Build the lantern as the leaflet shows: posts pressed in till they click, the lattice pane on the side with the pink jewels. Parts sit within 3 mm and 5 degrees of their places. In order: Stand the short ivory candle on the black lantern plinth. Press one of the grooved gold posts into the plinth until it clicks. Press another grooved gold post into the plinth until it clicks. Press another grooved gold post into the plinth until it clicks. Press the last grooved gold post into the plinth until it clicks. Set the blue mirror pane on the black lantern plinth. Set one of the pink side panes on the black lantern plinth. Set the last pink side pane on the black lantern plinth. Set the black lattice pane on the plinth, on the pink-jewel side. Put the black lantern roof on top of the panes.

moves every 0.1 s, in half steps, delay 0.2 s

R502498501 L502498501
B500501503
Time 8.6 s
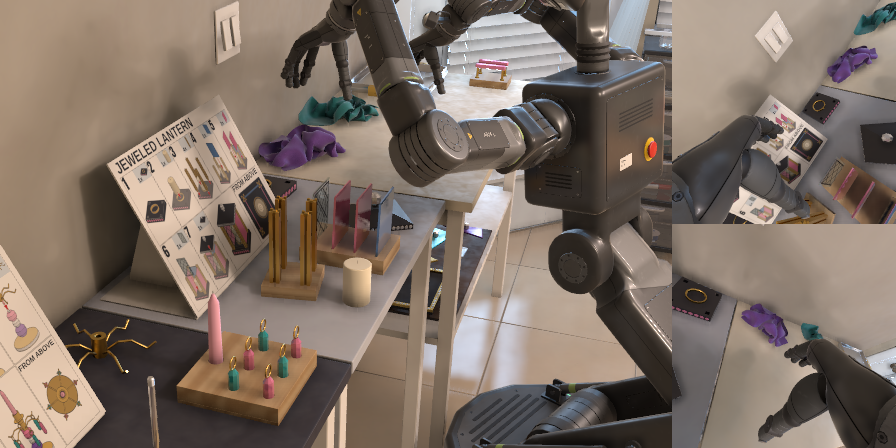C525 R553639730500600500427500568096t515488623i521606624m504606625r487607622l472604602e624599773 L499616640500600500573500432096t515512623i521394624m504394625r487393622l472396602e541619571

B500505512
B500511524
L501498496 B499517536
B499522547
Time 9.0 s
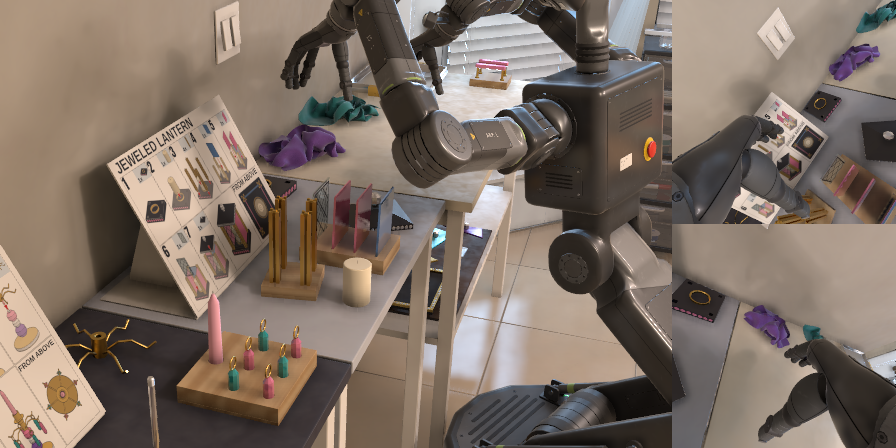C525 R551639728500600500425500566096t515488623i521606624m504606625r487607622l472604602e621599772 L499616636500600500575500433096t515512623i521394624m504394625r487393622l472396602e542619569

B498526557
B498529565
B497532571
B497534576
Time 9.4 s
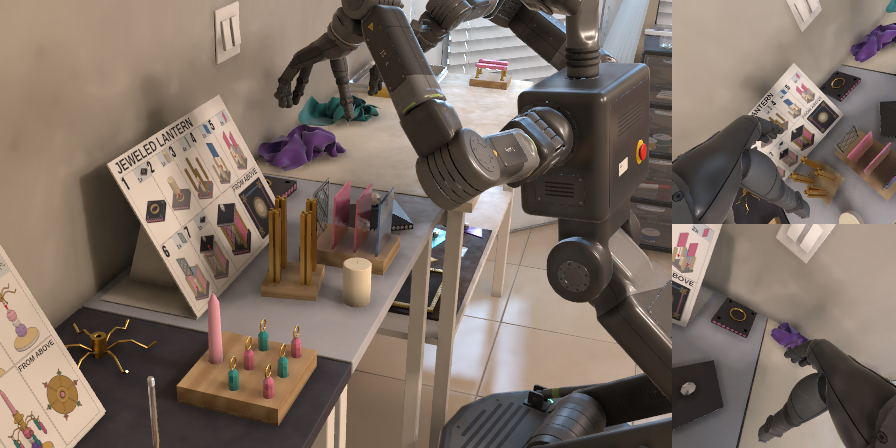C525 R538639709500600500418500557096t515488623i521606624m504606625r487607622l472604602e602599762 L498616612500600500582500443096t515512623i521394624m504394625r487393622l472396602e550620550

B497535577
B497535578
B497534577
B497533575
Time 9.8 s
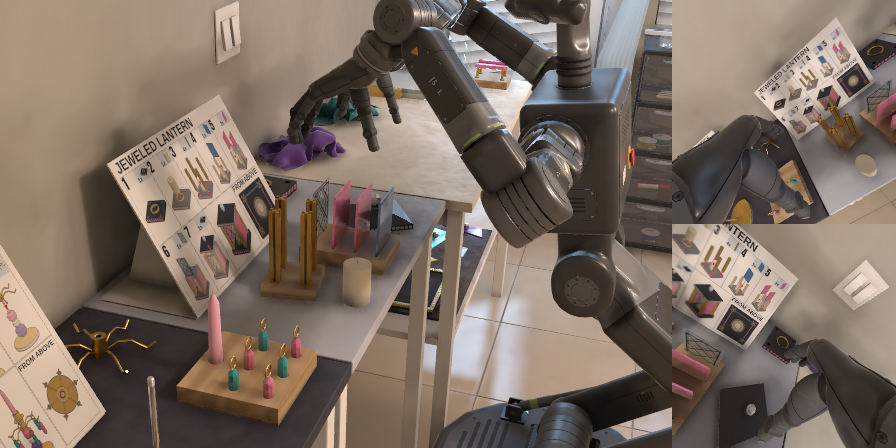C525 R521639669500600500406500534096t515488623i521606624m504606625r487607622l472604602e573599739 L507616564500600500594500465096t515512623i521394624m504394625r487393622l472396602e570620521

L503496503 B497531569
B498528561
B499524553
B499519543
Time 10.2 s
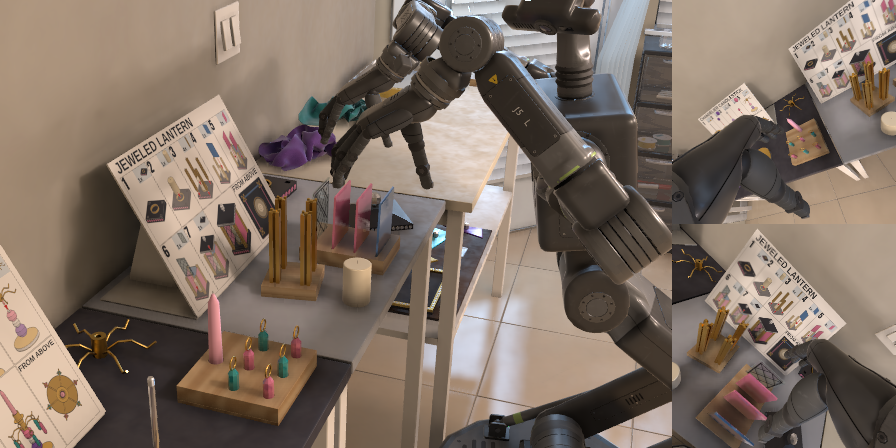C525 R515639636500600500401500516096t515488623i521606624m504606625r487607622l472604602e550599711 L522616531500600500599500484096t515512623i521394624m504394625r487393622l472396602e595619498

B499514532
R502498505 B499509520
B500504509
hold
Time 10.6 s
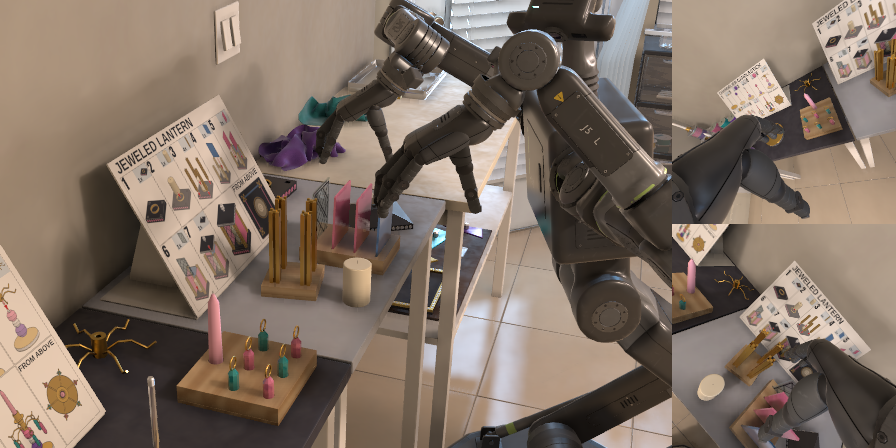C525 R515639612500600500400500501096t515488623i521606624m504606625r487607622l472604602e539599693 L536616508500600500600500498096t515512623i521394624m504394625r487393622l472396602e612619486

hold
hold
hold
hold
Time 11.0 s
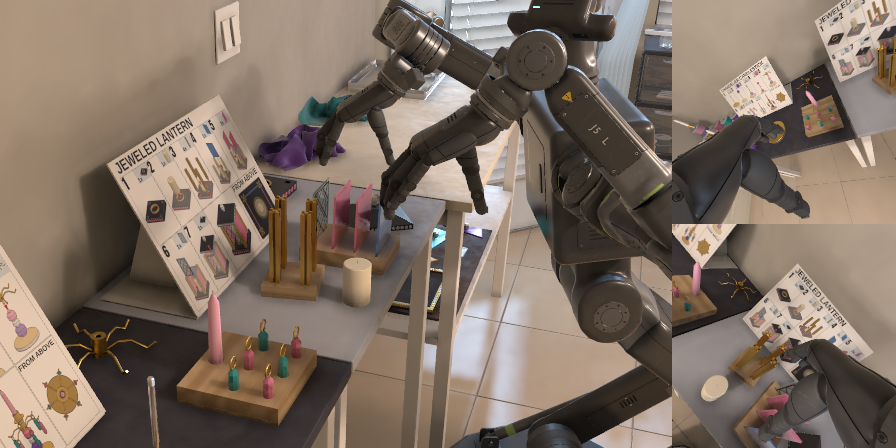C525 R515639611500600500400500501096t515488623i521606624m504606625r487607622l472604602e538599690 L537616508500600500600500499096t515512623i521394624m504394625r487393622l472396602e615619485

hold
hold
hold
hold
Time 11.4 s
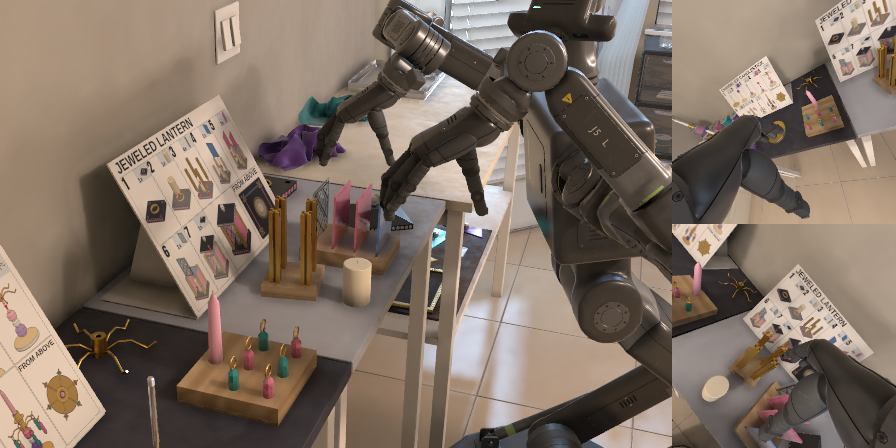C525 R515639610500600500400500501096t515488623i521606624m504606625r487607622l472604602e538599690 L537616507500600500600500499096t515512623i521394624m504394625r487393622l472396602e614619485

R504500499499500497500
R508504496496502494500e501498498
R513510494491502488500e501498503
R516514491486504485500e502498507
R524516487482506479500e501500509
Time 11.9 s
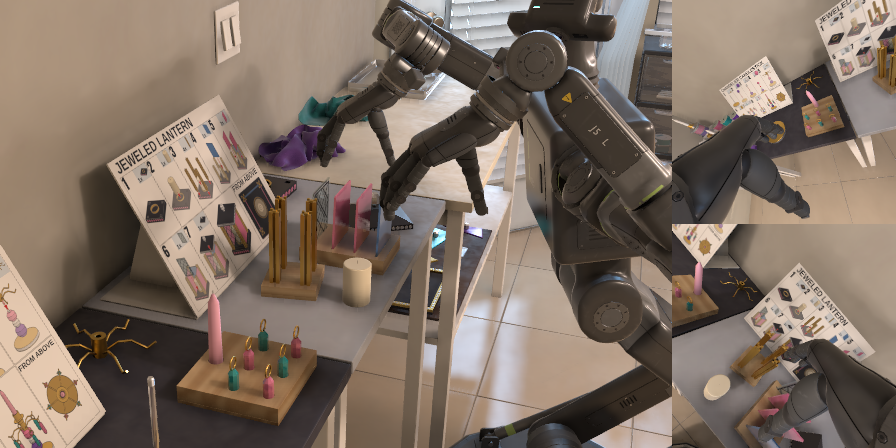C525 R515640610502600499400502501096t515488623i521606624m504606625r487607622l472604602e538599690 L537616507500600500600500499096t515512623i521394624m504394625r487393622l472396602e614619485

R529518483478508473500e503498510
R535518478473512467500e504496512
R538514475469516462500e506494513
R542510472467520456500e505496515
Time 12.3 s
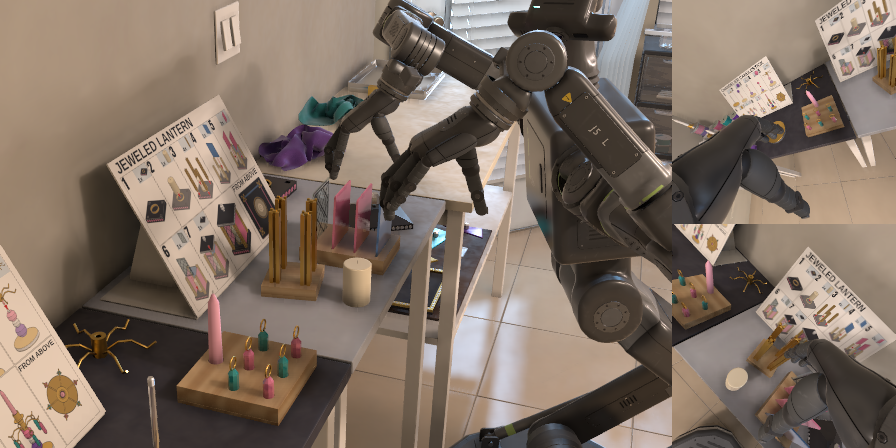C525 R520643607515598488401515504096t515488623i521606624m504606625r487607622l472604602e538598691 L537616507500600500600500499096t515512623i521394624m504394625r487393622l472396602e614619485

R543504468462526451500e505498517
R544494465460532446500e508494520
R541482461457538442500e509494522
R534470459454544437500e507498522
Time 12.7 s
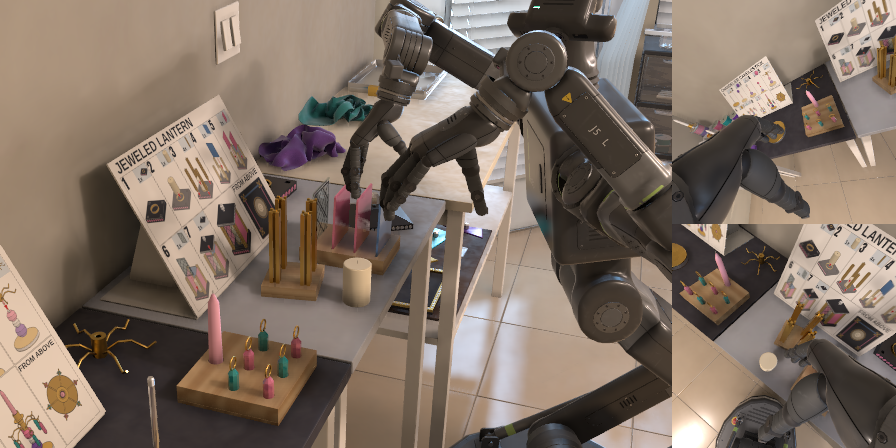C525 R528646600538585464411544510096t515488623i521606624m504606625r487607622l472604602e540598695 L537616507500600500600500499096t515512623i521394624m504394625r487393622l472396602e614619485

R524458457452550430500e507500524
R508446458451558423500e510498527
R488434462450564419500e512496527
R462424470449570416500e511500529
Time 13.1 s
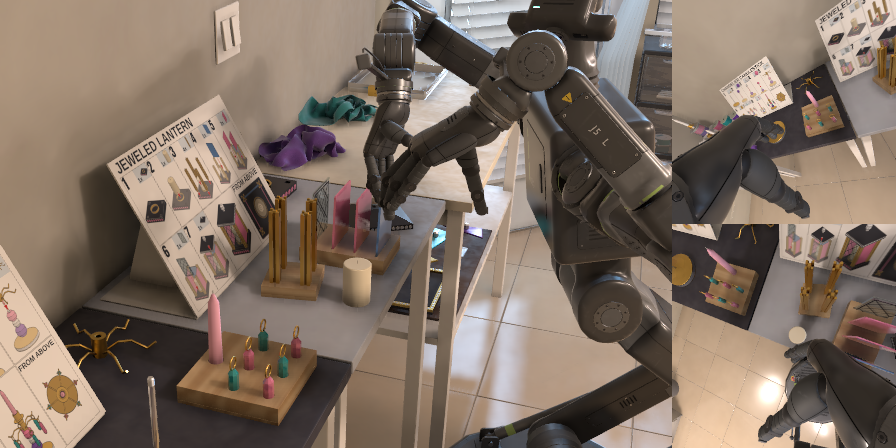C525 R535641591550555434435575513096t515488623i521606624m504606625r487607622l472604602e541597699 L537616507500600500600500499096t515512623i521394624m504394625r487393622l472396602e614619485

R437420480450576414500e512498527
R412422497451580411500e511502529
R391430515452582409500e513500530
R371442535451586404500e513502530
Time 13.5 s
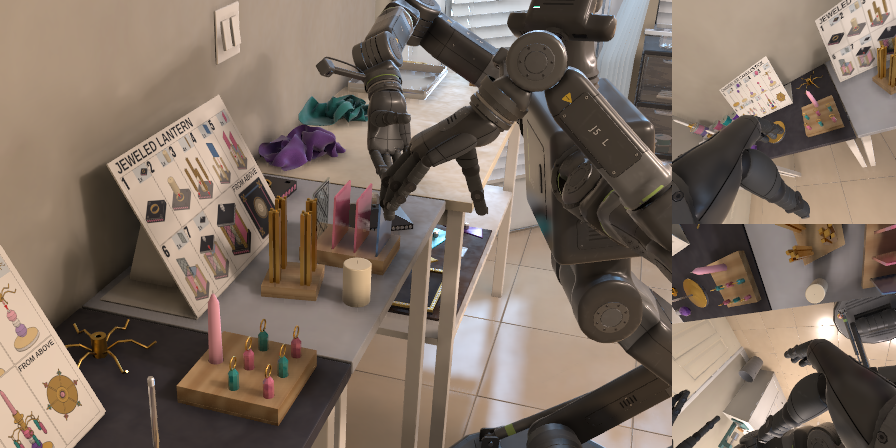C525 R528624582523497403495600496096t515488623i521606624m504606625r487607622l472604602e544596705 L537616507500600500600500499096t515512623i521394624m504394625r487393622l472396602e614619485

R356458560449590404500e515498529
R349474585448592405500
R349490610448594407500
R355500635443594408500
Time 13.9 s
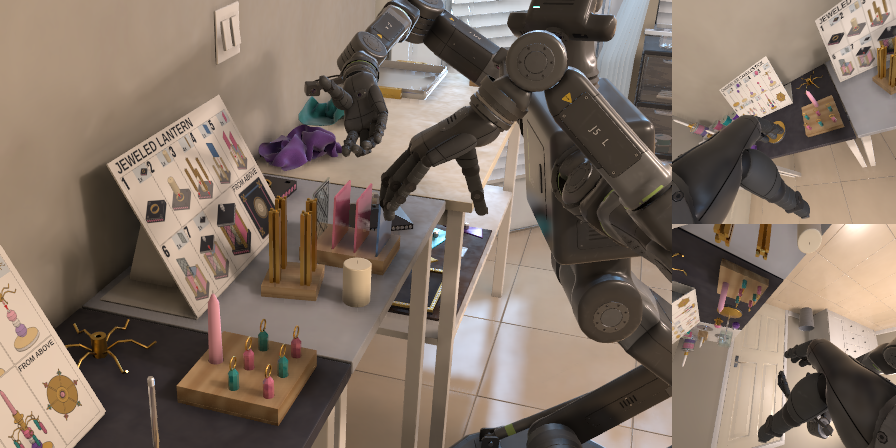C525 R506612586465472410537584460096t515488623i521606624m504606625r487607622l472604602e546596710 L537616507500600500600500499096t515512623i521394624m504394625r487393622l472396602e614619485

R369506660440594413500e525500538
R387510681438594419500e528504546
R411516693434594424500e532504547
R436520700430592427500
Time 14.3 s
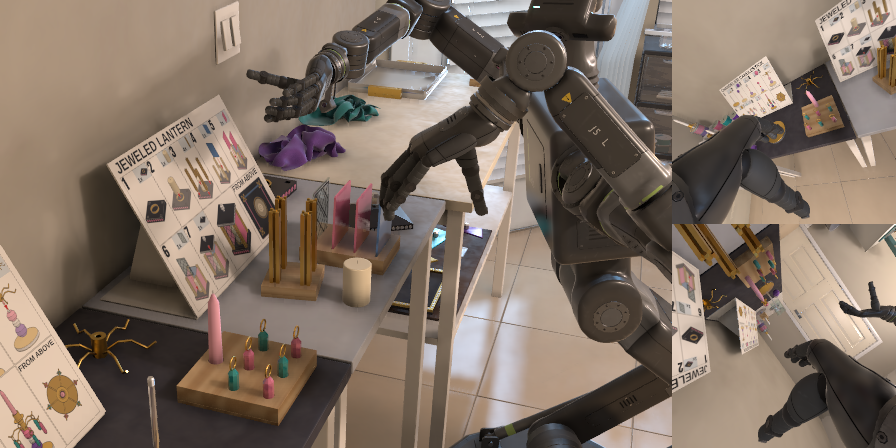C525 R471612615405495470528526408096t515488623i521606624m504606625r487607622l472604602e551596717 L537616507500600500600500499096t515512623i521394624m504394625r487393622l472396602e614619485

R464528691431588431500
R488534678433584436500e538504543
R509542660437580439500e535504538
R525544638439574445500e534506535
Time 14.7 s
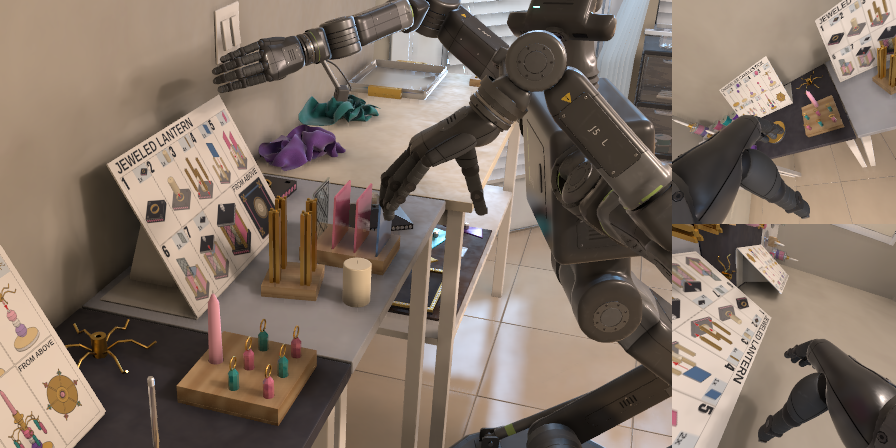C525 R457618655412542520469481407096t515488623i521606624m504606625r487607622l472604602e558597727 L537616508500600500600500499096t515512623i521394624m504394625r487393622l472396602e614619485

R538544620444566448500e533508533
R548544599449560452500e528510529
R552538582454554456500e527508526
R551530565459548460500e524506521
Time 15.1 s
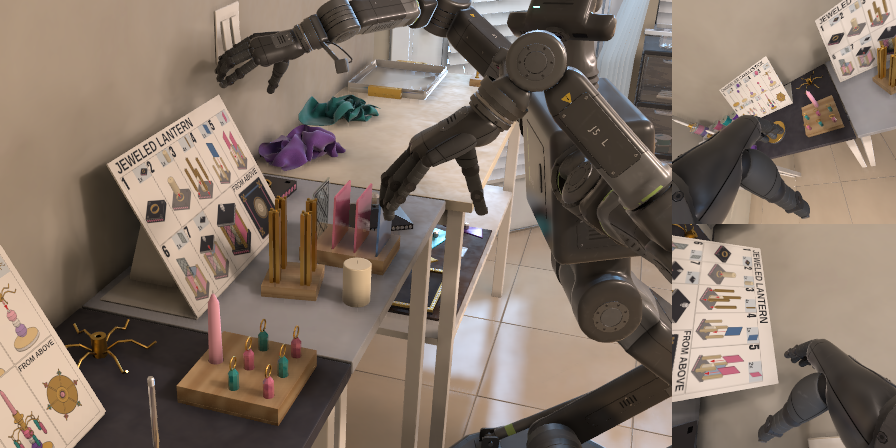C525 R461627680445578530425470441096t515488623i521606624m504606625r487607622l472604602e565598734 L537616507500600500600500499096t515512623i521394624m504394625r487393622l472396602e614619485

R550526551466540465500
R545524539471534469500
R537516528477528475500
R531512521481522481500
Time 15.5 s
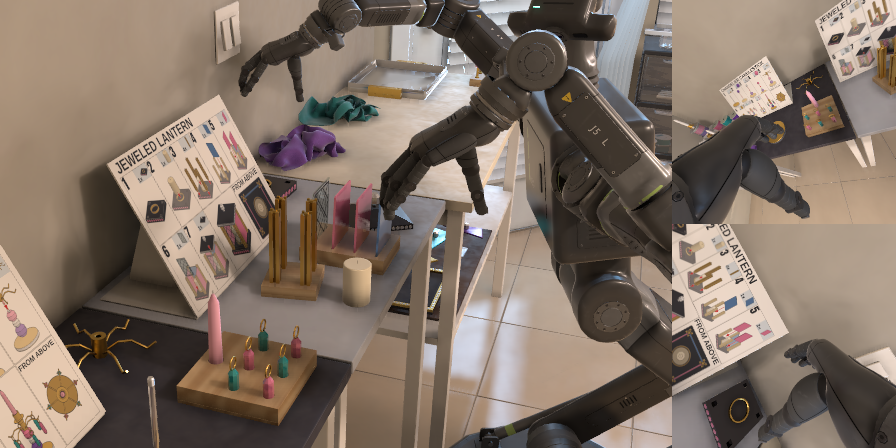C525 R472636695480597516404483480096t515488623i521606624m504606625r487607622l472604602e570600739 L537616508500600500600500499096t515512623i521394624m504394625r487393622l472396602e614619485

R523508514486516486500
R516504508491508490500
hold
hold
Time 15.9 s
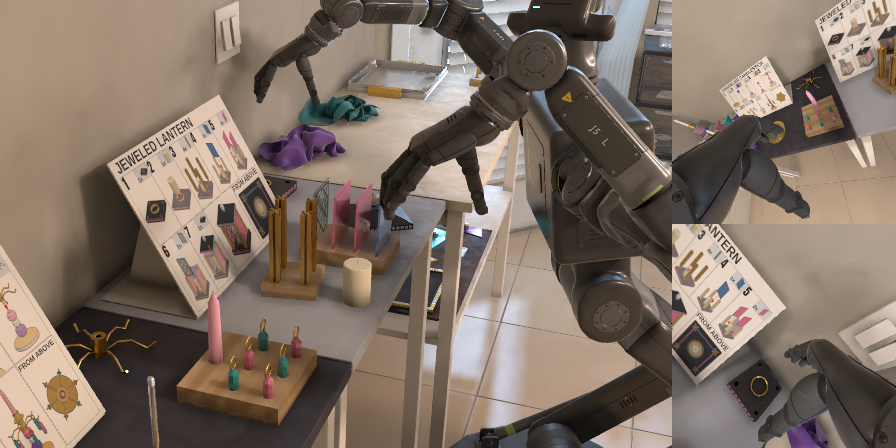C525 R480640700497600503400497499096t515488623i521606624m504606625r487607622l472604602e572602742 L537616508500600500600500499096t515512623i521394624m504394625r487393622l472396602e614619485

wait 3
R501498503
hold
R501498503500502500500
R501498503
hold
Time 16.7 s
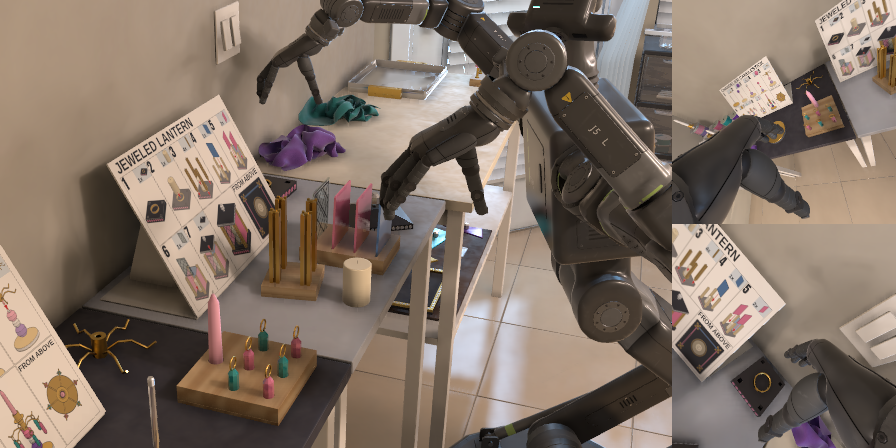C525 R481640700500600500400500501096t515488623i521606624m504606625r487607622l472604602e572602742 L537616508500600500600500499096t515512623i521394624m504394625r487393622l472396602e614619485

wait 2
Ri499500500m500487500r500495501
Ri496500500m500461491r500472499l501485506
Ri495500500m501444468r501440477l505454502
Ri496500500m502456454r502443452l507438477
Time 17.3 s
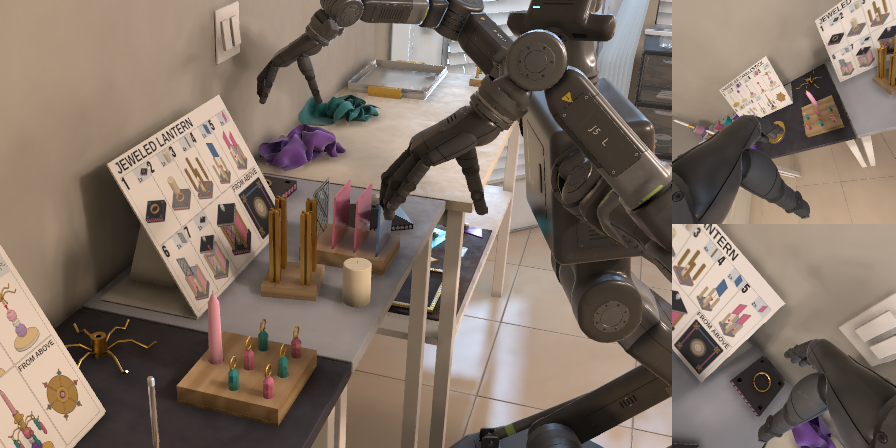C525 R481640700500600500400500502096t515488623i521606624m504603625r487606622l472604602e572602742 L537616508500600500600500499096t515512623i521394624m504394625r487393622l472396602e614619485

Rm502479462r505469449l506455454
Rm501495481r502494470l504484459
Rr500500493l501499482
Rm500500498r500500498l500502495
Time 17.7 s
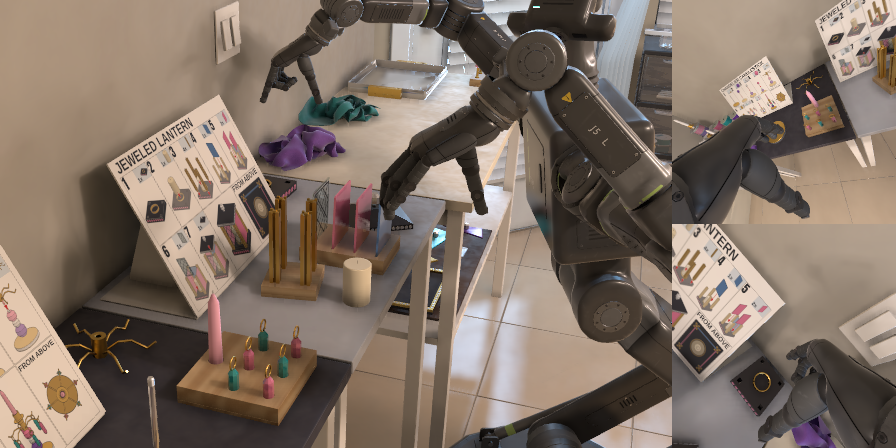C525 R481640700500600500400500502073t515488623i516605624m505546586r490541586l477544592e572602742 L537616508500600500600500499096t515512623i521394624m504394625r487393622l472396602e614619485

R494498504t500504501i499491501r500500498l501501497
R479500512500502500500t500510501e491492490
R459504521500506500500t500508501i500492501
R437514533500512500500t500506500i500495500
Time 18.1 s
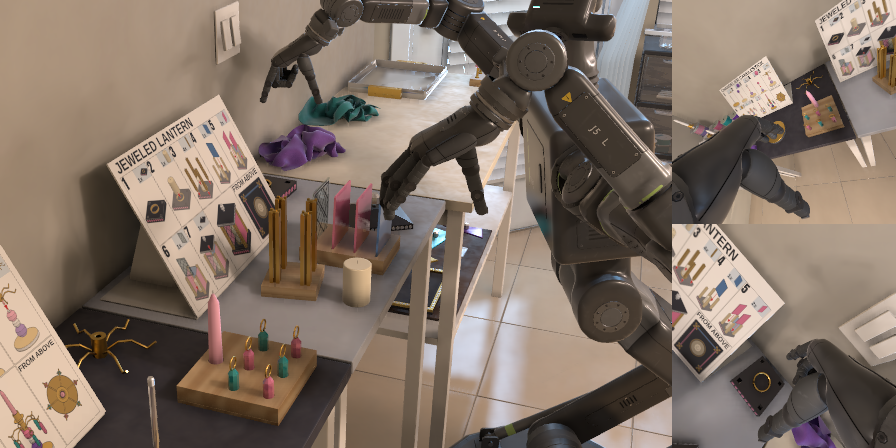C525 R481640700500600500400500502072t515488623i516605624m506544575r490540568l478539562e572602742 L537616508500600500600500499096t515512623i521394624m504394625r487393622l472396602e614619485

R429532539500516500500t500503500i500498500
R432556537499518502500t500507501i500492501m500500499r500500499l500500499
R447576530501518503500t500502500i500499500m500500499l500499500e464522483
R467592520501518503500t500501500m500500501e474524491
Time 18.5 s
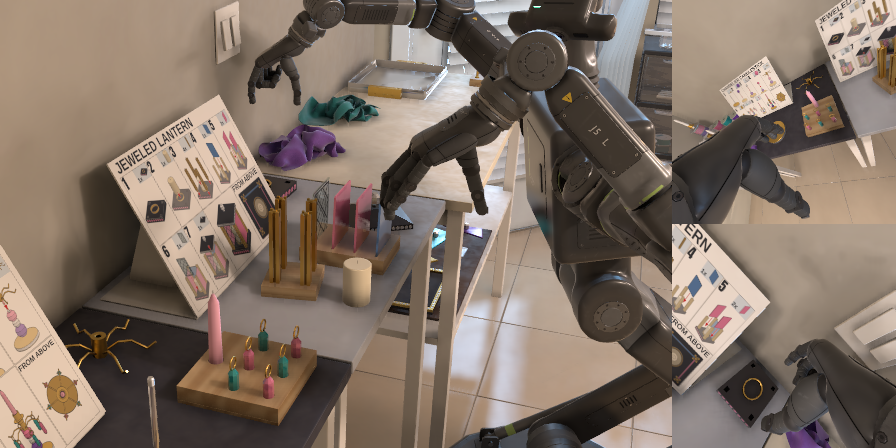C525 R470643706501600500400501509055t515498624i515593625m506544574r490540566l479539560e566602737 L537616507500600500600500499096t515512623i521394624m504394625r487393622l472396602e614619485

R484600509502516501500m500500501e482530498
R496604505500516500500e481548506
R499604502499514502500l500501500e485548507
R501596503499514502500e488538504
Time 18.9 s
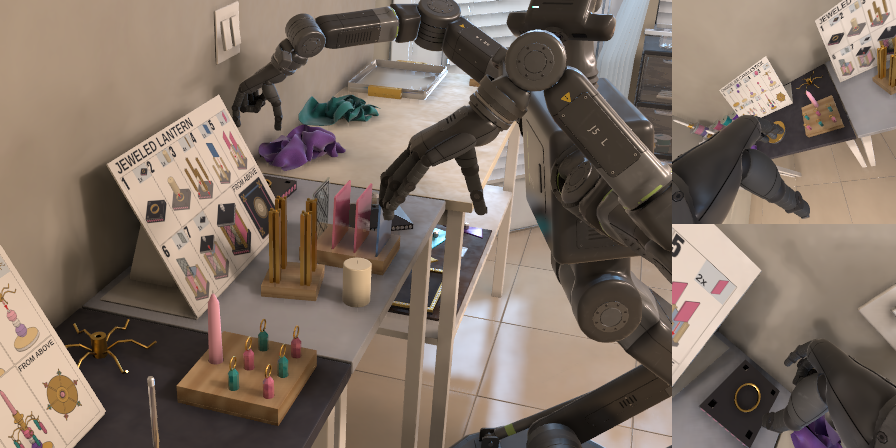C525 R462660710500600500402500521052t515501625i515592625m506544575r490540566l479538560e560607735 L537616508500600500600500499096t515512623i521394624m504394625r487393622l472396602e614619485

R502580501499510502500e486526497
R503558499500506500500r500500501e489522496
R503538499e494520500
R502514501e496512501
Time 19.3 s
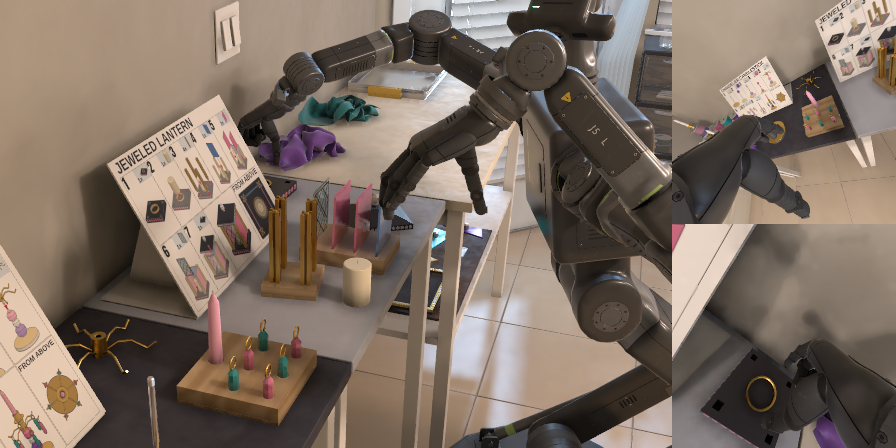C525 R462679710500600500404500529052t515501625i515592625m506544575r490540566l479539560e557615736 L537616508500600500600500499096t515512623i521394624m504394625r487393622l472396602e614619485

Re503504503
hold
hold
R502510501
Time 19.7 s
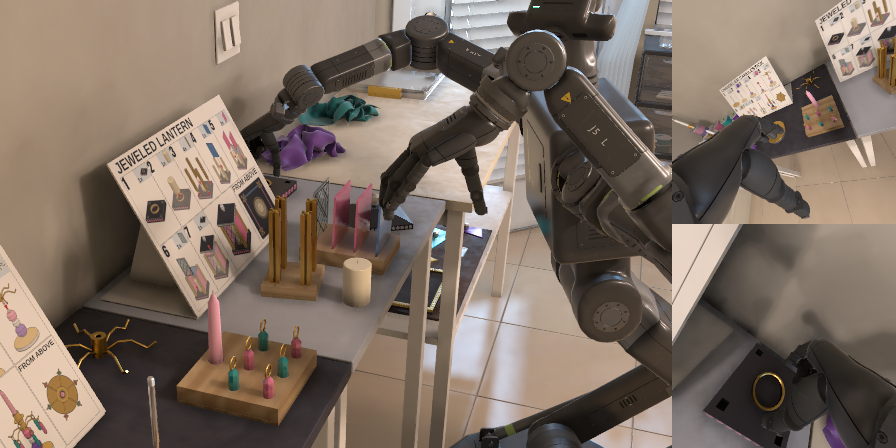C525 R462684710500600500405500530052t515501625i515592625m506544575r490540566l479539560e556618736 L537616508500600500600500499096t515512623i521394624m504394625r487393622l472396602e614619485

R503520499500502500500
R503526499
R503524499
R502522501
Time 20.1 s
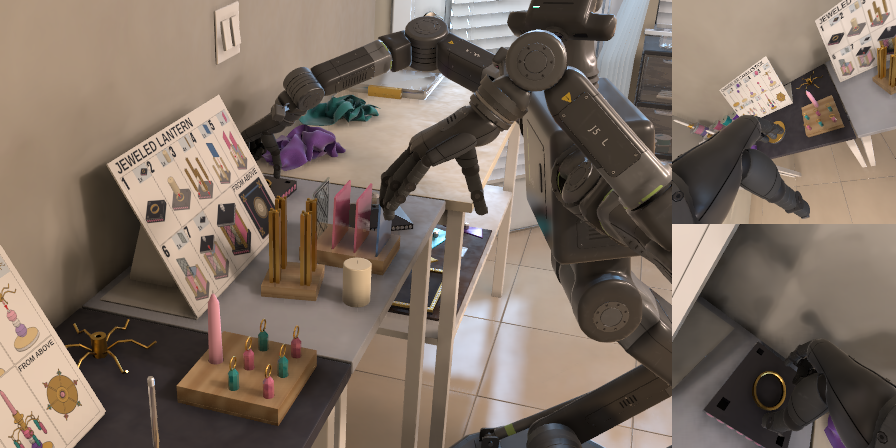C525 R462685710500600500405500530052t515501625i515592625m506544575r490540566l479539560e556618736 L537616508500600500600500499096t515512623i521394624m504394625r487393622l472396602e614619485

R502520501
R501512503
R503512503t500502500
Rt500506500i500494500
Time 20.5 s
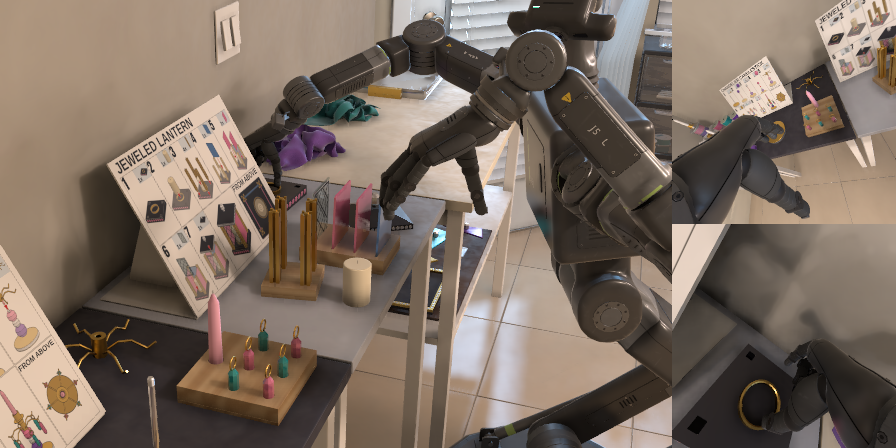C525 R462690710500600500405500531053t515500624i515592625m506544575r490540566l479539560e555620735 L537616507500600500600500499096t515512623i521394624m504394625r487393622l472396602e614619485

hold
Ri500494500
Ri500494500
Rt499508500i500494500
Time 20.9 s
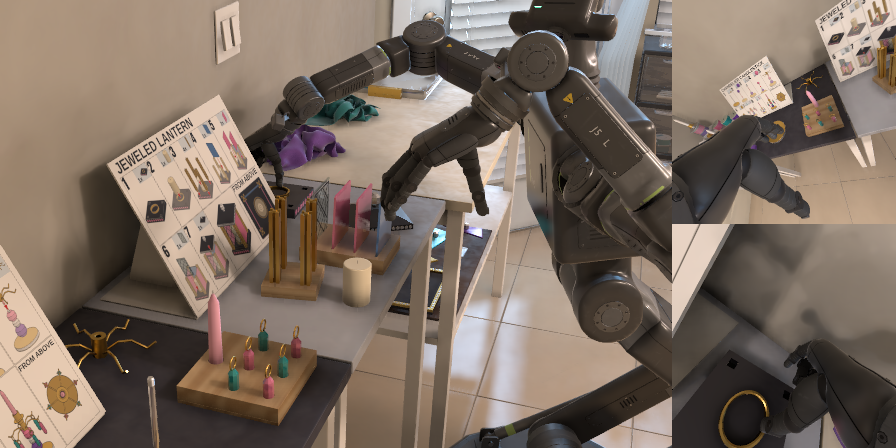C525 R463690709501600499405501531054t516497624i515587625m506544575r490540566l479539560e555620735 L537616507500600500600500499096t515512623i521394624m504394625r487393622l472396602e614619485

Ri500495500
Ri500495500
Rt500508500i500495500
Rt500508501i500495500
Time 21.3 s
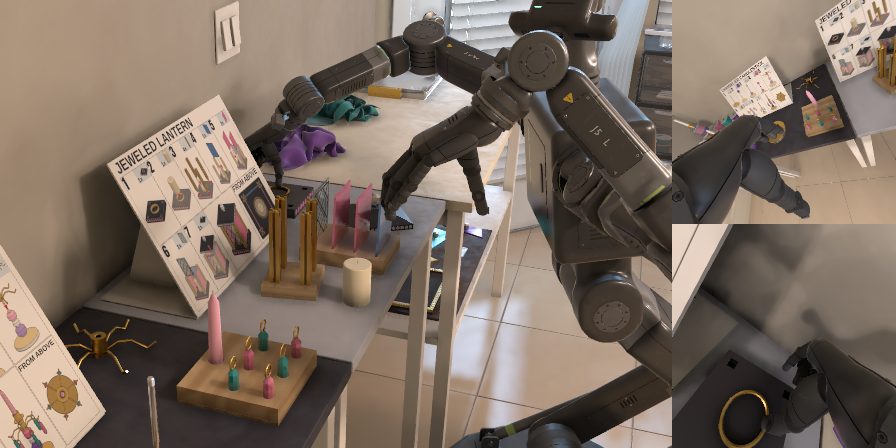C525 R463690709501600499405501531049t515498624i515581625m506544575r490540566l479539560e555620735 L537616507500600500600500499096t515512623i521394624m504394625r487393622l472396602e614619485

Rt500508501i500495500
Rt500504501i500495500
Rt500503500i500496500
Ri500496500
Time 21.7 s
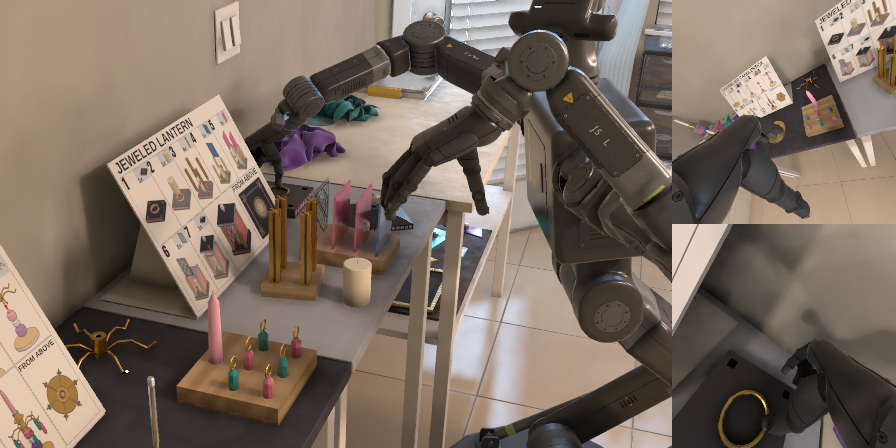C525 R463690709501600499405501531045t515500624i515575625m506544575r490540566l479539560e555620735 L537616507500600500600500499096t515512623i521394624m504394625r487393622l472396602e614619485

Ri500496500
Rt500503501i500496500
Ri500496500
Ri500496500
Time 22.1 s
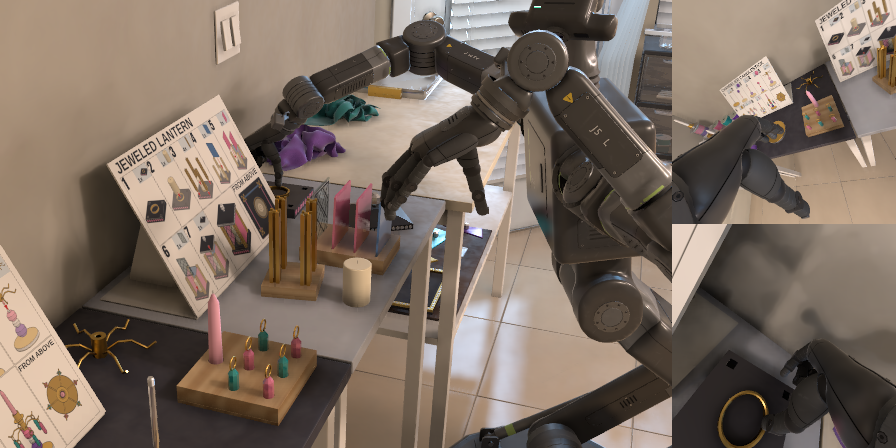C525 R463690709501600499405501531043t515499624i515570625m506544575r490540566l479539560e555620735 L537616507500600500600500499096t515512623i521394624m504394625r487393622l472396602e614619485

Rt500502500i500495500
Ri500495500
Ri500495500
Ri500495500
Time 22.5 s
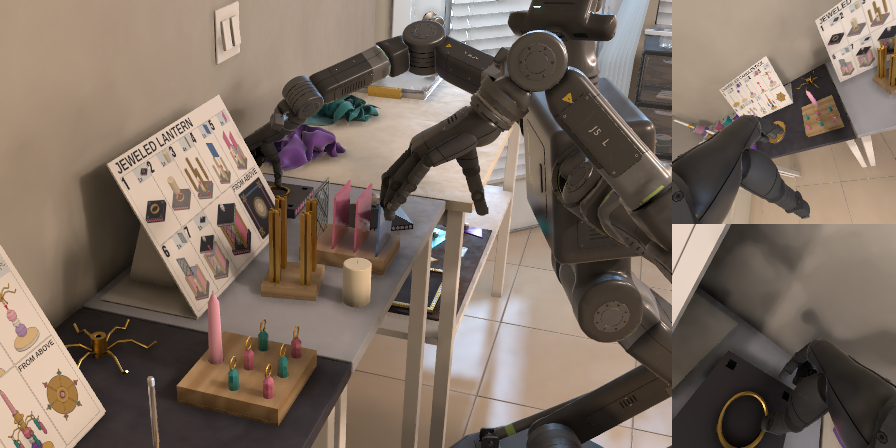C525 R462690709501600499405501531041t515498624i516565625m506544575r490540566l479539560e554620735 L537616507500600500600500499096t515512623i521394624m504394625r487393622l472396602e614619485

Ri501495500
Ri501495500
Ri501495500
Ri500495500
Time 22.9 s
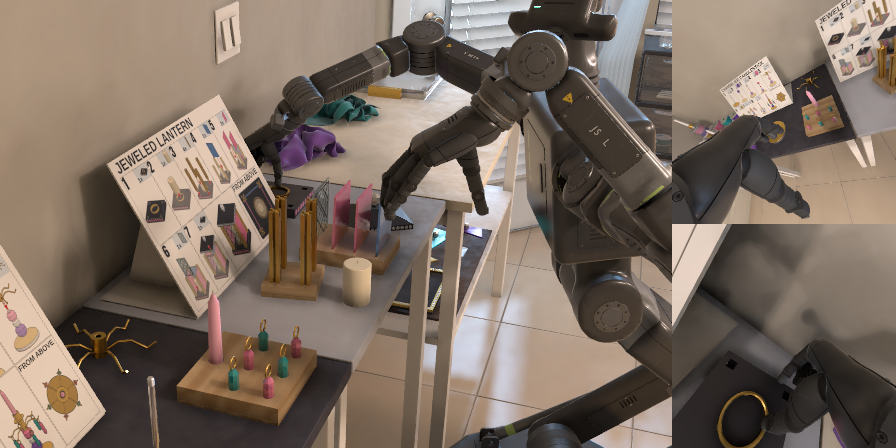C525 R462690709501600499405501531037t515498624i516557626m506544575r490540566l479539560e554620735 L537616507500600500600500499096t515512623i521394624m504394625r487393622l472396602e614619485

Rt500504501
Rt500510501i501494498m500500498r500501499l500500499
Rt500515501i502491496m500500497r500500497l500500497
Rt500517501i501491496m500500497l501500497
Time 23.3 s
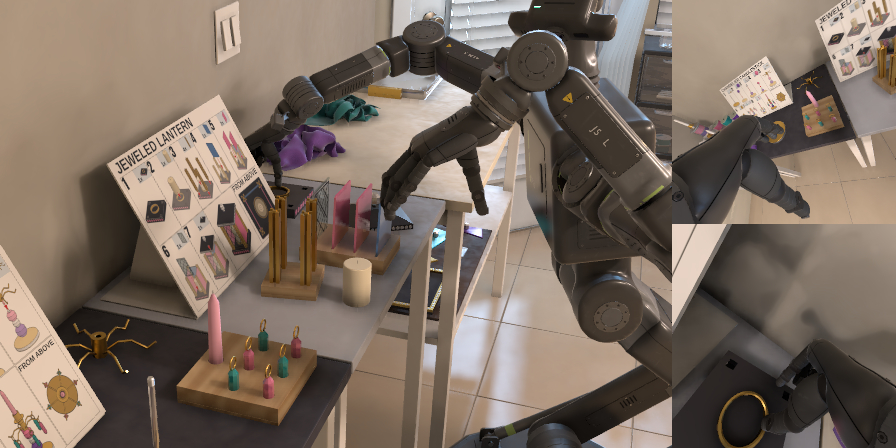C525 R462690709501600499405501531035t515499624i516552626m506544575r490540566l479539560e554620735 L537616507500600500600500499096t515512623i521394624m504394625r487393622l472396602e614619485

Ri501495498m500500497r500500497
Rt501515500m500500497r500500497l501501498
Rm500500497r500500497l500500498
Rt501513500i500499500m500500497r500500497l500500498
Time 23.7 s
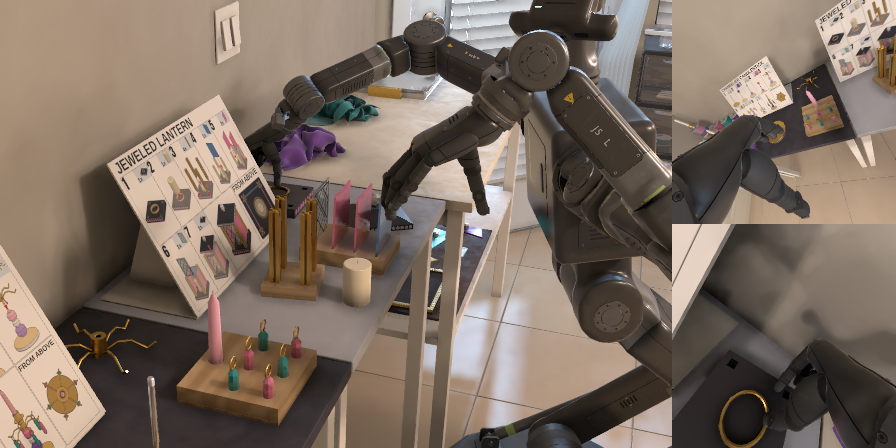C525 R463690709501600499405501531025t515503625i518543622m506544571r491540563l479539557e555620735 L537616507500600500600500499096t515512623i521394624m504394625r487393622l472396602e614619485

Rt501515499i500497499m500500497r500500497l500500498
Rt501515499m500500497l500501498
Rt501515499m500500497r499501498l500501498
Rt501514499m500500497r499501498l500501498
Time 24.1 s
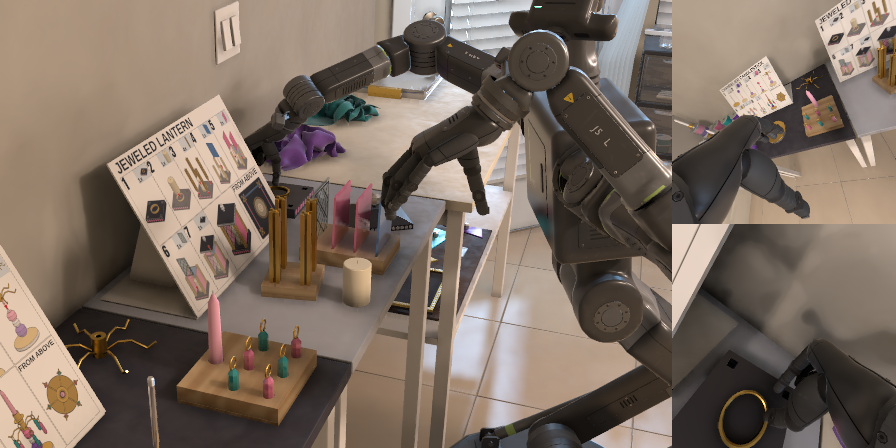C525 R463690709501600499405501531021t515507624i518541622m506544567r491540560l479540554e555620735 L537616507500600500600500499096t515512623i521394624m504394625r487393622l472396602e614619485

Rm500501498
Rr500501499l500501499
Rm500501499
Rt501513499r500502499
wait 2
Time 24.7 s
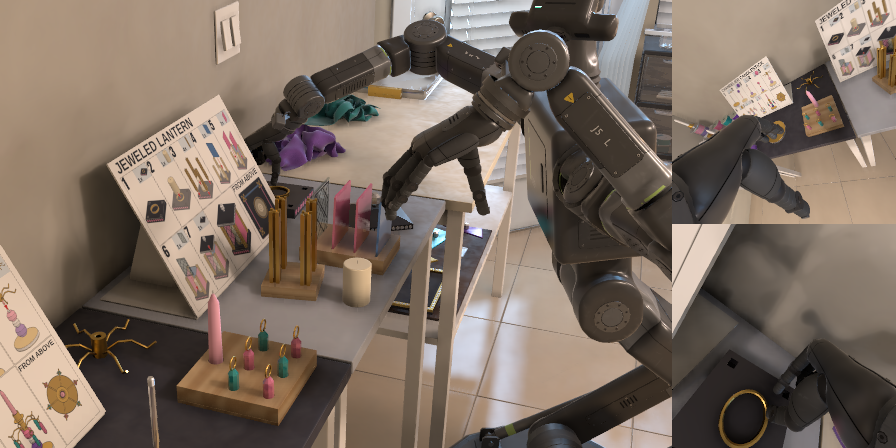C525 R463690709501600499405501531016t515511624i519539621m506545563r490542556l478542551e555620735 L537616507500600500600500499096t515512623i521394624m504394625r487393622l472396602e614619485

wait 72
R497500508i500501501
R498488506t501514500i499508503m500499504r500499502l501499502
R499468502t500507501i497524505m500498507r500499504l501497504
R507446492t500494501i497531504m500500506r500499506l501498507
R520432479500500500500t500487500i498533501m500499507r500499504e514466503
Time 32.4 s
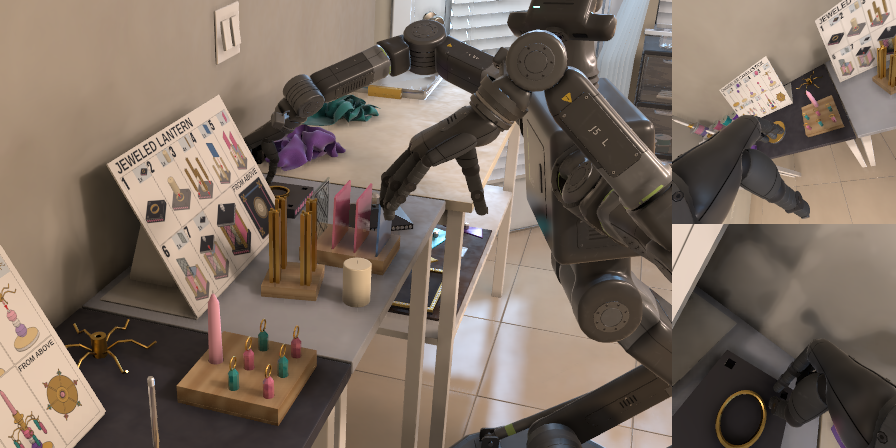C525 R462689710501600500405501531006t515523624i518544623m506544565r490542557l479541552e555620736 L537616508500600500600500499096t515512623i521394624m504394625r487393622l472396602e614619485

R533424465t500484500i499528499m500500502l500500503e518460502
R544416454t500487500i500518499m500500502r500500502l500500502e520458503
R551416446i500509499m500500503r500500502e521458501
R554412436m500500503r500500502
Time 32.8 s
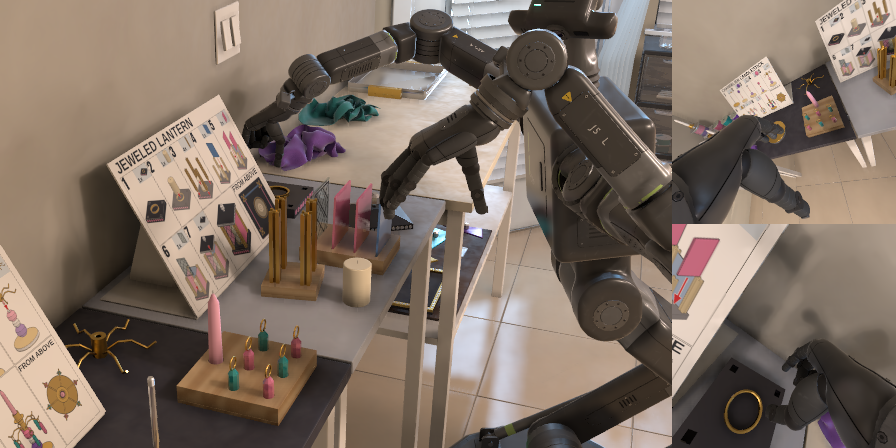C525 R467675705500600500405500531040t515509625i515584626m506543571r490541563l479539558e558614736 L537616508500600500600500499096t515512623i521394624m504394625r487393622l472396602e614619485

R559420430r500500502
R560432419
R560446409
R557466399r500499501e485460463
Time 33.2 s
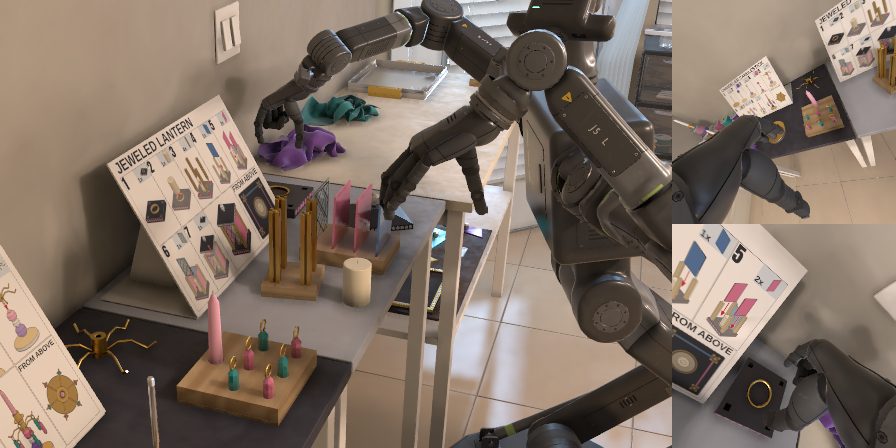C525 R476661694500600500405500531048t515504624i515589625m506543574r490541565l479539560e561606736 L537616508500600500600500499096t515512623i521394624m504394625r487393622l472396602e614619485

R554480394e479458452
R553490391500502500500e472462446
R552496393e469466438
R551500391e467468431
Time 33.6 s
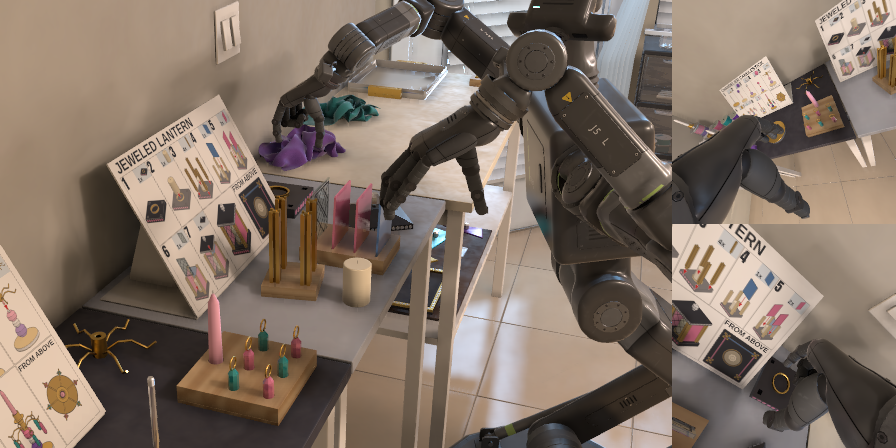C525 R488653672500600500405500531048t515504624i515589625m506543574r490540566l479539560e559599730 L537616507500600500600500499096t515512623i521394624m504394625r487393622l472396602e614619485

R551500393e467470425
R553500391e469470419
R552498393e471472413
R552500393e474476406
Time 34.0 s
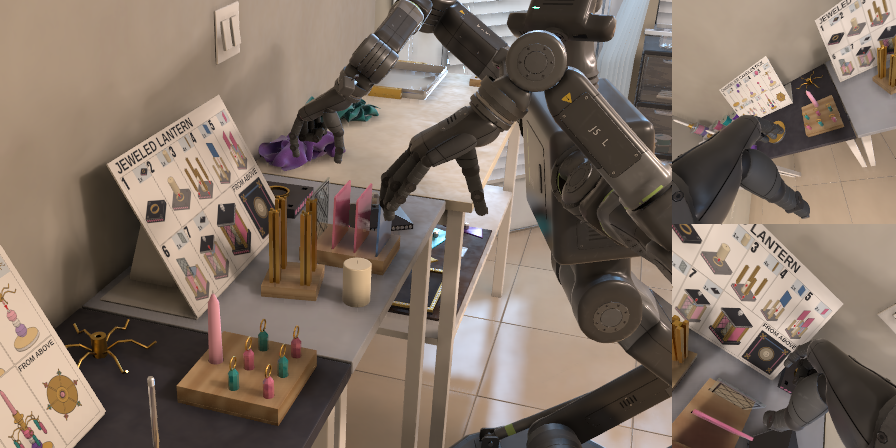C525 R498653650500600500405500532048t515504624i515589625m506543574r490540566l479539560e553592717 L537616507500600500600500499096t515512623i521394624m504394625r487393622l472396602e614619485

R551498391e478478401
R551498391500500500500e483480397
R551498393e489484394
R552500393e493488394
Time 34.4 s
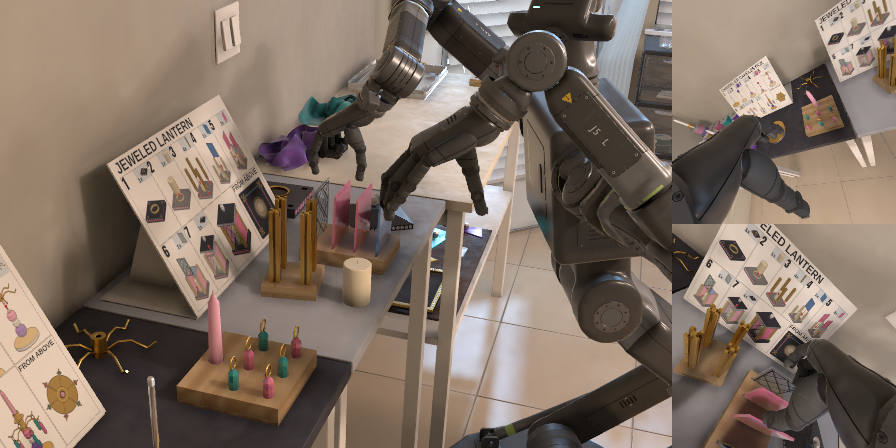C525 R507653628500600500405500532048t515504624i515589625m506543574r490540566l479539560e548587699 L537616507500600500600500499096t515512623i521394624m504394625r487393622l472396602e614619485

R549504392e496494391
R536522398e483524398
R522550408e463564406
R499574430e446600430
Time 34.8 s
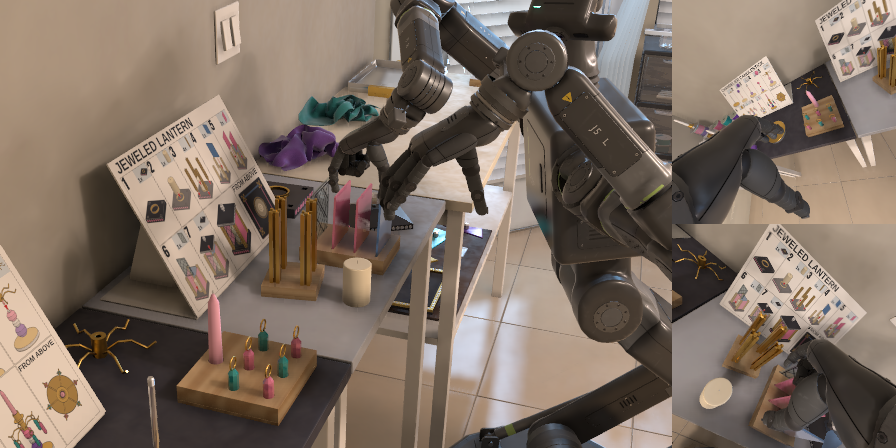C525 R517654607500600500405500532048t515504624i515589625m506543574r490540566l479539560e546584678 L537616507500600500600500499096t515512623i521394624m504394625r487393622l472396602e614619485

R485584452e445616453
R483574475499500502500e457600472
R491554490e472578484
R497526497
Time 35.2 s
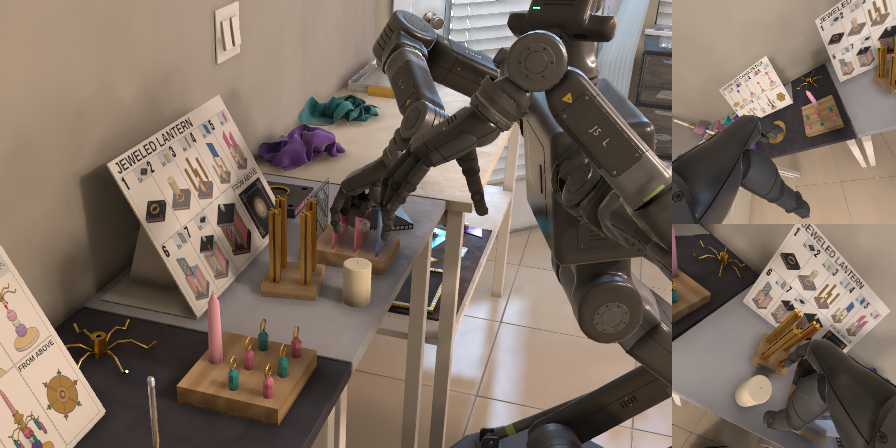C525 R517666594501600500405500532048t515504624i515589625m506543574r490540566l479539560e537600664 L537616507500600500600500499096t515512623i521394624m504394625r487393622l472396602e615619485

hold
hold
hold
hold
R503512503e493522502
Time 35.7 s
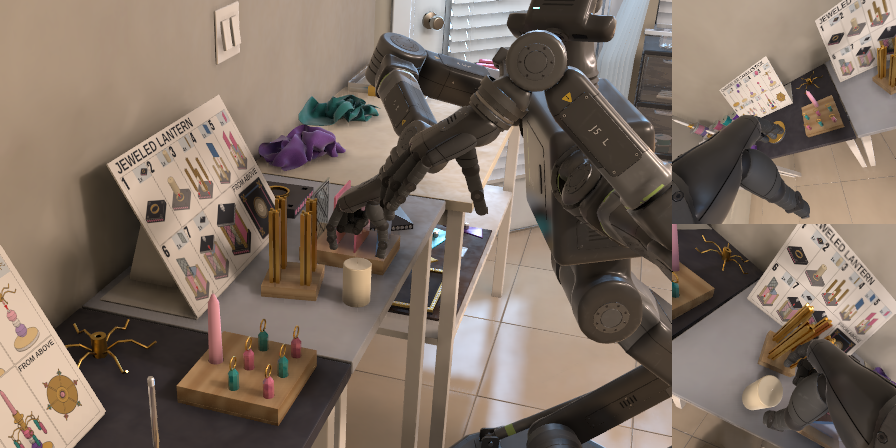C525 R515674592500600500405499532048t515504624i515589625m506543574r490540566l479539560e534610662 L537616507500600500600500499096t515512623i521394624m504394625r487393622l472396602e615619485

R503526503e487546502
R503538503499500497500e485558501
R501540503e487558500
R501538503e491548495
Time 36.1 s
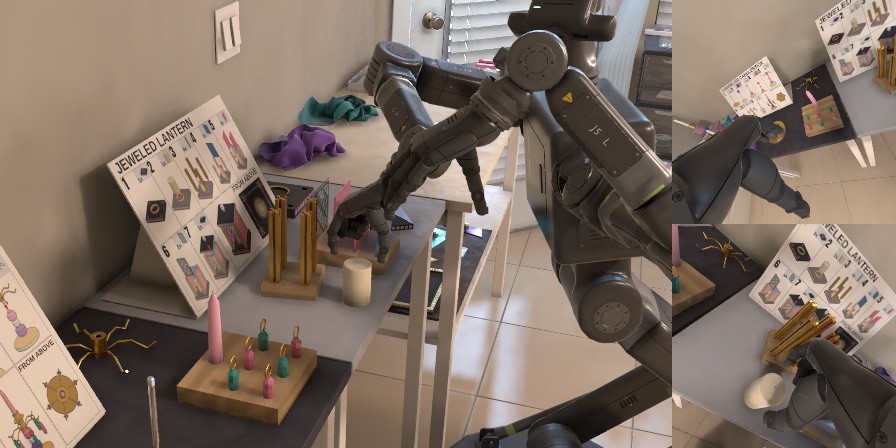C525 R516677593500600500405500532048t515504624i515589625m506543574r490540566l479539560e532614662 L537616507500600500600500499096t515512623i521394624m504394625r487393622l472396602e614619485

R501532503
R502518501
R504506501
hold
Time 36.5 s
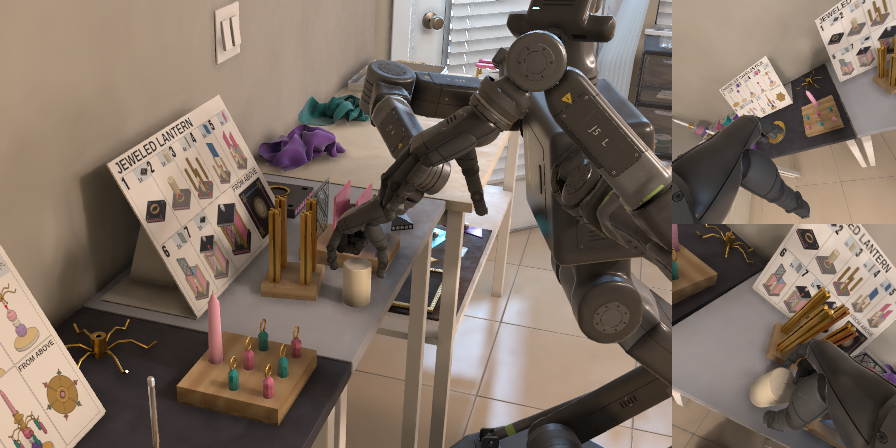C525 R516684593501600500405501532048t515504624i515589625m506543574r490540566l479539560e530624663 L537616507500600500600500499096t515512623i521394624m504394625r487393622l472396602e614619485

hold
hold
Rt500504500i500494500
hold
Rt500504500i500494500
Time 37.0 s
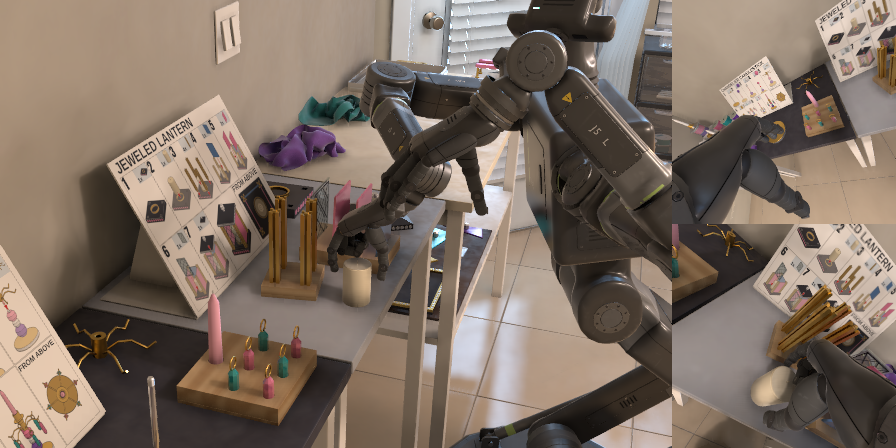C525 R516685593501600500405501532048t515504624i515589625m506543574r490540566l479539560e530624663 L537616507500600500600500499096t515512623i521394624m504394625r487393622l472396602e615619485

Rt500504500i500494500
Rt500504500i500494500
Rt500504500i500495500
Rt500504500i500495500
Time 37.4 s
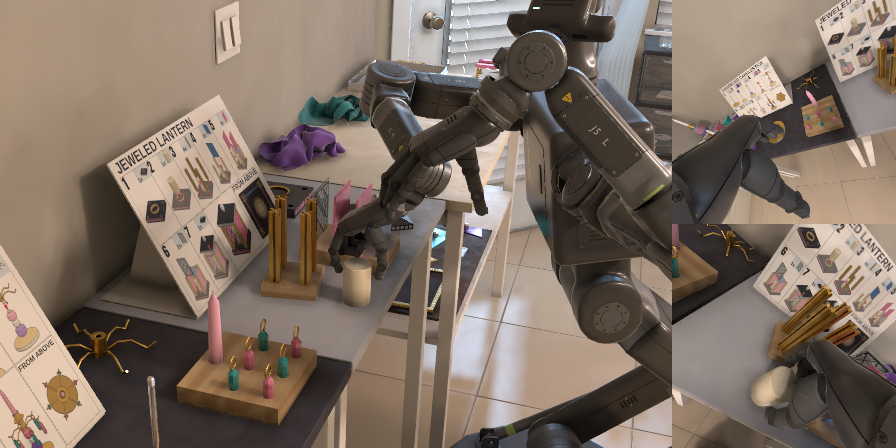C525 R516685593501600500405501532038t515509624i515580625m506543574r490540566l479539560e530624663 L537616507500600500600500499096t515512623i521394624m504394625r487393622l472396602e615619485

Rt500504500i500501500
Rt500504500
Rt500499500
Rt500504500i500494500m500500499r500500499
Rt500508499i500489499m500500497r500500497l500500498
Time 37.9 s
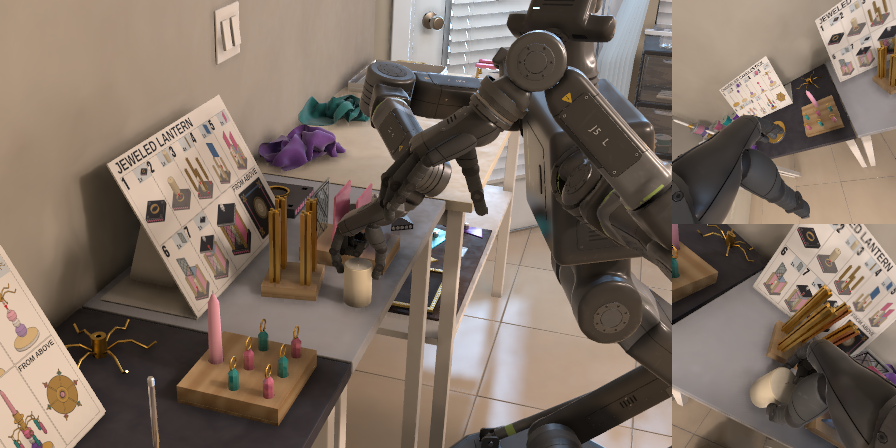C525 R516685593501600500405501532032t515514625i515578625m506543574r490540566l479539560e530624663 L537616507500600500600500499096t515512623i521394624m504394625r487393622l472396602e615619485

Rt501513498i501486498l500500497
Rm500500497r500500497
Rt501514498i502486498m500500497r500500497l501501498
Rm500500497r500500497l501501498
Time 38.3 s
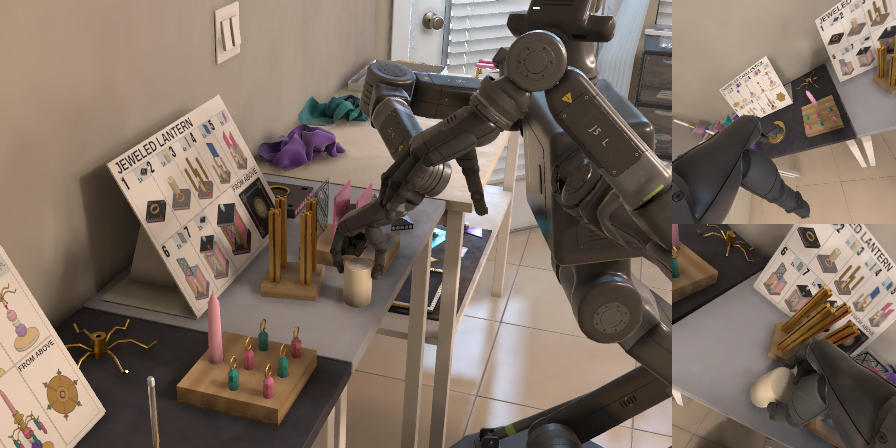C525 R516685593501600500405501532029t515516624i515575625m506544572r490540564l479539557e530624663 L537616507500600500600500499096t515512623i521394624m504394625r487393622l472396602e615619485

Ri501486498m500500497r500500497l501501498
Rm500500497r500500497l500500498
hold
R501494503m500500497r500501497l500500498
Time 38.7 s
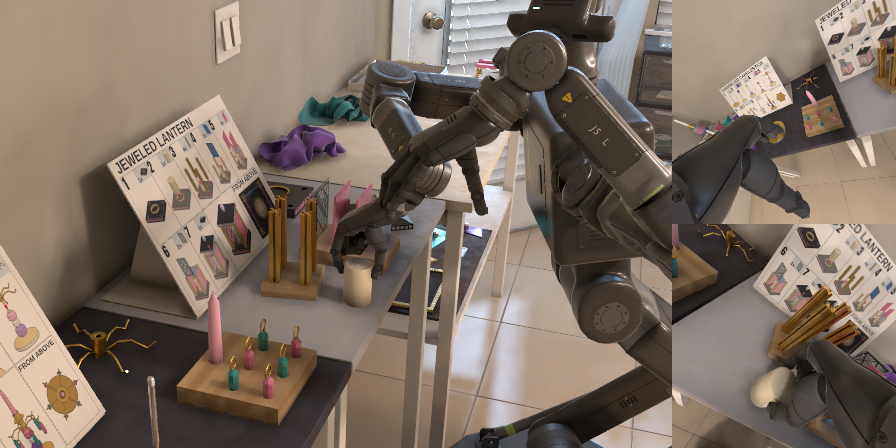C525 R516685593501600500405501532029t515516624i515575625m506544568r490540561l479540555e530624663 L537616507500600500600500499096t515512623i521394624m504394625r487393622l472396602e615619485

R501480504
R500460511
R501434526t500513498m500501498r499501499l500501499
R502412541
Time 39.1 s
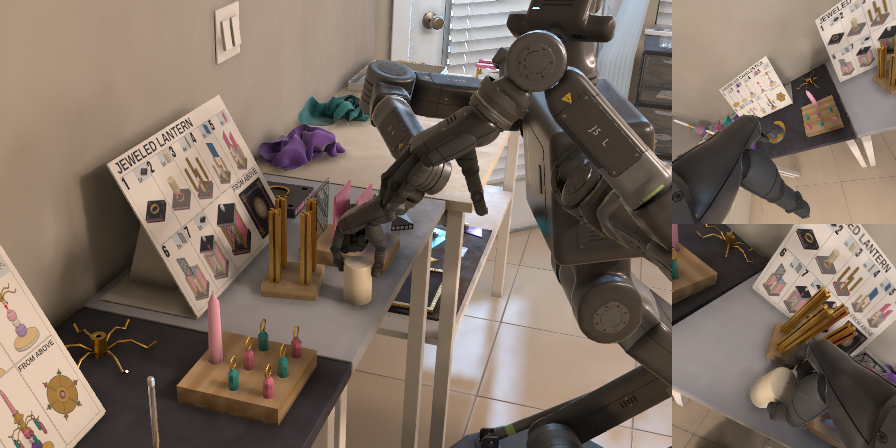C525 R516683593501600500405501532029t515516624i515575625m506544564r491541557l479541552e530624663 L537616507500600500600500499096t515512623i521394624m504394625r487393622l472396602e615619485

R504396550500498500500e513424547
R502392554r500502499l500500499e528394552 Le496504499
R500394561e538386560
R495402568e543402566
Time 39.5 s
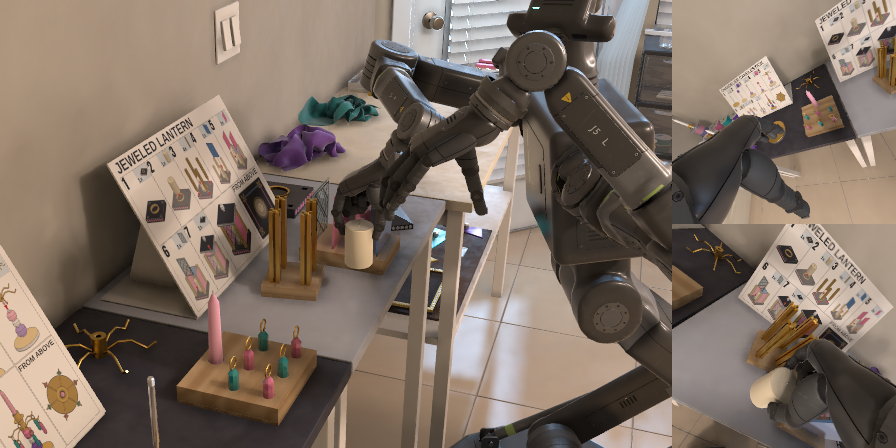C525 R516669599501600500405501532029t515516624i515575625m506545563r490541557l478542552e531615670 L537616507500600500600500499096t515512623i521394624m504394625r487393622l472396602e615619485

R487414580e538430579
R478430592500498500500e532460590
R470452602e523490597
R464468608e520508598
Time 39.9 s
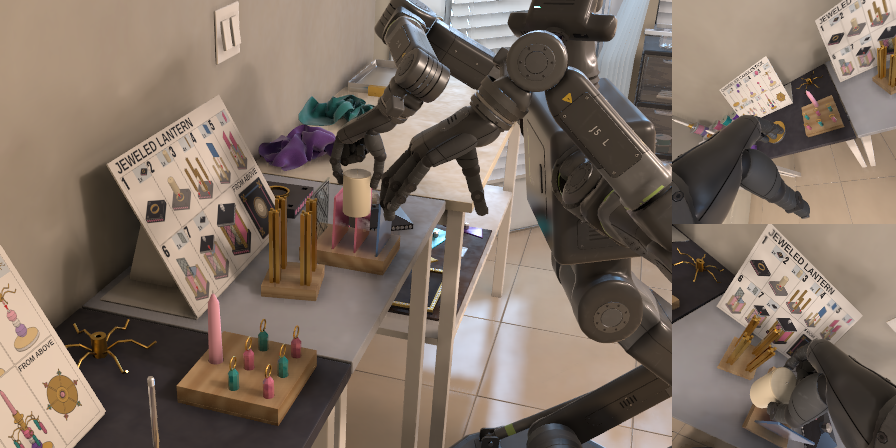C525 R514648614500600500405500531029t515516624i515575625m506545563r490543556l478541551e539596684 L537616507500600500600500499096t515512623i521394624m504394625r487393622l472396602e614619485

R459482611e524514600
R457492610e527520597
R457498610e529526591
R456498612e533530588
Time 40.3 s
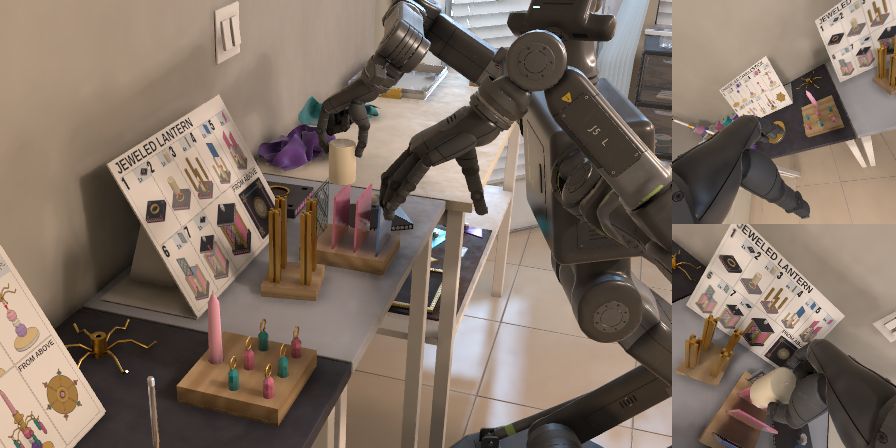C525 R508643632500600500405500530029t515516624i515575625m506545563r490543556l478541551e544596704 L537616508500600500600500499096t515512623i521394624m504394625r487393622l472396602e614619485

R456498612500498500500e537528581
R454498611
R456502607
R456508607
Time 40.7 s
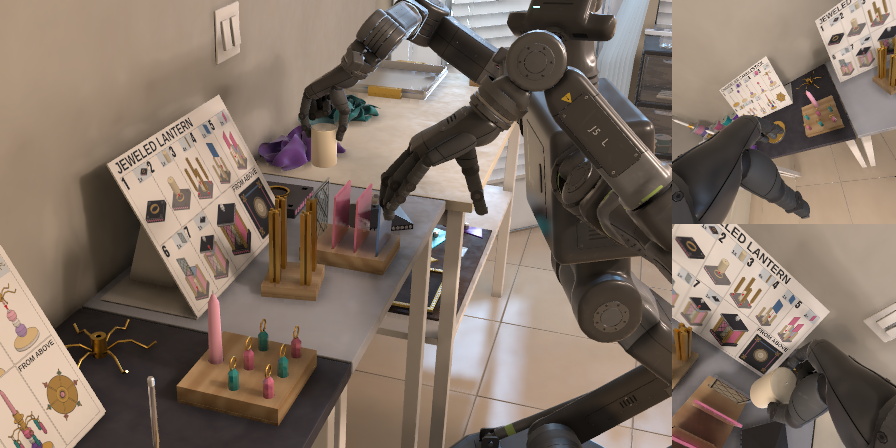C525 R498643657501600500404501529029t515516624i515575625m506545563r490543556l478541551e550601721 L537616507500600500600500499096t515512623i521394624m504394625r487393622l472396602e614619485

R453520604
R450534601
R449552590500498500500
R449564579
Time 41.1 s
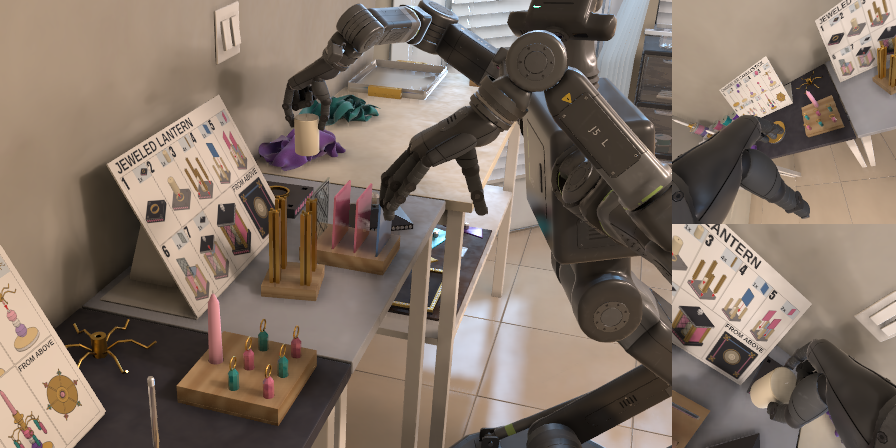C525 R489646677501600500404501529029t515516624i515575625m506545563r490543556l478541551e557608734 L537616507500600500600500499096t515512623i521394624m504394625r487393622l472396602e614620485

R450576569
R450580563
R456578552
R466568543
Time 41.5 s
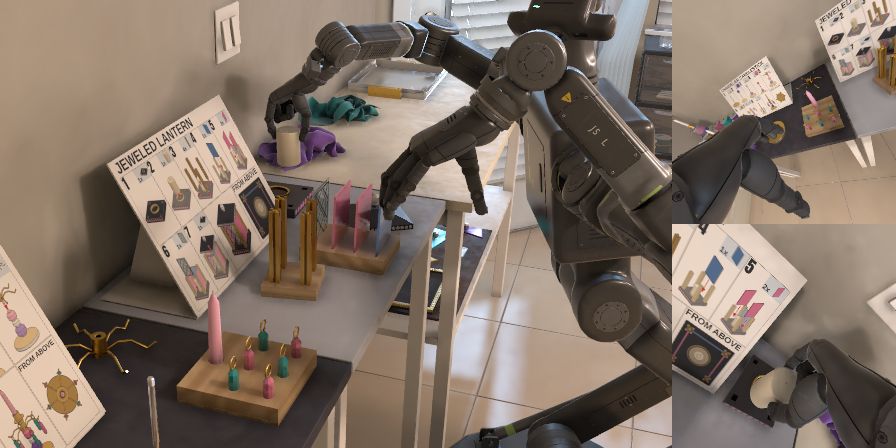C525 R479659692501600500404501528029t515516624i515575625m506545563r490543556l478541551e560617739 L537616508500600500600500499096t515512623i521394624m504394625r487393622l472396602e614620485

R479552524
R492538512
R499520502
hold
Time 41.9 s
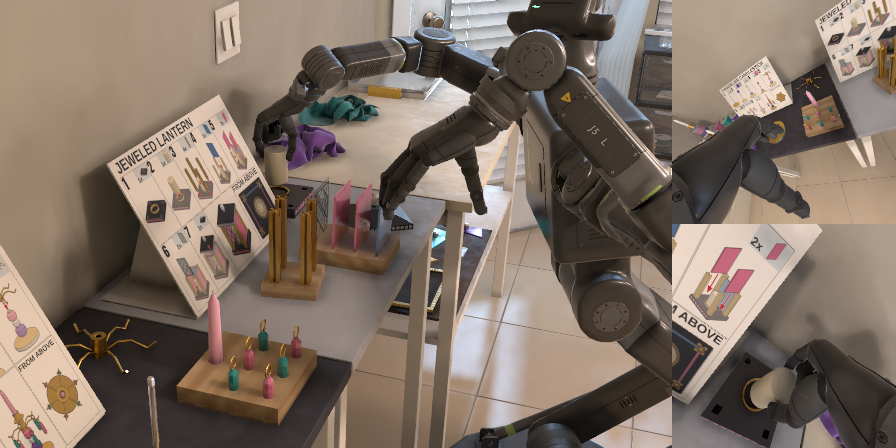C525 R473672700501600500404501528029t515516624i515575625m506545563r490543556l478541551e560624741 L537616508500600500600500499096t515512623i521394624m504394625r487393622l472396602e614620485

hold
hold
hold
R502498501499498502500
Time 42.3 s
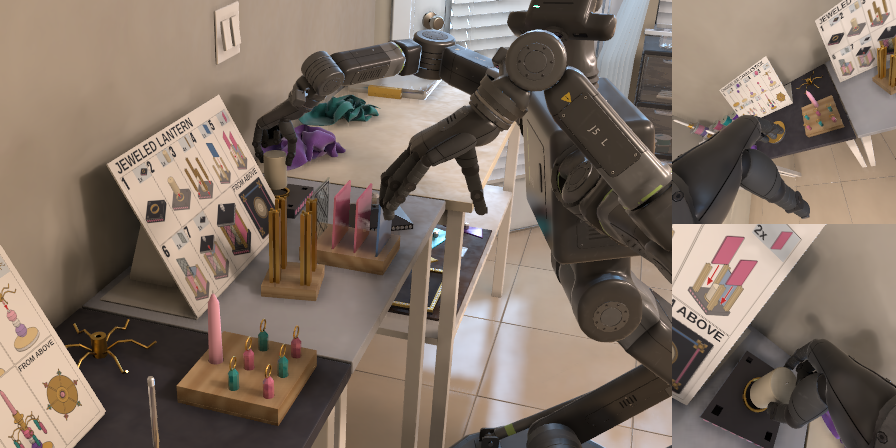C525 R473674700501600500404501528029t515516624i515575625m506545563r490543556l478541551e560625741 L537616508500600500600500499096t515512623i521394624m504394625r487393622l472396602e614619485

R502500501e502494501
R503504503497500501500
R503506503497500503500
R503510503
R502510501
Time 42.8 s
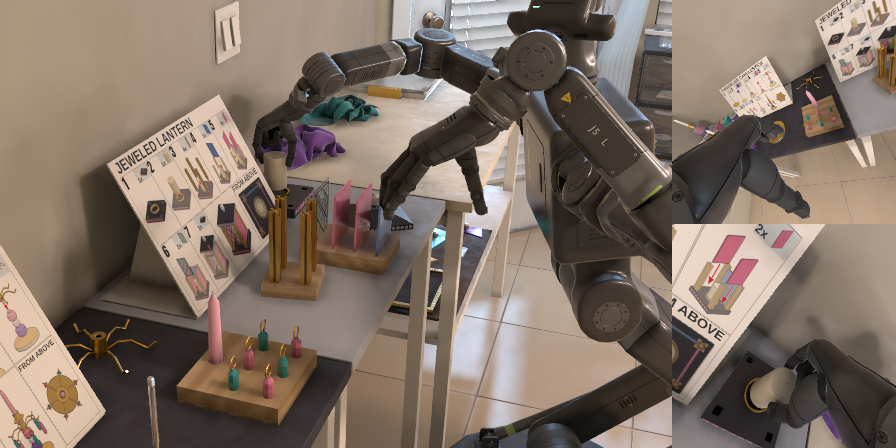C525 R473675700500600499404500528029t515516624i515575625m506545563r490543556l478541551e560625741 L537616508500600500600500499096t515512623i521394624m504394625r487393622l472396602e614619485

R502508501
R502508501
R501510503
R501510503
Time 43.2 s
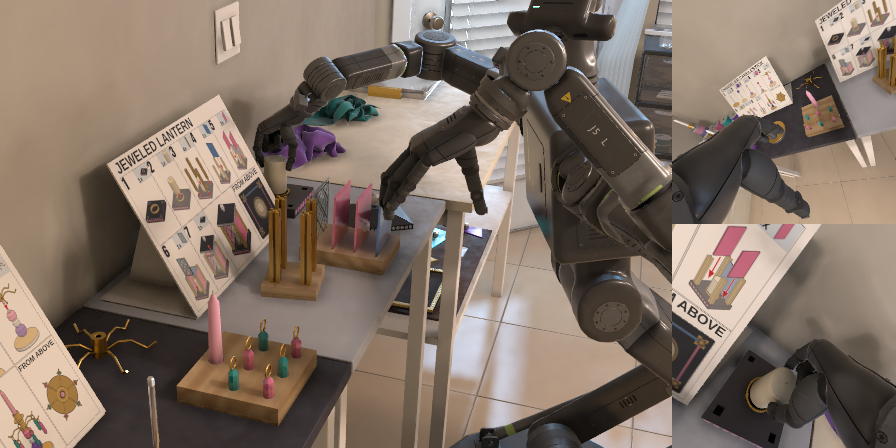C525 R473677700499600498404499528029t515516624i515575625m506545563r490543556l478541551e561626742 L537616508500600500600500499096t515512623i521394624m504394625r487393622l472396602e614619485

R501508503
R502504501
hold
hold
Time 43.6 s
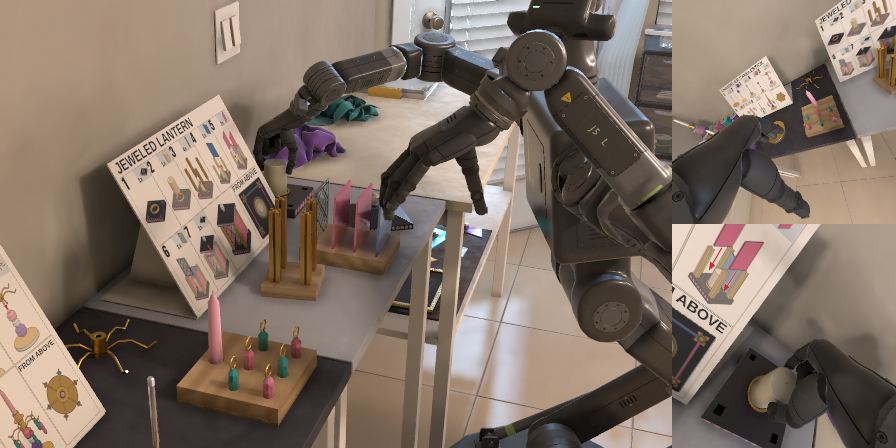C525 R473679700499600498404499527029t515515624i515575625m506545563r490543556l478541551e561627742 L537616508500600500600500499096t515512623i521394624m504394625r487393622l472396602e614619485

Rt500510499i501490498
R501498503t500503500i500497500
Rt500499500i500501500
Rt500499500i500501500
Rt500498500i500502500
R502494501t500498500i500502500
R502478501t500495500i500506500m500500502r500499501l500499501
R501456498t500492500i500510500m500499506r500499502l501498503
R501438490t500495500r500498506l501498505
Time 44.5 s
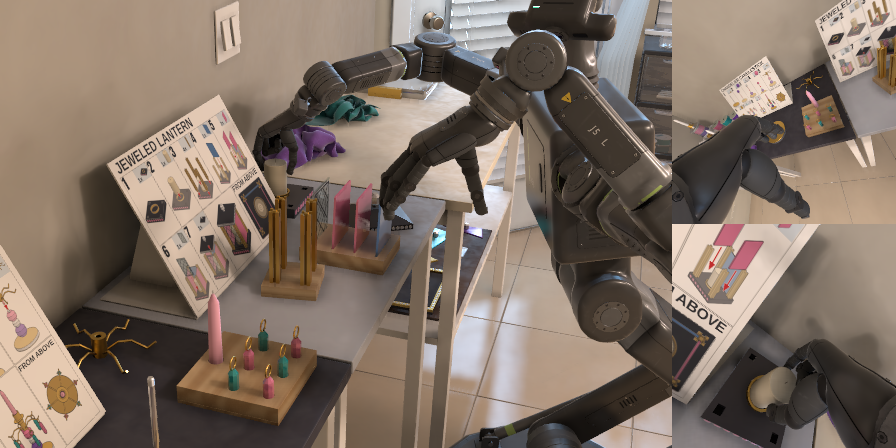C525 R473679700499600498404499528034t515513624i515578626m506545563r490543556l478541551e561627742 L537616508500600500600500499096t515512623i521394624m504394625r487393622l472396602e614619485

R504428478500498500500t500505500i500496500m500499509r500498509l501499508
R505416462500496500500t500513500i500489500e489462483
R507410445t500512500i500489500l500500503e481454474
R510418425501494498500t500510500e471454462
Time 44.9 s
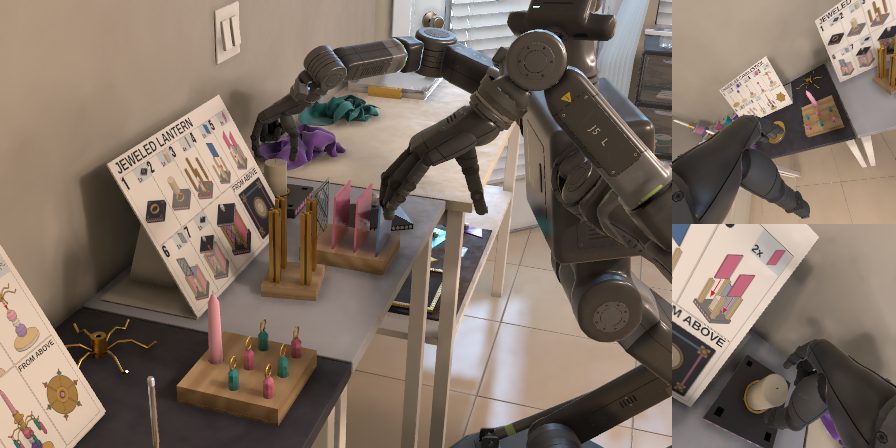C525 R473671699499600498404499528043t515507624i515587626m506544569r490541560l479539555e560624741 L537616508500600500600500499096t515512623i521394624m504394625r487393622l472396602e614619485

R512436411501494498500t500502500i500494500e467464456
R513458398500494500500t500502500e461466448
R513480390500496500500t501501500
R513492386500496500500t501507499i501493499m500501499r500500499l500500499
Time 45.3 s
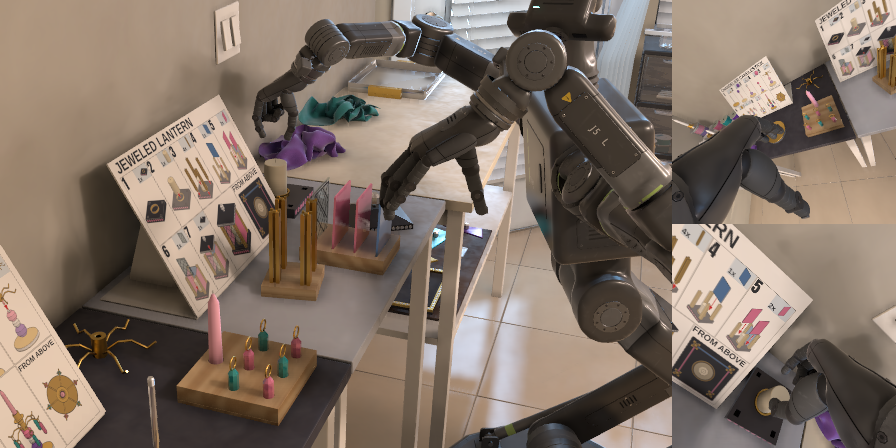C525 R474653684499600499403500524023t514521625i515574626m506543574r490540566l479539560e555615735 L537616507500600500600500499096t515512623i521394624m504394625r487393622l472396602e614619485

R513496386500494500500t500501500i500498500m500501500r500500501l501500500
R513498386500494500500t500501500i500501500r500500501
R514498388500496500500t500499500m500500501e460478420
R514498388500496500500i500501500
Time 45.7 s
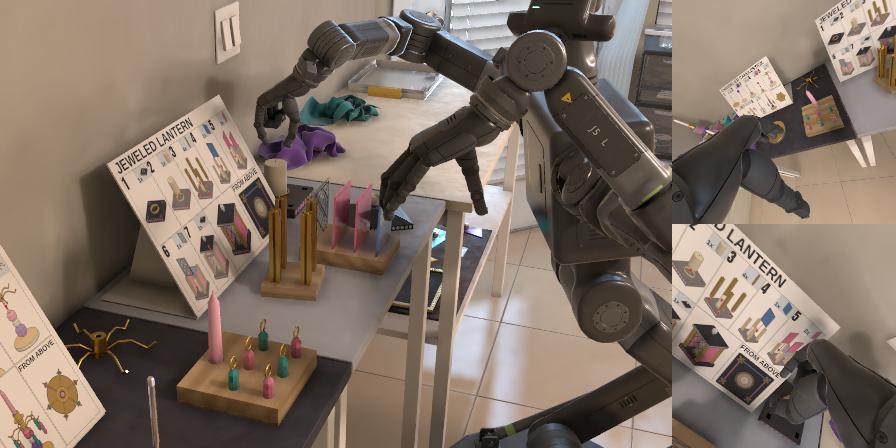C525 R476651662499600499402500521016t515525624i515568625m506544573r490540565l479539559e547611723 L537616507500600500600500499096t515512623i521394624m504394625r487393622l472396602e614619485

R514496388500496500500
R515498386501494498500
R514498388500494500500
R514498395e481488409
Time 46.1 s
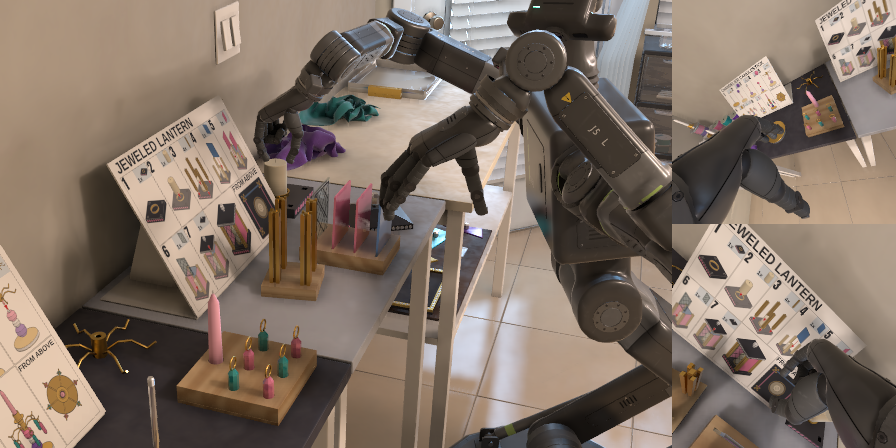C525 R478651643500600499402500518018t515524624i515570626m506544574r490540566l479539560e539608707 L537616507500600500600500499096t515512623i521394624m504394625r487393622l472396602e614619485

R512500407500496500500
R510506436
R506514466
R503512492
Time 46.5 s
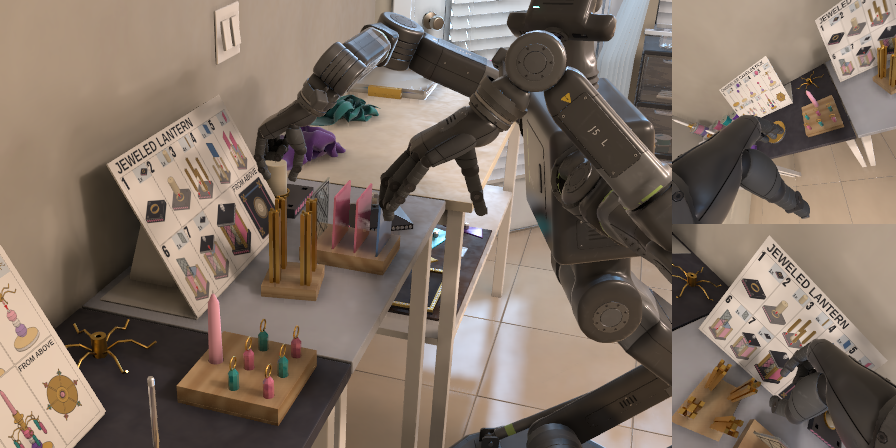C525 R480651618500600500401500515018t515524624i515570626m506544574r490540566l479539560e535606690 L537616507500600500600500499096t515512623i521394624m504394625r487393622l472396602e614619485

hold
hold
hold
hold
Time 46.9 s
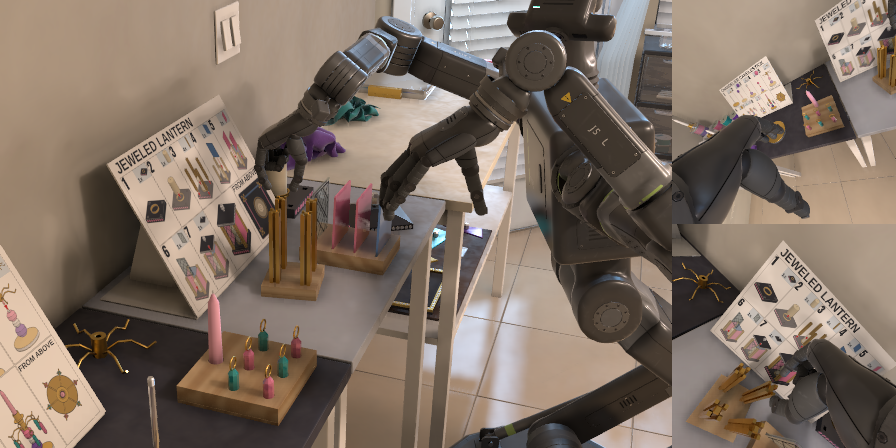C525 R481653614501600500401501514018t515524624i515570626m506544574r490540566l479539560e534607686 L537616508500600500600500499096t515512623i521394624m504394625r487393622l472396602e614619485

R502498501
R502500501
R502510501
R503520499499498502500
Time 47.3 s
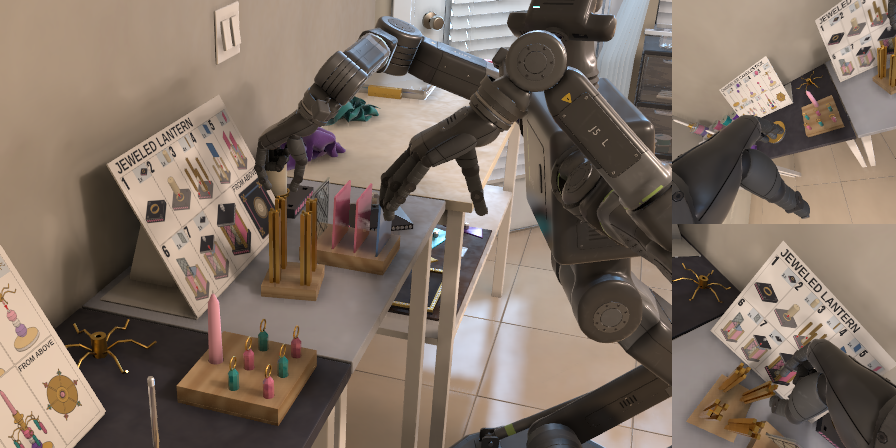C525 R481653614500600500401501514018t515524624i515570626m506544574r490540566l479539560e534608686 L537616507500600500600500499096t515512623i521394624m504394625r487393622l472396602e614619485

R503530499
R502532501
R502532501
R501526503
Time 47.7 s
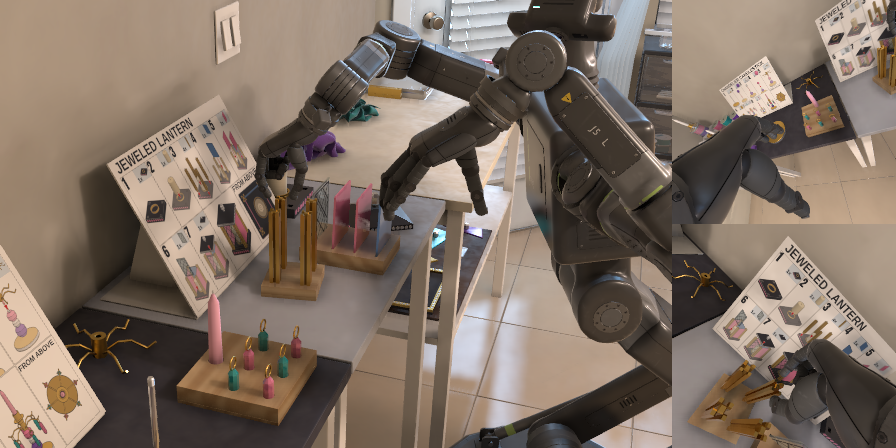C525 R481658613500600500401500513018t515524624i515570626m506544574r490540566l479539560e533609686 L537616507500600500600500499096t515512623i521394624m504394625r487393622l472396602e614619485

R501514503
hold
hold
Rt500502500i500497500
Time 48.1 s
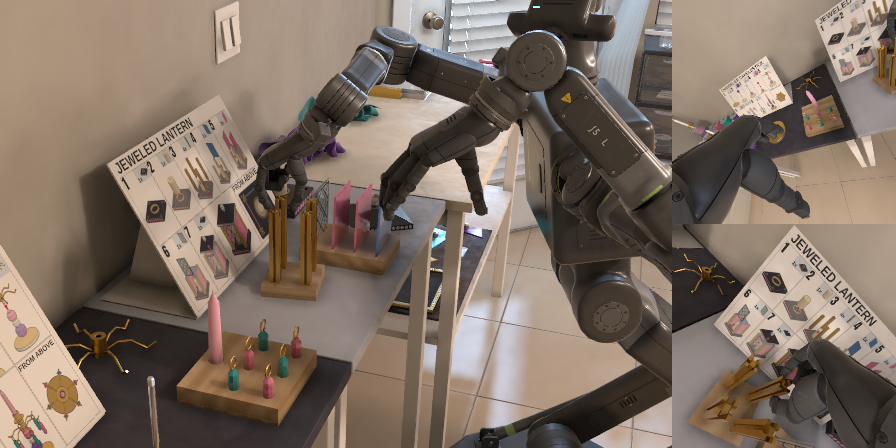C525 R481663613500600500401500513018t515524624i515570626m506544574r490540566l479539560e532612686 L537616507500600500600500499096t515512623i521394624m504394625r487393622l472396602e614619485

Rt500504500i500495500
Rt500504500i500495500
Rt500504500i500494500
Rt500503500i500494500
Rt500503500i501494500
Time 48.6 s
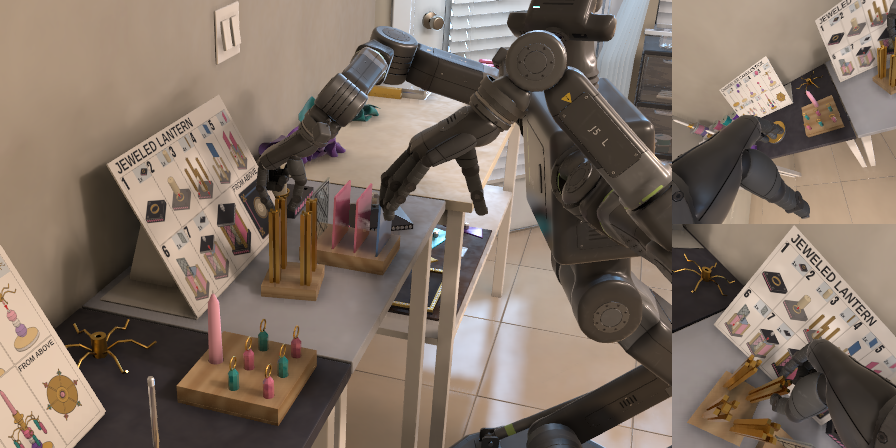C525 R481663613500600499401500513014t515526624i515567626m506544574r490540566l479539560e532612686 L537616507500600500600500499096t515512623i521394624m504394625r487393622l472396602e614619485

Rt500503500i501494500
Rt500501500i500497500
Rt500503499i500495498m500500499r500500499
Rt500508498i501491497m500500497r500500497l500500498
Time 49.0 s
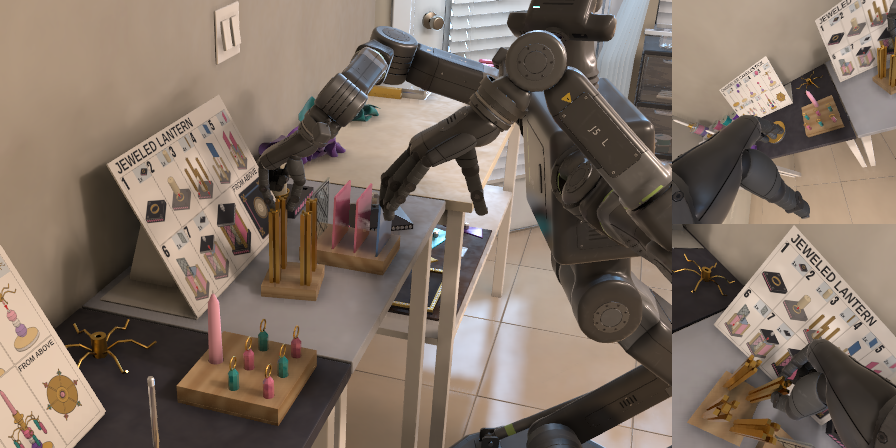C525 R481663613500600499401500513008t515530624i516560626m506544574r490540566l479539560e532612686 L537616507500600500600500499096t515512623i521394624m504394625r487393622l472396602e614619485

Rt501511497i502490496l500500497
Rt501512497i502490497m500500497r500500497
Rt501512497m500500497r500500497l501500497
Ri501490497m500500497r500500497
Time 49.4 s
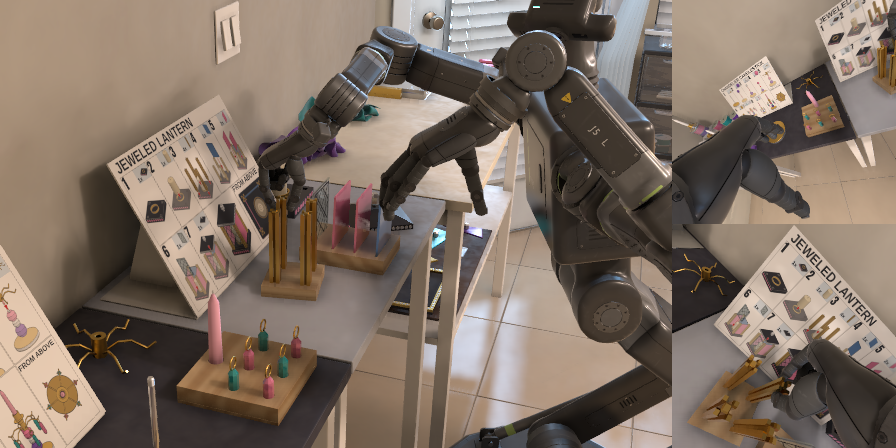C525 R481663613500600499401500513006t515530624i516558625m506544572r490540564l479539558e532612686 L537616507500600500600500499096t515512623i521394624m504394625r487393622l472396602e614619485

Ri501488496m500500497r500500497l501501498
Rt501512497m500500497r500500497l500500498
Ri502488496m500500497l500500498
Rm500500497r500501498l500500498
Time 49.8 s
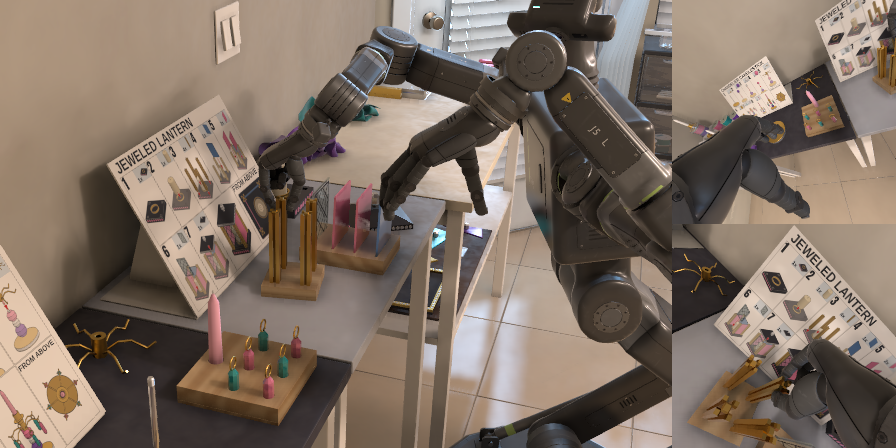C525 R481663613500600499401500513005t515531624i516558626m507544568r490540560l479539555e532612686 L537616507500600500600500499096t515512623i521394624m504394625r487393622l472396602e614619485

R503496503
Rm500500497r499501499l500501499
hold
Rm500501498r499501499l500501499
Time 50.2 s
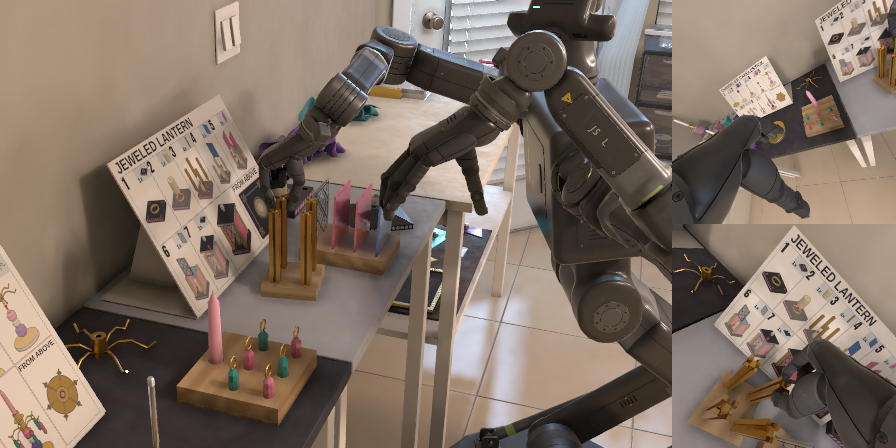C525 R481663613500600499401500513005t515531624i516558626m507544565r491540558l479540552e532612686 L537616507500600500600500499096t515512623i521394624m504394625r487393622l472396602e614619485

hold
hold
R503480503r500502499l500501499
R504462501e506476494
R502438501500502500500
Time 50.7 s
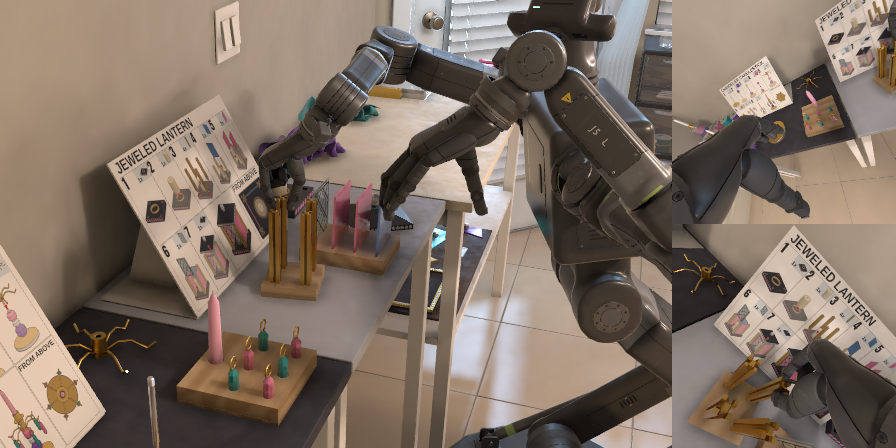C525 R481662613500600499401500513006t515531624i516558626m507545562r490541557l478541551e532612686 L537616507500600500600500499096t515512623i521394624m504394625r487393622l472396602e614619485

R502422501
R501402504500502500500
R500390511500502500500
R497398537500504500500e520456509
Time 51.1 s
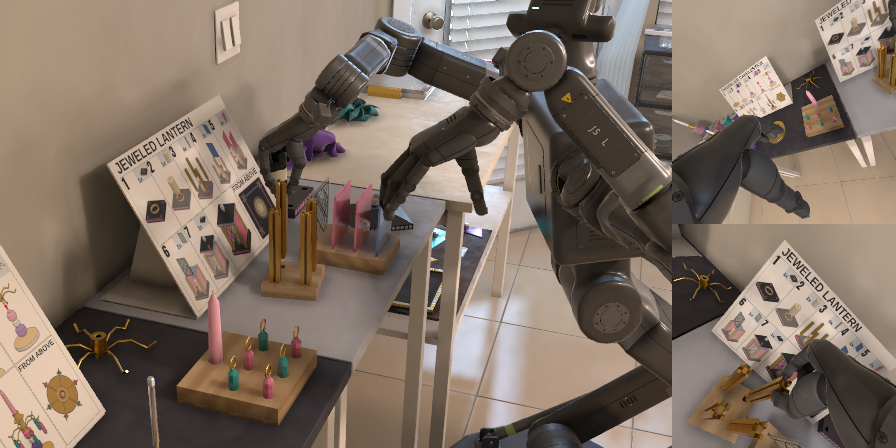C525 R481652613500600500401500514006t515531624i516558626m507545562r490543556l478542551e534607685 L537616507500600500600500499096t515512623i521394624m504394625r487393622l472396602e614619485

R492416565500504500500e522462533
R485446597500504500500e520478562
R482476612500504500500
R482494619500504500500
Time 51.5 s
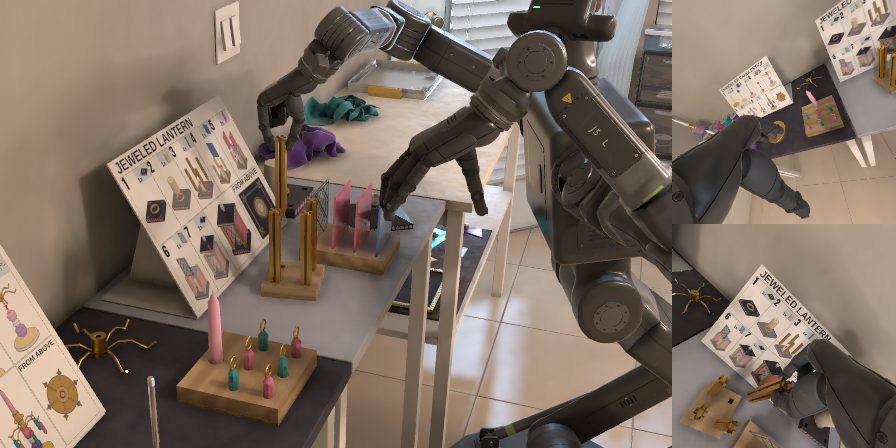C525 R480635617500600500401500516006t515531624i516558626m507545562r490543556l478542551e538599688 L537616507500600500600500499096t515512623i521394624m504394625r487393622l472396602e614619485

R482496619500504500500
R482498617
R482498617502504501500e527512573
R484498617502504501500e531508568
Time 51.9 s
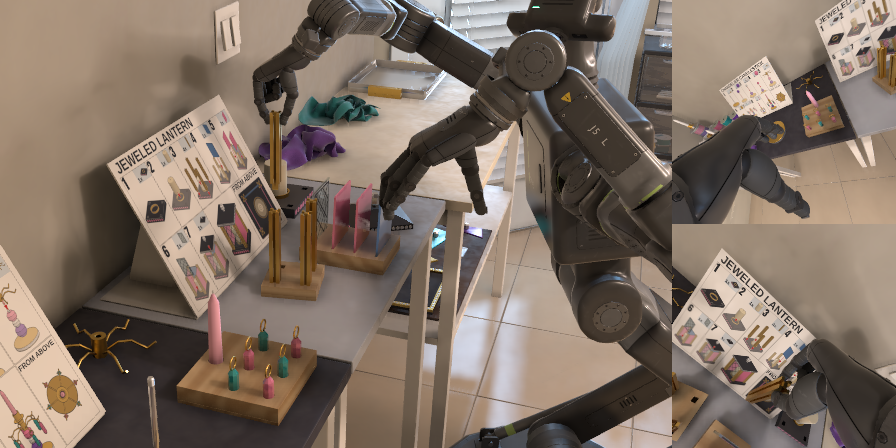C525 R476630641500600500402500519006t515531624i516558626m507545562r490543556l478542551e541600704 L537616508500600500600500499096t515512623i521394624m504394625r487393622l472396602e614619485

R483496619500504500500
R481496620500504500500
R481498620500504500500
R482498617500504500500t502513496
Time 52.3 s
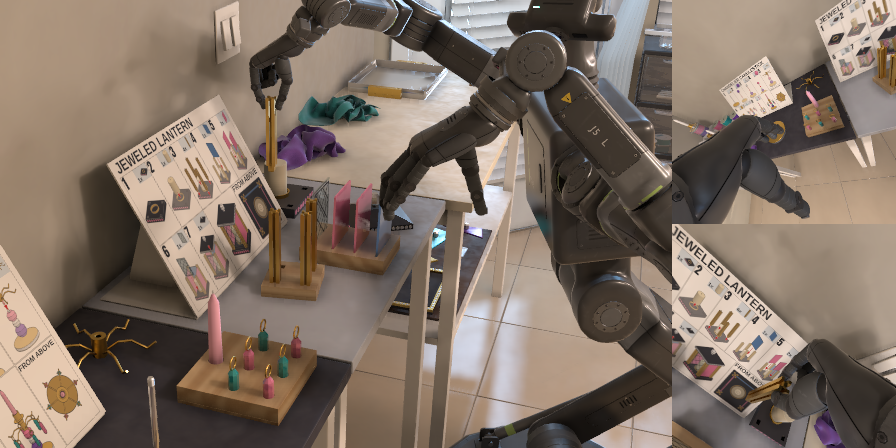C525 R473630664500600500402500521006t515531624i516558626m507545562r490543556l478542551e547603718 L537616507500600500600500499096t515512623i521394624m504394625r487393622l472396602e614619485

R482498617e529514544
R482496619500504500500i502487495
R483498619t502514496i502486495
R483510615500504500500
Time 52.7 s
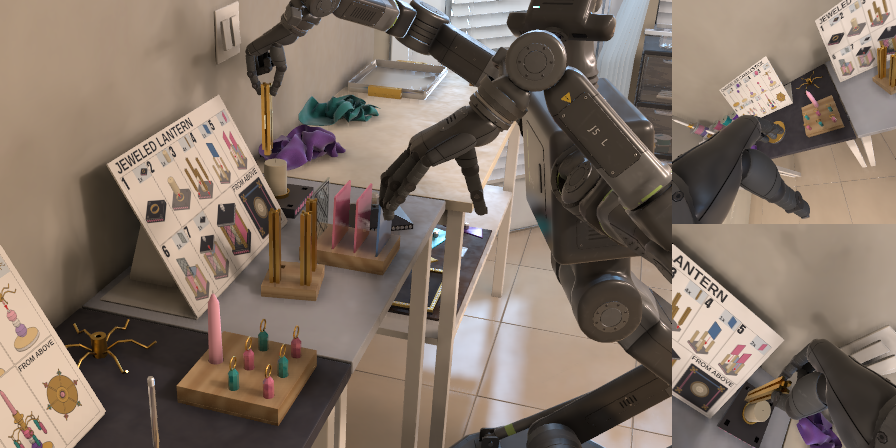C525 R469630684500600500403500523006t515531624i516558626m507545562r490543556l478542550e552607728 L537616507500600500600500499096t515512623i521394624m504394625r487393622l472396602e614619485

R483530609502504501500
R488562576502504501500e519532530
R495588545500504500500e517536529
R500596517500504500500e515538524
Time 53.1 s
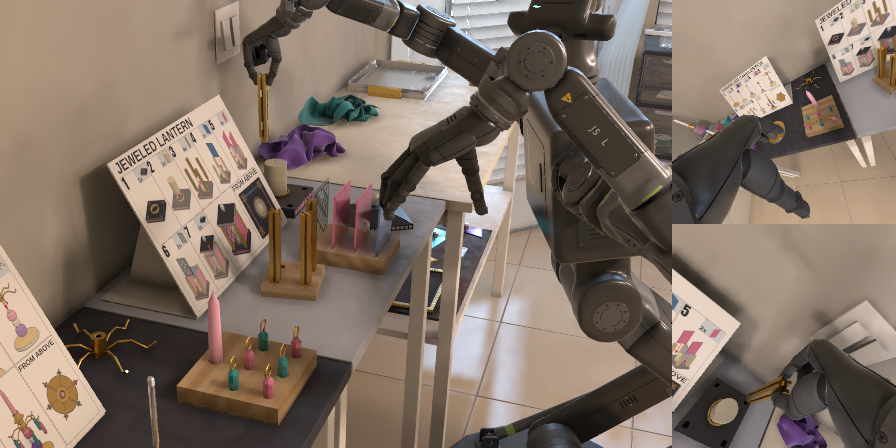C525 R465633710500600500403500526006t516531624i516558626m507545562r490543556l478542551e557611734 L537616508500600500600500499096t515512623i521394624m504394625r487393622l472396602e614620485

R502586507e509534518
R502564501
R502544501
R503522499
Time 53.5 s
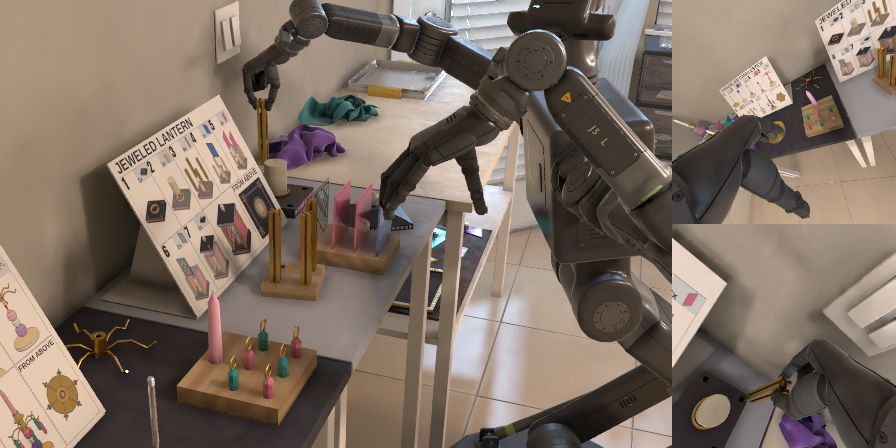C525 R464648715501600500404500528006t516531624i516558626m507545562r490543556l478542550e559618739 L537616508500600500600500499096t515512623i521394624m504394625r487393622l472396602e614620485

hold
hold
hold
R501502503
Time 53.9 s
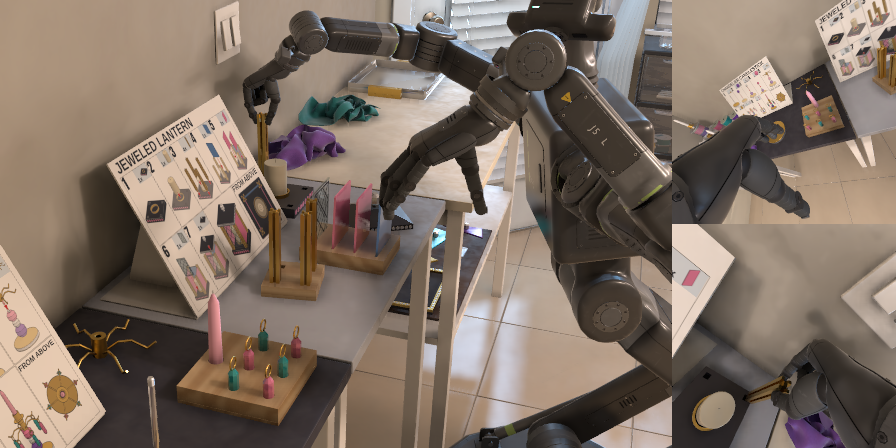C525 R464656715500600501404500528006t516531624i516558626m507545562r490543556l478542550e560621740 L537616508500600500600500499096t515512623i521394624m504394625r487393622l472396602e614619485

R502506501499500502500
R500508500
R500508500
R500510500
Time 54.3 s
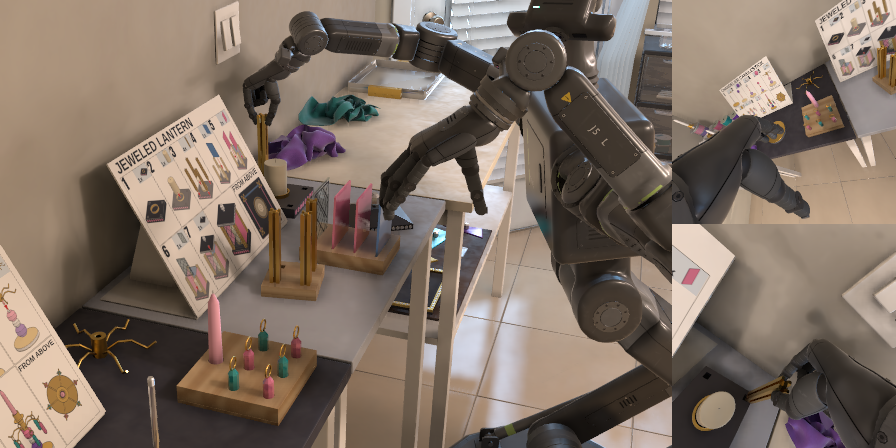C525 R464657715500600500404500528006t516531624i516558626m507545562r490543556l478542550e560621740 L537616508500600500600500499096t515512623i521394624m504394625r487393622l472396602e614619485

R502510501
R502510501
R502510501
R502510501
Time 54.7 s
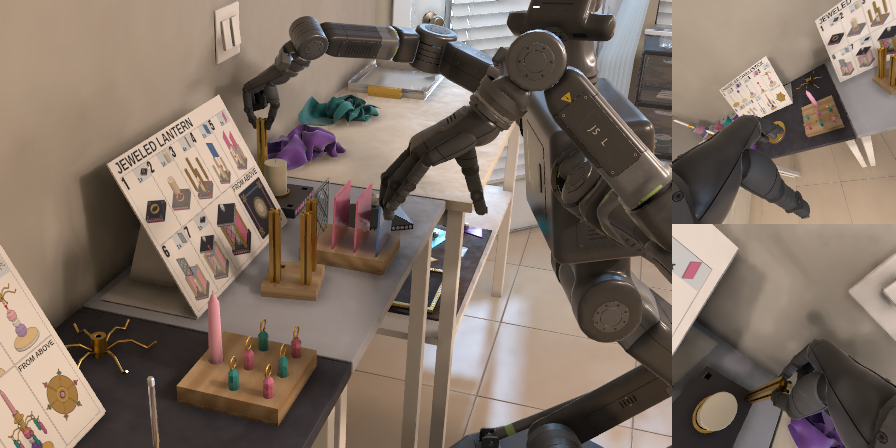C525 R464659715500600500404500528006t516531624i516558626m507545562r490543556l478542550e560622740 L537616508500600500600500499096t515512623i521394624m504394625r487393622l472396602e614619485

R502510501
R502506501
R502502501
hold
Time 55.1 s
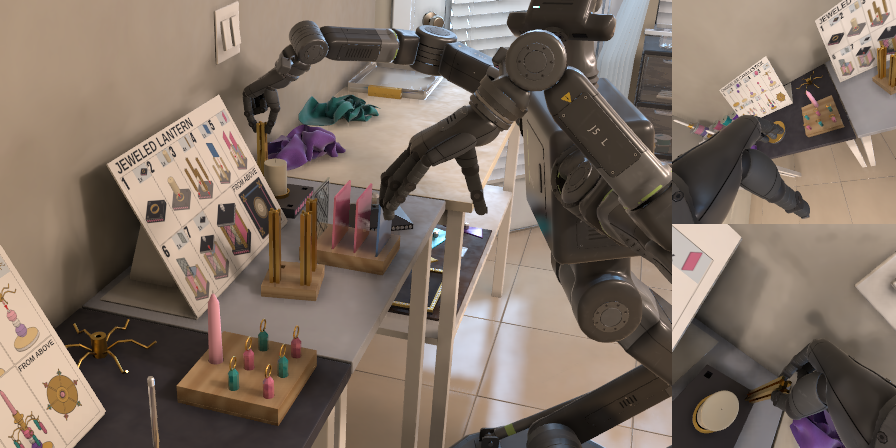C525 R464661715500600500404500528006t516531624i516558626m507545562r490543556l478542550e560623741 L537616508500600500600500499096t515512623i521394624m504394625r487393622l472396602e614619485

hold
R502502501t502521492i504479491m500500501l500500501
R502506501t502527489i505474488 L502498501
R502512501i505474487
R501516503t503527489i505472487
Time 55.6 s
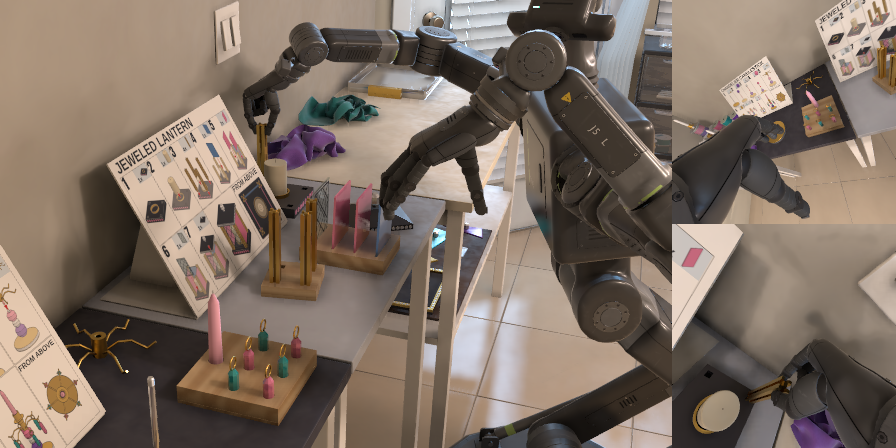C525 R464662715499600500404499528005t516532624i516558626m507545563r490543556l478542551e560623741 L537616508500600500600500499096t515512623i521394624m504394625r487393622l472396602e614619485

R501520503l501500500
R501522503
R503524503
R502526505
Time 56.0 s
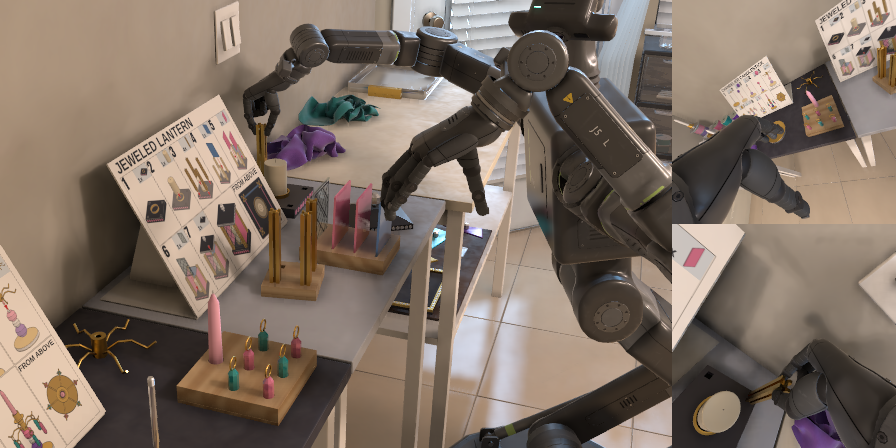C525 R464663715498600500404498528004t515533624i516558626m507545563r490543556l478542551e560624741 L537616507500600500600500499096t515512623i521394624m504394625r487393622l472396602e614620485

R501526504
hold
R501528503
hold
hold
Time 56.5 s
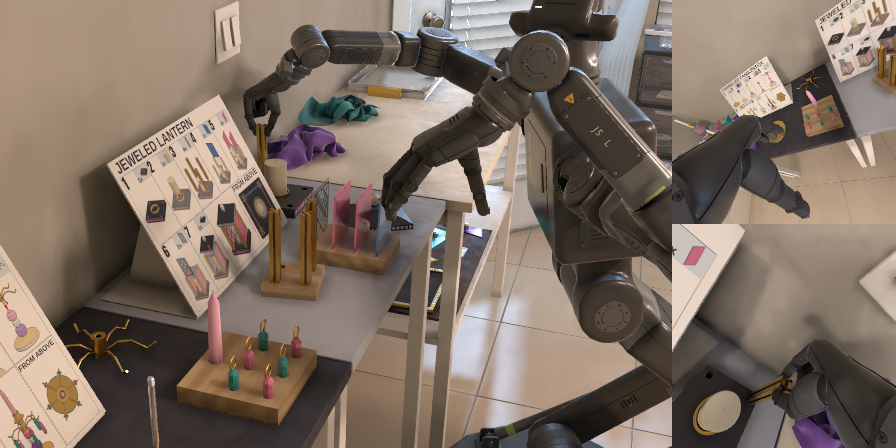C525 R464663715498600500404498528004t515533624i516558626m507545563r490543556l478542551e560624741 L537616507500600500600500499096t515512623i521394624m504394625r487393622l472396602e614620485

R497502503499500497500t502520493i504478491
R499500504t500507498i501492498
R499502502t500499500i500501500
R502500501501500498500i499502500
R502482501t500500499i500502500
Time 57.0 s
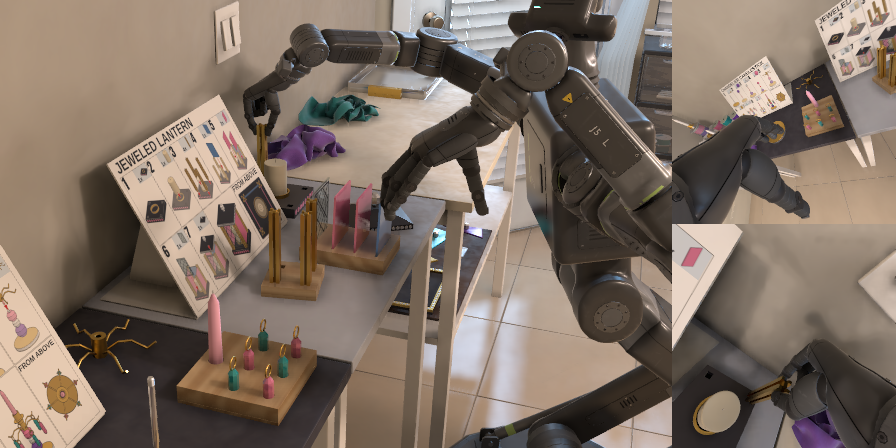C525 R464663715499600500404499528006t515531624i516558626m507545563r490543556l478542551e560624741 L537616508500600500600500499096t515512623i521394624m504394625r487393622l472396602e614620485

R501460496t500499500i500502500
R505440480t500496500i499507500m500499502r500499501l500499501
R512436460500498500500t500491500i499510499m500500502r500500503l500500503
R523456430500496500500t500493500m500498505r500498505l500499504
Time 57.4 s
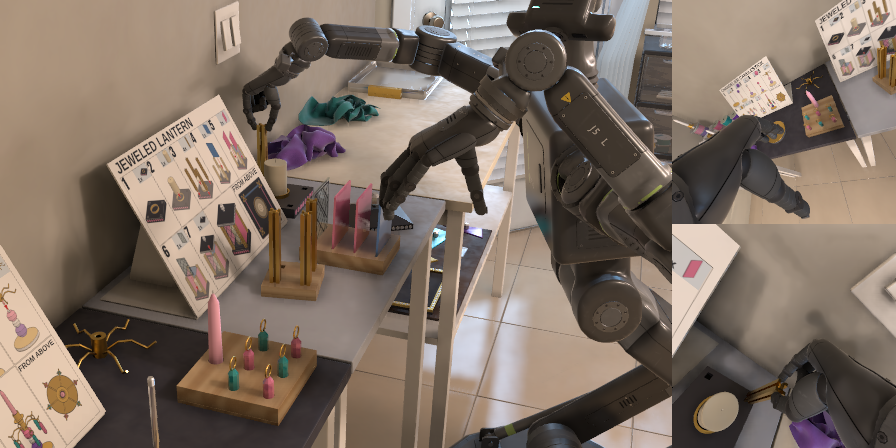C525 R464658714499600500404499528010t515529624i516561626m507545563r490543556l478542551e560623740 L537616508500600500600500499096t515512623i521394624m504394625r487393622l472396602e614619485

R531478405500494500500t500498500i500504500m500497505r500499503l501497504e485478482
R535496394m499499507r500497504l501498504e482480479
R537498390501496498500m499501506r500498504l501499504e478480473
R534498391499496497500m500500502e471484467
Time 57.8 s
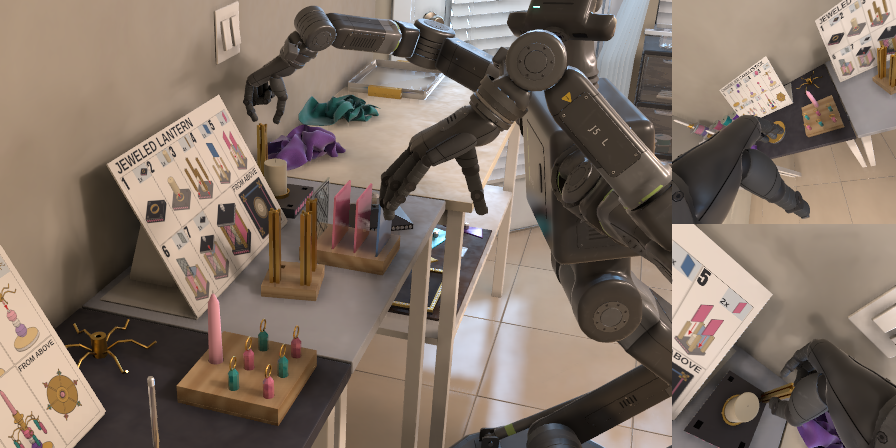C525 R468651700499600500403499526019t515522624i515570625m507542569r490541561l478539556e558619738 L537616507500600500600500499096t515512623i521394624m504394625r487393622l472396602e614619485

R534496391499494497500m500501502r500500502
R534498391
R537500390500496500500r500501501
R534498391500496500500r500501501e464478447
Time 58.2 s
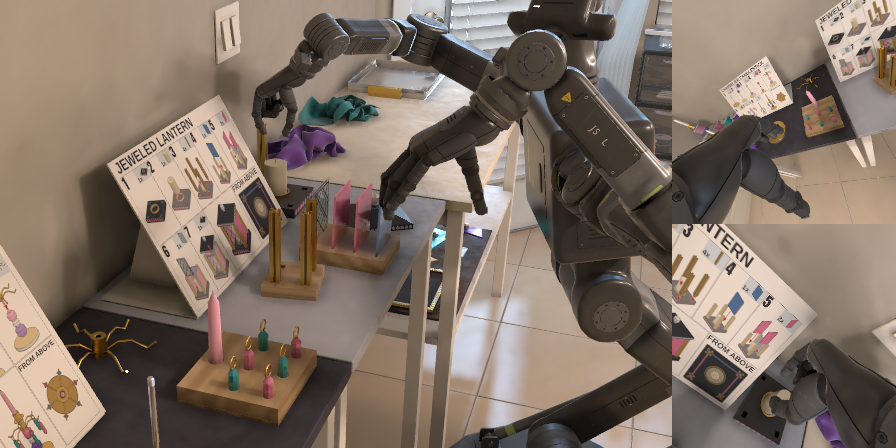C525 R475651678500600500403500523019t515523624i515571626m506543573r490539565l479539559e553615732 L537616507500600500600500499096t515512623i521394624m504394625r487393622l472396602e614619485

R534498391500494500500
R536496392
R537496390499496497500
R537498390499494497500e469480425
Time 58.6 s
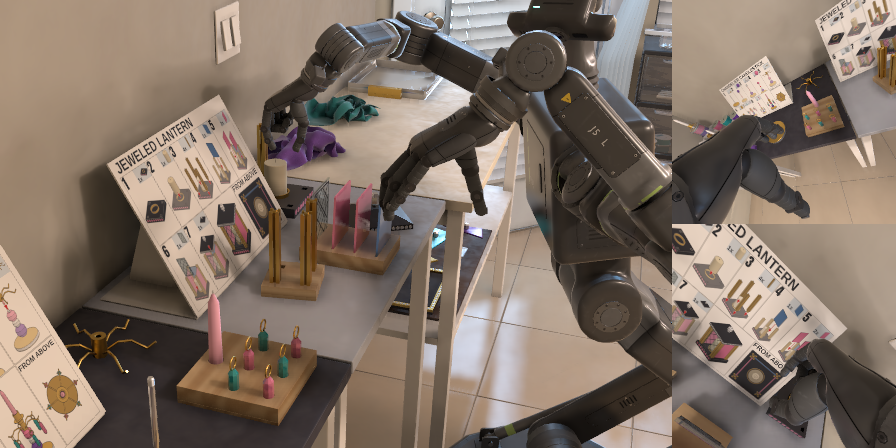C525 R481651656500600500402500520019t515523624i515571626m506544574r490540566l479539559e546612722 L537616507500600500600500499096t515512623i521394624m504394625r487393622l472396602e614619485

R534500391
R533498393500496500500
R536496392500496500500
R535496396498494499500
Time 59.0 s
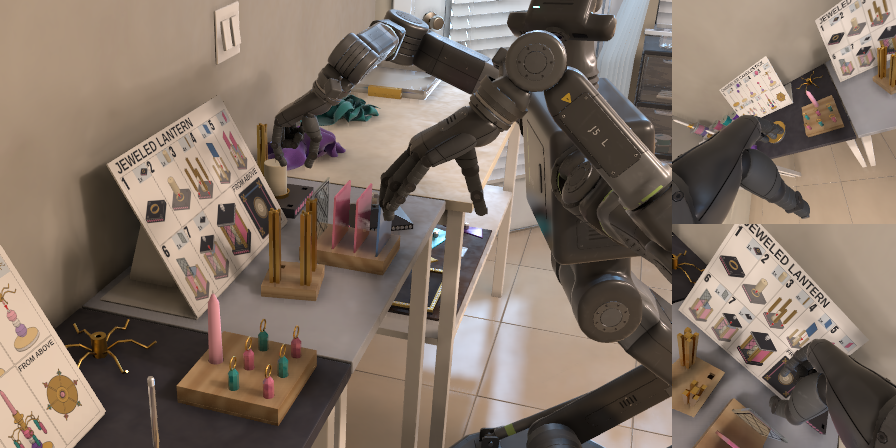C525 R487651634501600500401501517019t515523624i515571626m506544574r490540566l479539559e539608707 L537616507500600500600500499096t515512623i521394624m504394625r487393622l472396602e614619485

R531498407
R522508438e492496444
R513516469500498500500
R505512493
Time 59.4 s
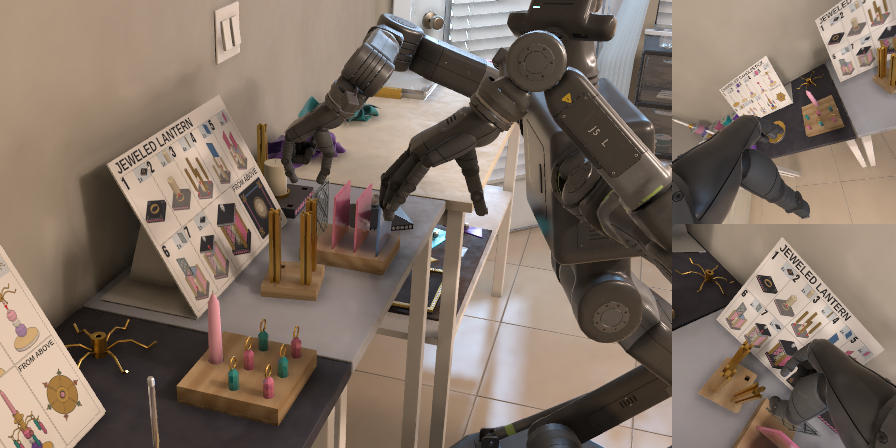C525 R493651616502600500401502514019t515523624i515571626m506544574r490540566l479539559e534607691 L537616507500600500600500499096t515512623i521394624m504394625r487393622l472396602e614619485

hold
hold
R502498501
hold
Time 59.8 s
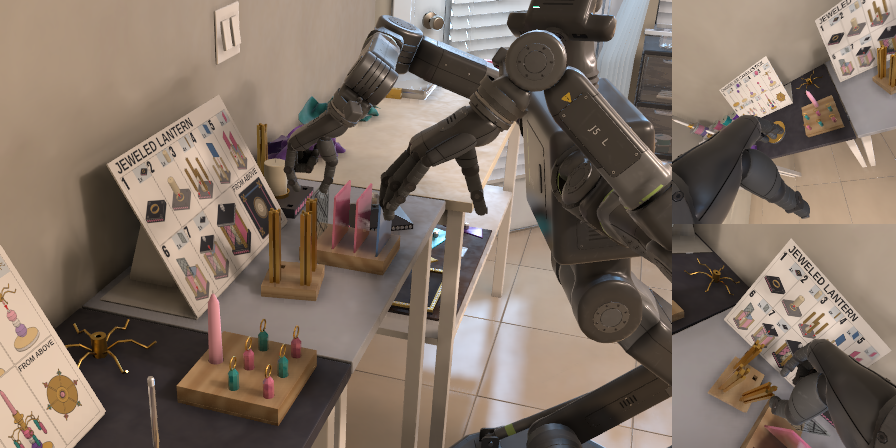C525 R494653612502600500401502513019t515523624i515571626m506544574r490540566l479539559e534607687 L537616508500600500600500499096t515512623i521394624m504394625r487393622l472396602e614619485

hold
R503510503499500502500
R506522502499502504500
R506534502
R504534501499500502500
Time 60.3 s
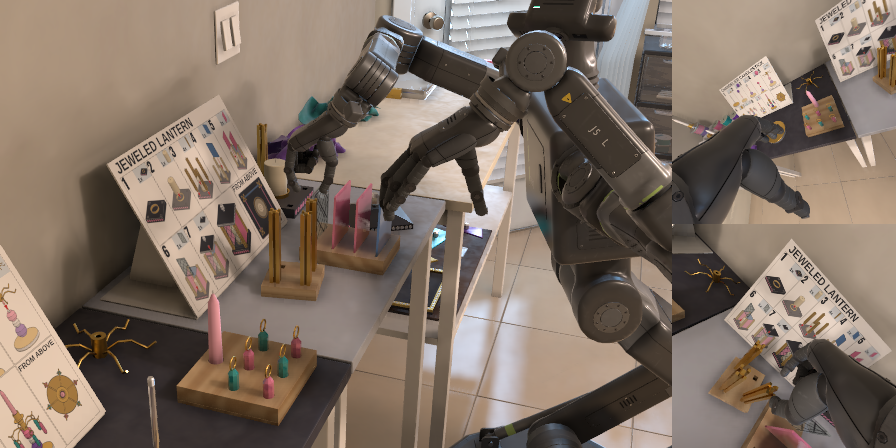C525 R494653611502600500401502513019t515523624i515571626m506544574r490540566l479539559e534607687 L537616507500600500600500499096t515512623i521394624m504394625r487393622l472396602e614619485

R504534501
R503526503
R503516503
R501504503
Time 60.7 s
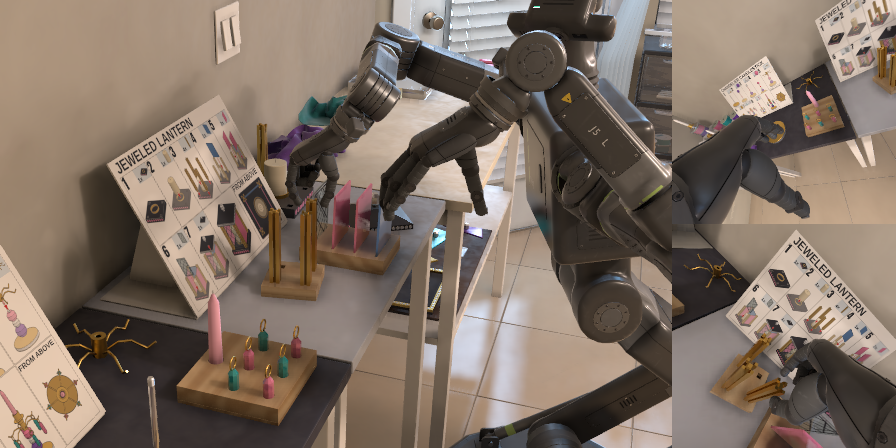C525 R495660611500600500401500514019t515523624i515571626m506544574r490540566l479539559e533611687 L537616507500600500600500499096t515512623i521394624m504394625r487393622l472396602e614619485

hold
hold
hold
Rt500504501i500494500
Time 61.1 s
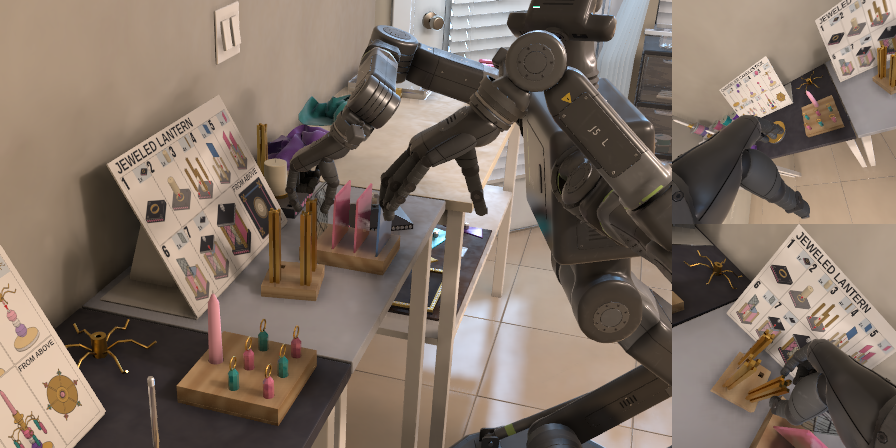C525 R495663611500600500401500514019t515523624i515571626m506544574r490540566l479539559e532612688 L537616507500600500600500499096t515512623i521394624m504394625r487393622l472396602e614619485

hold
Rt500504500i500494500
Rt500506500i500494500
Ri501494500
Rt500505500i501494500
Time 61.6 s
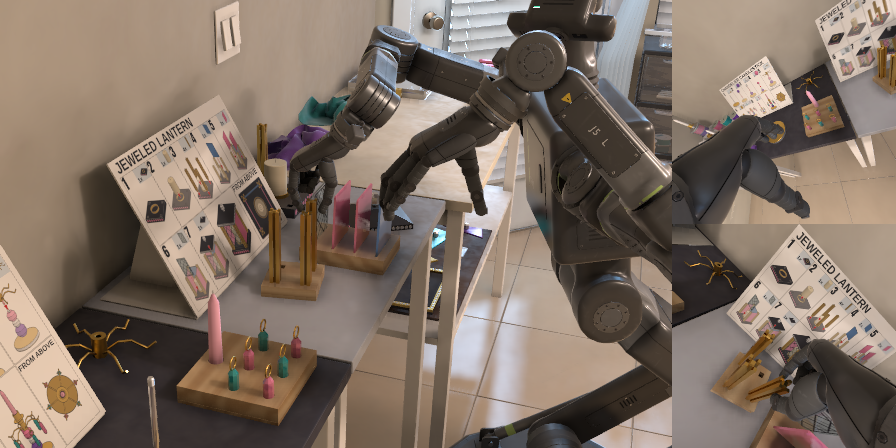C525 R495663611500600500401500514013t515527625i515565626m506544574r490540566l479539559e532612687 L537616507500600500600500499096t515512623i521394624m504394625r487393622l472396602e614619485

hold
Rt500506498i500494498m500500499
Rt501511497i502489496m500500497r500500497l500500498
Rt501515495i502485494l501500497
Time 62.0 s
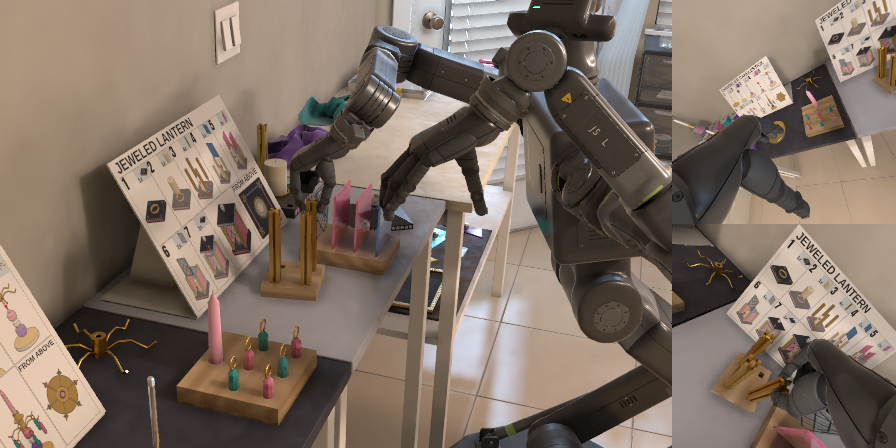C525 R495663611500600500401500514007t515531625i516560626m506544574r490540566l479539559e532612687 L537616507500600500600500499096t515512623i521394624m504394625r487393622l472396602e614619485

Ri502486495m500500497r500500497
Rt501516495i502486495m500500497r500500497l501501497
Rm500500497r500500497
Rm500500497r500500497l500500498
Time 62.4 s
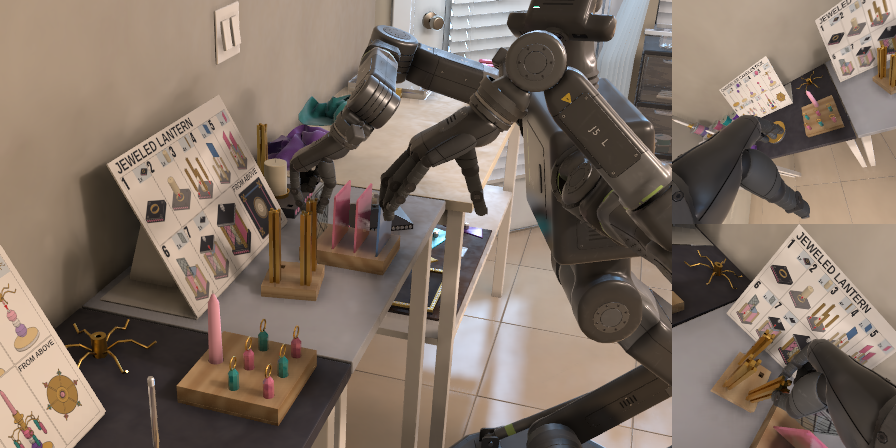C525 R495663611500600500401500514005t515532624i516559625m506544571r490540563l479539557e532612687 L537616507500600500600500499096t515512623i521394624m504394625r487393622l472396602e614619485

Rm500500497r500500497l500500498
R502494501
R504480501t502515495m500500497r500501498l500501498
R503464503e508474496
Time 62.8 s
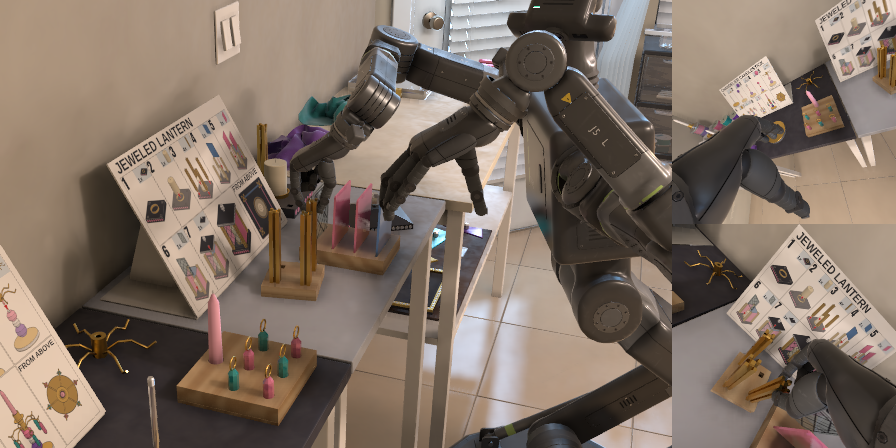C525 R495663611500600500401500514005t515532624i516559625m506544567r490540559l479540553e532612687 L537616507500600500600500499096t515512623i521394624m504394625r487393622l472396602e614619485

R505444515m500500497r500501499e511468506
R508428526500502500500e515466518
R512412538m500501498r499501499l500501499e520458526
R515402548500504500500
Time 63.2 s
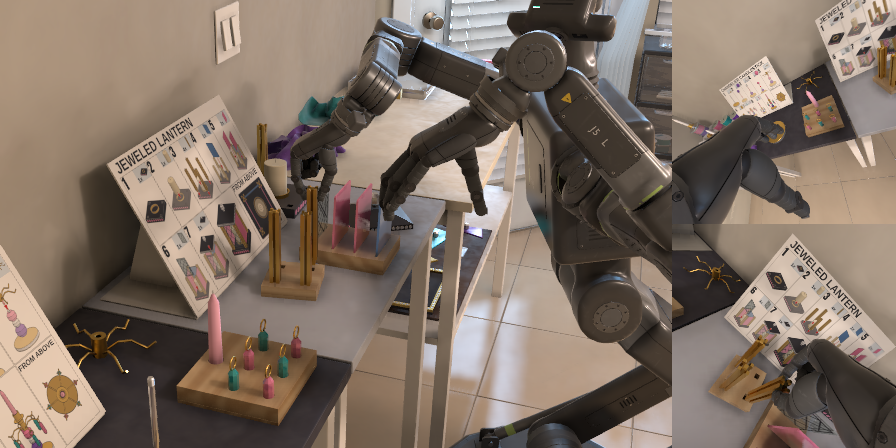C525 R495657612500600500401500514005t515532624i516559625m506544564r490541557l479541552e534608688 L537616507500600500600500499096t515512623i521394624m504394625r487393622l472396602e614619485

R517394553
R517392553500504500500r500501499
R516392550
R516396552500502500500
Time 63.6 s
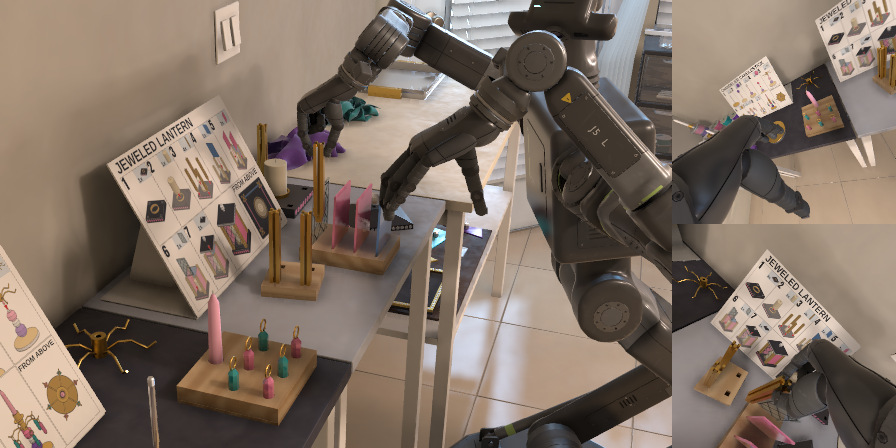C525 R498636622500600499401500516005t515532624i516559625m506545563r490542556l478542551e538600695 L537616507500600500600500499096t515512623i521394624m504394625r487393622l472396602e614619485

R515398558500504500500e544446530
R515404567e552442533
R513414579500504500500e549458543
R507430594e549472553
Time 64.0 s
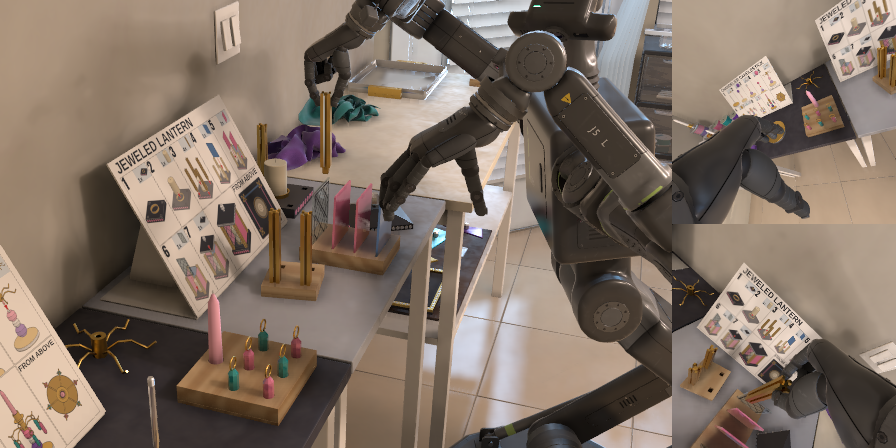C525 R501616632500600499402500518005t515532624i516559625m506545563r490542556l478542551e545592701 L537616507500600500600500499096t515512623i521394624m504394625r487393622l472396602e614619485

R501452606500504500500e549484564
R497472616e545500571
R495492617502504501500e535518574
R491508616e531532575
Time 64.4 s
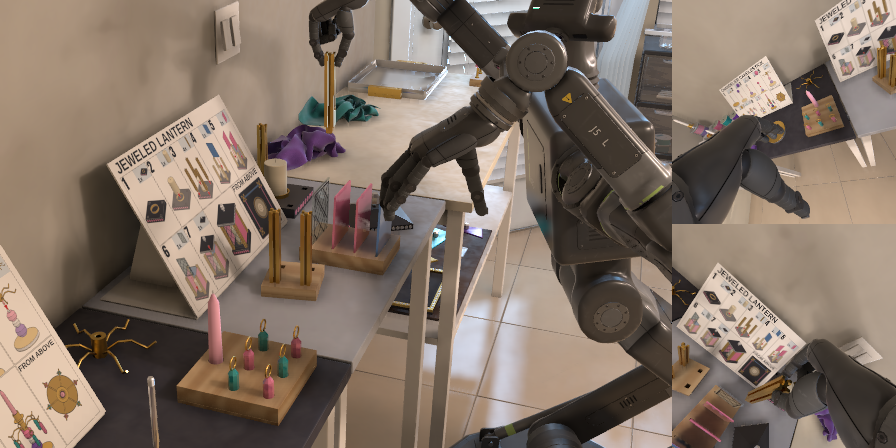C525 R502605647500600499402500520005t515532624i516559625m506545563r490542556l478542551e555585711 L537616507500600500600500499096t515512623i521394624m504394625r487393622l472396602e614619485

R487528610500504500500e528540571
R484544605500504500500
R481562595500504500500
R480576586
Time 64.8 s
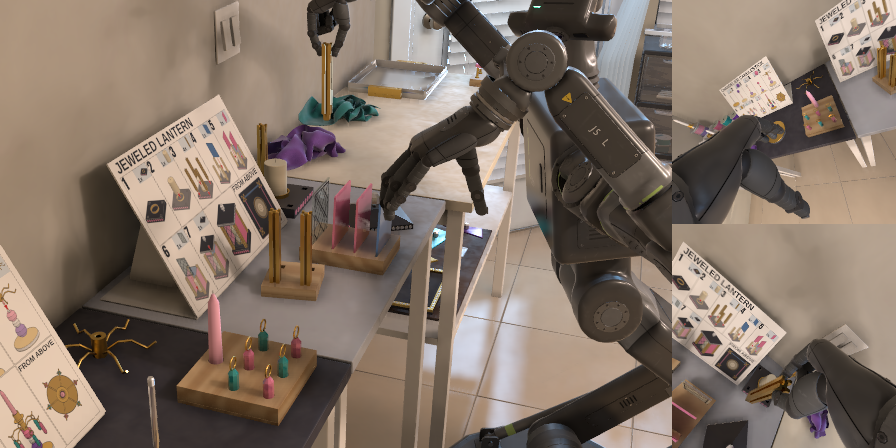C525 R500606669499600500403499522005t515532624i516559625m506545563r490542556l478542551e562591726 L537616507500600500600500499096t515512623i521394624m504394625r487393622l472396602e614619485

R480586574500504500500
R478592569
R477596564500504500500
R477596564
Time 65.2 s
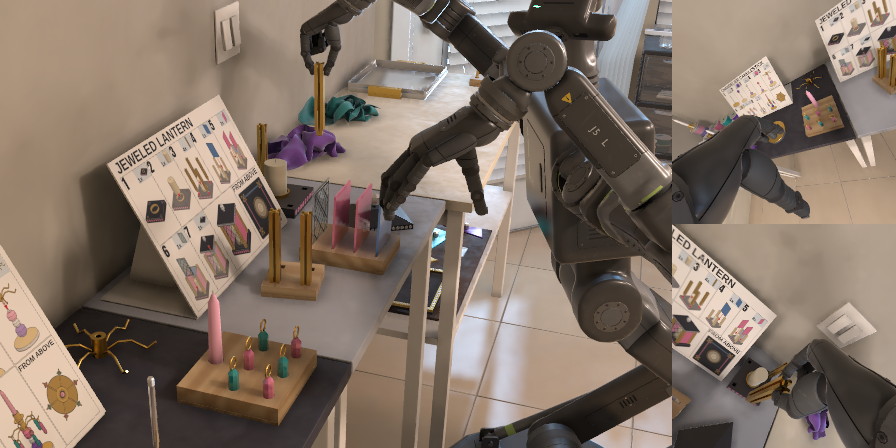C525 R496622688499600500403500525005t515532624i516559625m506545563r490542556l478542551e566602738 L537616507500600500600500499096t515512623i521394624m504394625r487393622l472396602e614620485

R480596563500504500500
R480594563
R481586555
R485572543502502501500
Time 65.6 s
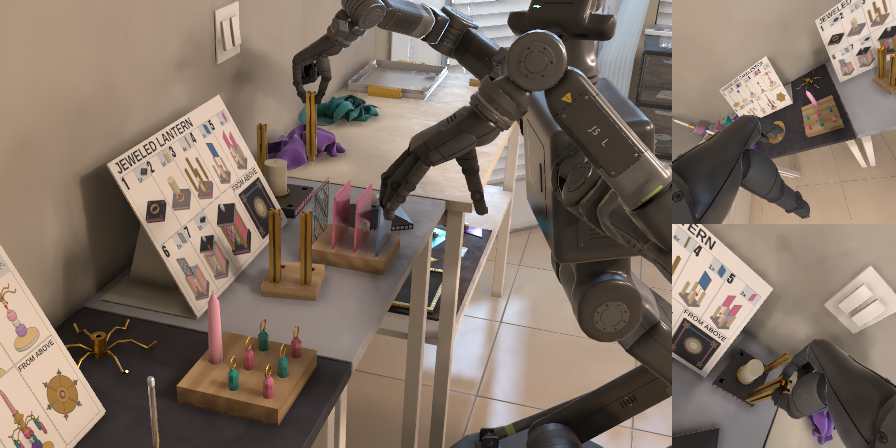C525 R492641700500600500404500527005t515532624i516559625m506545563r490542556l478542551e571614745 L537616508500600500600500499096t515512623i521394624m504394625r487393622l472396602e614620485

R491554526
R498540512
R501522503
hold
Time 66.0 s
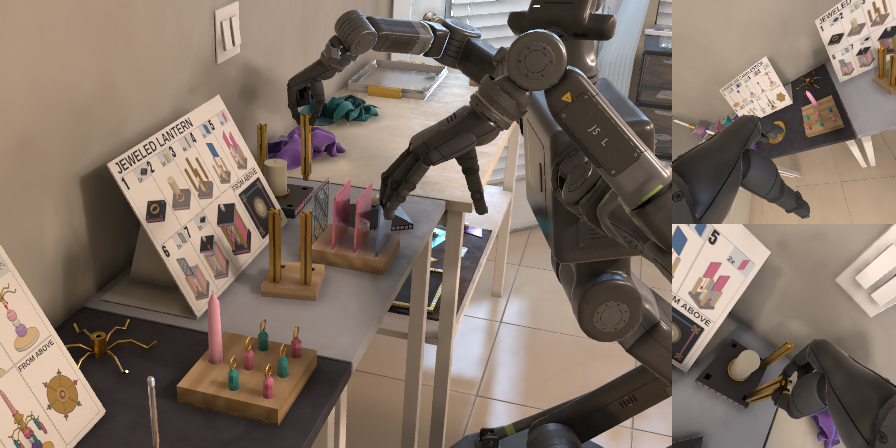C525 R489655708500600501404500528005t515532624i516559625m506545563r490542556l478542551e574621749 L537616508500600500600500499096t515512623i521394624m504394625r487393622l472396602e614620485

hold
hold
hold
hold
R500498500
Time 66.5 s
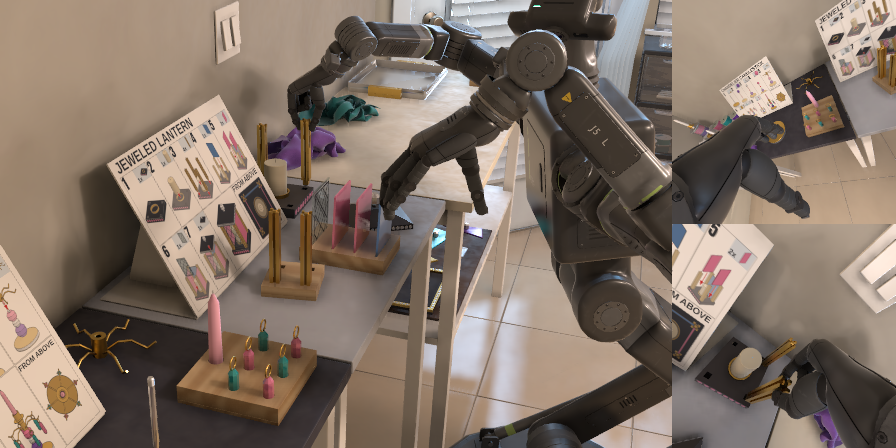C525 R489657708500600501404499528005t515532624i516559625m506545563r490542556l478542551e574622750 L537616508500600500600500499096t515512623i521394624m504394625r487393622l472396602e614620485

Re502494501
hold
Rt503515496r500501500
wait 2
R500500500497502501500
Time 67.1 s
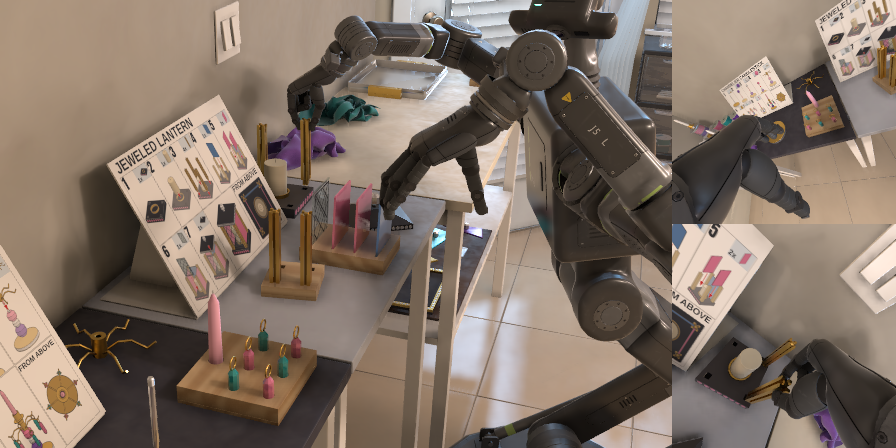C525 R489657708500600501404499528005t515532624i516559625m506545563r490543556l478542551e574622749 L537616508500600500600500499096t515512623i521394624m504394625r487393622l472396602e614620485

R497504501
R497508501499502502500
R499510502
R500510500500502500500
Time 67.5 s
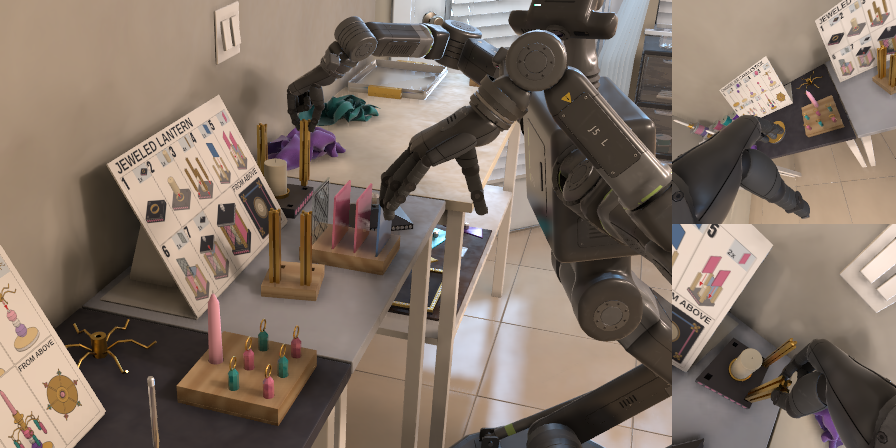C525 R489657708499600500404499529005t516532625i516559625m506545563r490543556l478542551e574622750 L537616508500600500600500499096t515512623i521394624m504394625r487393622l472396602e614620485

R501510503
R501510503
R502498501
hold
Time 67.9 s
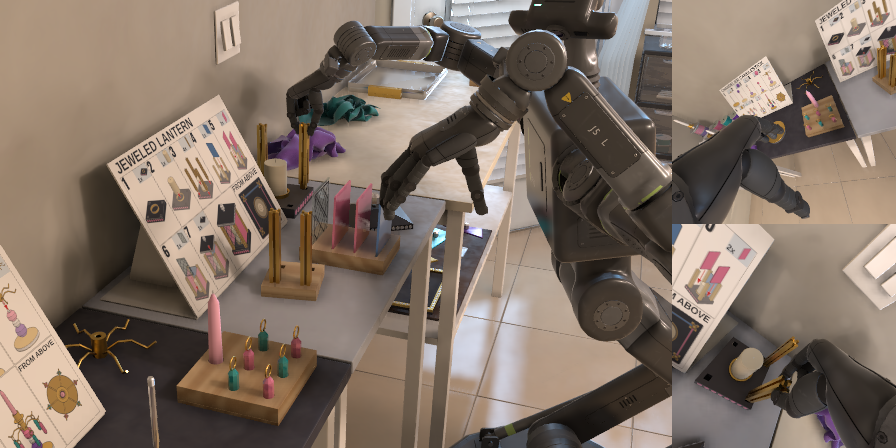C525 R488659708499600500405499530005t516532625i516559625m506545563r490543556l478542551e574622750 L537616508500600500600500499096t515512623i521394624m504394625r487393622l472396602e614620485

hold
hold
hold
hold
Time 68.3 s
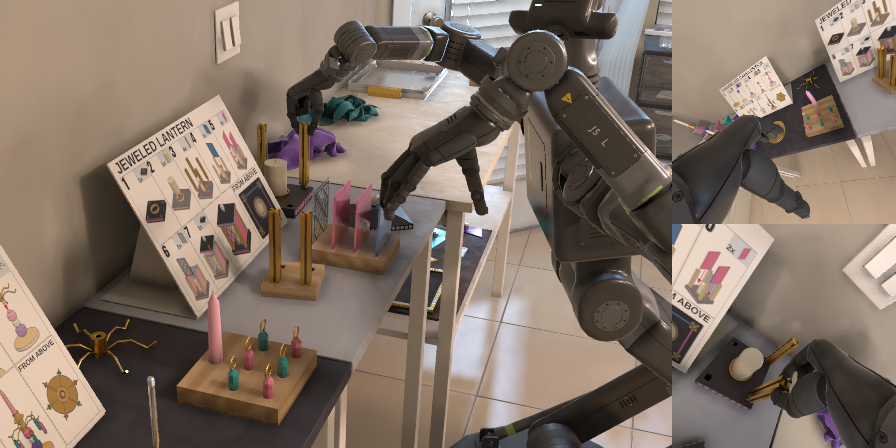C525 R488659708499600500405499530005t516532625i516559625m506545563r490543556l478542551e574623750 L537616507500600500600500499096t515512623i521394624m504394625r487393622l472396602e614620485

R501494503
R501490503
hold
R500494500t501515495
hold
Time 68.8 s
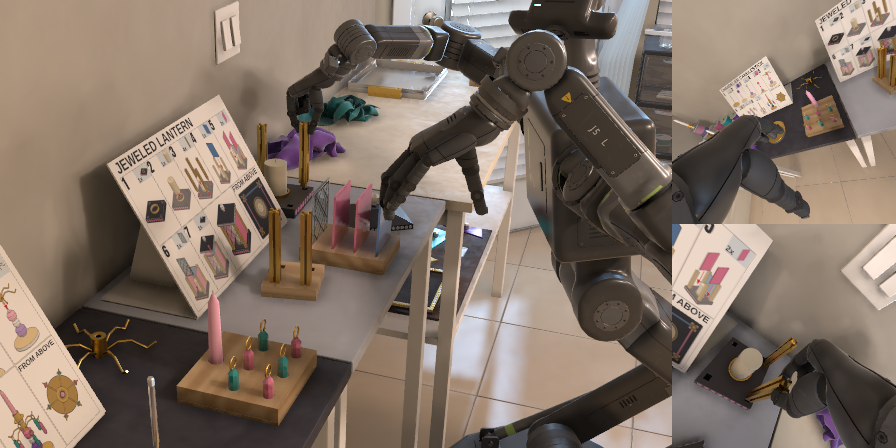C525 R488658708499600500405499530005t516532625i516559625m506545563r490543556l478542551e574622750 L537616508500600500600500499096t515512623i521394624m504394625r487393622l472396602e614620485

hold
hold
R501500503500498500500
R501502503500496500500
R501506503501494498500
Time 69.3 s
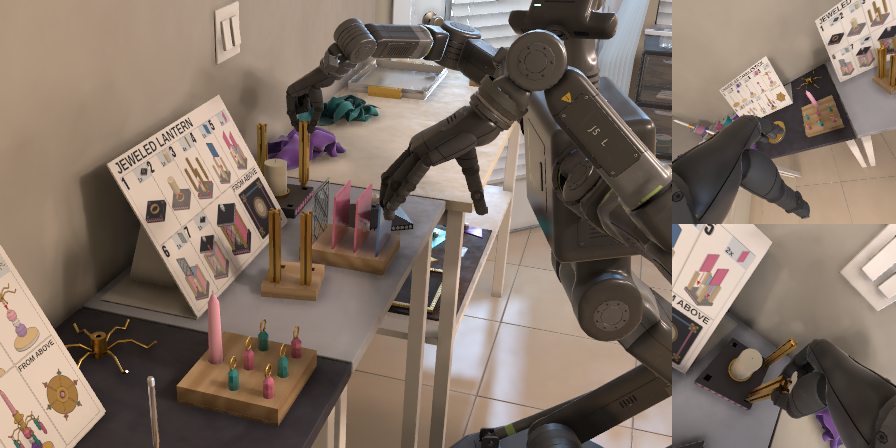C525 R488658708499600500405499530005t516532624i516559625m506545563r490543556l478542551e574622749 L537616508500600500600500499096t515512623i521394624m504394625r487393622l472396602e614620485

R502510501
R502512501
R502512501
R501510503
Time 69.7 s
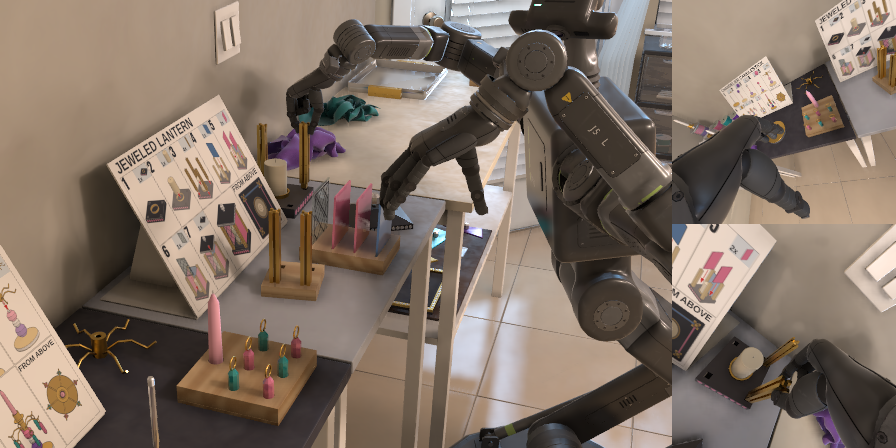C525 R488659708500600500404500527005t516532624i516559625m506545563r490543556l478542551e574623750 L537616508500600500600500499096t515512623i521394624m504394625r487393622l472396602e614620485

R501510503
R500508500
hold
hold
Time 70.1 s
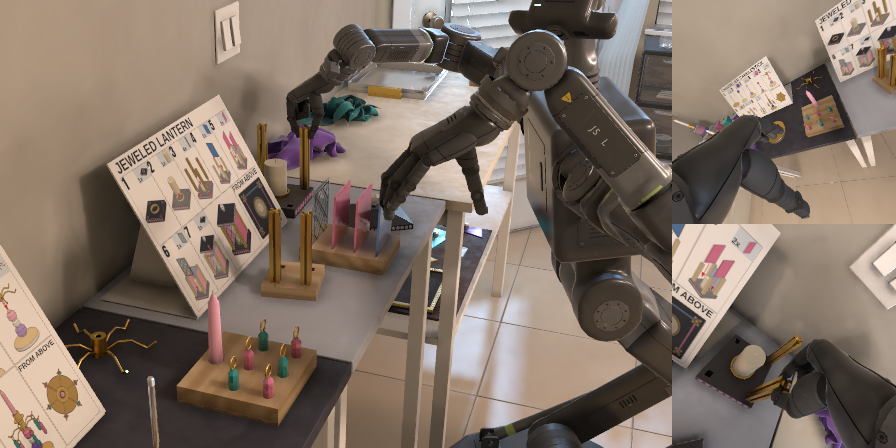C525 R488662708500600500404500527005t516532624i516559625m506545563r490543556l478542551e575624750 L537616508500600500600500499096t515512623i521394624m504394625r487393622l472396602e614620485

hold
R501500503t501518494i503482493
R501504503t502527489i505474488m500499501
R501510503t502528488i505473487
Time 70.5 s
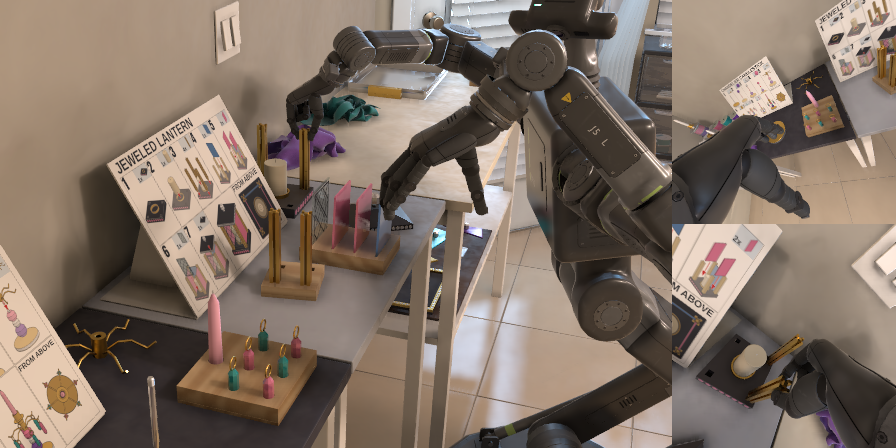C525 R488662708500600500404500527005t516532624i516559625m506545563r490543556l478542551e574624750 L537616508500600500600500499096t515512623i521394624m504394625r487393622l472396602e614620485

R502514501
R502518501500500500500i505472487m500500499
R501520503
R501522503
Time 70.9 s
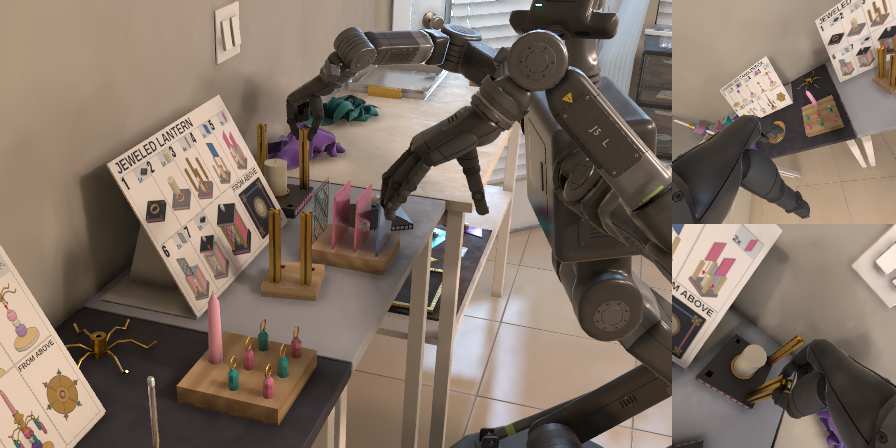C525 R488663708499600500404499527003t515533624i517559625m506545563r490543556l478542551e575624750 L537616507500600500600500499096t515512623i521394624m504394625r487393622l472396602e614620485

R501524503
R501526503
hold
hold
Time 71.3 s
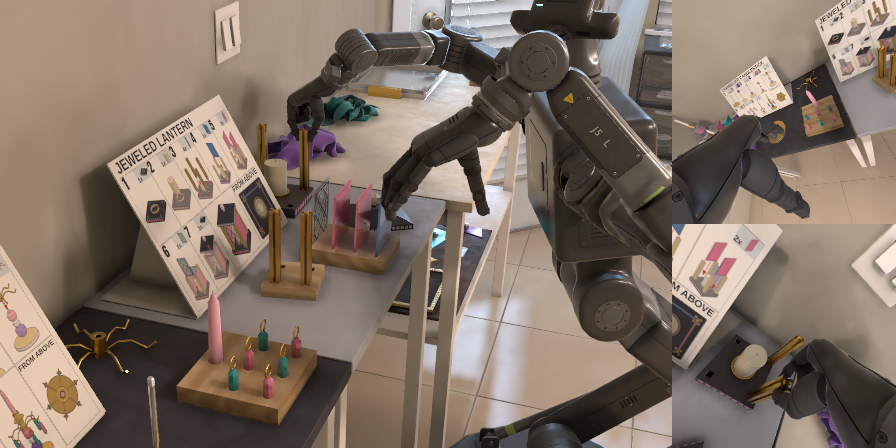C525 R488663708498600500404498527003t515533624i516559625m506545562r490543556l478542551e575625750 L537616507500600500600500499096t515512623i521394624m504394625r487393622l472396602e614620485

hold
R497500503t501514496i502485495
R499500504t501500500i500499500
Rt500499500i500501500
R501498503t500500499i500502500
R502480501t500500499i500503500
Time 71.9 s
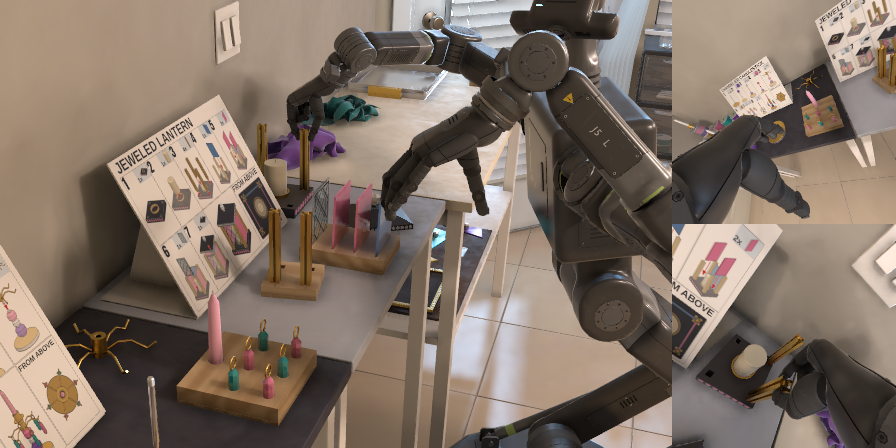C525 R488663708499600500404499527006t515531624i516559626m506545562r490543556l478542551e574624750 L537616507500600500600500499096t515512623i521394624m504394625r487393622l472396602e614620485

R499460497t500499500i500503500
R497440480t500492500i499509499m500499504r500498503l500499503
R496436456500498500500t500491501i499508500r500497504
R495456424500496500500t500494500m500499508r500498507l501497504
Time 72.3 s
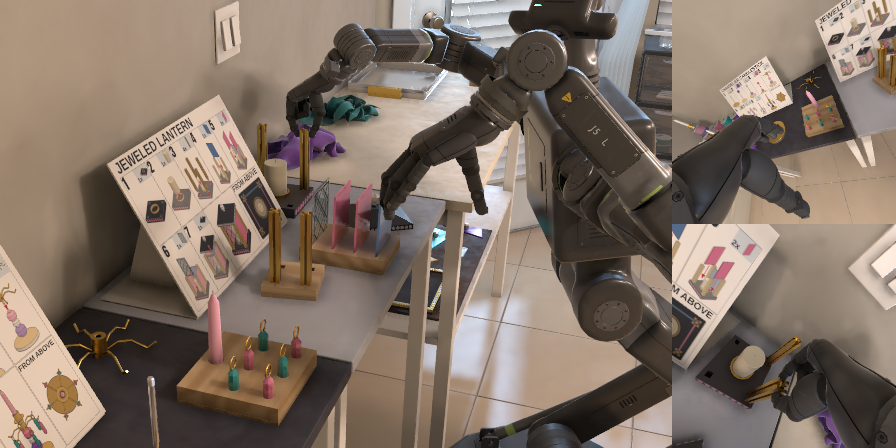C525 R488660708500600500404500527009t515529624i516562626m506545562r490543556l478542551e574623750 L537616508500600500600500499096t515512623i521394624m504394625r487393622l472396602e614620485

R493480400500496500500t500499500m500500506l501499504e443472459
R490496384501496498500m500500503r500500504l500500503e436470446
R491498382501496498500m500500502l500500503e434470441
R491500387500496500500m500500502r500500502e435478437
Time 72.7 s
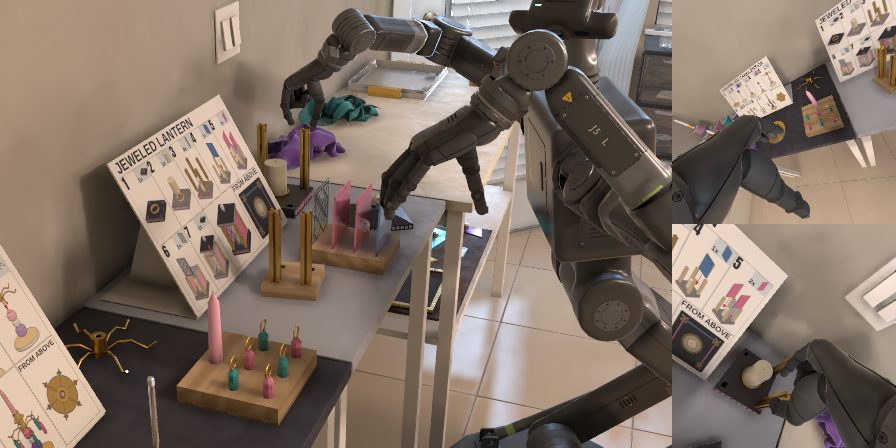C525 R487651695499600500403500525020t515522624i515570626m507543570r490540563l479539556e566619744 L537616508500600500600500499096t515512623i521394624m504394625r487393622l472396602e614620485

R491500387500494500500e439480432
R492500385m500500502l500500501e439482426
R494500384498496499500e441482420
R494498384498496499500e447484416
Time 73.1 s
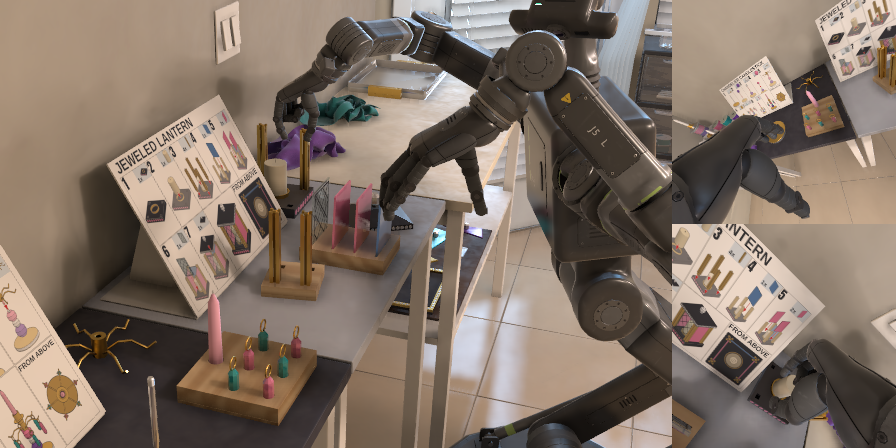C525 R485651672500600501403500522019t515523624i515570626m507543572r490540565l478539559e553613732 L537616507500600500600500499096t515512623i521394624m504394625r487393622l472396602e614620485

R492498385498496499500e451486411
R491498387500496500500e455488406
R493498387500496500500e462488404
R494498385500496500500
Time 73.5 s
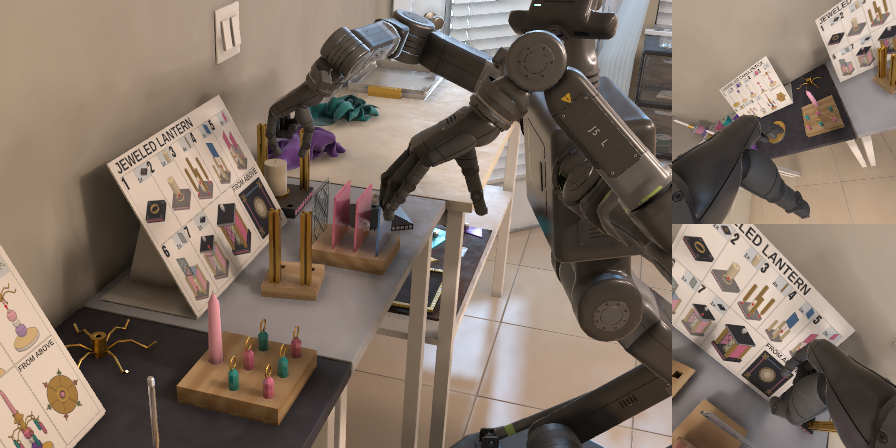C525 R483651648501600500402501520019t515523624i515570626m507543573r490540566l478539559e542610715 L537616507500600500600500499096t515512623i521394624m504394625r487393622l472396602e614619485

R494498385499494502500
R493498387
R493498387497496501500
R494498392498496499500e492498391
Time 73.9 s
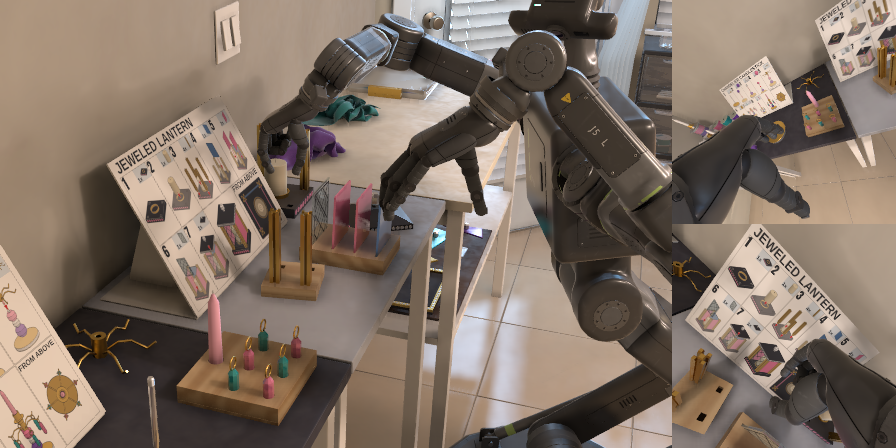C525 R481651629502600501402502517019t515523624i515570626m507543573r490540566l478539559e535608695 L537616507500600500600500499096t515512623i521394624m504394625r487393622l472396602e614619485

R494500402e499500400
R498506434e501504430
R501514468499498502500
R500514494
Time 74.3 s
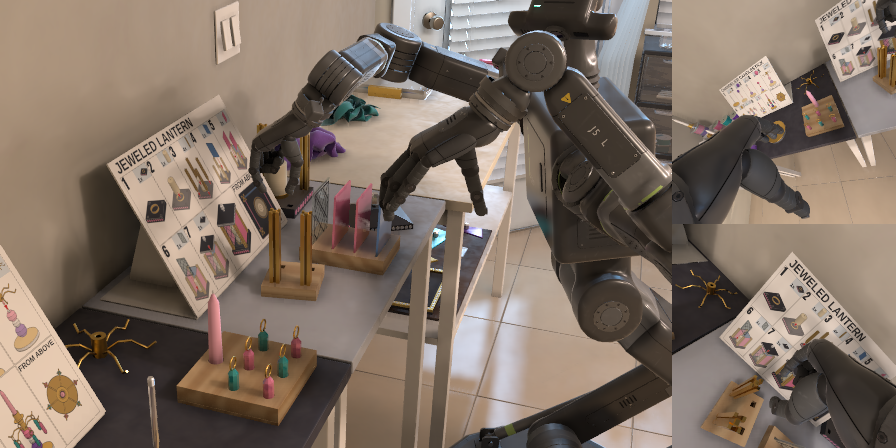C525 R479651604502600500401502514019t515523624i515570626m507543573r490540566l478539559e533609675 L537616507500600500600500499096t515512623i521394624m504394625r487393622l472396602e614619485

hold
hold
hold
hold
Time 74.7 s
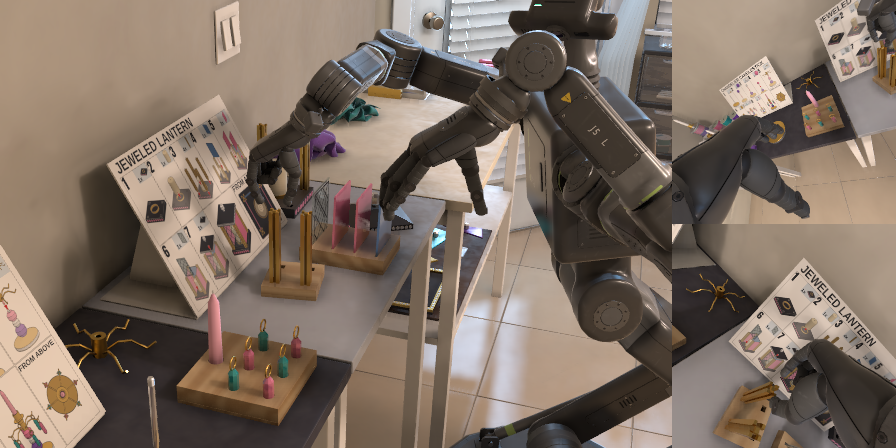C525 R479654600502600500401502513019t515523624i515570626m507543573r490540566l478539559e532610671 L537616508500600500600500499096t515512623i521394624m504394625r487393622l472396602e614619485

hold
hold
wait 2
R505508504
R508520503499500502500
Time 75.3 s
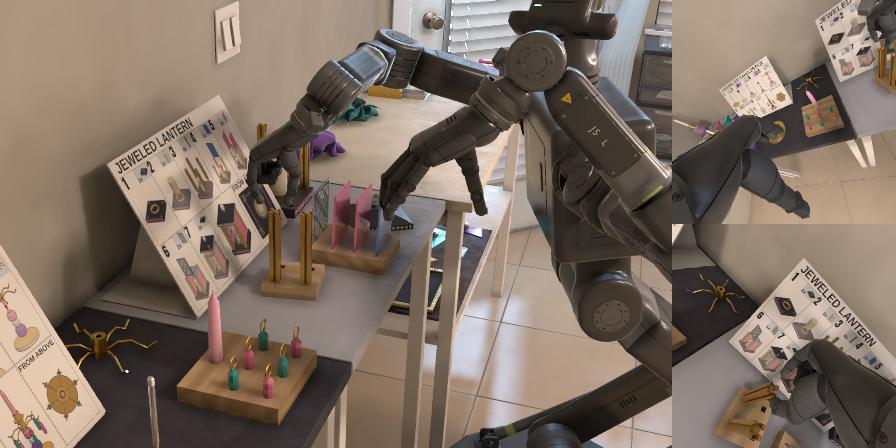C525 R479654600501600500401501513019t515523624i515570626m507543573r490540566l478539559e532610671 L537616507500600500600500499096t515512623i521394624m504394625r487393622l472396602e614619485

R506530502
R504532501499502502500
R501528503
R503524503
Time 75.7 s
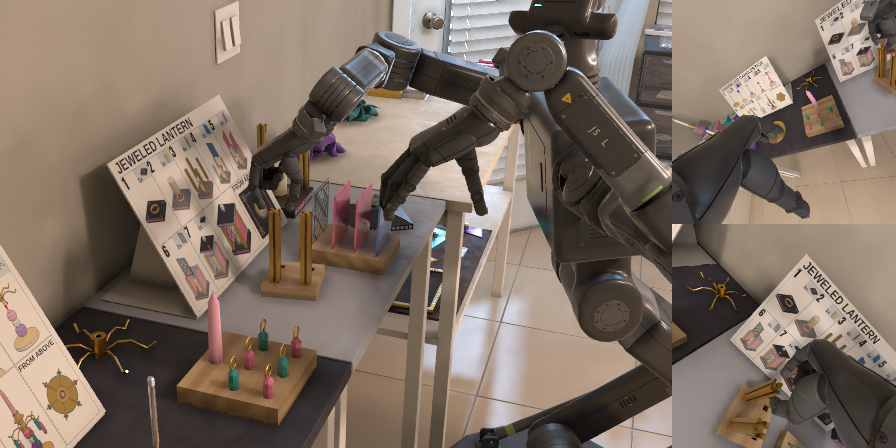C525 R479657600501600500401501513019t515523624i515570626m507543573r490540566l478539559e532612672 L537616507500600500600500499096t515512623i521394624m504394625r487393622l472396602e614619485

hold
hold
R502498501
Rt500502501i500496500
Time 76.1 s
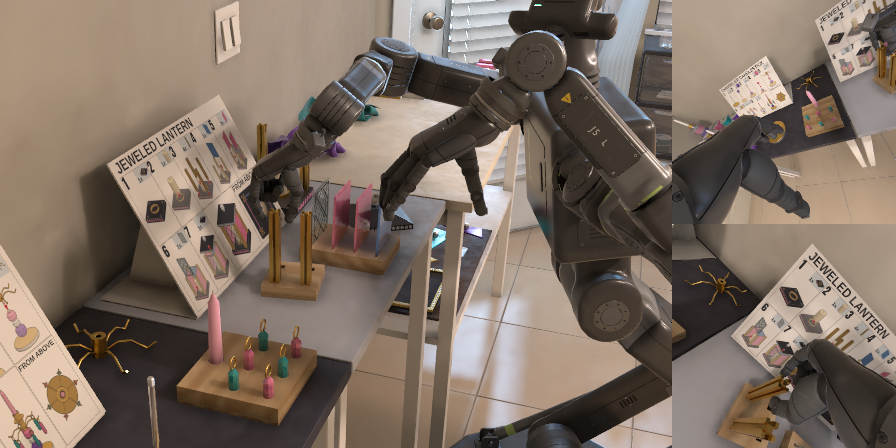C525 R479663600500600500401500514019t515523624i515570626m507543573r490540566l478539559e531614672 L537616507500600500600500499096t515512623i521394624m504394625r487393622l472396602e614619485

Rt500504501i500494500
R501498503t500505500i500494500
Rt500507500i500494500
Rt500506500i500494500
Rt500505500i501493500
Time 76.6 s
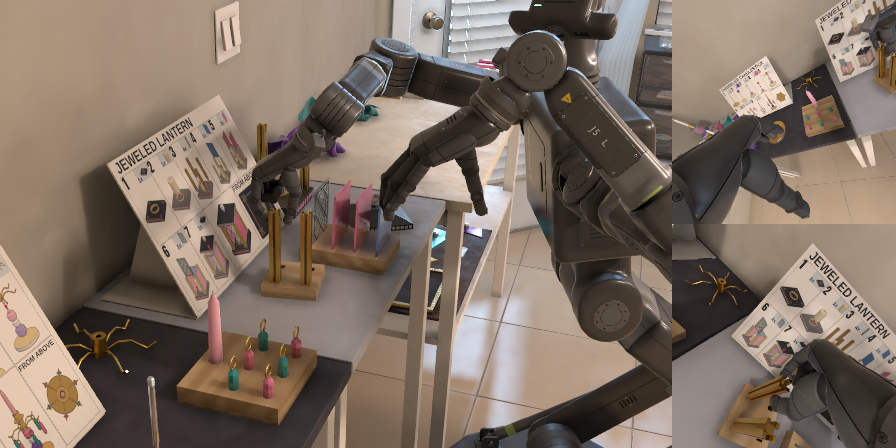C525 R479663600500600500401500514013t515526625i515565626m507543573r490540566l478539559e531615672 L537616507500600500600500499096t515512623i521394624m504394625r487393622l472396602e614619485

Rt500506500i501493500
Rt501505498i501495498
Rt501510497i501491497m500501498r500500498l501500498
Rt501512496i502489496m500500497r500500497
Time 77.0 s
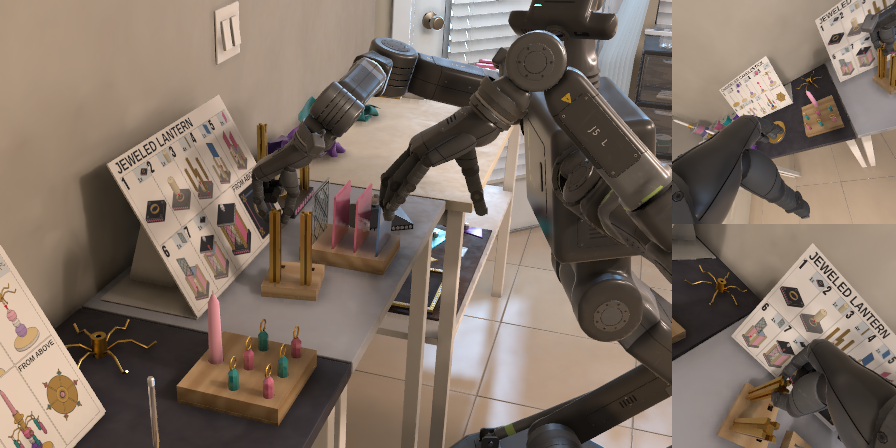C525 R479663600500600500401500514006t515531625i515560626m507543574r490540566l478539559e531615672 L537616507500600500600500499096t515512623i521394624m504394625r487393622l472396602e614619485

Ri502489496m500500497r500500497l501501497
Rt501513496i502487495m500500497r500500497
Rm500500497r500500497l501500498
Ri502487496m500500497r500500497l500500498
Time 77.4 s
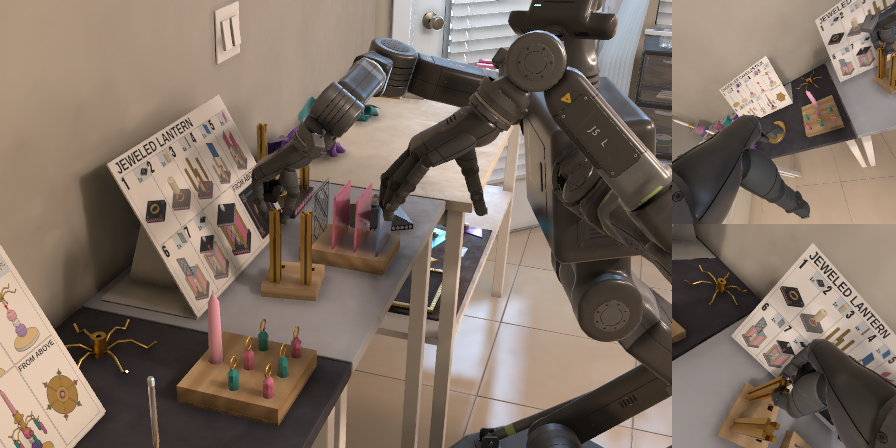C525 R479663600500600500401500514005t515532625i516559626m507543571r490540563l479539557e531615672 L537616507500600500600500499096t515512623i521394624m504394625r487393622l472396602e614619485

Rt501514496m500500497r500500497l500500498
Rm500500497l500500498
R501488503i502486495m500500497r500501497l500501498
R503472503m500500497l500501498
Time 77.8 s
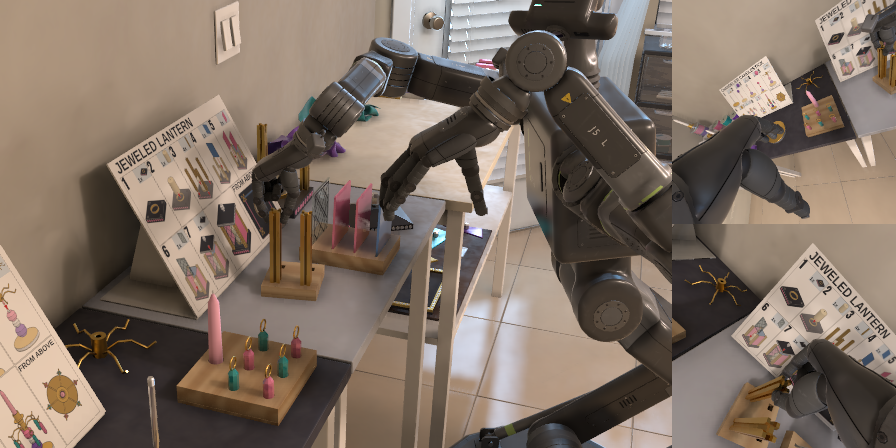C525 R479663600500600500401500514005t515532624i516559626m507544568r490540560l479540554e531615672 L537616507500600500600500499096t515512623i521394624m504394625r487393622l472396602e614619485

R505456515502498501500t502515496i503485495m500501498e506476506
R506448536m500501498r499501499l500501499e508468526
R507442560503496499500e509466548
R507440583503496497500e510470569
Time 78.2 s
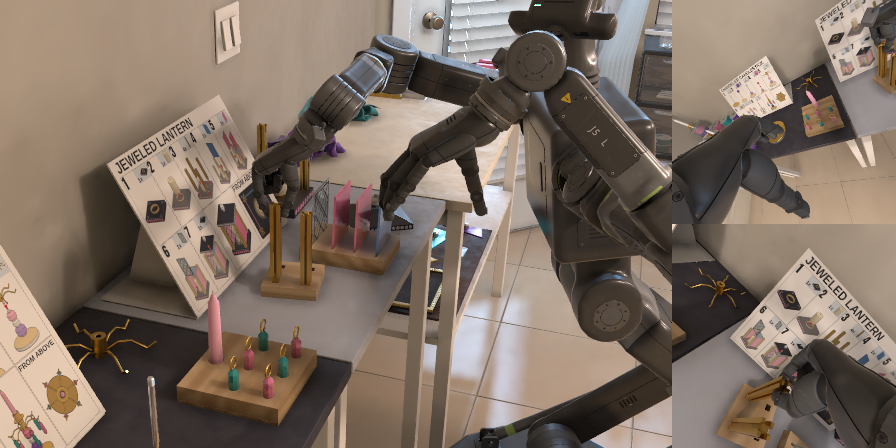C525 R479659600500600500401500514005t515532625i516559626m507544564r490541557l479541552e532612672 L537616507500600500600500499096t515512623i521394624m504394625r487393622l472396602e614619485

R501438598505496498500t502515495r500502499e514472575
R493440604503498499500e517476578
R487442604i501484494e520482577
R482446604e521486573
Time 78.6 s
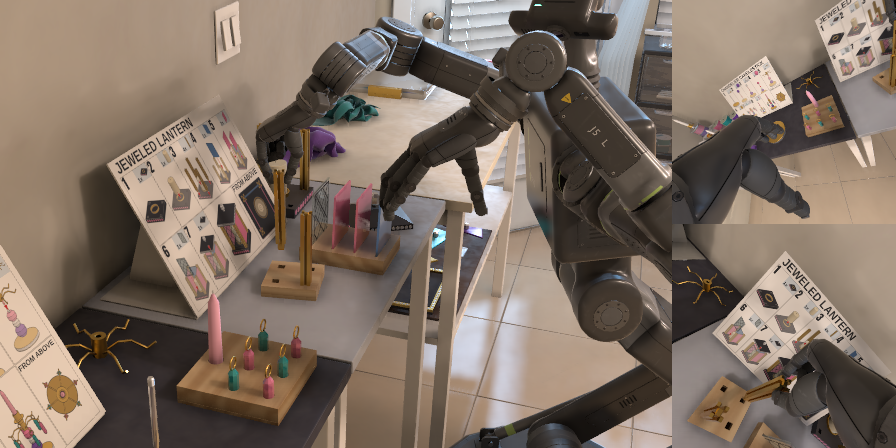C525 R480648615501600503401501511005t515533625i517559626m507545563r490542556l478542551e534606685 L537616507500600500600500499096t515512623i521394624m504394625r487393622l472396602e614619485

R482448606i502484494e525488573
R482446606498502499500
R482448604
R482446606
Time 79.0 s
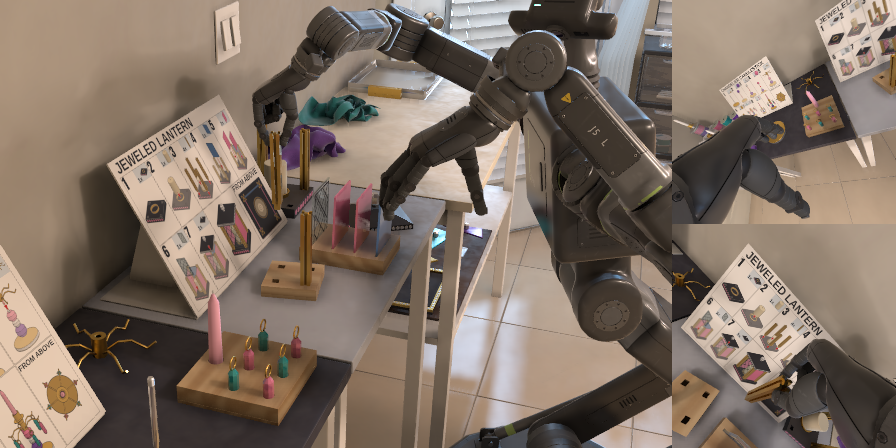C525 R477637635501600503401501511005t515532624i516559626m507545563r490543556l478542551e538603700 L537616507500600500600500499096t515512623i521394624m504394625r487393622l472396602e614619485

R482446606
R482446604e527490543
R480450605499502502500e528492542
R477458607e527496539
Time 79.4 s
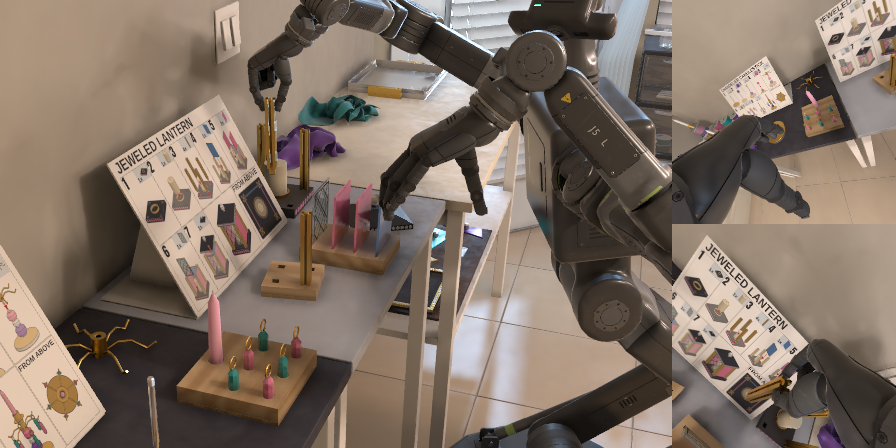C525 R474628652502600502401501512005t515532625i516559626m507545563r490543556l478542551e543603712 L537616507500600500600500499096t515512623i521394624m504394625r487393622l472396602e614619485

R474482605498504499500e518508534
R469514599498506499500e513520534
R467554582499510502500
R467582558501514504500
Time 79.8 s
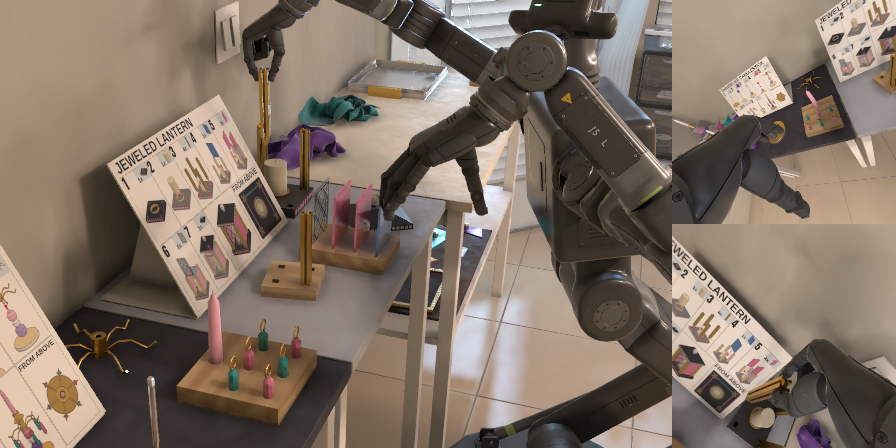C525 R469619675501600501401501513005t515532625i516559626m507545563r490543556l478542551e548602719 L537616507500600500600500499096t515512623i521394624m504394625r487393622l472396602e614619485

R468602536501514503500
R470610524499514502500
R475602517499512502500e494540511
R480590514499510502500
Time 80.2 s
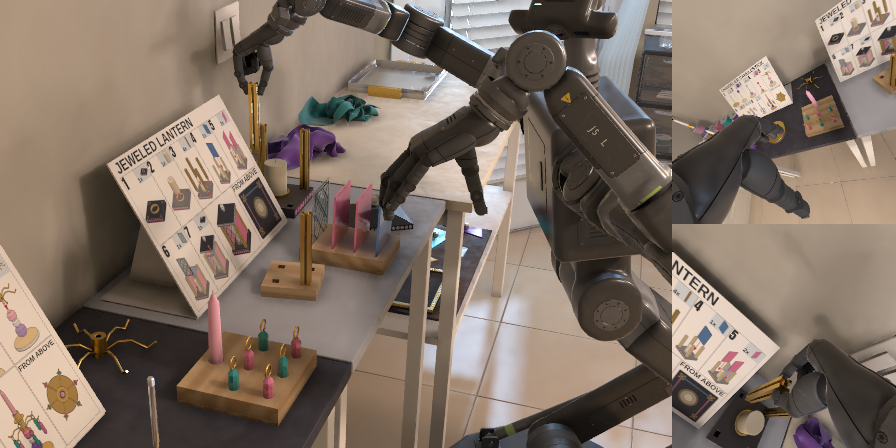C525 R462634688500600501402500521005t515532625i516559626m507545563r490543556l478542551e549610725 L537616507500600500600500499096t515512623i521394624m504394625r487393622l472396602e614620485

R488570511499506502500
R495552507499504502500
R501530504
R501514503
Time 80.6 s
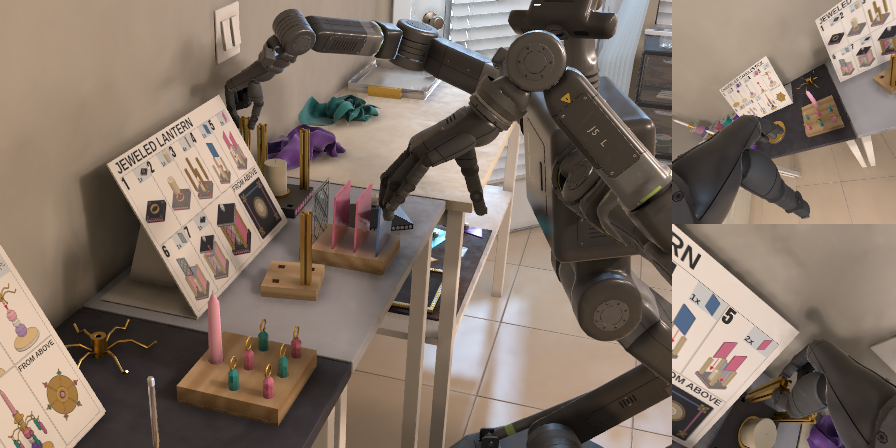C525 R457652690500600500404500528005t515532625i516559626m507545563r490543556l478542551e547617726 L537616507500600500600500499096t515512623i521394624m504394625r487393622l472396602e614620485

hold
hold
hold
R504500501
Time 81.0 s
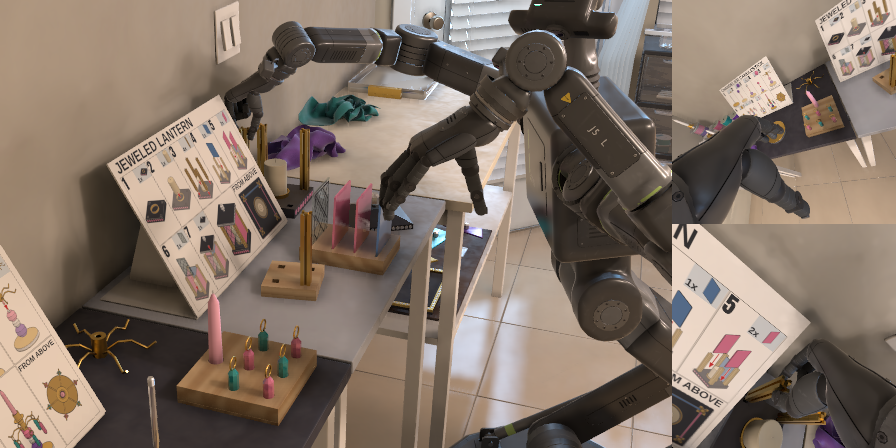C525 R457657691499600500404499528005t515532625i516559626m507545562r490543556l478542551e547619727 L537616507500600500600500499096t515512623i521394624m504394625r487393622l472396602e614620485

R503504503500502500500
R503508503501504498500
R503508503
R504508501
R504508501
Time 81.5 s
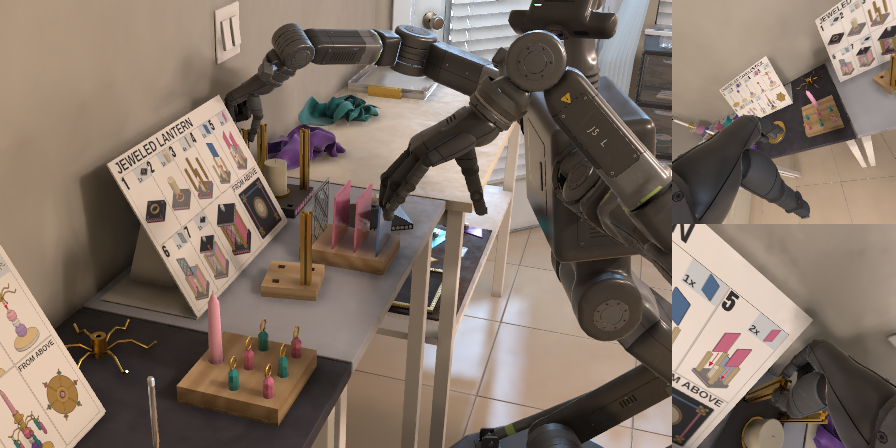C525 R457658691500600501405500530005t515532625i516559626m507545563r490543556l478542551e547620727 L537616507500600500600500499096t515512623i521394624m504394625r487393622l472396602e614620485

R503510503
R501510503
R501510503
R502508501
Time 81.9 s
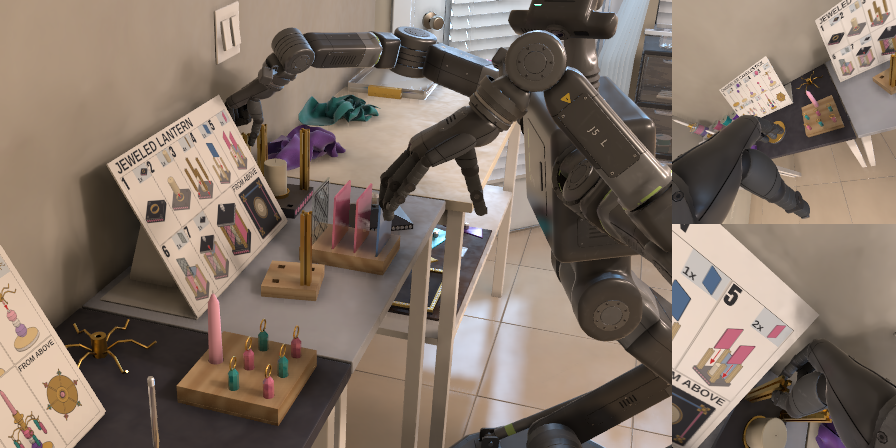C525 R457660691500600501405500530005t515532625i516559626m507545563r490543556l478542551e547621727 L537616507500600500600500499096t515512623i521394624m504394625r487393622l472396602e614620485

R504506501
hold
hold
hold
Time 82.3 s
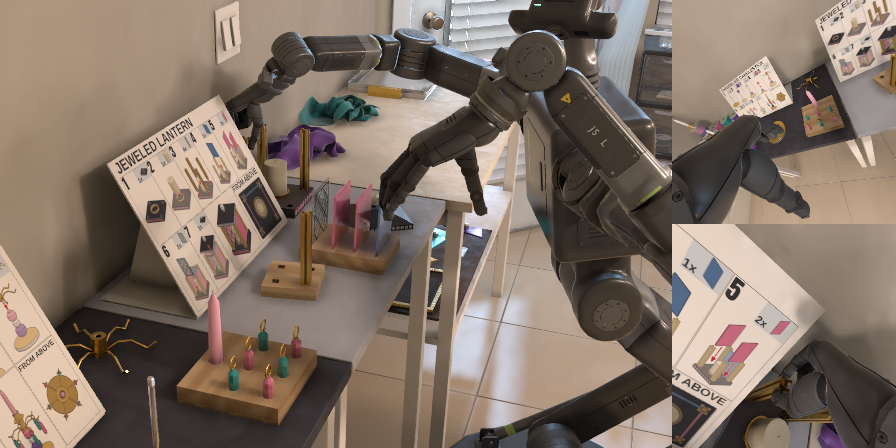C525 R457662691500600501405500530005t515532625i516559626m507545563r490543556l478542551e547622727 L537616507500600500600500499096t515512623i521394624m504394625r487393622l472396602e614620485

R502498501t503519494i503481493
R502504501t504527489i505473488m500500501
R502510501t504529488i505472486
R501514503i506472486
R503518503
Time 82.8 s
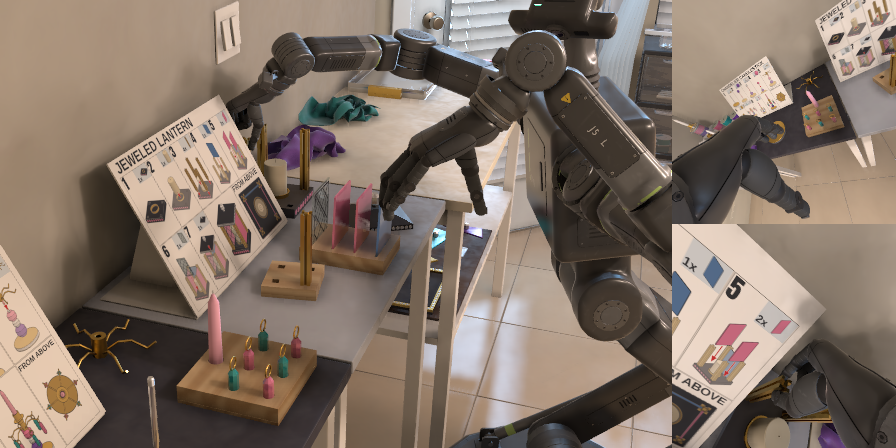C525 R457662691500600501405500530004t515533624i516559626m507545563r490543556l478542551e547622727 L537616507500600500600500499096t515512623i521394624m504394625r487393622l472396602e614620485

R501520503
R501522503
R501524504
R501524504
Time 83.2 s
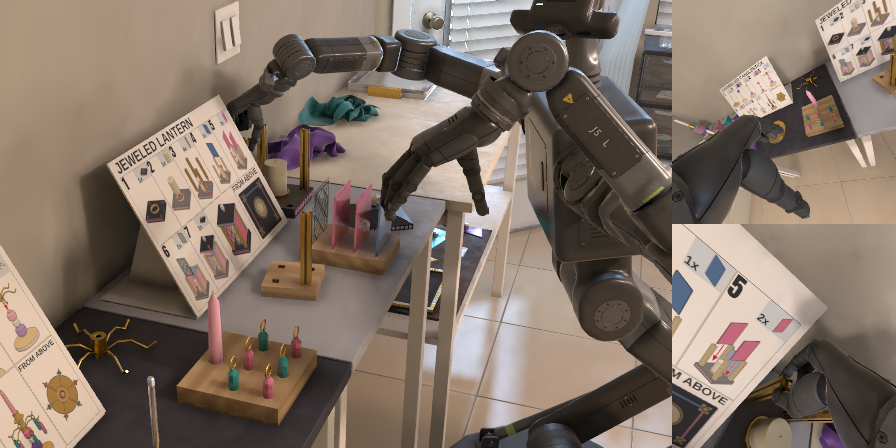C525 R457663691499600501405499530004t515533624i516558625m507545563r490543556l478542551e547623728 L537616507500600500600500499096t515512623i521394624m504394625r487393622l472396602e614620485

R501526503
hold
R501526503
hold
hold
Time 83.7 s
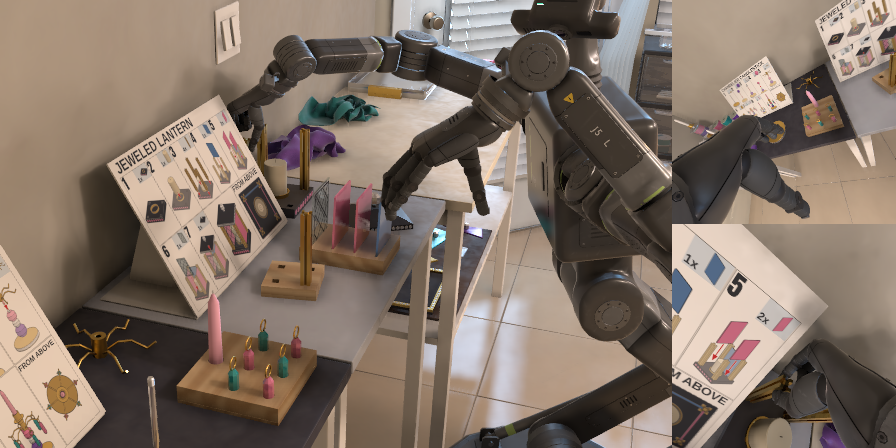C525 R458663691498600500405498530003t515533624i516559625m507545563r490543556l478542551e547623728 L537616507500600500600500499096t515512623i521394624m504394625r487393622l472396602e614620485

R499500502t502515496i503485495
Rt500499500i500499500
R499500502i500501500
R502498501t500499500
R504480501t500499500i499502500
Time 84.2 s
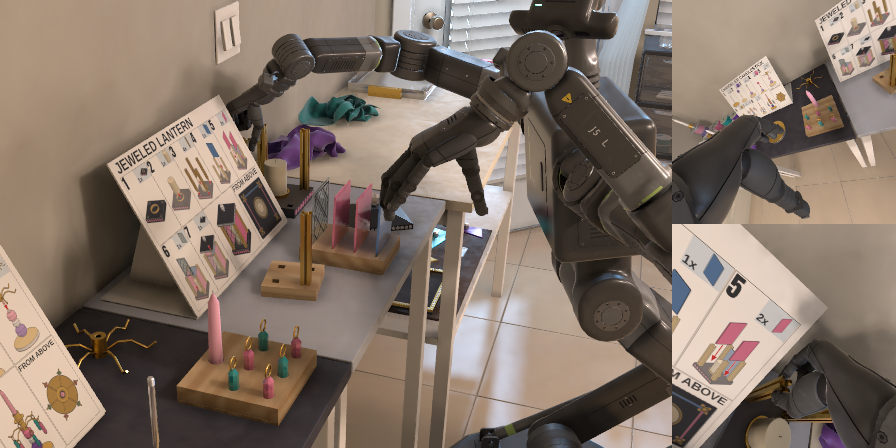C525 R457663691500600501405500530006t515531625i516559626m507545563r490543556l478542551e547623727 L537616507500600500600500499096t515512623i521394624m504394625r487393622l472396602e614620485

R509458499i499503500
R531442490t500493499i499509499m500500502r500498504l500499503
R555444475500498500500i500509499m500497504r500499503
R567456447500496500500t500495500i500507499m499499507r500498506l501498506e514476509
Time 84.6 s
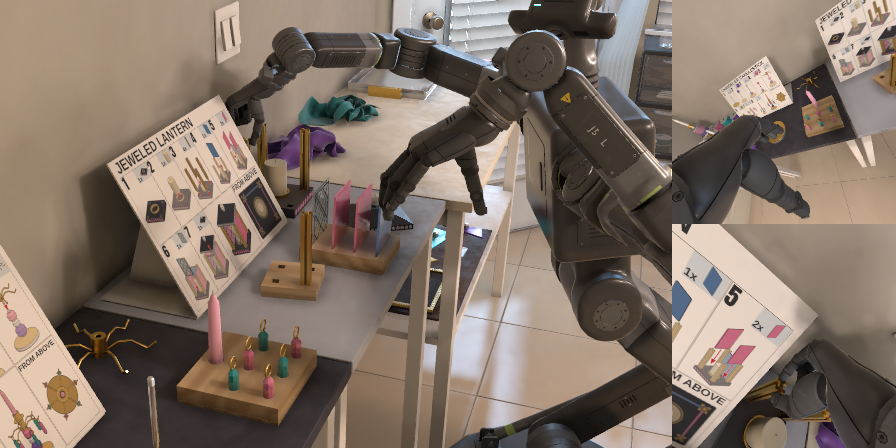C525 R458658690500600501405500530010t515530625i515563626m507545564r490543556l478542551e547621727 L537616507500600500600500499096t515512623i521394624m504394625r487393622l472396602e614620485

R564474421i500502500m499500506r500499504e499478491
R555490398501494498500m500501506r500500504l500500503e484482473
R547498391m500500502r500500502l500500502e474482459
R544498388499494497500m500500502r500500502e470482451
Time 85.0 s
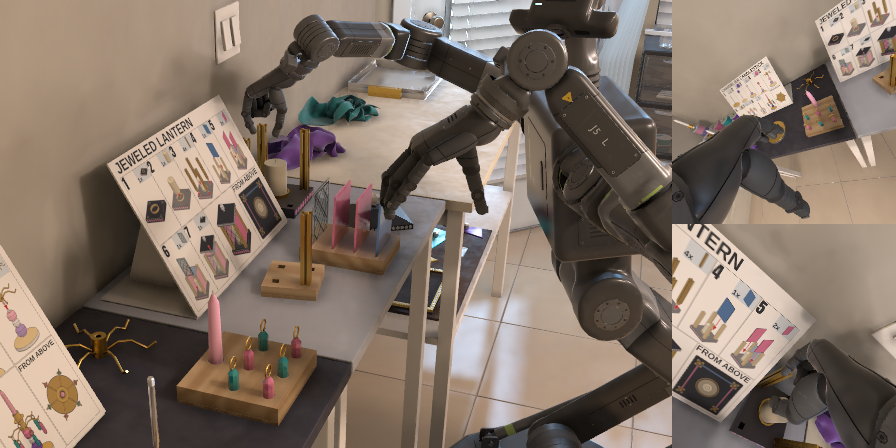C525 R469651681499600501404499528019t514523624i515572625m506543570r490541562l479539557e549617728 L537615508500600500600500499096t515512623i521394624m504394625r487393622l472396602e614620485

R545500391e470484447
R546498389498494499500m500500502r500500502l501500501e468486440
R546496389500494500500r500499501e468486434
R546498389r500499501e467488425
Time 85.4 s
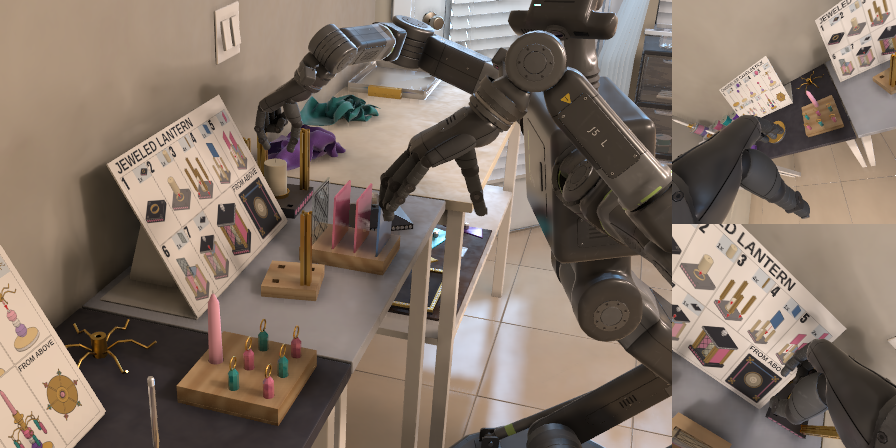C525 R478651656501600501403500525019t514523624i515571625m506543573r490541565l478539559e544614720 L537616507500600500600500499096t515512623i521394624m504394625r487393622l472396602e614620485

R544498388500496500500e471484420
R543498390498496499500e474486417
R545498391498494499500e479484414
R545498391
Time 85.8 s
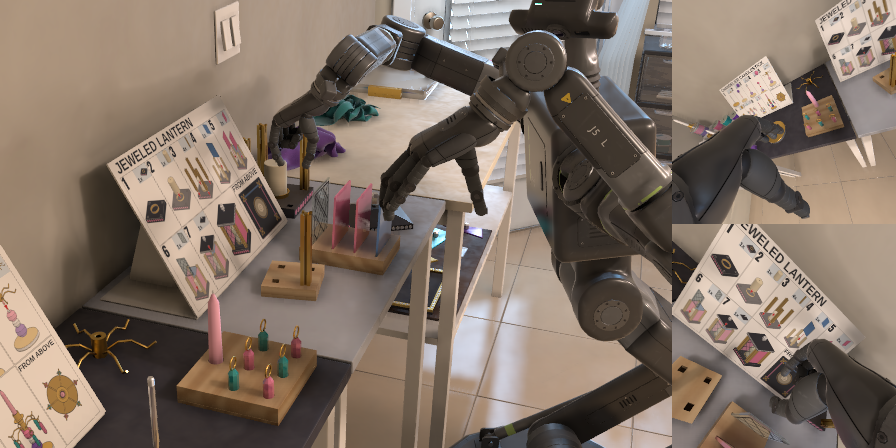C525 R487651634500600501402500521019t514523624i515571625m506543574r490540566l479539559e537611706 L537616507500600500600500499096t515512623i521394624m504394625r487393622l472396602e614619485

R546496389500494500500
R546498389
R539498395500494500500
R510500419498494499500
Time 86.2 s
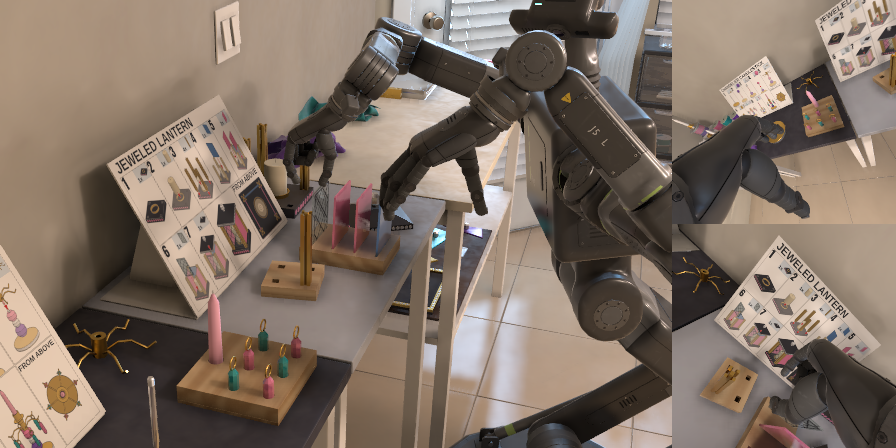C525 R495651612501600501402501518019t514523624i515571625m506543574r490540566l479539559e534608688 L537616507500600500600500499096t515512623i521394624m504394625r487393622l472396602e614619485

R477500452498494499500e501502449
R464510481e500506477
R470514500
R487514506
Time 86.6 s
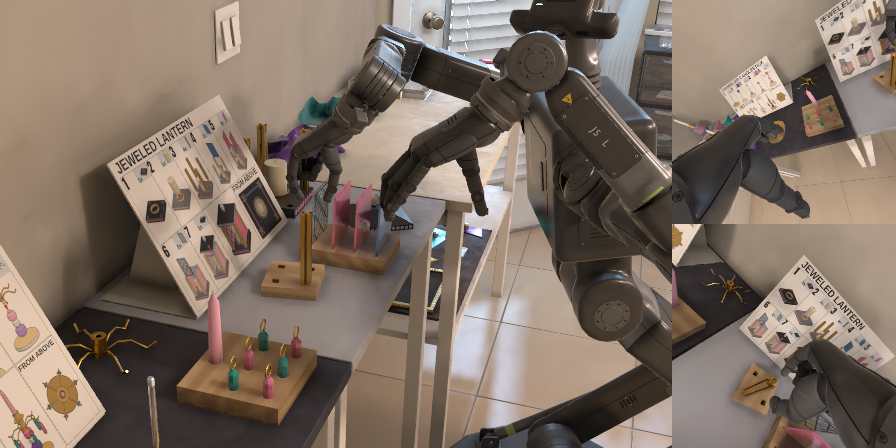C525 R495651597502600501401501515019t514523624i515571625m506543574r490540566l479539559e533608673 L537616507500600500600500499096t515512623i521394624m504394625r487393622l472396602e614619485

R496504505
hold
hold
hold
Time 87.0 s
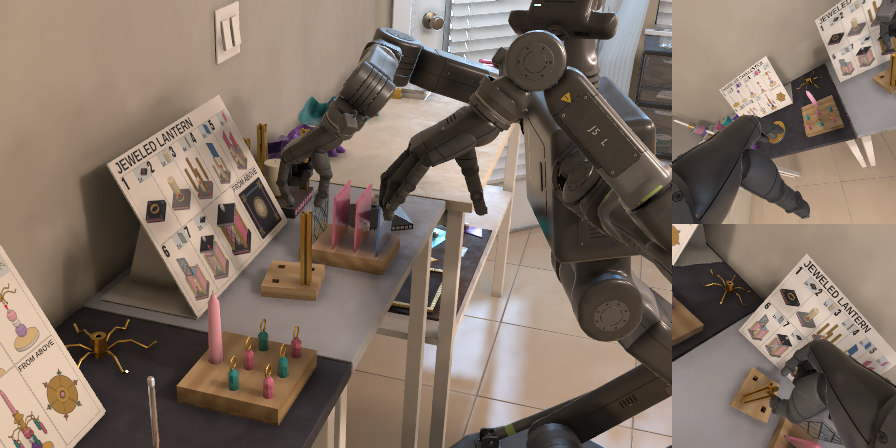C525 R492654597502600500401501514019t514523624i515571625m506543574r490540566l479539560e533610672 L537616507500600500600500499096t515512623i521394624m504394625r487393622l472396602e614619485

R503508503499498502500
R508520503
R508530503
R506534502
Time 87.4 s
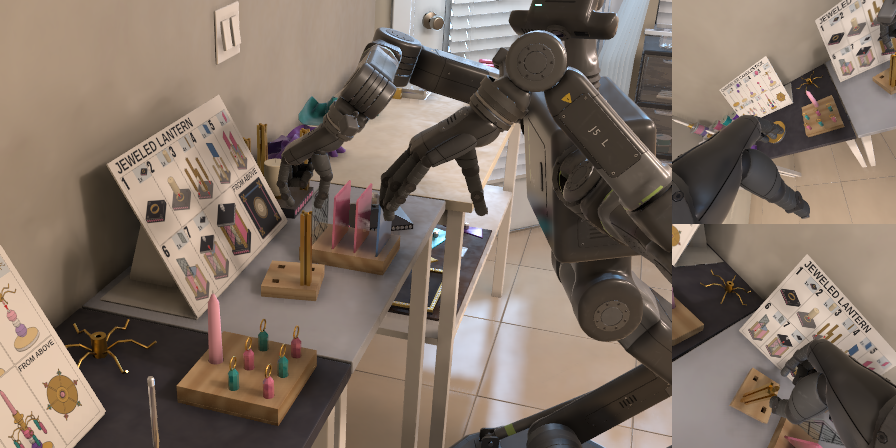C525 R492655598501600500401501514019t514523624i515571625m506543574r490540566l479539560e532610673 L537616507500600500600500499096t515512623i521394624m504394625r487393622l472396602e614619485

R503532503
R501526503
R501514503499500502500
hold
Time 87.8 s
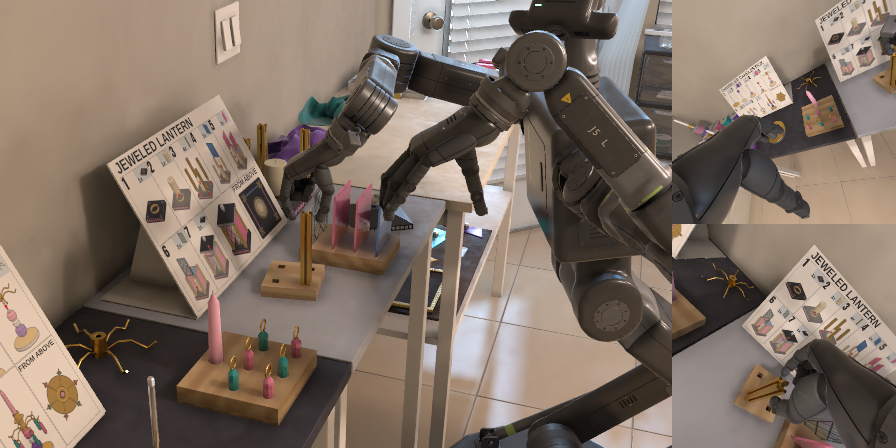C525 R493661598501600500401501513019t514523624i515571625m506543574r490540566l479539560e531613673 L537616507500600500600500499096t515512623i521394624m504394625r487393622l472396602e614619485

hold
hold
Rt500505500i500496500
hold
Rt500505500i500496500
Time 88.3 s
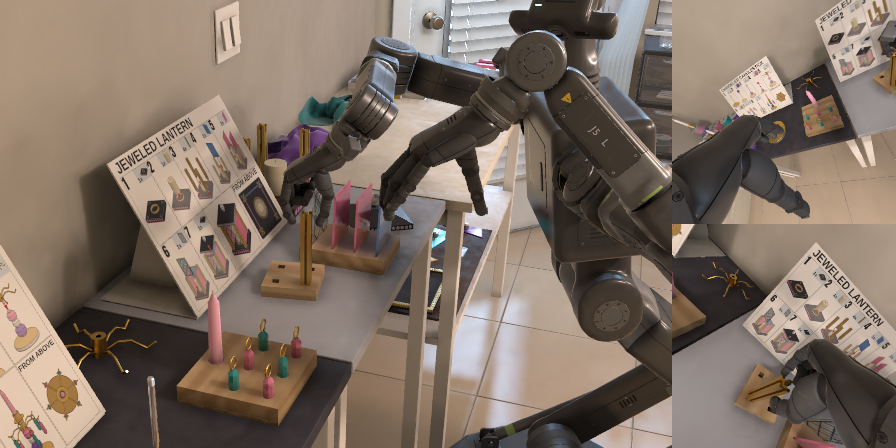C525 R493663598500600500401500513019t515523624i515571625m506543574r490540566l479539560e531614674 L537616507500600500600500499096t515512623i521394624m504394625r487393622l472396602e614619485

Rt500504500i500496500
Rt500504500i500496500
Rt500504500i500496500
Rt500504500i500496500
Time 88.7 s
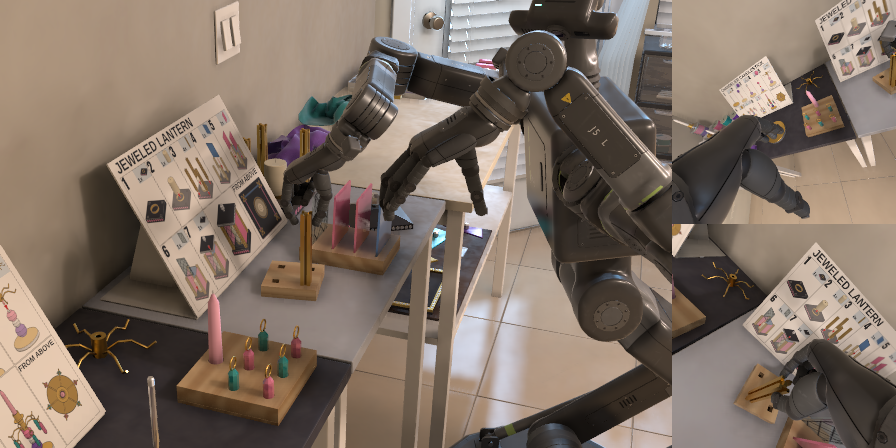C525 R493663598500600500401500513010t515530624i515566625m506543574r490540566l479539559e531614674 L537616507500600500600500499096t515512623i521394624m504394625r487393622l472396602e614619485

Rt500504500i500496500
Rt500501500i500499500
Rt501506498i501494498m500500499r500500499l500500499
Rt501511496i502489496m500500497r500500497l500500497
Rt501514495i502486495
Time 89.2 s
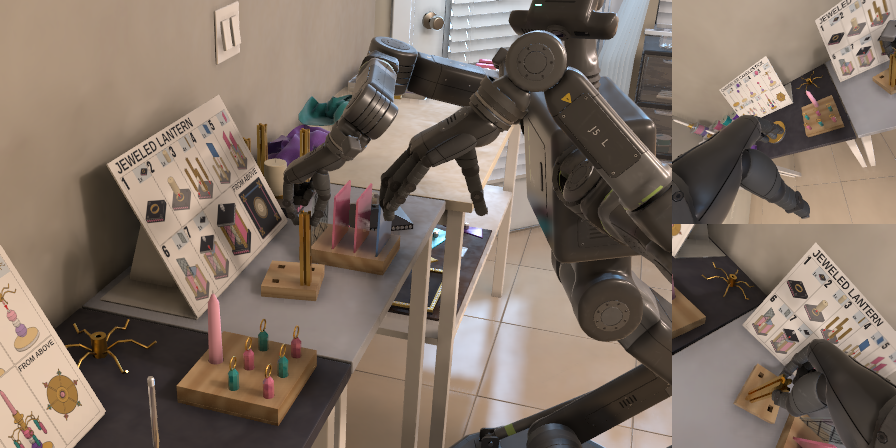C525 R493663598500600500401500513005t515533625i515563626m506543574r490540566l479539560e531614674 L537616507500600500600500499096t515512623i521394624m504394625r487393622l472396602e614619485

Ri502488496m500500497r500500497l501500497
Ri502488496m500500497r500500497
Rm500500497l501501498
Rt502513496m500500497r500500497l500500498
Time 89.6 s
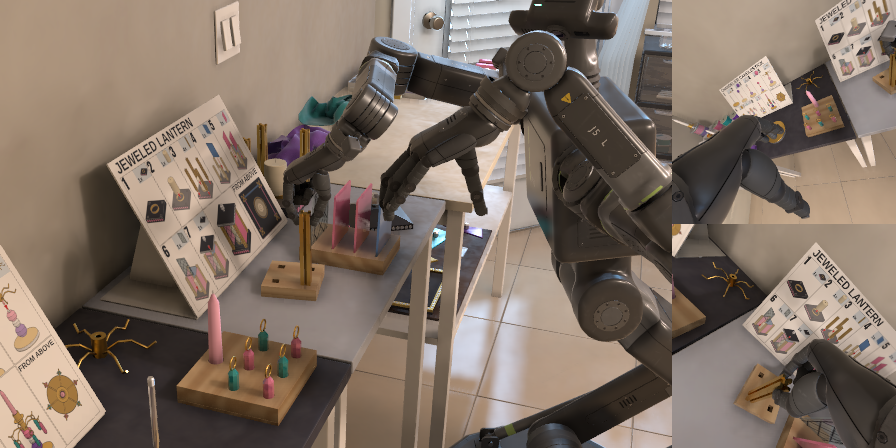C525 R493663598500600500401500513003t515534624i515561625m506543571r490540563l479539556e531614674 L537616507500600500600500499096t515512623i521394624m504394625r487393622l472396602e614619485

hold
R504494501m500500497r500501497l500500498
R501480503
R501464504m500500497l500501498
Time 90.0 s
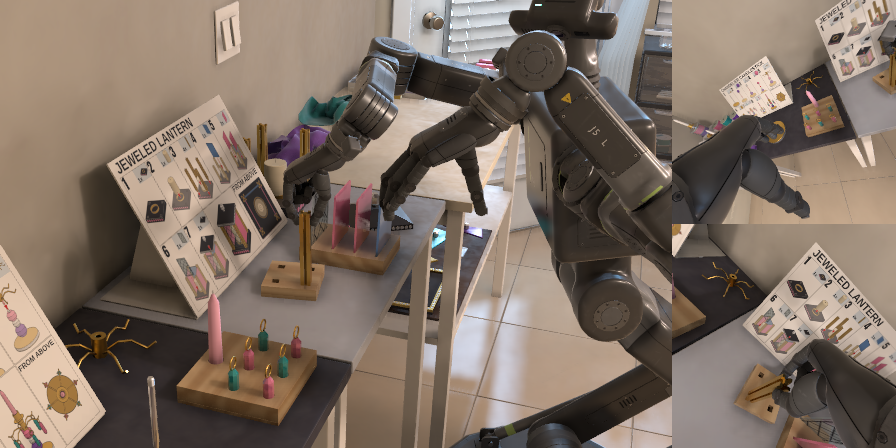C525 R493663598500600500401500513003t515534624i516561625m507544568r490540559l479539554e531614674 L537616507500600500600500499096t515512623i521394624m504394625r487393622l472396602e614619485

R499446515
R499434527500502500500m500501498r499501499l500501499e510464514
R497418544500504500500e512456526
R496408554500504500500e517452531
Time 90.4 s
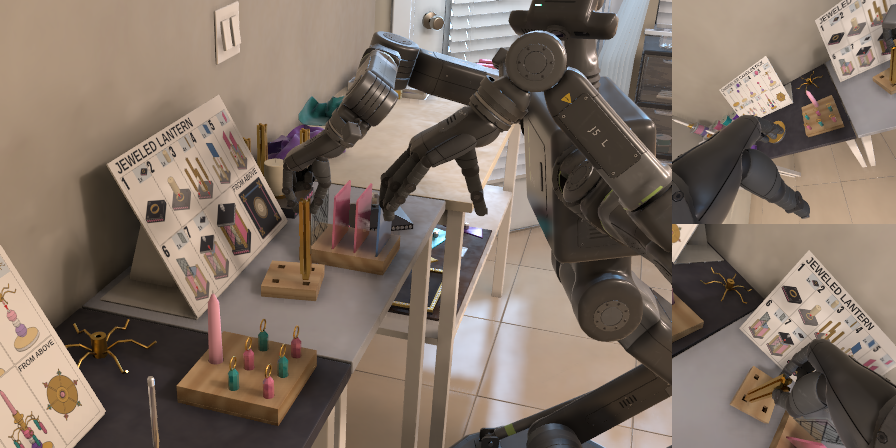C525 R493655599500600500401500514004t515534624i516561625m507544564r490541557l479541552e532612674 L537616507500600500600500499096t515512623i521394624m504394625r487393622l472396602e614619485

R495406562500504500500m500501499r500501499l500501499
R492408569500504500500
R491418580500504500500
R489432592500506500500
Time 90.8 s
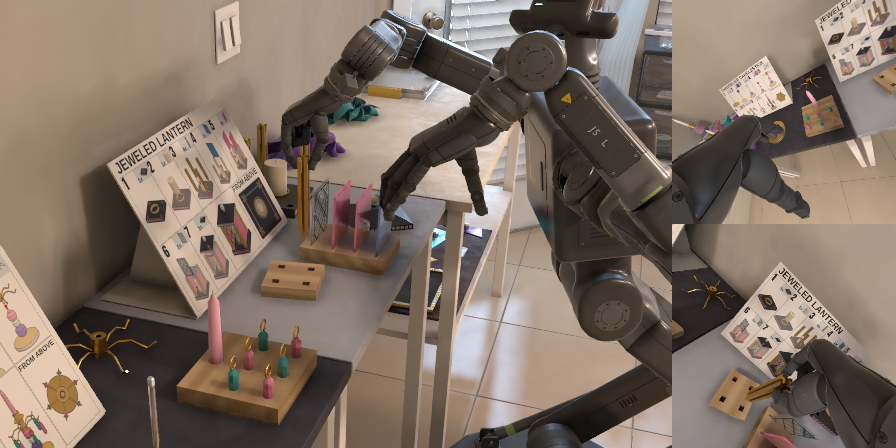C525 R492640608500600500401500516004t515534624i516561625m507545563r490542556l478541551e535603681 L537616507500600500600500499096t515512623i521394624m504394625r487393622l472396602e614619485

R489452602e521484573
R487468610502506501500
R485484614
R487494614500504500500
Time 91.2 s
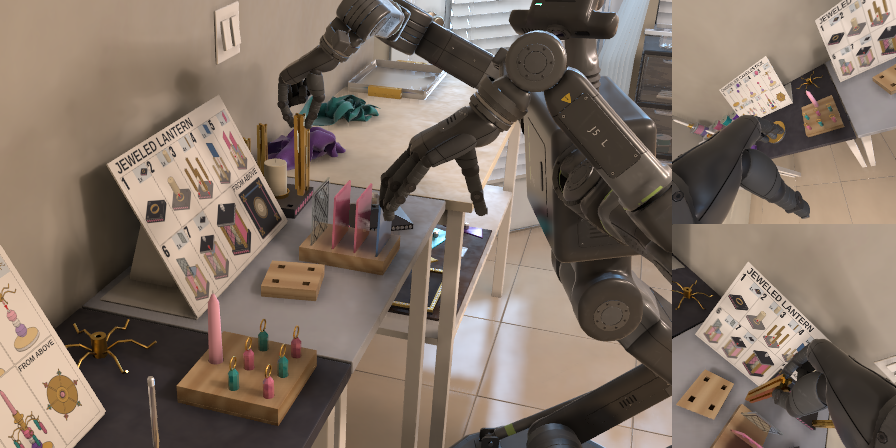C525 R489627627500600500402500519004t515534624i516561625m507545563r490542556l478542550e539599693 L537616507500600500600500499096t515512623i521394624m504394625r487393622l472396602e614619485

R487498614500504500500
R487502616500506500500e530518578
R486514612e533520575
R487528608500504500500
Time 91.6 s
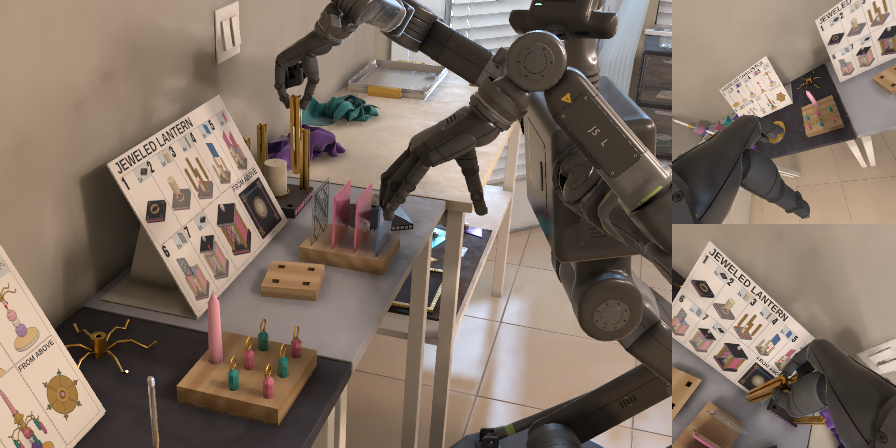C525 R486625649499600500403499523004t515534624i516561625m507545563r490542556l478542550e543601710 L537616507500600500600500499096t515512623i521394624m504394625r487393622l472396602e614619485

R489550598501506498500
R490566590500506500500
R490584575500506500500
R492588565
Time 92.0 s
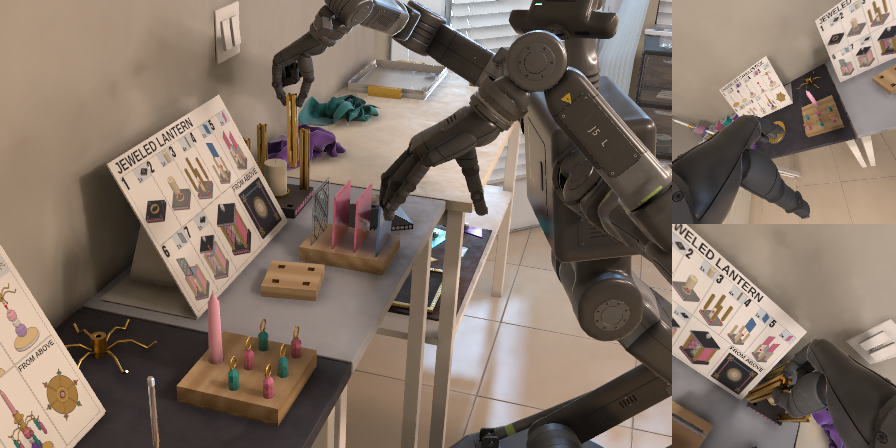C525 R484633669500600500403500526004t515534624i516561625m507545563r490542556l478542550e550607725 L537616507500600500600500499096t515512623i521394624m504394625r487393622l472396602e614620485

R495584551502504501500e523538538
R496572541
R500554525500502500500
R502538513
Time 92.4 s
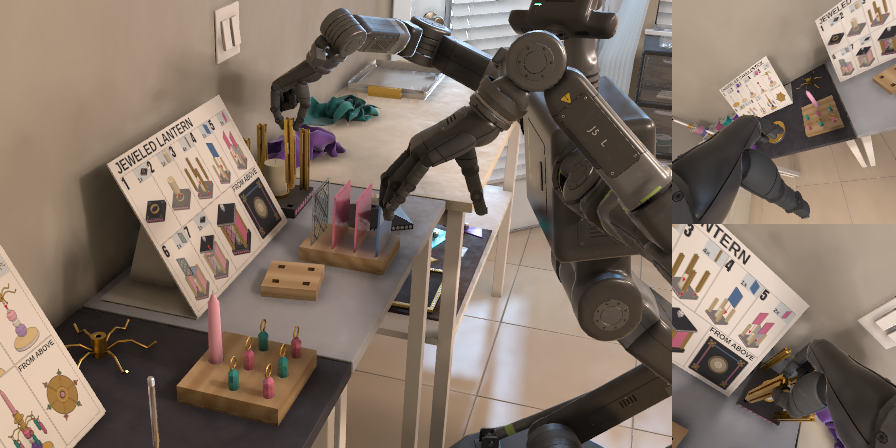C525 R482649681500600501404499529004t515534624i516561625m507545563r490542556l478542550e554617734 L537616507500600500600500499096t515512623i521394624m504394625r487393622l472396602e614620485

R501518504
hold
R502498501
hold
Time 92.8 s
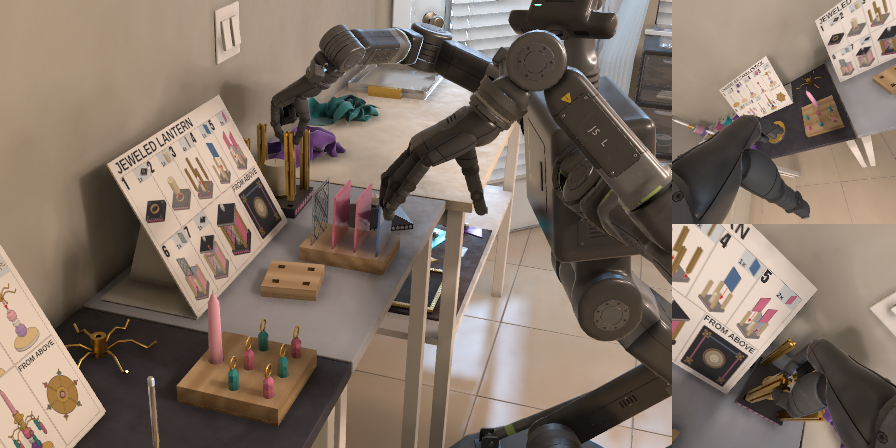C525 R482656684500600501404500529004t515534624i516561625m507545563r490542556l478542550e556621737 L537616507500600500600500499096t515512623i521394624m504394625r487393622l472396602e614620485

hold
R502500501499500502500
R502506501
R502510501501500503500
R503510503501500503500
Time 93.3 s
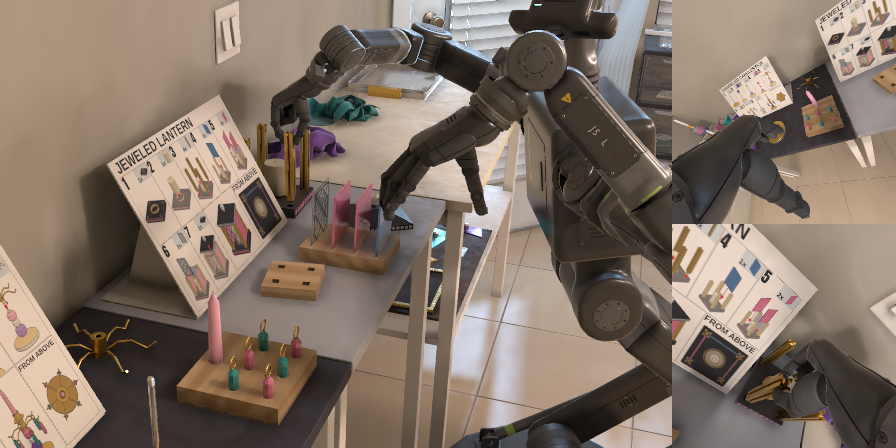C525 R482656683499600501404499529004t515534624i516561625m507545563r490542556l478542550e556621737 L537616507500600500600500499096t515512623i521394624m504394625r487393622l472396602e614620485

R503510503
R501512503
R502512501
R502510501
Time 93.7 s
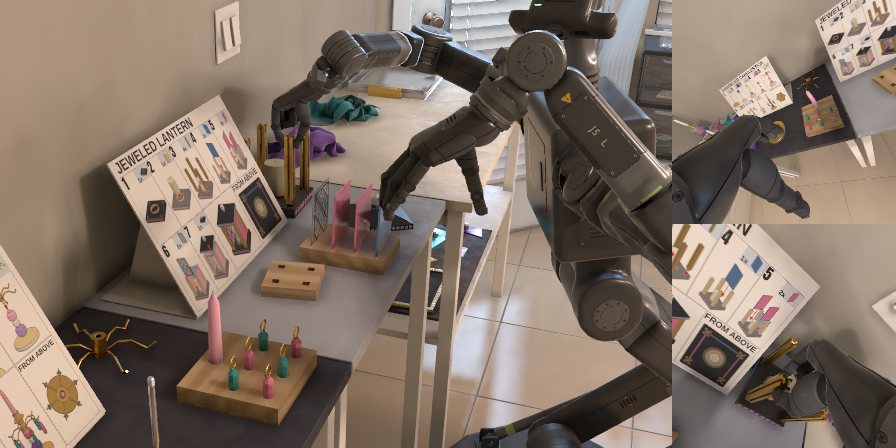C525 R482658684498600501404498529004t515534624i516561625m507545563r490542556l478542550e556622737 L537616507500600500600500499096t515512623i521394624m504394625r487393622l472396602e614620485

R502510501
R501510503
R501508503
hold
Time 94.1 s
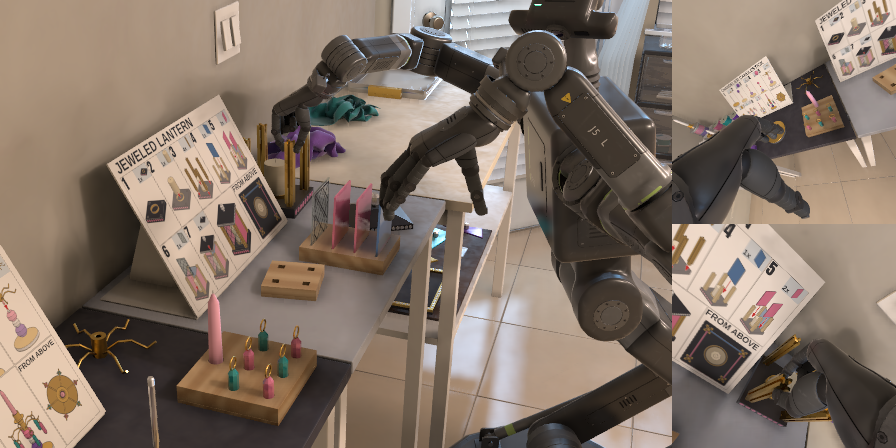C525 R482661683498600501404498529004t515534624i516561625m507545563r490542556l478542550e556623737 L537616507500600500600500499096t515512623i521394624m504394625r487393622l472396602e614620485

hold
hold
Rt502517494i502485495r500501500l500500501
R501504503t504525489i504477490
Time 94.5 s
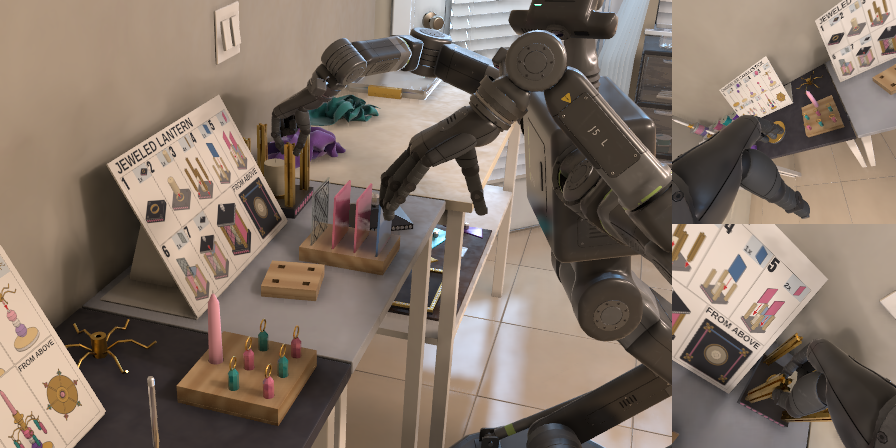C525 R482662683498600501404498529004t515534624i516561625m507545563r490542556l478542550e556623738 L537616507500600500600500499096t515512623i521394624m504394625r487393622l472396602e614620485

R501510503t504527489i505475490
R502514501i505475489l501500500
R502518501
R501520503
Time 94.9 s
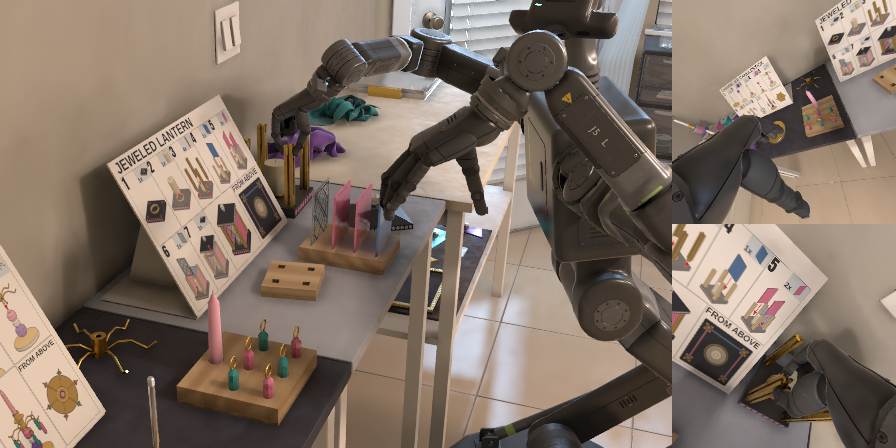C525 R482663683498600501404497529003t515535624i515561625m507545563r490543556l478542551e556624738 L537616507500600500600500499096t515512623i521394624m504394625r487393622l472396602e614620485

R501522504
R501524504
R501524503
hold
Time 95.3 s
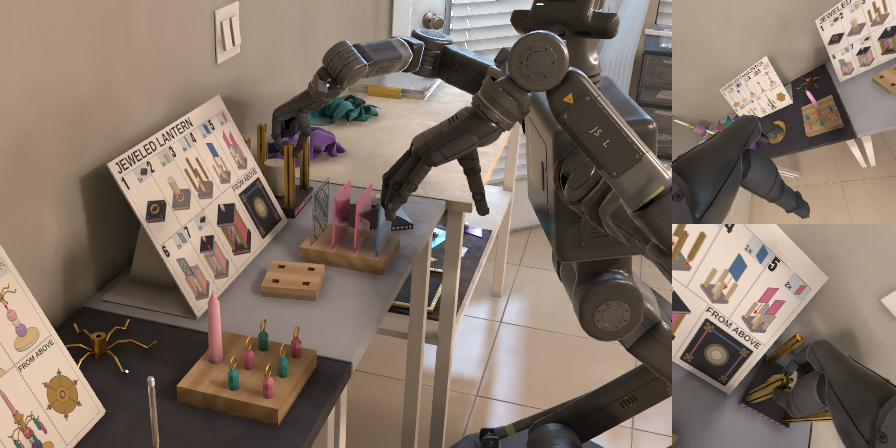C525 R482663683497600501404497529003t515535624i515561625m507545563r490543556l478542551e557624738 L537616507500600500600500499096t515512623i521394624m504394625r487393622l472396602e614620485

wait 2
R499500504t501513496i502487496
R499498502t500501500i500499500
R499500502t500499500i500501500
R502498501t500499500i500502500
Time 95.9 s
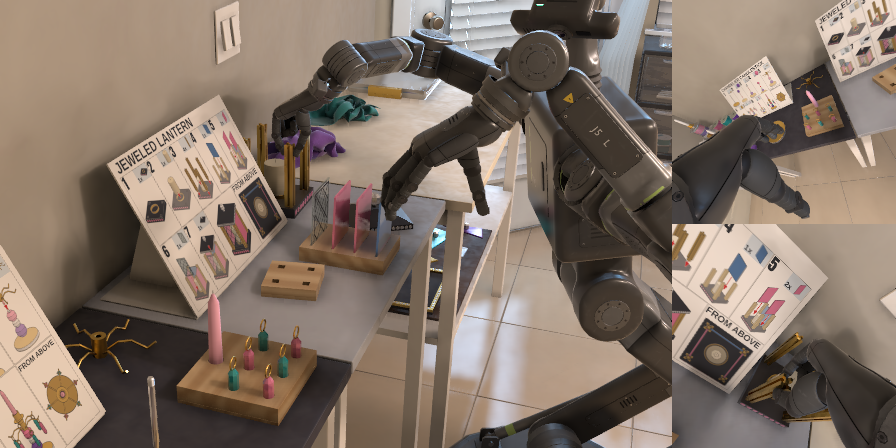C525 R482663683497600501404497529003t515535624i515561625m507545563r490543556l478542551e556624738 L537616507500600500600500499096t515512623i521394624m504394625r487393622l472396602e614620485

R502482501t500499500i500502500
R504460499t500498500i500502500
R515444488497500501500t500491500i500507500m500498503r500498503l500498502
R531444473t500498500i500499500m500499503l500498503
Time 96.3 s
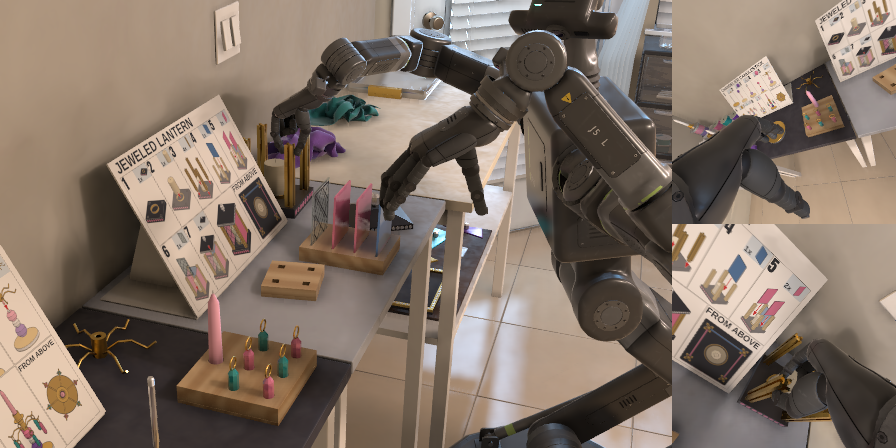C525 R482661683498600501404498529008t515532624i515564625m507545563r490543556l478542551e556624738 L537616507500600500600500499096t515512623i521394624m504394625r487393622l472396602e614620485

R552460448496500501500t500501500i500496500m500500506r500499502l500499502
R569482431496502501500i500495500m500500506r500499506l501499505e490478486
R579496422494502500500i500498500m499500504
R579498422494502498500m499500502
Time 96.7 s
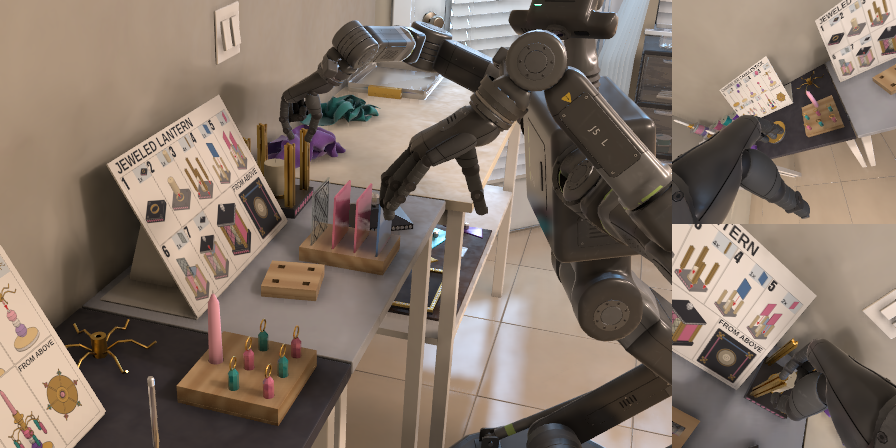C525 R489652676497600499404498529010t515530624i515564625m507544568r490541559l478540554e556620736 L537616507500600500600500499096t515512623i521394624m504394625r487393622l472396602e614620485

R580498422494502498500m500500502r500500502l500500502
R581498420494500498500m500500502r500500502l500500502
R580500422494500500500m500500502
R579498420494502500500m500500502e471458445
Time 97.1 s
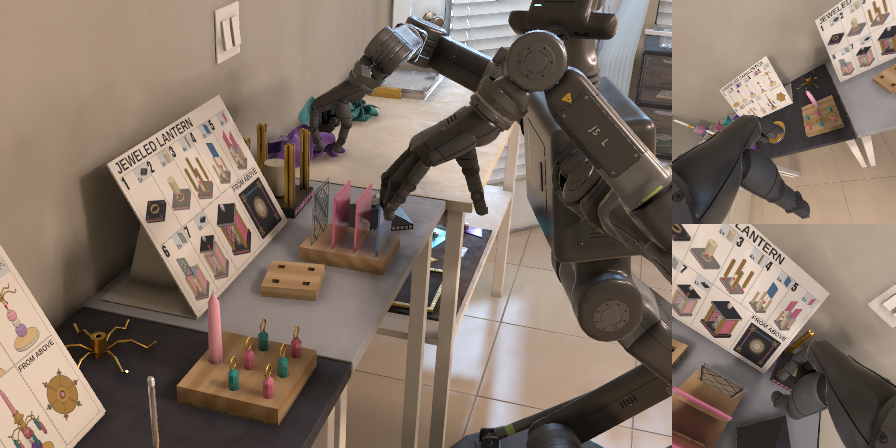C525 R504652660497600495405499531008t515531624i515563625m506544571r490540565l479539559e552616731 L537616507500600500600500499096t515512623i521394624m504394625r487393622l472396602e614619485

R579498422494502500500e480436438
R578498424494502498500e485426433
R573510430494500498500m500500501e483448428
R561518441496502499500e479466433
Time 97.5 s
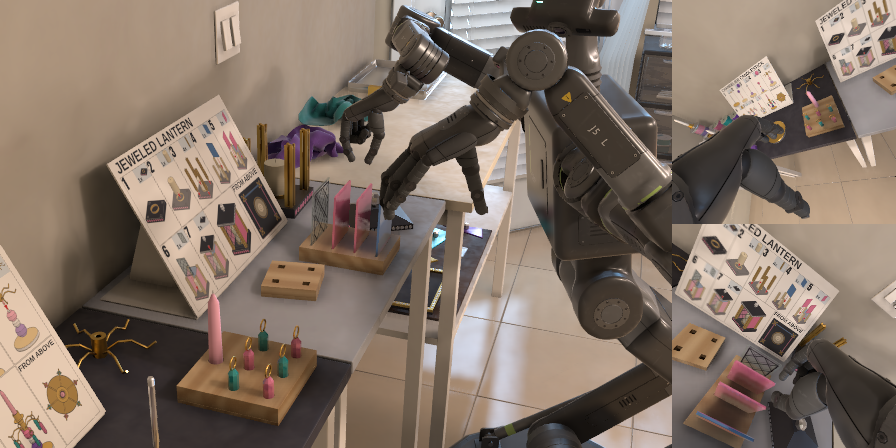C525 R519652644497600491405500532008t515531624i515563625m506544573r490540566l479539560e546609721 L537616507500600500600500499096t515512623i521394624m504394625r487393622l472396602e614619485

R540528463496500499500
R521530484
R507522498498500499500
hold
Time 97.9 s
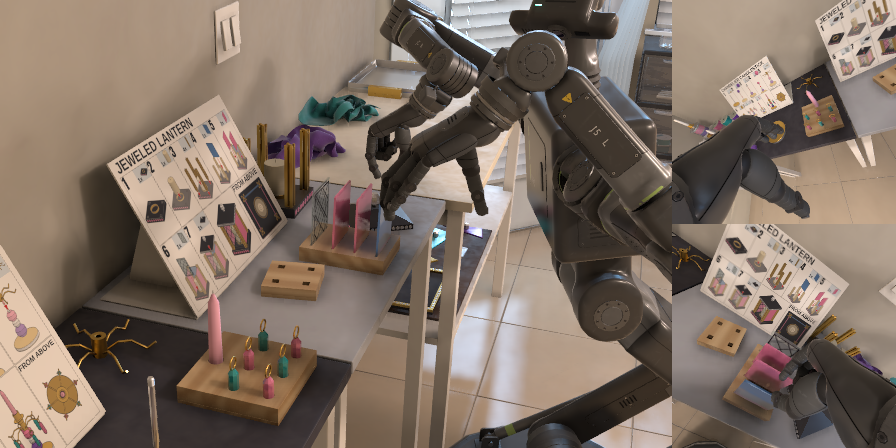C525 R529655634497599489405501532008t515531624i515563625m506544574r490540566l479539560e543601709 L537616507500600500600500499096t515512623i521394624m504394625r487393622l472396602e614619485

hold
hold
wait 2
R499500502
hold
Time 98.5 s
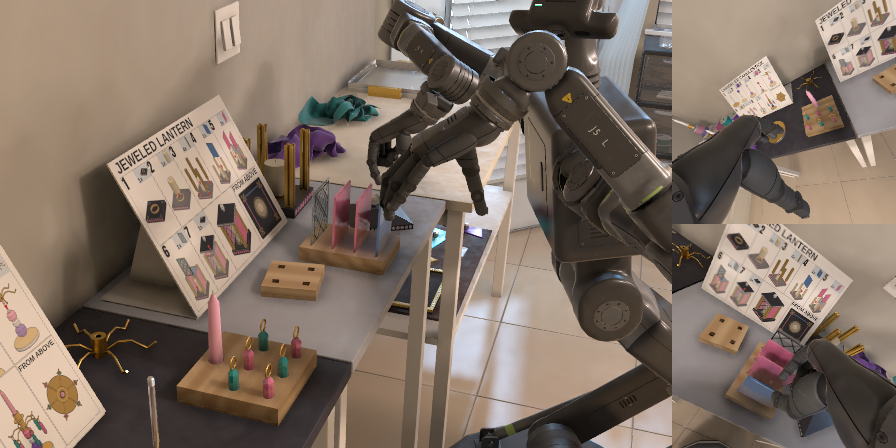C525 R530658633497599489405501532008t515531624i515563625m506544574r490540566l479539560e542603708 L537616507500600500600500499096t515512623i521394624m504394625r487393622l472396602e614619485

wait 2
R501510498
R502520494499500502500
R501532496
R501534498
R500532500
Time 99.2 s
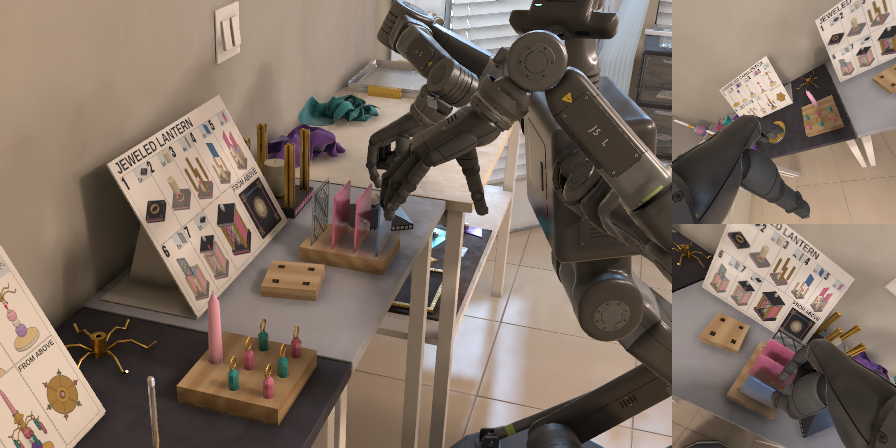C525 R530660632497599489405501532008t515531624i515563625m506544574r490540566l479539560e541604707 L537616507500600500600500499096t515512623i521394624m504394625r487393622l472396602e614619485

R501524503
R501514503
hold
hold
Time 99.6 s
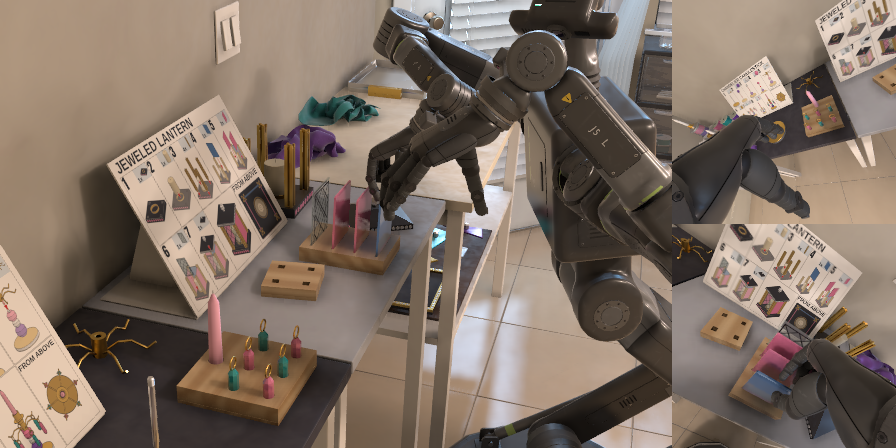C525 R530666632497599488405501532008t515531624i515563625m506544574r490540566l479539560e539607706 L537616507500600500600500499096t515512623i521394624m504394625r487393622l472396602e614619485

Rt500502500i500498500
Rt500505500i500496500
Ri500496500
Rt500504500i500496500
Rt500504500i500496500
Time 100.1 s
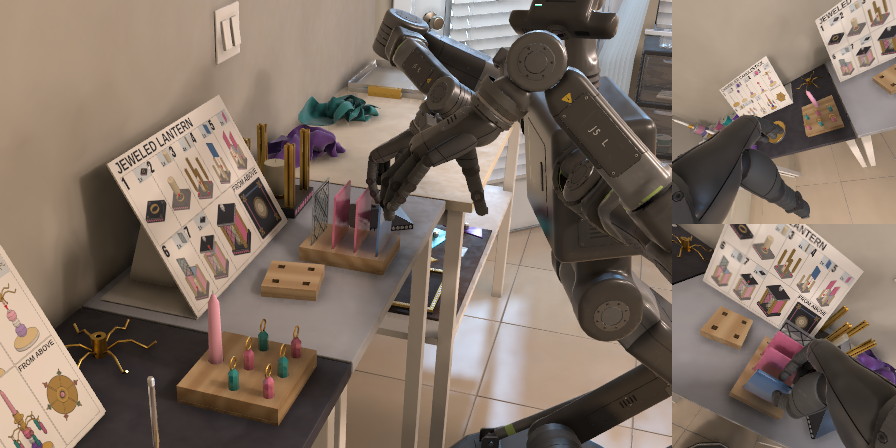C525 R530667632497599488405501532006t515532624i515562625m506544574r490540566l479539560e538608705 L537616507500600500600500499096t515512623i521394624m504394625r487393622l472396602e614619485

Rt500504500i501495500
Rt500504500i501495500
Rt500504500i501495500
Rt500502499i500497499
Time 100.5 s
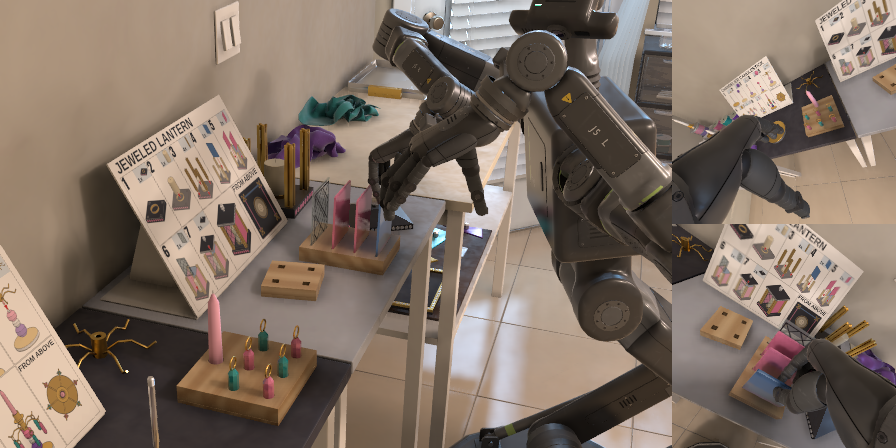C525 R530667632497599488405501532000t515537624i516557626m506544574r490540566l479539560e538608705 L537616507500600500600500499096t515512623i521394624m504394625r487393622l472396602e614619485

Rt501507497i501494497m500500498r500500498l500500498
Rt501509496i501492496m500500497r500500497l501500497
Rm500500497r500500497
Rm500500497r500500497l501501497
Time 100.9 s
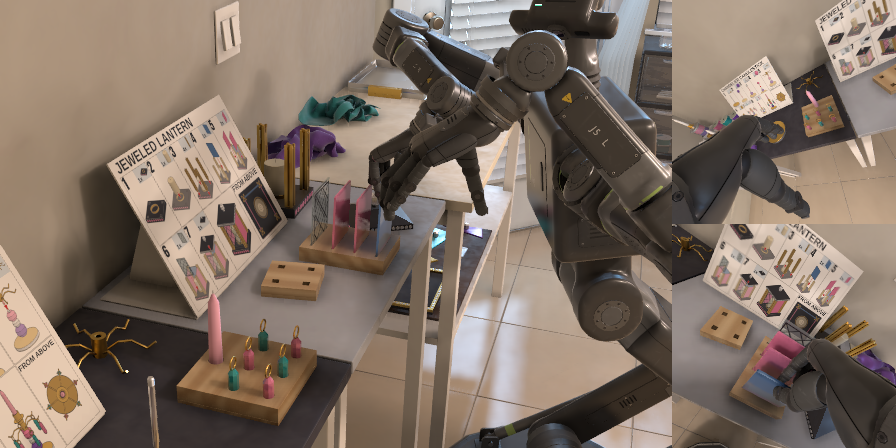C525 R530667632497599488405501532000t515539624i516554626m506544574r490540566l479539559e538608705 L537616507500600500600500499096t515512623i521394624m504394625r487393622l472396602e614619485

Rt501508498m500500497r500500497
Rm500500497r500500497l500500498
Rm500500497r500500497l500500498
R501490503
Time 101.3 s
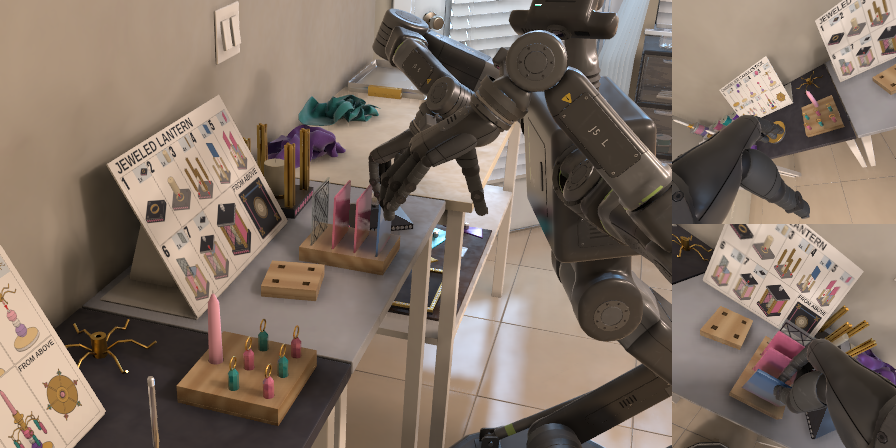C525 R530667632497599488405501532000t515539624i516554625m506544570r490540561l479540555e538608705 L537616507500600500600500499096t515512623i521394624m504394625r487393622l472396602e614619485

R501478503m500500497r500501497l500501498
R501460503
R501448503m500500497l500501498
R501434503e520462505
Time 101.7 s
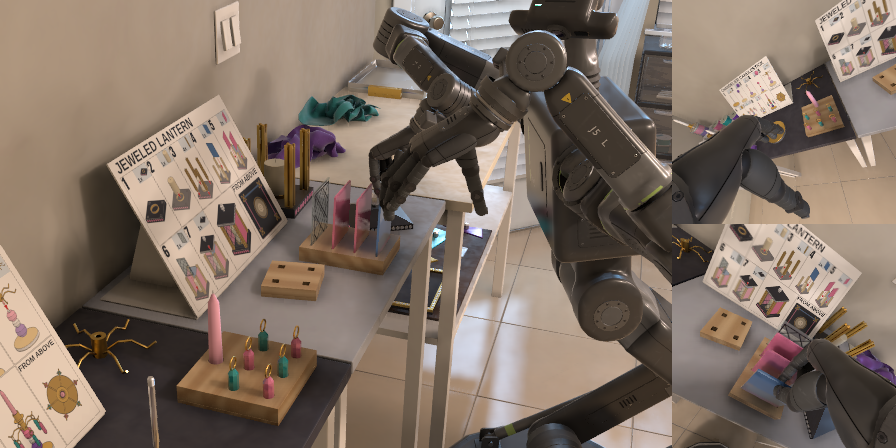C525 R530665632497599488405501532000t515540624i516554625m507544566r490541558l479541553e539607706 L537616507500600500600500499096t515512623i521394624m504394625r487393622l472396602e614619485

R501420503m500501498r499501499l500501499e534438506
R501402503499502502500e545424505
R501392503e543434505
R495386509e547440510
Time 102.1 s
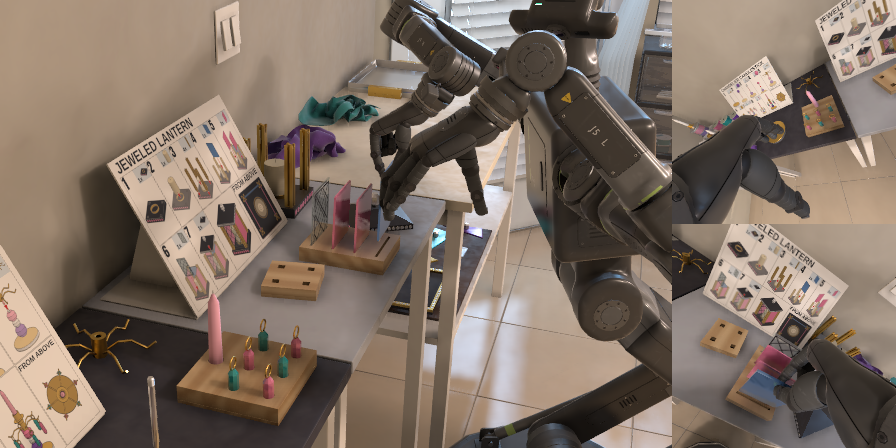C525 R530651632496599488405500532000t515540624i516554625m507545563r490542556l478542551e543599707 L537616507500600500600500499096t515512623i521394624m504394625r487393622l472396602e614619485

R485390518e553444519
R468404537499502502500e546466531
R448424556e532494543
R432452573
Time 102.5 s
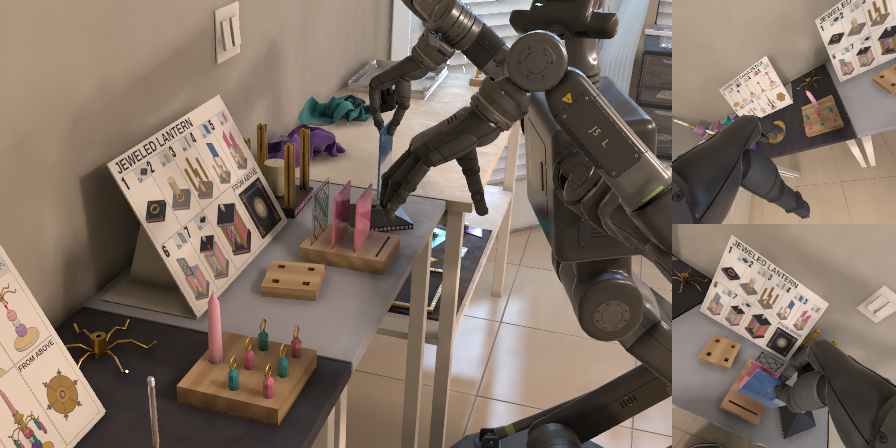C525 R528630634496599488406500533000t515540624i516554625m507545563r490542556l478542551e552587710 L537616507500600500600500499096t515512623i521394624m504394625r487393622l472396602e614619485

R423476581502502501500
R420492582
R419498584501502503500
R421498585
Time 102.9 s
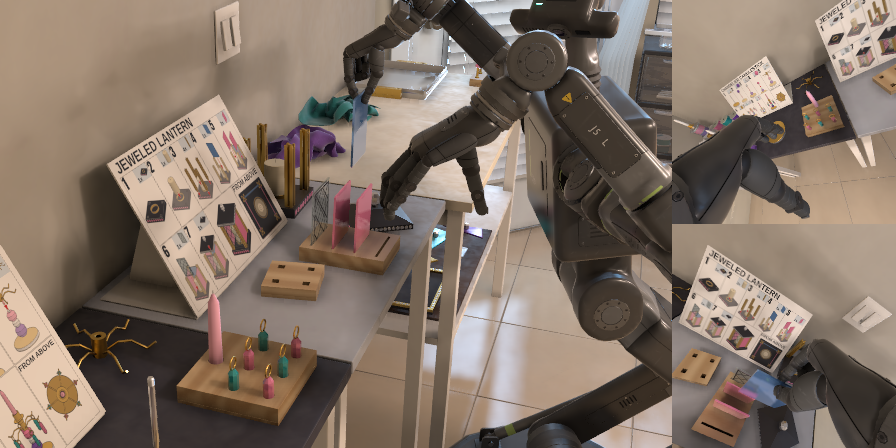C525 R515622648495599489406499534000t515540624i516554625m507545563r490542556l478542551e557589720 L537616508500600500600500499096t515512623i521394624m504394625r487393622l472396602e614619485

R421498585e512532538
R421498585e513524530
R419498584499502502500
R422498583
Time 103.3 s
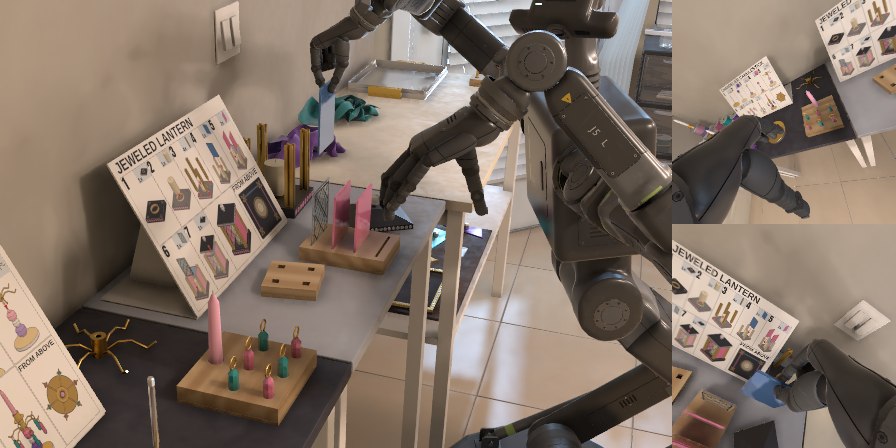C525 R499622664495599489406499535000t515540624i516554625m507545563r490542556l478542551e559596728 L537616507500600500600500499096t515512623i521394624m504394625r487393622l472396602e614620485

R422496583501502504500
R421498585
R421498585
R424498583499502502500
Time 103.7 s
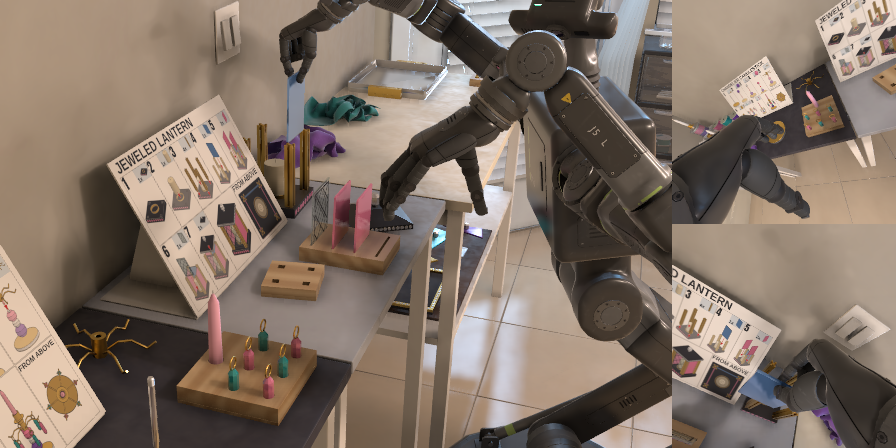C525 R485622678494599489407498536000t515540624i516554625m507545563r490542556l478542551e560601732 L537616507500600500600500499096t515512623i521394624m504394625r487393622l472396602e614620485

R426496578
R436498568
R449498554501502503500
R466500537
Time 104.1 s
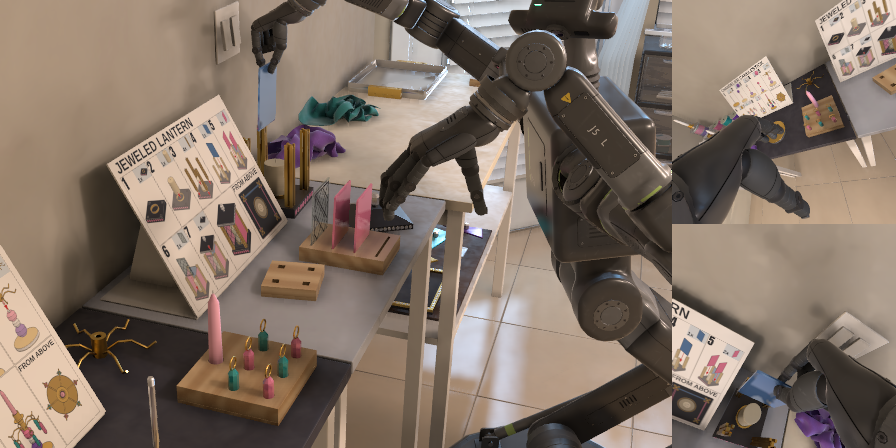C525 R468622696493599489407497537000t515540624i516554625m507545563r490542556l478542551e558604732 L537616507500600500600500499096t515512623i521394624m504394625r487393622l472396602e614620485

R480504521
R492512510
R499516504
R503514503
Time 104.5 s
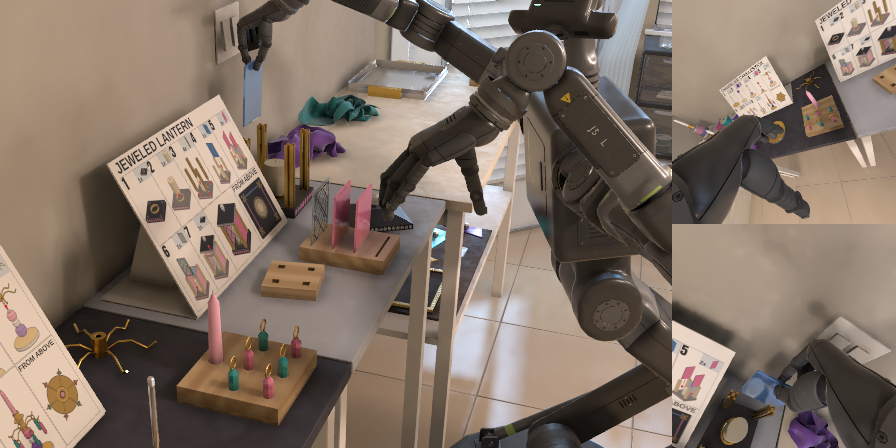C525 R462623703492599490407497537000t515540624i516554625m507545563r490542556l478542551e555606730 L537616507500600500600500499096t515512623i521394624m504394625r487393622l472396602e614620485

R504506501
hold
hold
hold
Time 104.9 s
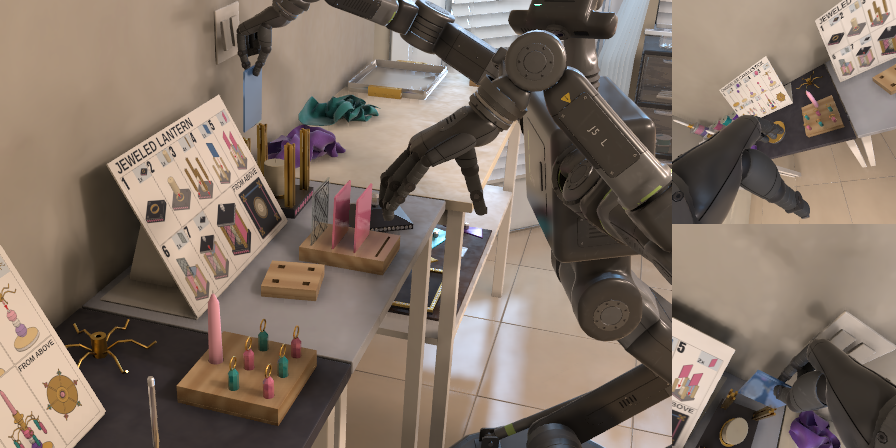C525 R461626703492599490407496537000t515540624i516554625m507545563r490542556l478542551e555607731 L537616508500600500600500499096t515512623i521394624m504394625r487393622l472396602e614620485

hold
hold
R504496501
hold
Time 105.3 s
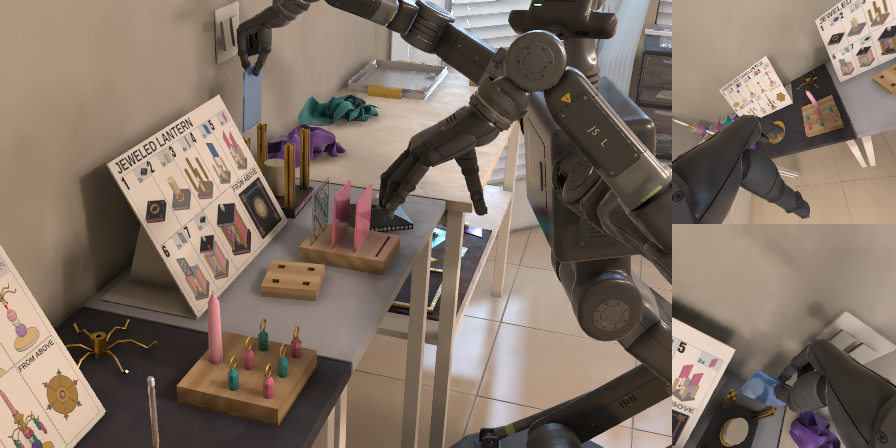C525 R461626703492599490407496537000t515540624i516554625m507545563r490542556l478542551e555607731 L537616507500600500600500499096t515512623i521394624m504394625r487393622l472396602e614620485

hold
hold
R504498501500498500500
R504500499
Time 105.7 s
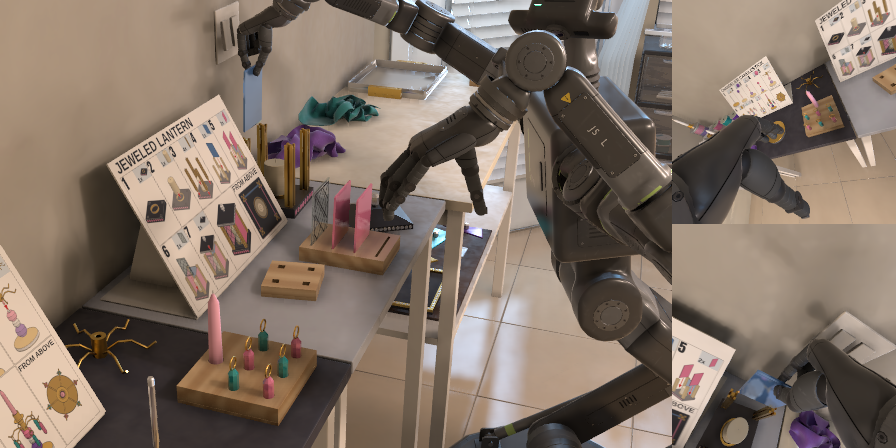C525 R462625703492599490407496537000t515540624i516554625m507545563r490542556l478542551e555607731 L537616507500600500600500499096t515512623i521394624m504394625r487393622l472396602e614620485

R504502499500496500500
R504502499500496500500
R504504499500496500500
R504504499500496500500
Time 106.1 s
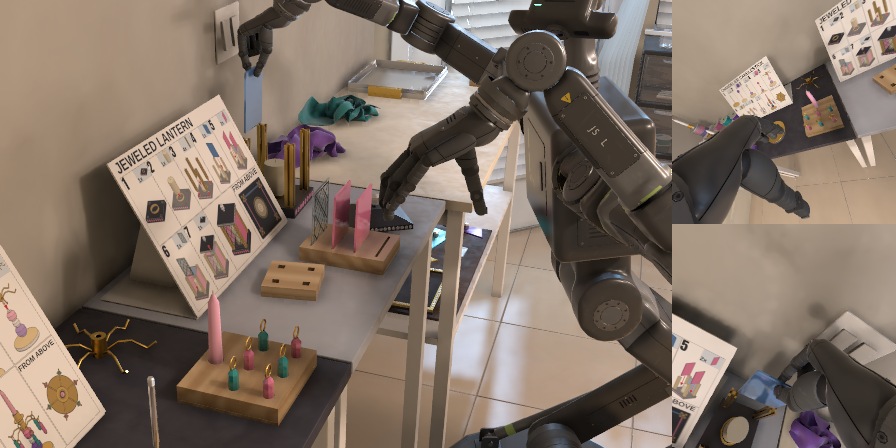C525 R462626703492599490407496536000t515540624i516554625m507545563r490542556l478542551e555608731 L537616507500600500600500499096t515512623i521394624m504394625r487393622l472396602e614620485

R504506501
R504504501
R501506503
R501508503
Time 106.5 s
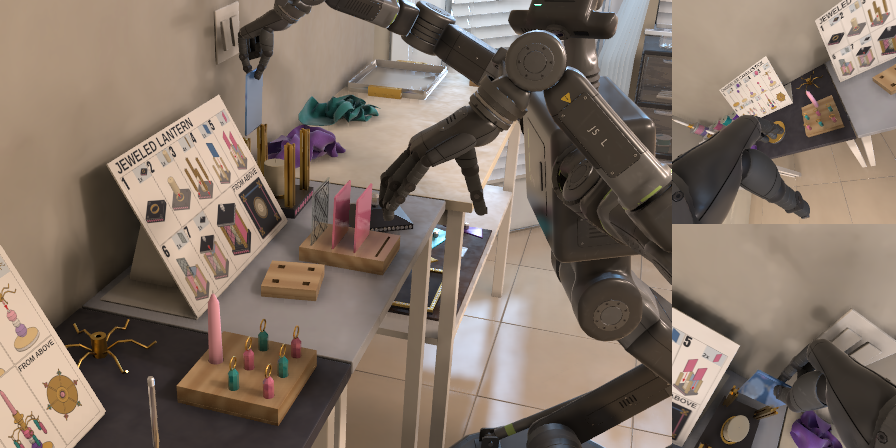C525 R462627703493599490406496534000t515540624i516554625m507545563r490542556l478542551e556609732 L537616507500600500600500499096t515512623i521394624m504394625r487393622l472396602e614620485

R501510503
R500508500501500498500
R498508499
R496508499499500496500
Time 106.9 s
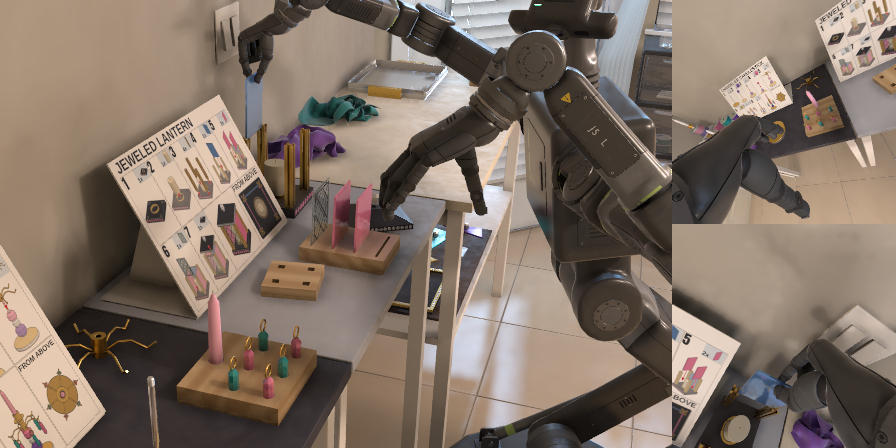C525 R462630703493599490406496534000t515540624i516554625m507545563r490542556l478542551e556610733 L537616507500600500600500499096t515512623i521394624m504394625r487393622l472396602e614620485

R496506501499500496500
hold
hold
hold
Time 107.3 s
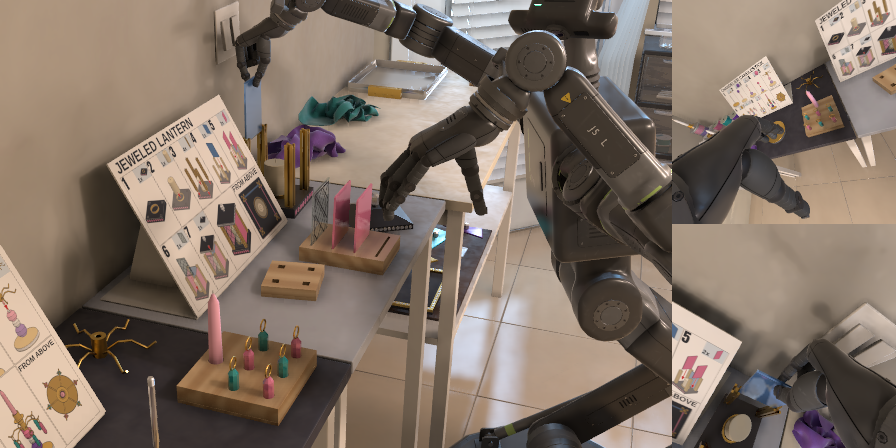C525 R461631702496599490406499533000t515540624i516554625m507545563r490542556l478542551e554610732 L537616507500600500600500499096t515512623i521394624m504394625r487393622l472396602e614620485

R504512501
R504528501
R503548503e504514512
R501556503
R503562503
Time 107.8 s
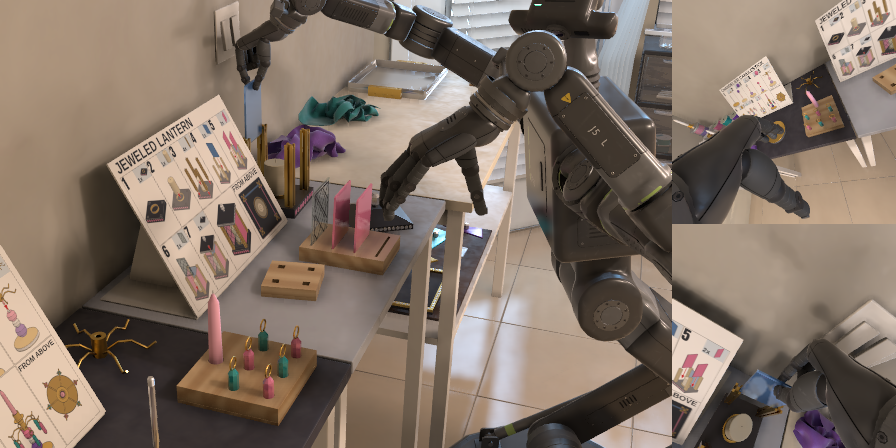C525 R461633702496599490406499534000t515540624i516554625m507545563r490542556l478542551e554611732 L537616507500600500600500499096t515512623i521394624m504394625r487393622l472396602e614620485

R504564501502500501500
R502564501
R502562501
R502562501
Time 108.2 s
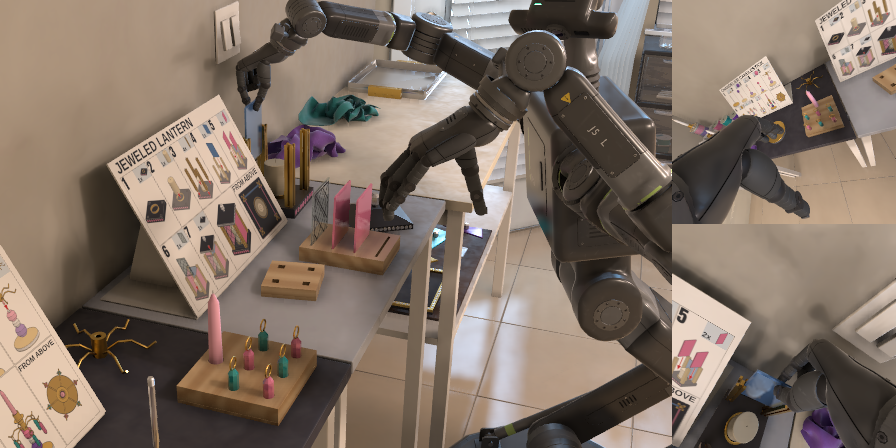C525 R461646702495599491406499534000t515540624i516554625m507545563r490542556l478542551e556616735 L537616507500600500600500499096t515512623i521394624m504394625r487393622l472396602e614620485

R504560501e502518507
R503546503
R503530503
R502514501
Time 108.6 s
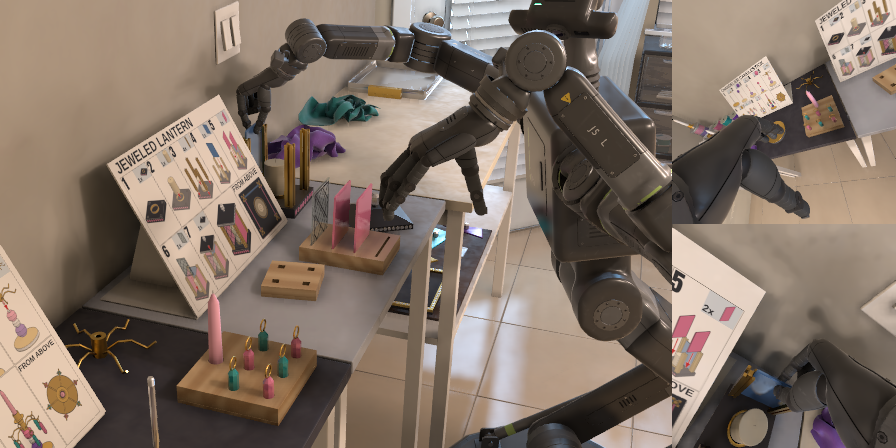C525 R461657702495600491406499534000t515540624i516554625m507545563r490542556l478542551e556621737 L537616507500600500600500499096t515512623i521394624m504394625r487393622l472396602e614620485

hold
hold
hold
hold
Rt501504499i501496499
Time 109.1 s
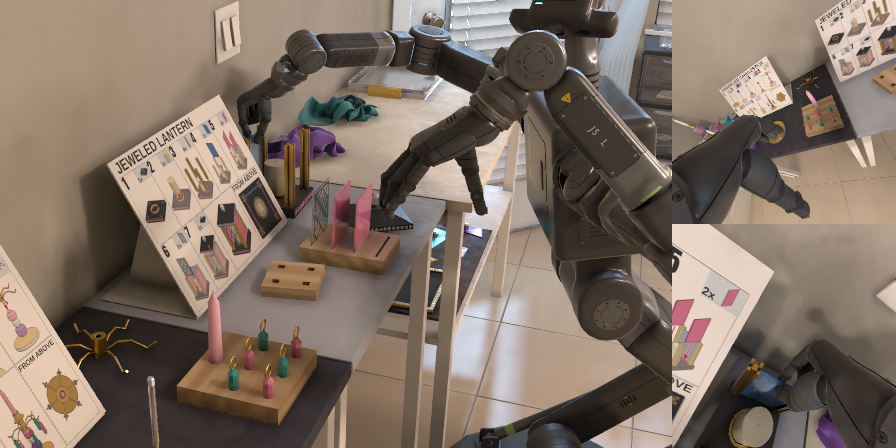C525 R461663702495599491406499534000t515539624i516555625m507545563r490542556l478542551e556622737 L537616507500600500600500499096t515512623i521394624m504394625r487393622l472396602e614620485

Rt500499500i500499500
Ri500501500
Rt500498500i500501500
Rt500498500i500502500
Rt500497500i499503500
Rt500494500i499507500m500498503r500499504l501498502
Rt500494500m500499504l501498503
Rm500499507r501498504l501498506
Rm500500505r500499505
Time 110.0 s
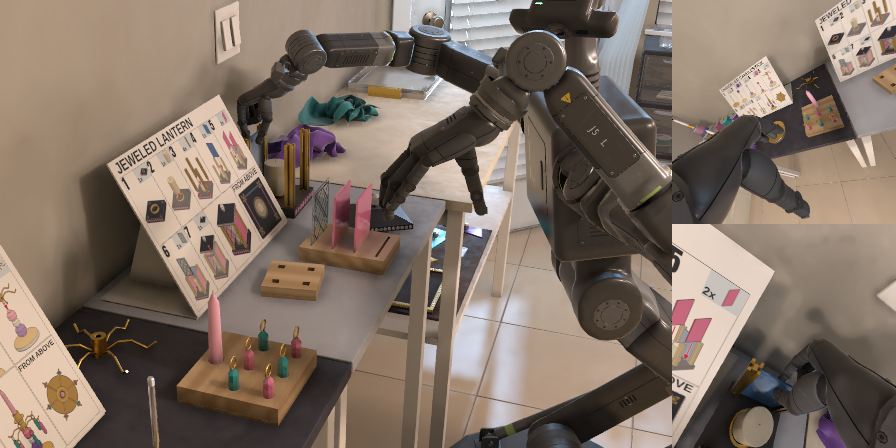C525 R461663702495599491406499534001t515536624i516558625m507545563r490542556l478542551e556622737 L537616507500600500600500499096t515512623i521394624m504394625r487393622l472396602e614620485

Rl500499503
Rm500500502r500501503l500500502
Rm500500502r500500502l500500502
Rm499500502r500500502
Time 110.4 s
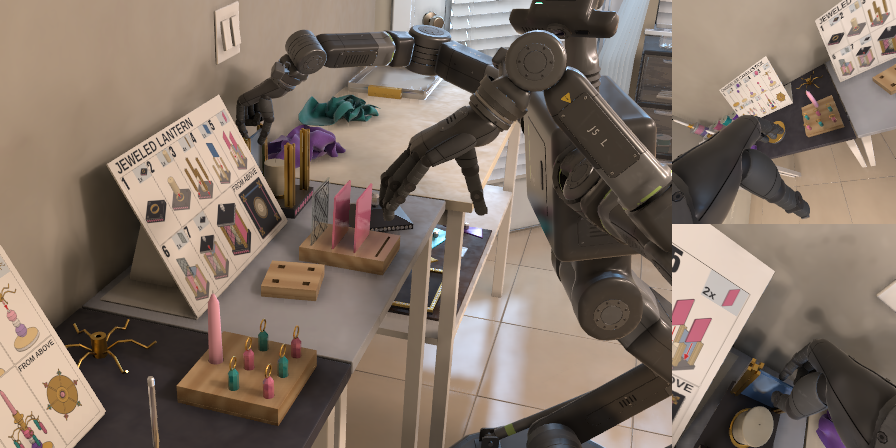C525 R461663702495599491406499534008t515531624i515563626m507544570r490540563l479539557e556622737 L537616507500600500600500499096t515512623i521394624m504394625r487393622l472396602e614620485

R501488503m499500502
R502468501m500500502
R508446494m500500502
R517432483
R534436463503500499500
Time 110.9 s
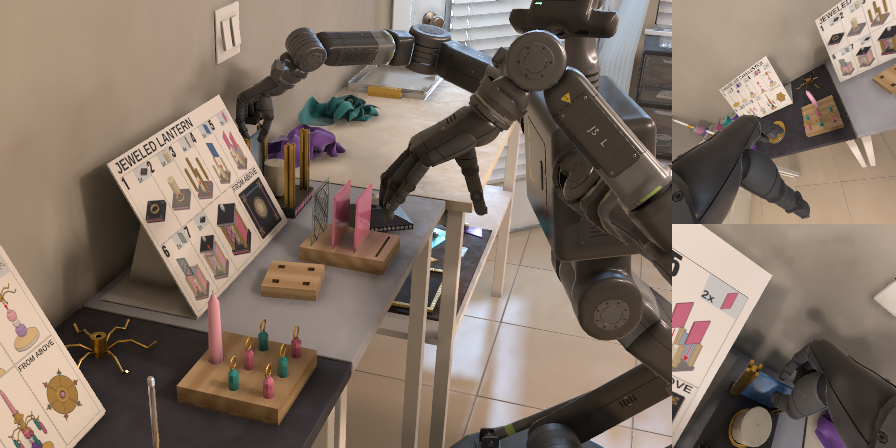C525 R461661703495599491406499534008t515531624i515563626m506543573r490540566l479539559e556621737 L537616508500600500600500499096t515512623i521394624m504394625r487393622l472396602e614620485

R555454441
R569474425503500497500e503474497
R575488420503500497500e503476492
R576496417503500497500e497480490
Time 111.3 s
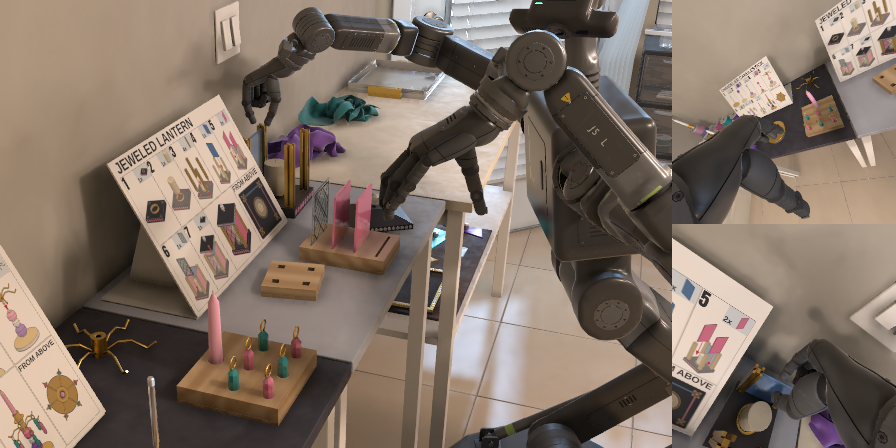C525 R467650696496600492406499534008t515531624i515563626m506543574r490540566l479539559e557617736 L537616507500600500600500499096t515512623i521394624m504394625r487393622l472396602e614620485

R576500417503500497500e491482484
R575496414e486478478
R577498415503500497500e482476472
R576498417e478478467
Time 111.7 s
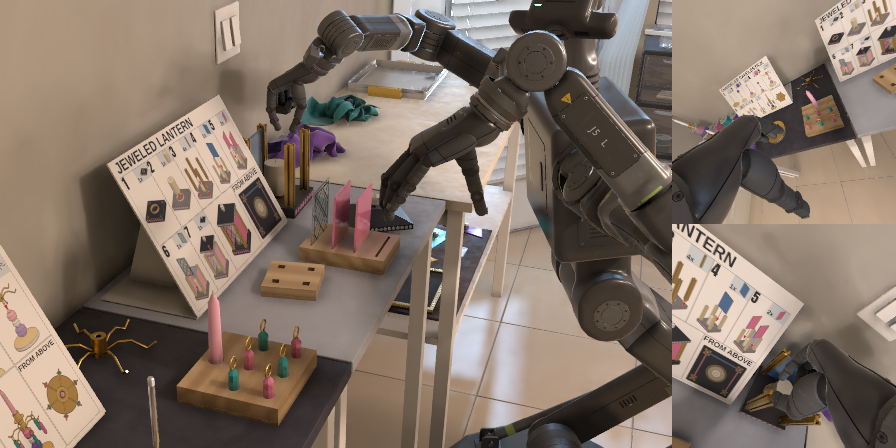C525 R481649679497600494406499534008t515531624i515563626m506543574r490540566l479539559e557613735 L537616507500600500600500499096t515512623i521394624m504394625r487393622l472396602e614620485

R576500417503498497500e474476459
R574500416503498497500e472474454
R574498416e471470445
R576498417503500499500e469468436
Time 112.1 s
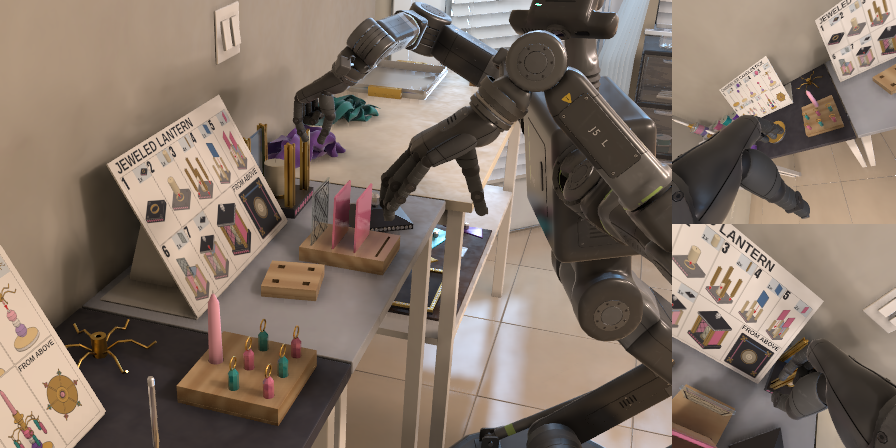C525 R496649662498600496406499534008t515531624i515563626m506543574r490540566l479539559e553608729 L537616507500600500600500499096t515512623i521394624m504394625r487393622l472396602e614620485

R575498418503500497500e468470427
R570512423503500497500e469474425
R559536436503500497500
R541550455
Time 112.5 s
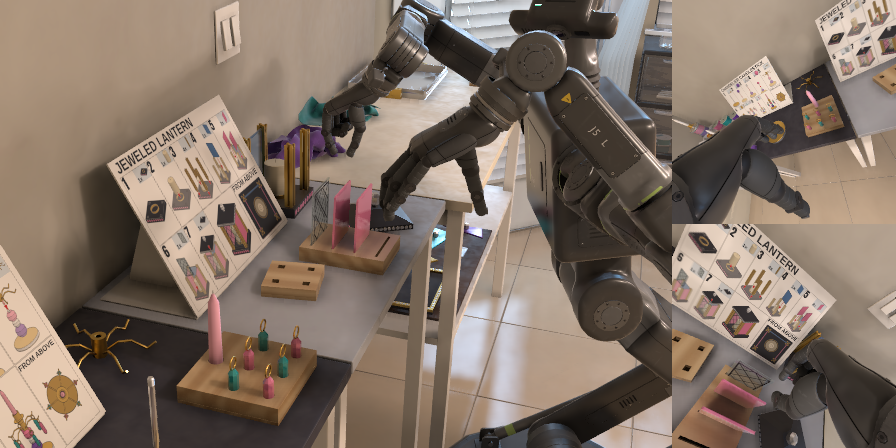C525 R510649645499600498406499533008t515531624i515563626m506543574r490540566l479539559e547602717 L537616507500600500600500499096t515512623i521394624m504394625r487393622l472396602e614619485

R523546478
R509532493
hold
hold
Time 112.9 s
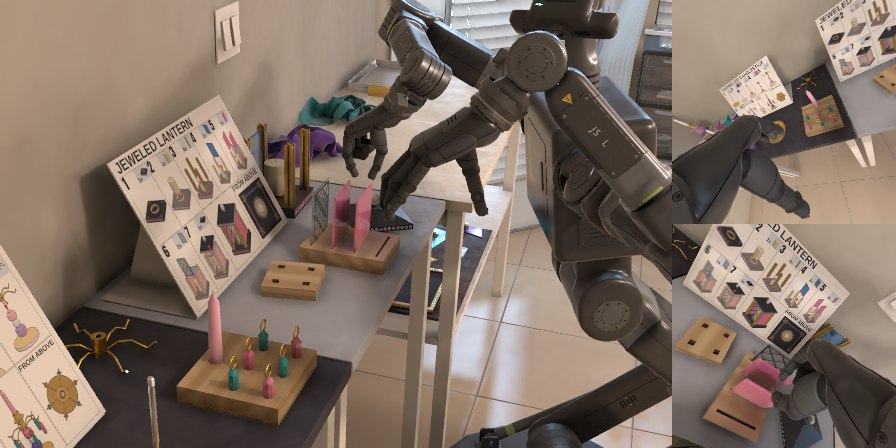C525 R519655636500600500406500533008t515531624i515563626m506543574r490540566l479539559e541602706 L537616507500600500600500499096t515512623i521394624m504394625r487393622l472396602e614619485

hold
R503510503500498500500
R504520506502496501500
R504530508
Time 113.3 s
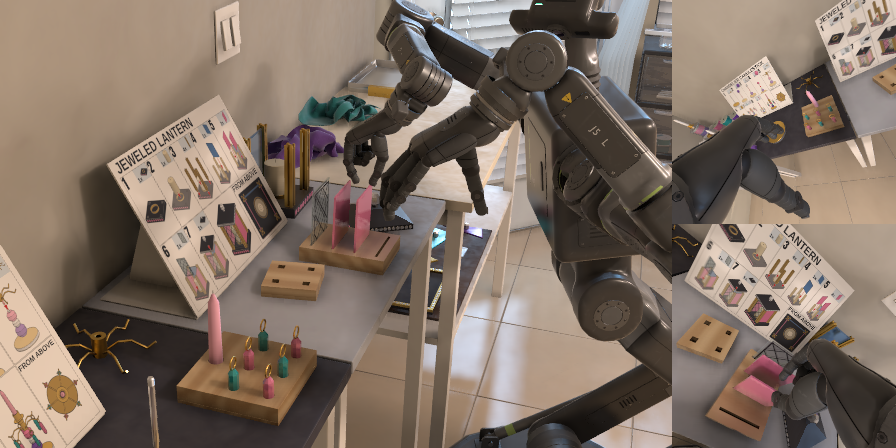C525 R519658635500600500406500533008t515531624i515563626m506543574r490540566l479539559e541603706 L537616507500600500600500499096t515512623i521394624m504394625r487393622l472396602e614619485

R501532504
R501530503
R502524501
R501514503
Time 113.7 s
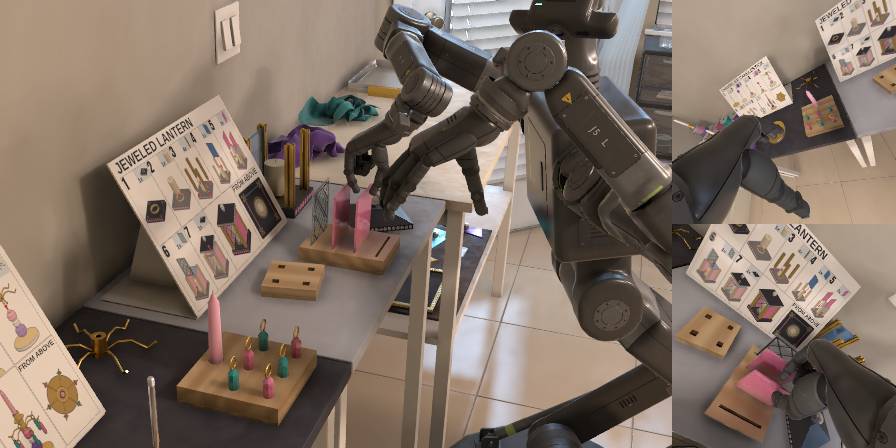C525 R520664636500600501405500532008t515531624i515563626m506543574r490540566l479539559e540606706 L537616507500600500600500499096t515512623i521394624m504394625r487393622l472396602e614619485

hold
hold
Rt500503500i500497500
R502498501t500505500i500495500
Ri500495500
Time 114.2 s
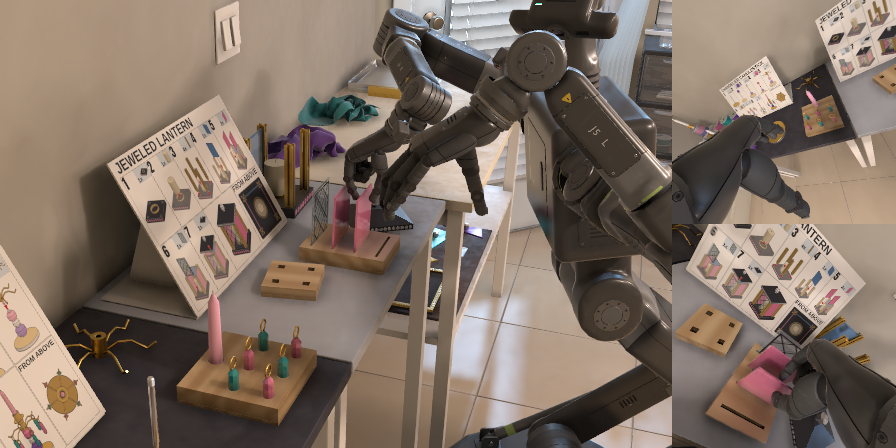C525 R520667636500600501405500532008t515531624i515563626m506543574r490540566l479539559e539608706 L537616507500600500600500499096t515512623i521394624m504394625r487393622l472396602e614619485

Rt500504500i500494500
Rt500504500i501494500
Rt500504500i501494500
Rt500504500i501495499
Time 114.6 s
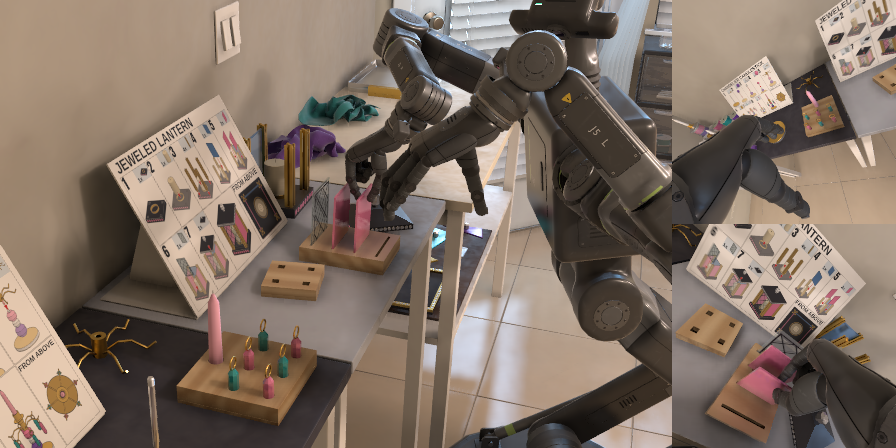C525 R520667636500600501405500532001t515535624i516558626m506543574r490540566l479539559e539608706 L537616507500600500600500499096t515512623i521394624m504394625r487393622l472396602e614619485

Rt500502499
Rt501506497i501493497m500500498r500500499l500500499
Rt501509497i501491497m500500497r500500497l501500497
Rm500500497
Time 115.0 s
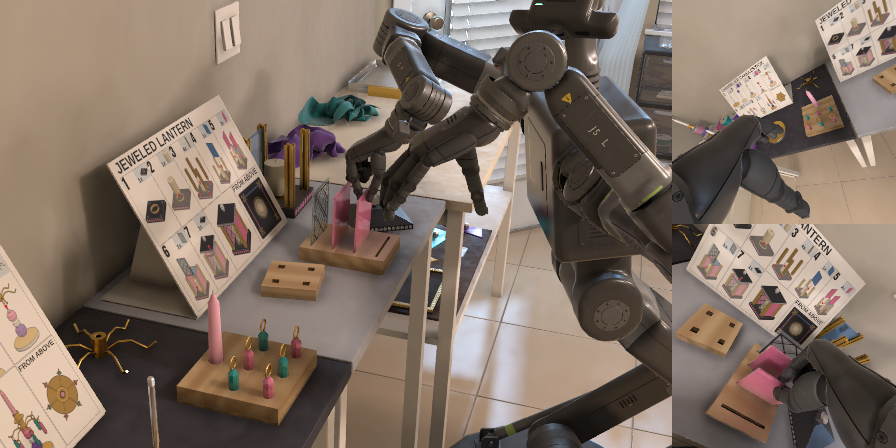C525 R520667636500600501405500532000t515538625i516554626m506543574r490540566l479539559e539608706 L537616507500600500600500499096t515512623i521394624m504394625r487393622l472396602e614619485

Rm500500497r500500497l501501497
Rm500500497r500500497
Rm500500497l500500498
Rm500500497r500500497l500500498
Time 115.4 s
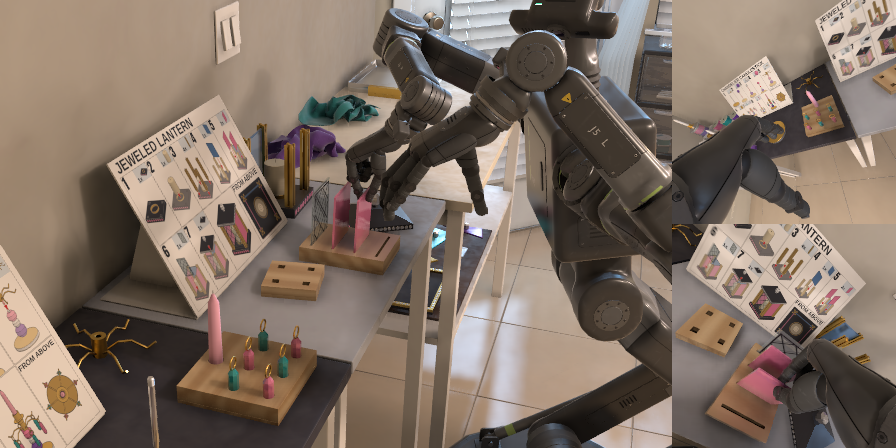C525 R520667636500600501405500532000t515538624i516553626m506543571r490540563l479539557e539608706 L537616507500600500600500499096t515512623i521394624m504394625r487393622l472396602e614619485

hold
Rm500500497r500501497l500501498
hold
Rm500500497l500501498
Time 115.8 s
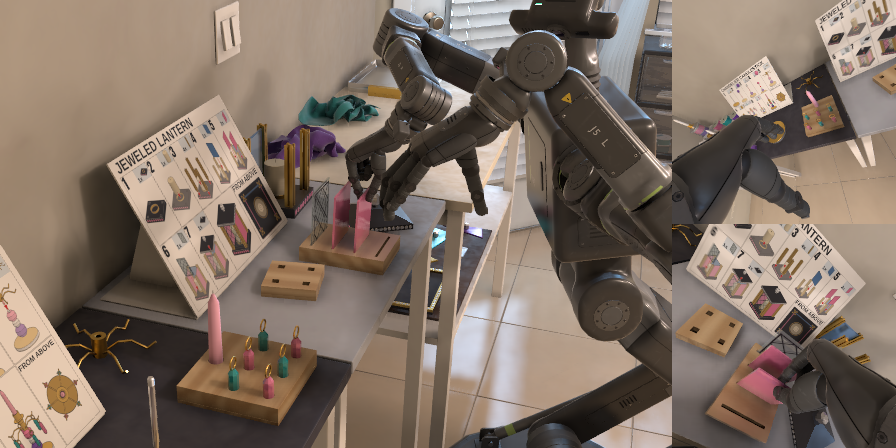C525 R520667636500600501405500532000t515538624i516553626m506544567r490540559l479540553e539608706 L537616507500600500600500499096t515512623i521394624m504394625r487393622l472396602e614619485

R499498504m500501498r500501499
hold
hold
Rm500501499r499501499l500501500
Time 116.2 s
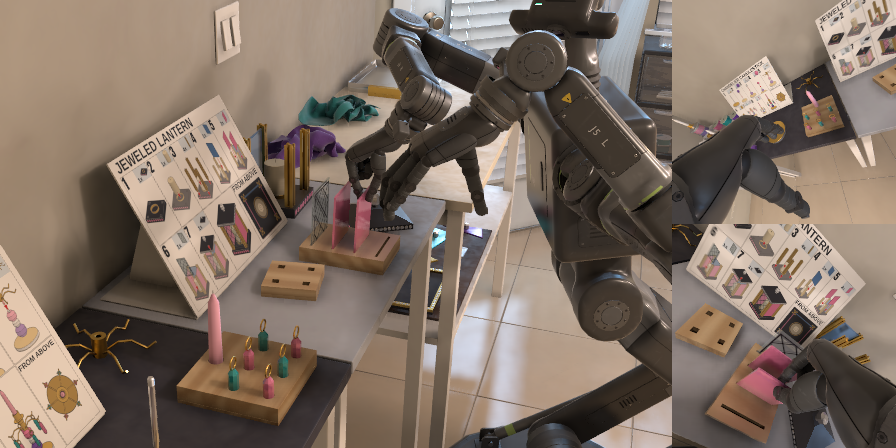C525 R519667636500600501405500532000t515538624i516553626m506544564r490541557l478541551e539608706 L537616507500600500600500499096t515512623i521394624m504394625r487393622l472396602e614619485

hold
R502492501
R502478501
R504460501e511472504
R506446502500496500500
R511432500500488500500
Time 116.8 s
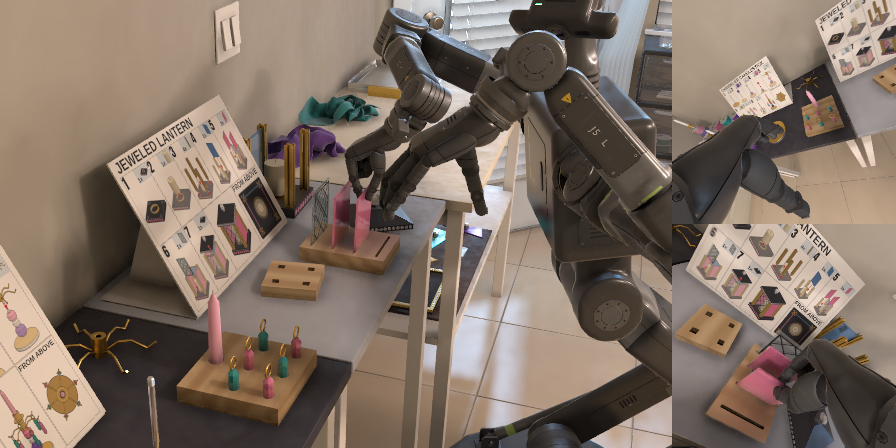C525 R519666636500600501405500532000t515538624i516553626m506545563r490542556l478542551e539607706 L537616507500600500600500499096t515512623i521394624m504394625r487393622l472396602e614619485

R516420497498480499500
R522408497498472499500
R527396495500466500500
R523394500500462500500
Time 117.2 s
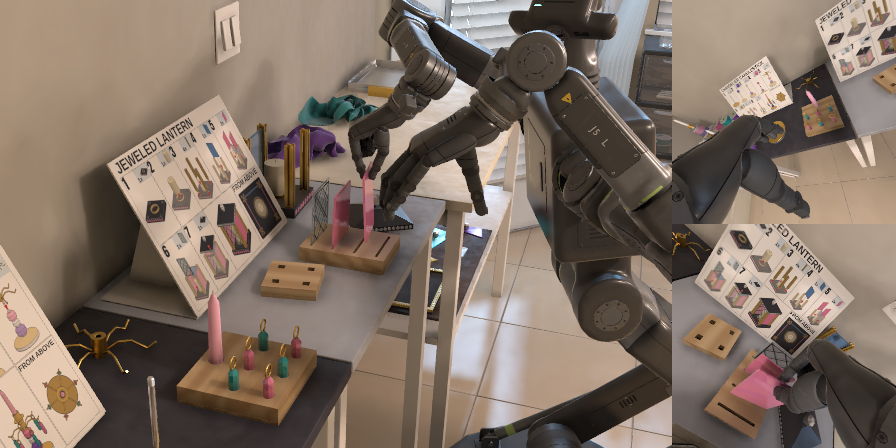C525 R521656635500600501404500527000t515539624i516553626m506545563r490542556l478542551e543601708 L537616507500600500600500499096t515512623i521394624m504394625r487393622l472396602e614619485

R518398509499460502500e536474536
R506412525497460501500
R494428540497460501500
R477448560500460500500
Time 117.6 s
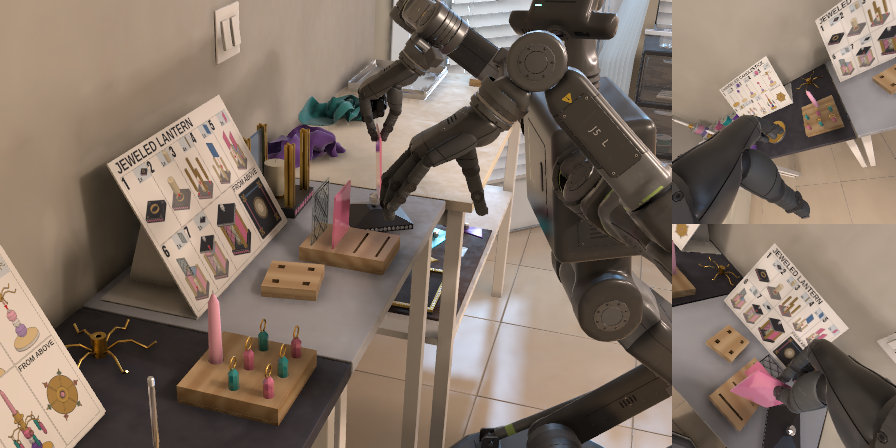C525 R525634635499600500400499500000t515539624i516553626m506545563r490542556l478542551e549595714 L537616507500600500600500499096t515512623i521394624m504394625r487393622l472396602e614619485

R463466576500460500500
R454480590500460500500
R448492598500462500500
R445498602499462502500
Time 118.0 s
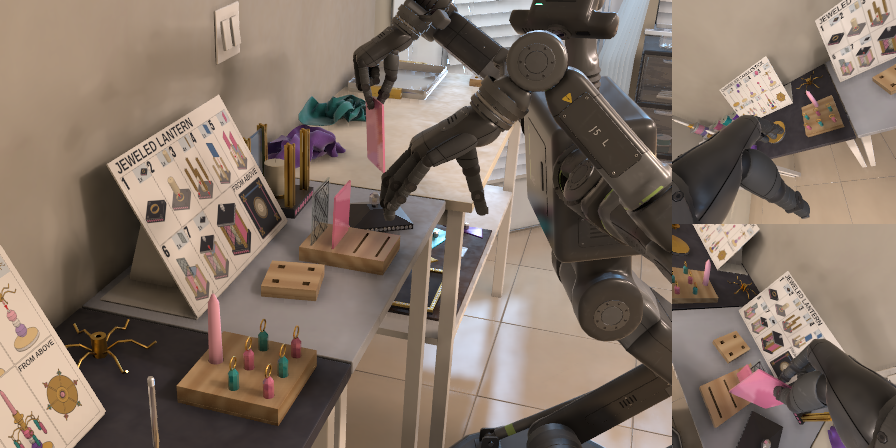C525 R522623645499600500404499474000t515539624i516553626m506545563r490542556l478542551e555600727 L537616507500600500600500499096t515512623i521394624m504394625r487393622l472396602e614619485

R443500601499462502500e540550554
R443498601499462502500
R443498603499462502500
R443498603499462502500
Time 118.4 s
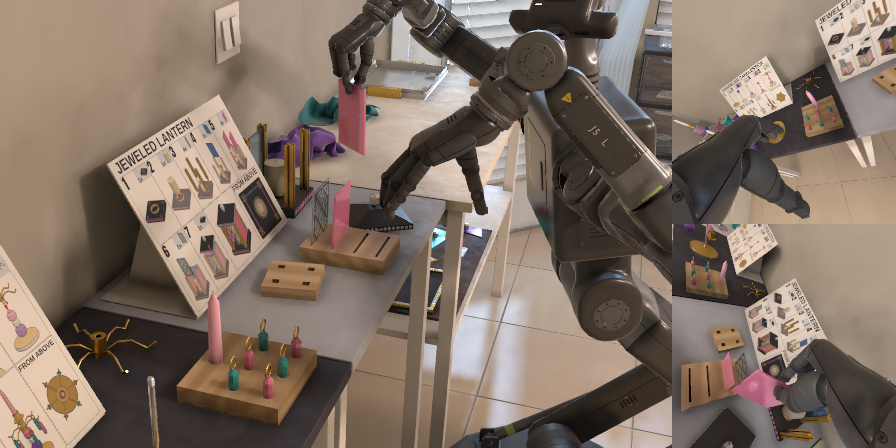C525 R511622664499600499413498450000t515539624i516553626m506545563r490542556l478542551e562612740 L537616507500600500600500499096t515512623i521394624m504394625r487393622l472396602e614620485

R443500601499462502500
R443498601499462502500
R443500601501462503500
R442498598501462503500
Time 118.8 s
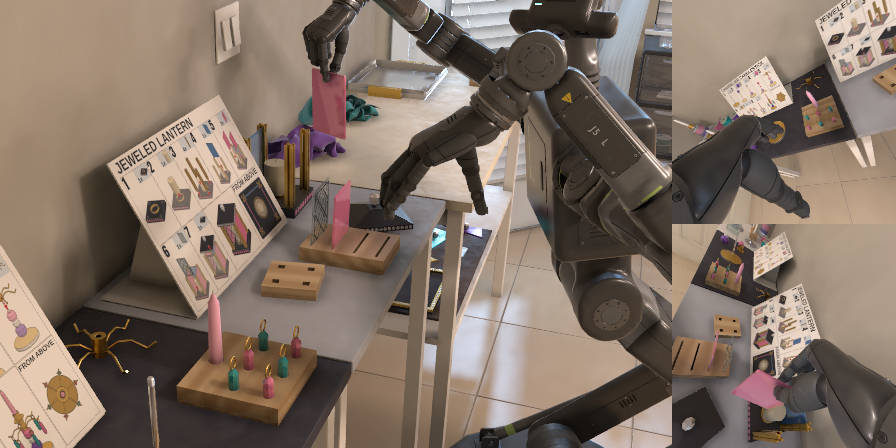C525 R501622682498600498427497432000t515539624i516553626m506545563r490542556l478542551e566618744 L537616507500600500600500499096t515512623i521394624m504394625r487393622l472396602e614620485

R440498593502462501500e456484461
R437498575502464501500e447468447
R438498550501470503500
R448500528501478503500
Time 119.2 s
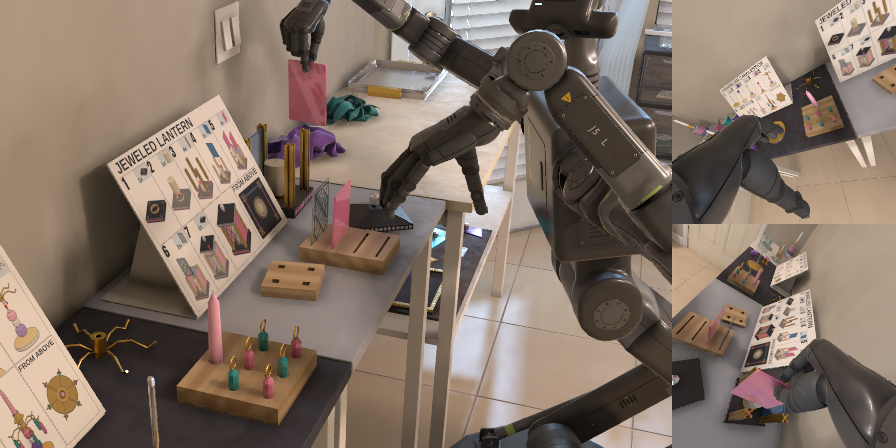C525 R488622704499600497449496414000t515539624i516553626m506545563r490542556l478542551e560619740 L537616508500600500600500499096t515512623i521394624m504394625r487393622l472396602e614620485

R463504515502486501500
R481510506
R494516504502498501500
R499514502
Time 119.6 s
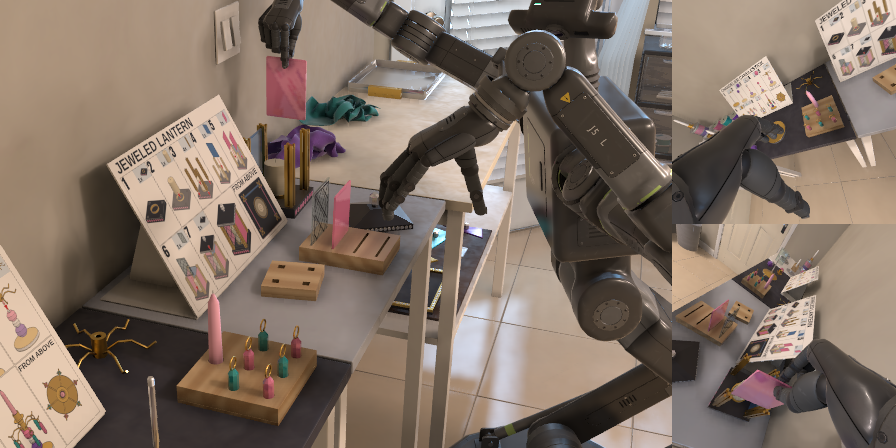C525 R478623711499600496463496407000t515539624i516553626m506545563r490542556l478542551e550613728 L536616508500600500600500499096t515512623i521394624m504394625r487393622l472396602e614620485

R501506503
R502500501
hold
hold
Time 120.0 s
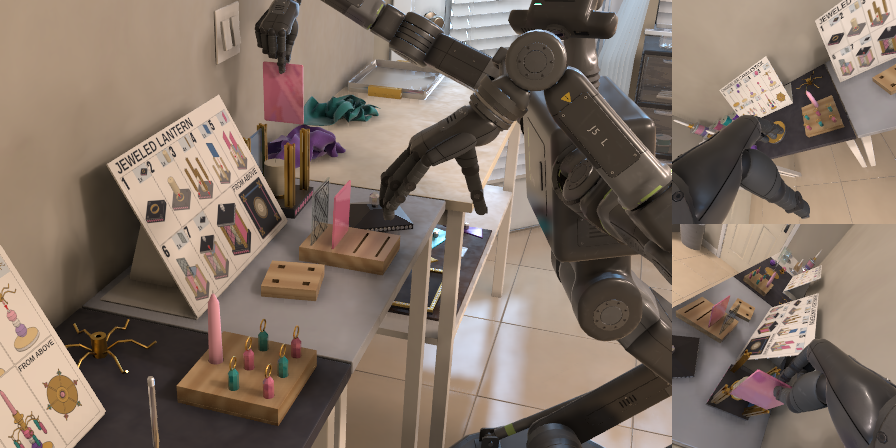C525 R477626711498600497464496407000t515539624i516553626m506545563r490542556l478542551e549614727 L537616508500600500600500499096t515512623i521394624m504394625r487393622l472396602e614620485

hold
hold
hold
R504496499
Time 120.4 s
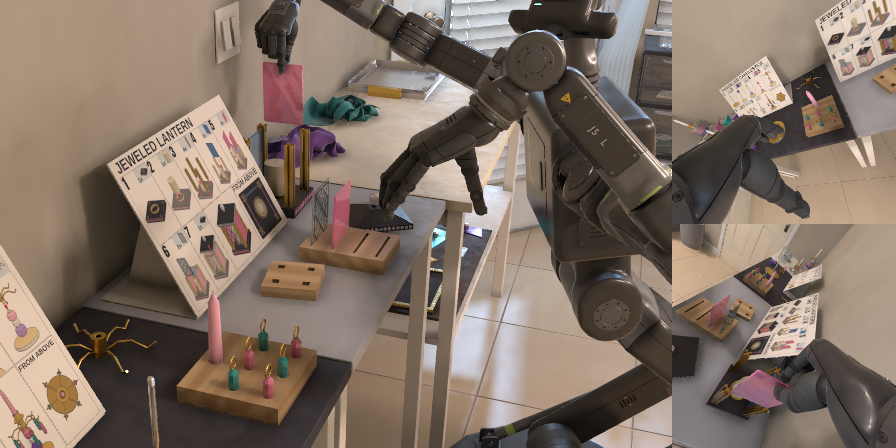C525 R477626711499600497464497407000t515539624i516553626m506545563r490542556l478542551e549614728 L537616507500600500600500499096t515512623i521394624m504394625r487393622l472396602e614620485

Rt502508497r500501499
hold
hold
hold
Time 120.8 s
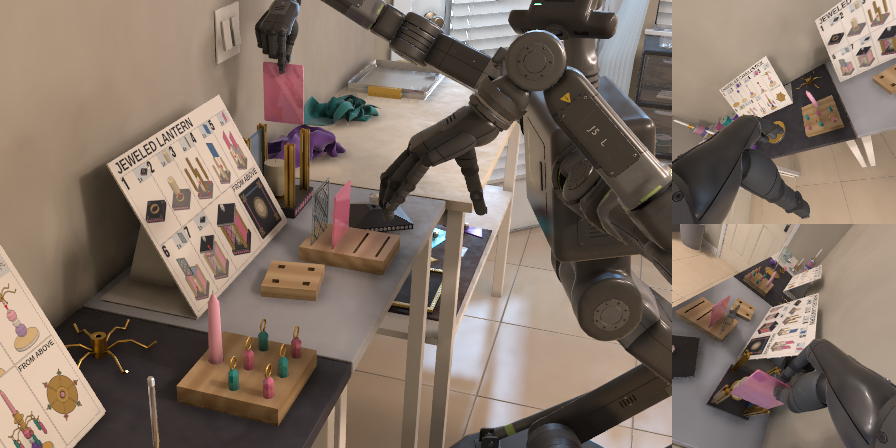C525 R477626711499600497464497407000t515539624i516553626m506545563r490542556l478542551e549614728 L537616508500600500600500499096t515512623i521394624m504394625r487393622l472396602e614620485

R502498501
R500500500
R501502498
R499502497
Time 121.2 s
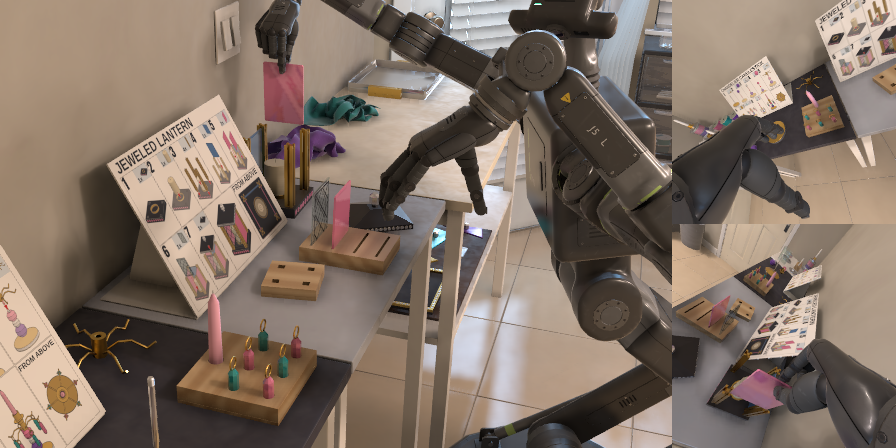C525 R477626711499600497464497407000t515539624i516553626m506545563r490543556l478542551e549614728 L537616508500600500600500499096t515512623i521394624m504394625r487393622l472396602e614620485

R501502498
R500502500
R502504501
R502504501
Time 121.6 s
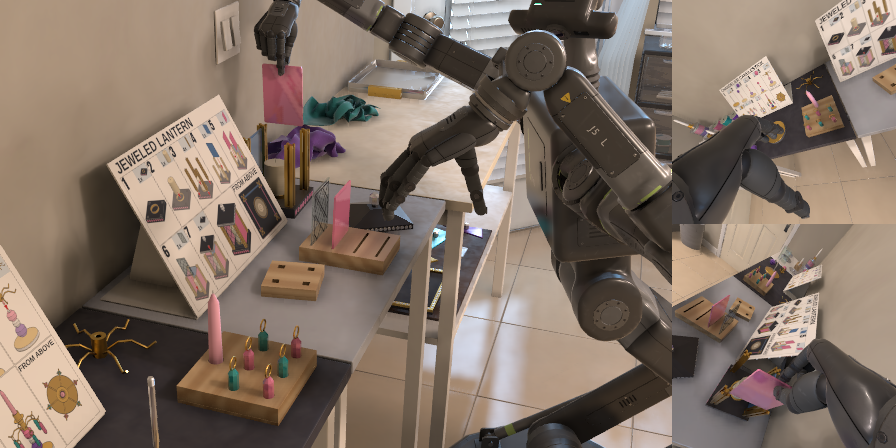C525 R476627711499600497464497407000t515539624i516553626m506545563r490543556l478542551e549615728 L537616508500600500600500499096t515512623i521394624m504394625r487393622l472396602e614620485

R502506501
R502508501
R504508501
R505508504497500501500
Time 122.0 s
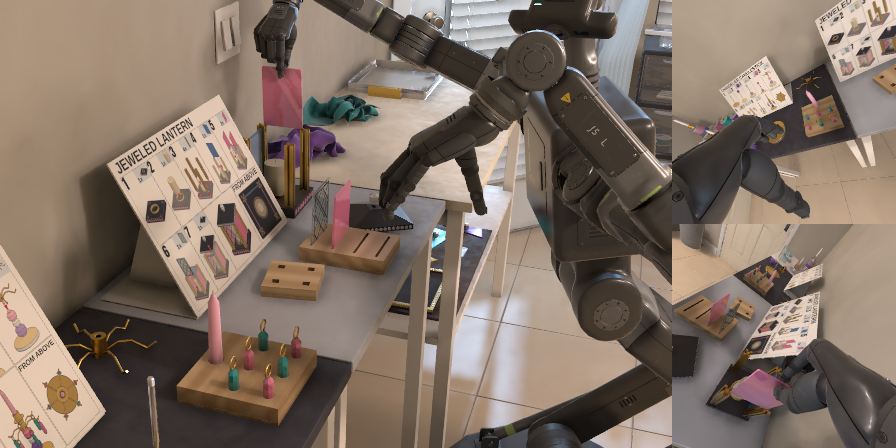C525 R476628710499600497464497407000t515539624i516553626m506545563r490543556l478542551e549616728 L537616508500600500600500499096t515512623i521394624m504394625r487393622l472396602e614620485

R504506506
R504506506497500503500
R505504504
R505502504497500501500
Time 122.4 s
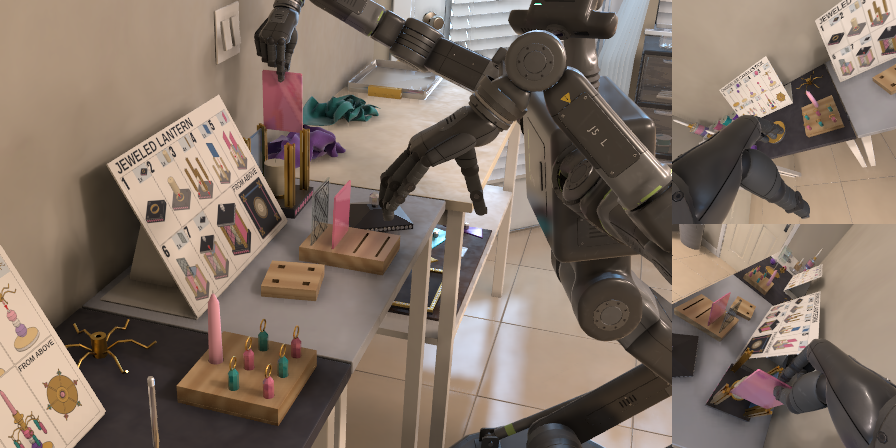C525 R476630711498600496464496407000t515539624i516553626m506545563r490543556l478542551e550618730 L537616507500600500600500499096t515512623i521394624m504394625r487393622l472396602e614620485

R504500501
R502498501
hold
R502498501
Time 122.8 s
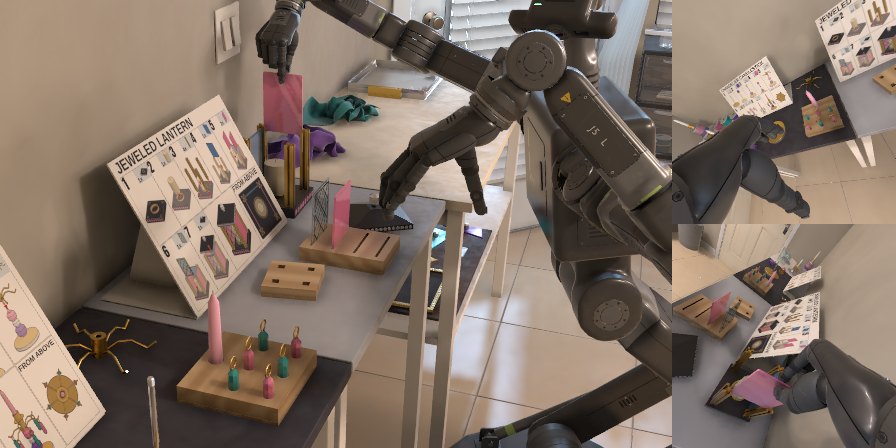C525 R477632711497600495464494407000t515539624i516553626m506545563r490543556l478542551e551619731 L537616508500600500600500499096t515512623i521394624m504394625r487393622l472396602e614620485

R504512501
R504528501
R502546501
R502556501
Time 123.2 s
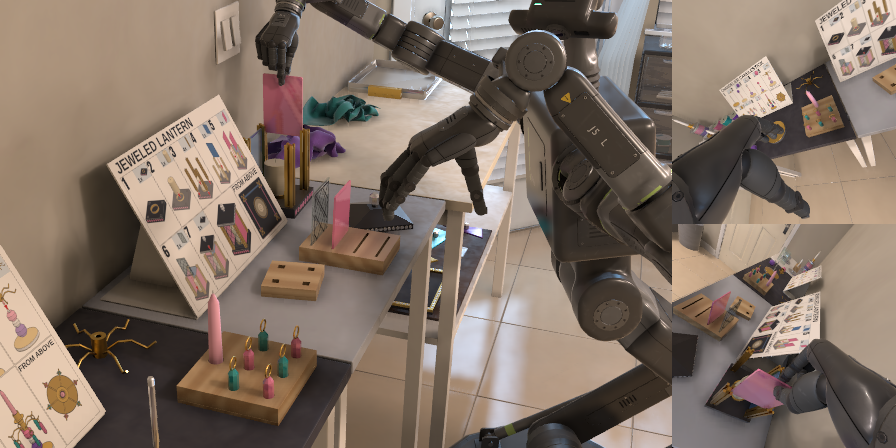C525 R477633711497600495464494407000t515539624i516553626m506545563r490543556l478542551e551619731 L537616507500600500600500499096t515512623i521394624m504394625r487393622l472396602e614620485

R502562501
R502562501e516530521
R502562501
R502562501
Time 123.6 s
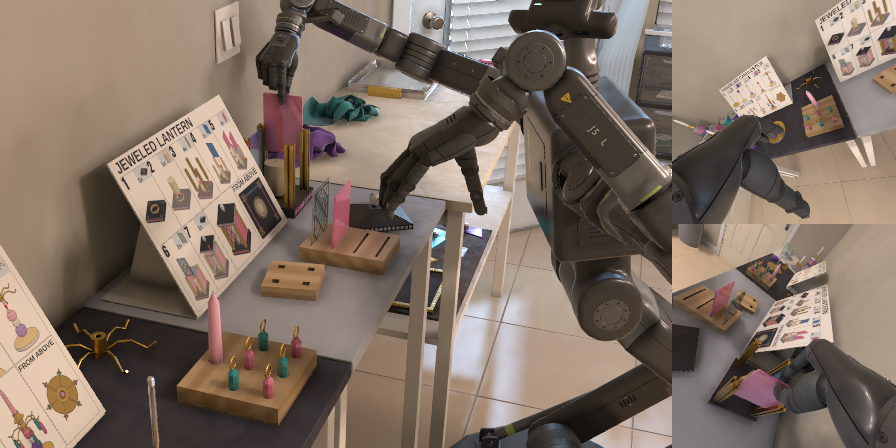C525 R476645711497600495464494407000t515539624i516553626m506545563r490543556l478542551e553626735 L537616508500600500600500499096t515512623i521394624m504394625r487393622l472396602e614620485

R502562501
R502558501
R502546501
R502530501
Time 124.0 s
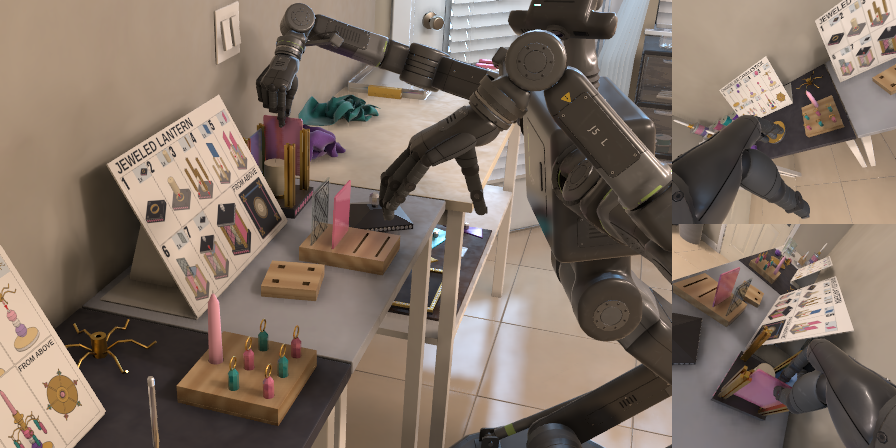C525 R476657711497600495464494407000t515539624i516553626m506545563r490543556l478542551e556632738 L537616508500600500600500499096t515512623i521394624m504394625r487393622l472396602e614620485

R502514501
R502504501
hold
hold
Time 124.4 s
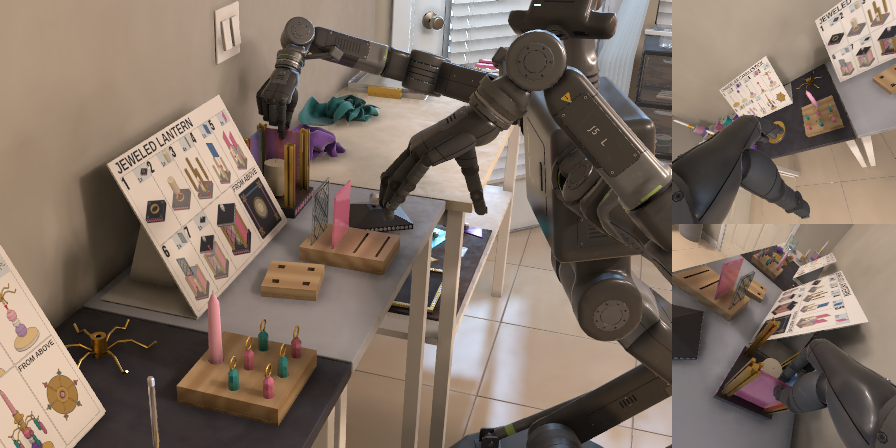C525 R476663711497600495464494407000t515539624i516553626m506545563r490543556l478542551e557636739 L537616508500600500600500499096t515512623i521394624m504394625r487393622l472396602e614620485

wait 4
R500500500t501504499i501496499
Rt500501500i500499500
R502498501t500499500i500501500
Rt500498500i500502500
Rt500498500i500502500
Rt500498500i499507501
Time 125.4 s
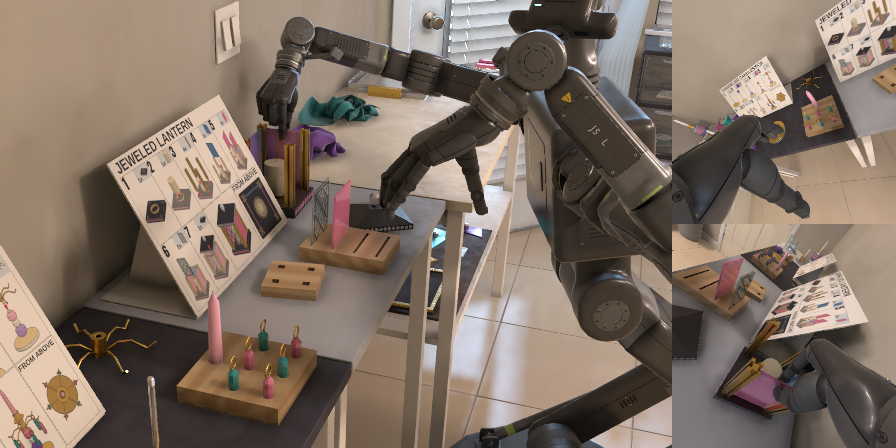C525 R476663711497600495464494407000t515537624i516554626m506545563r490543556l478542551e557636739 L537616508500600500600500499096t515512623i521394624m504394625r487393622l472396602e614620485

Rt500492500i498514499m500499504r500499504l501498502
Ri498516498m500498507l500499503
Rt500496500i499507498m500499507r500498507l501498505
Rt500501500i500501500m500501504l500499504
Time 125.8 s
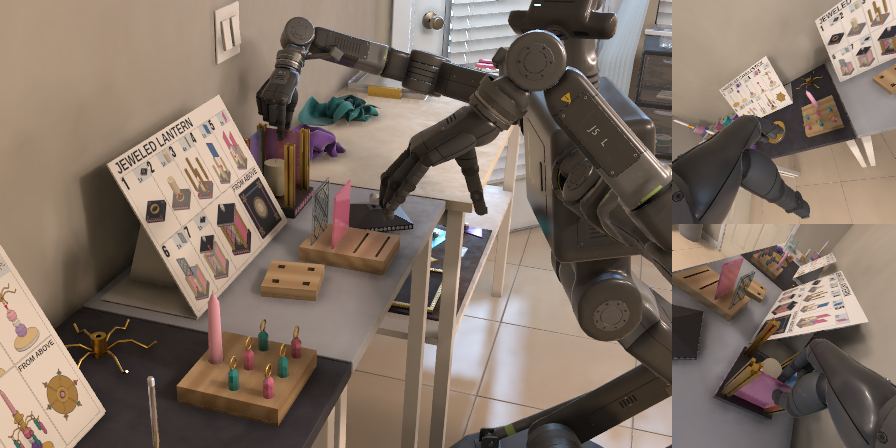C525 R476663711497600495464494407006t515531624i516560626m506545565r490542558l478541552e557636739 L537616508500600500600500499096t515512623i521394624m504394625r487393622l472396602e614620485

Rm500501503r500501503
Rt500501500m500500502r500500502l500500502
R502486501m500500502r500500502
R503466499i500499500m500500502l501500502
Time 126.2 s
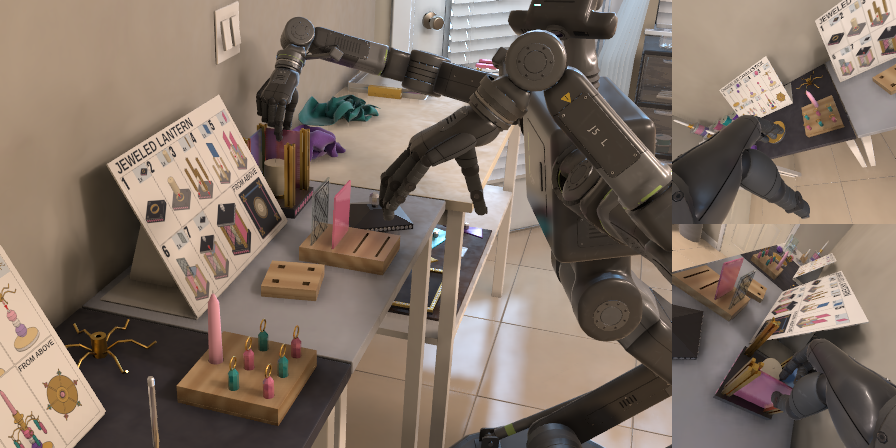C525 R476663711497600495464494407009t515530624i515564625m506544571r490541563l478540557e557636739 L537616508500600500600500499096t515512623i521394624m504394625r487393622l472396602e614620485

R505446493500506500500r500499501
R510438482503518499500r500499501
R517442470503528497500m500499501l500499501e524476517
R522454455501536496500e530478523
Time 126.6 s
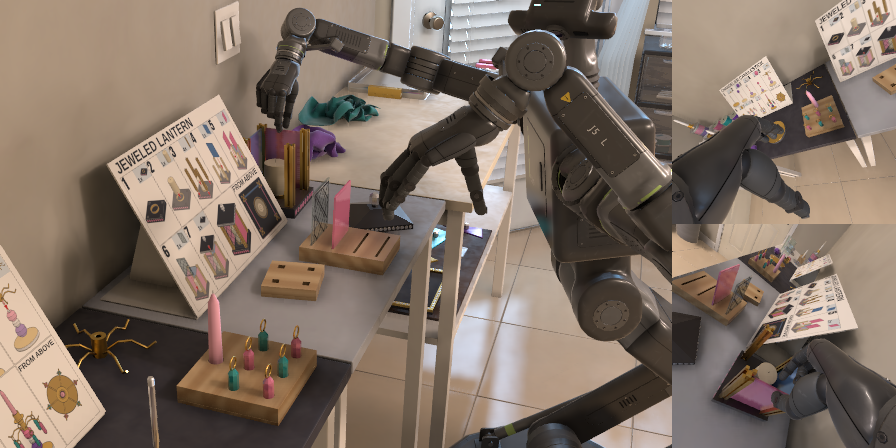C525 R476658711497600495463494407009t515530624i515564625m506544573r490541565l479540559e556634739 L537616508500600500600500499096t515512623i521394624m504394625r487393622l472396602e614620485

R529472442501540496500
R535488432501542496500
R536494428501542496500
R537498426501542496500
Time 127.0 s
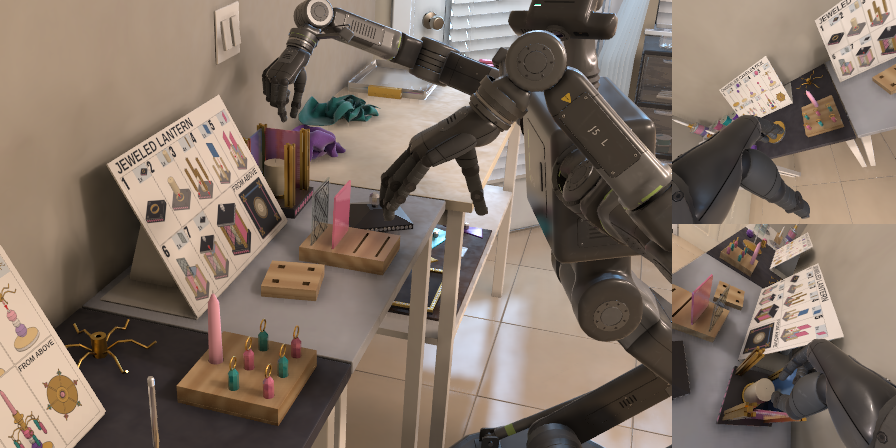C525 R481649701499600497441497420008t515530624i515563625m506543574r490540566l478539560e561630743 L537616508500600500600500499096t515512623i521394624m504394625r487393622l472396602e614620485

R535498425499542496500
R535498425499542496500
R535498425501542496500
R537498424502542494500
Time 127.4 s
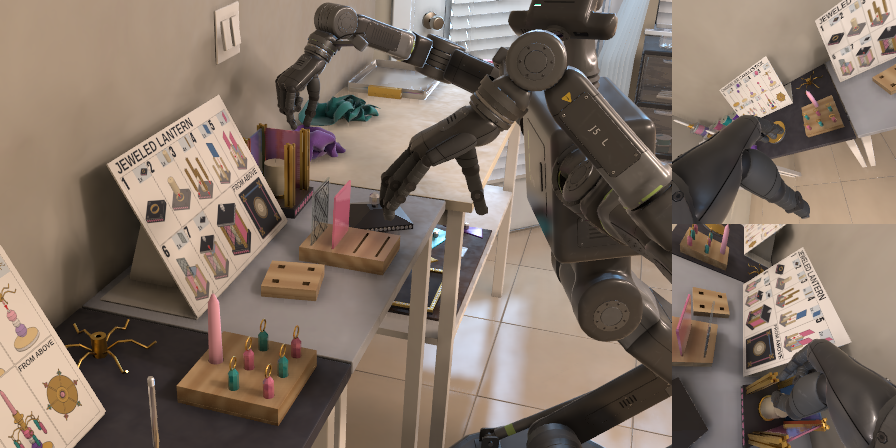C525 R488649686501600498420499439008t515530624i515563625m506543574r490540566l478539560e565629745 L537616507500600500600500499096t515512623i521394624m504394625r487393622l472396602e614619485

R537498426502542494500e473474475
R536500428501542496500e468470470
R535498425501542496500
R535500425501542496500
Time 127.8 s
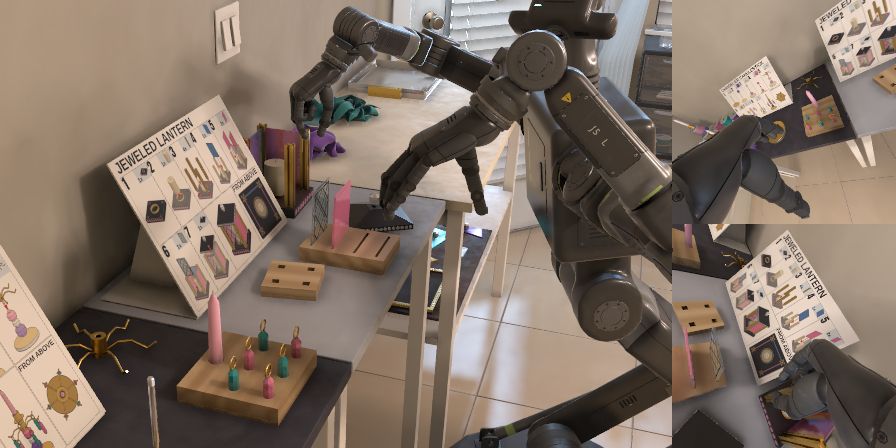C525 R494649671503600499407503464008t515530624i515563625m506543574r490540566l478539560e561625742 L537616507500600500600500499096t515512623i521394624m504394625r487393622l472396602e614619485

R535498425502542494500
R536498428502544494500
R535500430501542496500
R535504430501542496500
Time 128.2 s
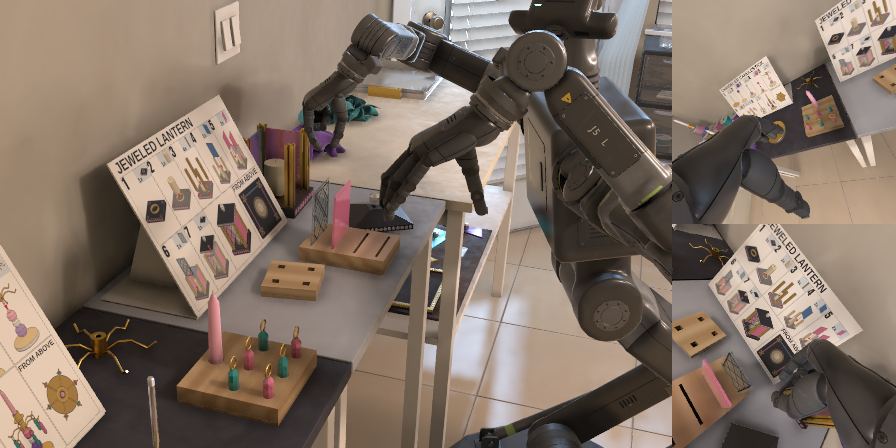C525 R501649656506600499401506492008t515530624i515563625m506543574r490540566l478539560e552619733 L537616507500600500600500499096t515512623i521394624m504394625r487393622l472396602e614620485

R531518437501542496500e457474423
R524534449501540496500e465480430
R518544466501532496500e479482452
R510542482499520496500e489488471
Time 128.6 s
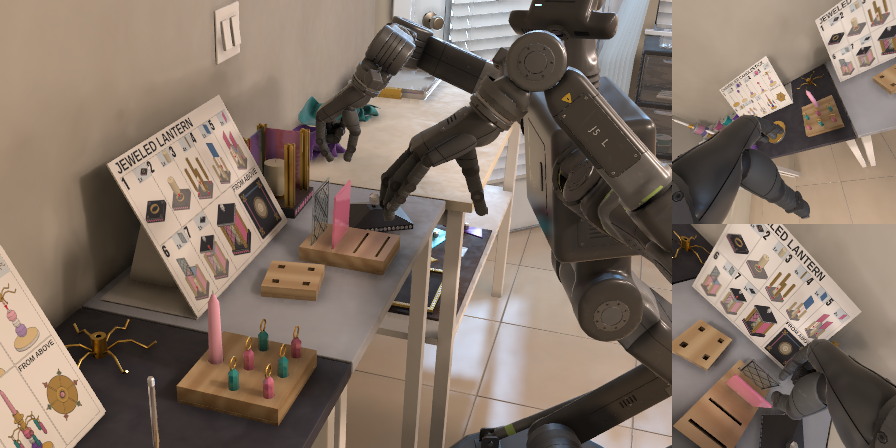C525 R507650644508600498402508516008t515530624i515563625m506543574r490540566l478539560e543614718 L537616507500600500600500499096t515512623i521394624m504394625r487393622l472396602e614619485

R506530496499510497500e495494483
R502514501
hold
hold
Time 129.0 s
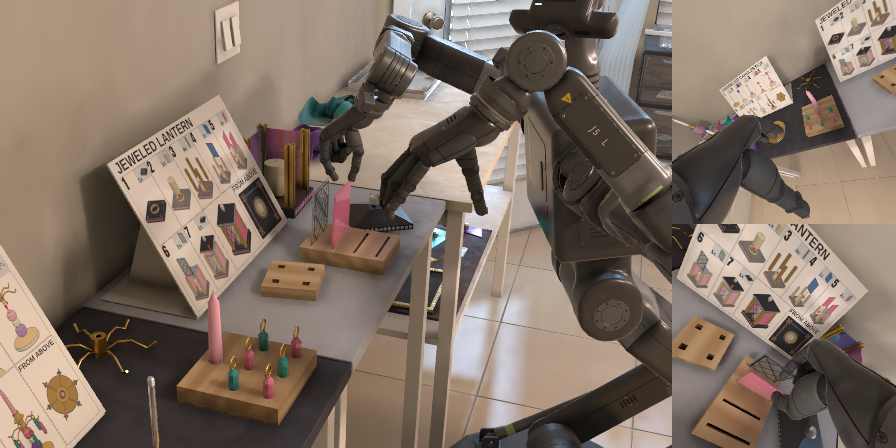C525 R509659639510599497406510532008t515530624i515563625m506543574r490540566l478539560e540611711 L537616507500600500600500499096t515512623i521394624m504394625r487393622l472396602e614619485

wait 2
R501508503
R501518504
R501528504
R501530503
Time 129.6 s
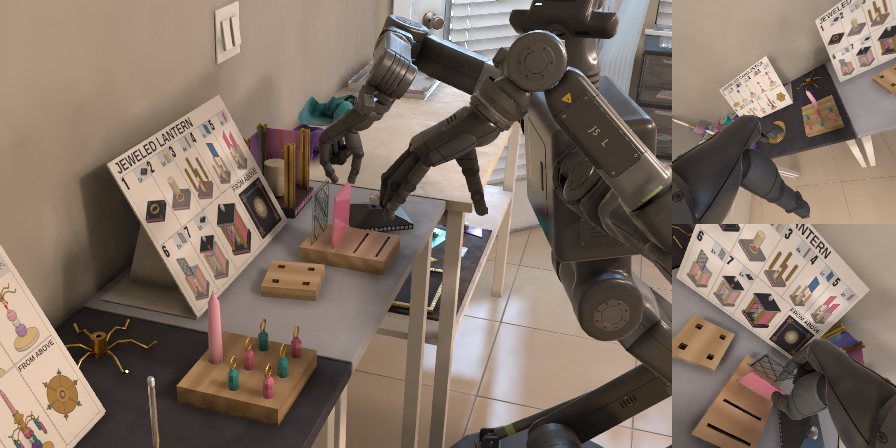C525 R509660639510599497406510532008t515530624i515563625m506543574r490540566l478539560e540612711 L537616507500600500600500499096t515512623i521394624m504394625r487393622l472396602e614619485

R501528503
R501522503
R501512503
hold
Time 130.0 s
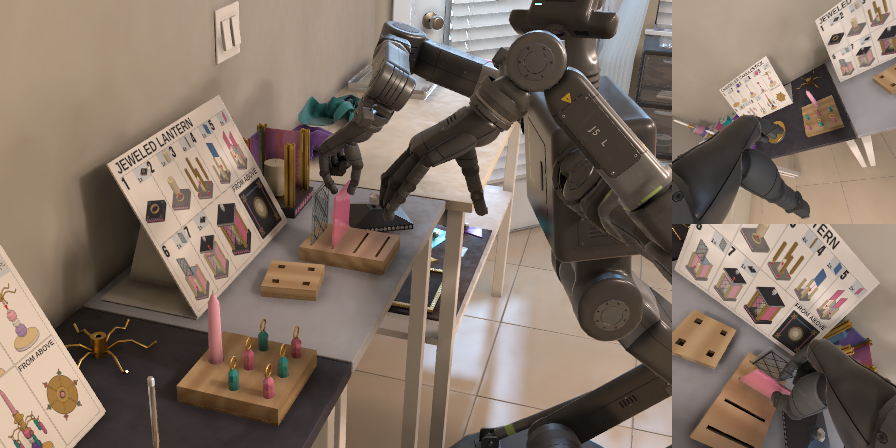C525 R509665639510599497406510532008t515530624i515563625m506543574r490540566l478539560e539615712 L537616507500600500600500499096t515512623i521394624m504394625r487393622l472396602e614619485

hold
Rt500503500i500497500
Rt500505500i500495500
Rt500505500i500495500
Rt500505500i500495500
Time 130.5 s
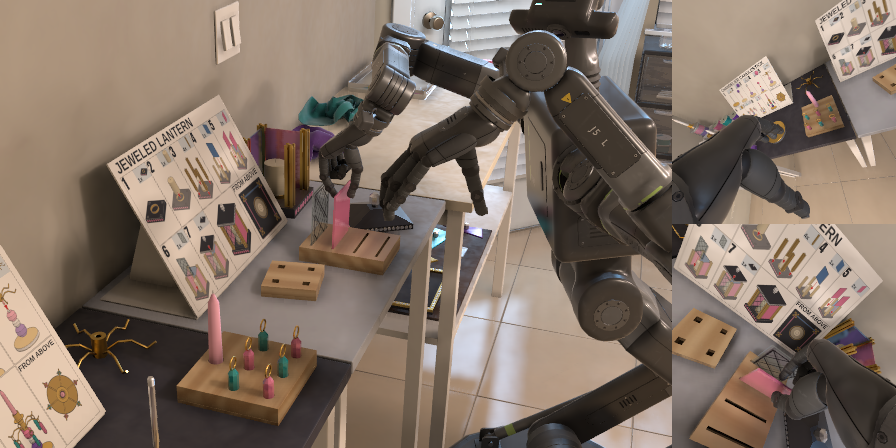C525 R509667639510599497406510532007t515531624i516563626m506543574r490540566l478539560e539616712 L537616507500600500600500499096t515512623i521394624m504394625r487393622l472396602e614619485

Rt500504500i501495500
Rt500504500i501494500
Rt500505500i501494500
Rt500502499i500497499
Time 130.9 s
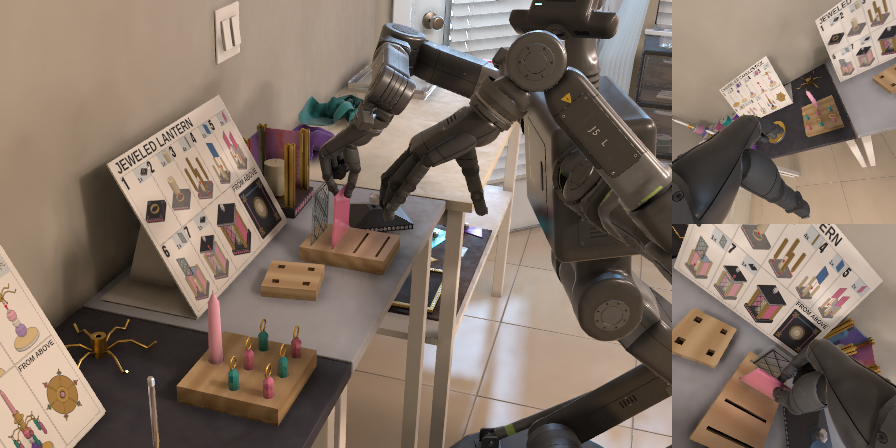C525 R509667639510599497406510532000t515537624i516556626m506543574r490540566l478539560e539616712 L537616507500600500600500499096t515512623i521394624m504394625r487393622l472396602e614619485

R502500501t501506497i501494497m500500499r500501499l501501498
Rt501510496i501492496m500500497r500500497
Ri501495497l501500497
Rt501510497i501496498m500500497r500500497l501500497
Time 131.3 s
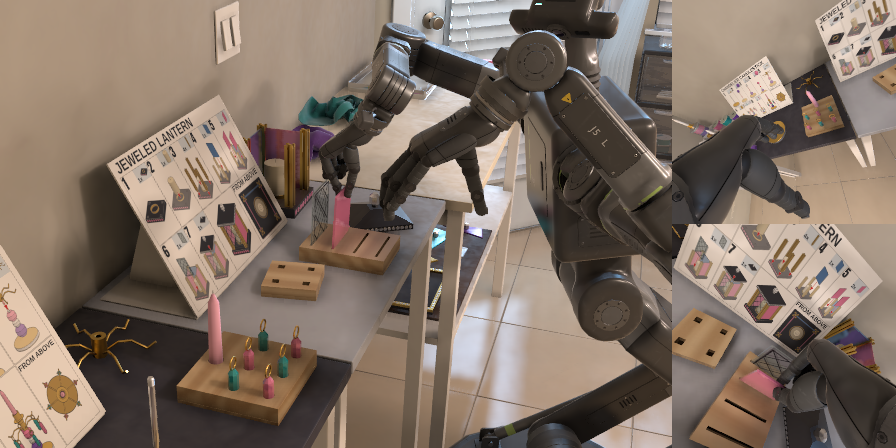C525 R509667639510599497406510532000t515537625i517552626m506543574r490540566l479539559e539616712 L537616507500600500600500499096t515512623i521394624m504394625r487393622l472396602e614619485

Ri501497498m500500497r500500497
Ri501497498m500500497r500500497l500500498
Ri500497498m500500497r500500497l500500498
hold
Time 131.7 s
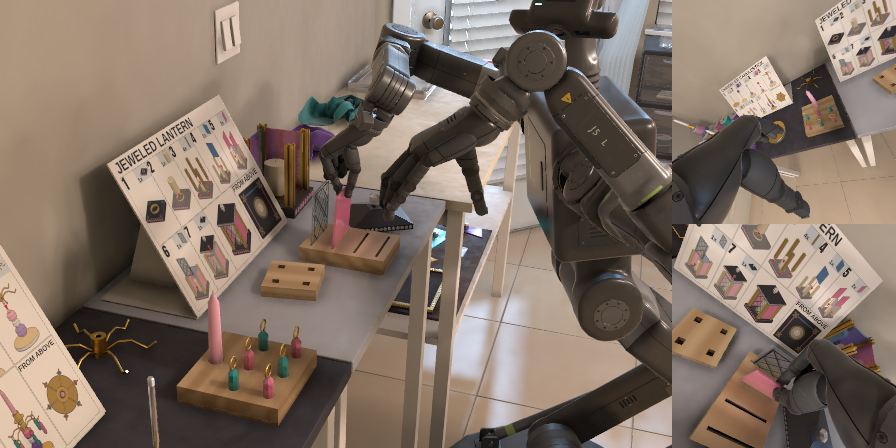C525 R509667639510599497406510532000t515536625i517551625m506543570r490540562l479539556e539616712 L537616507500600500600500499096t515512623i521394624m504394625r487393622l472396602e614619485

R501490503i500497498m500500497r500501497l500501498
R501476503
R501460504500498500500t501511497i501497498m500500497l500501498
R501448504499494502500
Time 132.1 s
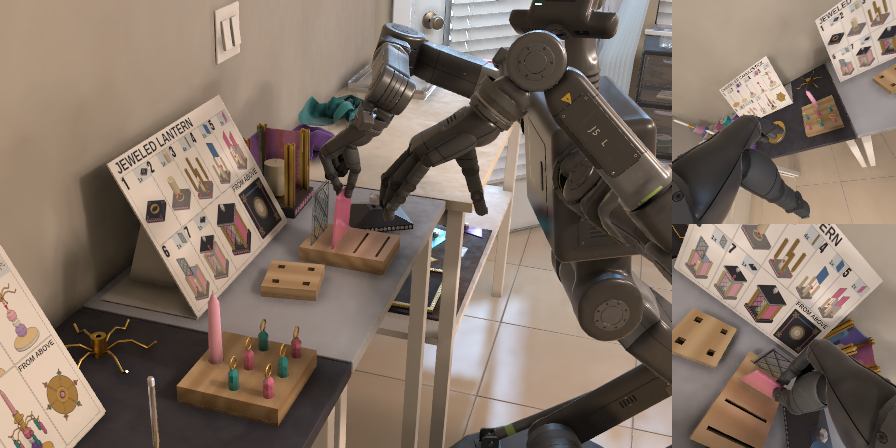C525 R509667639510599497406510532000t515536625i517551625m506543566r490540559l479540553e539616712 L537616507500600500600500499096t515512623i521394624m504394625r487393622l472396602e614619485

R500440511499486502500i500497498m500501498r500501499l500501499
R498432516499476502500e520472526
R498426523499468502500e529474538
R498420525497462503500t502510497i501496498m500501500r499501499e533478544
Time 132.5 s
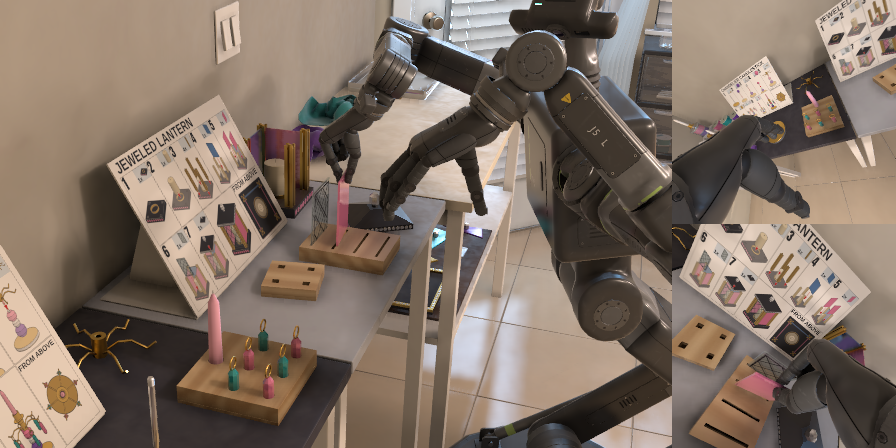C525 R509658640509600497404510528000t515537625i517551625m506544563r490541557l478541552e540612713 L537616507500600500600500499096t515512623i521394624m504394625r487393622l472396602e614619485

R495416526496460505500
R494418528496458505500
R492420529499458504500
R486430533499458504500
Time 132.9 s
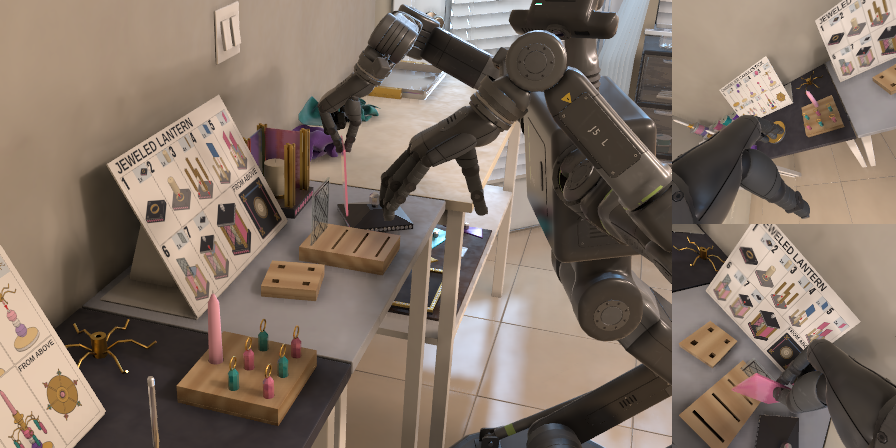C525 R508643644508600498400508504000t515537625i517551625m506545563r490542556l478542551e546608721 L537616507500600500600500499096t515512623i521394624m504394625r487393622l472396602e614619485

R480438538499458504500
R476448543497458503500
R471458547499458504500
R465466551498458506500
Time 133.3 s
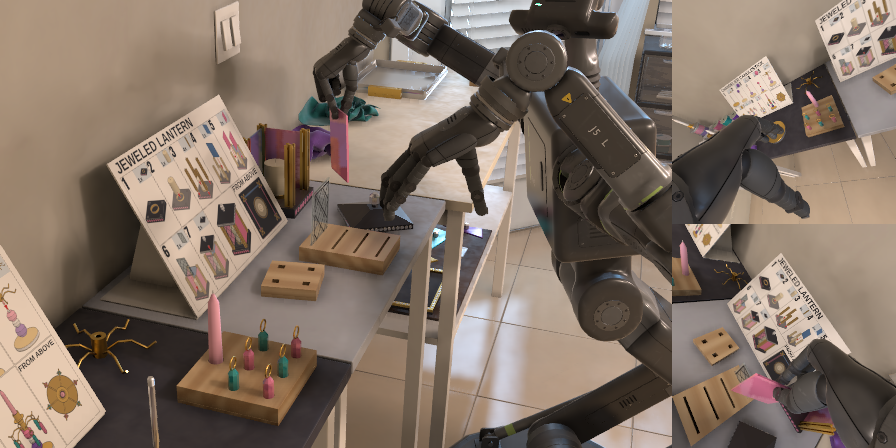C525 R505629650505600499403505476000t515537625i517551625m506545563r490542556l478542551e551608727 L537616507500600500600500499096t515512623i521394624m504394625r487393622l472396602e614619485

R459476556498460506500
R455484561497460503500
R450492565499458504500e502520511
R447494566498458506500t503511497i500497498r500501500e500516506
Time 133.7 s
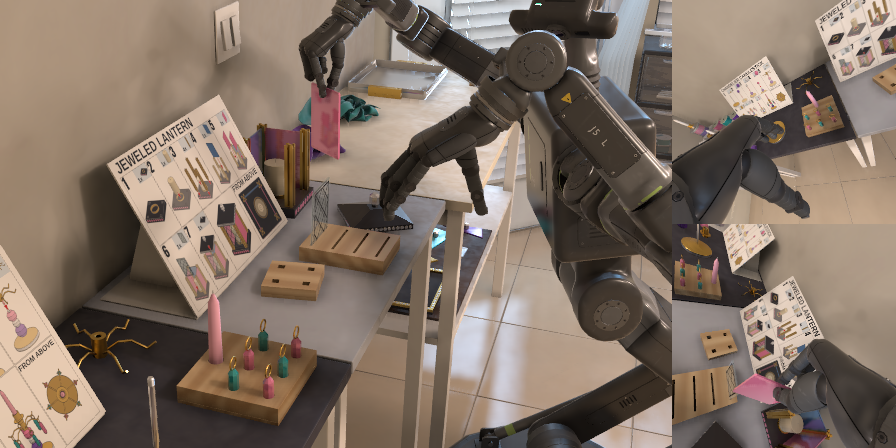C525 R498623660503600499413502450000t515537625i517551625m506545563r490542556l478542551e554612731 L537616507500600500600500499096t515512623i521394624m504394625r487393622l472396602e614620485

R444496567498458506500
R444498569498458506500
R443498565498458506500
R441498558499458504500
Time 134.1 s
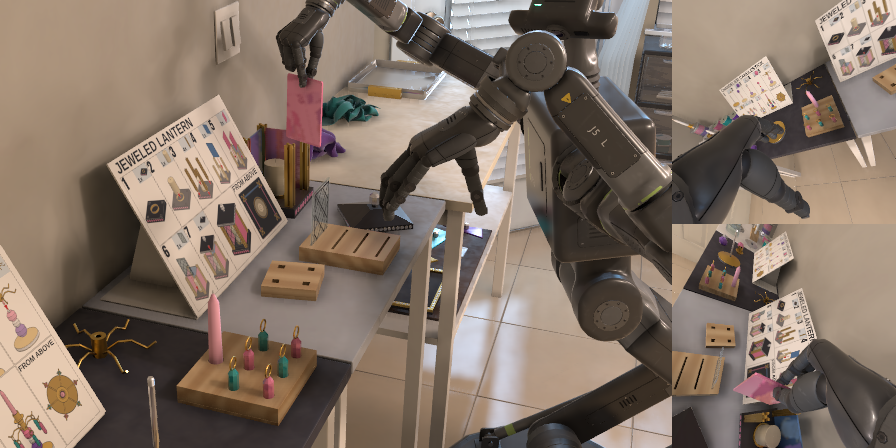C525 R488622672501600498430499428000t515537625i517551625m506545563r490543556l478542551e553615733 L537616507500600500600500499096t515512623i521394624m504394625r487393622l472396602e614620485

R442498545499462504500
R444498531501468504500
R457500519501476504500
R473504512501482504500
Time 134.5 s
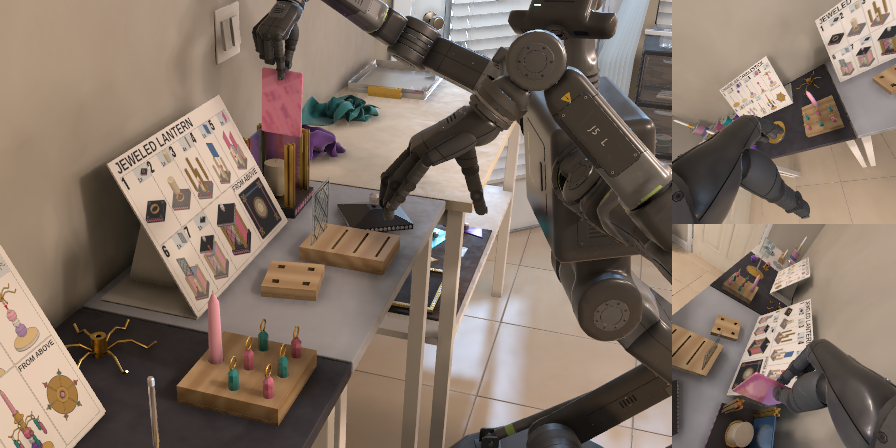C525 R478622683499600497450497414000t515537625i517551625m506545563r490543556l478542551e547616726 L537616508500600500600500499096t515512623i521394624m504394625r487393622l472396602e614620485

R487512508
R495516507
R499514504
R501508503500500500500
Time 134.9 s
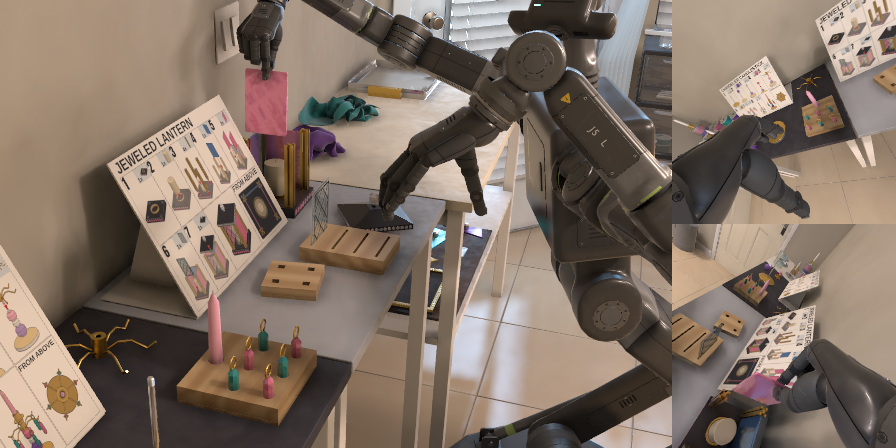C525 R469623686497600496464495407000t515537625i517551625m506545563r490543556l478542551e542614717 L537616507500600500600500499096t515512623i521394624m504394625r487393622l472396602e614620485

hold
hold
hold
hold
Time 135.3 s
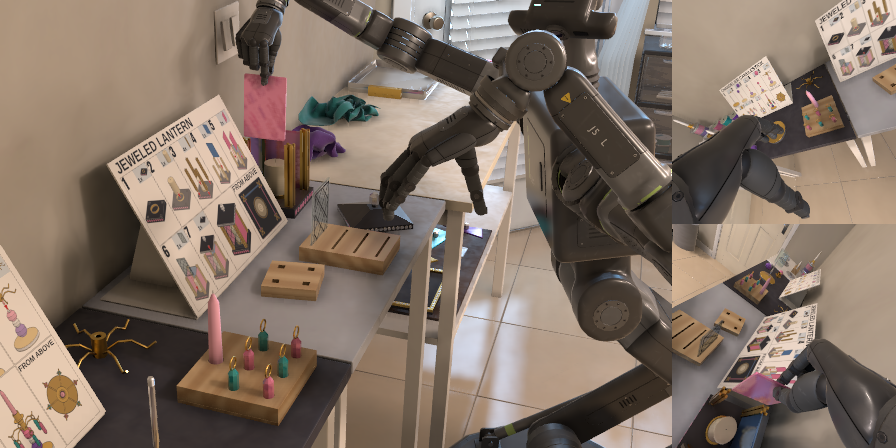C525 R469626686497600496464496407000t515537625i517551625m506545563r490543556l478542551e542615718 L537616507500600500600500499096t515512623i521394624m504394625r487393622l472396602e614620485

hold
R503496503
hold
hold
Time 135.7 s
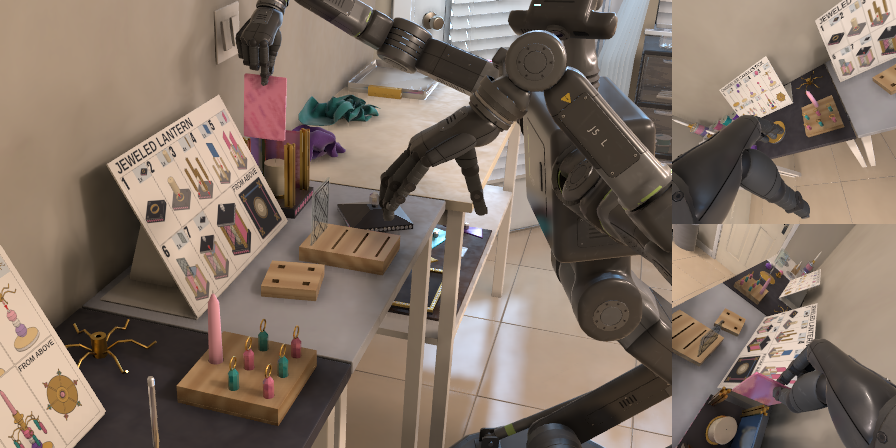C525 R469626686497600496464496407000t515537625i517551625m506545563r490543556l478542551e542615718 L537616507500600500600500499096t515512623i521394624m504394625r487393622l472396602e614620485

hold
R503498503
R504500506500502500500
R507502509500504500500
R507502509500504500500
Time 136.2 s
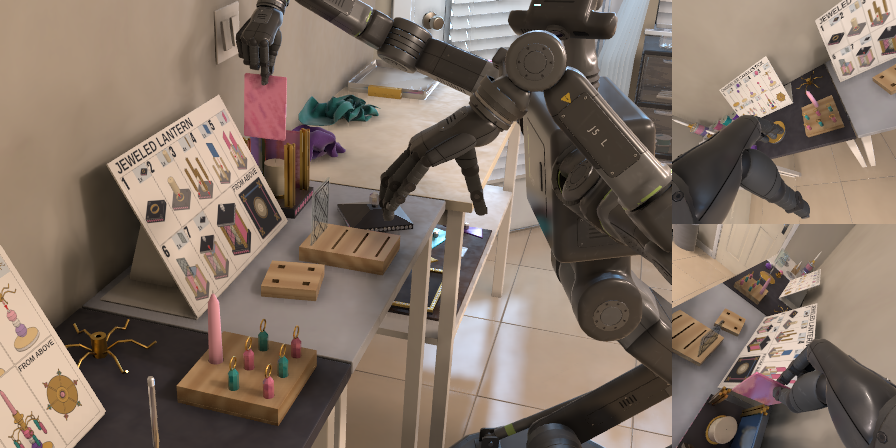C525 R469625686497600496464496407000t515537625i517551625m506545563r490543556l478542551e542615718 L537616507500600500600500499096t515512623i521394624m504394625r487393622l472396602e614620485

R507504509500504500500
R505504504
R503506503
R503506503
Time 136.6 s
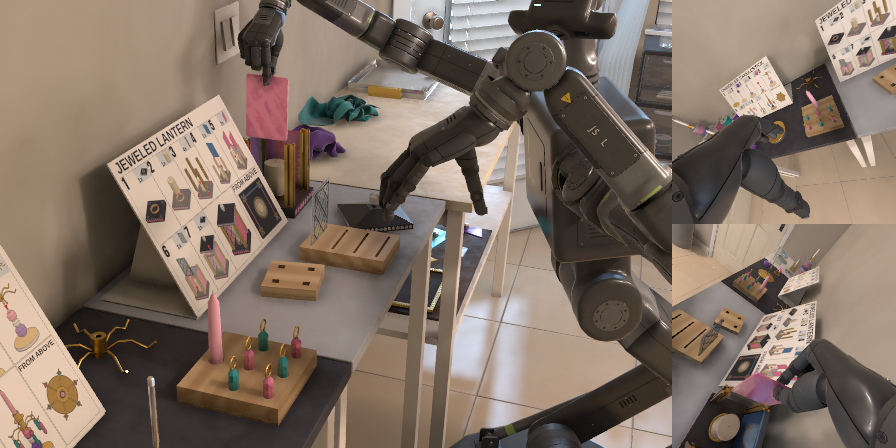C525 R470626688497600496462496408000t515537625i517551625m506545563r490543556l478542551e543616721 L537616507500600500600500499096t515512623i521394624m504394625r487393622l472396602e614620485

R503508503
R502510501
R501510498501500498500
R499508497503500497500
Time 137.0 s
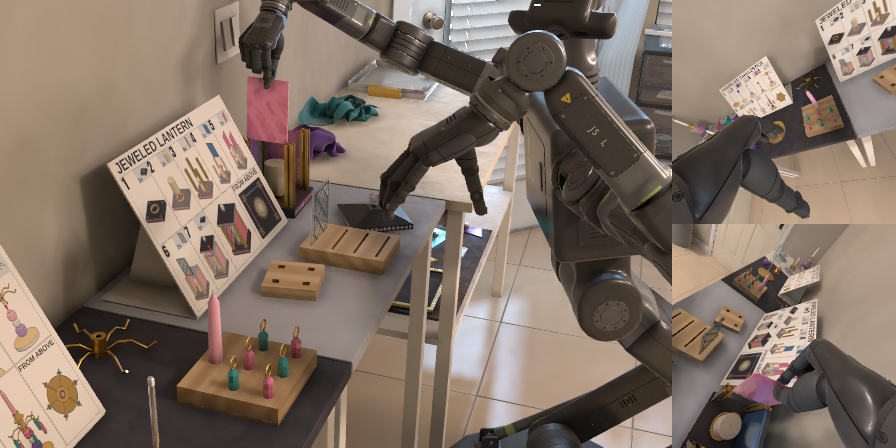C525 R470628688497600497462496408000t515537625i517551625m506545563r490543556l478542551e544618722 L537616507500600500600500499096t515512623i521394624m504394625r487393622l472396602e614620485

R498506495505500498500
R498506495505500498500
R499504496503500497500
hold
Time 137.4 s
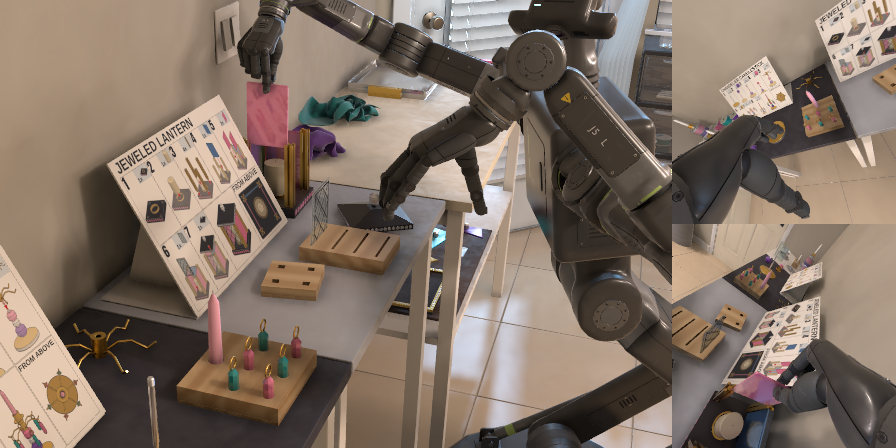C525 R470630687499600498462498408000t515537625i517551625m506545563r490543556l478542551e543618721 L537616507500600500600500499096t515512623i521394624m504394625r487393622l472396602e614620485

hold
hold
R501512503502502501500e506502508
R502528501
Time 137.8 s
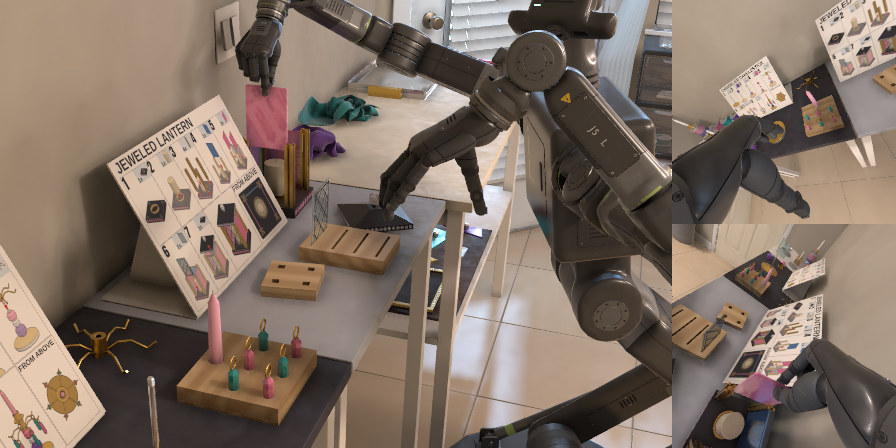C525 R469631687501600500462500408000t515537625i517551625m506545563r490543556l478542551e542618720 L537616507500600500600500499096t515512623i521394624m504394625r487393622l472396602e614620485

R504548501502502505500
R504558501502500511500
R505564504504500518500
R506562502503500520500
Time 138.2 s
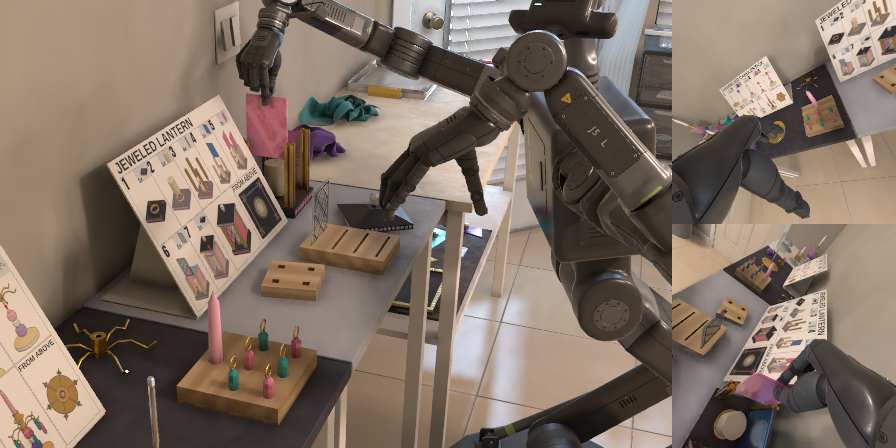C525 R469638686499600502461501408000t515537625i517552626m506545563r490543556l478542551e544620723 L537616507500600500600500499096t515512623i521394624m504394625r487393622l472396602e614620485

R508562501505500521500
R506564500506500519500e531536538
R504564501504500514500e527528531
R504560501e519528519
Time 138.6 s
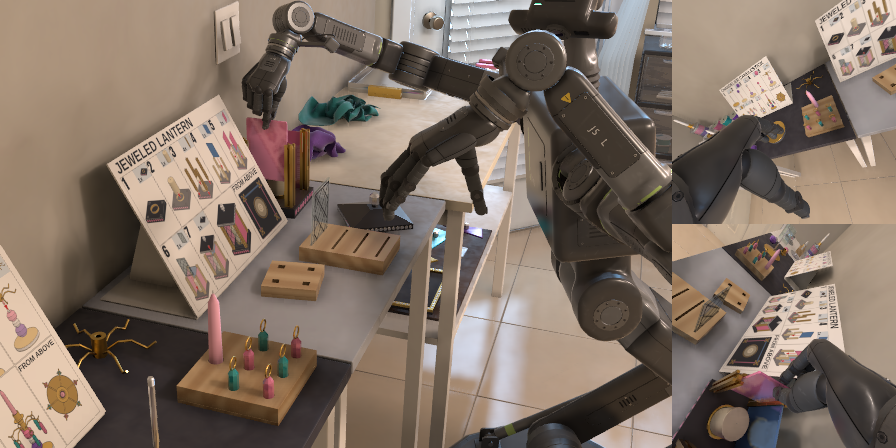C525 R469649687487599505461499408000t515537625i517552626m506545563r490543556l478542551e549630731 L537616508500600500600500499096t515512623i521394624m504394625r487393622l472396602e614620485

R504548501501500504500
R502532501
R502514501
hold
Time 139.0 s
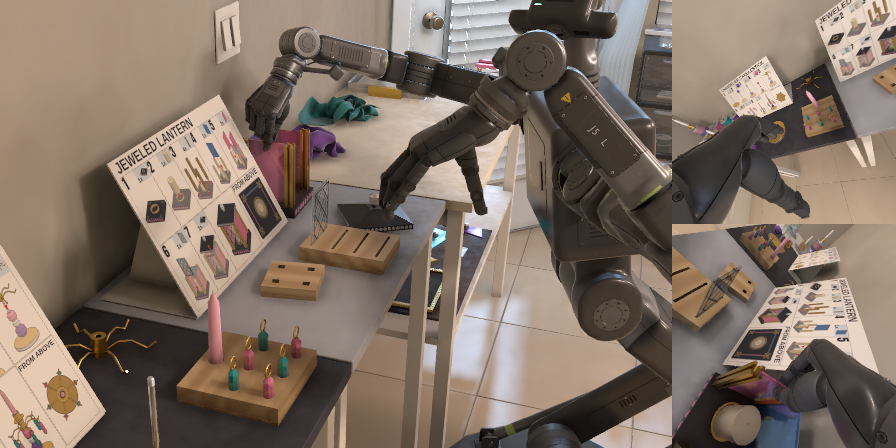C525 R470662687480598507461499408000t515537625i517552626m506545563r490543556l478542551e553635736 L537616508500600500600500499096t515512623i521394624m504394625r487393622l472396602e614620485

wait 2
Rt501505498i500498499
Rt501500500i500501500
Rt500499500
R501496503t500499500i499502501
R501478503t500499500i499503501
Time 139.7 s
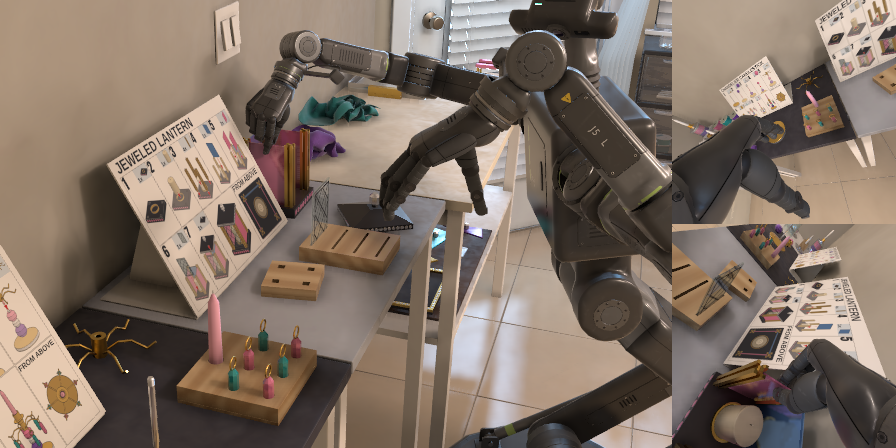C525 R470663687480598507461498408000t515536625i517551625m506545563r490543556l478542551e554636736 L537616507500600500600500499096t515512623i521394624m504394625r487393622l472396602e614620485

R503456499t500498500i499504501
R512434485498506499500t500493500i498513501m500499504r500499502l500499501
R520430473496514499500i499510499m500499506r500498506l501497503
R525444466494526498500t500496500m500500506r500499505l501498505
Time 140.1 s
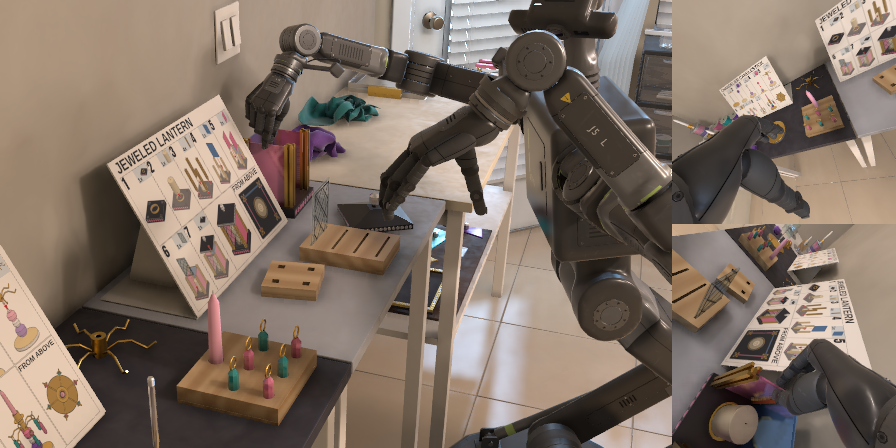C525 R470658686480598507460498408002t515534625i516555627m506545563r490543556l478542551e553635736 L537616508500600500600500499096t515512623i521394624m504394625r487393622l472396602e614620485

R525466466493534495500t500501499m500501504
R525486466491538495500i500502499m500500502r500500502l500500502e511486510
R525494466491538497500m500500502r500500502l500500502e511486510
R527498467491538497500m500500502r500500502
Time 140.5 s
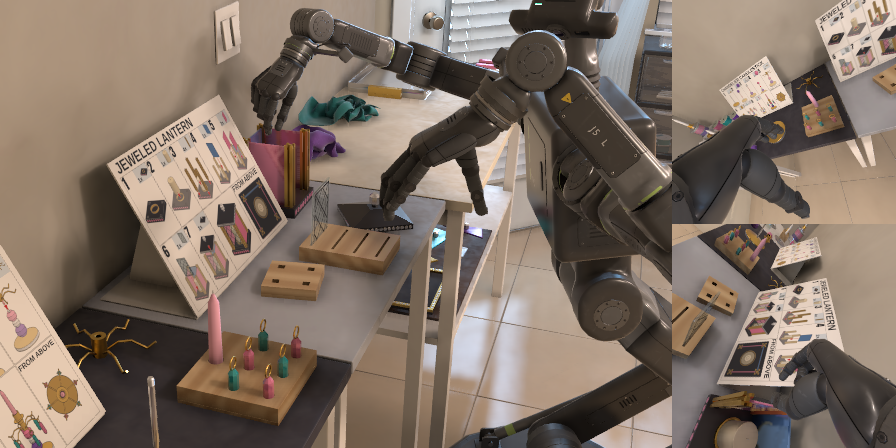C525 R474649680484598506444496417010t515530624i515564625m506545570r490541562l479539556e554631736 L537616507500600500600500499096t515512623i521394624m504394625r487393622l472396602e614620485

R527498467491538495500r500500502l501500502
R525498466491540495500m500500502
R525498466491540495500i500499500r500499501l500500502
R525498466491538497500m500499501r500499501l500500501
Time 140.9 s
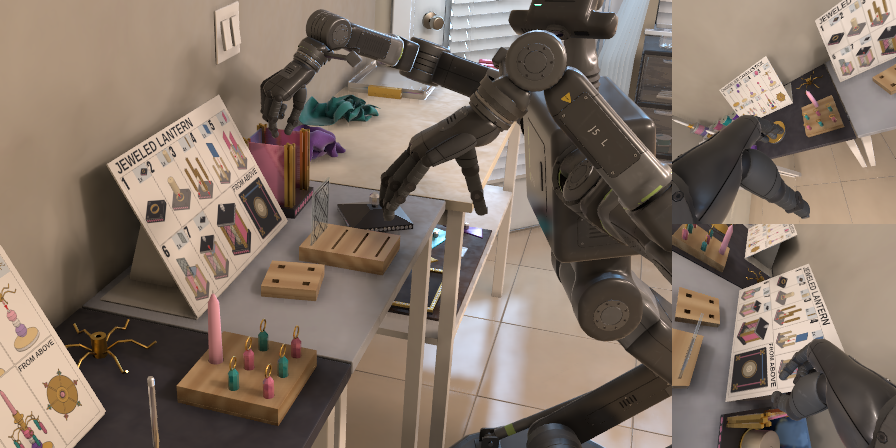C525 R479649673488599504425494434009t515531624i515564625m507545572r490541564l479539558e555629738 L537616507500600500600500499096t515512623i521394624m504394625r487393622l472396602e614620485

R527498467491538497500m500499501
R527498467491538495500r500500501
R527498467491540495500
R525498466491540495500
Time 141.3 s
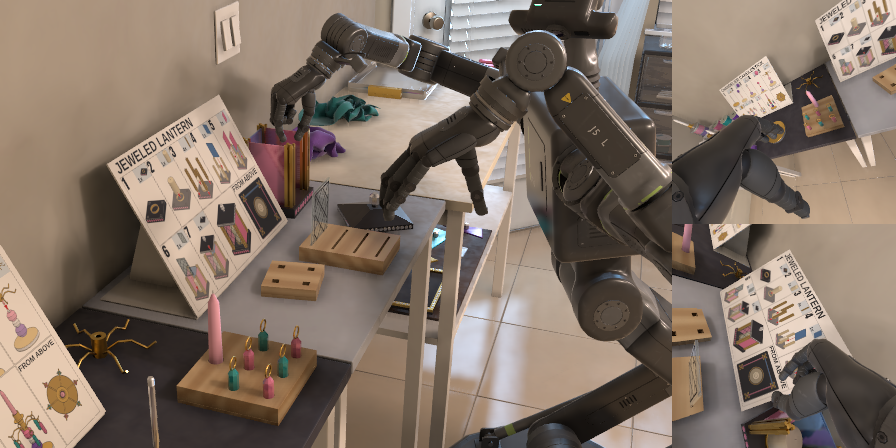C525 R483649666491600501410492457008t515531624i516563625m507544574r490540566l479539560e555627737 L537616507500600500600500499096t515512623i521394624m504394625r487393622l472396602e614620485

R525498466493540495500e481480476
R525496466493538495500
R527498467493538495500
R527498467491538495500
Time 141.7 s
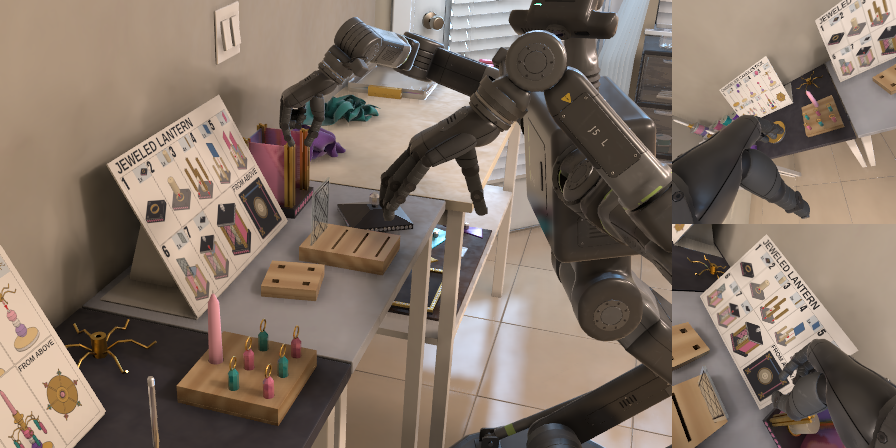C525 R488649659494600498402494479008t515531624i516563625m507544574r490540566l479539560e551625733 L537616507500600500600500499096t515512623i521394624m504394625r487393622l472396602e614620485

R527498467491540495500
R524500468491540495500
R524506468491538497500
R527524467492534497500
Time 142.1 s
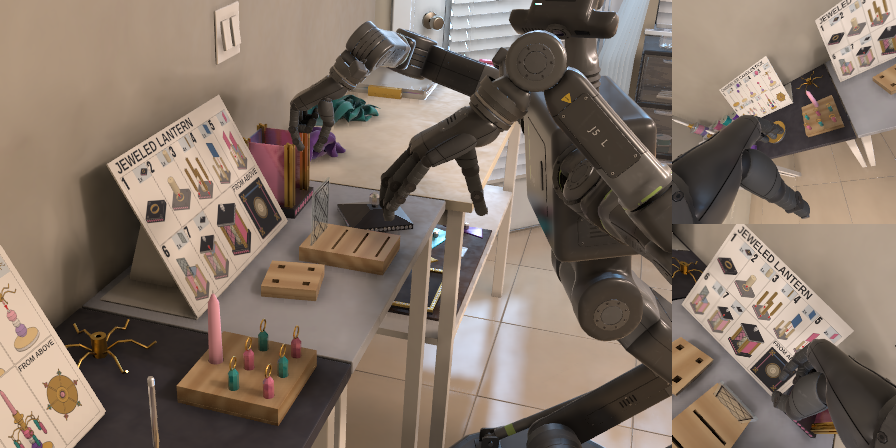C525 R493648652496600493400496505008t515531624i516563625m507544574r490540566l479539560e546622727 L537616507500600500600500499096t515512623i521394624m504394625r487393622l472396602e614620485

R529542466495528496500e477502464
R522548474497518497500
R512540485
R506522496498504499500
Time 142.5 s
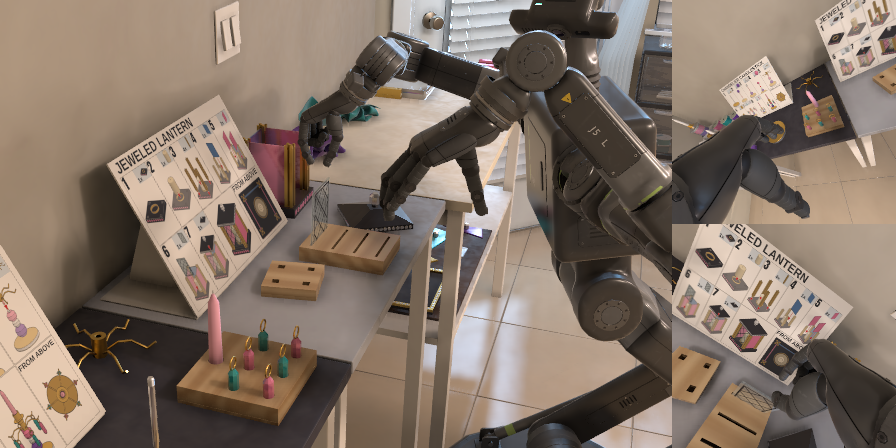C525 R498654644496599489405500530008t515531624i516563625m507544574r490540566l479539560e542621719 L537616507500600500600500499096t515512623i521394624m504394625r487393622l472396602e614619485

R504508501
R501498503500500500500
R501498503
hold
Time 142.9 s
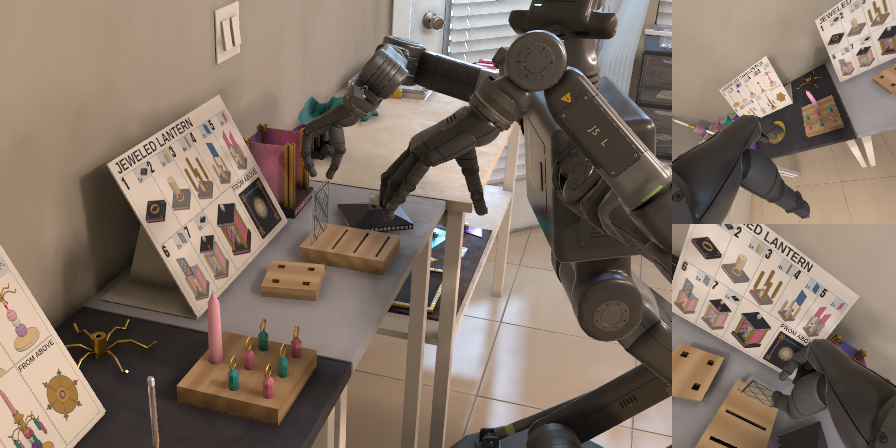C525 R499659643496599488406501533008t515531624i516563625m507544574r490540566l479539560e540623718 L537616507500600500600500499096t515512623i521394624m504394625r487393622l472396602e614619485

R501504503
R501514503
R501524503
R501532503
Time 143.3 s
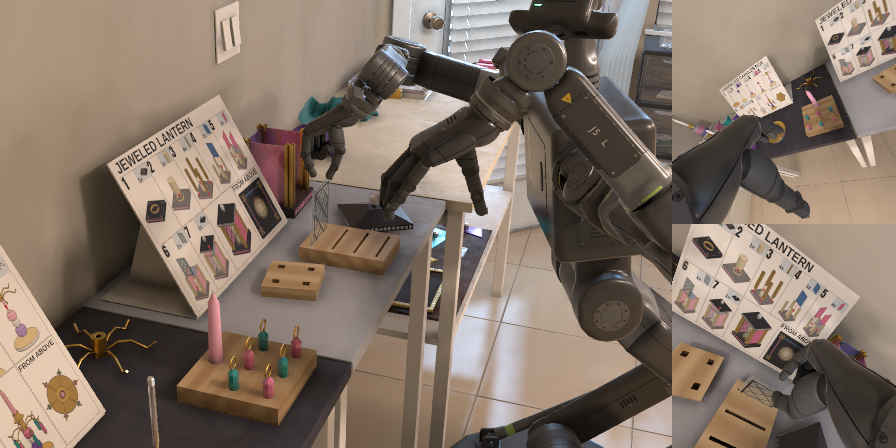C525 R499659643496599489405500532008t515531624i516563625m507544574r490540566l479539560e540623718 L537616507500600500600500499096t515512623i521394624m504394625r487393622l472396602e614619485

R501532503
R501528503
R501518503
hold
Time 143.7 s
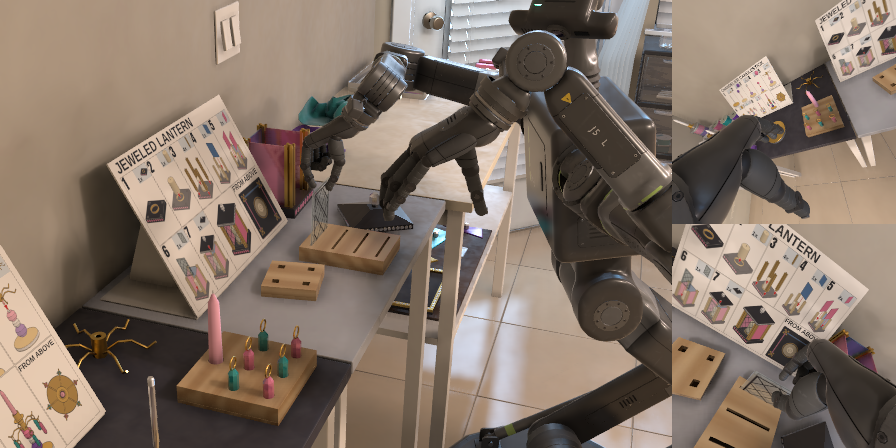C525 R499665643496599489405500532008t515531624i516563625m507544574r490540566l479539560e540627718 L537616507500600500600500499096t515512623i521394624m504394625r487393622l472396602e614619485

hold
hold
Rt500504500i500497500
hold
Ri500496500
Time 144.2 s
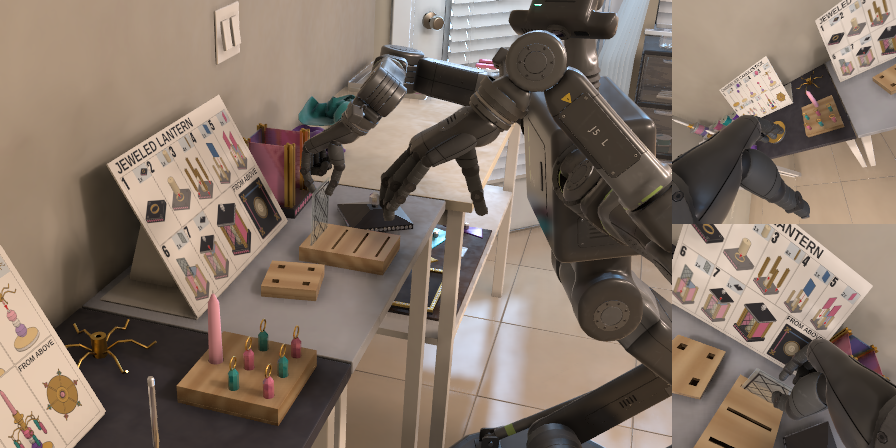C525 R499667643497599489405500532008t515531624i516563625m507544574r490540566l479539560e540628718 L537616507500600500600500499096t515512623i521394624m504394625r487393622l472396602e614619485

Rt500503500i500496500
Rt500503500i500496500
Rt500503500i500496500
Rt500503500i500496500
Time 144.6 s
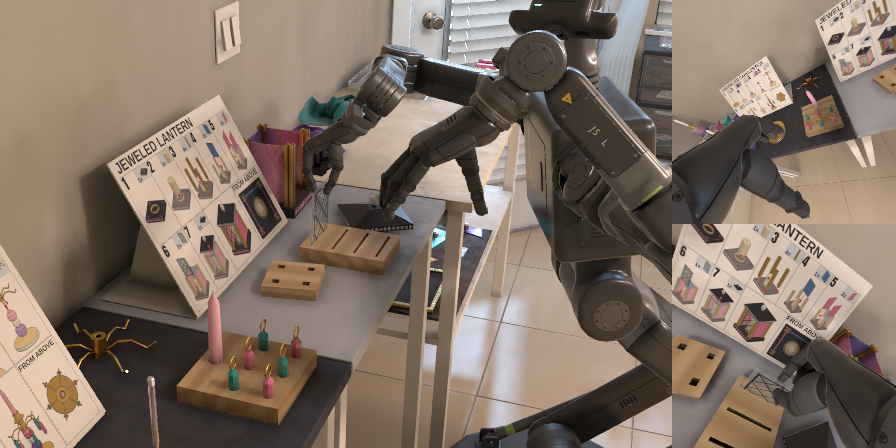C525 R499667643497599489405500532001t515535624i516558625m507544574r490540566l479539560e540628718 L537616507500600500600500499096t515512623i521394624m504394625r487393622l472396602e614619485

Rt500503500i500496500
Rt500504500i501495500
Rt500502499i500497499
Rt501506498i501493497m500500497r500500497l500501498
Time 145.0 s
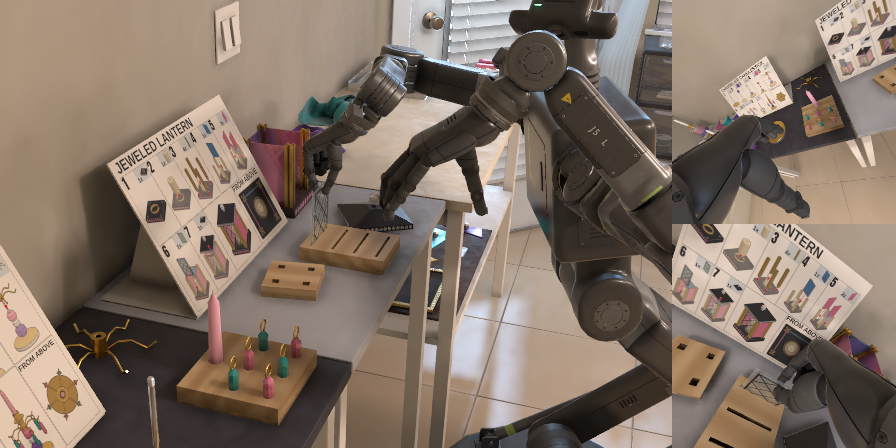C525 R499667643496599489405500532000t515538624i516555626m507544574r490540566l479539560e540628718 L537616507500600500600500499096t515512623i521394624m504394625r487393622l472396602e614619485

Rt501508497i501492496l501500497
Rt501513496i501493497m500500497r500500497l501501497
Ri501492497m500500497r500500497l501501498
Rt501511497m500500497r500500497l501500498
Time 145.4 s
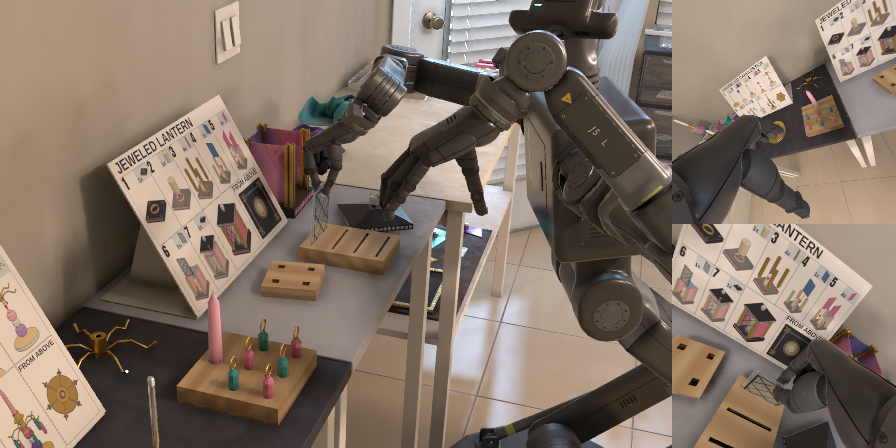C525 R499667643497599489405500532000t515538624i516552626m507544571r490540563l479539557e540628718 L537616507500600500600500499096t515512623i521394624m504394625r487393622l472396602e614619485

Rt501509498i502489497m500500497r500500497l500500498
hold
Ri502489496m500500497r500501497l500500498
R499486502
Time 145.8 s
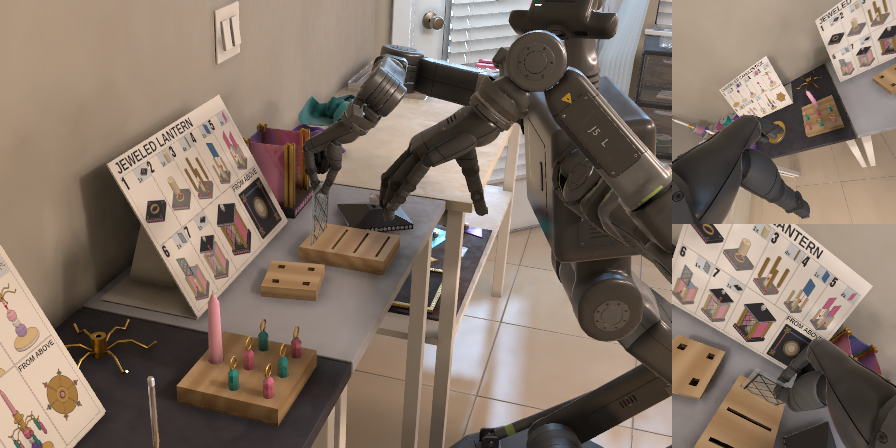C525 R499667643496599489405500532000t515539624i516554626m507544568r490540560l479540555e540628718 L537616507500600500600500499096t515512623i521394624m504394625r487393622l472396602e614619485

R499470502m500500497r500501498l500501498
R502452501499498502500
R504438501m500501498r500501498l500501499
R505424504498498499500e505460498
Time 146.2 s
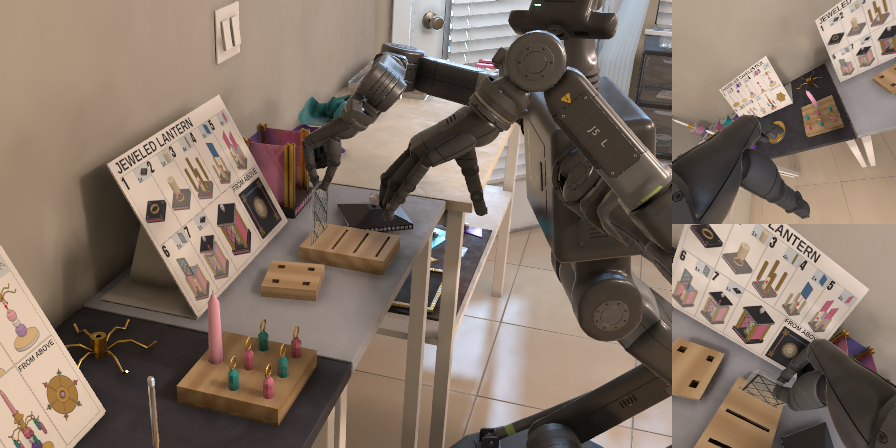C525 R498665643497599489405500532000t515539625i517553626m507544565r490541558l479540553e540627718 L537616507500600500600500499096t515512623i521394624m504394625r487393622l472396602e614619485

R504410506496498499500e508452496
R504396506496496499500e510448497
R504388508494496498500e513444498
R504382506494496498500e520428497 Le500500500
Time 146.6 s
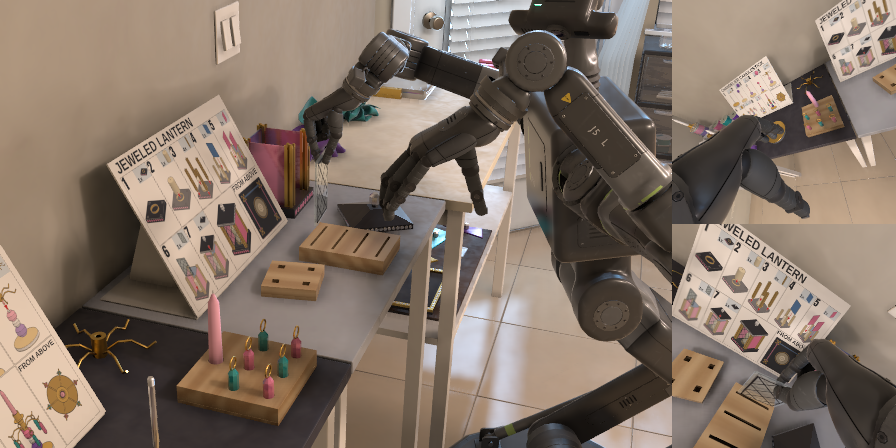C525 R499649643497599487405501531000t515539625i517553626m507545563r490542556l478541552e541620718 L537616507500600500600500499096t515512623i521394624m504394625r487393622l472396602e614619485

R504382508494496498500e522428493
R502382511496496499500e524434493
R500384519494496498500e529434495
R492388533494496498500e532442501
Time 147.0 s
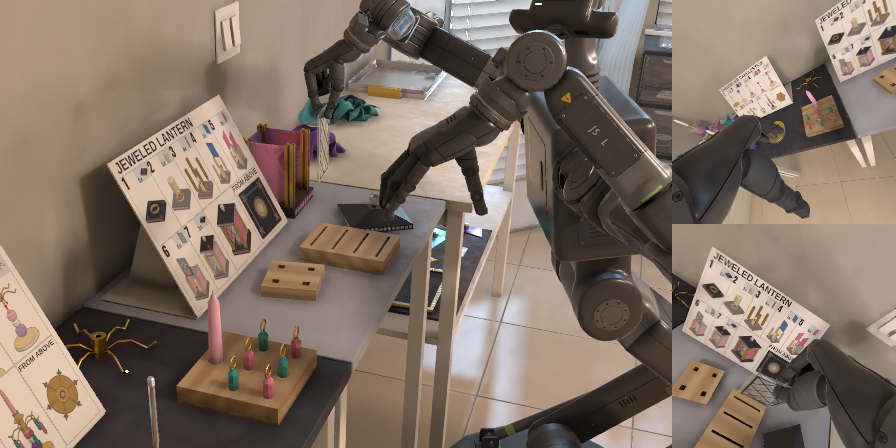C525 R499626644499599484404503528000t515539625i517553626m507545563r490542556l478541552e544607717 L537616507500600500600500499096t515512623i521394624m504394625r487393622l472396602e614619485

R486394550e528454504
R480410569501500496500e530460506
R473424582505502498500e532460507
R467440592507504498500t502510497r499501500l500501499e530470511
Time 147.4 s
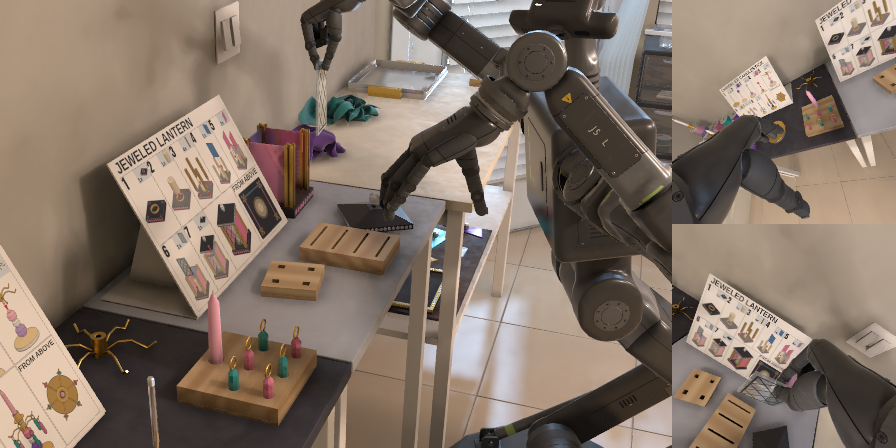C525 R498605651500598481404505526000t515539625i517553626m507545563r490542556l478541552e550596717 L537616507500600500600500499096t515512623i521394624m504394625r487393622l472396602e614619485

R465450600507506498500
R463458606507506498500
R462468608507506498500
R465492604507506498500
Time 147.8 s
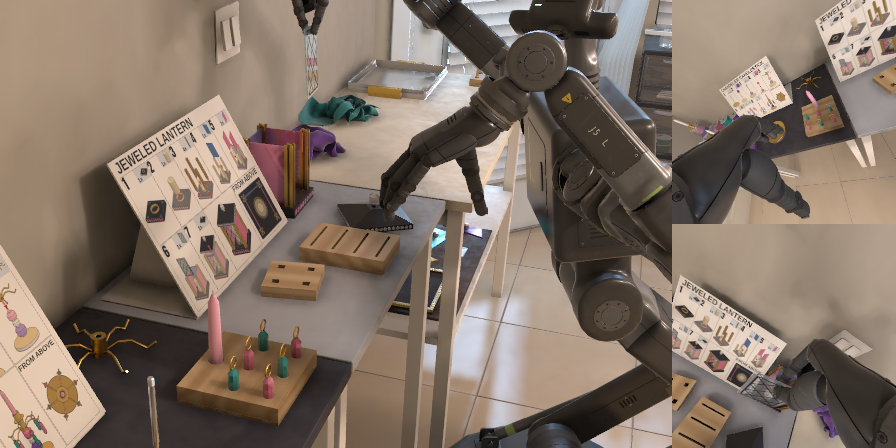C525 R491594669502599485404507529000t515539625i517553626m507545563r490543556l478542551e555590719 L537616507500600500600500499096t515512623i521394624m504394625r487393622l472396602e614619485

R470522598506506500500
R482562576504506506500e516540557
R494590553503506510500e525556573
R506602532500504511500e528562571
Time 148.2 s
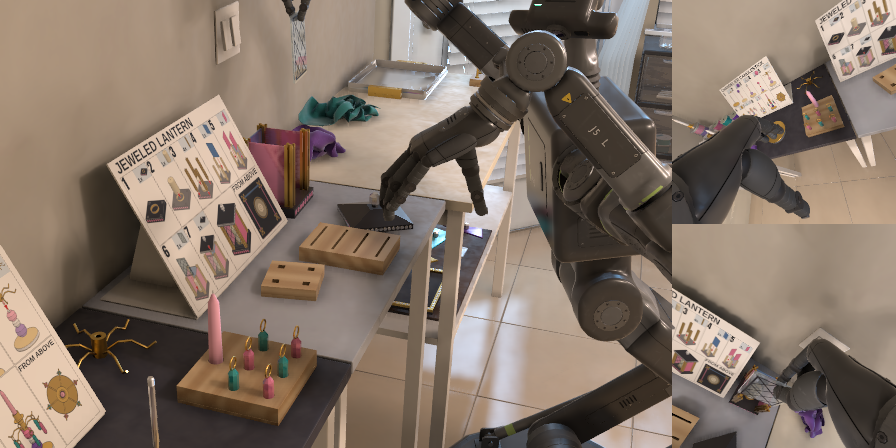C525 R485593687503599489405507532000t515539625i517553626m507545563r489543556l478542551e557592722 L537616507500600500600500499096t515512623i521394624m504394625r487393622l472396602e614619485

R508598520499504510500e526560560
R509584512
R508566507501502504500
R505546504
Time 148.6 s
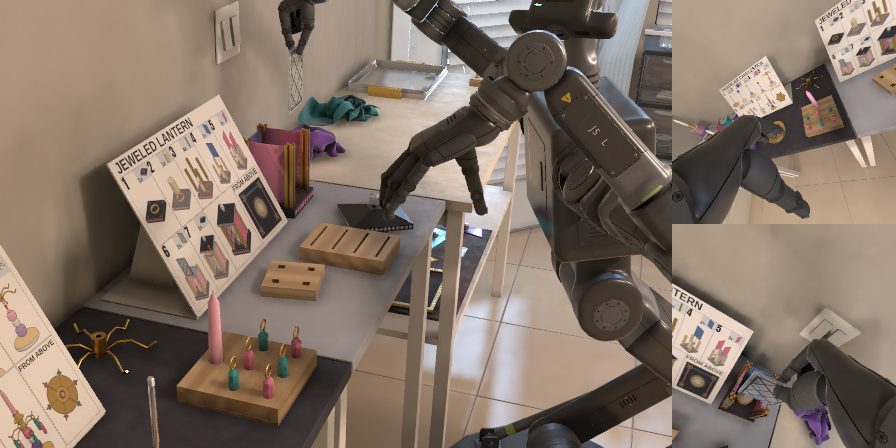C525 R484614695496599490407500535000t515539625i517553626m507545563r489543556l478542551e562603735 L537616508500600500600500499096t515512623i521394624m504394625r487393622l472396602e614620485

R503534503499500502500
R501524503
R501520503
R502510501
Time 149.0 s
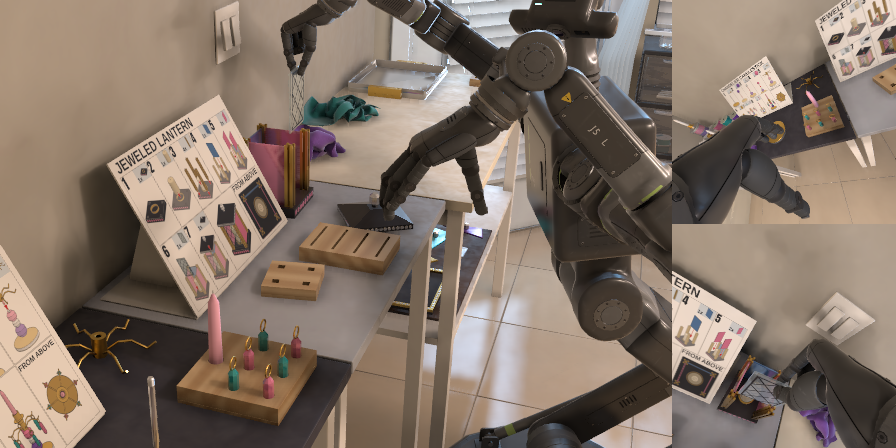C525 R485623696494599490407498536000t515539625i517553626m507545563r489543556l478542551e564609740 L537616507500600500600500499096t515512623i521394624m504394625r487393622l472396602e614619485

hold
R502498501
hold
hold
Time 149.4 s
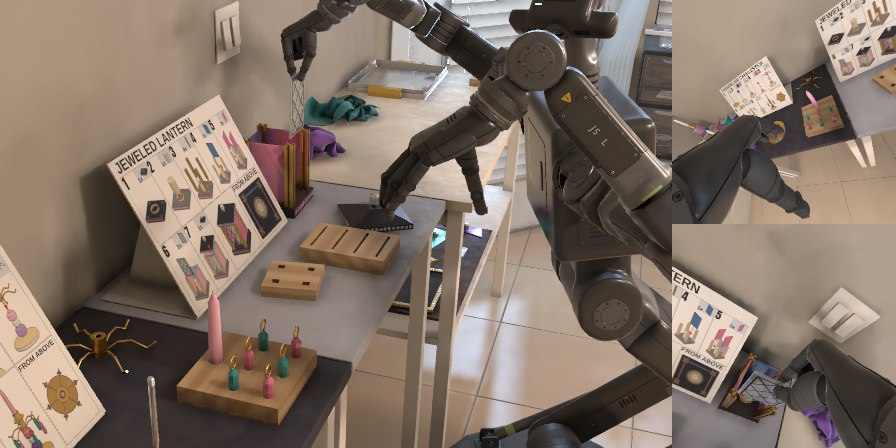C525 R485626696494599490407498536000t515539625i517553626m507545563r489543556l478542551e565611741 L537616508500600500600500499096t515512623i521394624m504394625r487393622l472396602e614619485

R501498503
R503500503500502500500t503510497i501491497
R503502503
R505504504
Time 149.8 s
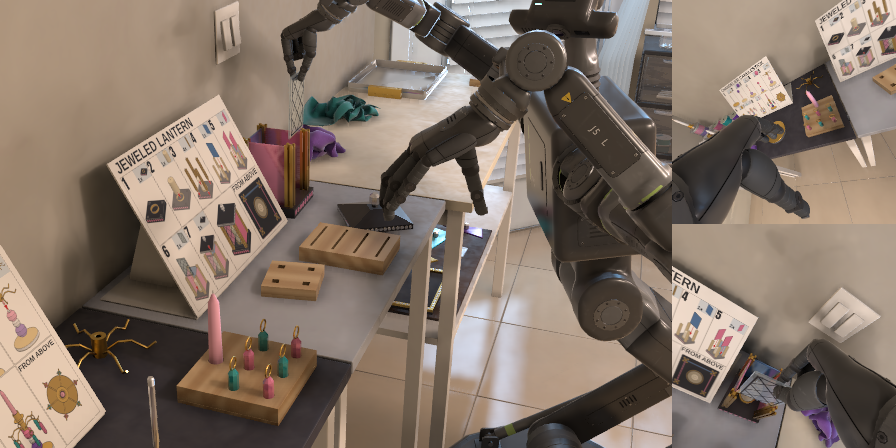C525 R485626696494599490407498536000t515539625i517553626m507545563r489543556l478542551e565611741 L537616507500600500600500499096t515512623i521394624m504394625r487393622l472396602e614619485

R504504506
R502504505
R501504503500502500500
R502506501
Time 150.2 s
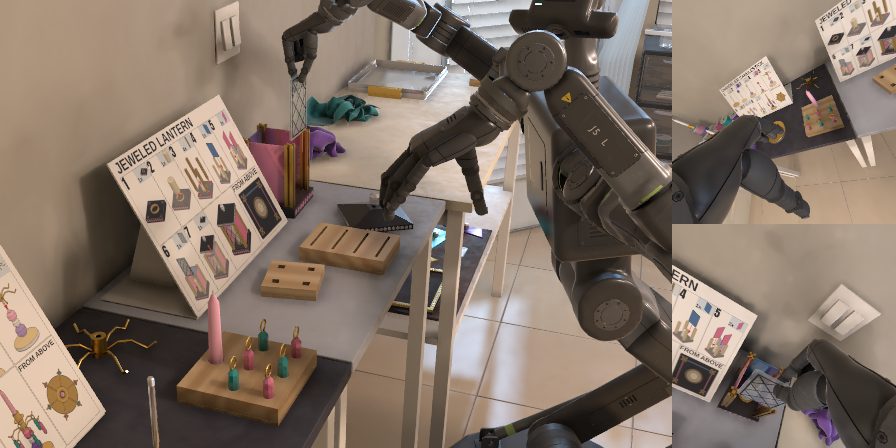C525 R486627696494599490407498537000t515540625i516554626m507545563r489543556l478542551e565612741 L537616507500600500600500499096t515512623i521394624m504394625r487393622l472396602e614619485

R502506501
R501508503
R501510503
R501498503
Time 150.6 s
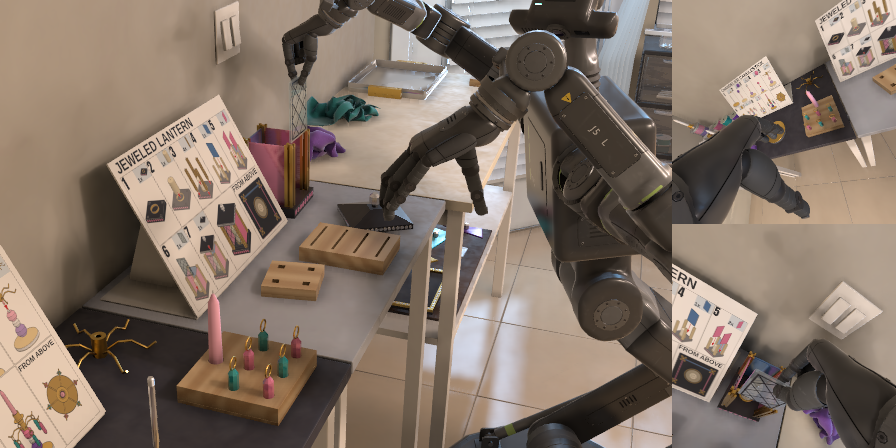C525 R486628696494599490407498537000t516540625i516554626m507545563r489543556l478542551e565612741 L537616507500600500600500499096t515512623i521394624m504394625r487393622l472396602e614619485

R503496503
hold
hold
hold
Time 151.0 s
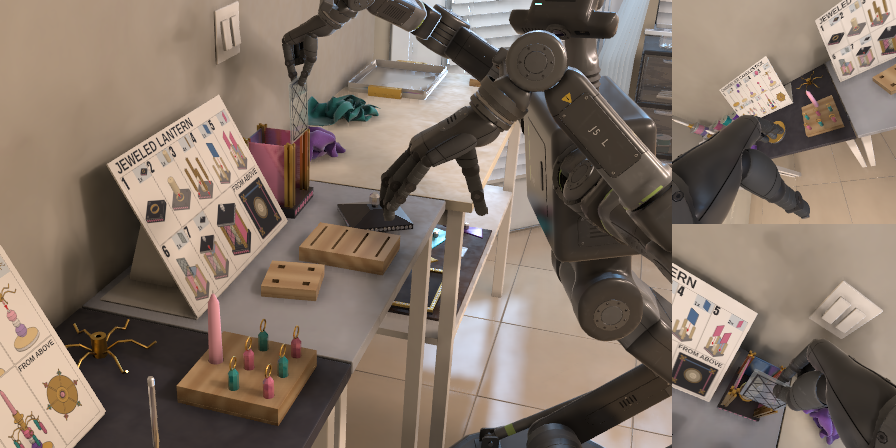C525 R486628696494599490407498538000t516540625i516554626m507545563r489543556l478542551e565612742 L537616507500600500600500499096t515512623i521394624m504394625r487393622l472396602e614619485

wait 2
R503492503
R503486503
hold
R502492501
Rt501510496i502489496
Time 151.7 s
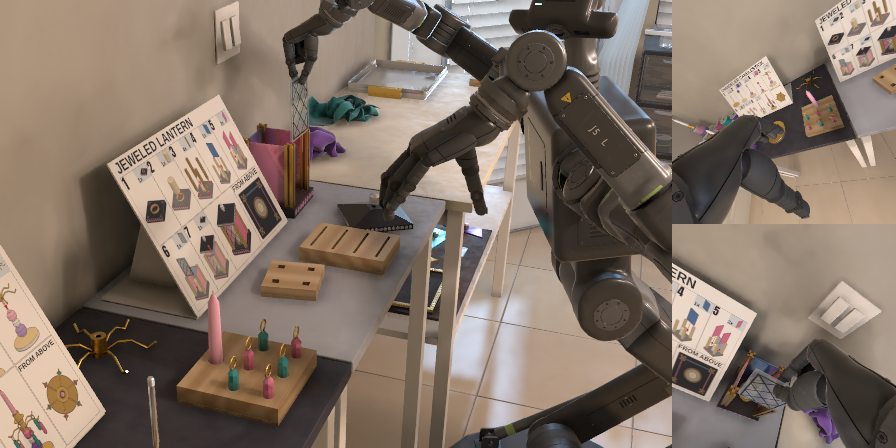C525 R486627697494599490407498538000t516540625i516554626m507545563r489543556l478542551e565612742 L537616508500600500600500499096t515512623i521394624m504394625r487393622l472396602e614619485

hold
hold
hold
hold
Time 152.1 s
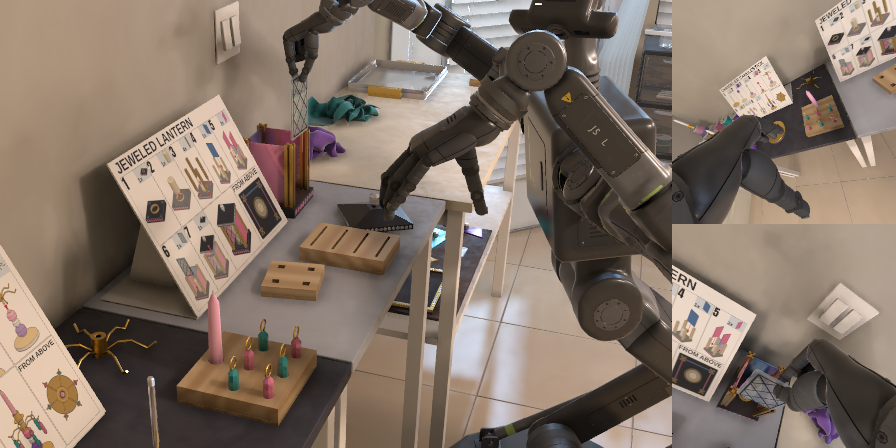C525 R486627696494599490407498537000t515540624i516554626m507545563r489543556l478542551e565612741 L537616507500600500600500499096t515512623i521394624m504394625r487393622l472396602e614619485

R500498500
hold
hold
hold
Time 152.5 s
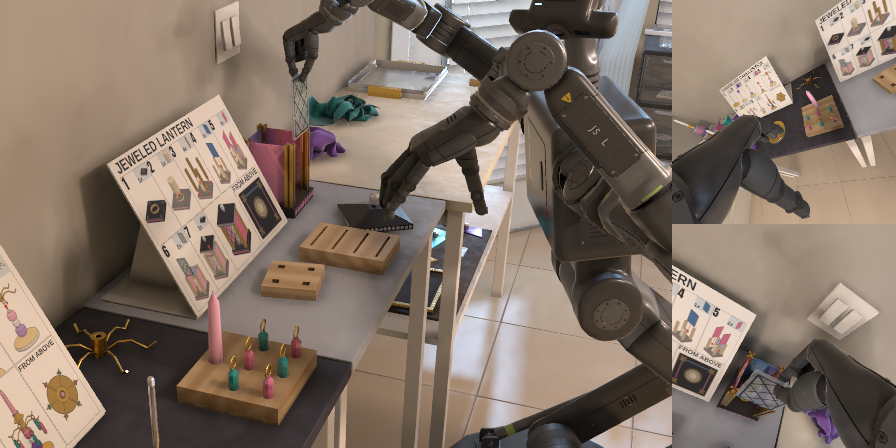C525 R486627696494599490407498537000t515539624i516554626m507545563r489543556l478542551e565612741 L537616507500600500600500499096t515512623i521394624m504394625r487393622l472396602e614619485

hold
R497498501499498502500
R495500502499496502500
R493500502500494500500
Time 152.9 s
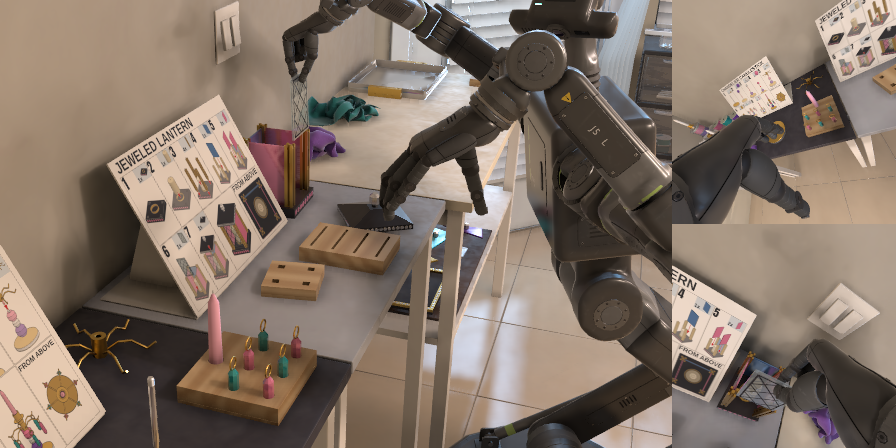C525 R486627696494599490407498537000t515539624i516554626m507545563r489543556l478542551e565612741 L537616507500600500600500499096t515512623i521394624m504394625r487393622l472396602e614619485

R493500502500494500500
R496502501
R497504501
R501508503
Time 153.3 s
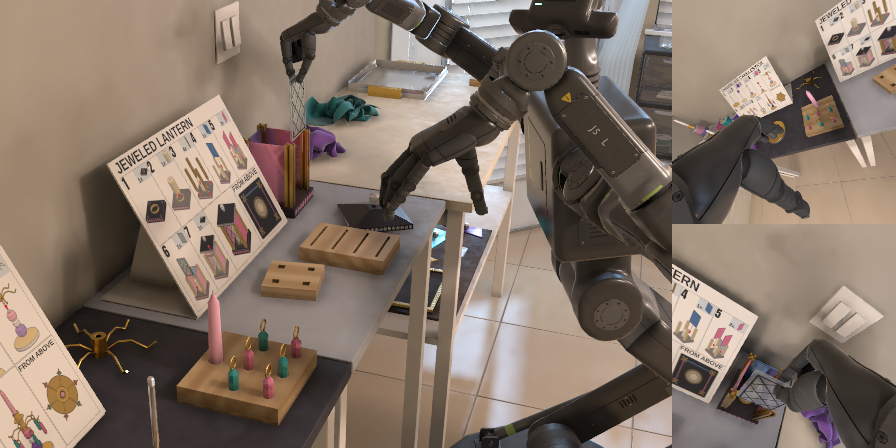C525 R484627696494599490406498534000t515539624i516554626m507545563r489543556l478542551e565612741 L537616508500600500600500499096t515512623i521394624m504394625r487393622l472396602e614619485

R502510501
R504510501499500502500
R506510500501500503500
R508508501501500504500
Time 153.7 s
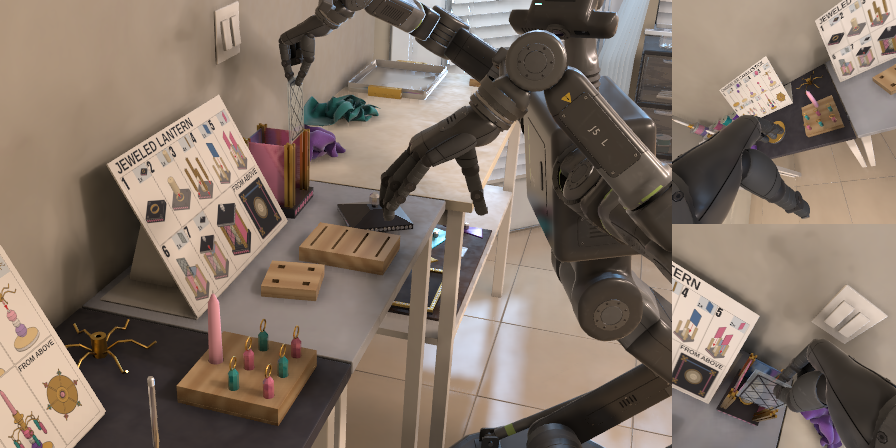C525 R484629696494599490406497534000t515539624i516554626m507545563r489543556l478542551e565613742 L537616507500600500600500499096t515512623i521394624m504394625r487393622l472396602e614619485

R509508499501500504500
R506504500501500504500
hold
hold
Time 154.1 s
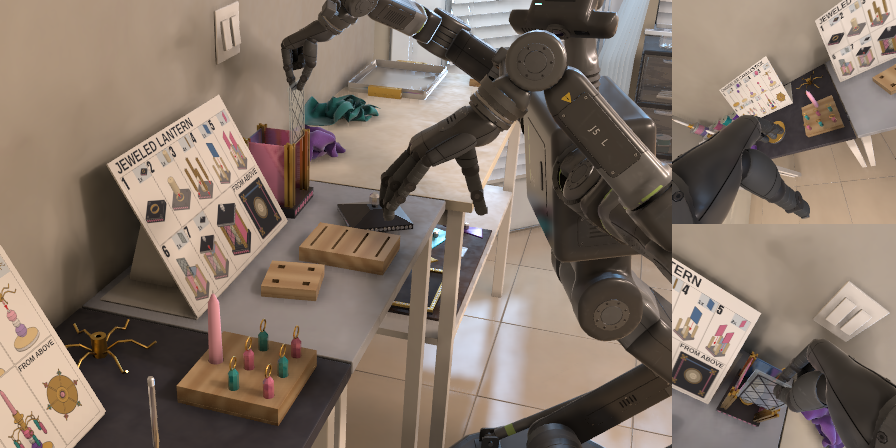C525 R485631696491599490406495534000t515540624i516554626m507545563r489543556l478542551e566615743 L537616507500600500600500499096t515512623i521394624m504394625r487393622l472396602e614619485

R499512502
R501528503
R502548501
R502558501
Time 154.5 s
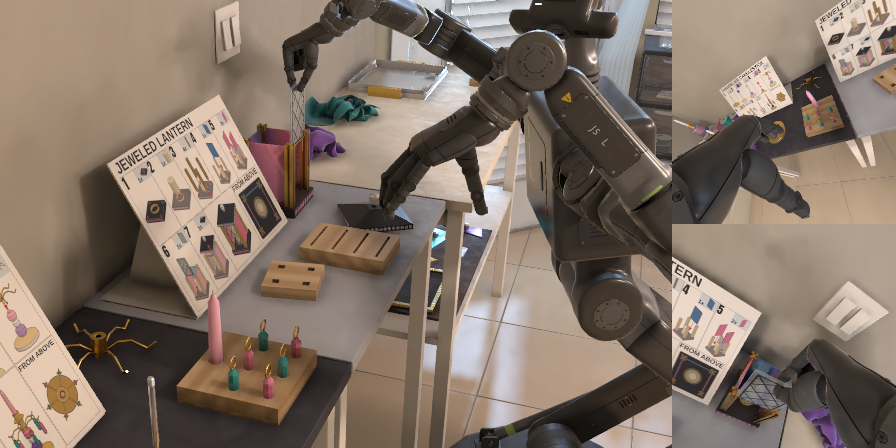C525 R485631696490599491406494534000t515540624i516554626m507545563r489543556l478542551e566615743 L537616507500600500600500499096t515512623i521394624m504394625r487393622l472396602e614619485

R502564501
R501564503e509518510
R502562501
R502562501
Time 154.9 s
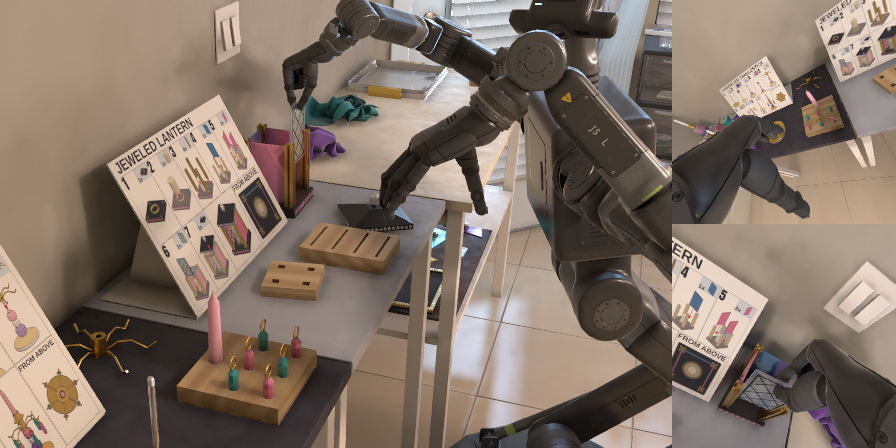C525 R485643696490599491406494534000t515540624i516554626m507545563r489543556l478542551e568620745 L537616507500600500600500499096t515512623i521394624m504394625r487393622l472396602e614619485

R502564501
R499560502501500498500
R499548502
R501532503
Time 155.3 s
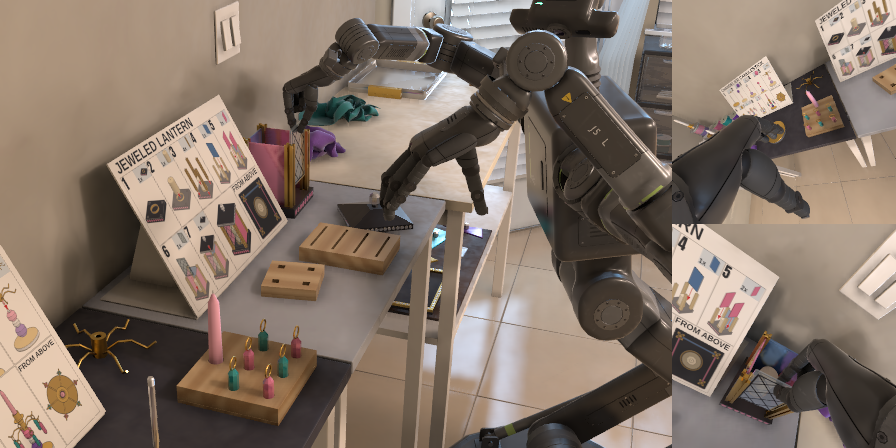C525 R485656696490599491406494534000t515539624i516553626m507545563r489543556l478542551e569624747 L537616507500600500600500499096t515512623i521394624m504394625r487393622l472396602e614619485

R502516501
hold
hold
hold
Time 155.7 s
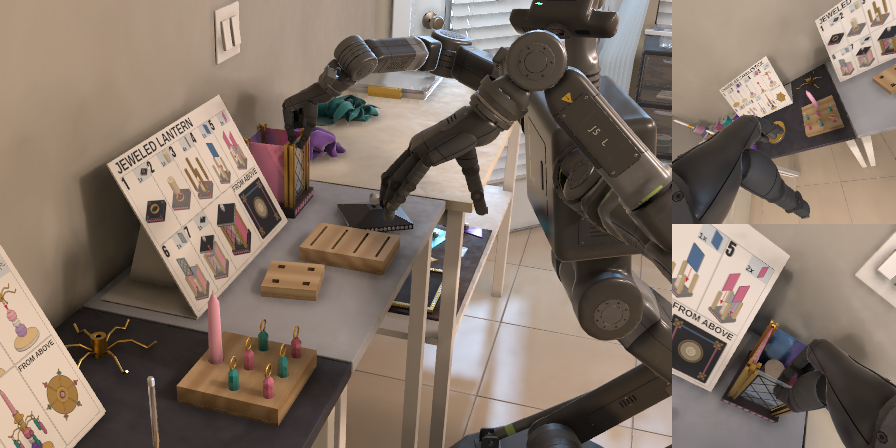C525 R485663696491599491406495534000t515539624i517553626m507545563r489543556l478542551e569627747 L537616507500600500600500499096t515512623i521394624m504394625r487393622l472396602e614619485

R499500502t501505499i501495499
R499498502t500499500i500499500
Ri500501500
R499496502t500499500i500501500
R502480501t500499500i499503500
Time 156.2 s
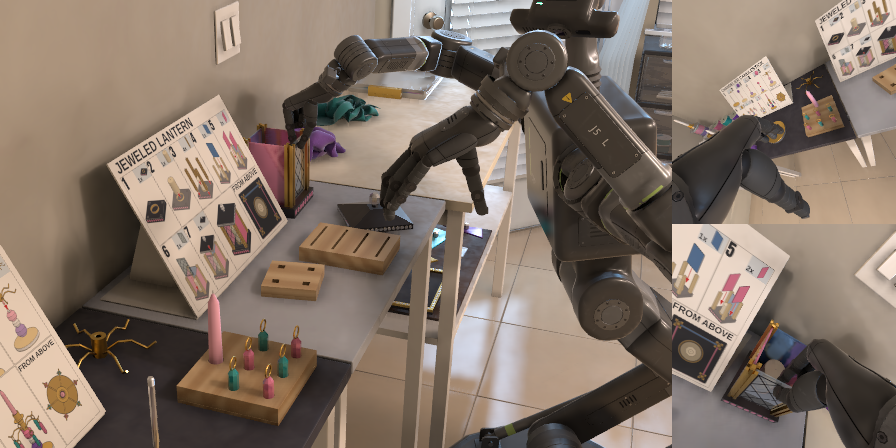C525 R485663696491599491406495534000t515538625i516554626m507545563r489543556l478542551e569627747 L537616507500600500600500499096t515512623i521394624m504394625r487393622l472396602e614619485

R504462501500498500500t500498500i499507501
R511448498500490500500t500492499i498516500m500499504r500498503l501498503
R524448493500482500500t500500499i499506499m500499505r501497503l500499503
R545466486498472499500t500497500i499505498m500501505r500498506l500499504e529490514
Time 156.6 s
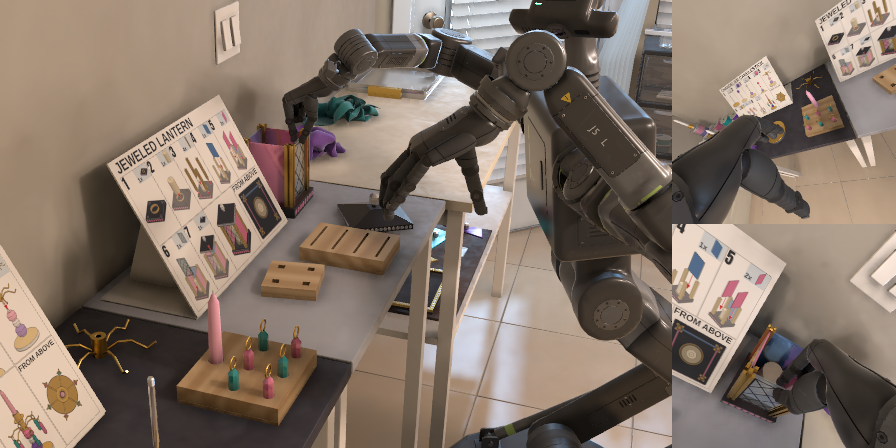C525 R485660696491599491406495533000t515536625i516554626m507545563r489543556l478542551e569626747 L537616508500600500600500499096t515512623i521394624m504394625r487393622l472396602e614619485

R564484480499466497500t501493500i500505499m500500504l501498503e541494521
R574496477499462497500t500486500i499511500m499501503r500499503l501498503
R576498476499462497500i500511500r500500502l501499504
R574504475499462497500m500500502r500500502
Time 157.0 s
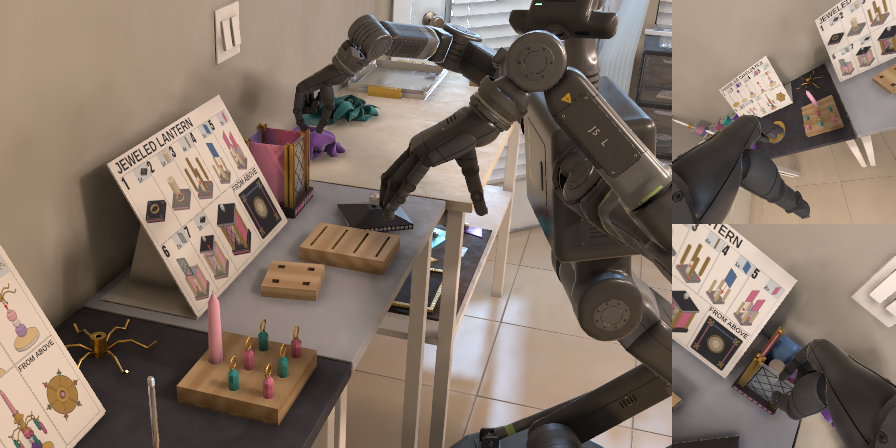C525 R495653692494599489401496514012t515528624i515565625m507544570r490540562l478539556e574624750 L537616507500600500600500499096t515512623i521394624m504394625r487393622l472396602e614619485

R570510476501462498500m500500502r500500502
R563518478499462497500r500500502
R558528480499462496500m500500501
R553540483499462496500m500499501r500501501
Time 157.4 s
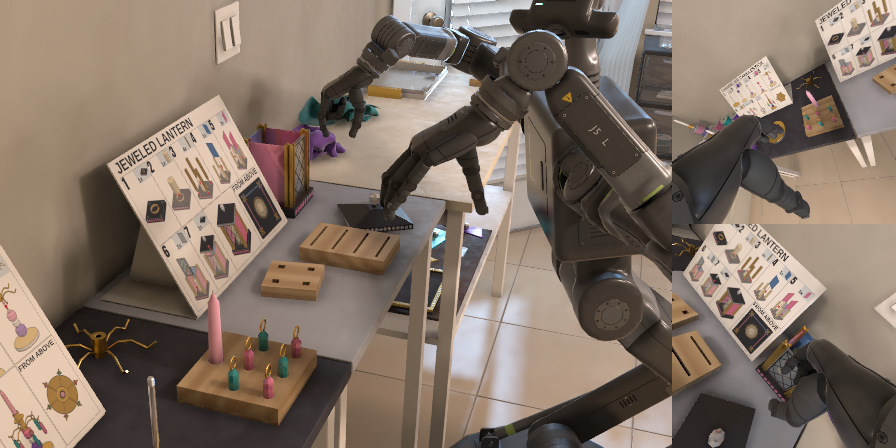C525 R509654687498599489401496488025t515519624i515574625m506545572r490540565l479539559e583626754 L537616507500600500600500499096t515512623i521394624m504394625r487393622l472396602e614619485

R548548483499462497500
R543558486499462497500m500499501
R538564488499462497500
R534564489499464497500
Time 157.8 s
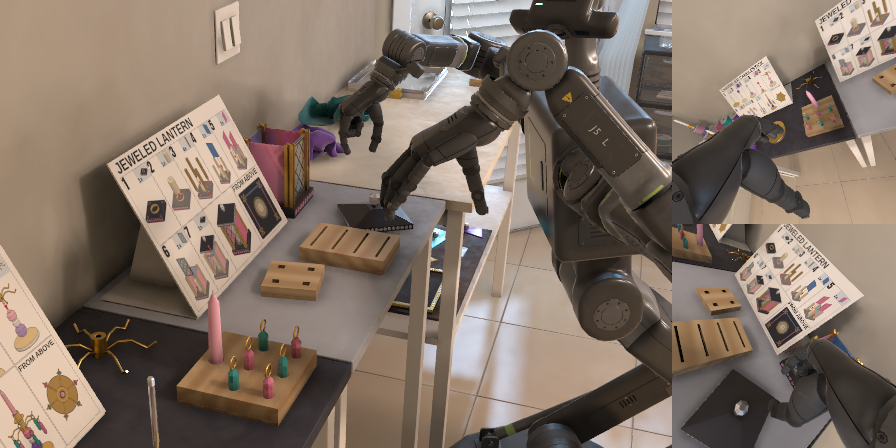C525 R519662684503599489407498463025t515519624i515575625m506544573r490540566l479539559e591630756 L537616508500600500600500499096t515512623i521394624m504394625r487393622l472396602e614619485

R531560490499468497500
R522548493501478498500
R511536498500490500500
R503520499
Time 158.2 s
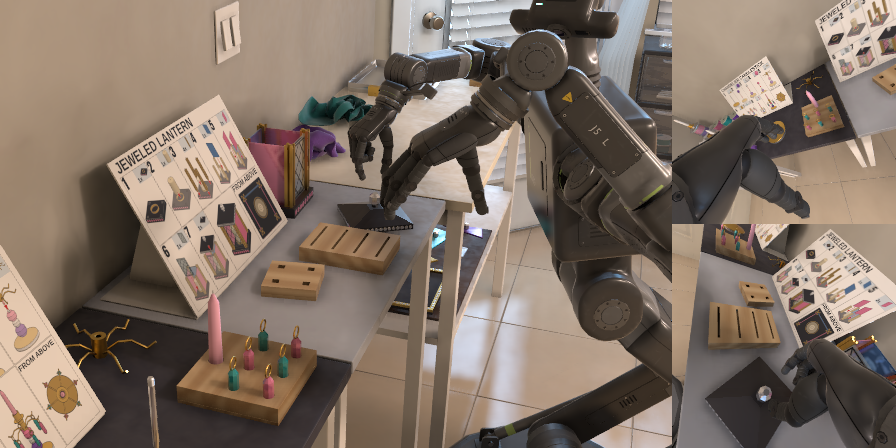C525 R525673681507599490417500445025t515519624i515575625m506543574r490540566l479539559e595633758 L537616508500600500600500499096t515512623i521394624m504394625r487393622l472396602e614619485

hold
hold
hold
hold
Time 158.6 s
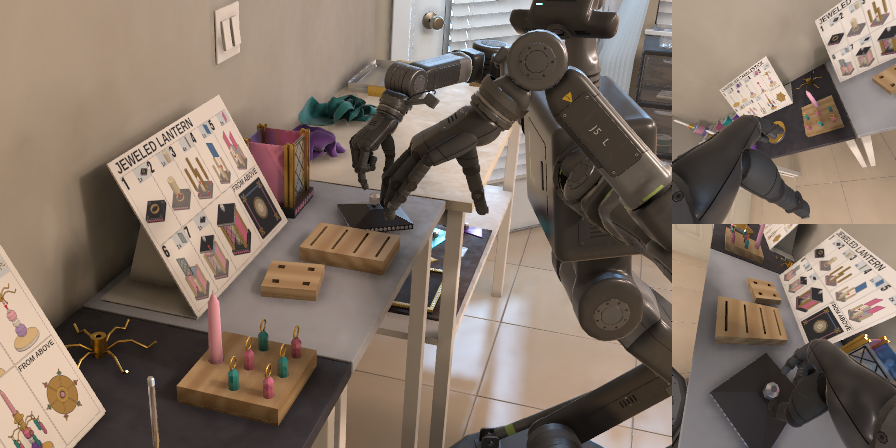C525 R527678681507599490419500441025t515519624i515575625m506543574r490540566l479539559e596634758 L537616508500600500600500499096t515512623i521394624m504394625r487393622l472396602e614619485

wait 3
R498510499
R498522499
R498532499
R497534501500498500500
R500530500
R500526500
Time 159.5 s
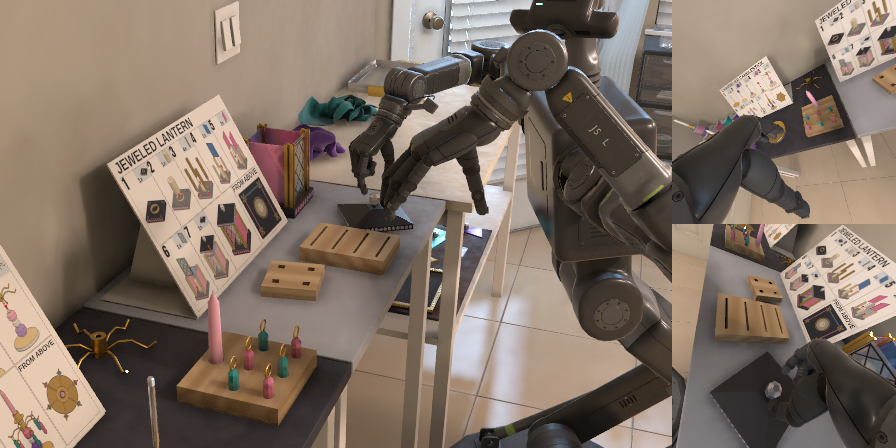C525 R527682681507599490419500441025t515519624i515575625m506543574r490540566l479539559e596634758 L537616508500600500600500499096t515512623i521394624m504394625r487393622l472396602e614619485

R502514501
R499506502
hold
hold
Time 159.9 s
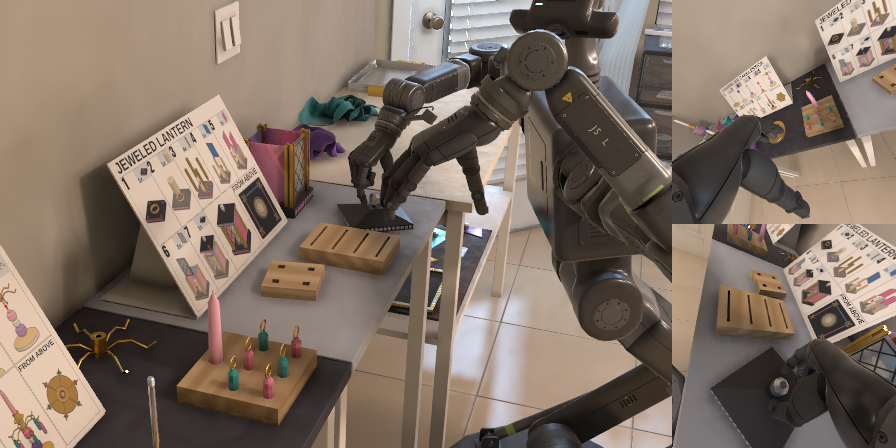C525 R527687680507599490420500440025t515519624i515575625m506543574r490540566l479539559e595635758 L537616508500600500600500499096t515512623i521394624m504394625r487393622l472396602e614619485

hold
Rt501504500i500495500
hold
Rt500504500i500495500
Rt500503500i500495500
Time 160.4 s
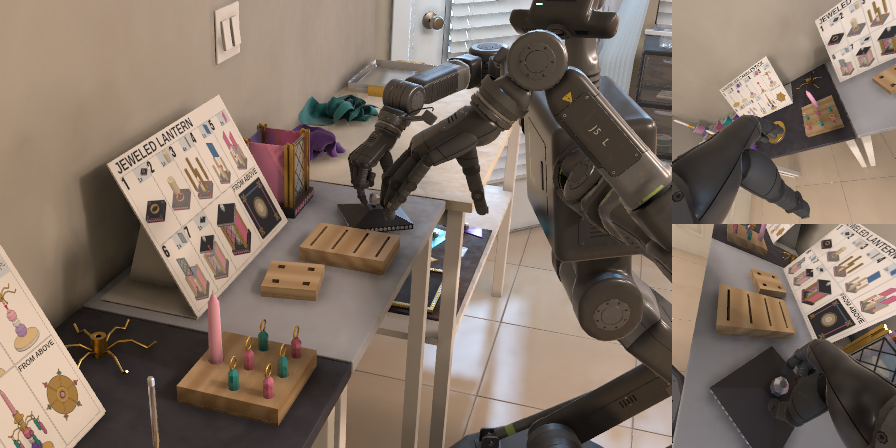C525 R527687681507599490420500440022t515521624i515572625m506543574r490540566l479539559e595635758 L537616508500600500600500499096t515512623i521394624m504394625r487393622l472396602e614619485

Rt500503500i500495500
Rt500503500i500495500
Rt500503500i500495500
Rt500504500i500495500
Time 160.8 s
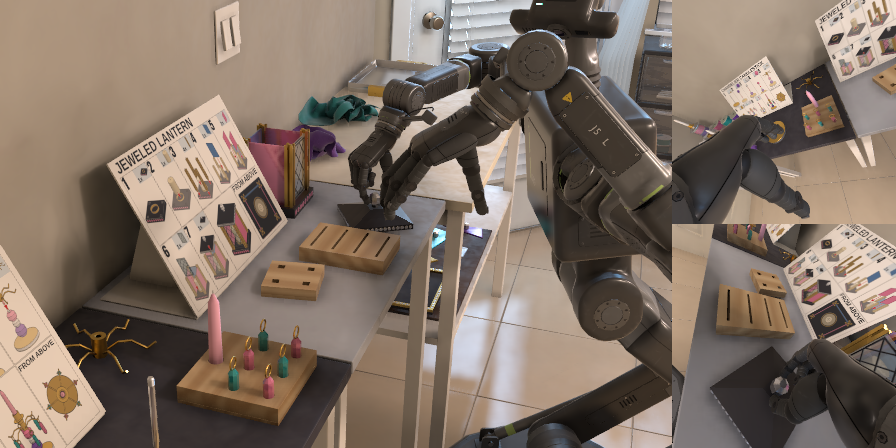C525 R527687681507599490420500440015t515525624i516566625m506543574r490540566l479539559e595635758 L537616508500600500600500499096t515512623i521394624m504394625r487393622l472396602e614619485

Rt499500500i500498500
Rt500505499i501494498m500500499r500500499
Rt501510497i502490496m500500497r500500497l500500498
Rt501513497i501488496l501500497
Rm500500497r500500497
Ri501488497m500500497r500500497l501501497
Rm500500497r500500497
Rm500500497r500500497l500500498
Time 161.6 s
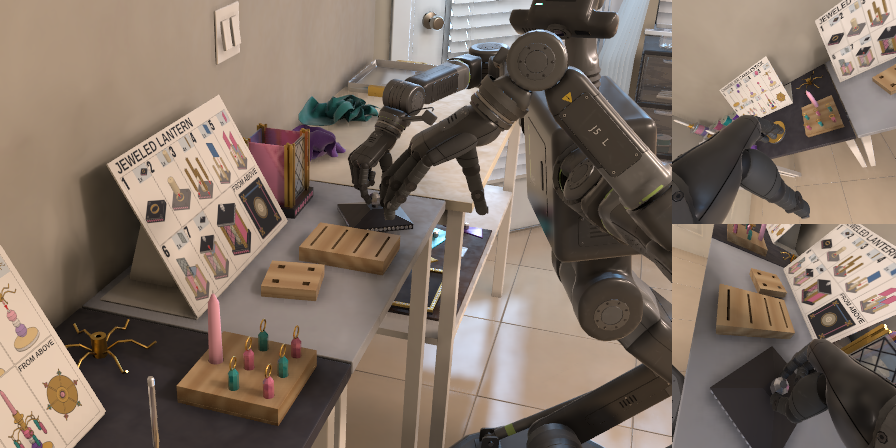C525 R527687681507599490420500440011t515527624i515563625m506544571r490540563l479539557e595635758 L537616508500600500600500499096t515512623i521394624m504394625r487393622l472396602e614619485

Ri502488496m500500497r500500497l500500498
R500496500
R497482501500502500500m500500497r500501498l500501498
R493462502500504500500
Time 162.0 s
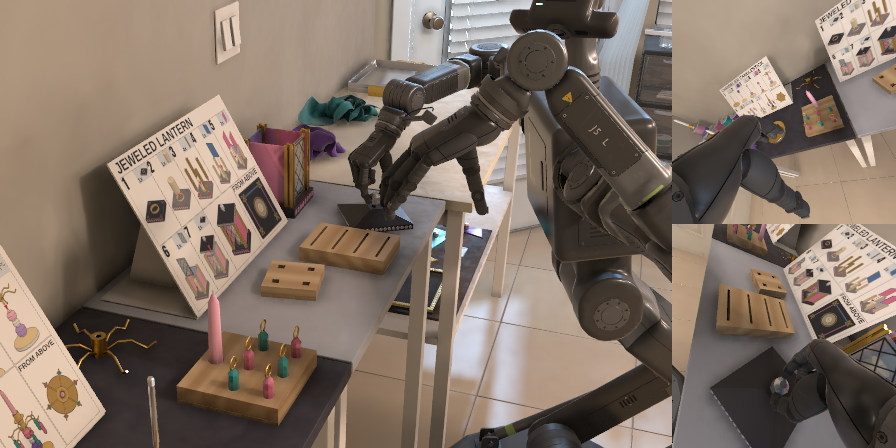C525 R527687681507599490420500440011t515527624i515563625m506544567r490540560l479540554e595635758 L537616508500600500600500499096t515512623i521394624m504394625r487393622l472396602e614619485

R483434507500508500500
R473414510500514500500m500501498r500501499l500501499e487478500
R466398513500518500500
R464394513500518500500
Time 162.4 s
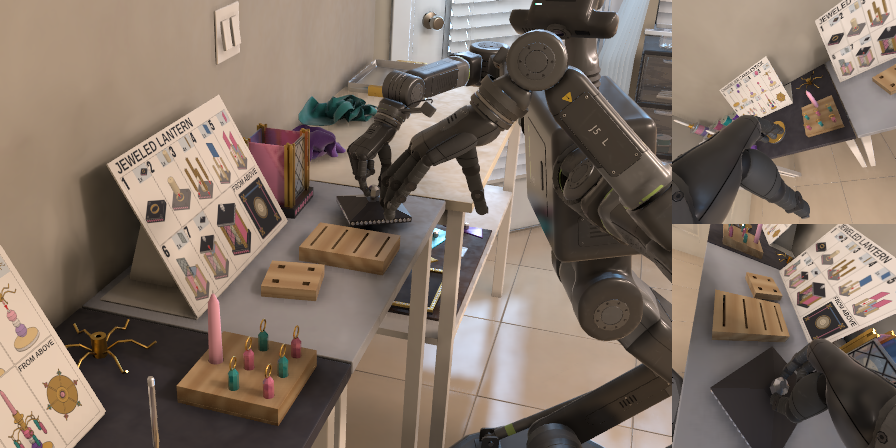C525 R526683681507599490419500442012t515527624i515562625m507544564r490541558l479541552e595634758 L537616508500600500600500499096t515512623i521394624m504394625r487393622l472396602e614619485

R464392513500518500500t502513497r499501499
R461394514500520500500
R452398517501522498500
R442406520501522498500
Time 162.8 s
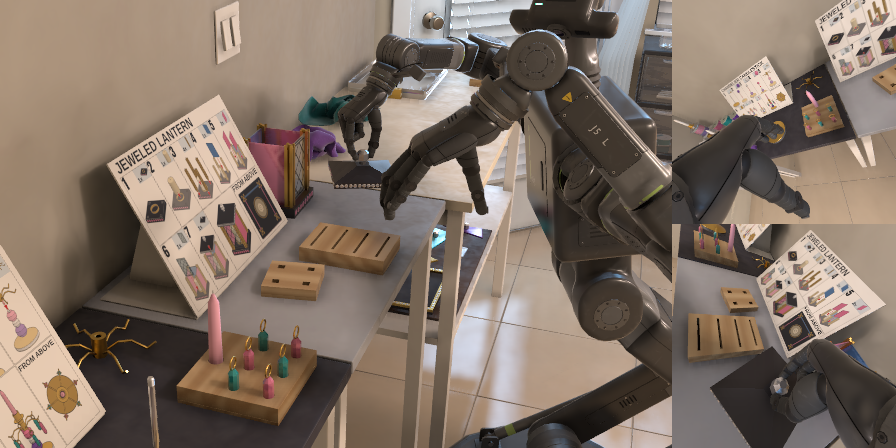C525 R518661684506599489412500453012t515527624i515562625m507545563r490542557l478541551e590630756 L537616508500600500600500499096t515512623i521394624m504394625r487393622l472396602e614619485

R427422525500522500500e449468478
R413438531502522501500e451468472
R403460536502522501500e451472470
R396478536502520501500
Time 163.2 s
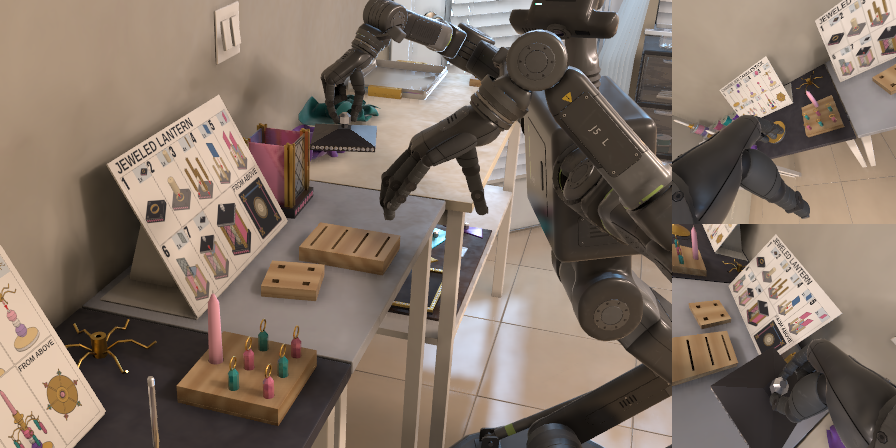C525 R509645687505599488407500464012t516527624i515562625m507545563r490542556l478542551e581624753 L537616508500600500600500499096t515512623i521394624m504394625r487393622l472396602e614619485

R396492537499520502500
R398496536499520502500
R410500534501518503500
R427504525501512503500
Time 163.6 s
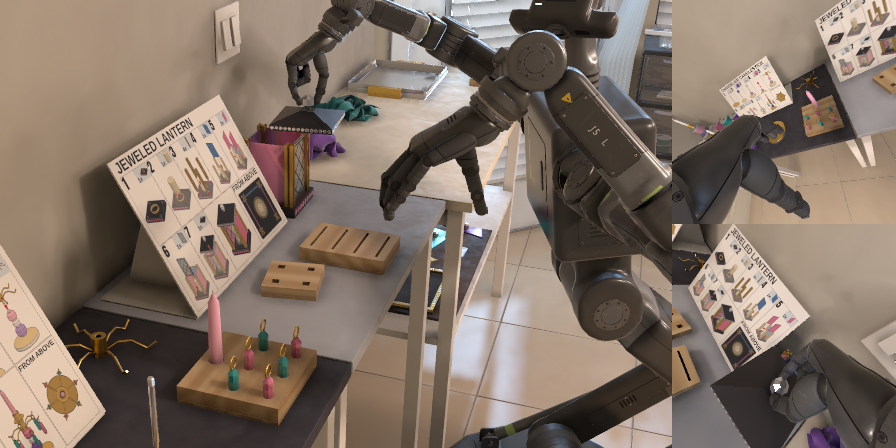C525 R488638694503599488402501479012t516527624i515562625m507545563r490542556l478542551e570619747 L537616508500600500600500499096t515512623i521394624m504394625r487393622l472396602e614619485

R458514517501508503500
R485522507
R501520504
hold
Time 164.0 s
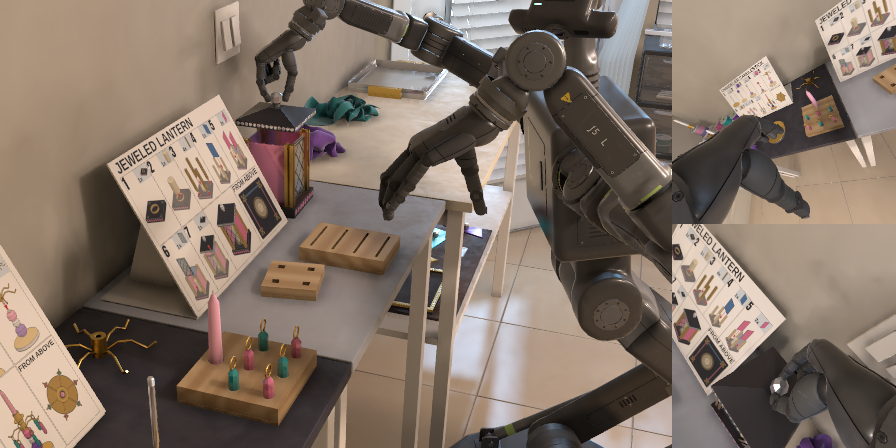C525 R473639699502599487401500489012t516527624i515563625m507545563r490542556l478542551e562619741 L537616507500600500600500499096t515512623i521394624m504394625r487393622l472396602e614619485

hold
hold
Rt500512497r500501499
hold
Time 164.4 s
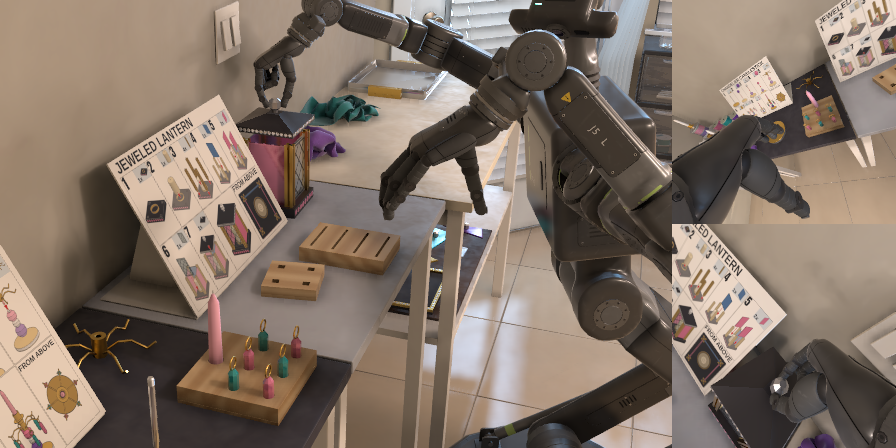C525 R472642700501599488401500489012t516527624i515563625m507545563r490542556l478542551e562620742 L537616508500600500600500499096t515512623i521394624m504394625r487393622l472396602e614619485

R504496499
hold
hold
hold
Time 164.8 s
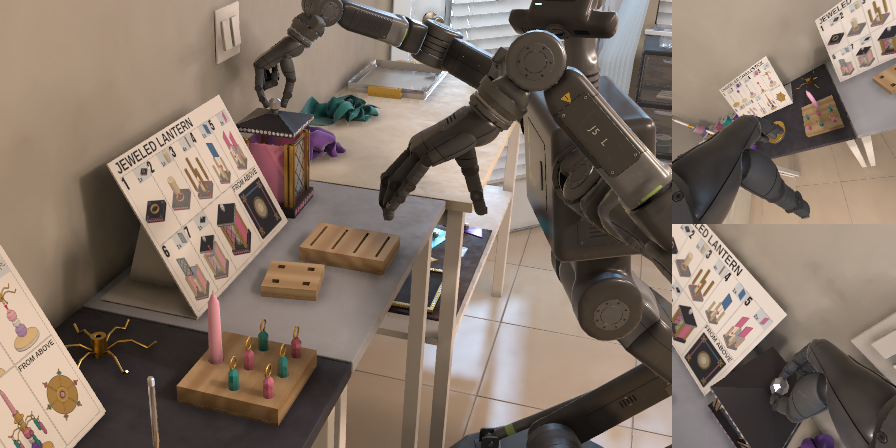C525 R473642700501599488401500489012t515527624i515563625m507545563r490543556l478542551e562620742 L537616508500600500600500499096t515512623i521394624m504394625r487393622l472396602e614619485

R501496503496498499500
R501496504492496497500e502496501
R502496505492496497500
R502496505494496500500
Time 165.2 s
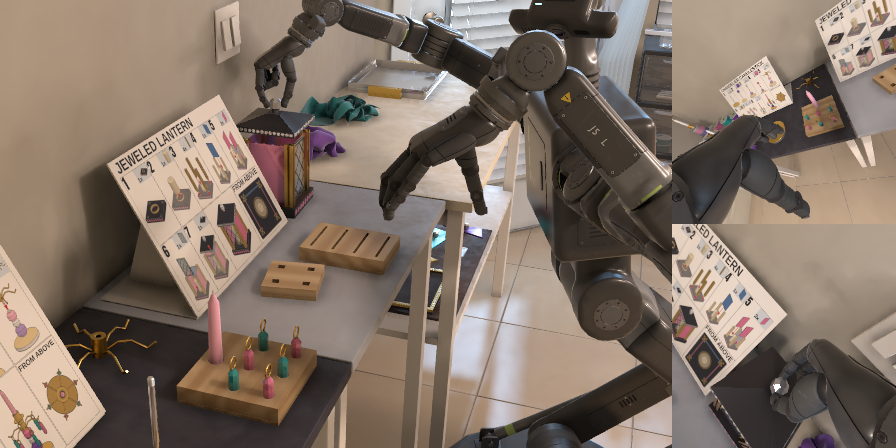C525 R473642700502599487401500489012t515527624i515563625m507545563r490543556l478542551e562620742 L537616508500600500600500499096t515512623i521394624m504394625r487393622l472396602e614619485

R501496503496498501500
hold
hold
hold
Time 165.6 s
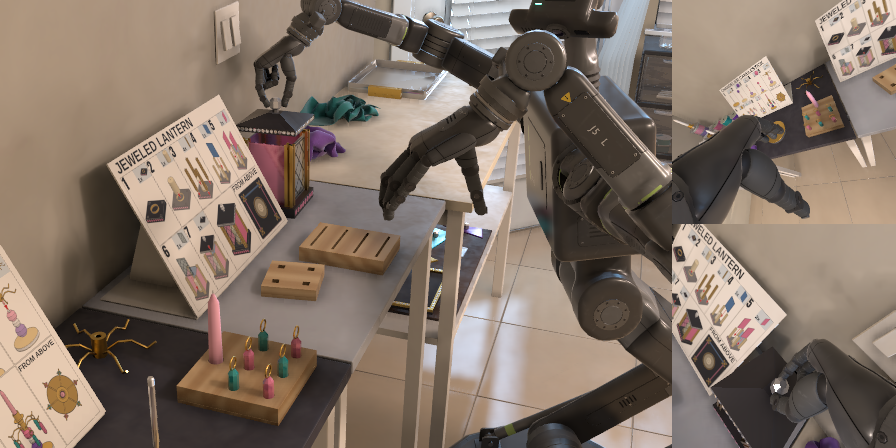C525 R473642700503598483401500486012t515527624i515563625m507545563r490543556l478542551e563620742 L537616508500600500600500499096t515512623i521394624m504394625r487393622l472396602e614619485

R502498501
R503504499
R503508499503500499500
R503510499503502499500
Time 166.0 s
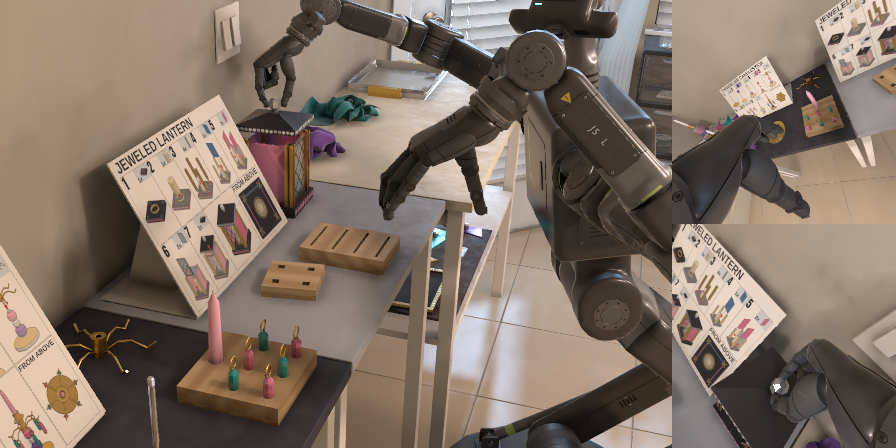C525 R473642700503598483401500487012t515527624i515563625m507545563r490543556l478542551e563620742 L537616508500600500600500499096t515512623i521394624m504394625r487393622l472396602e614619485

R503508499
R503508499502502501500
R503508499
R503510499
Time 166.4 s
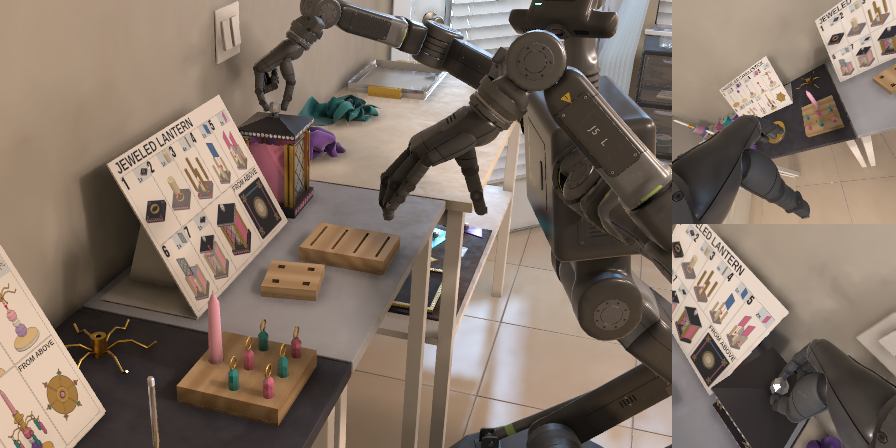C525 R473644700503599484401501487012t515527624i515563625m507545563r490543556l478542551e563621742 L537616508500600500600500499096t515512623i521394624m504394625r487393622l472396602e614619485

R502510501502500501500
R502508501
R502506501
R502508501
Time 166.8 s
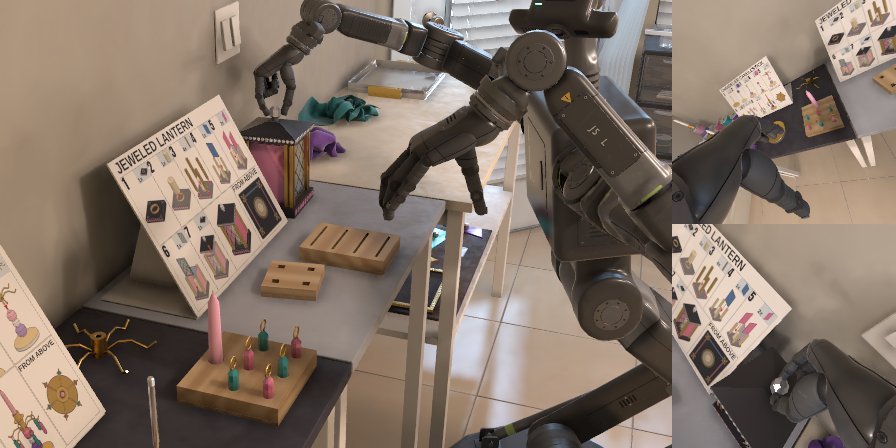C525 R473646699503599485401501488012t515527624i515563625m507545563r490543556l478542551e563622743 L537616508500600500600500499096t515512623i521394624m504394625r487393622l472396602e614619485

R504508501
R504508501
R502506501
hold
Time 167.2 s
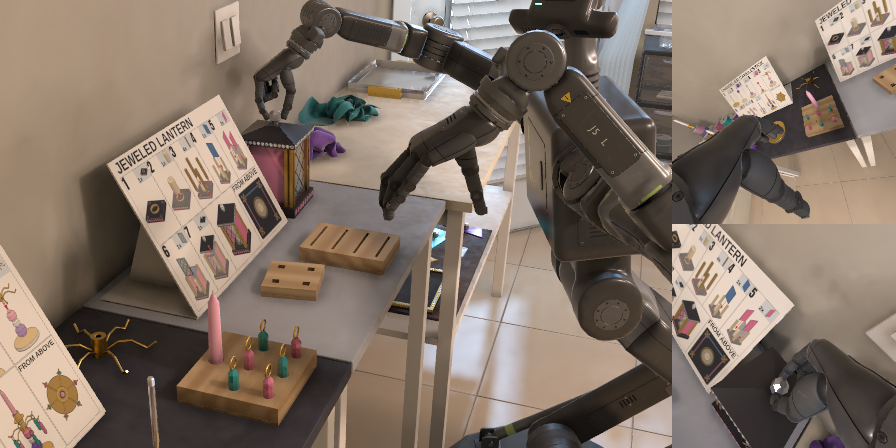C525 R473648699503599485401501488012t515527624i515563625m507545563r490543556l478542551e563622743 L537616508500600500600500499096t515512623i521394624m504394625r487393622l472396602e614619485

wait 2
Rt501510498i502492498
R501498503t500503499i500497499
Rt500499500i500501500
R502496501t500499500
R502478501t500498500i500502500
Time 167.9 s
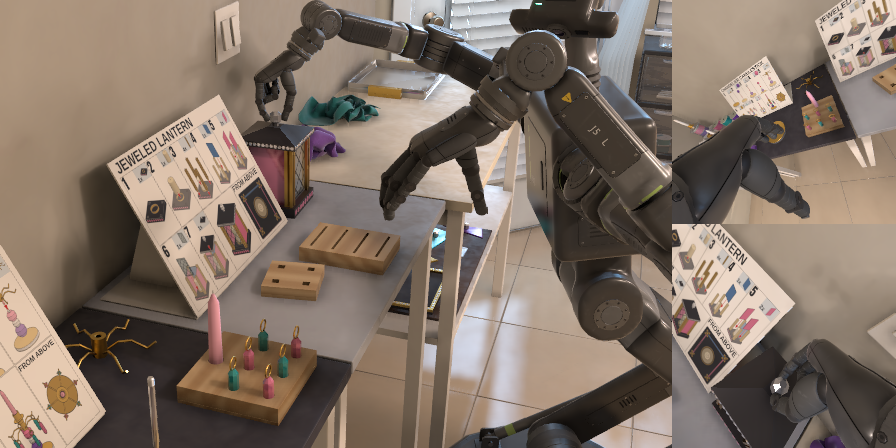C525 R473649699503599485401501488013t515526624i515563625m507545563r490543556l478542551e563623743 L537616508500600500600500499096t515512623i521394624m504394625r487393622l472396602e614619485

R502454501t500498500i500502500
R509428499t500495500i500507500m500500502r500499501l500499501
R517414495t500494500i500509500m500499506r500499502l501498503e495462490
R531410490t500496500m500498507r500498506l501498505e506462494
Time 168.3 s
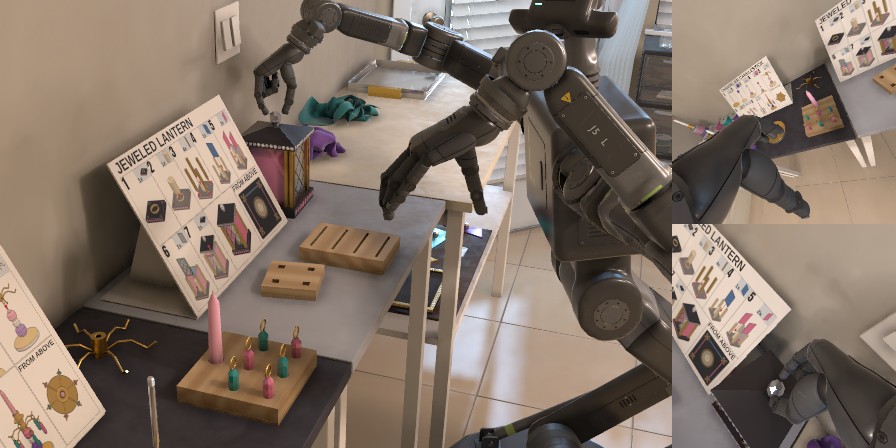C525 R473646700503599485401501488016t515524624i515565625m507545563r490543556l478542551e563622743 L537616508500600500600500499096t515512623i521394624m504394625r487393622l472396602e614619485

R545418486m500499507r500499504e511462498
R552448484m500500505
R551476488m500501504r500498503l500500502
R532496492r500498503
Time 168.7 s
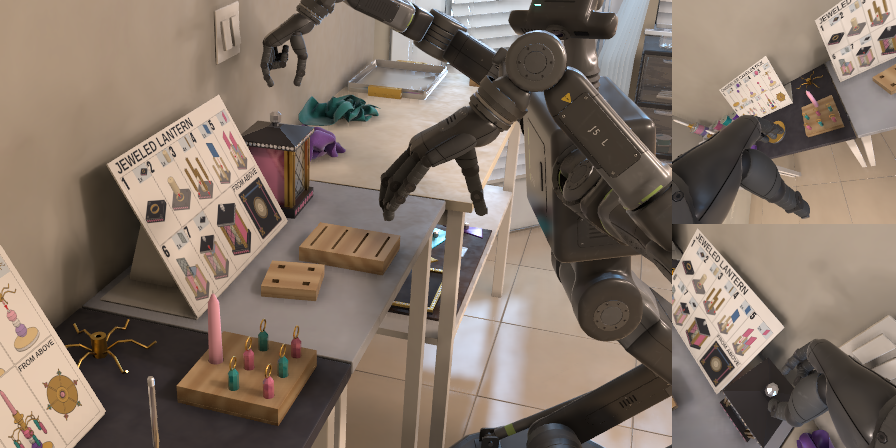C525 R479628697503599485401501488025t515519624i515574625m507543571r490541561l479539556e564615741 L537616507500600500600500499096t515512623i521394624m504394625r487393622l472396602e614619485

R515498499r500499503l500500502
Rl500500502
Rr500501501
Rr500501501
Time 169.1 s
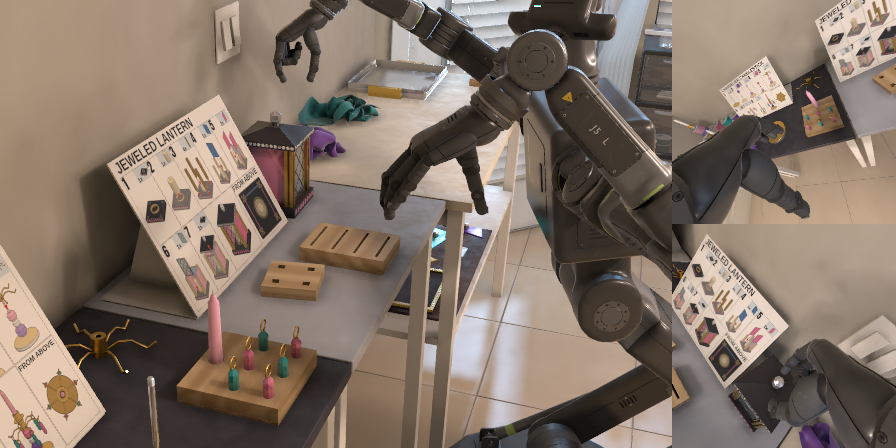C525 R485627695502599485401501488025t515519624i515574625m507544574r490539564l478539558e567614743 L537616508500600500600500499096t515512623i521394624m504394625r487393622l472396602e614619485

Rr500501501l501500501
hold
hold
hold
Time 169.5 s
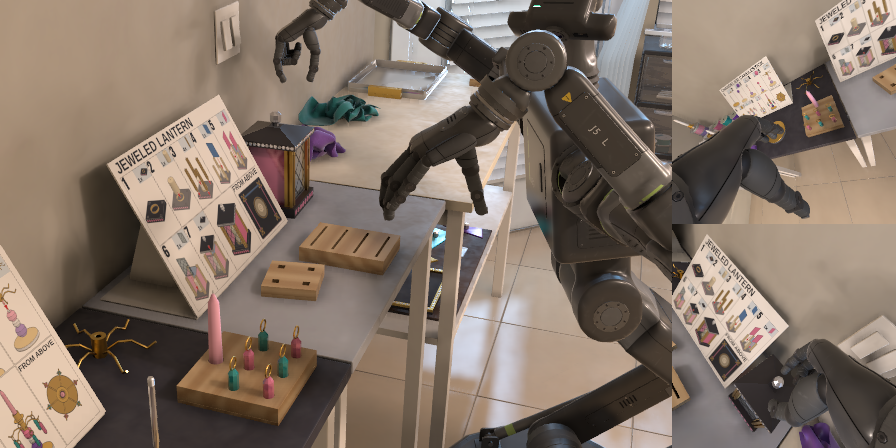C525 R485626696503599485401501488025t515519624i515574625m507544574r490540566l479539559e567614743 L537616507500600500600500499096t515512623i521394624m504394625r487393622l472396602e614619485

hold
hold
hold
hold
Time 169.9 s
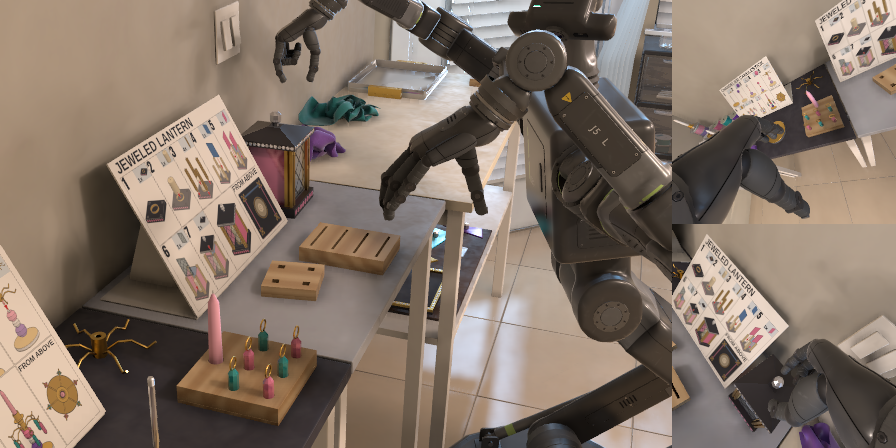C525 R484626696503599485401501488025t515519624i515574625m507544574r490540566l479539560e567614743 L537616508500600500600500499096t515512623i521394624m504394625r487393622l472396602e614619485

done
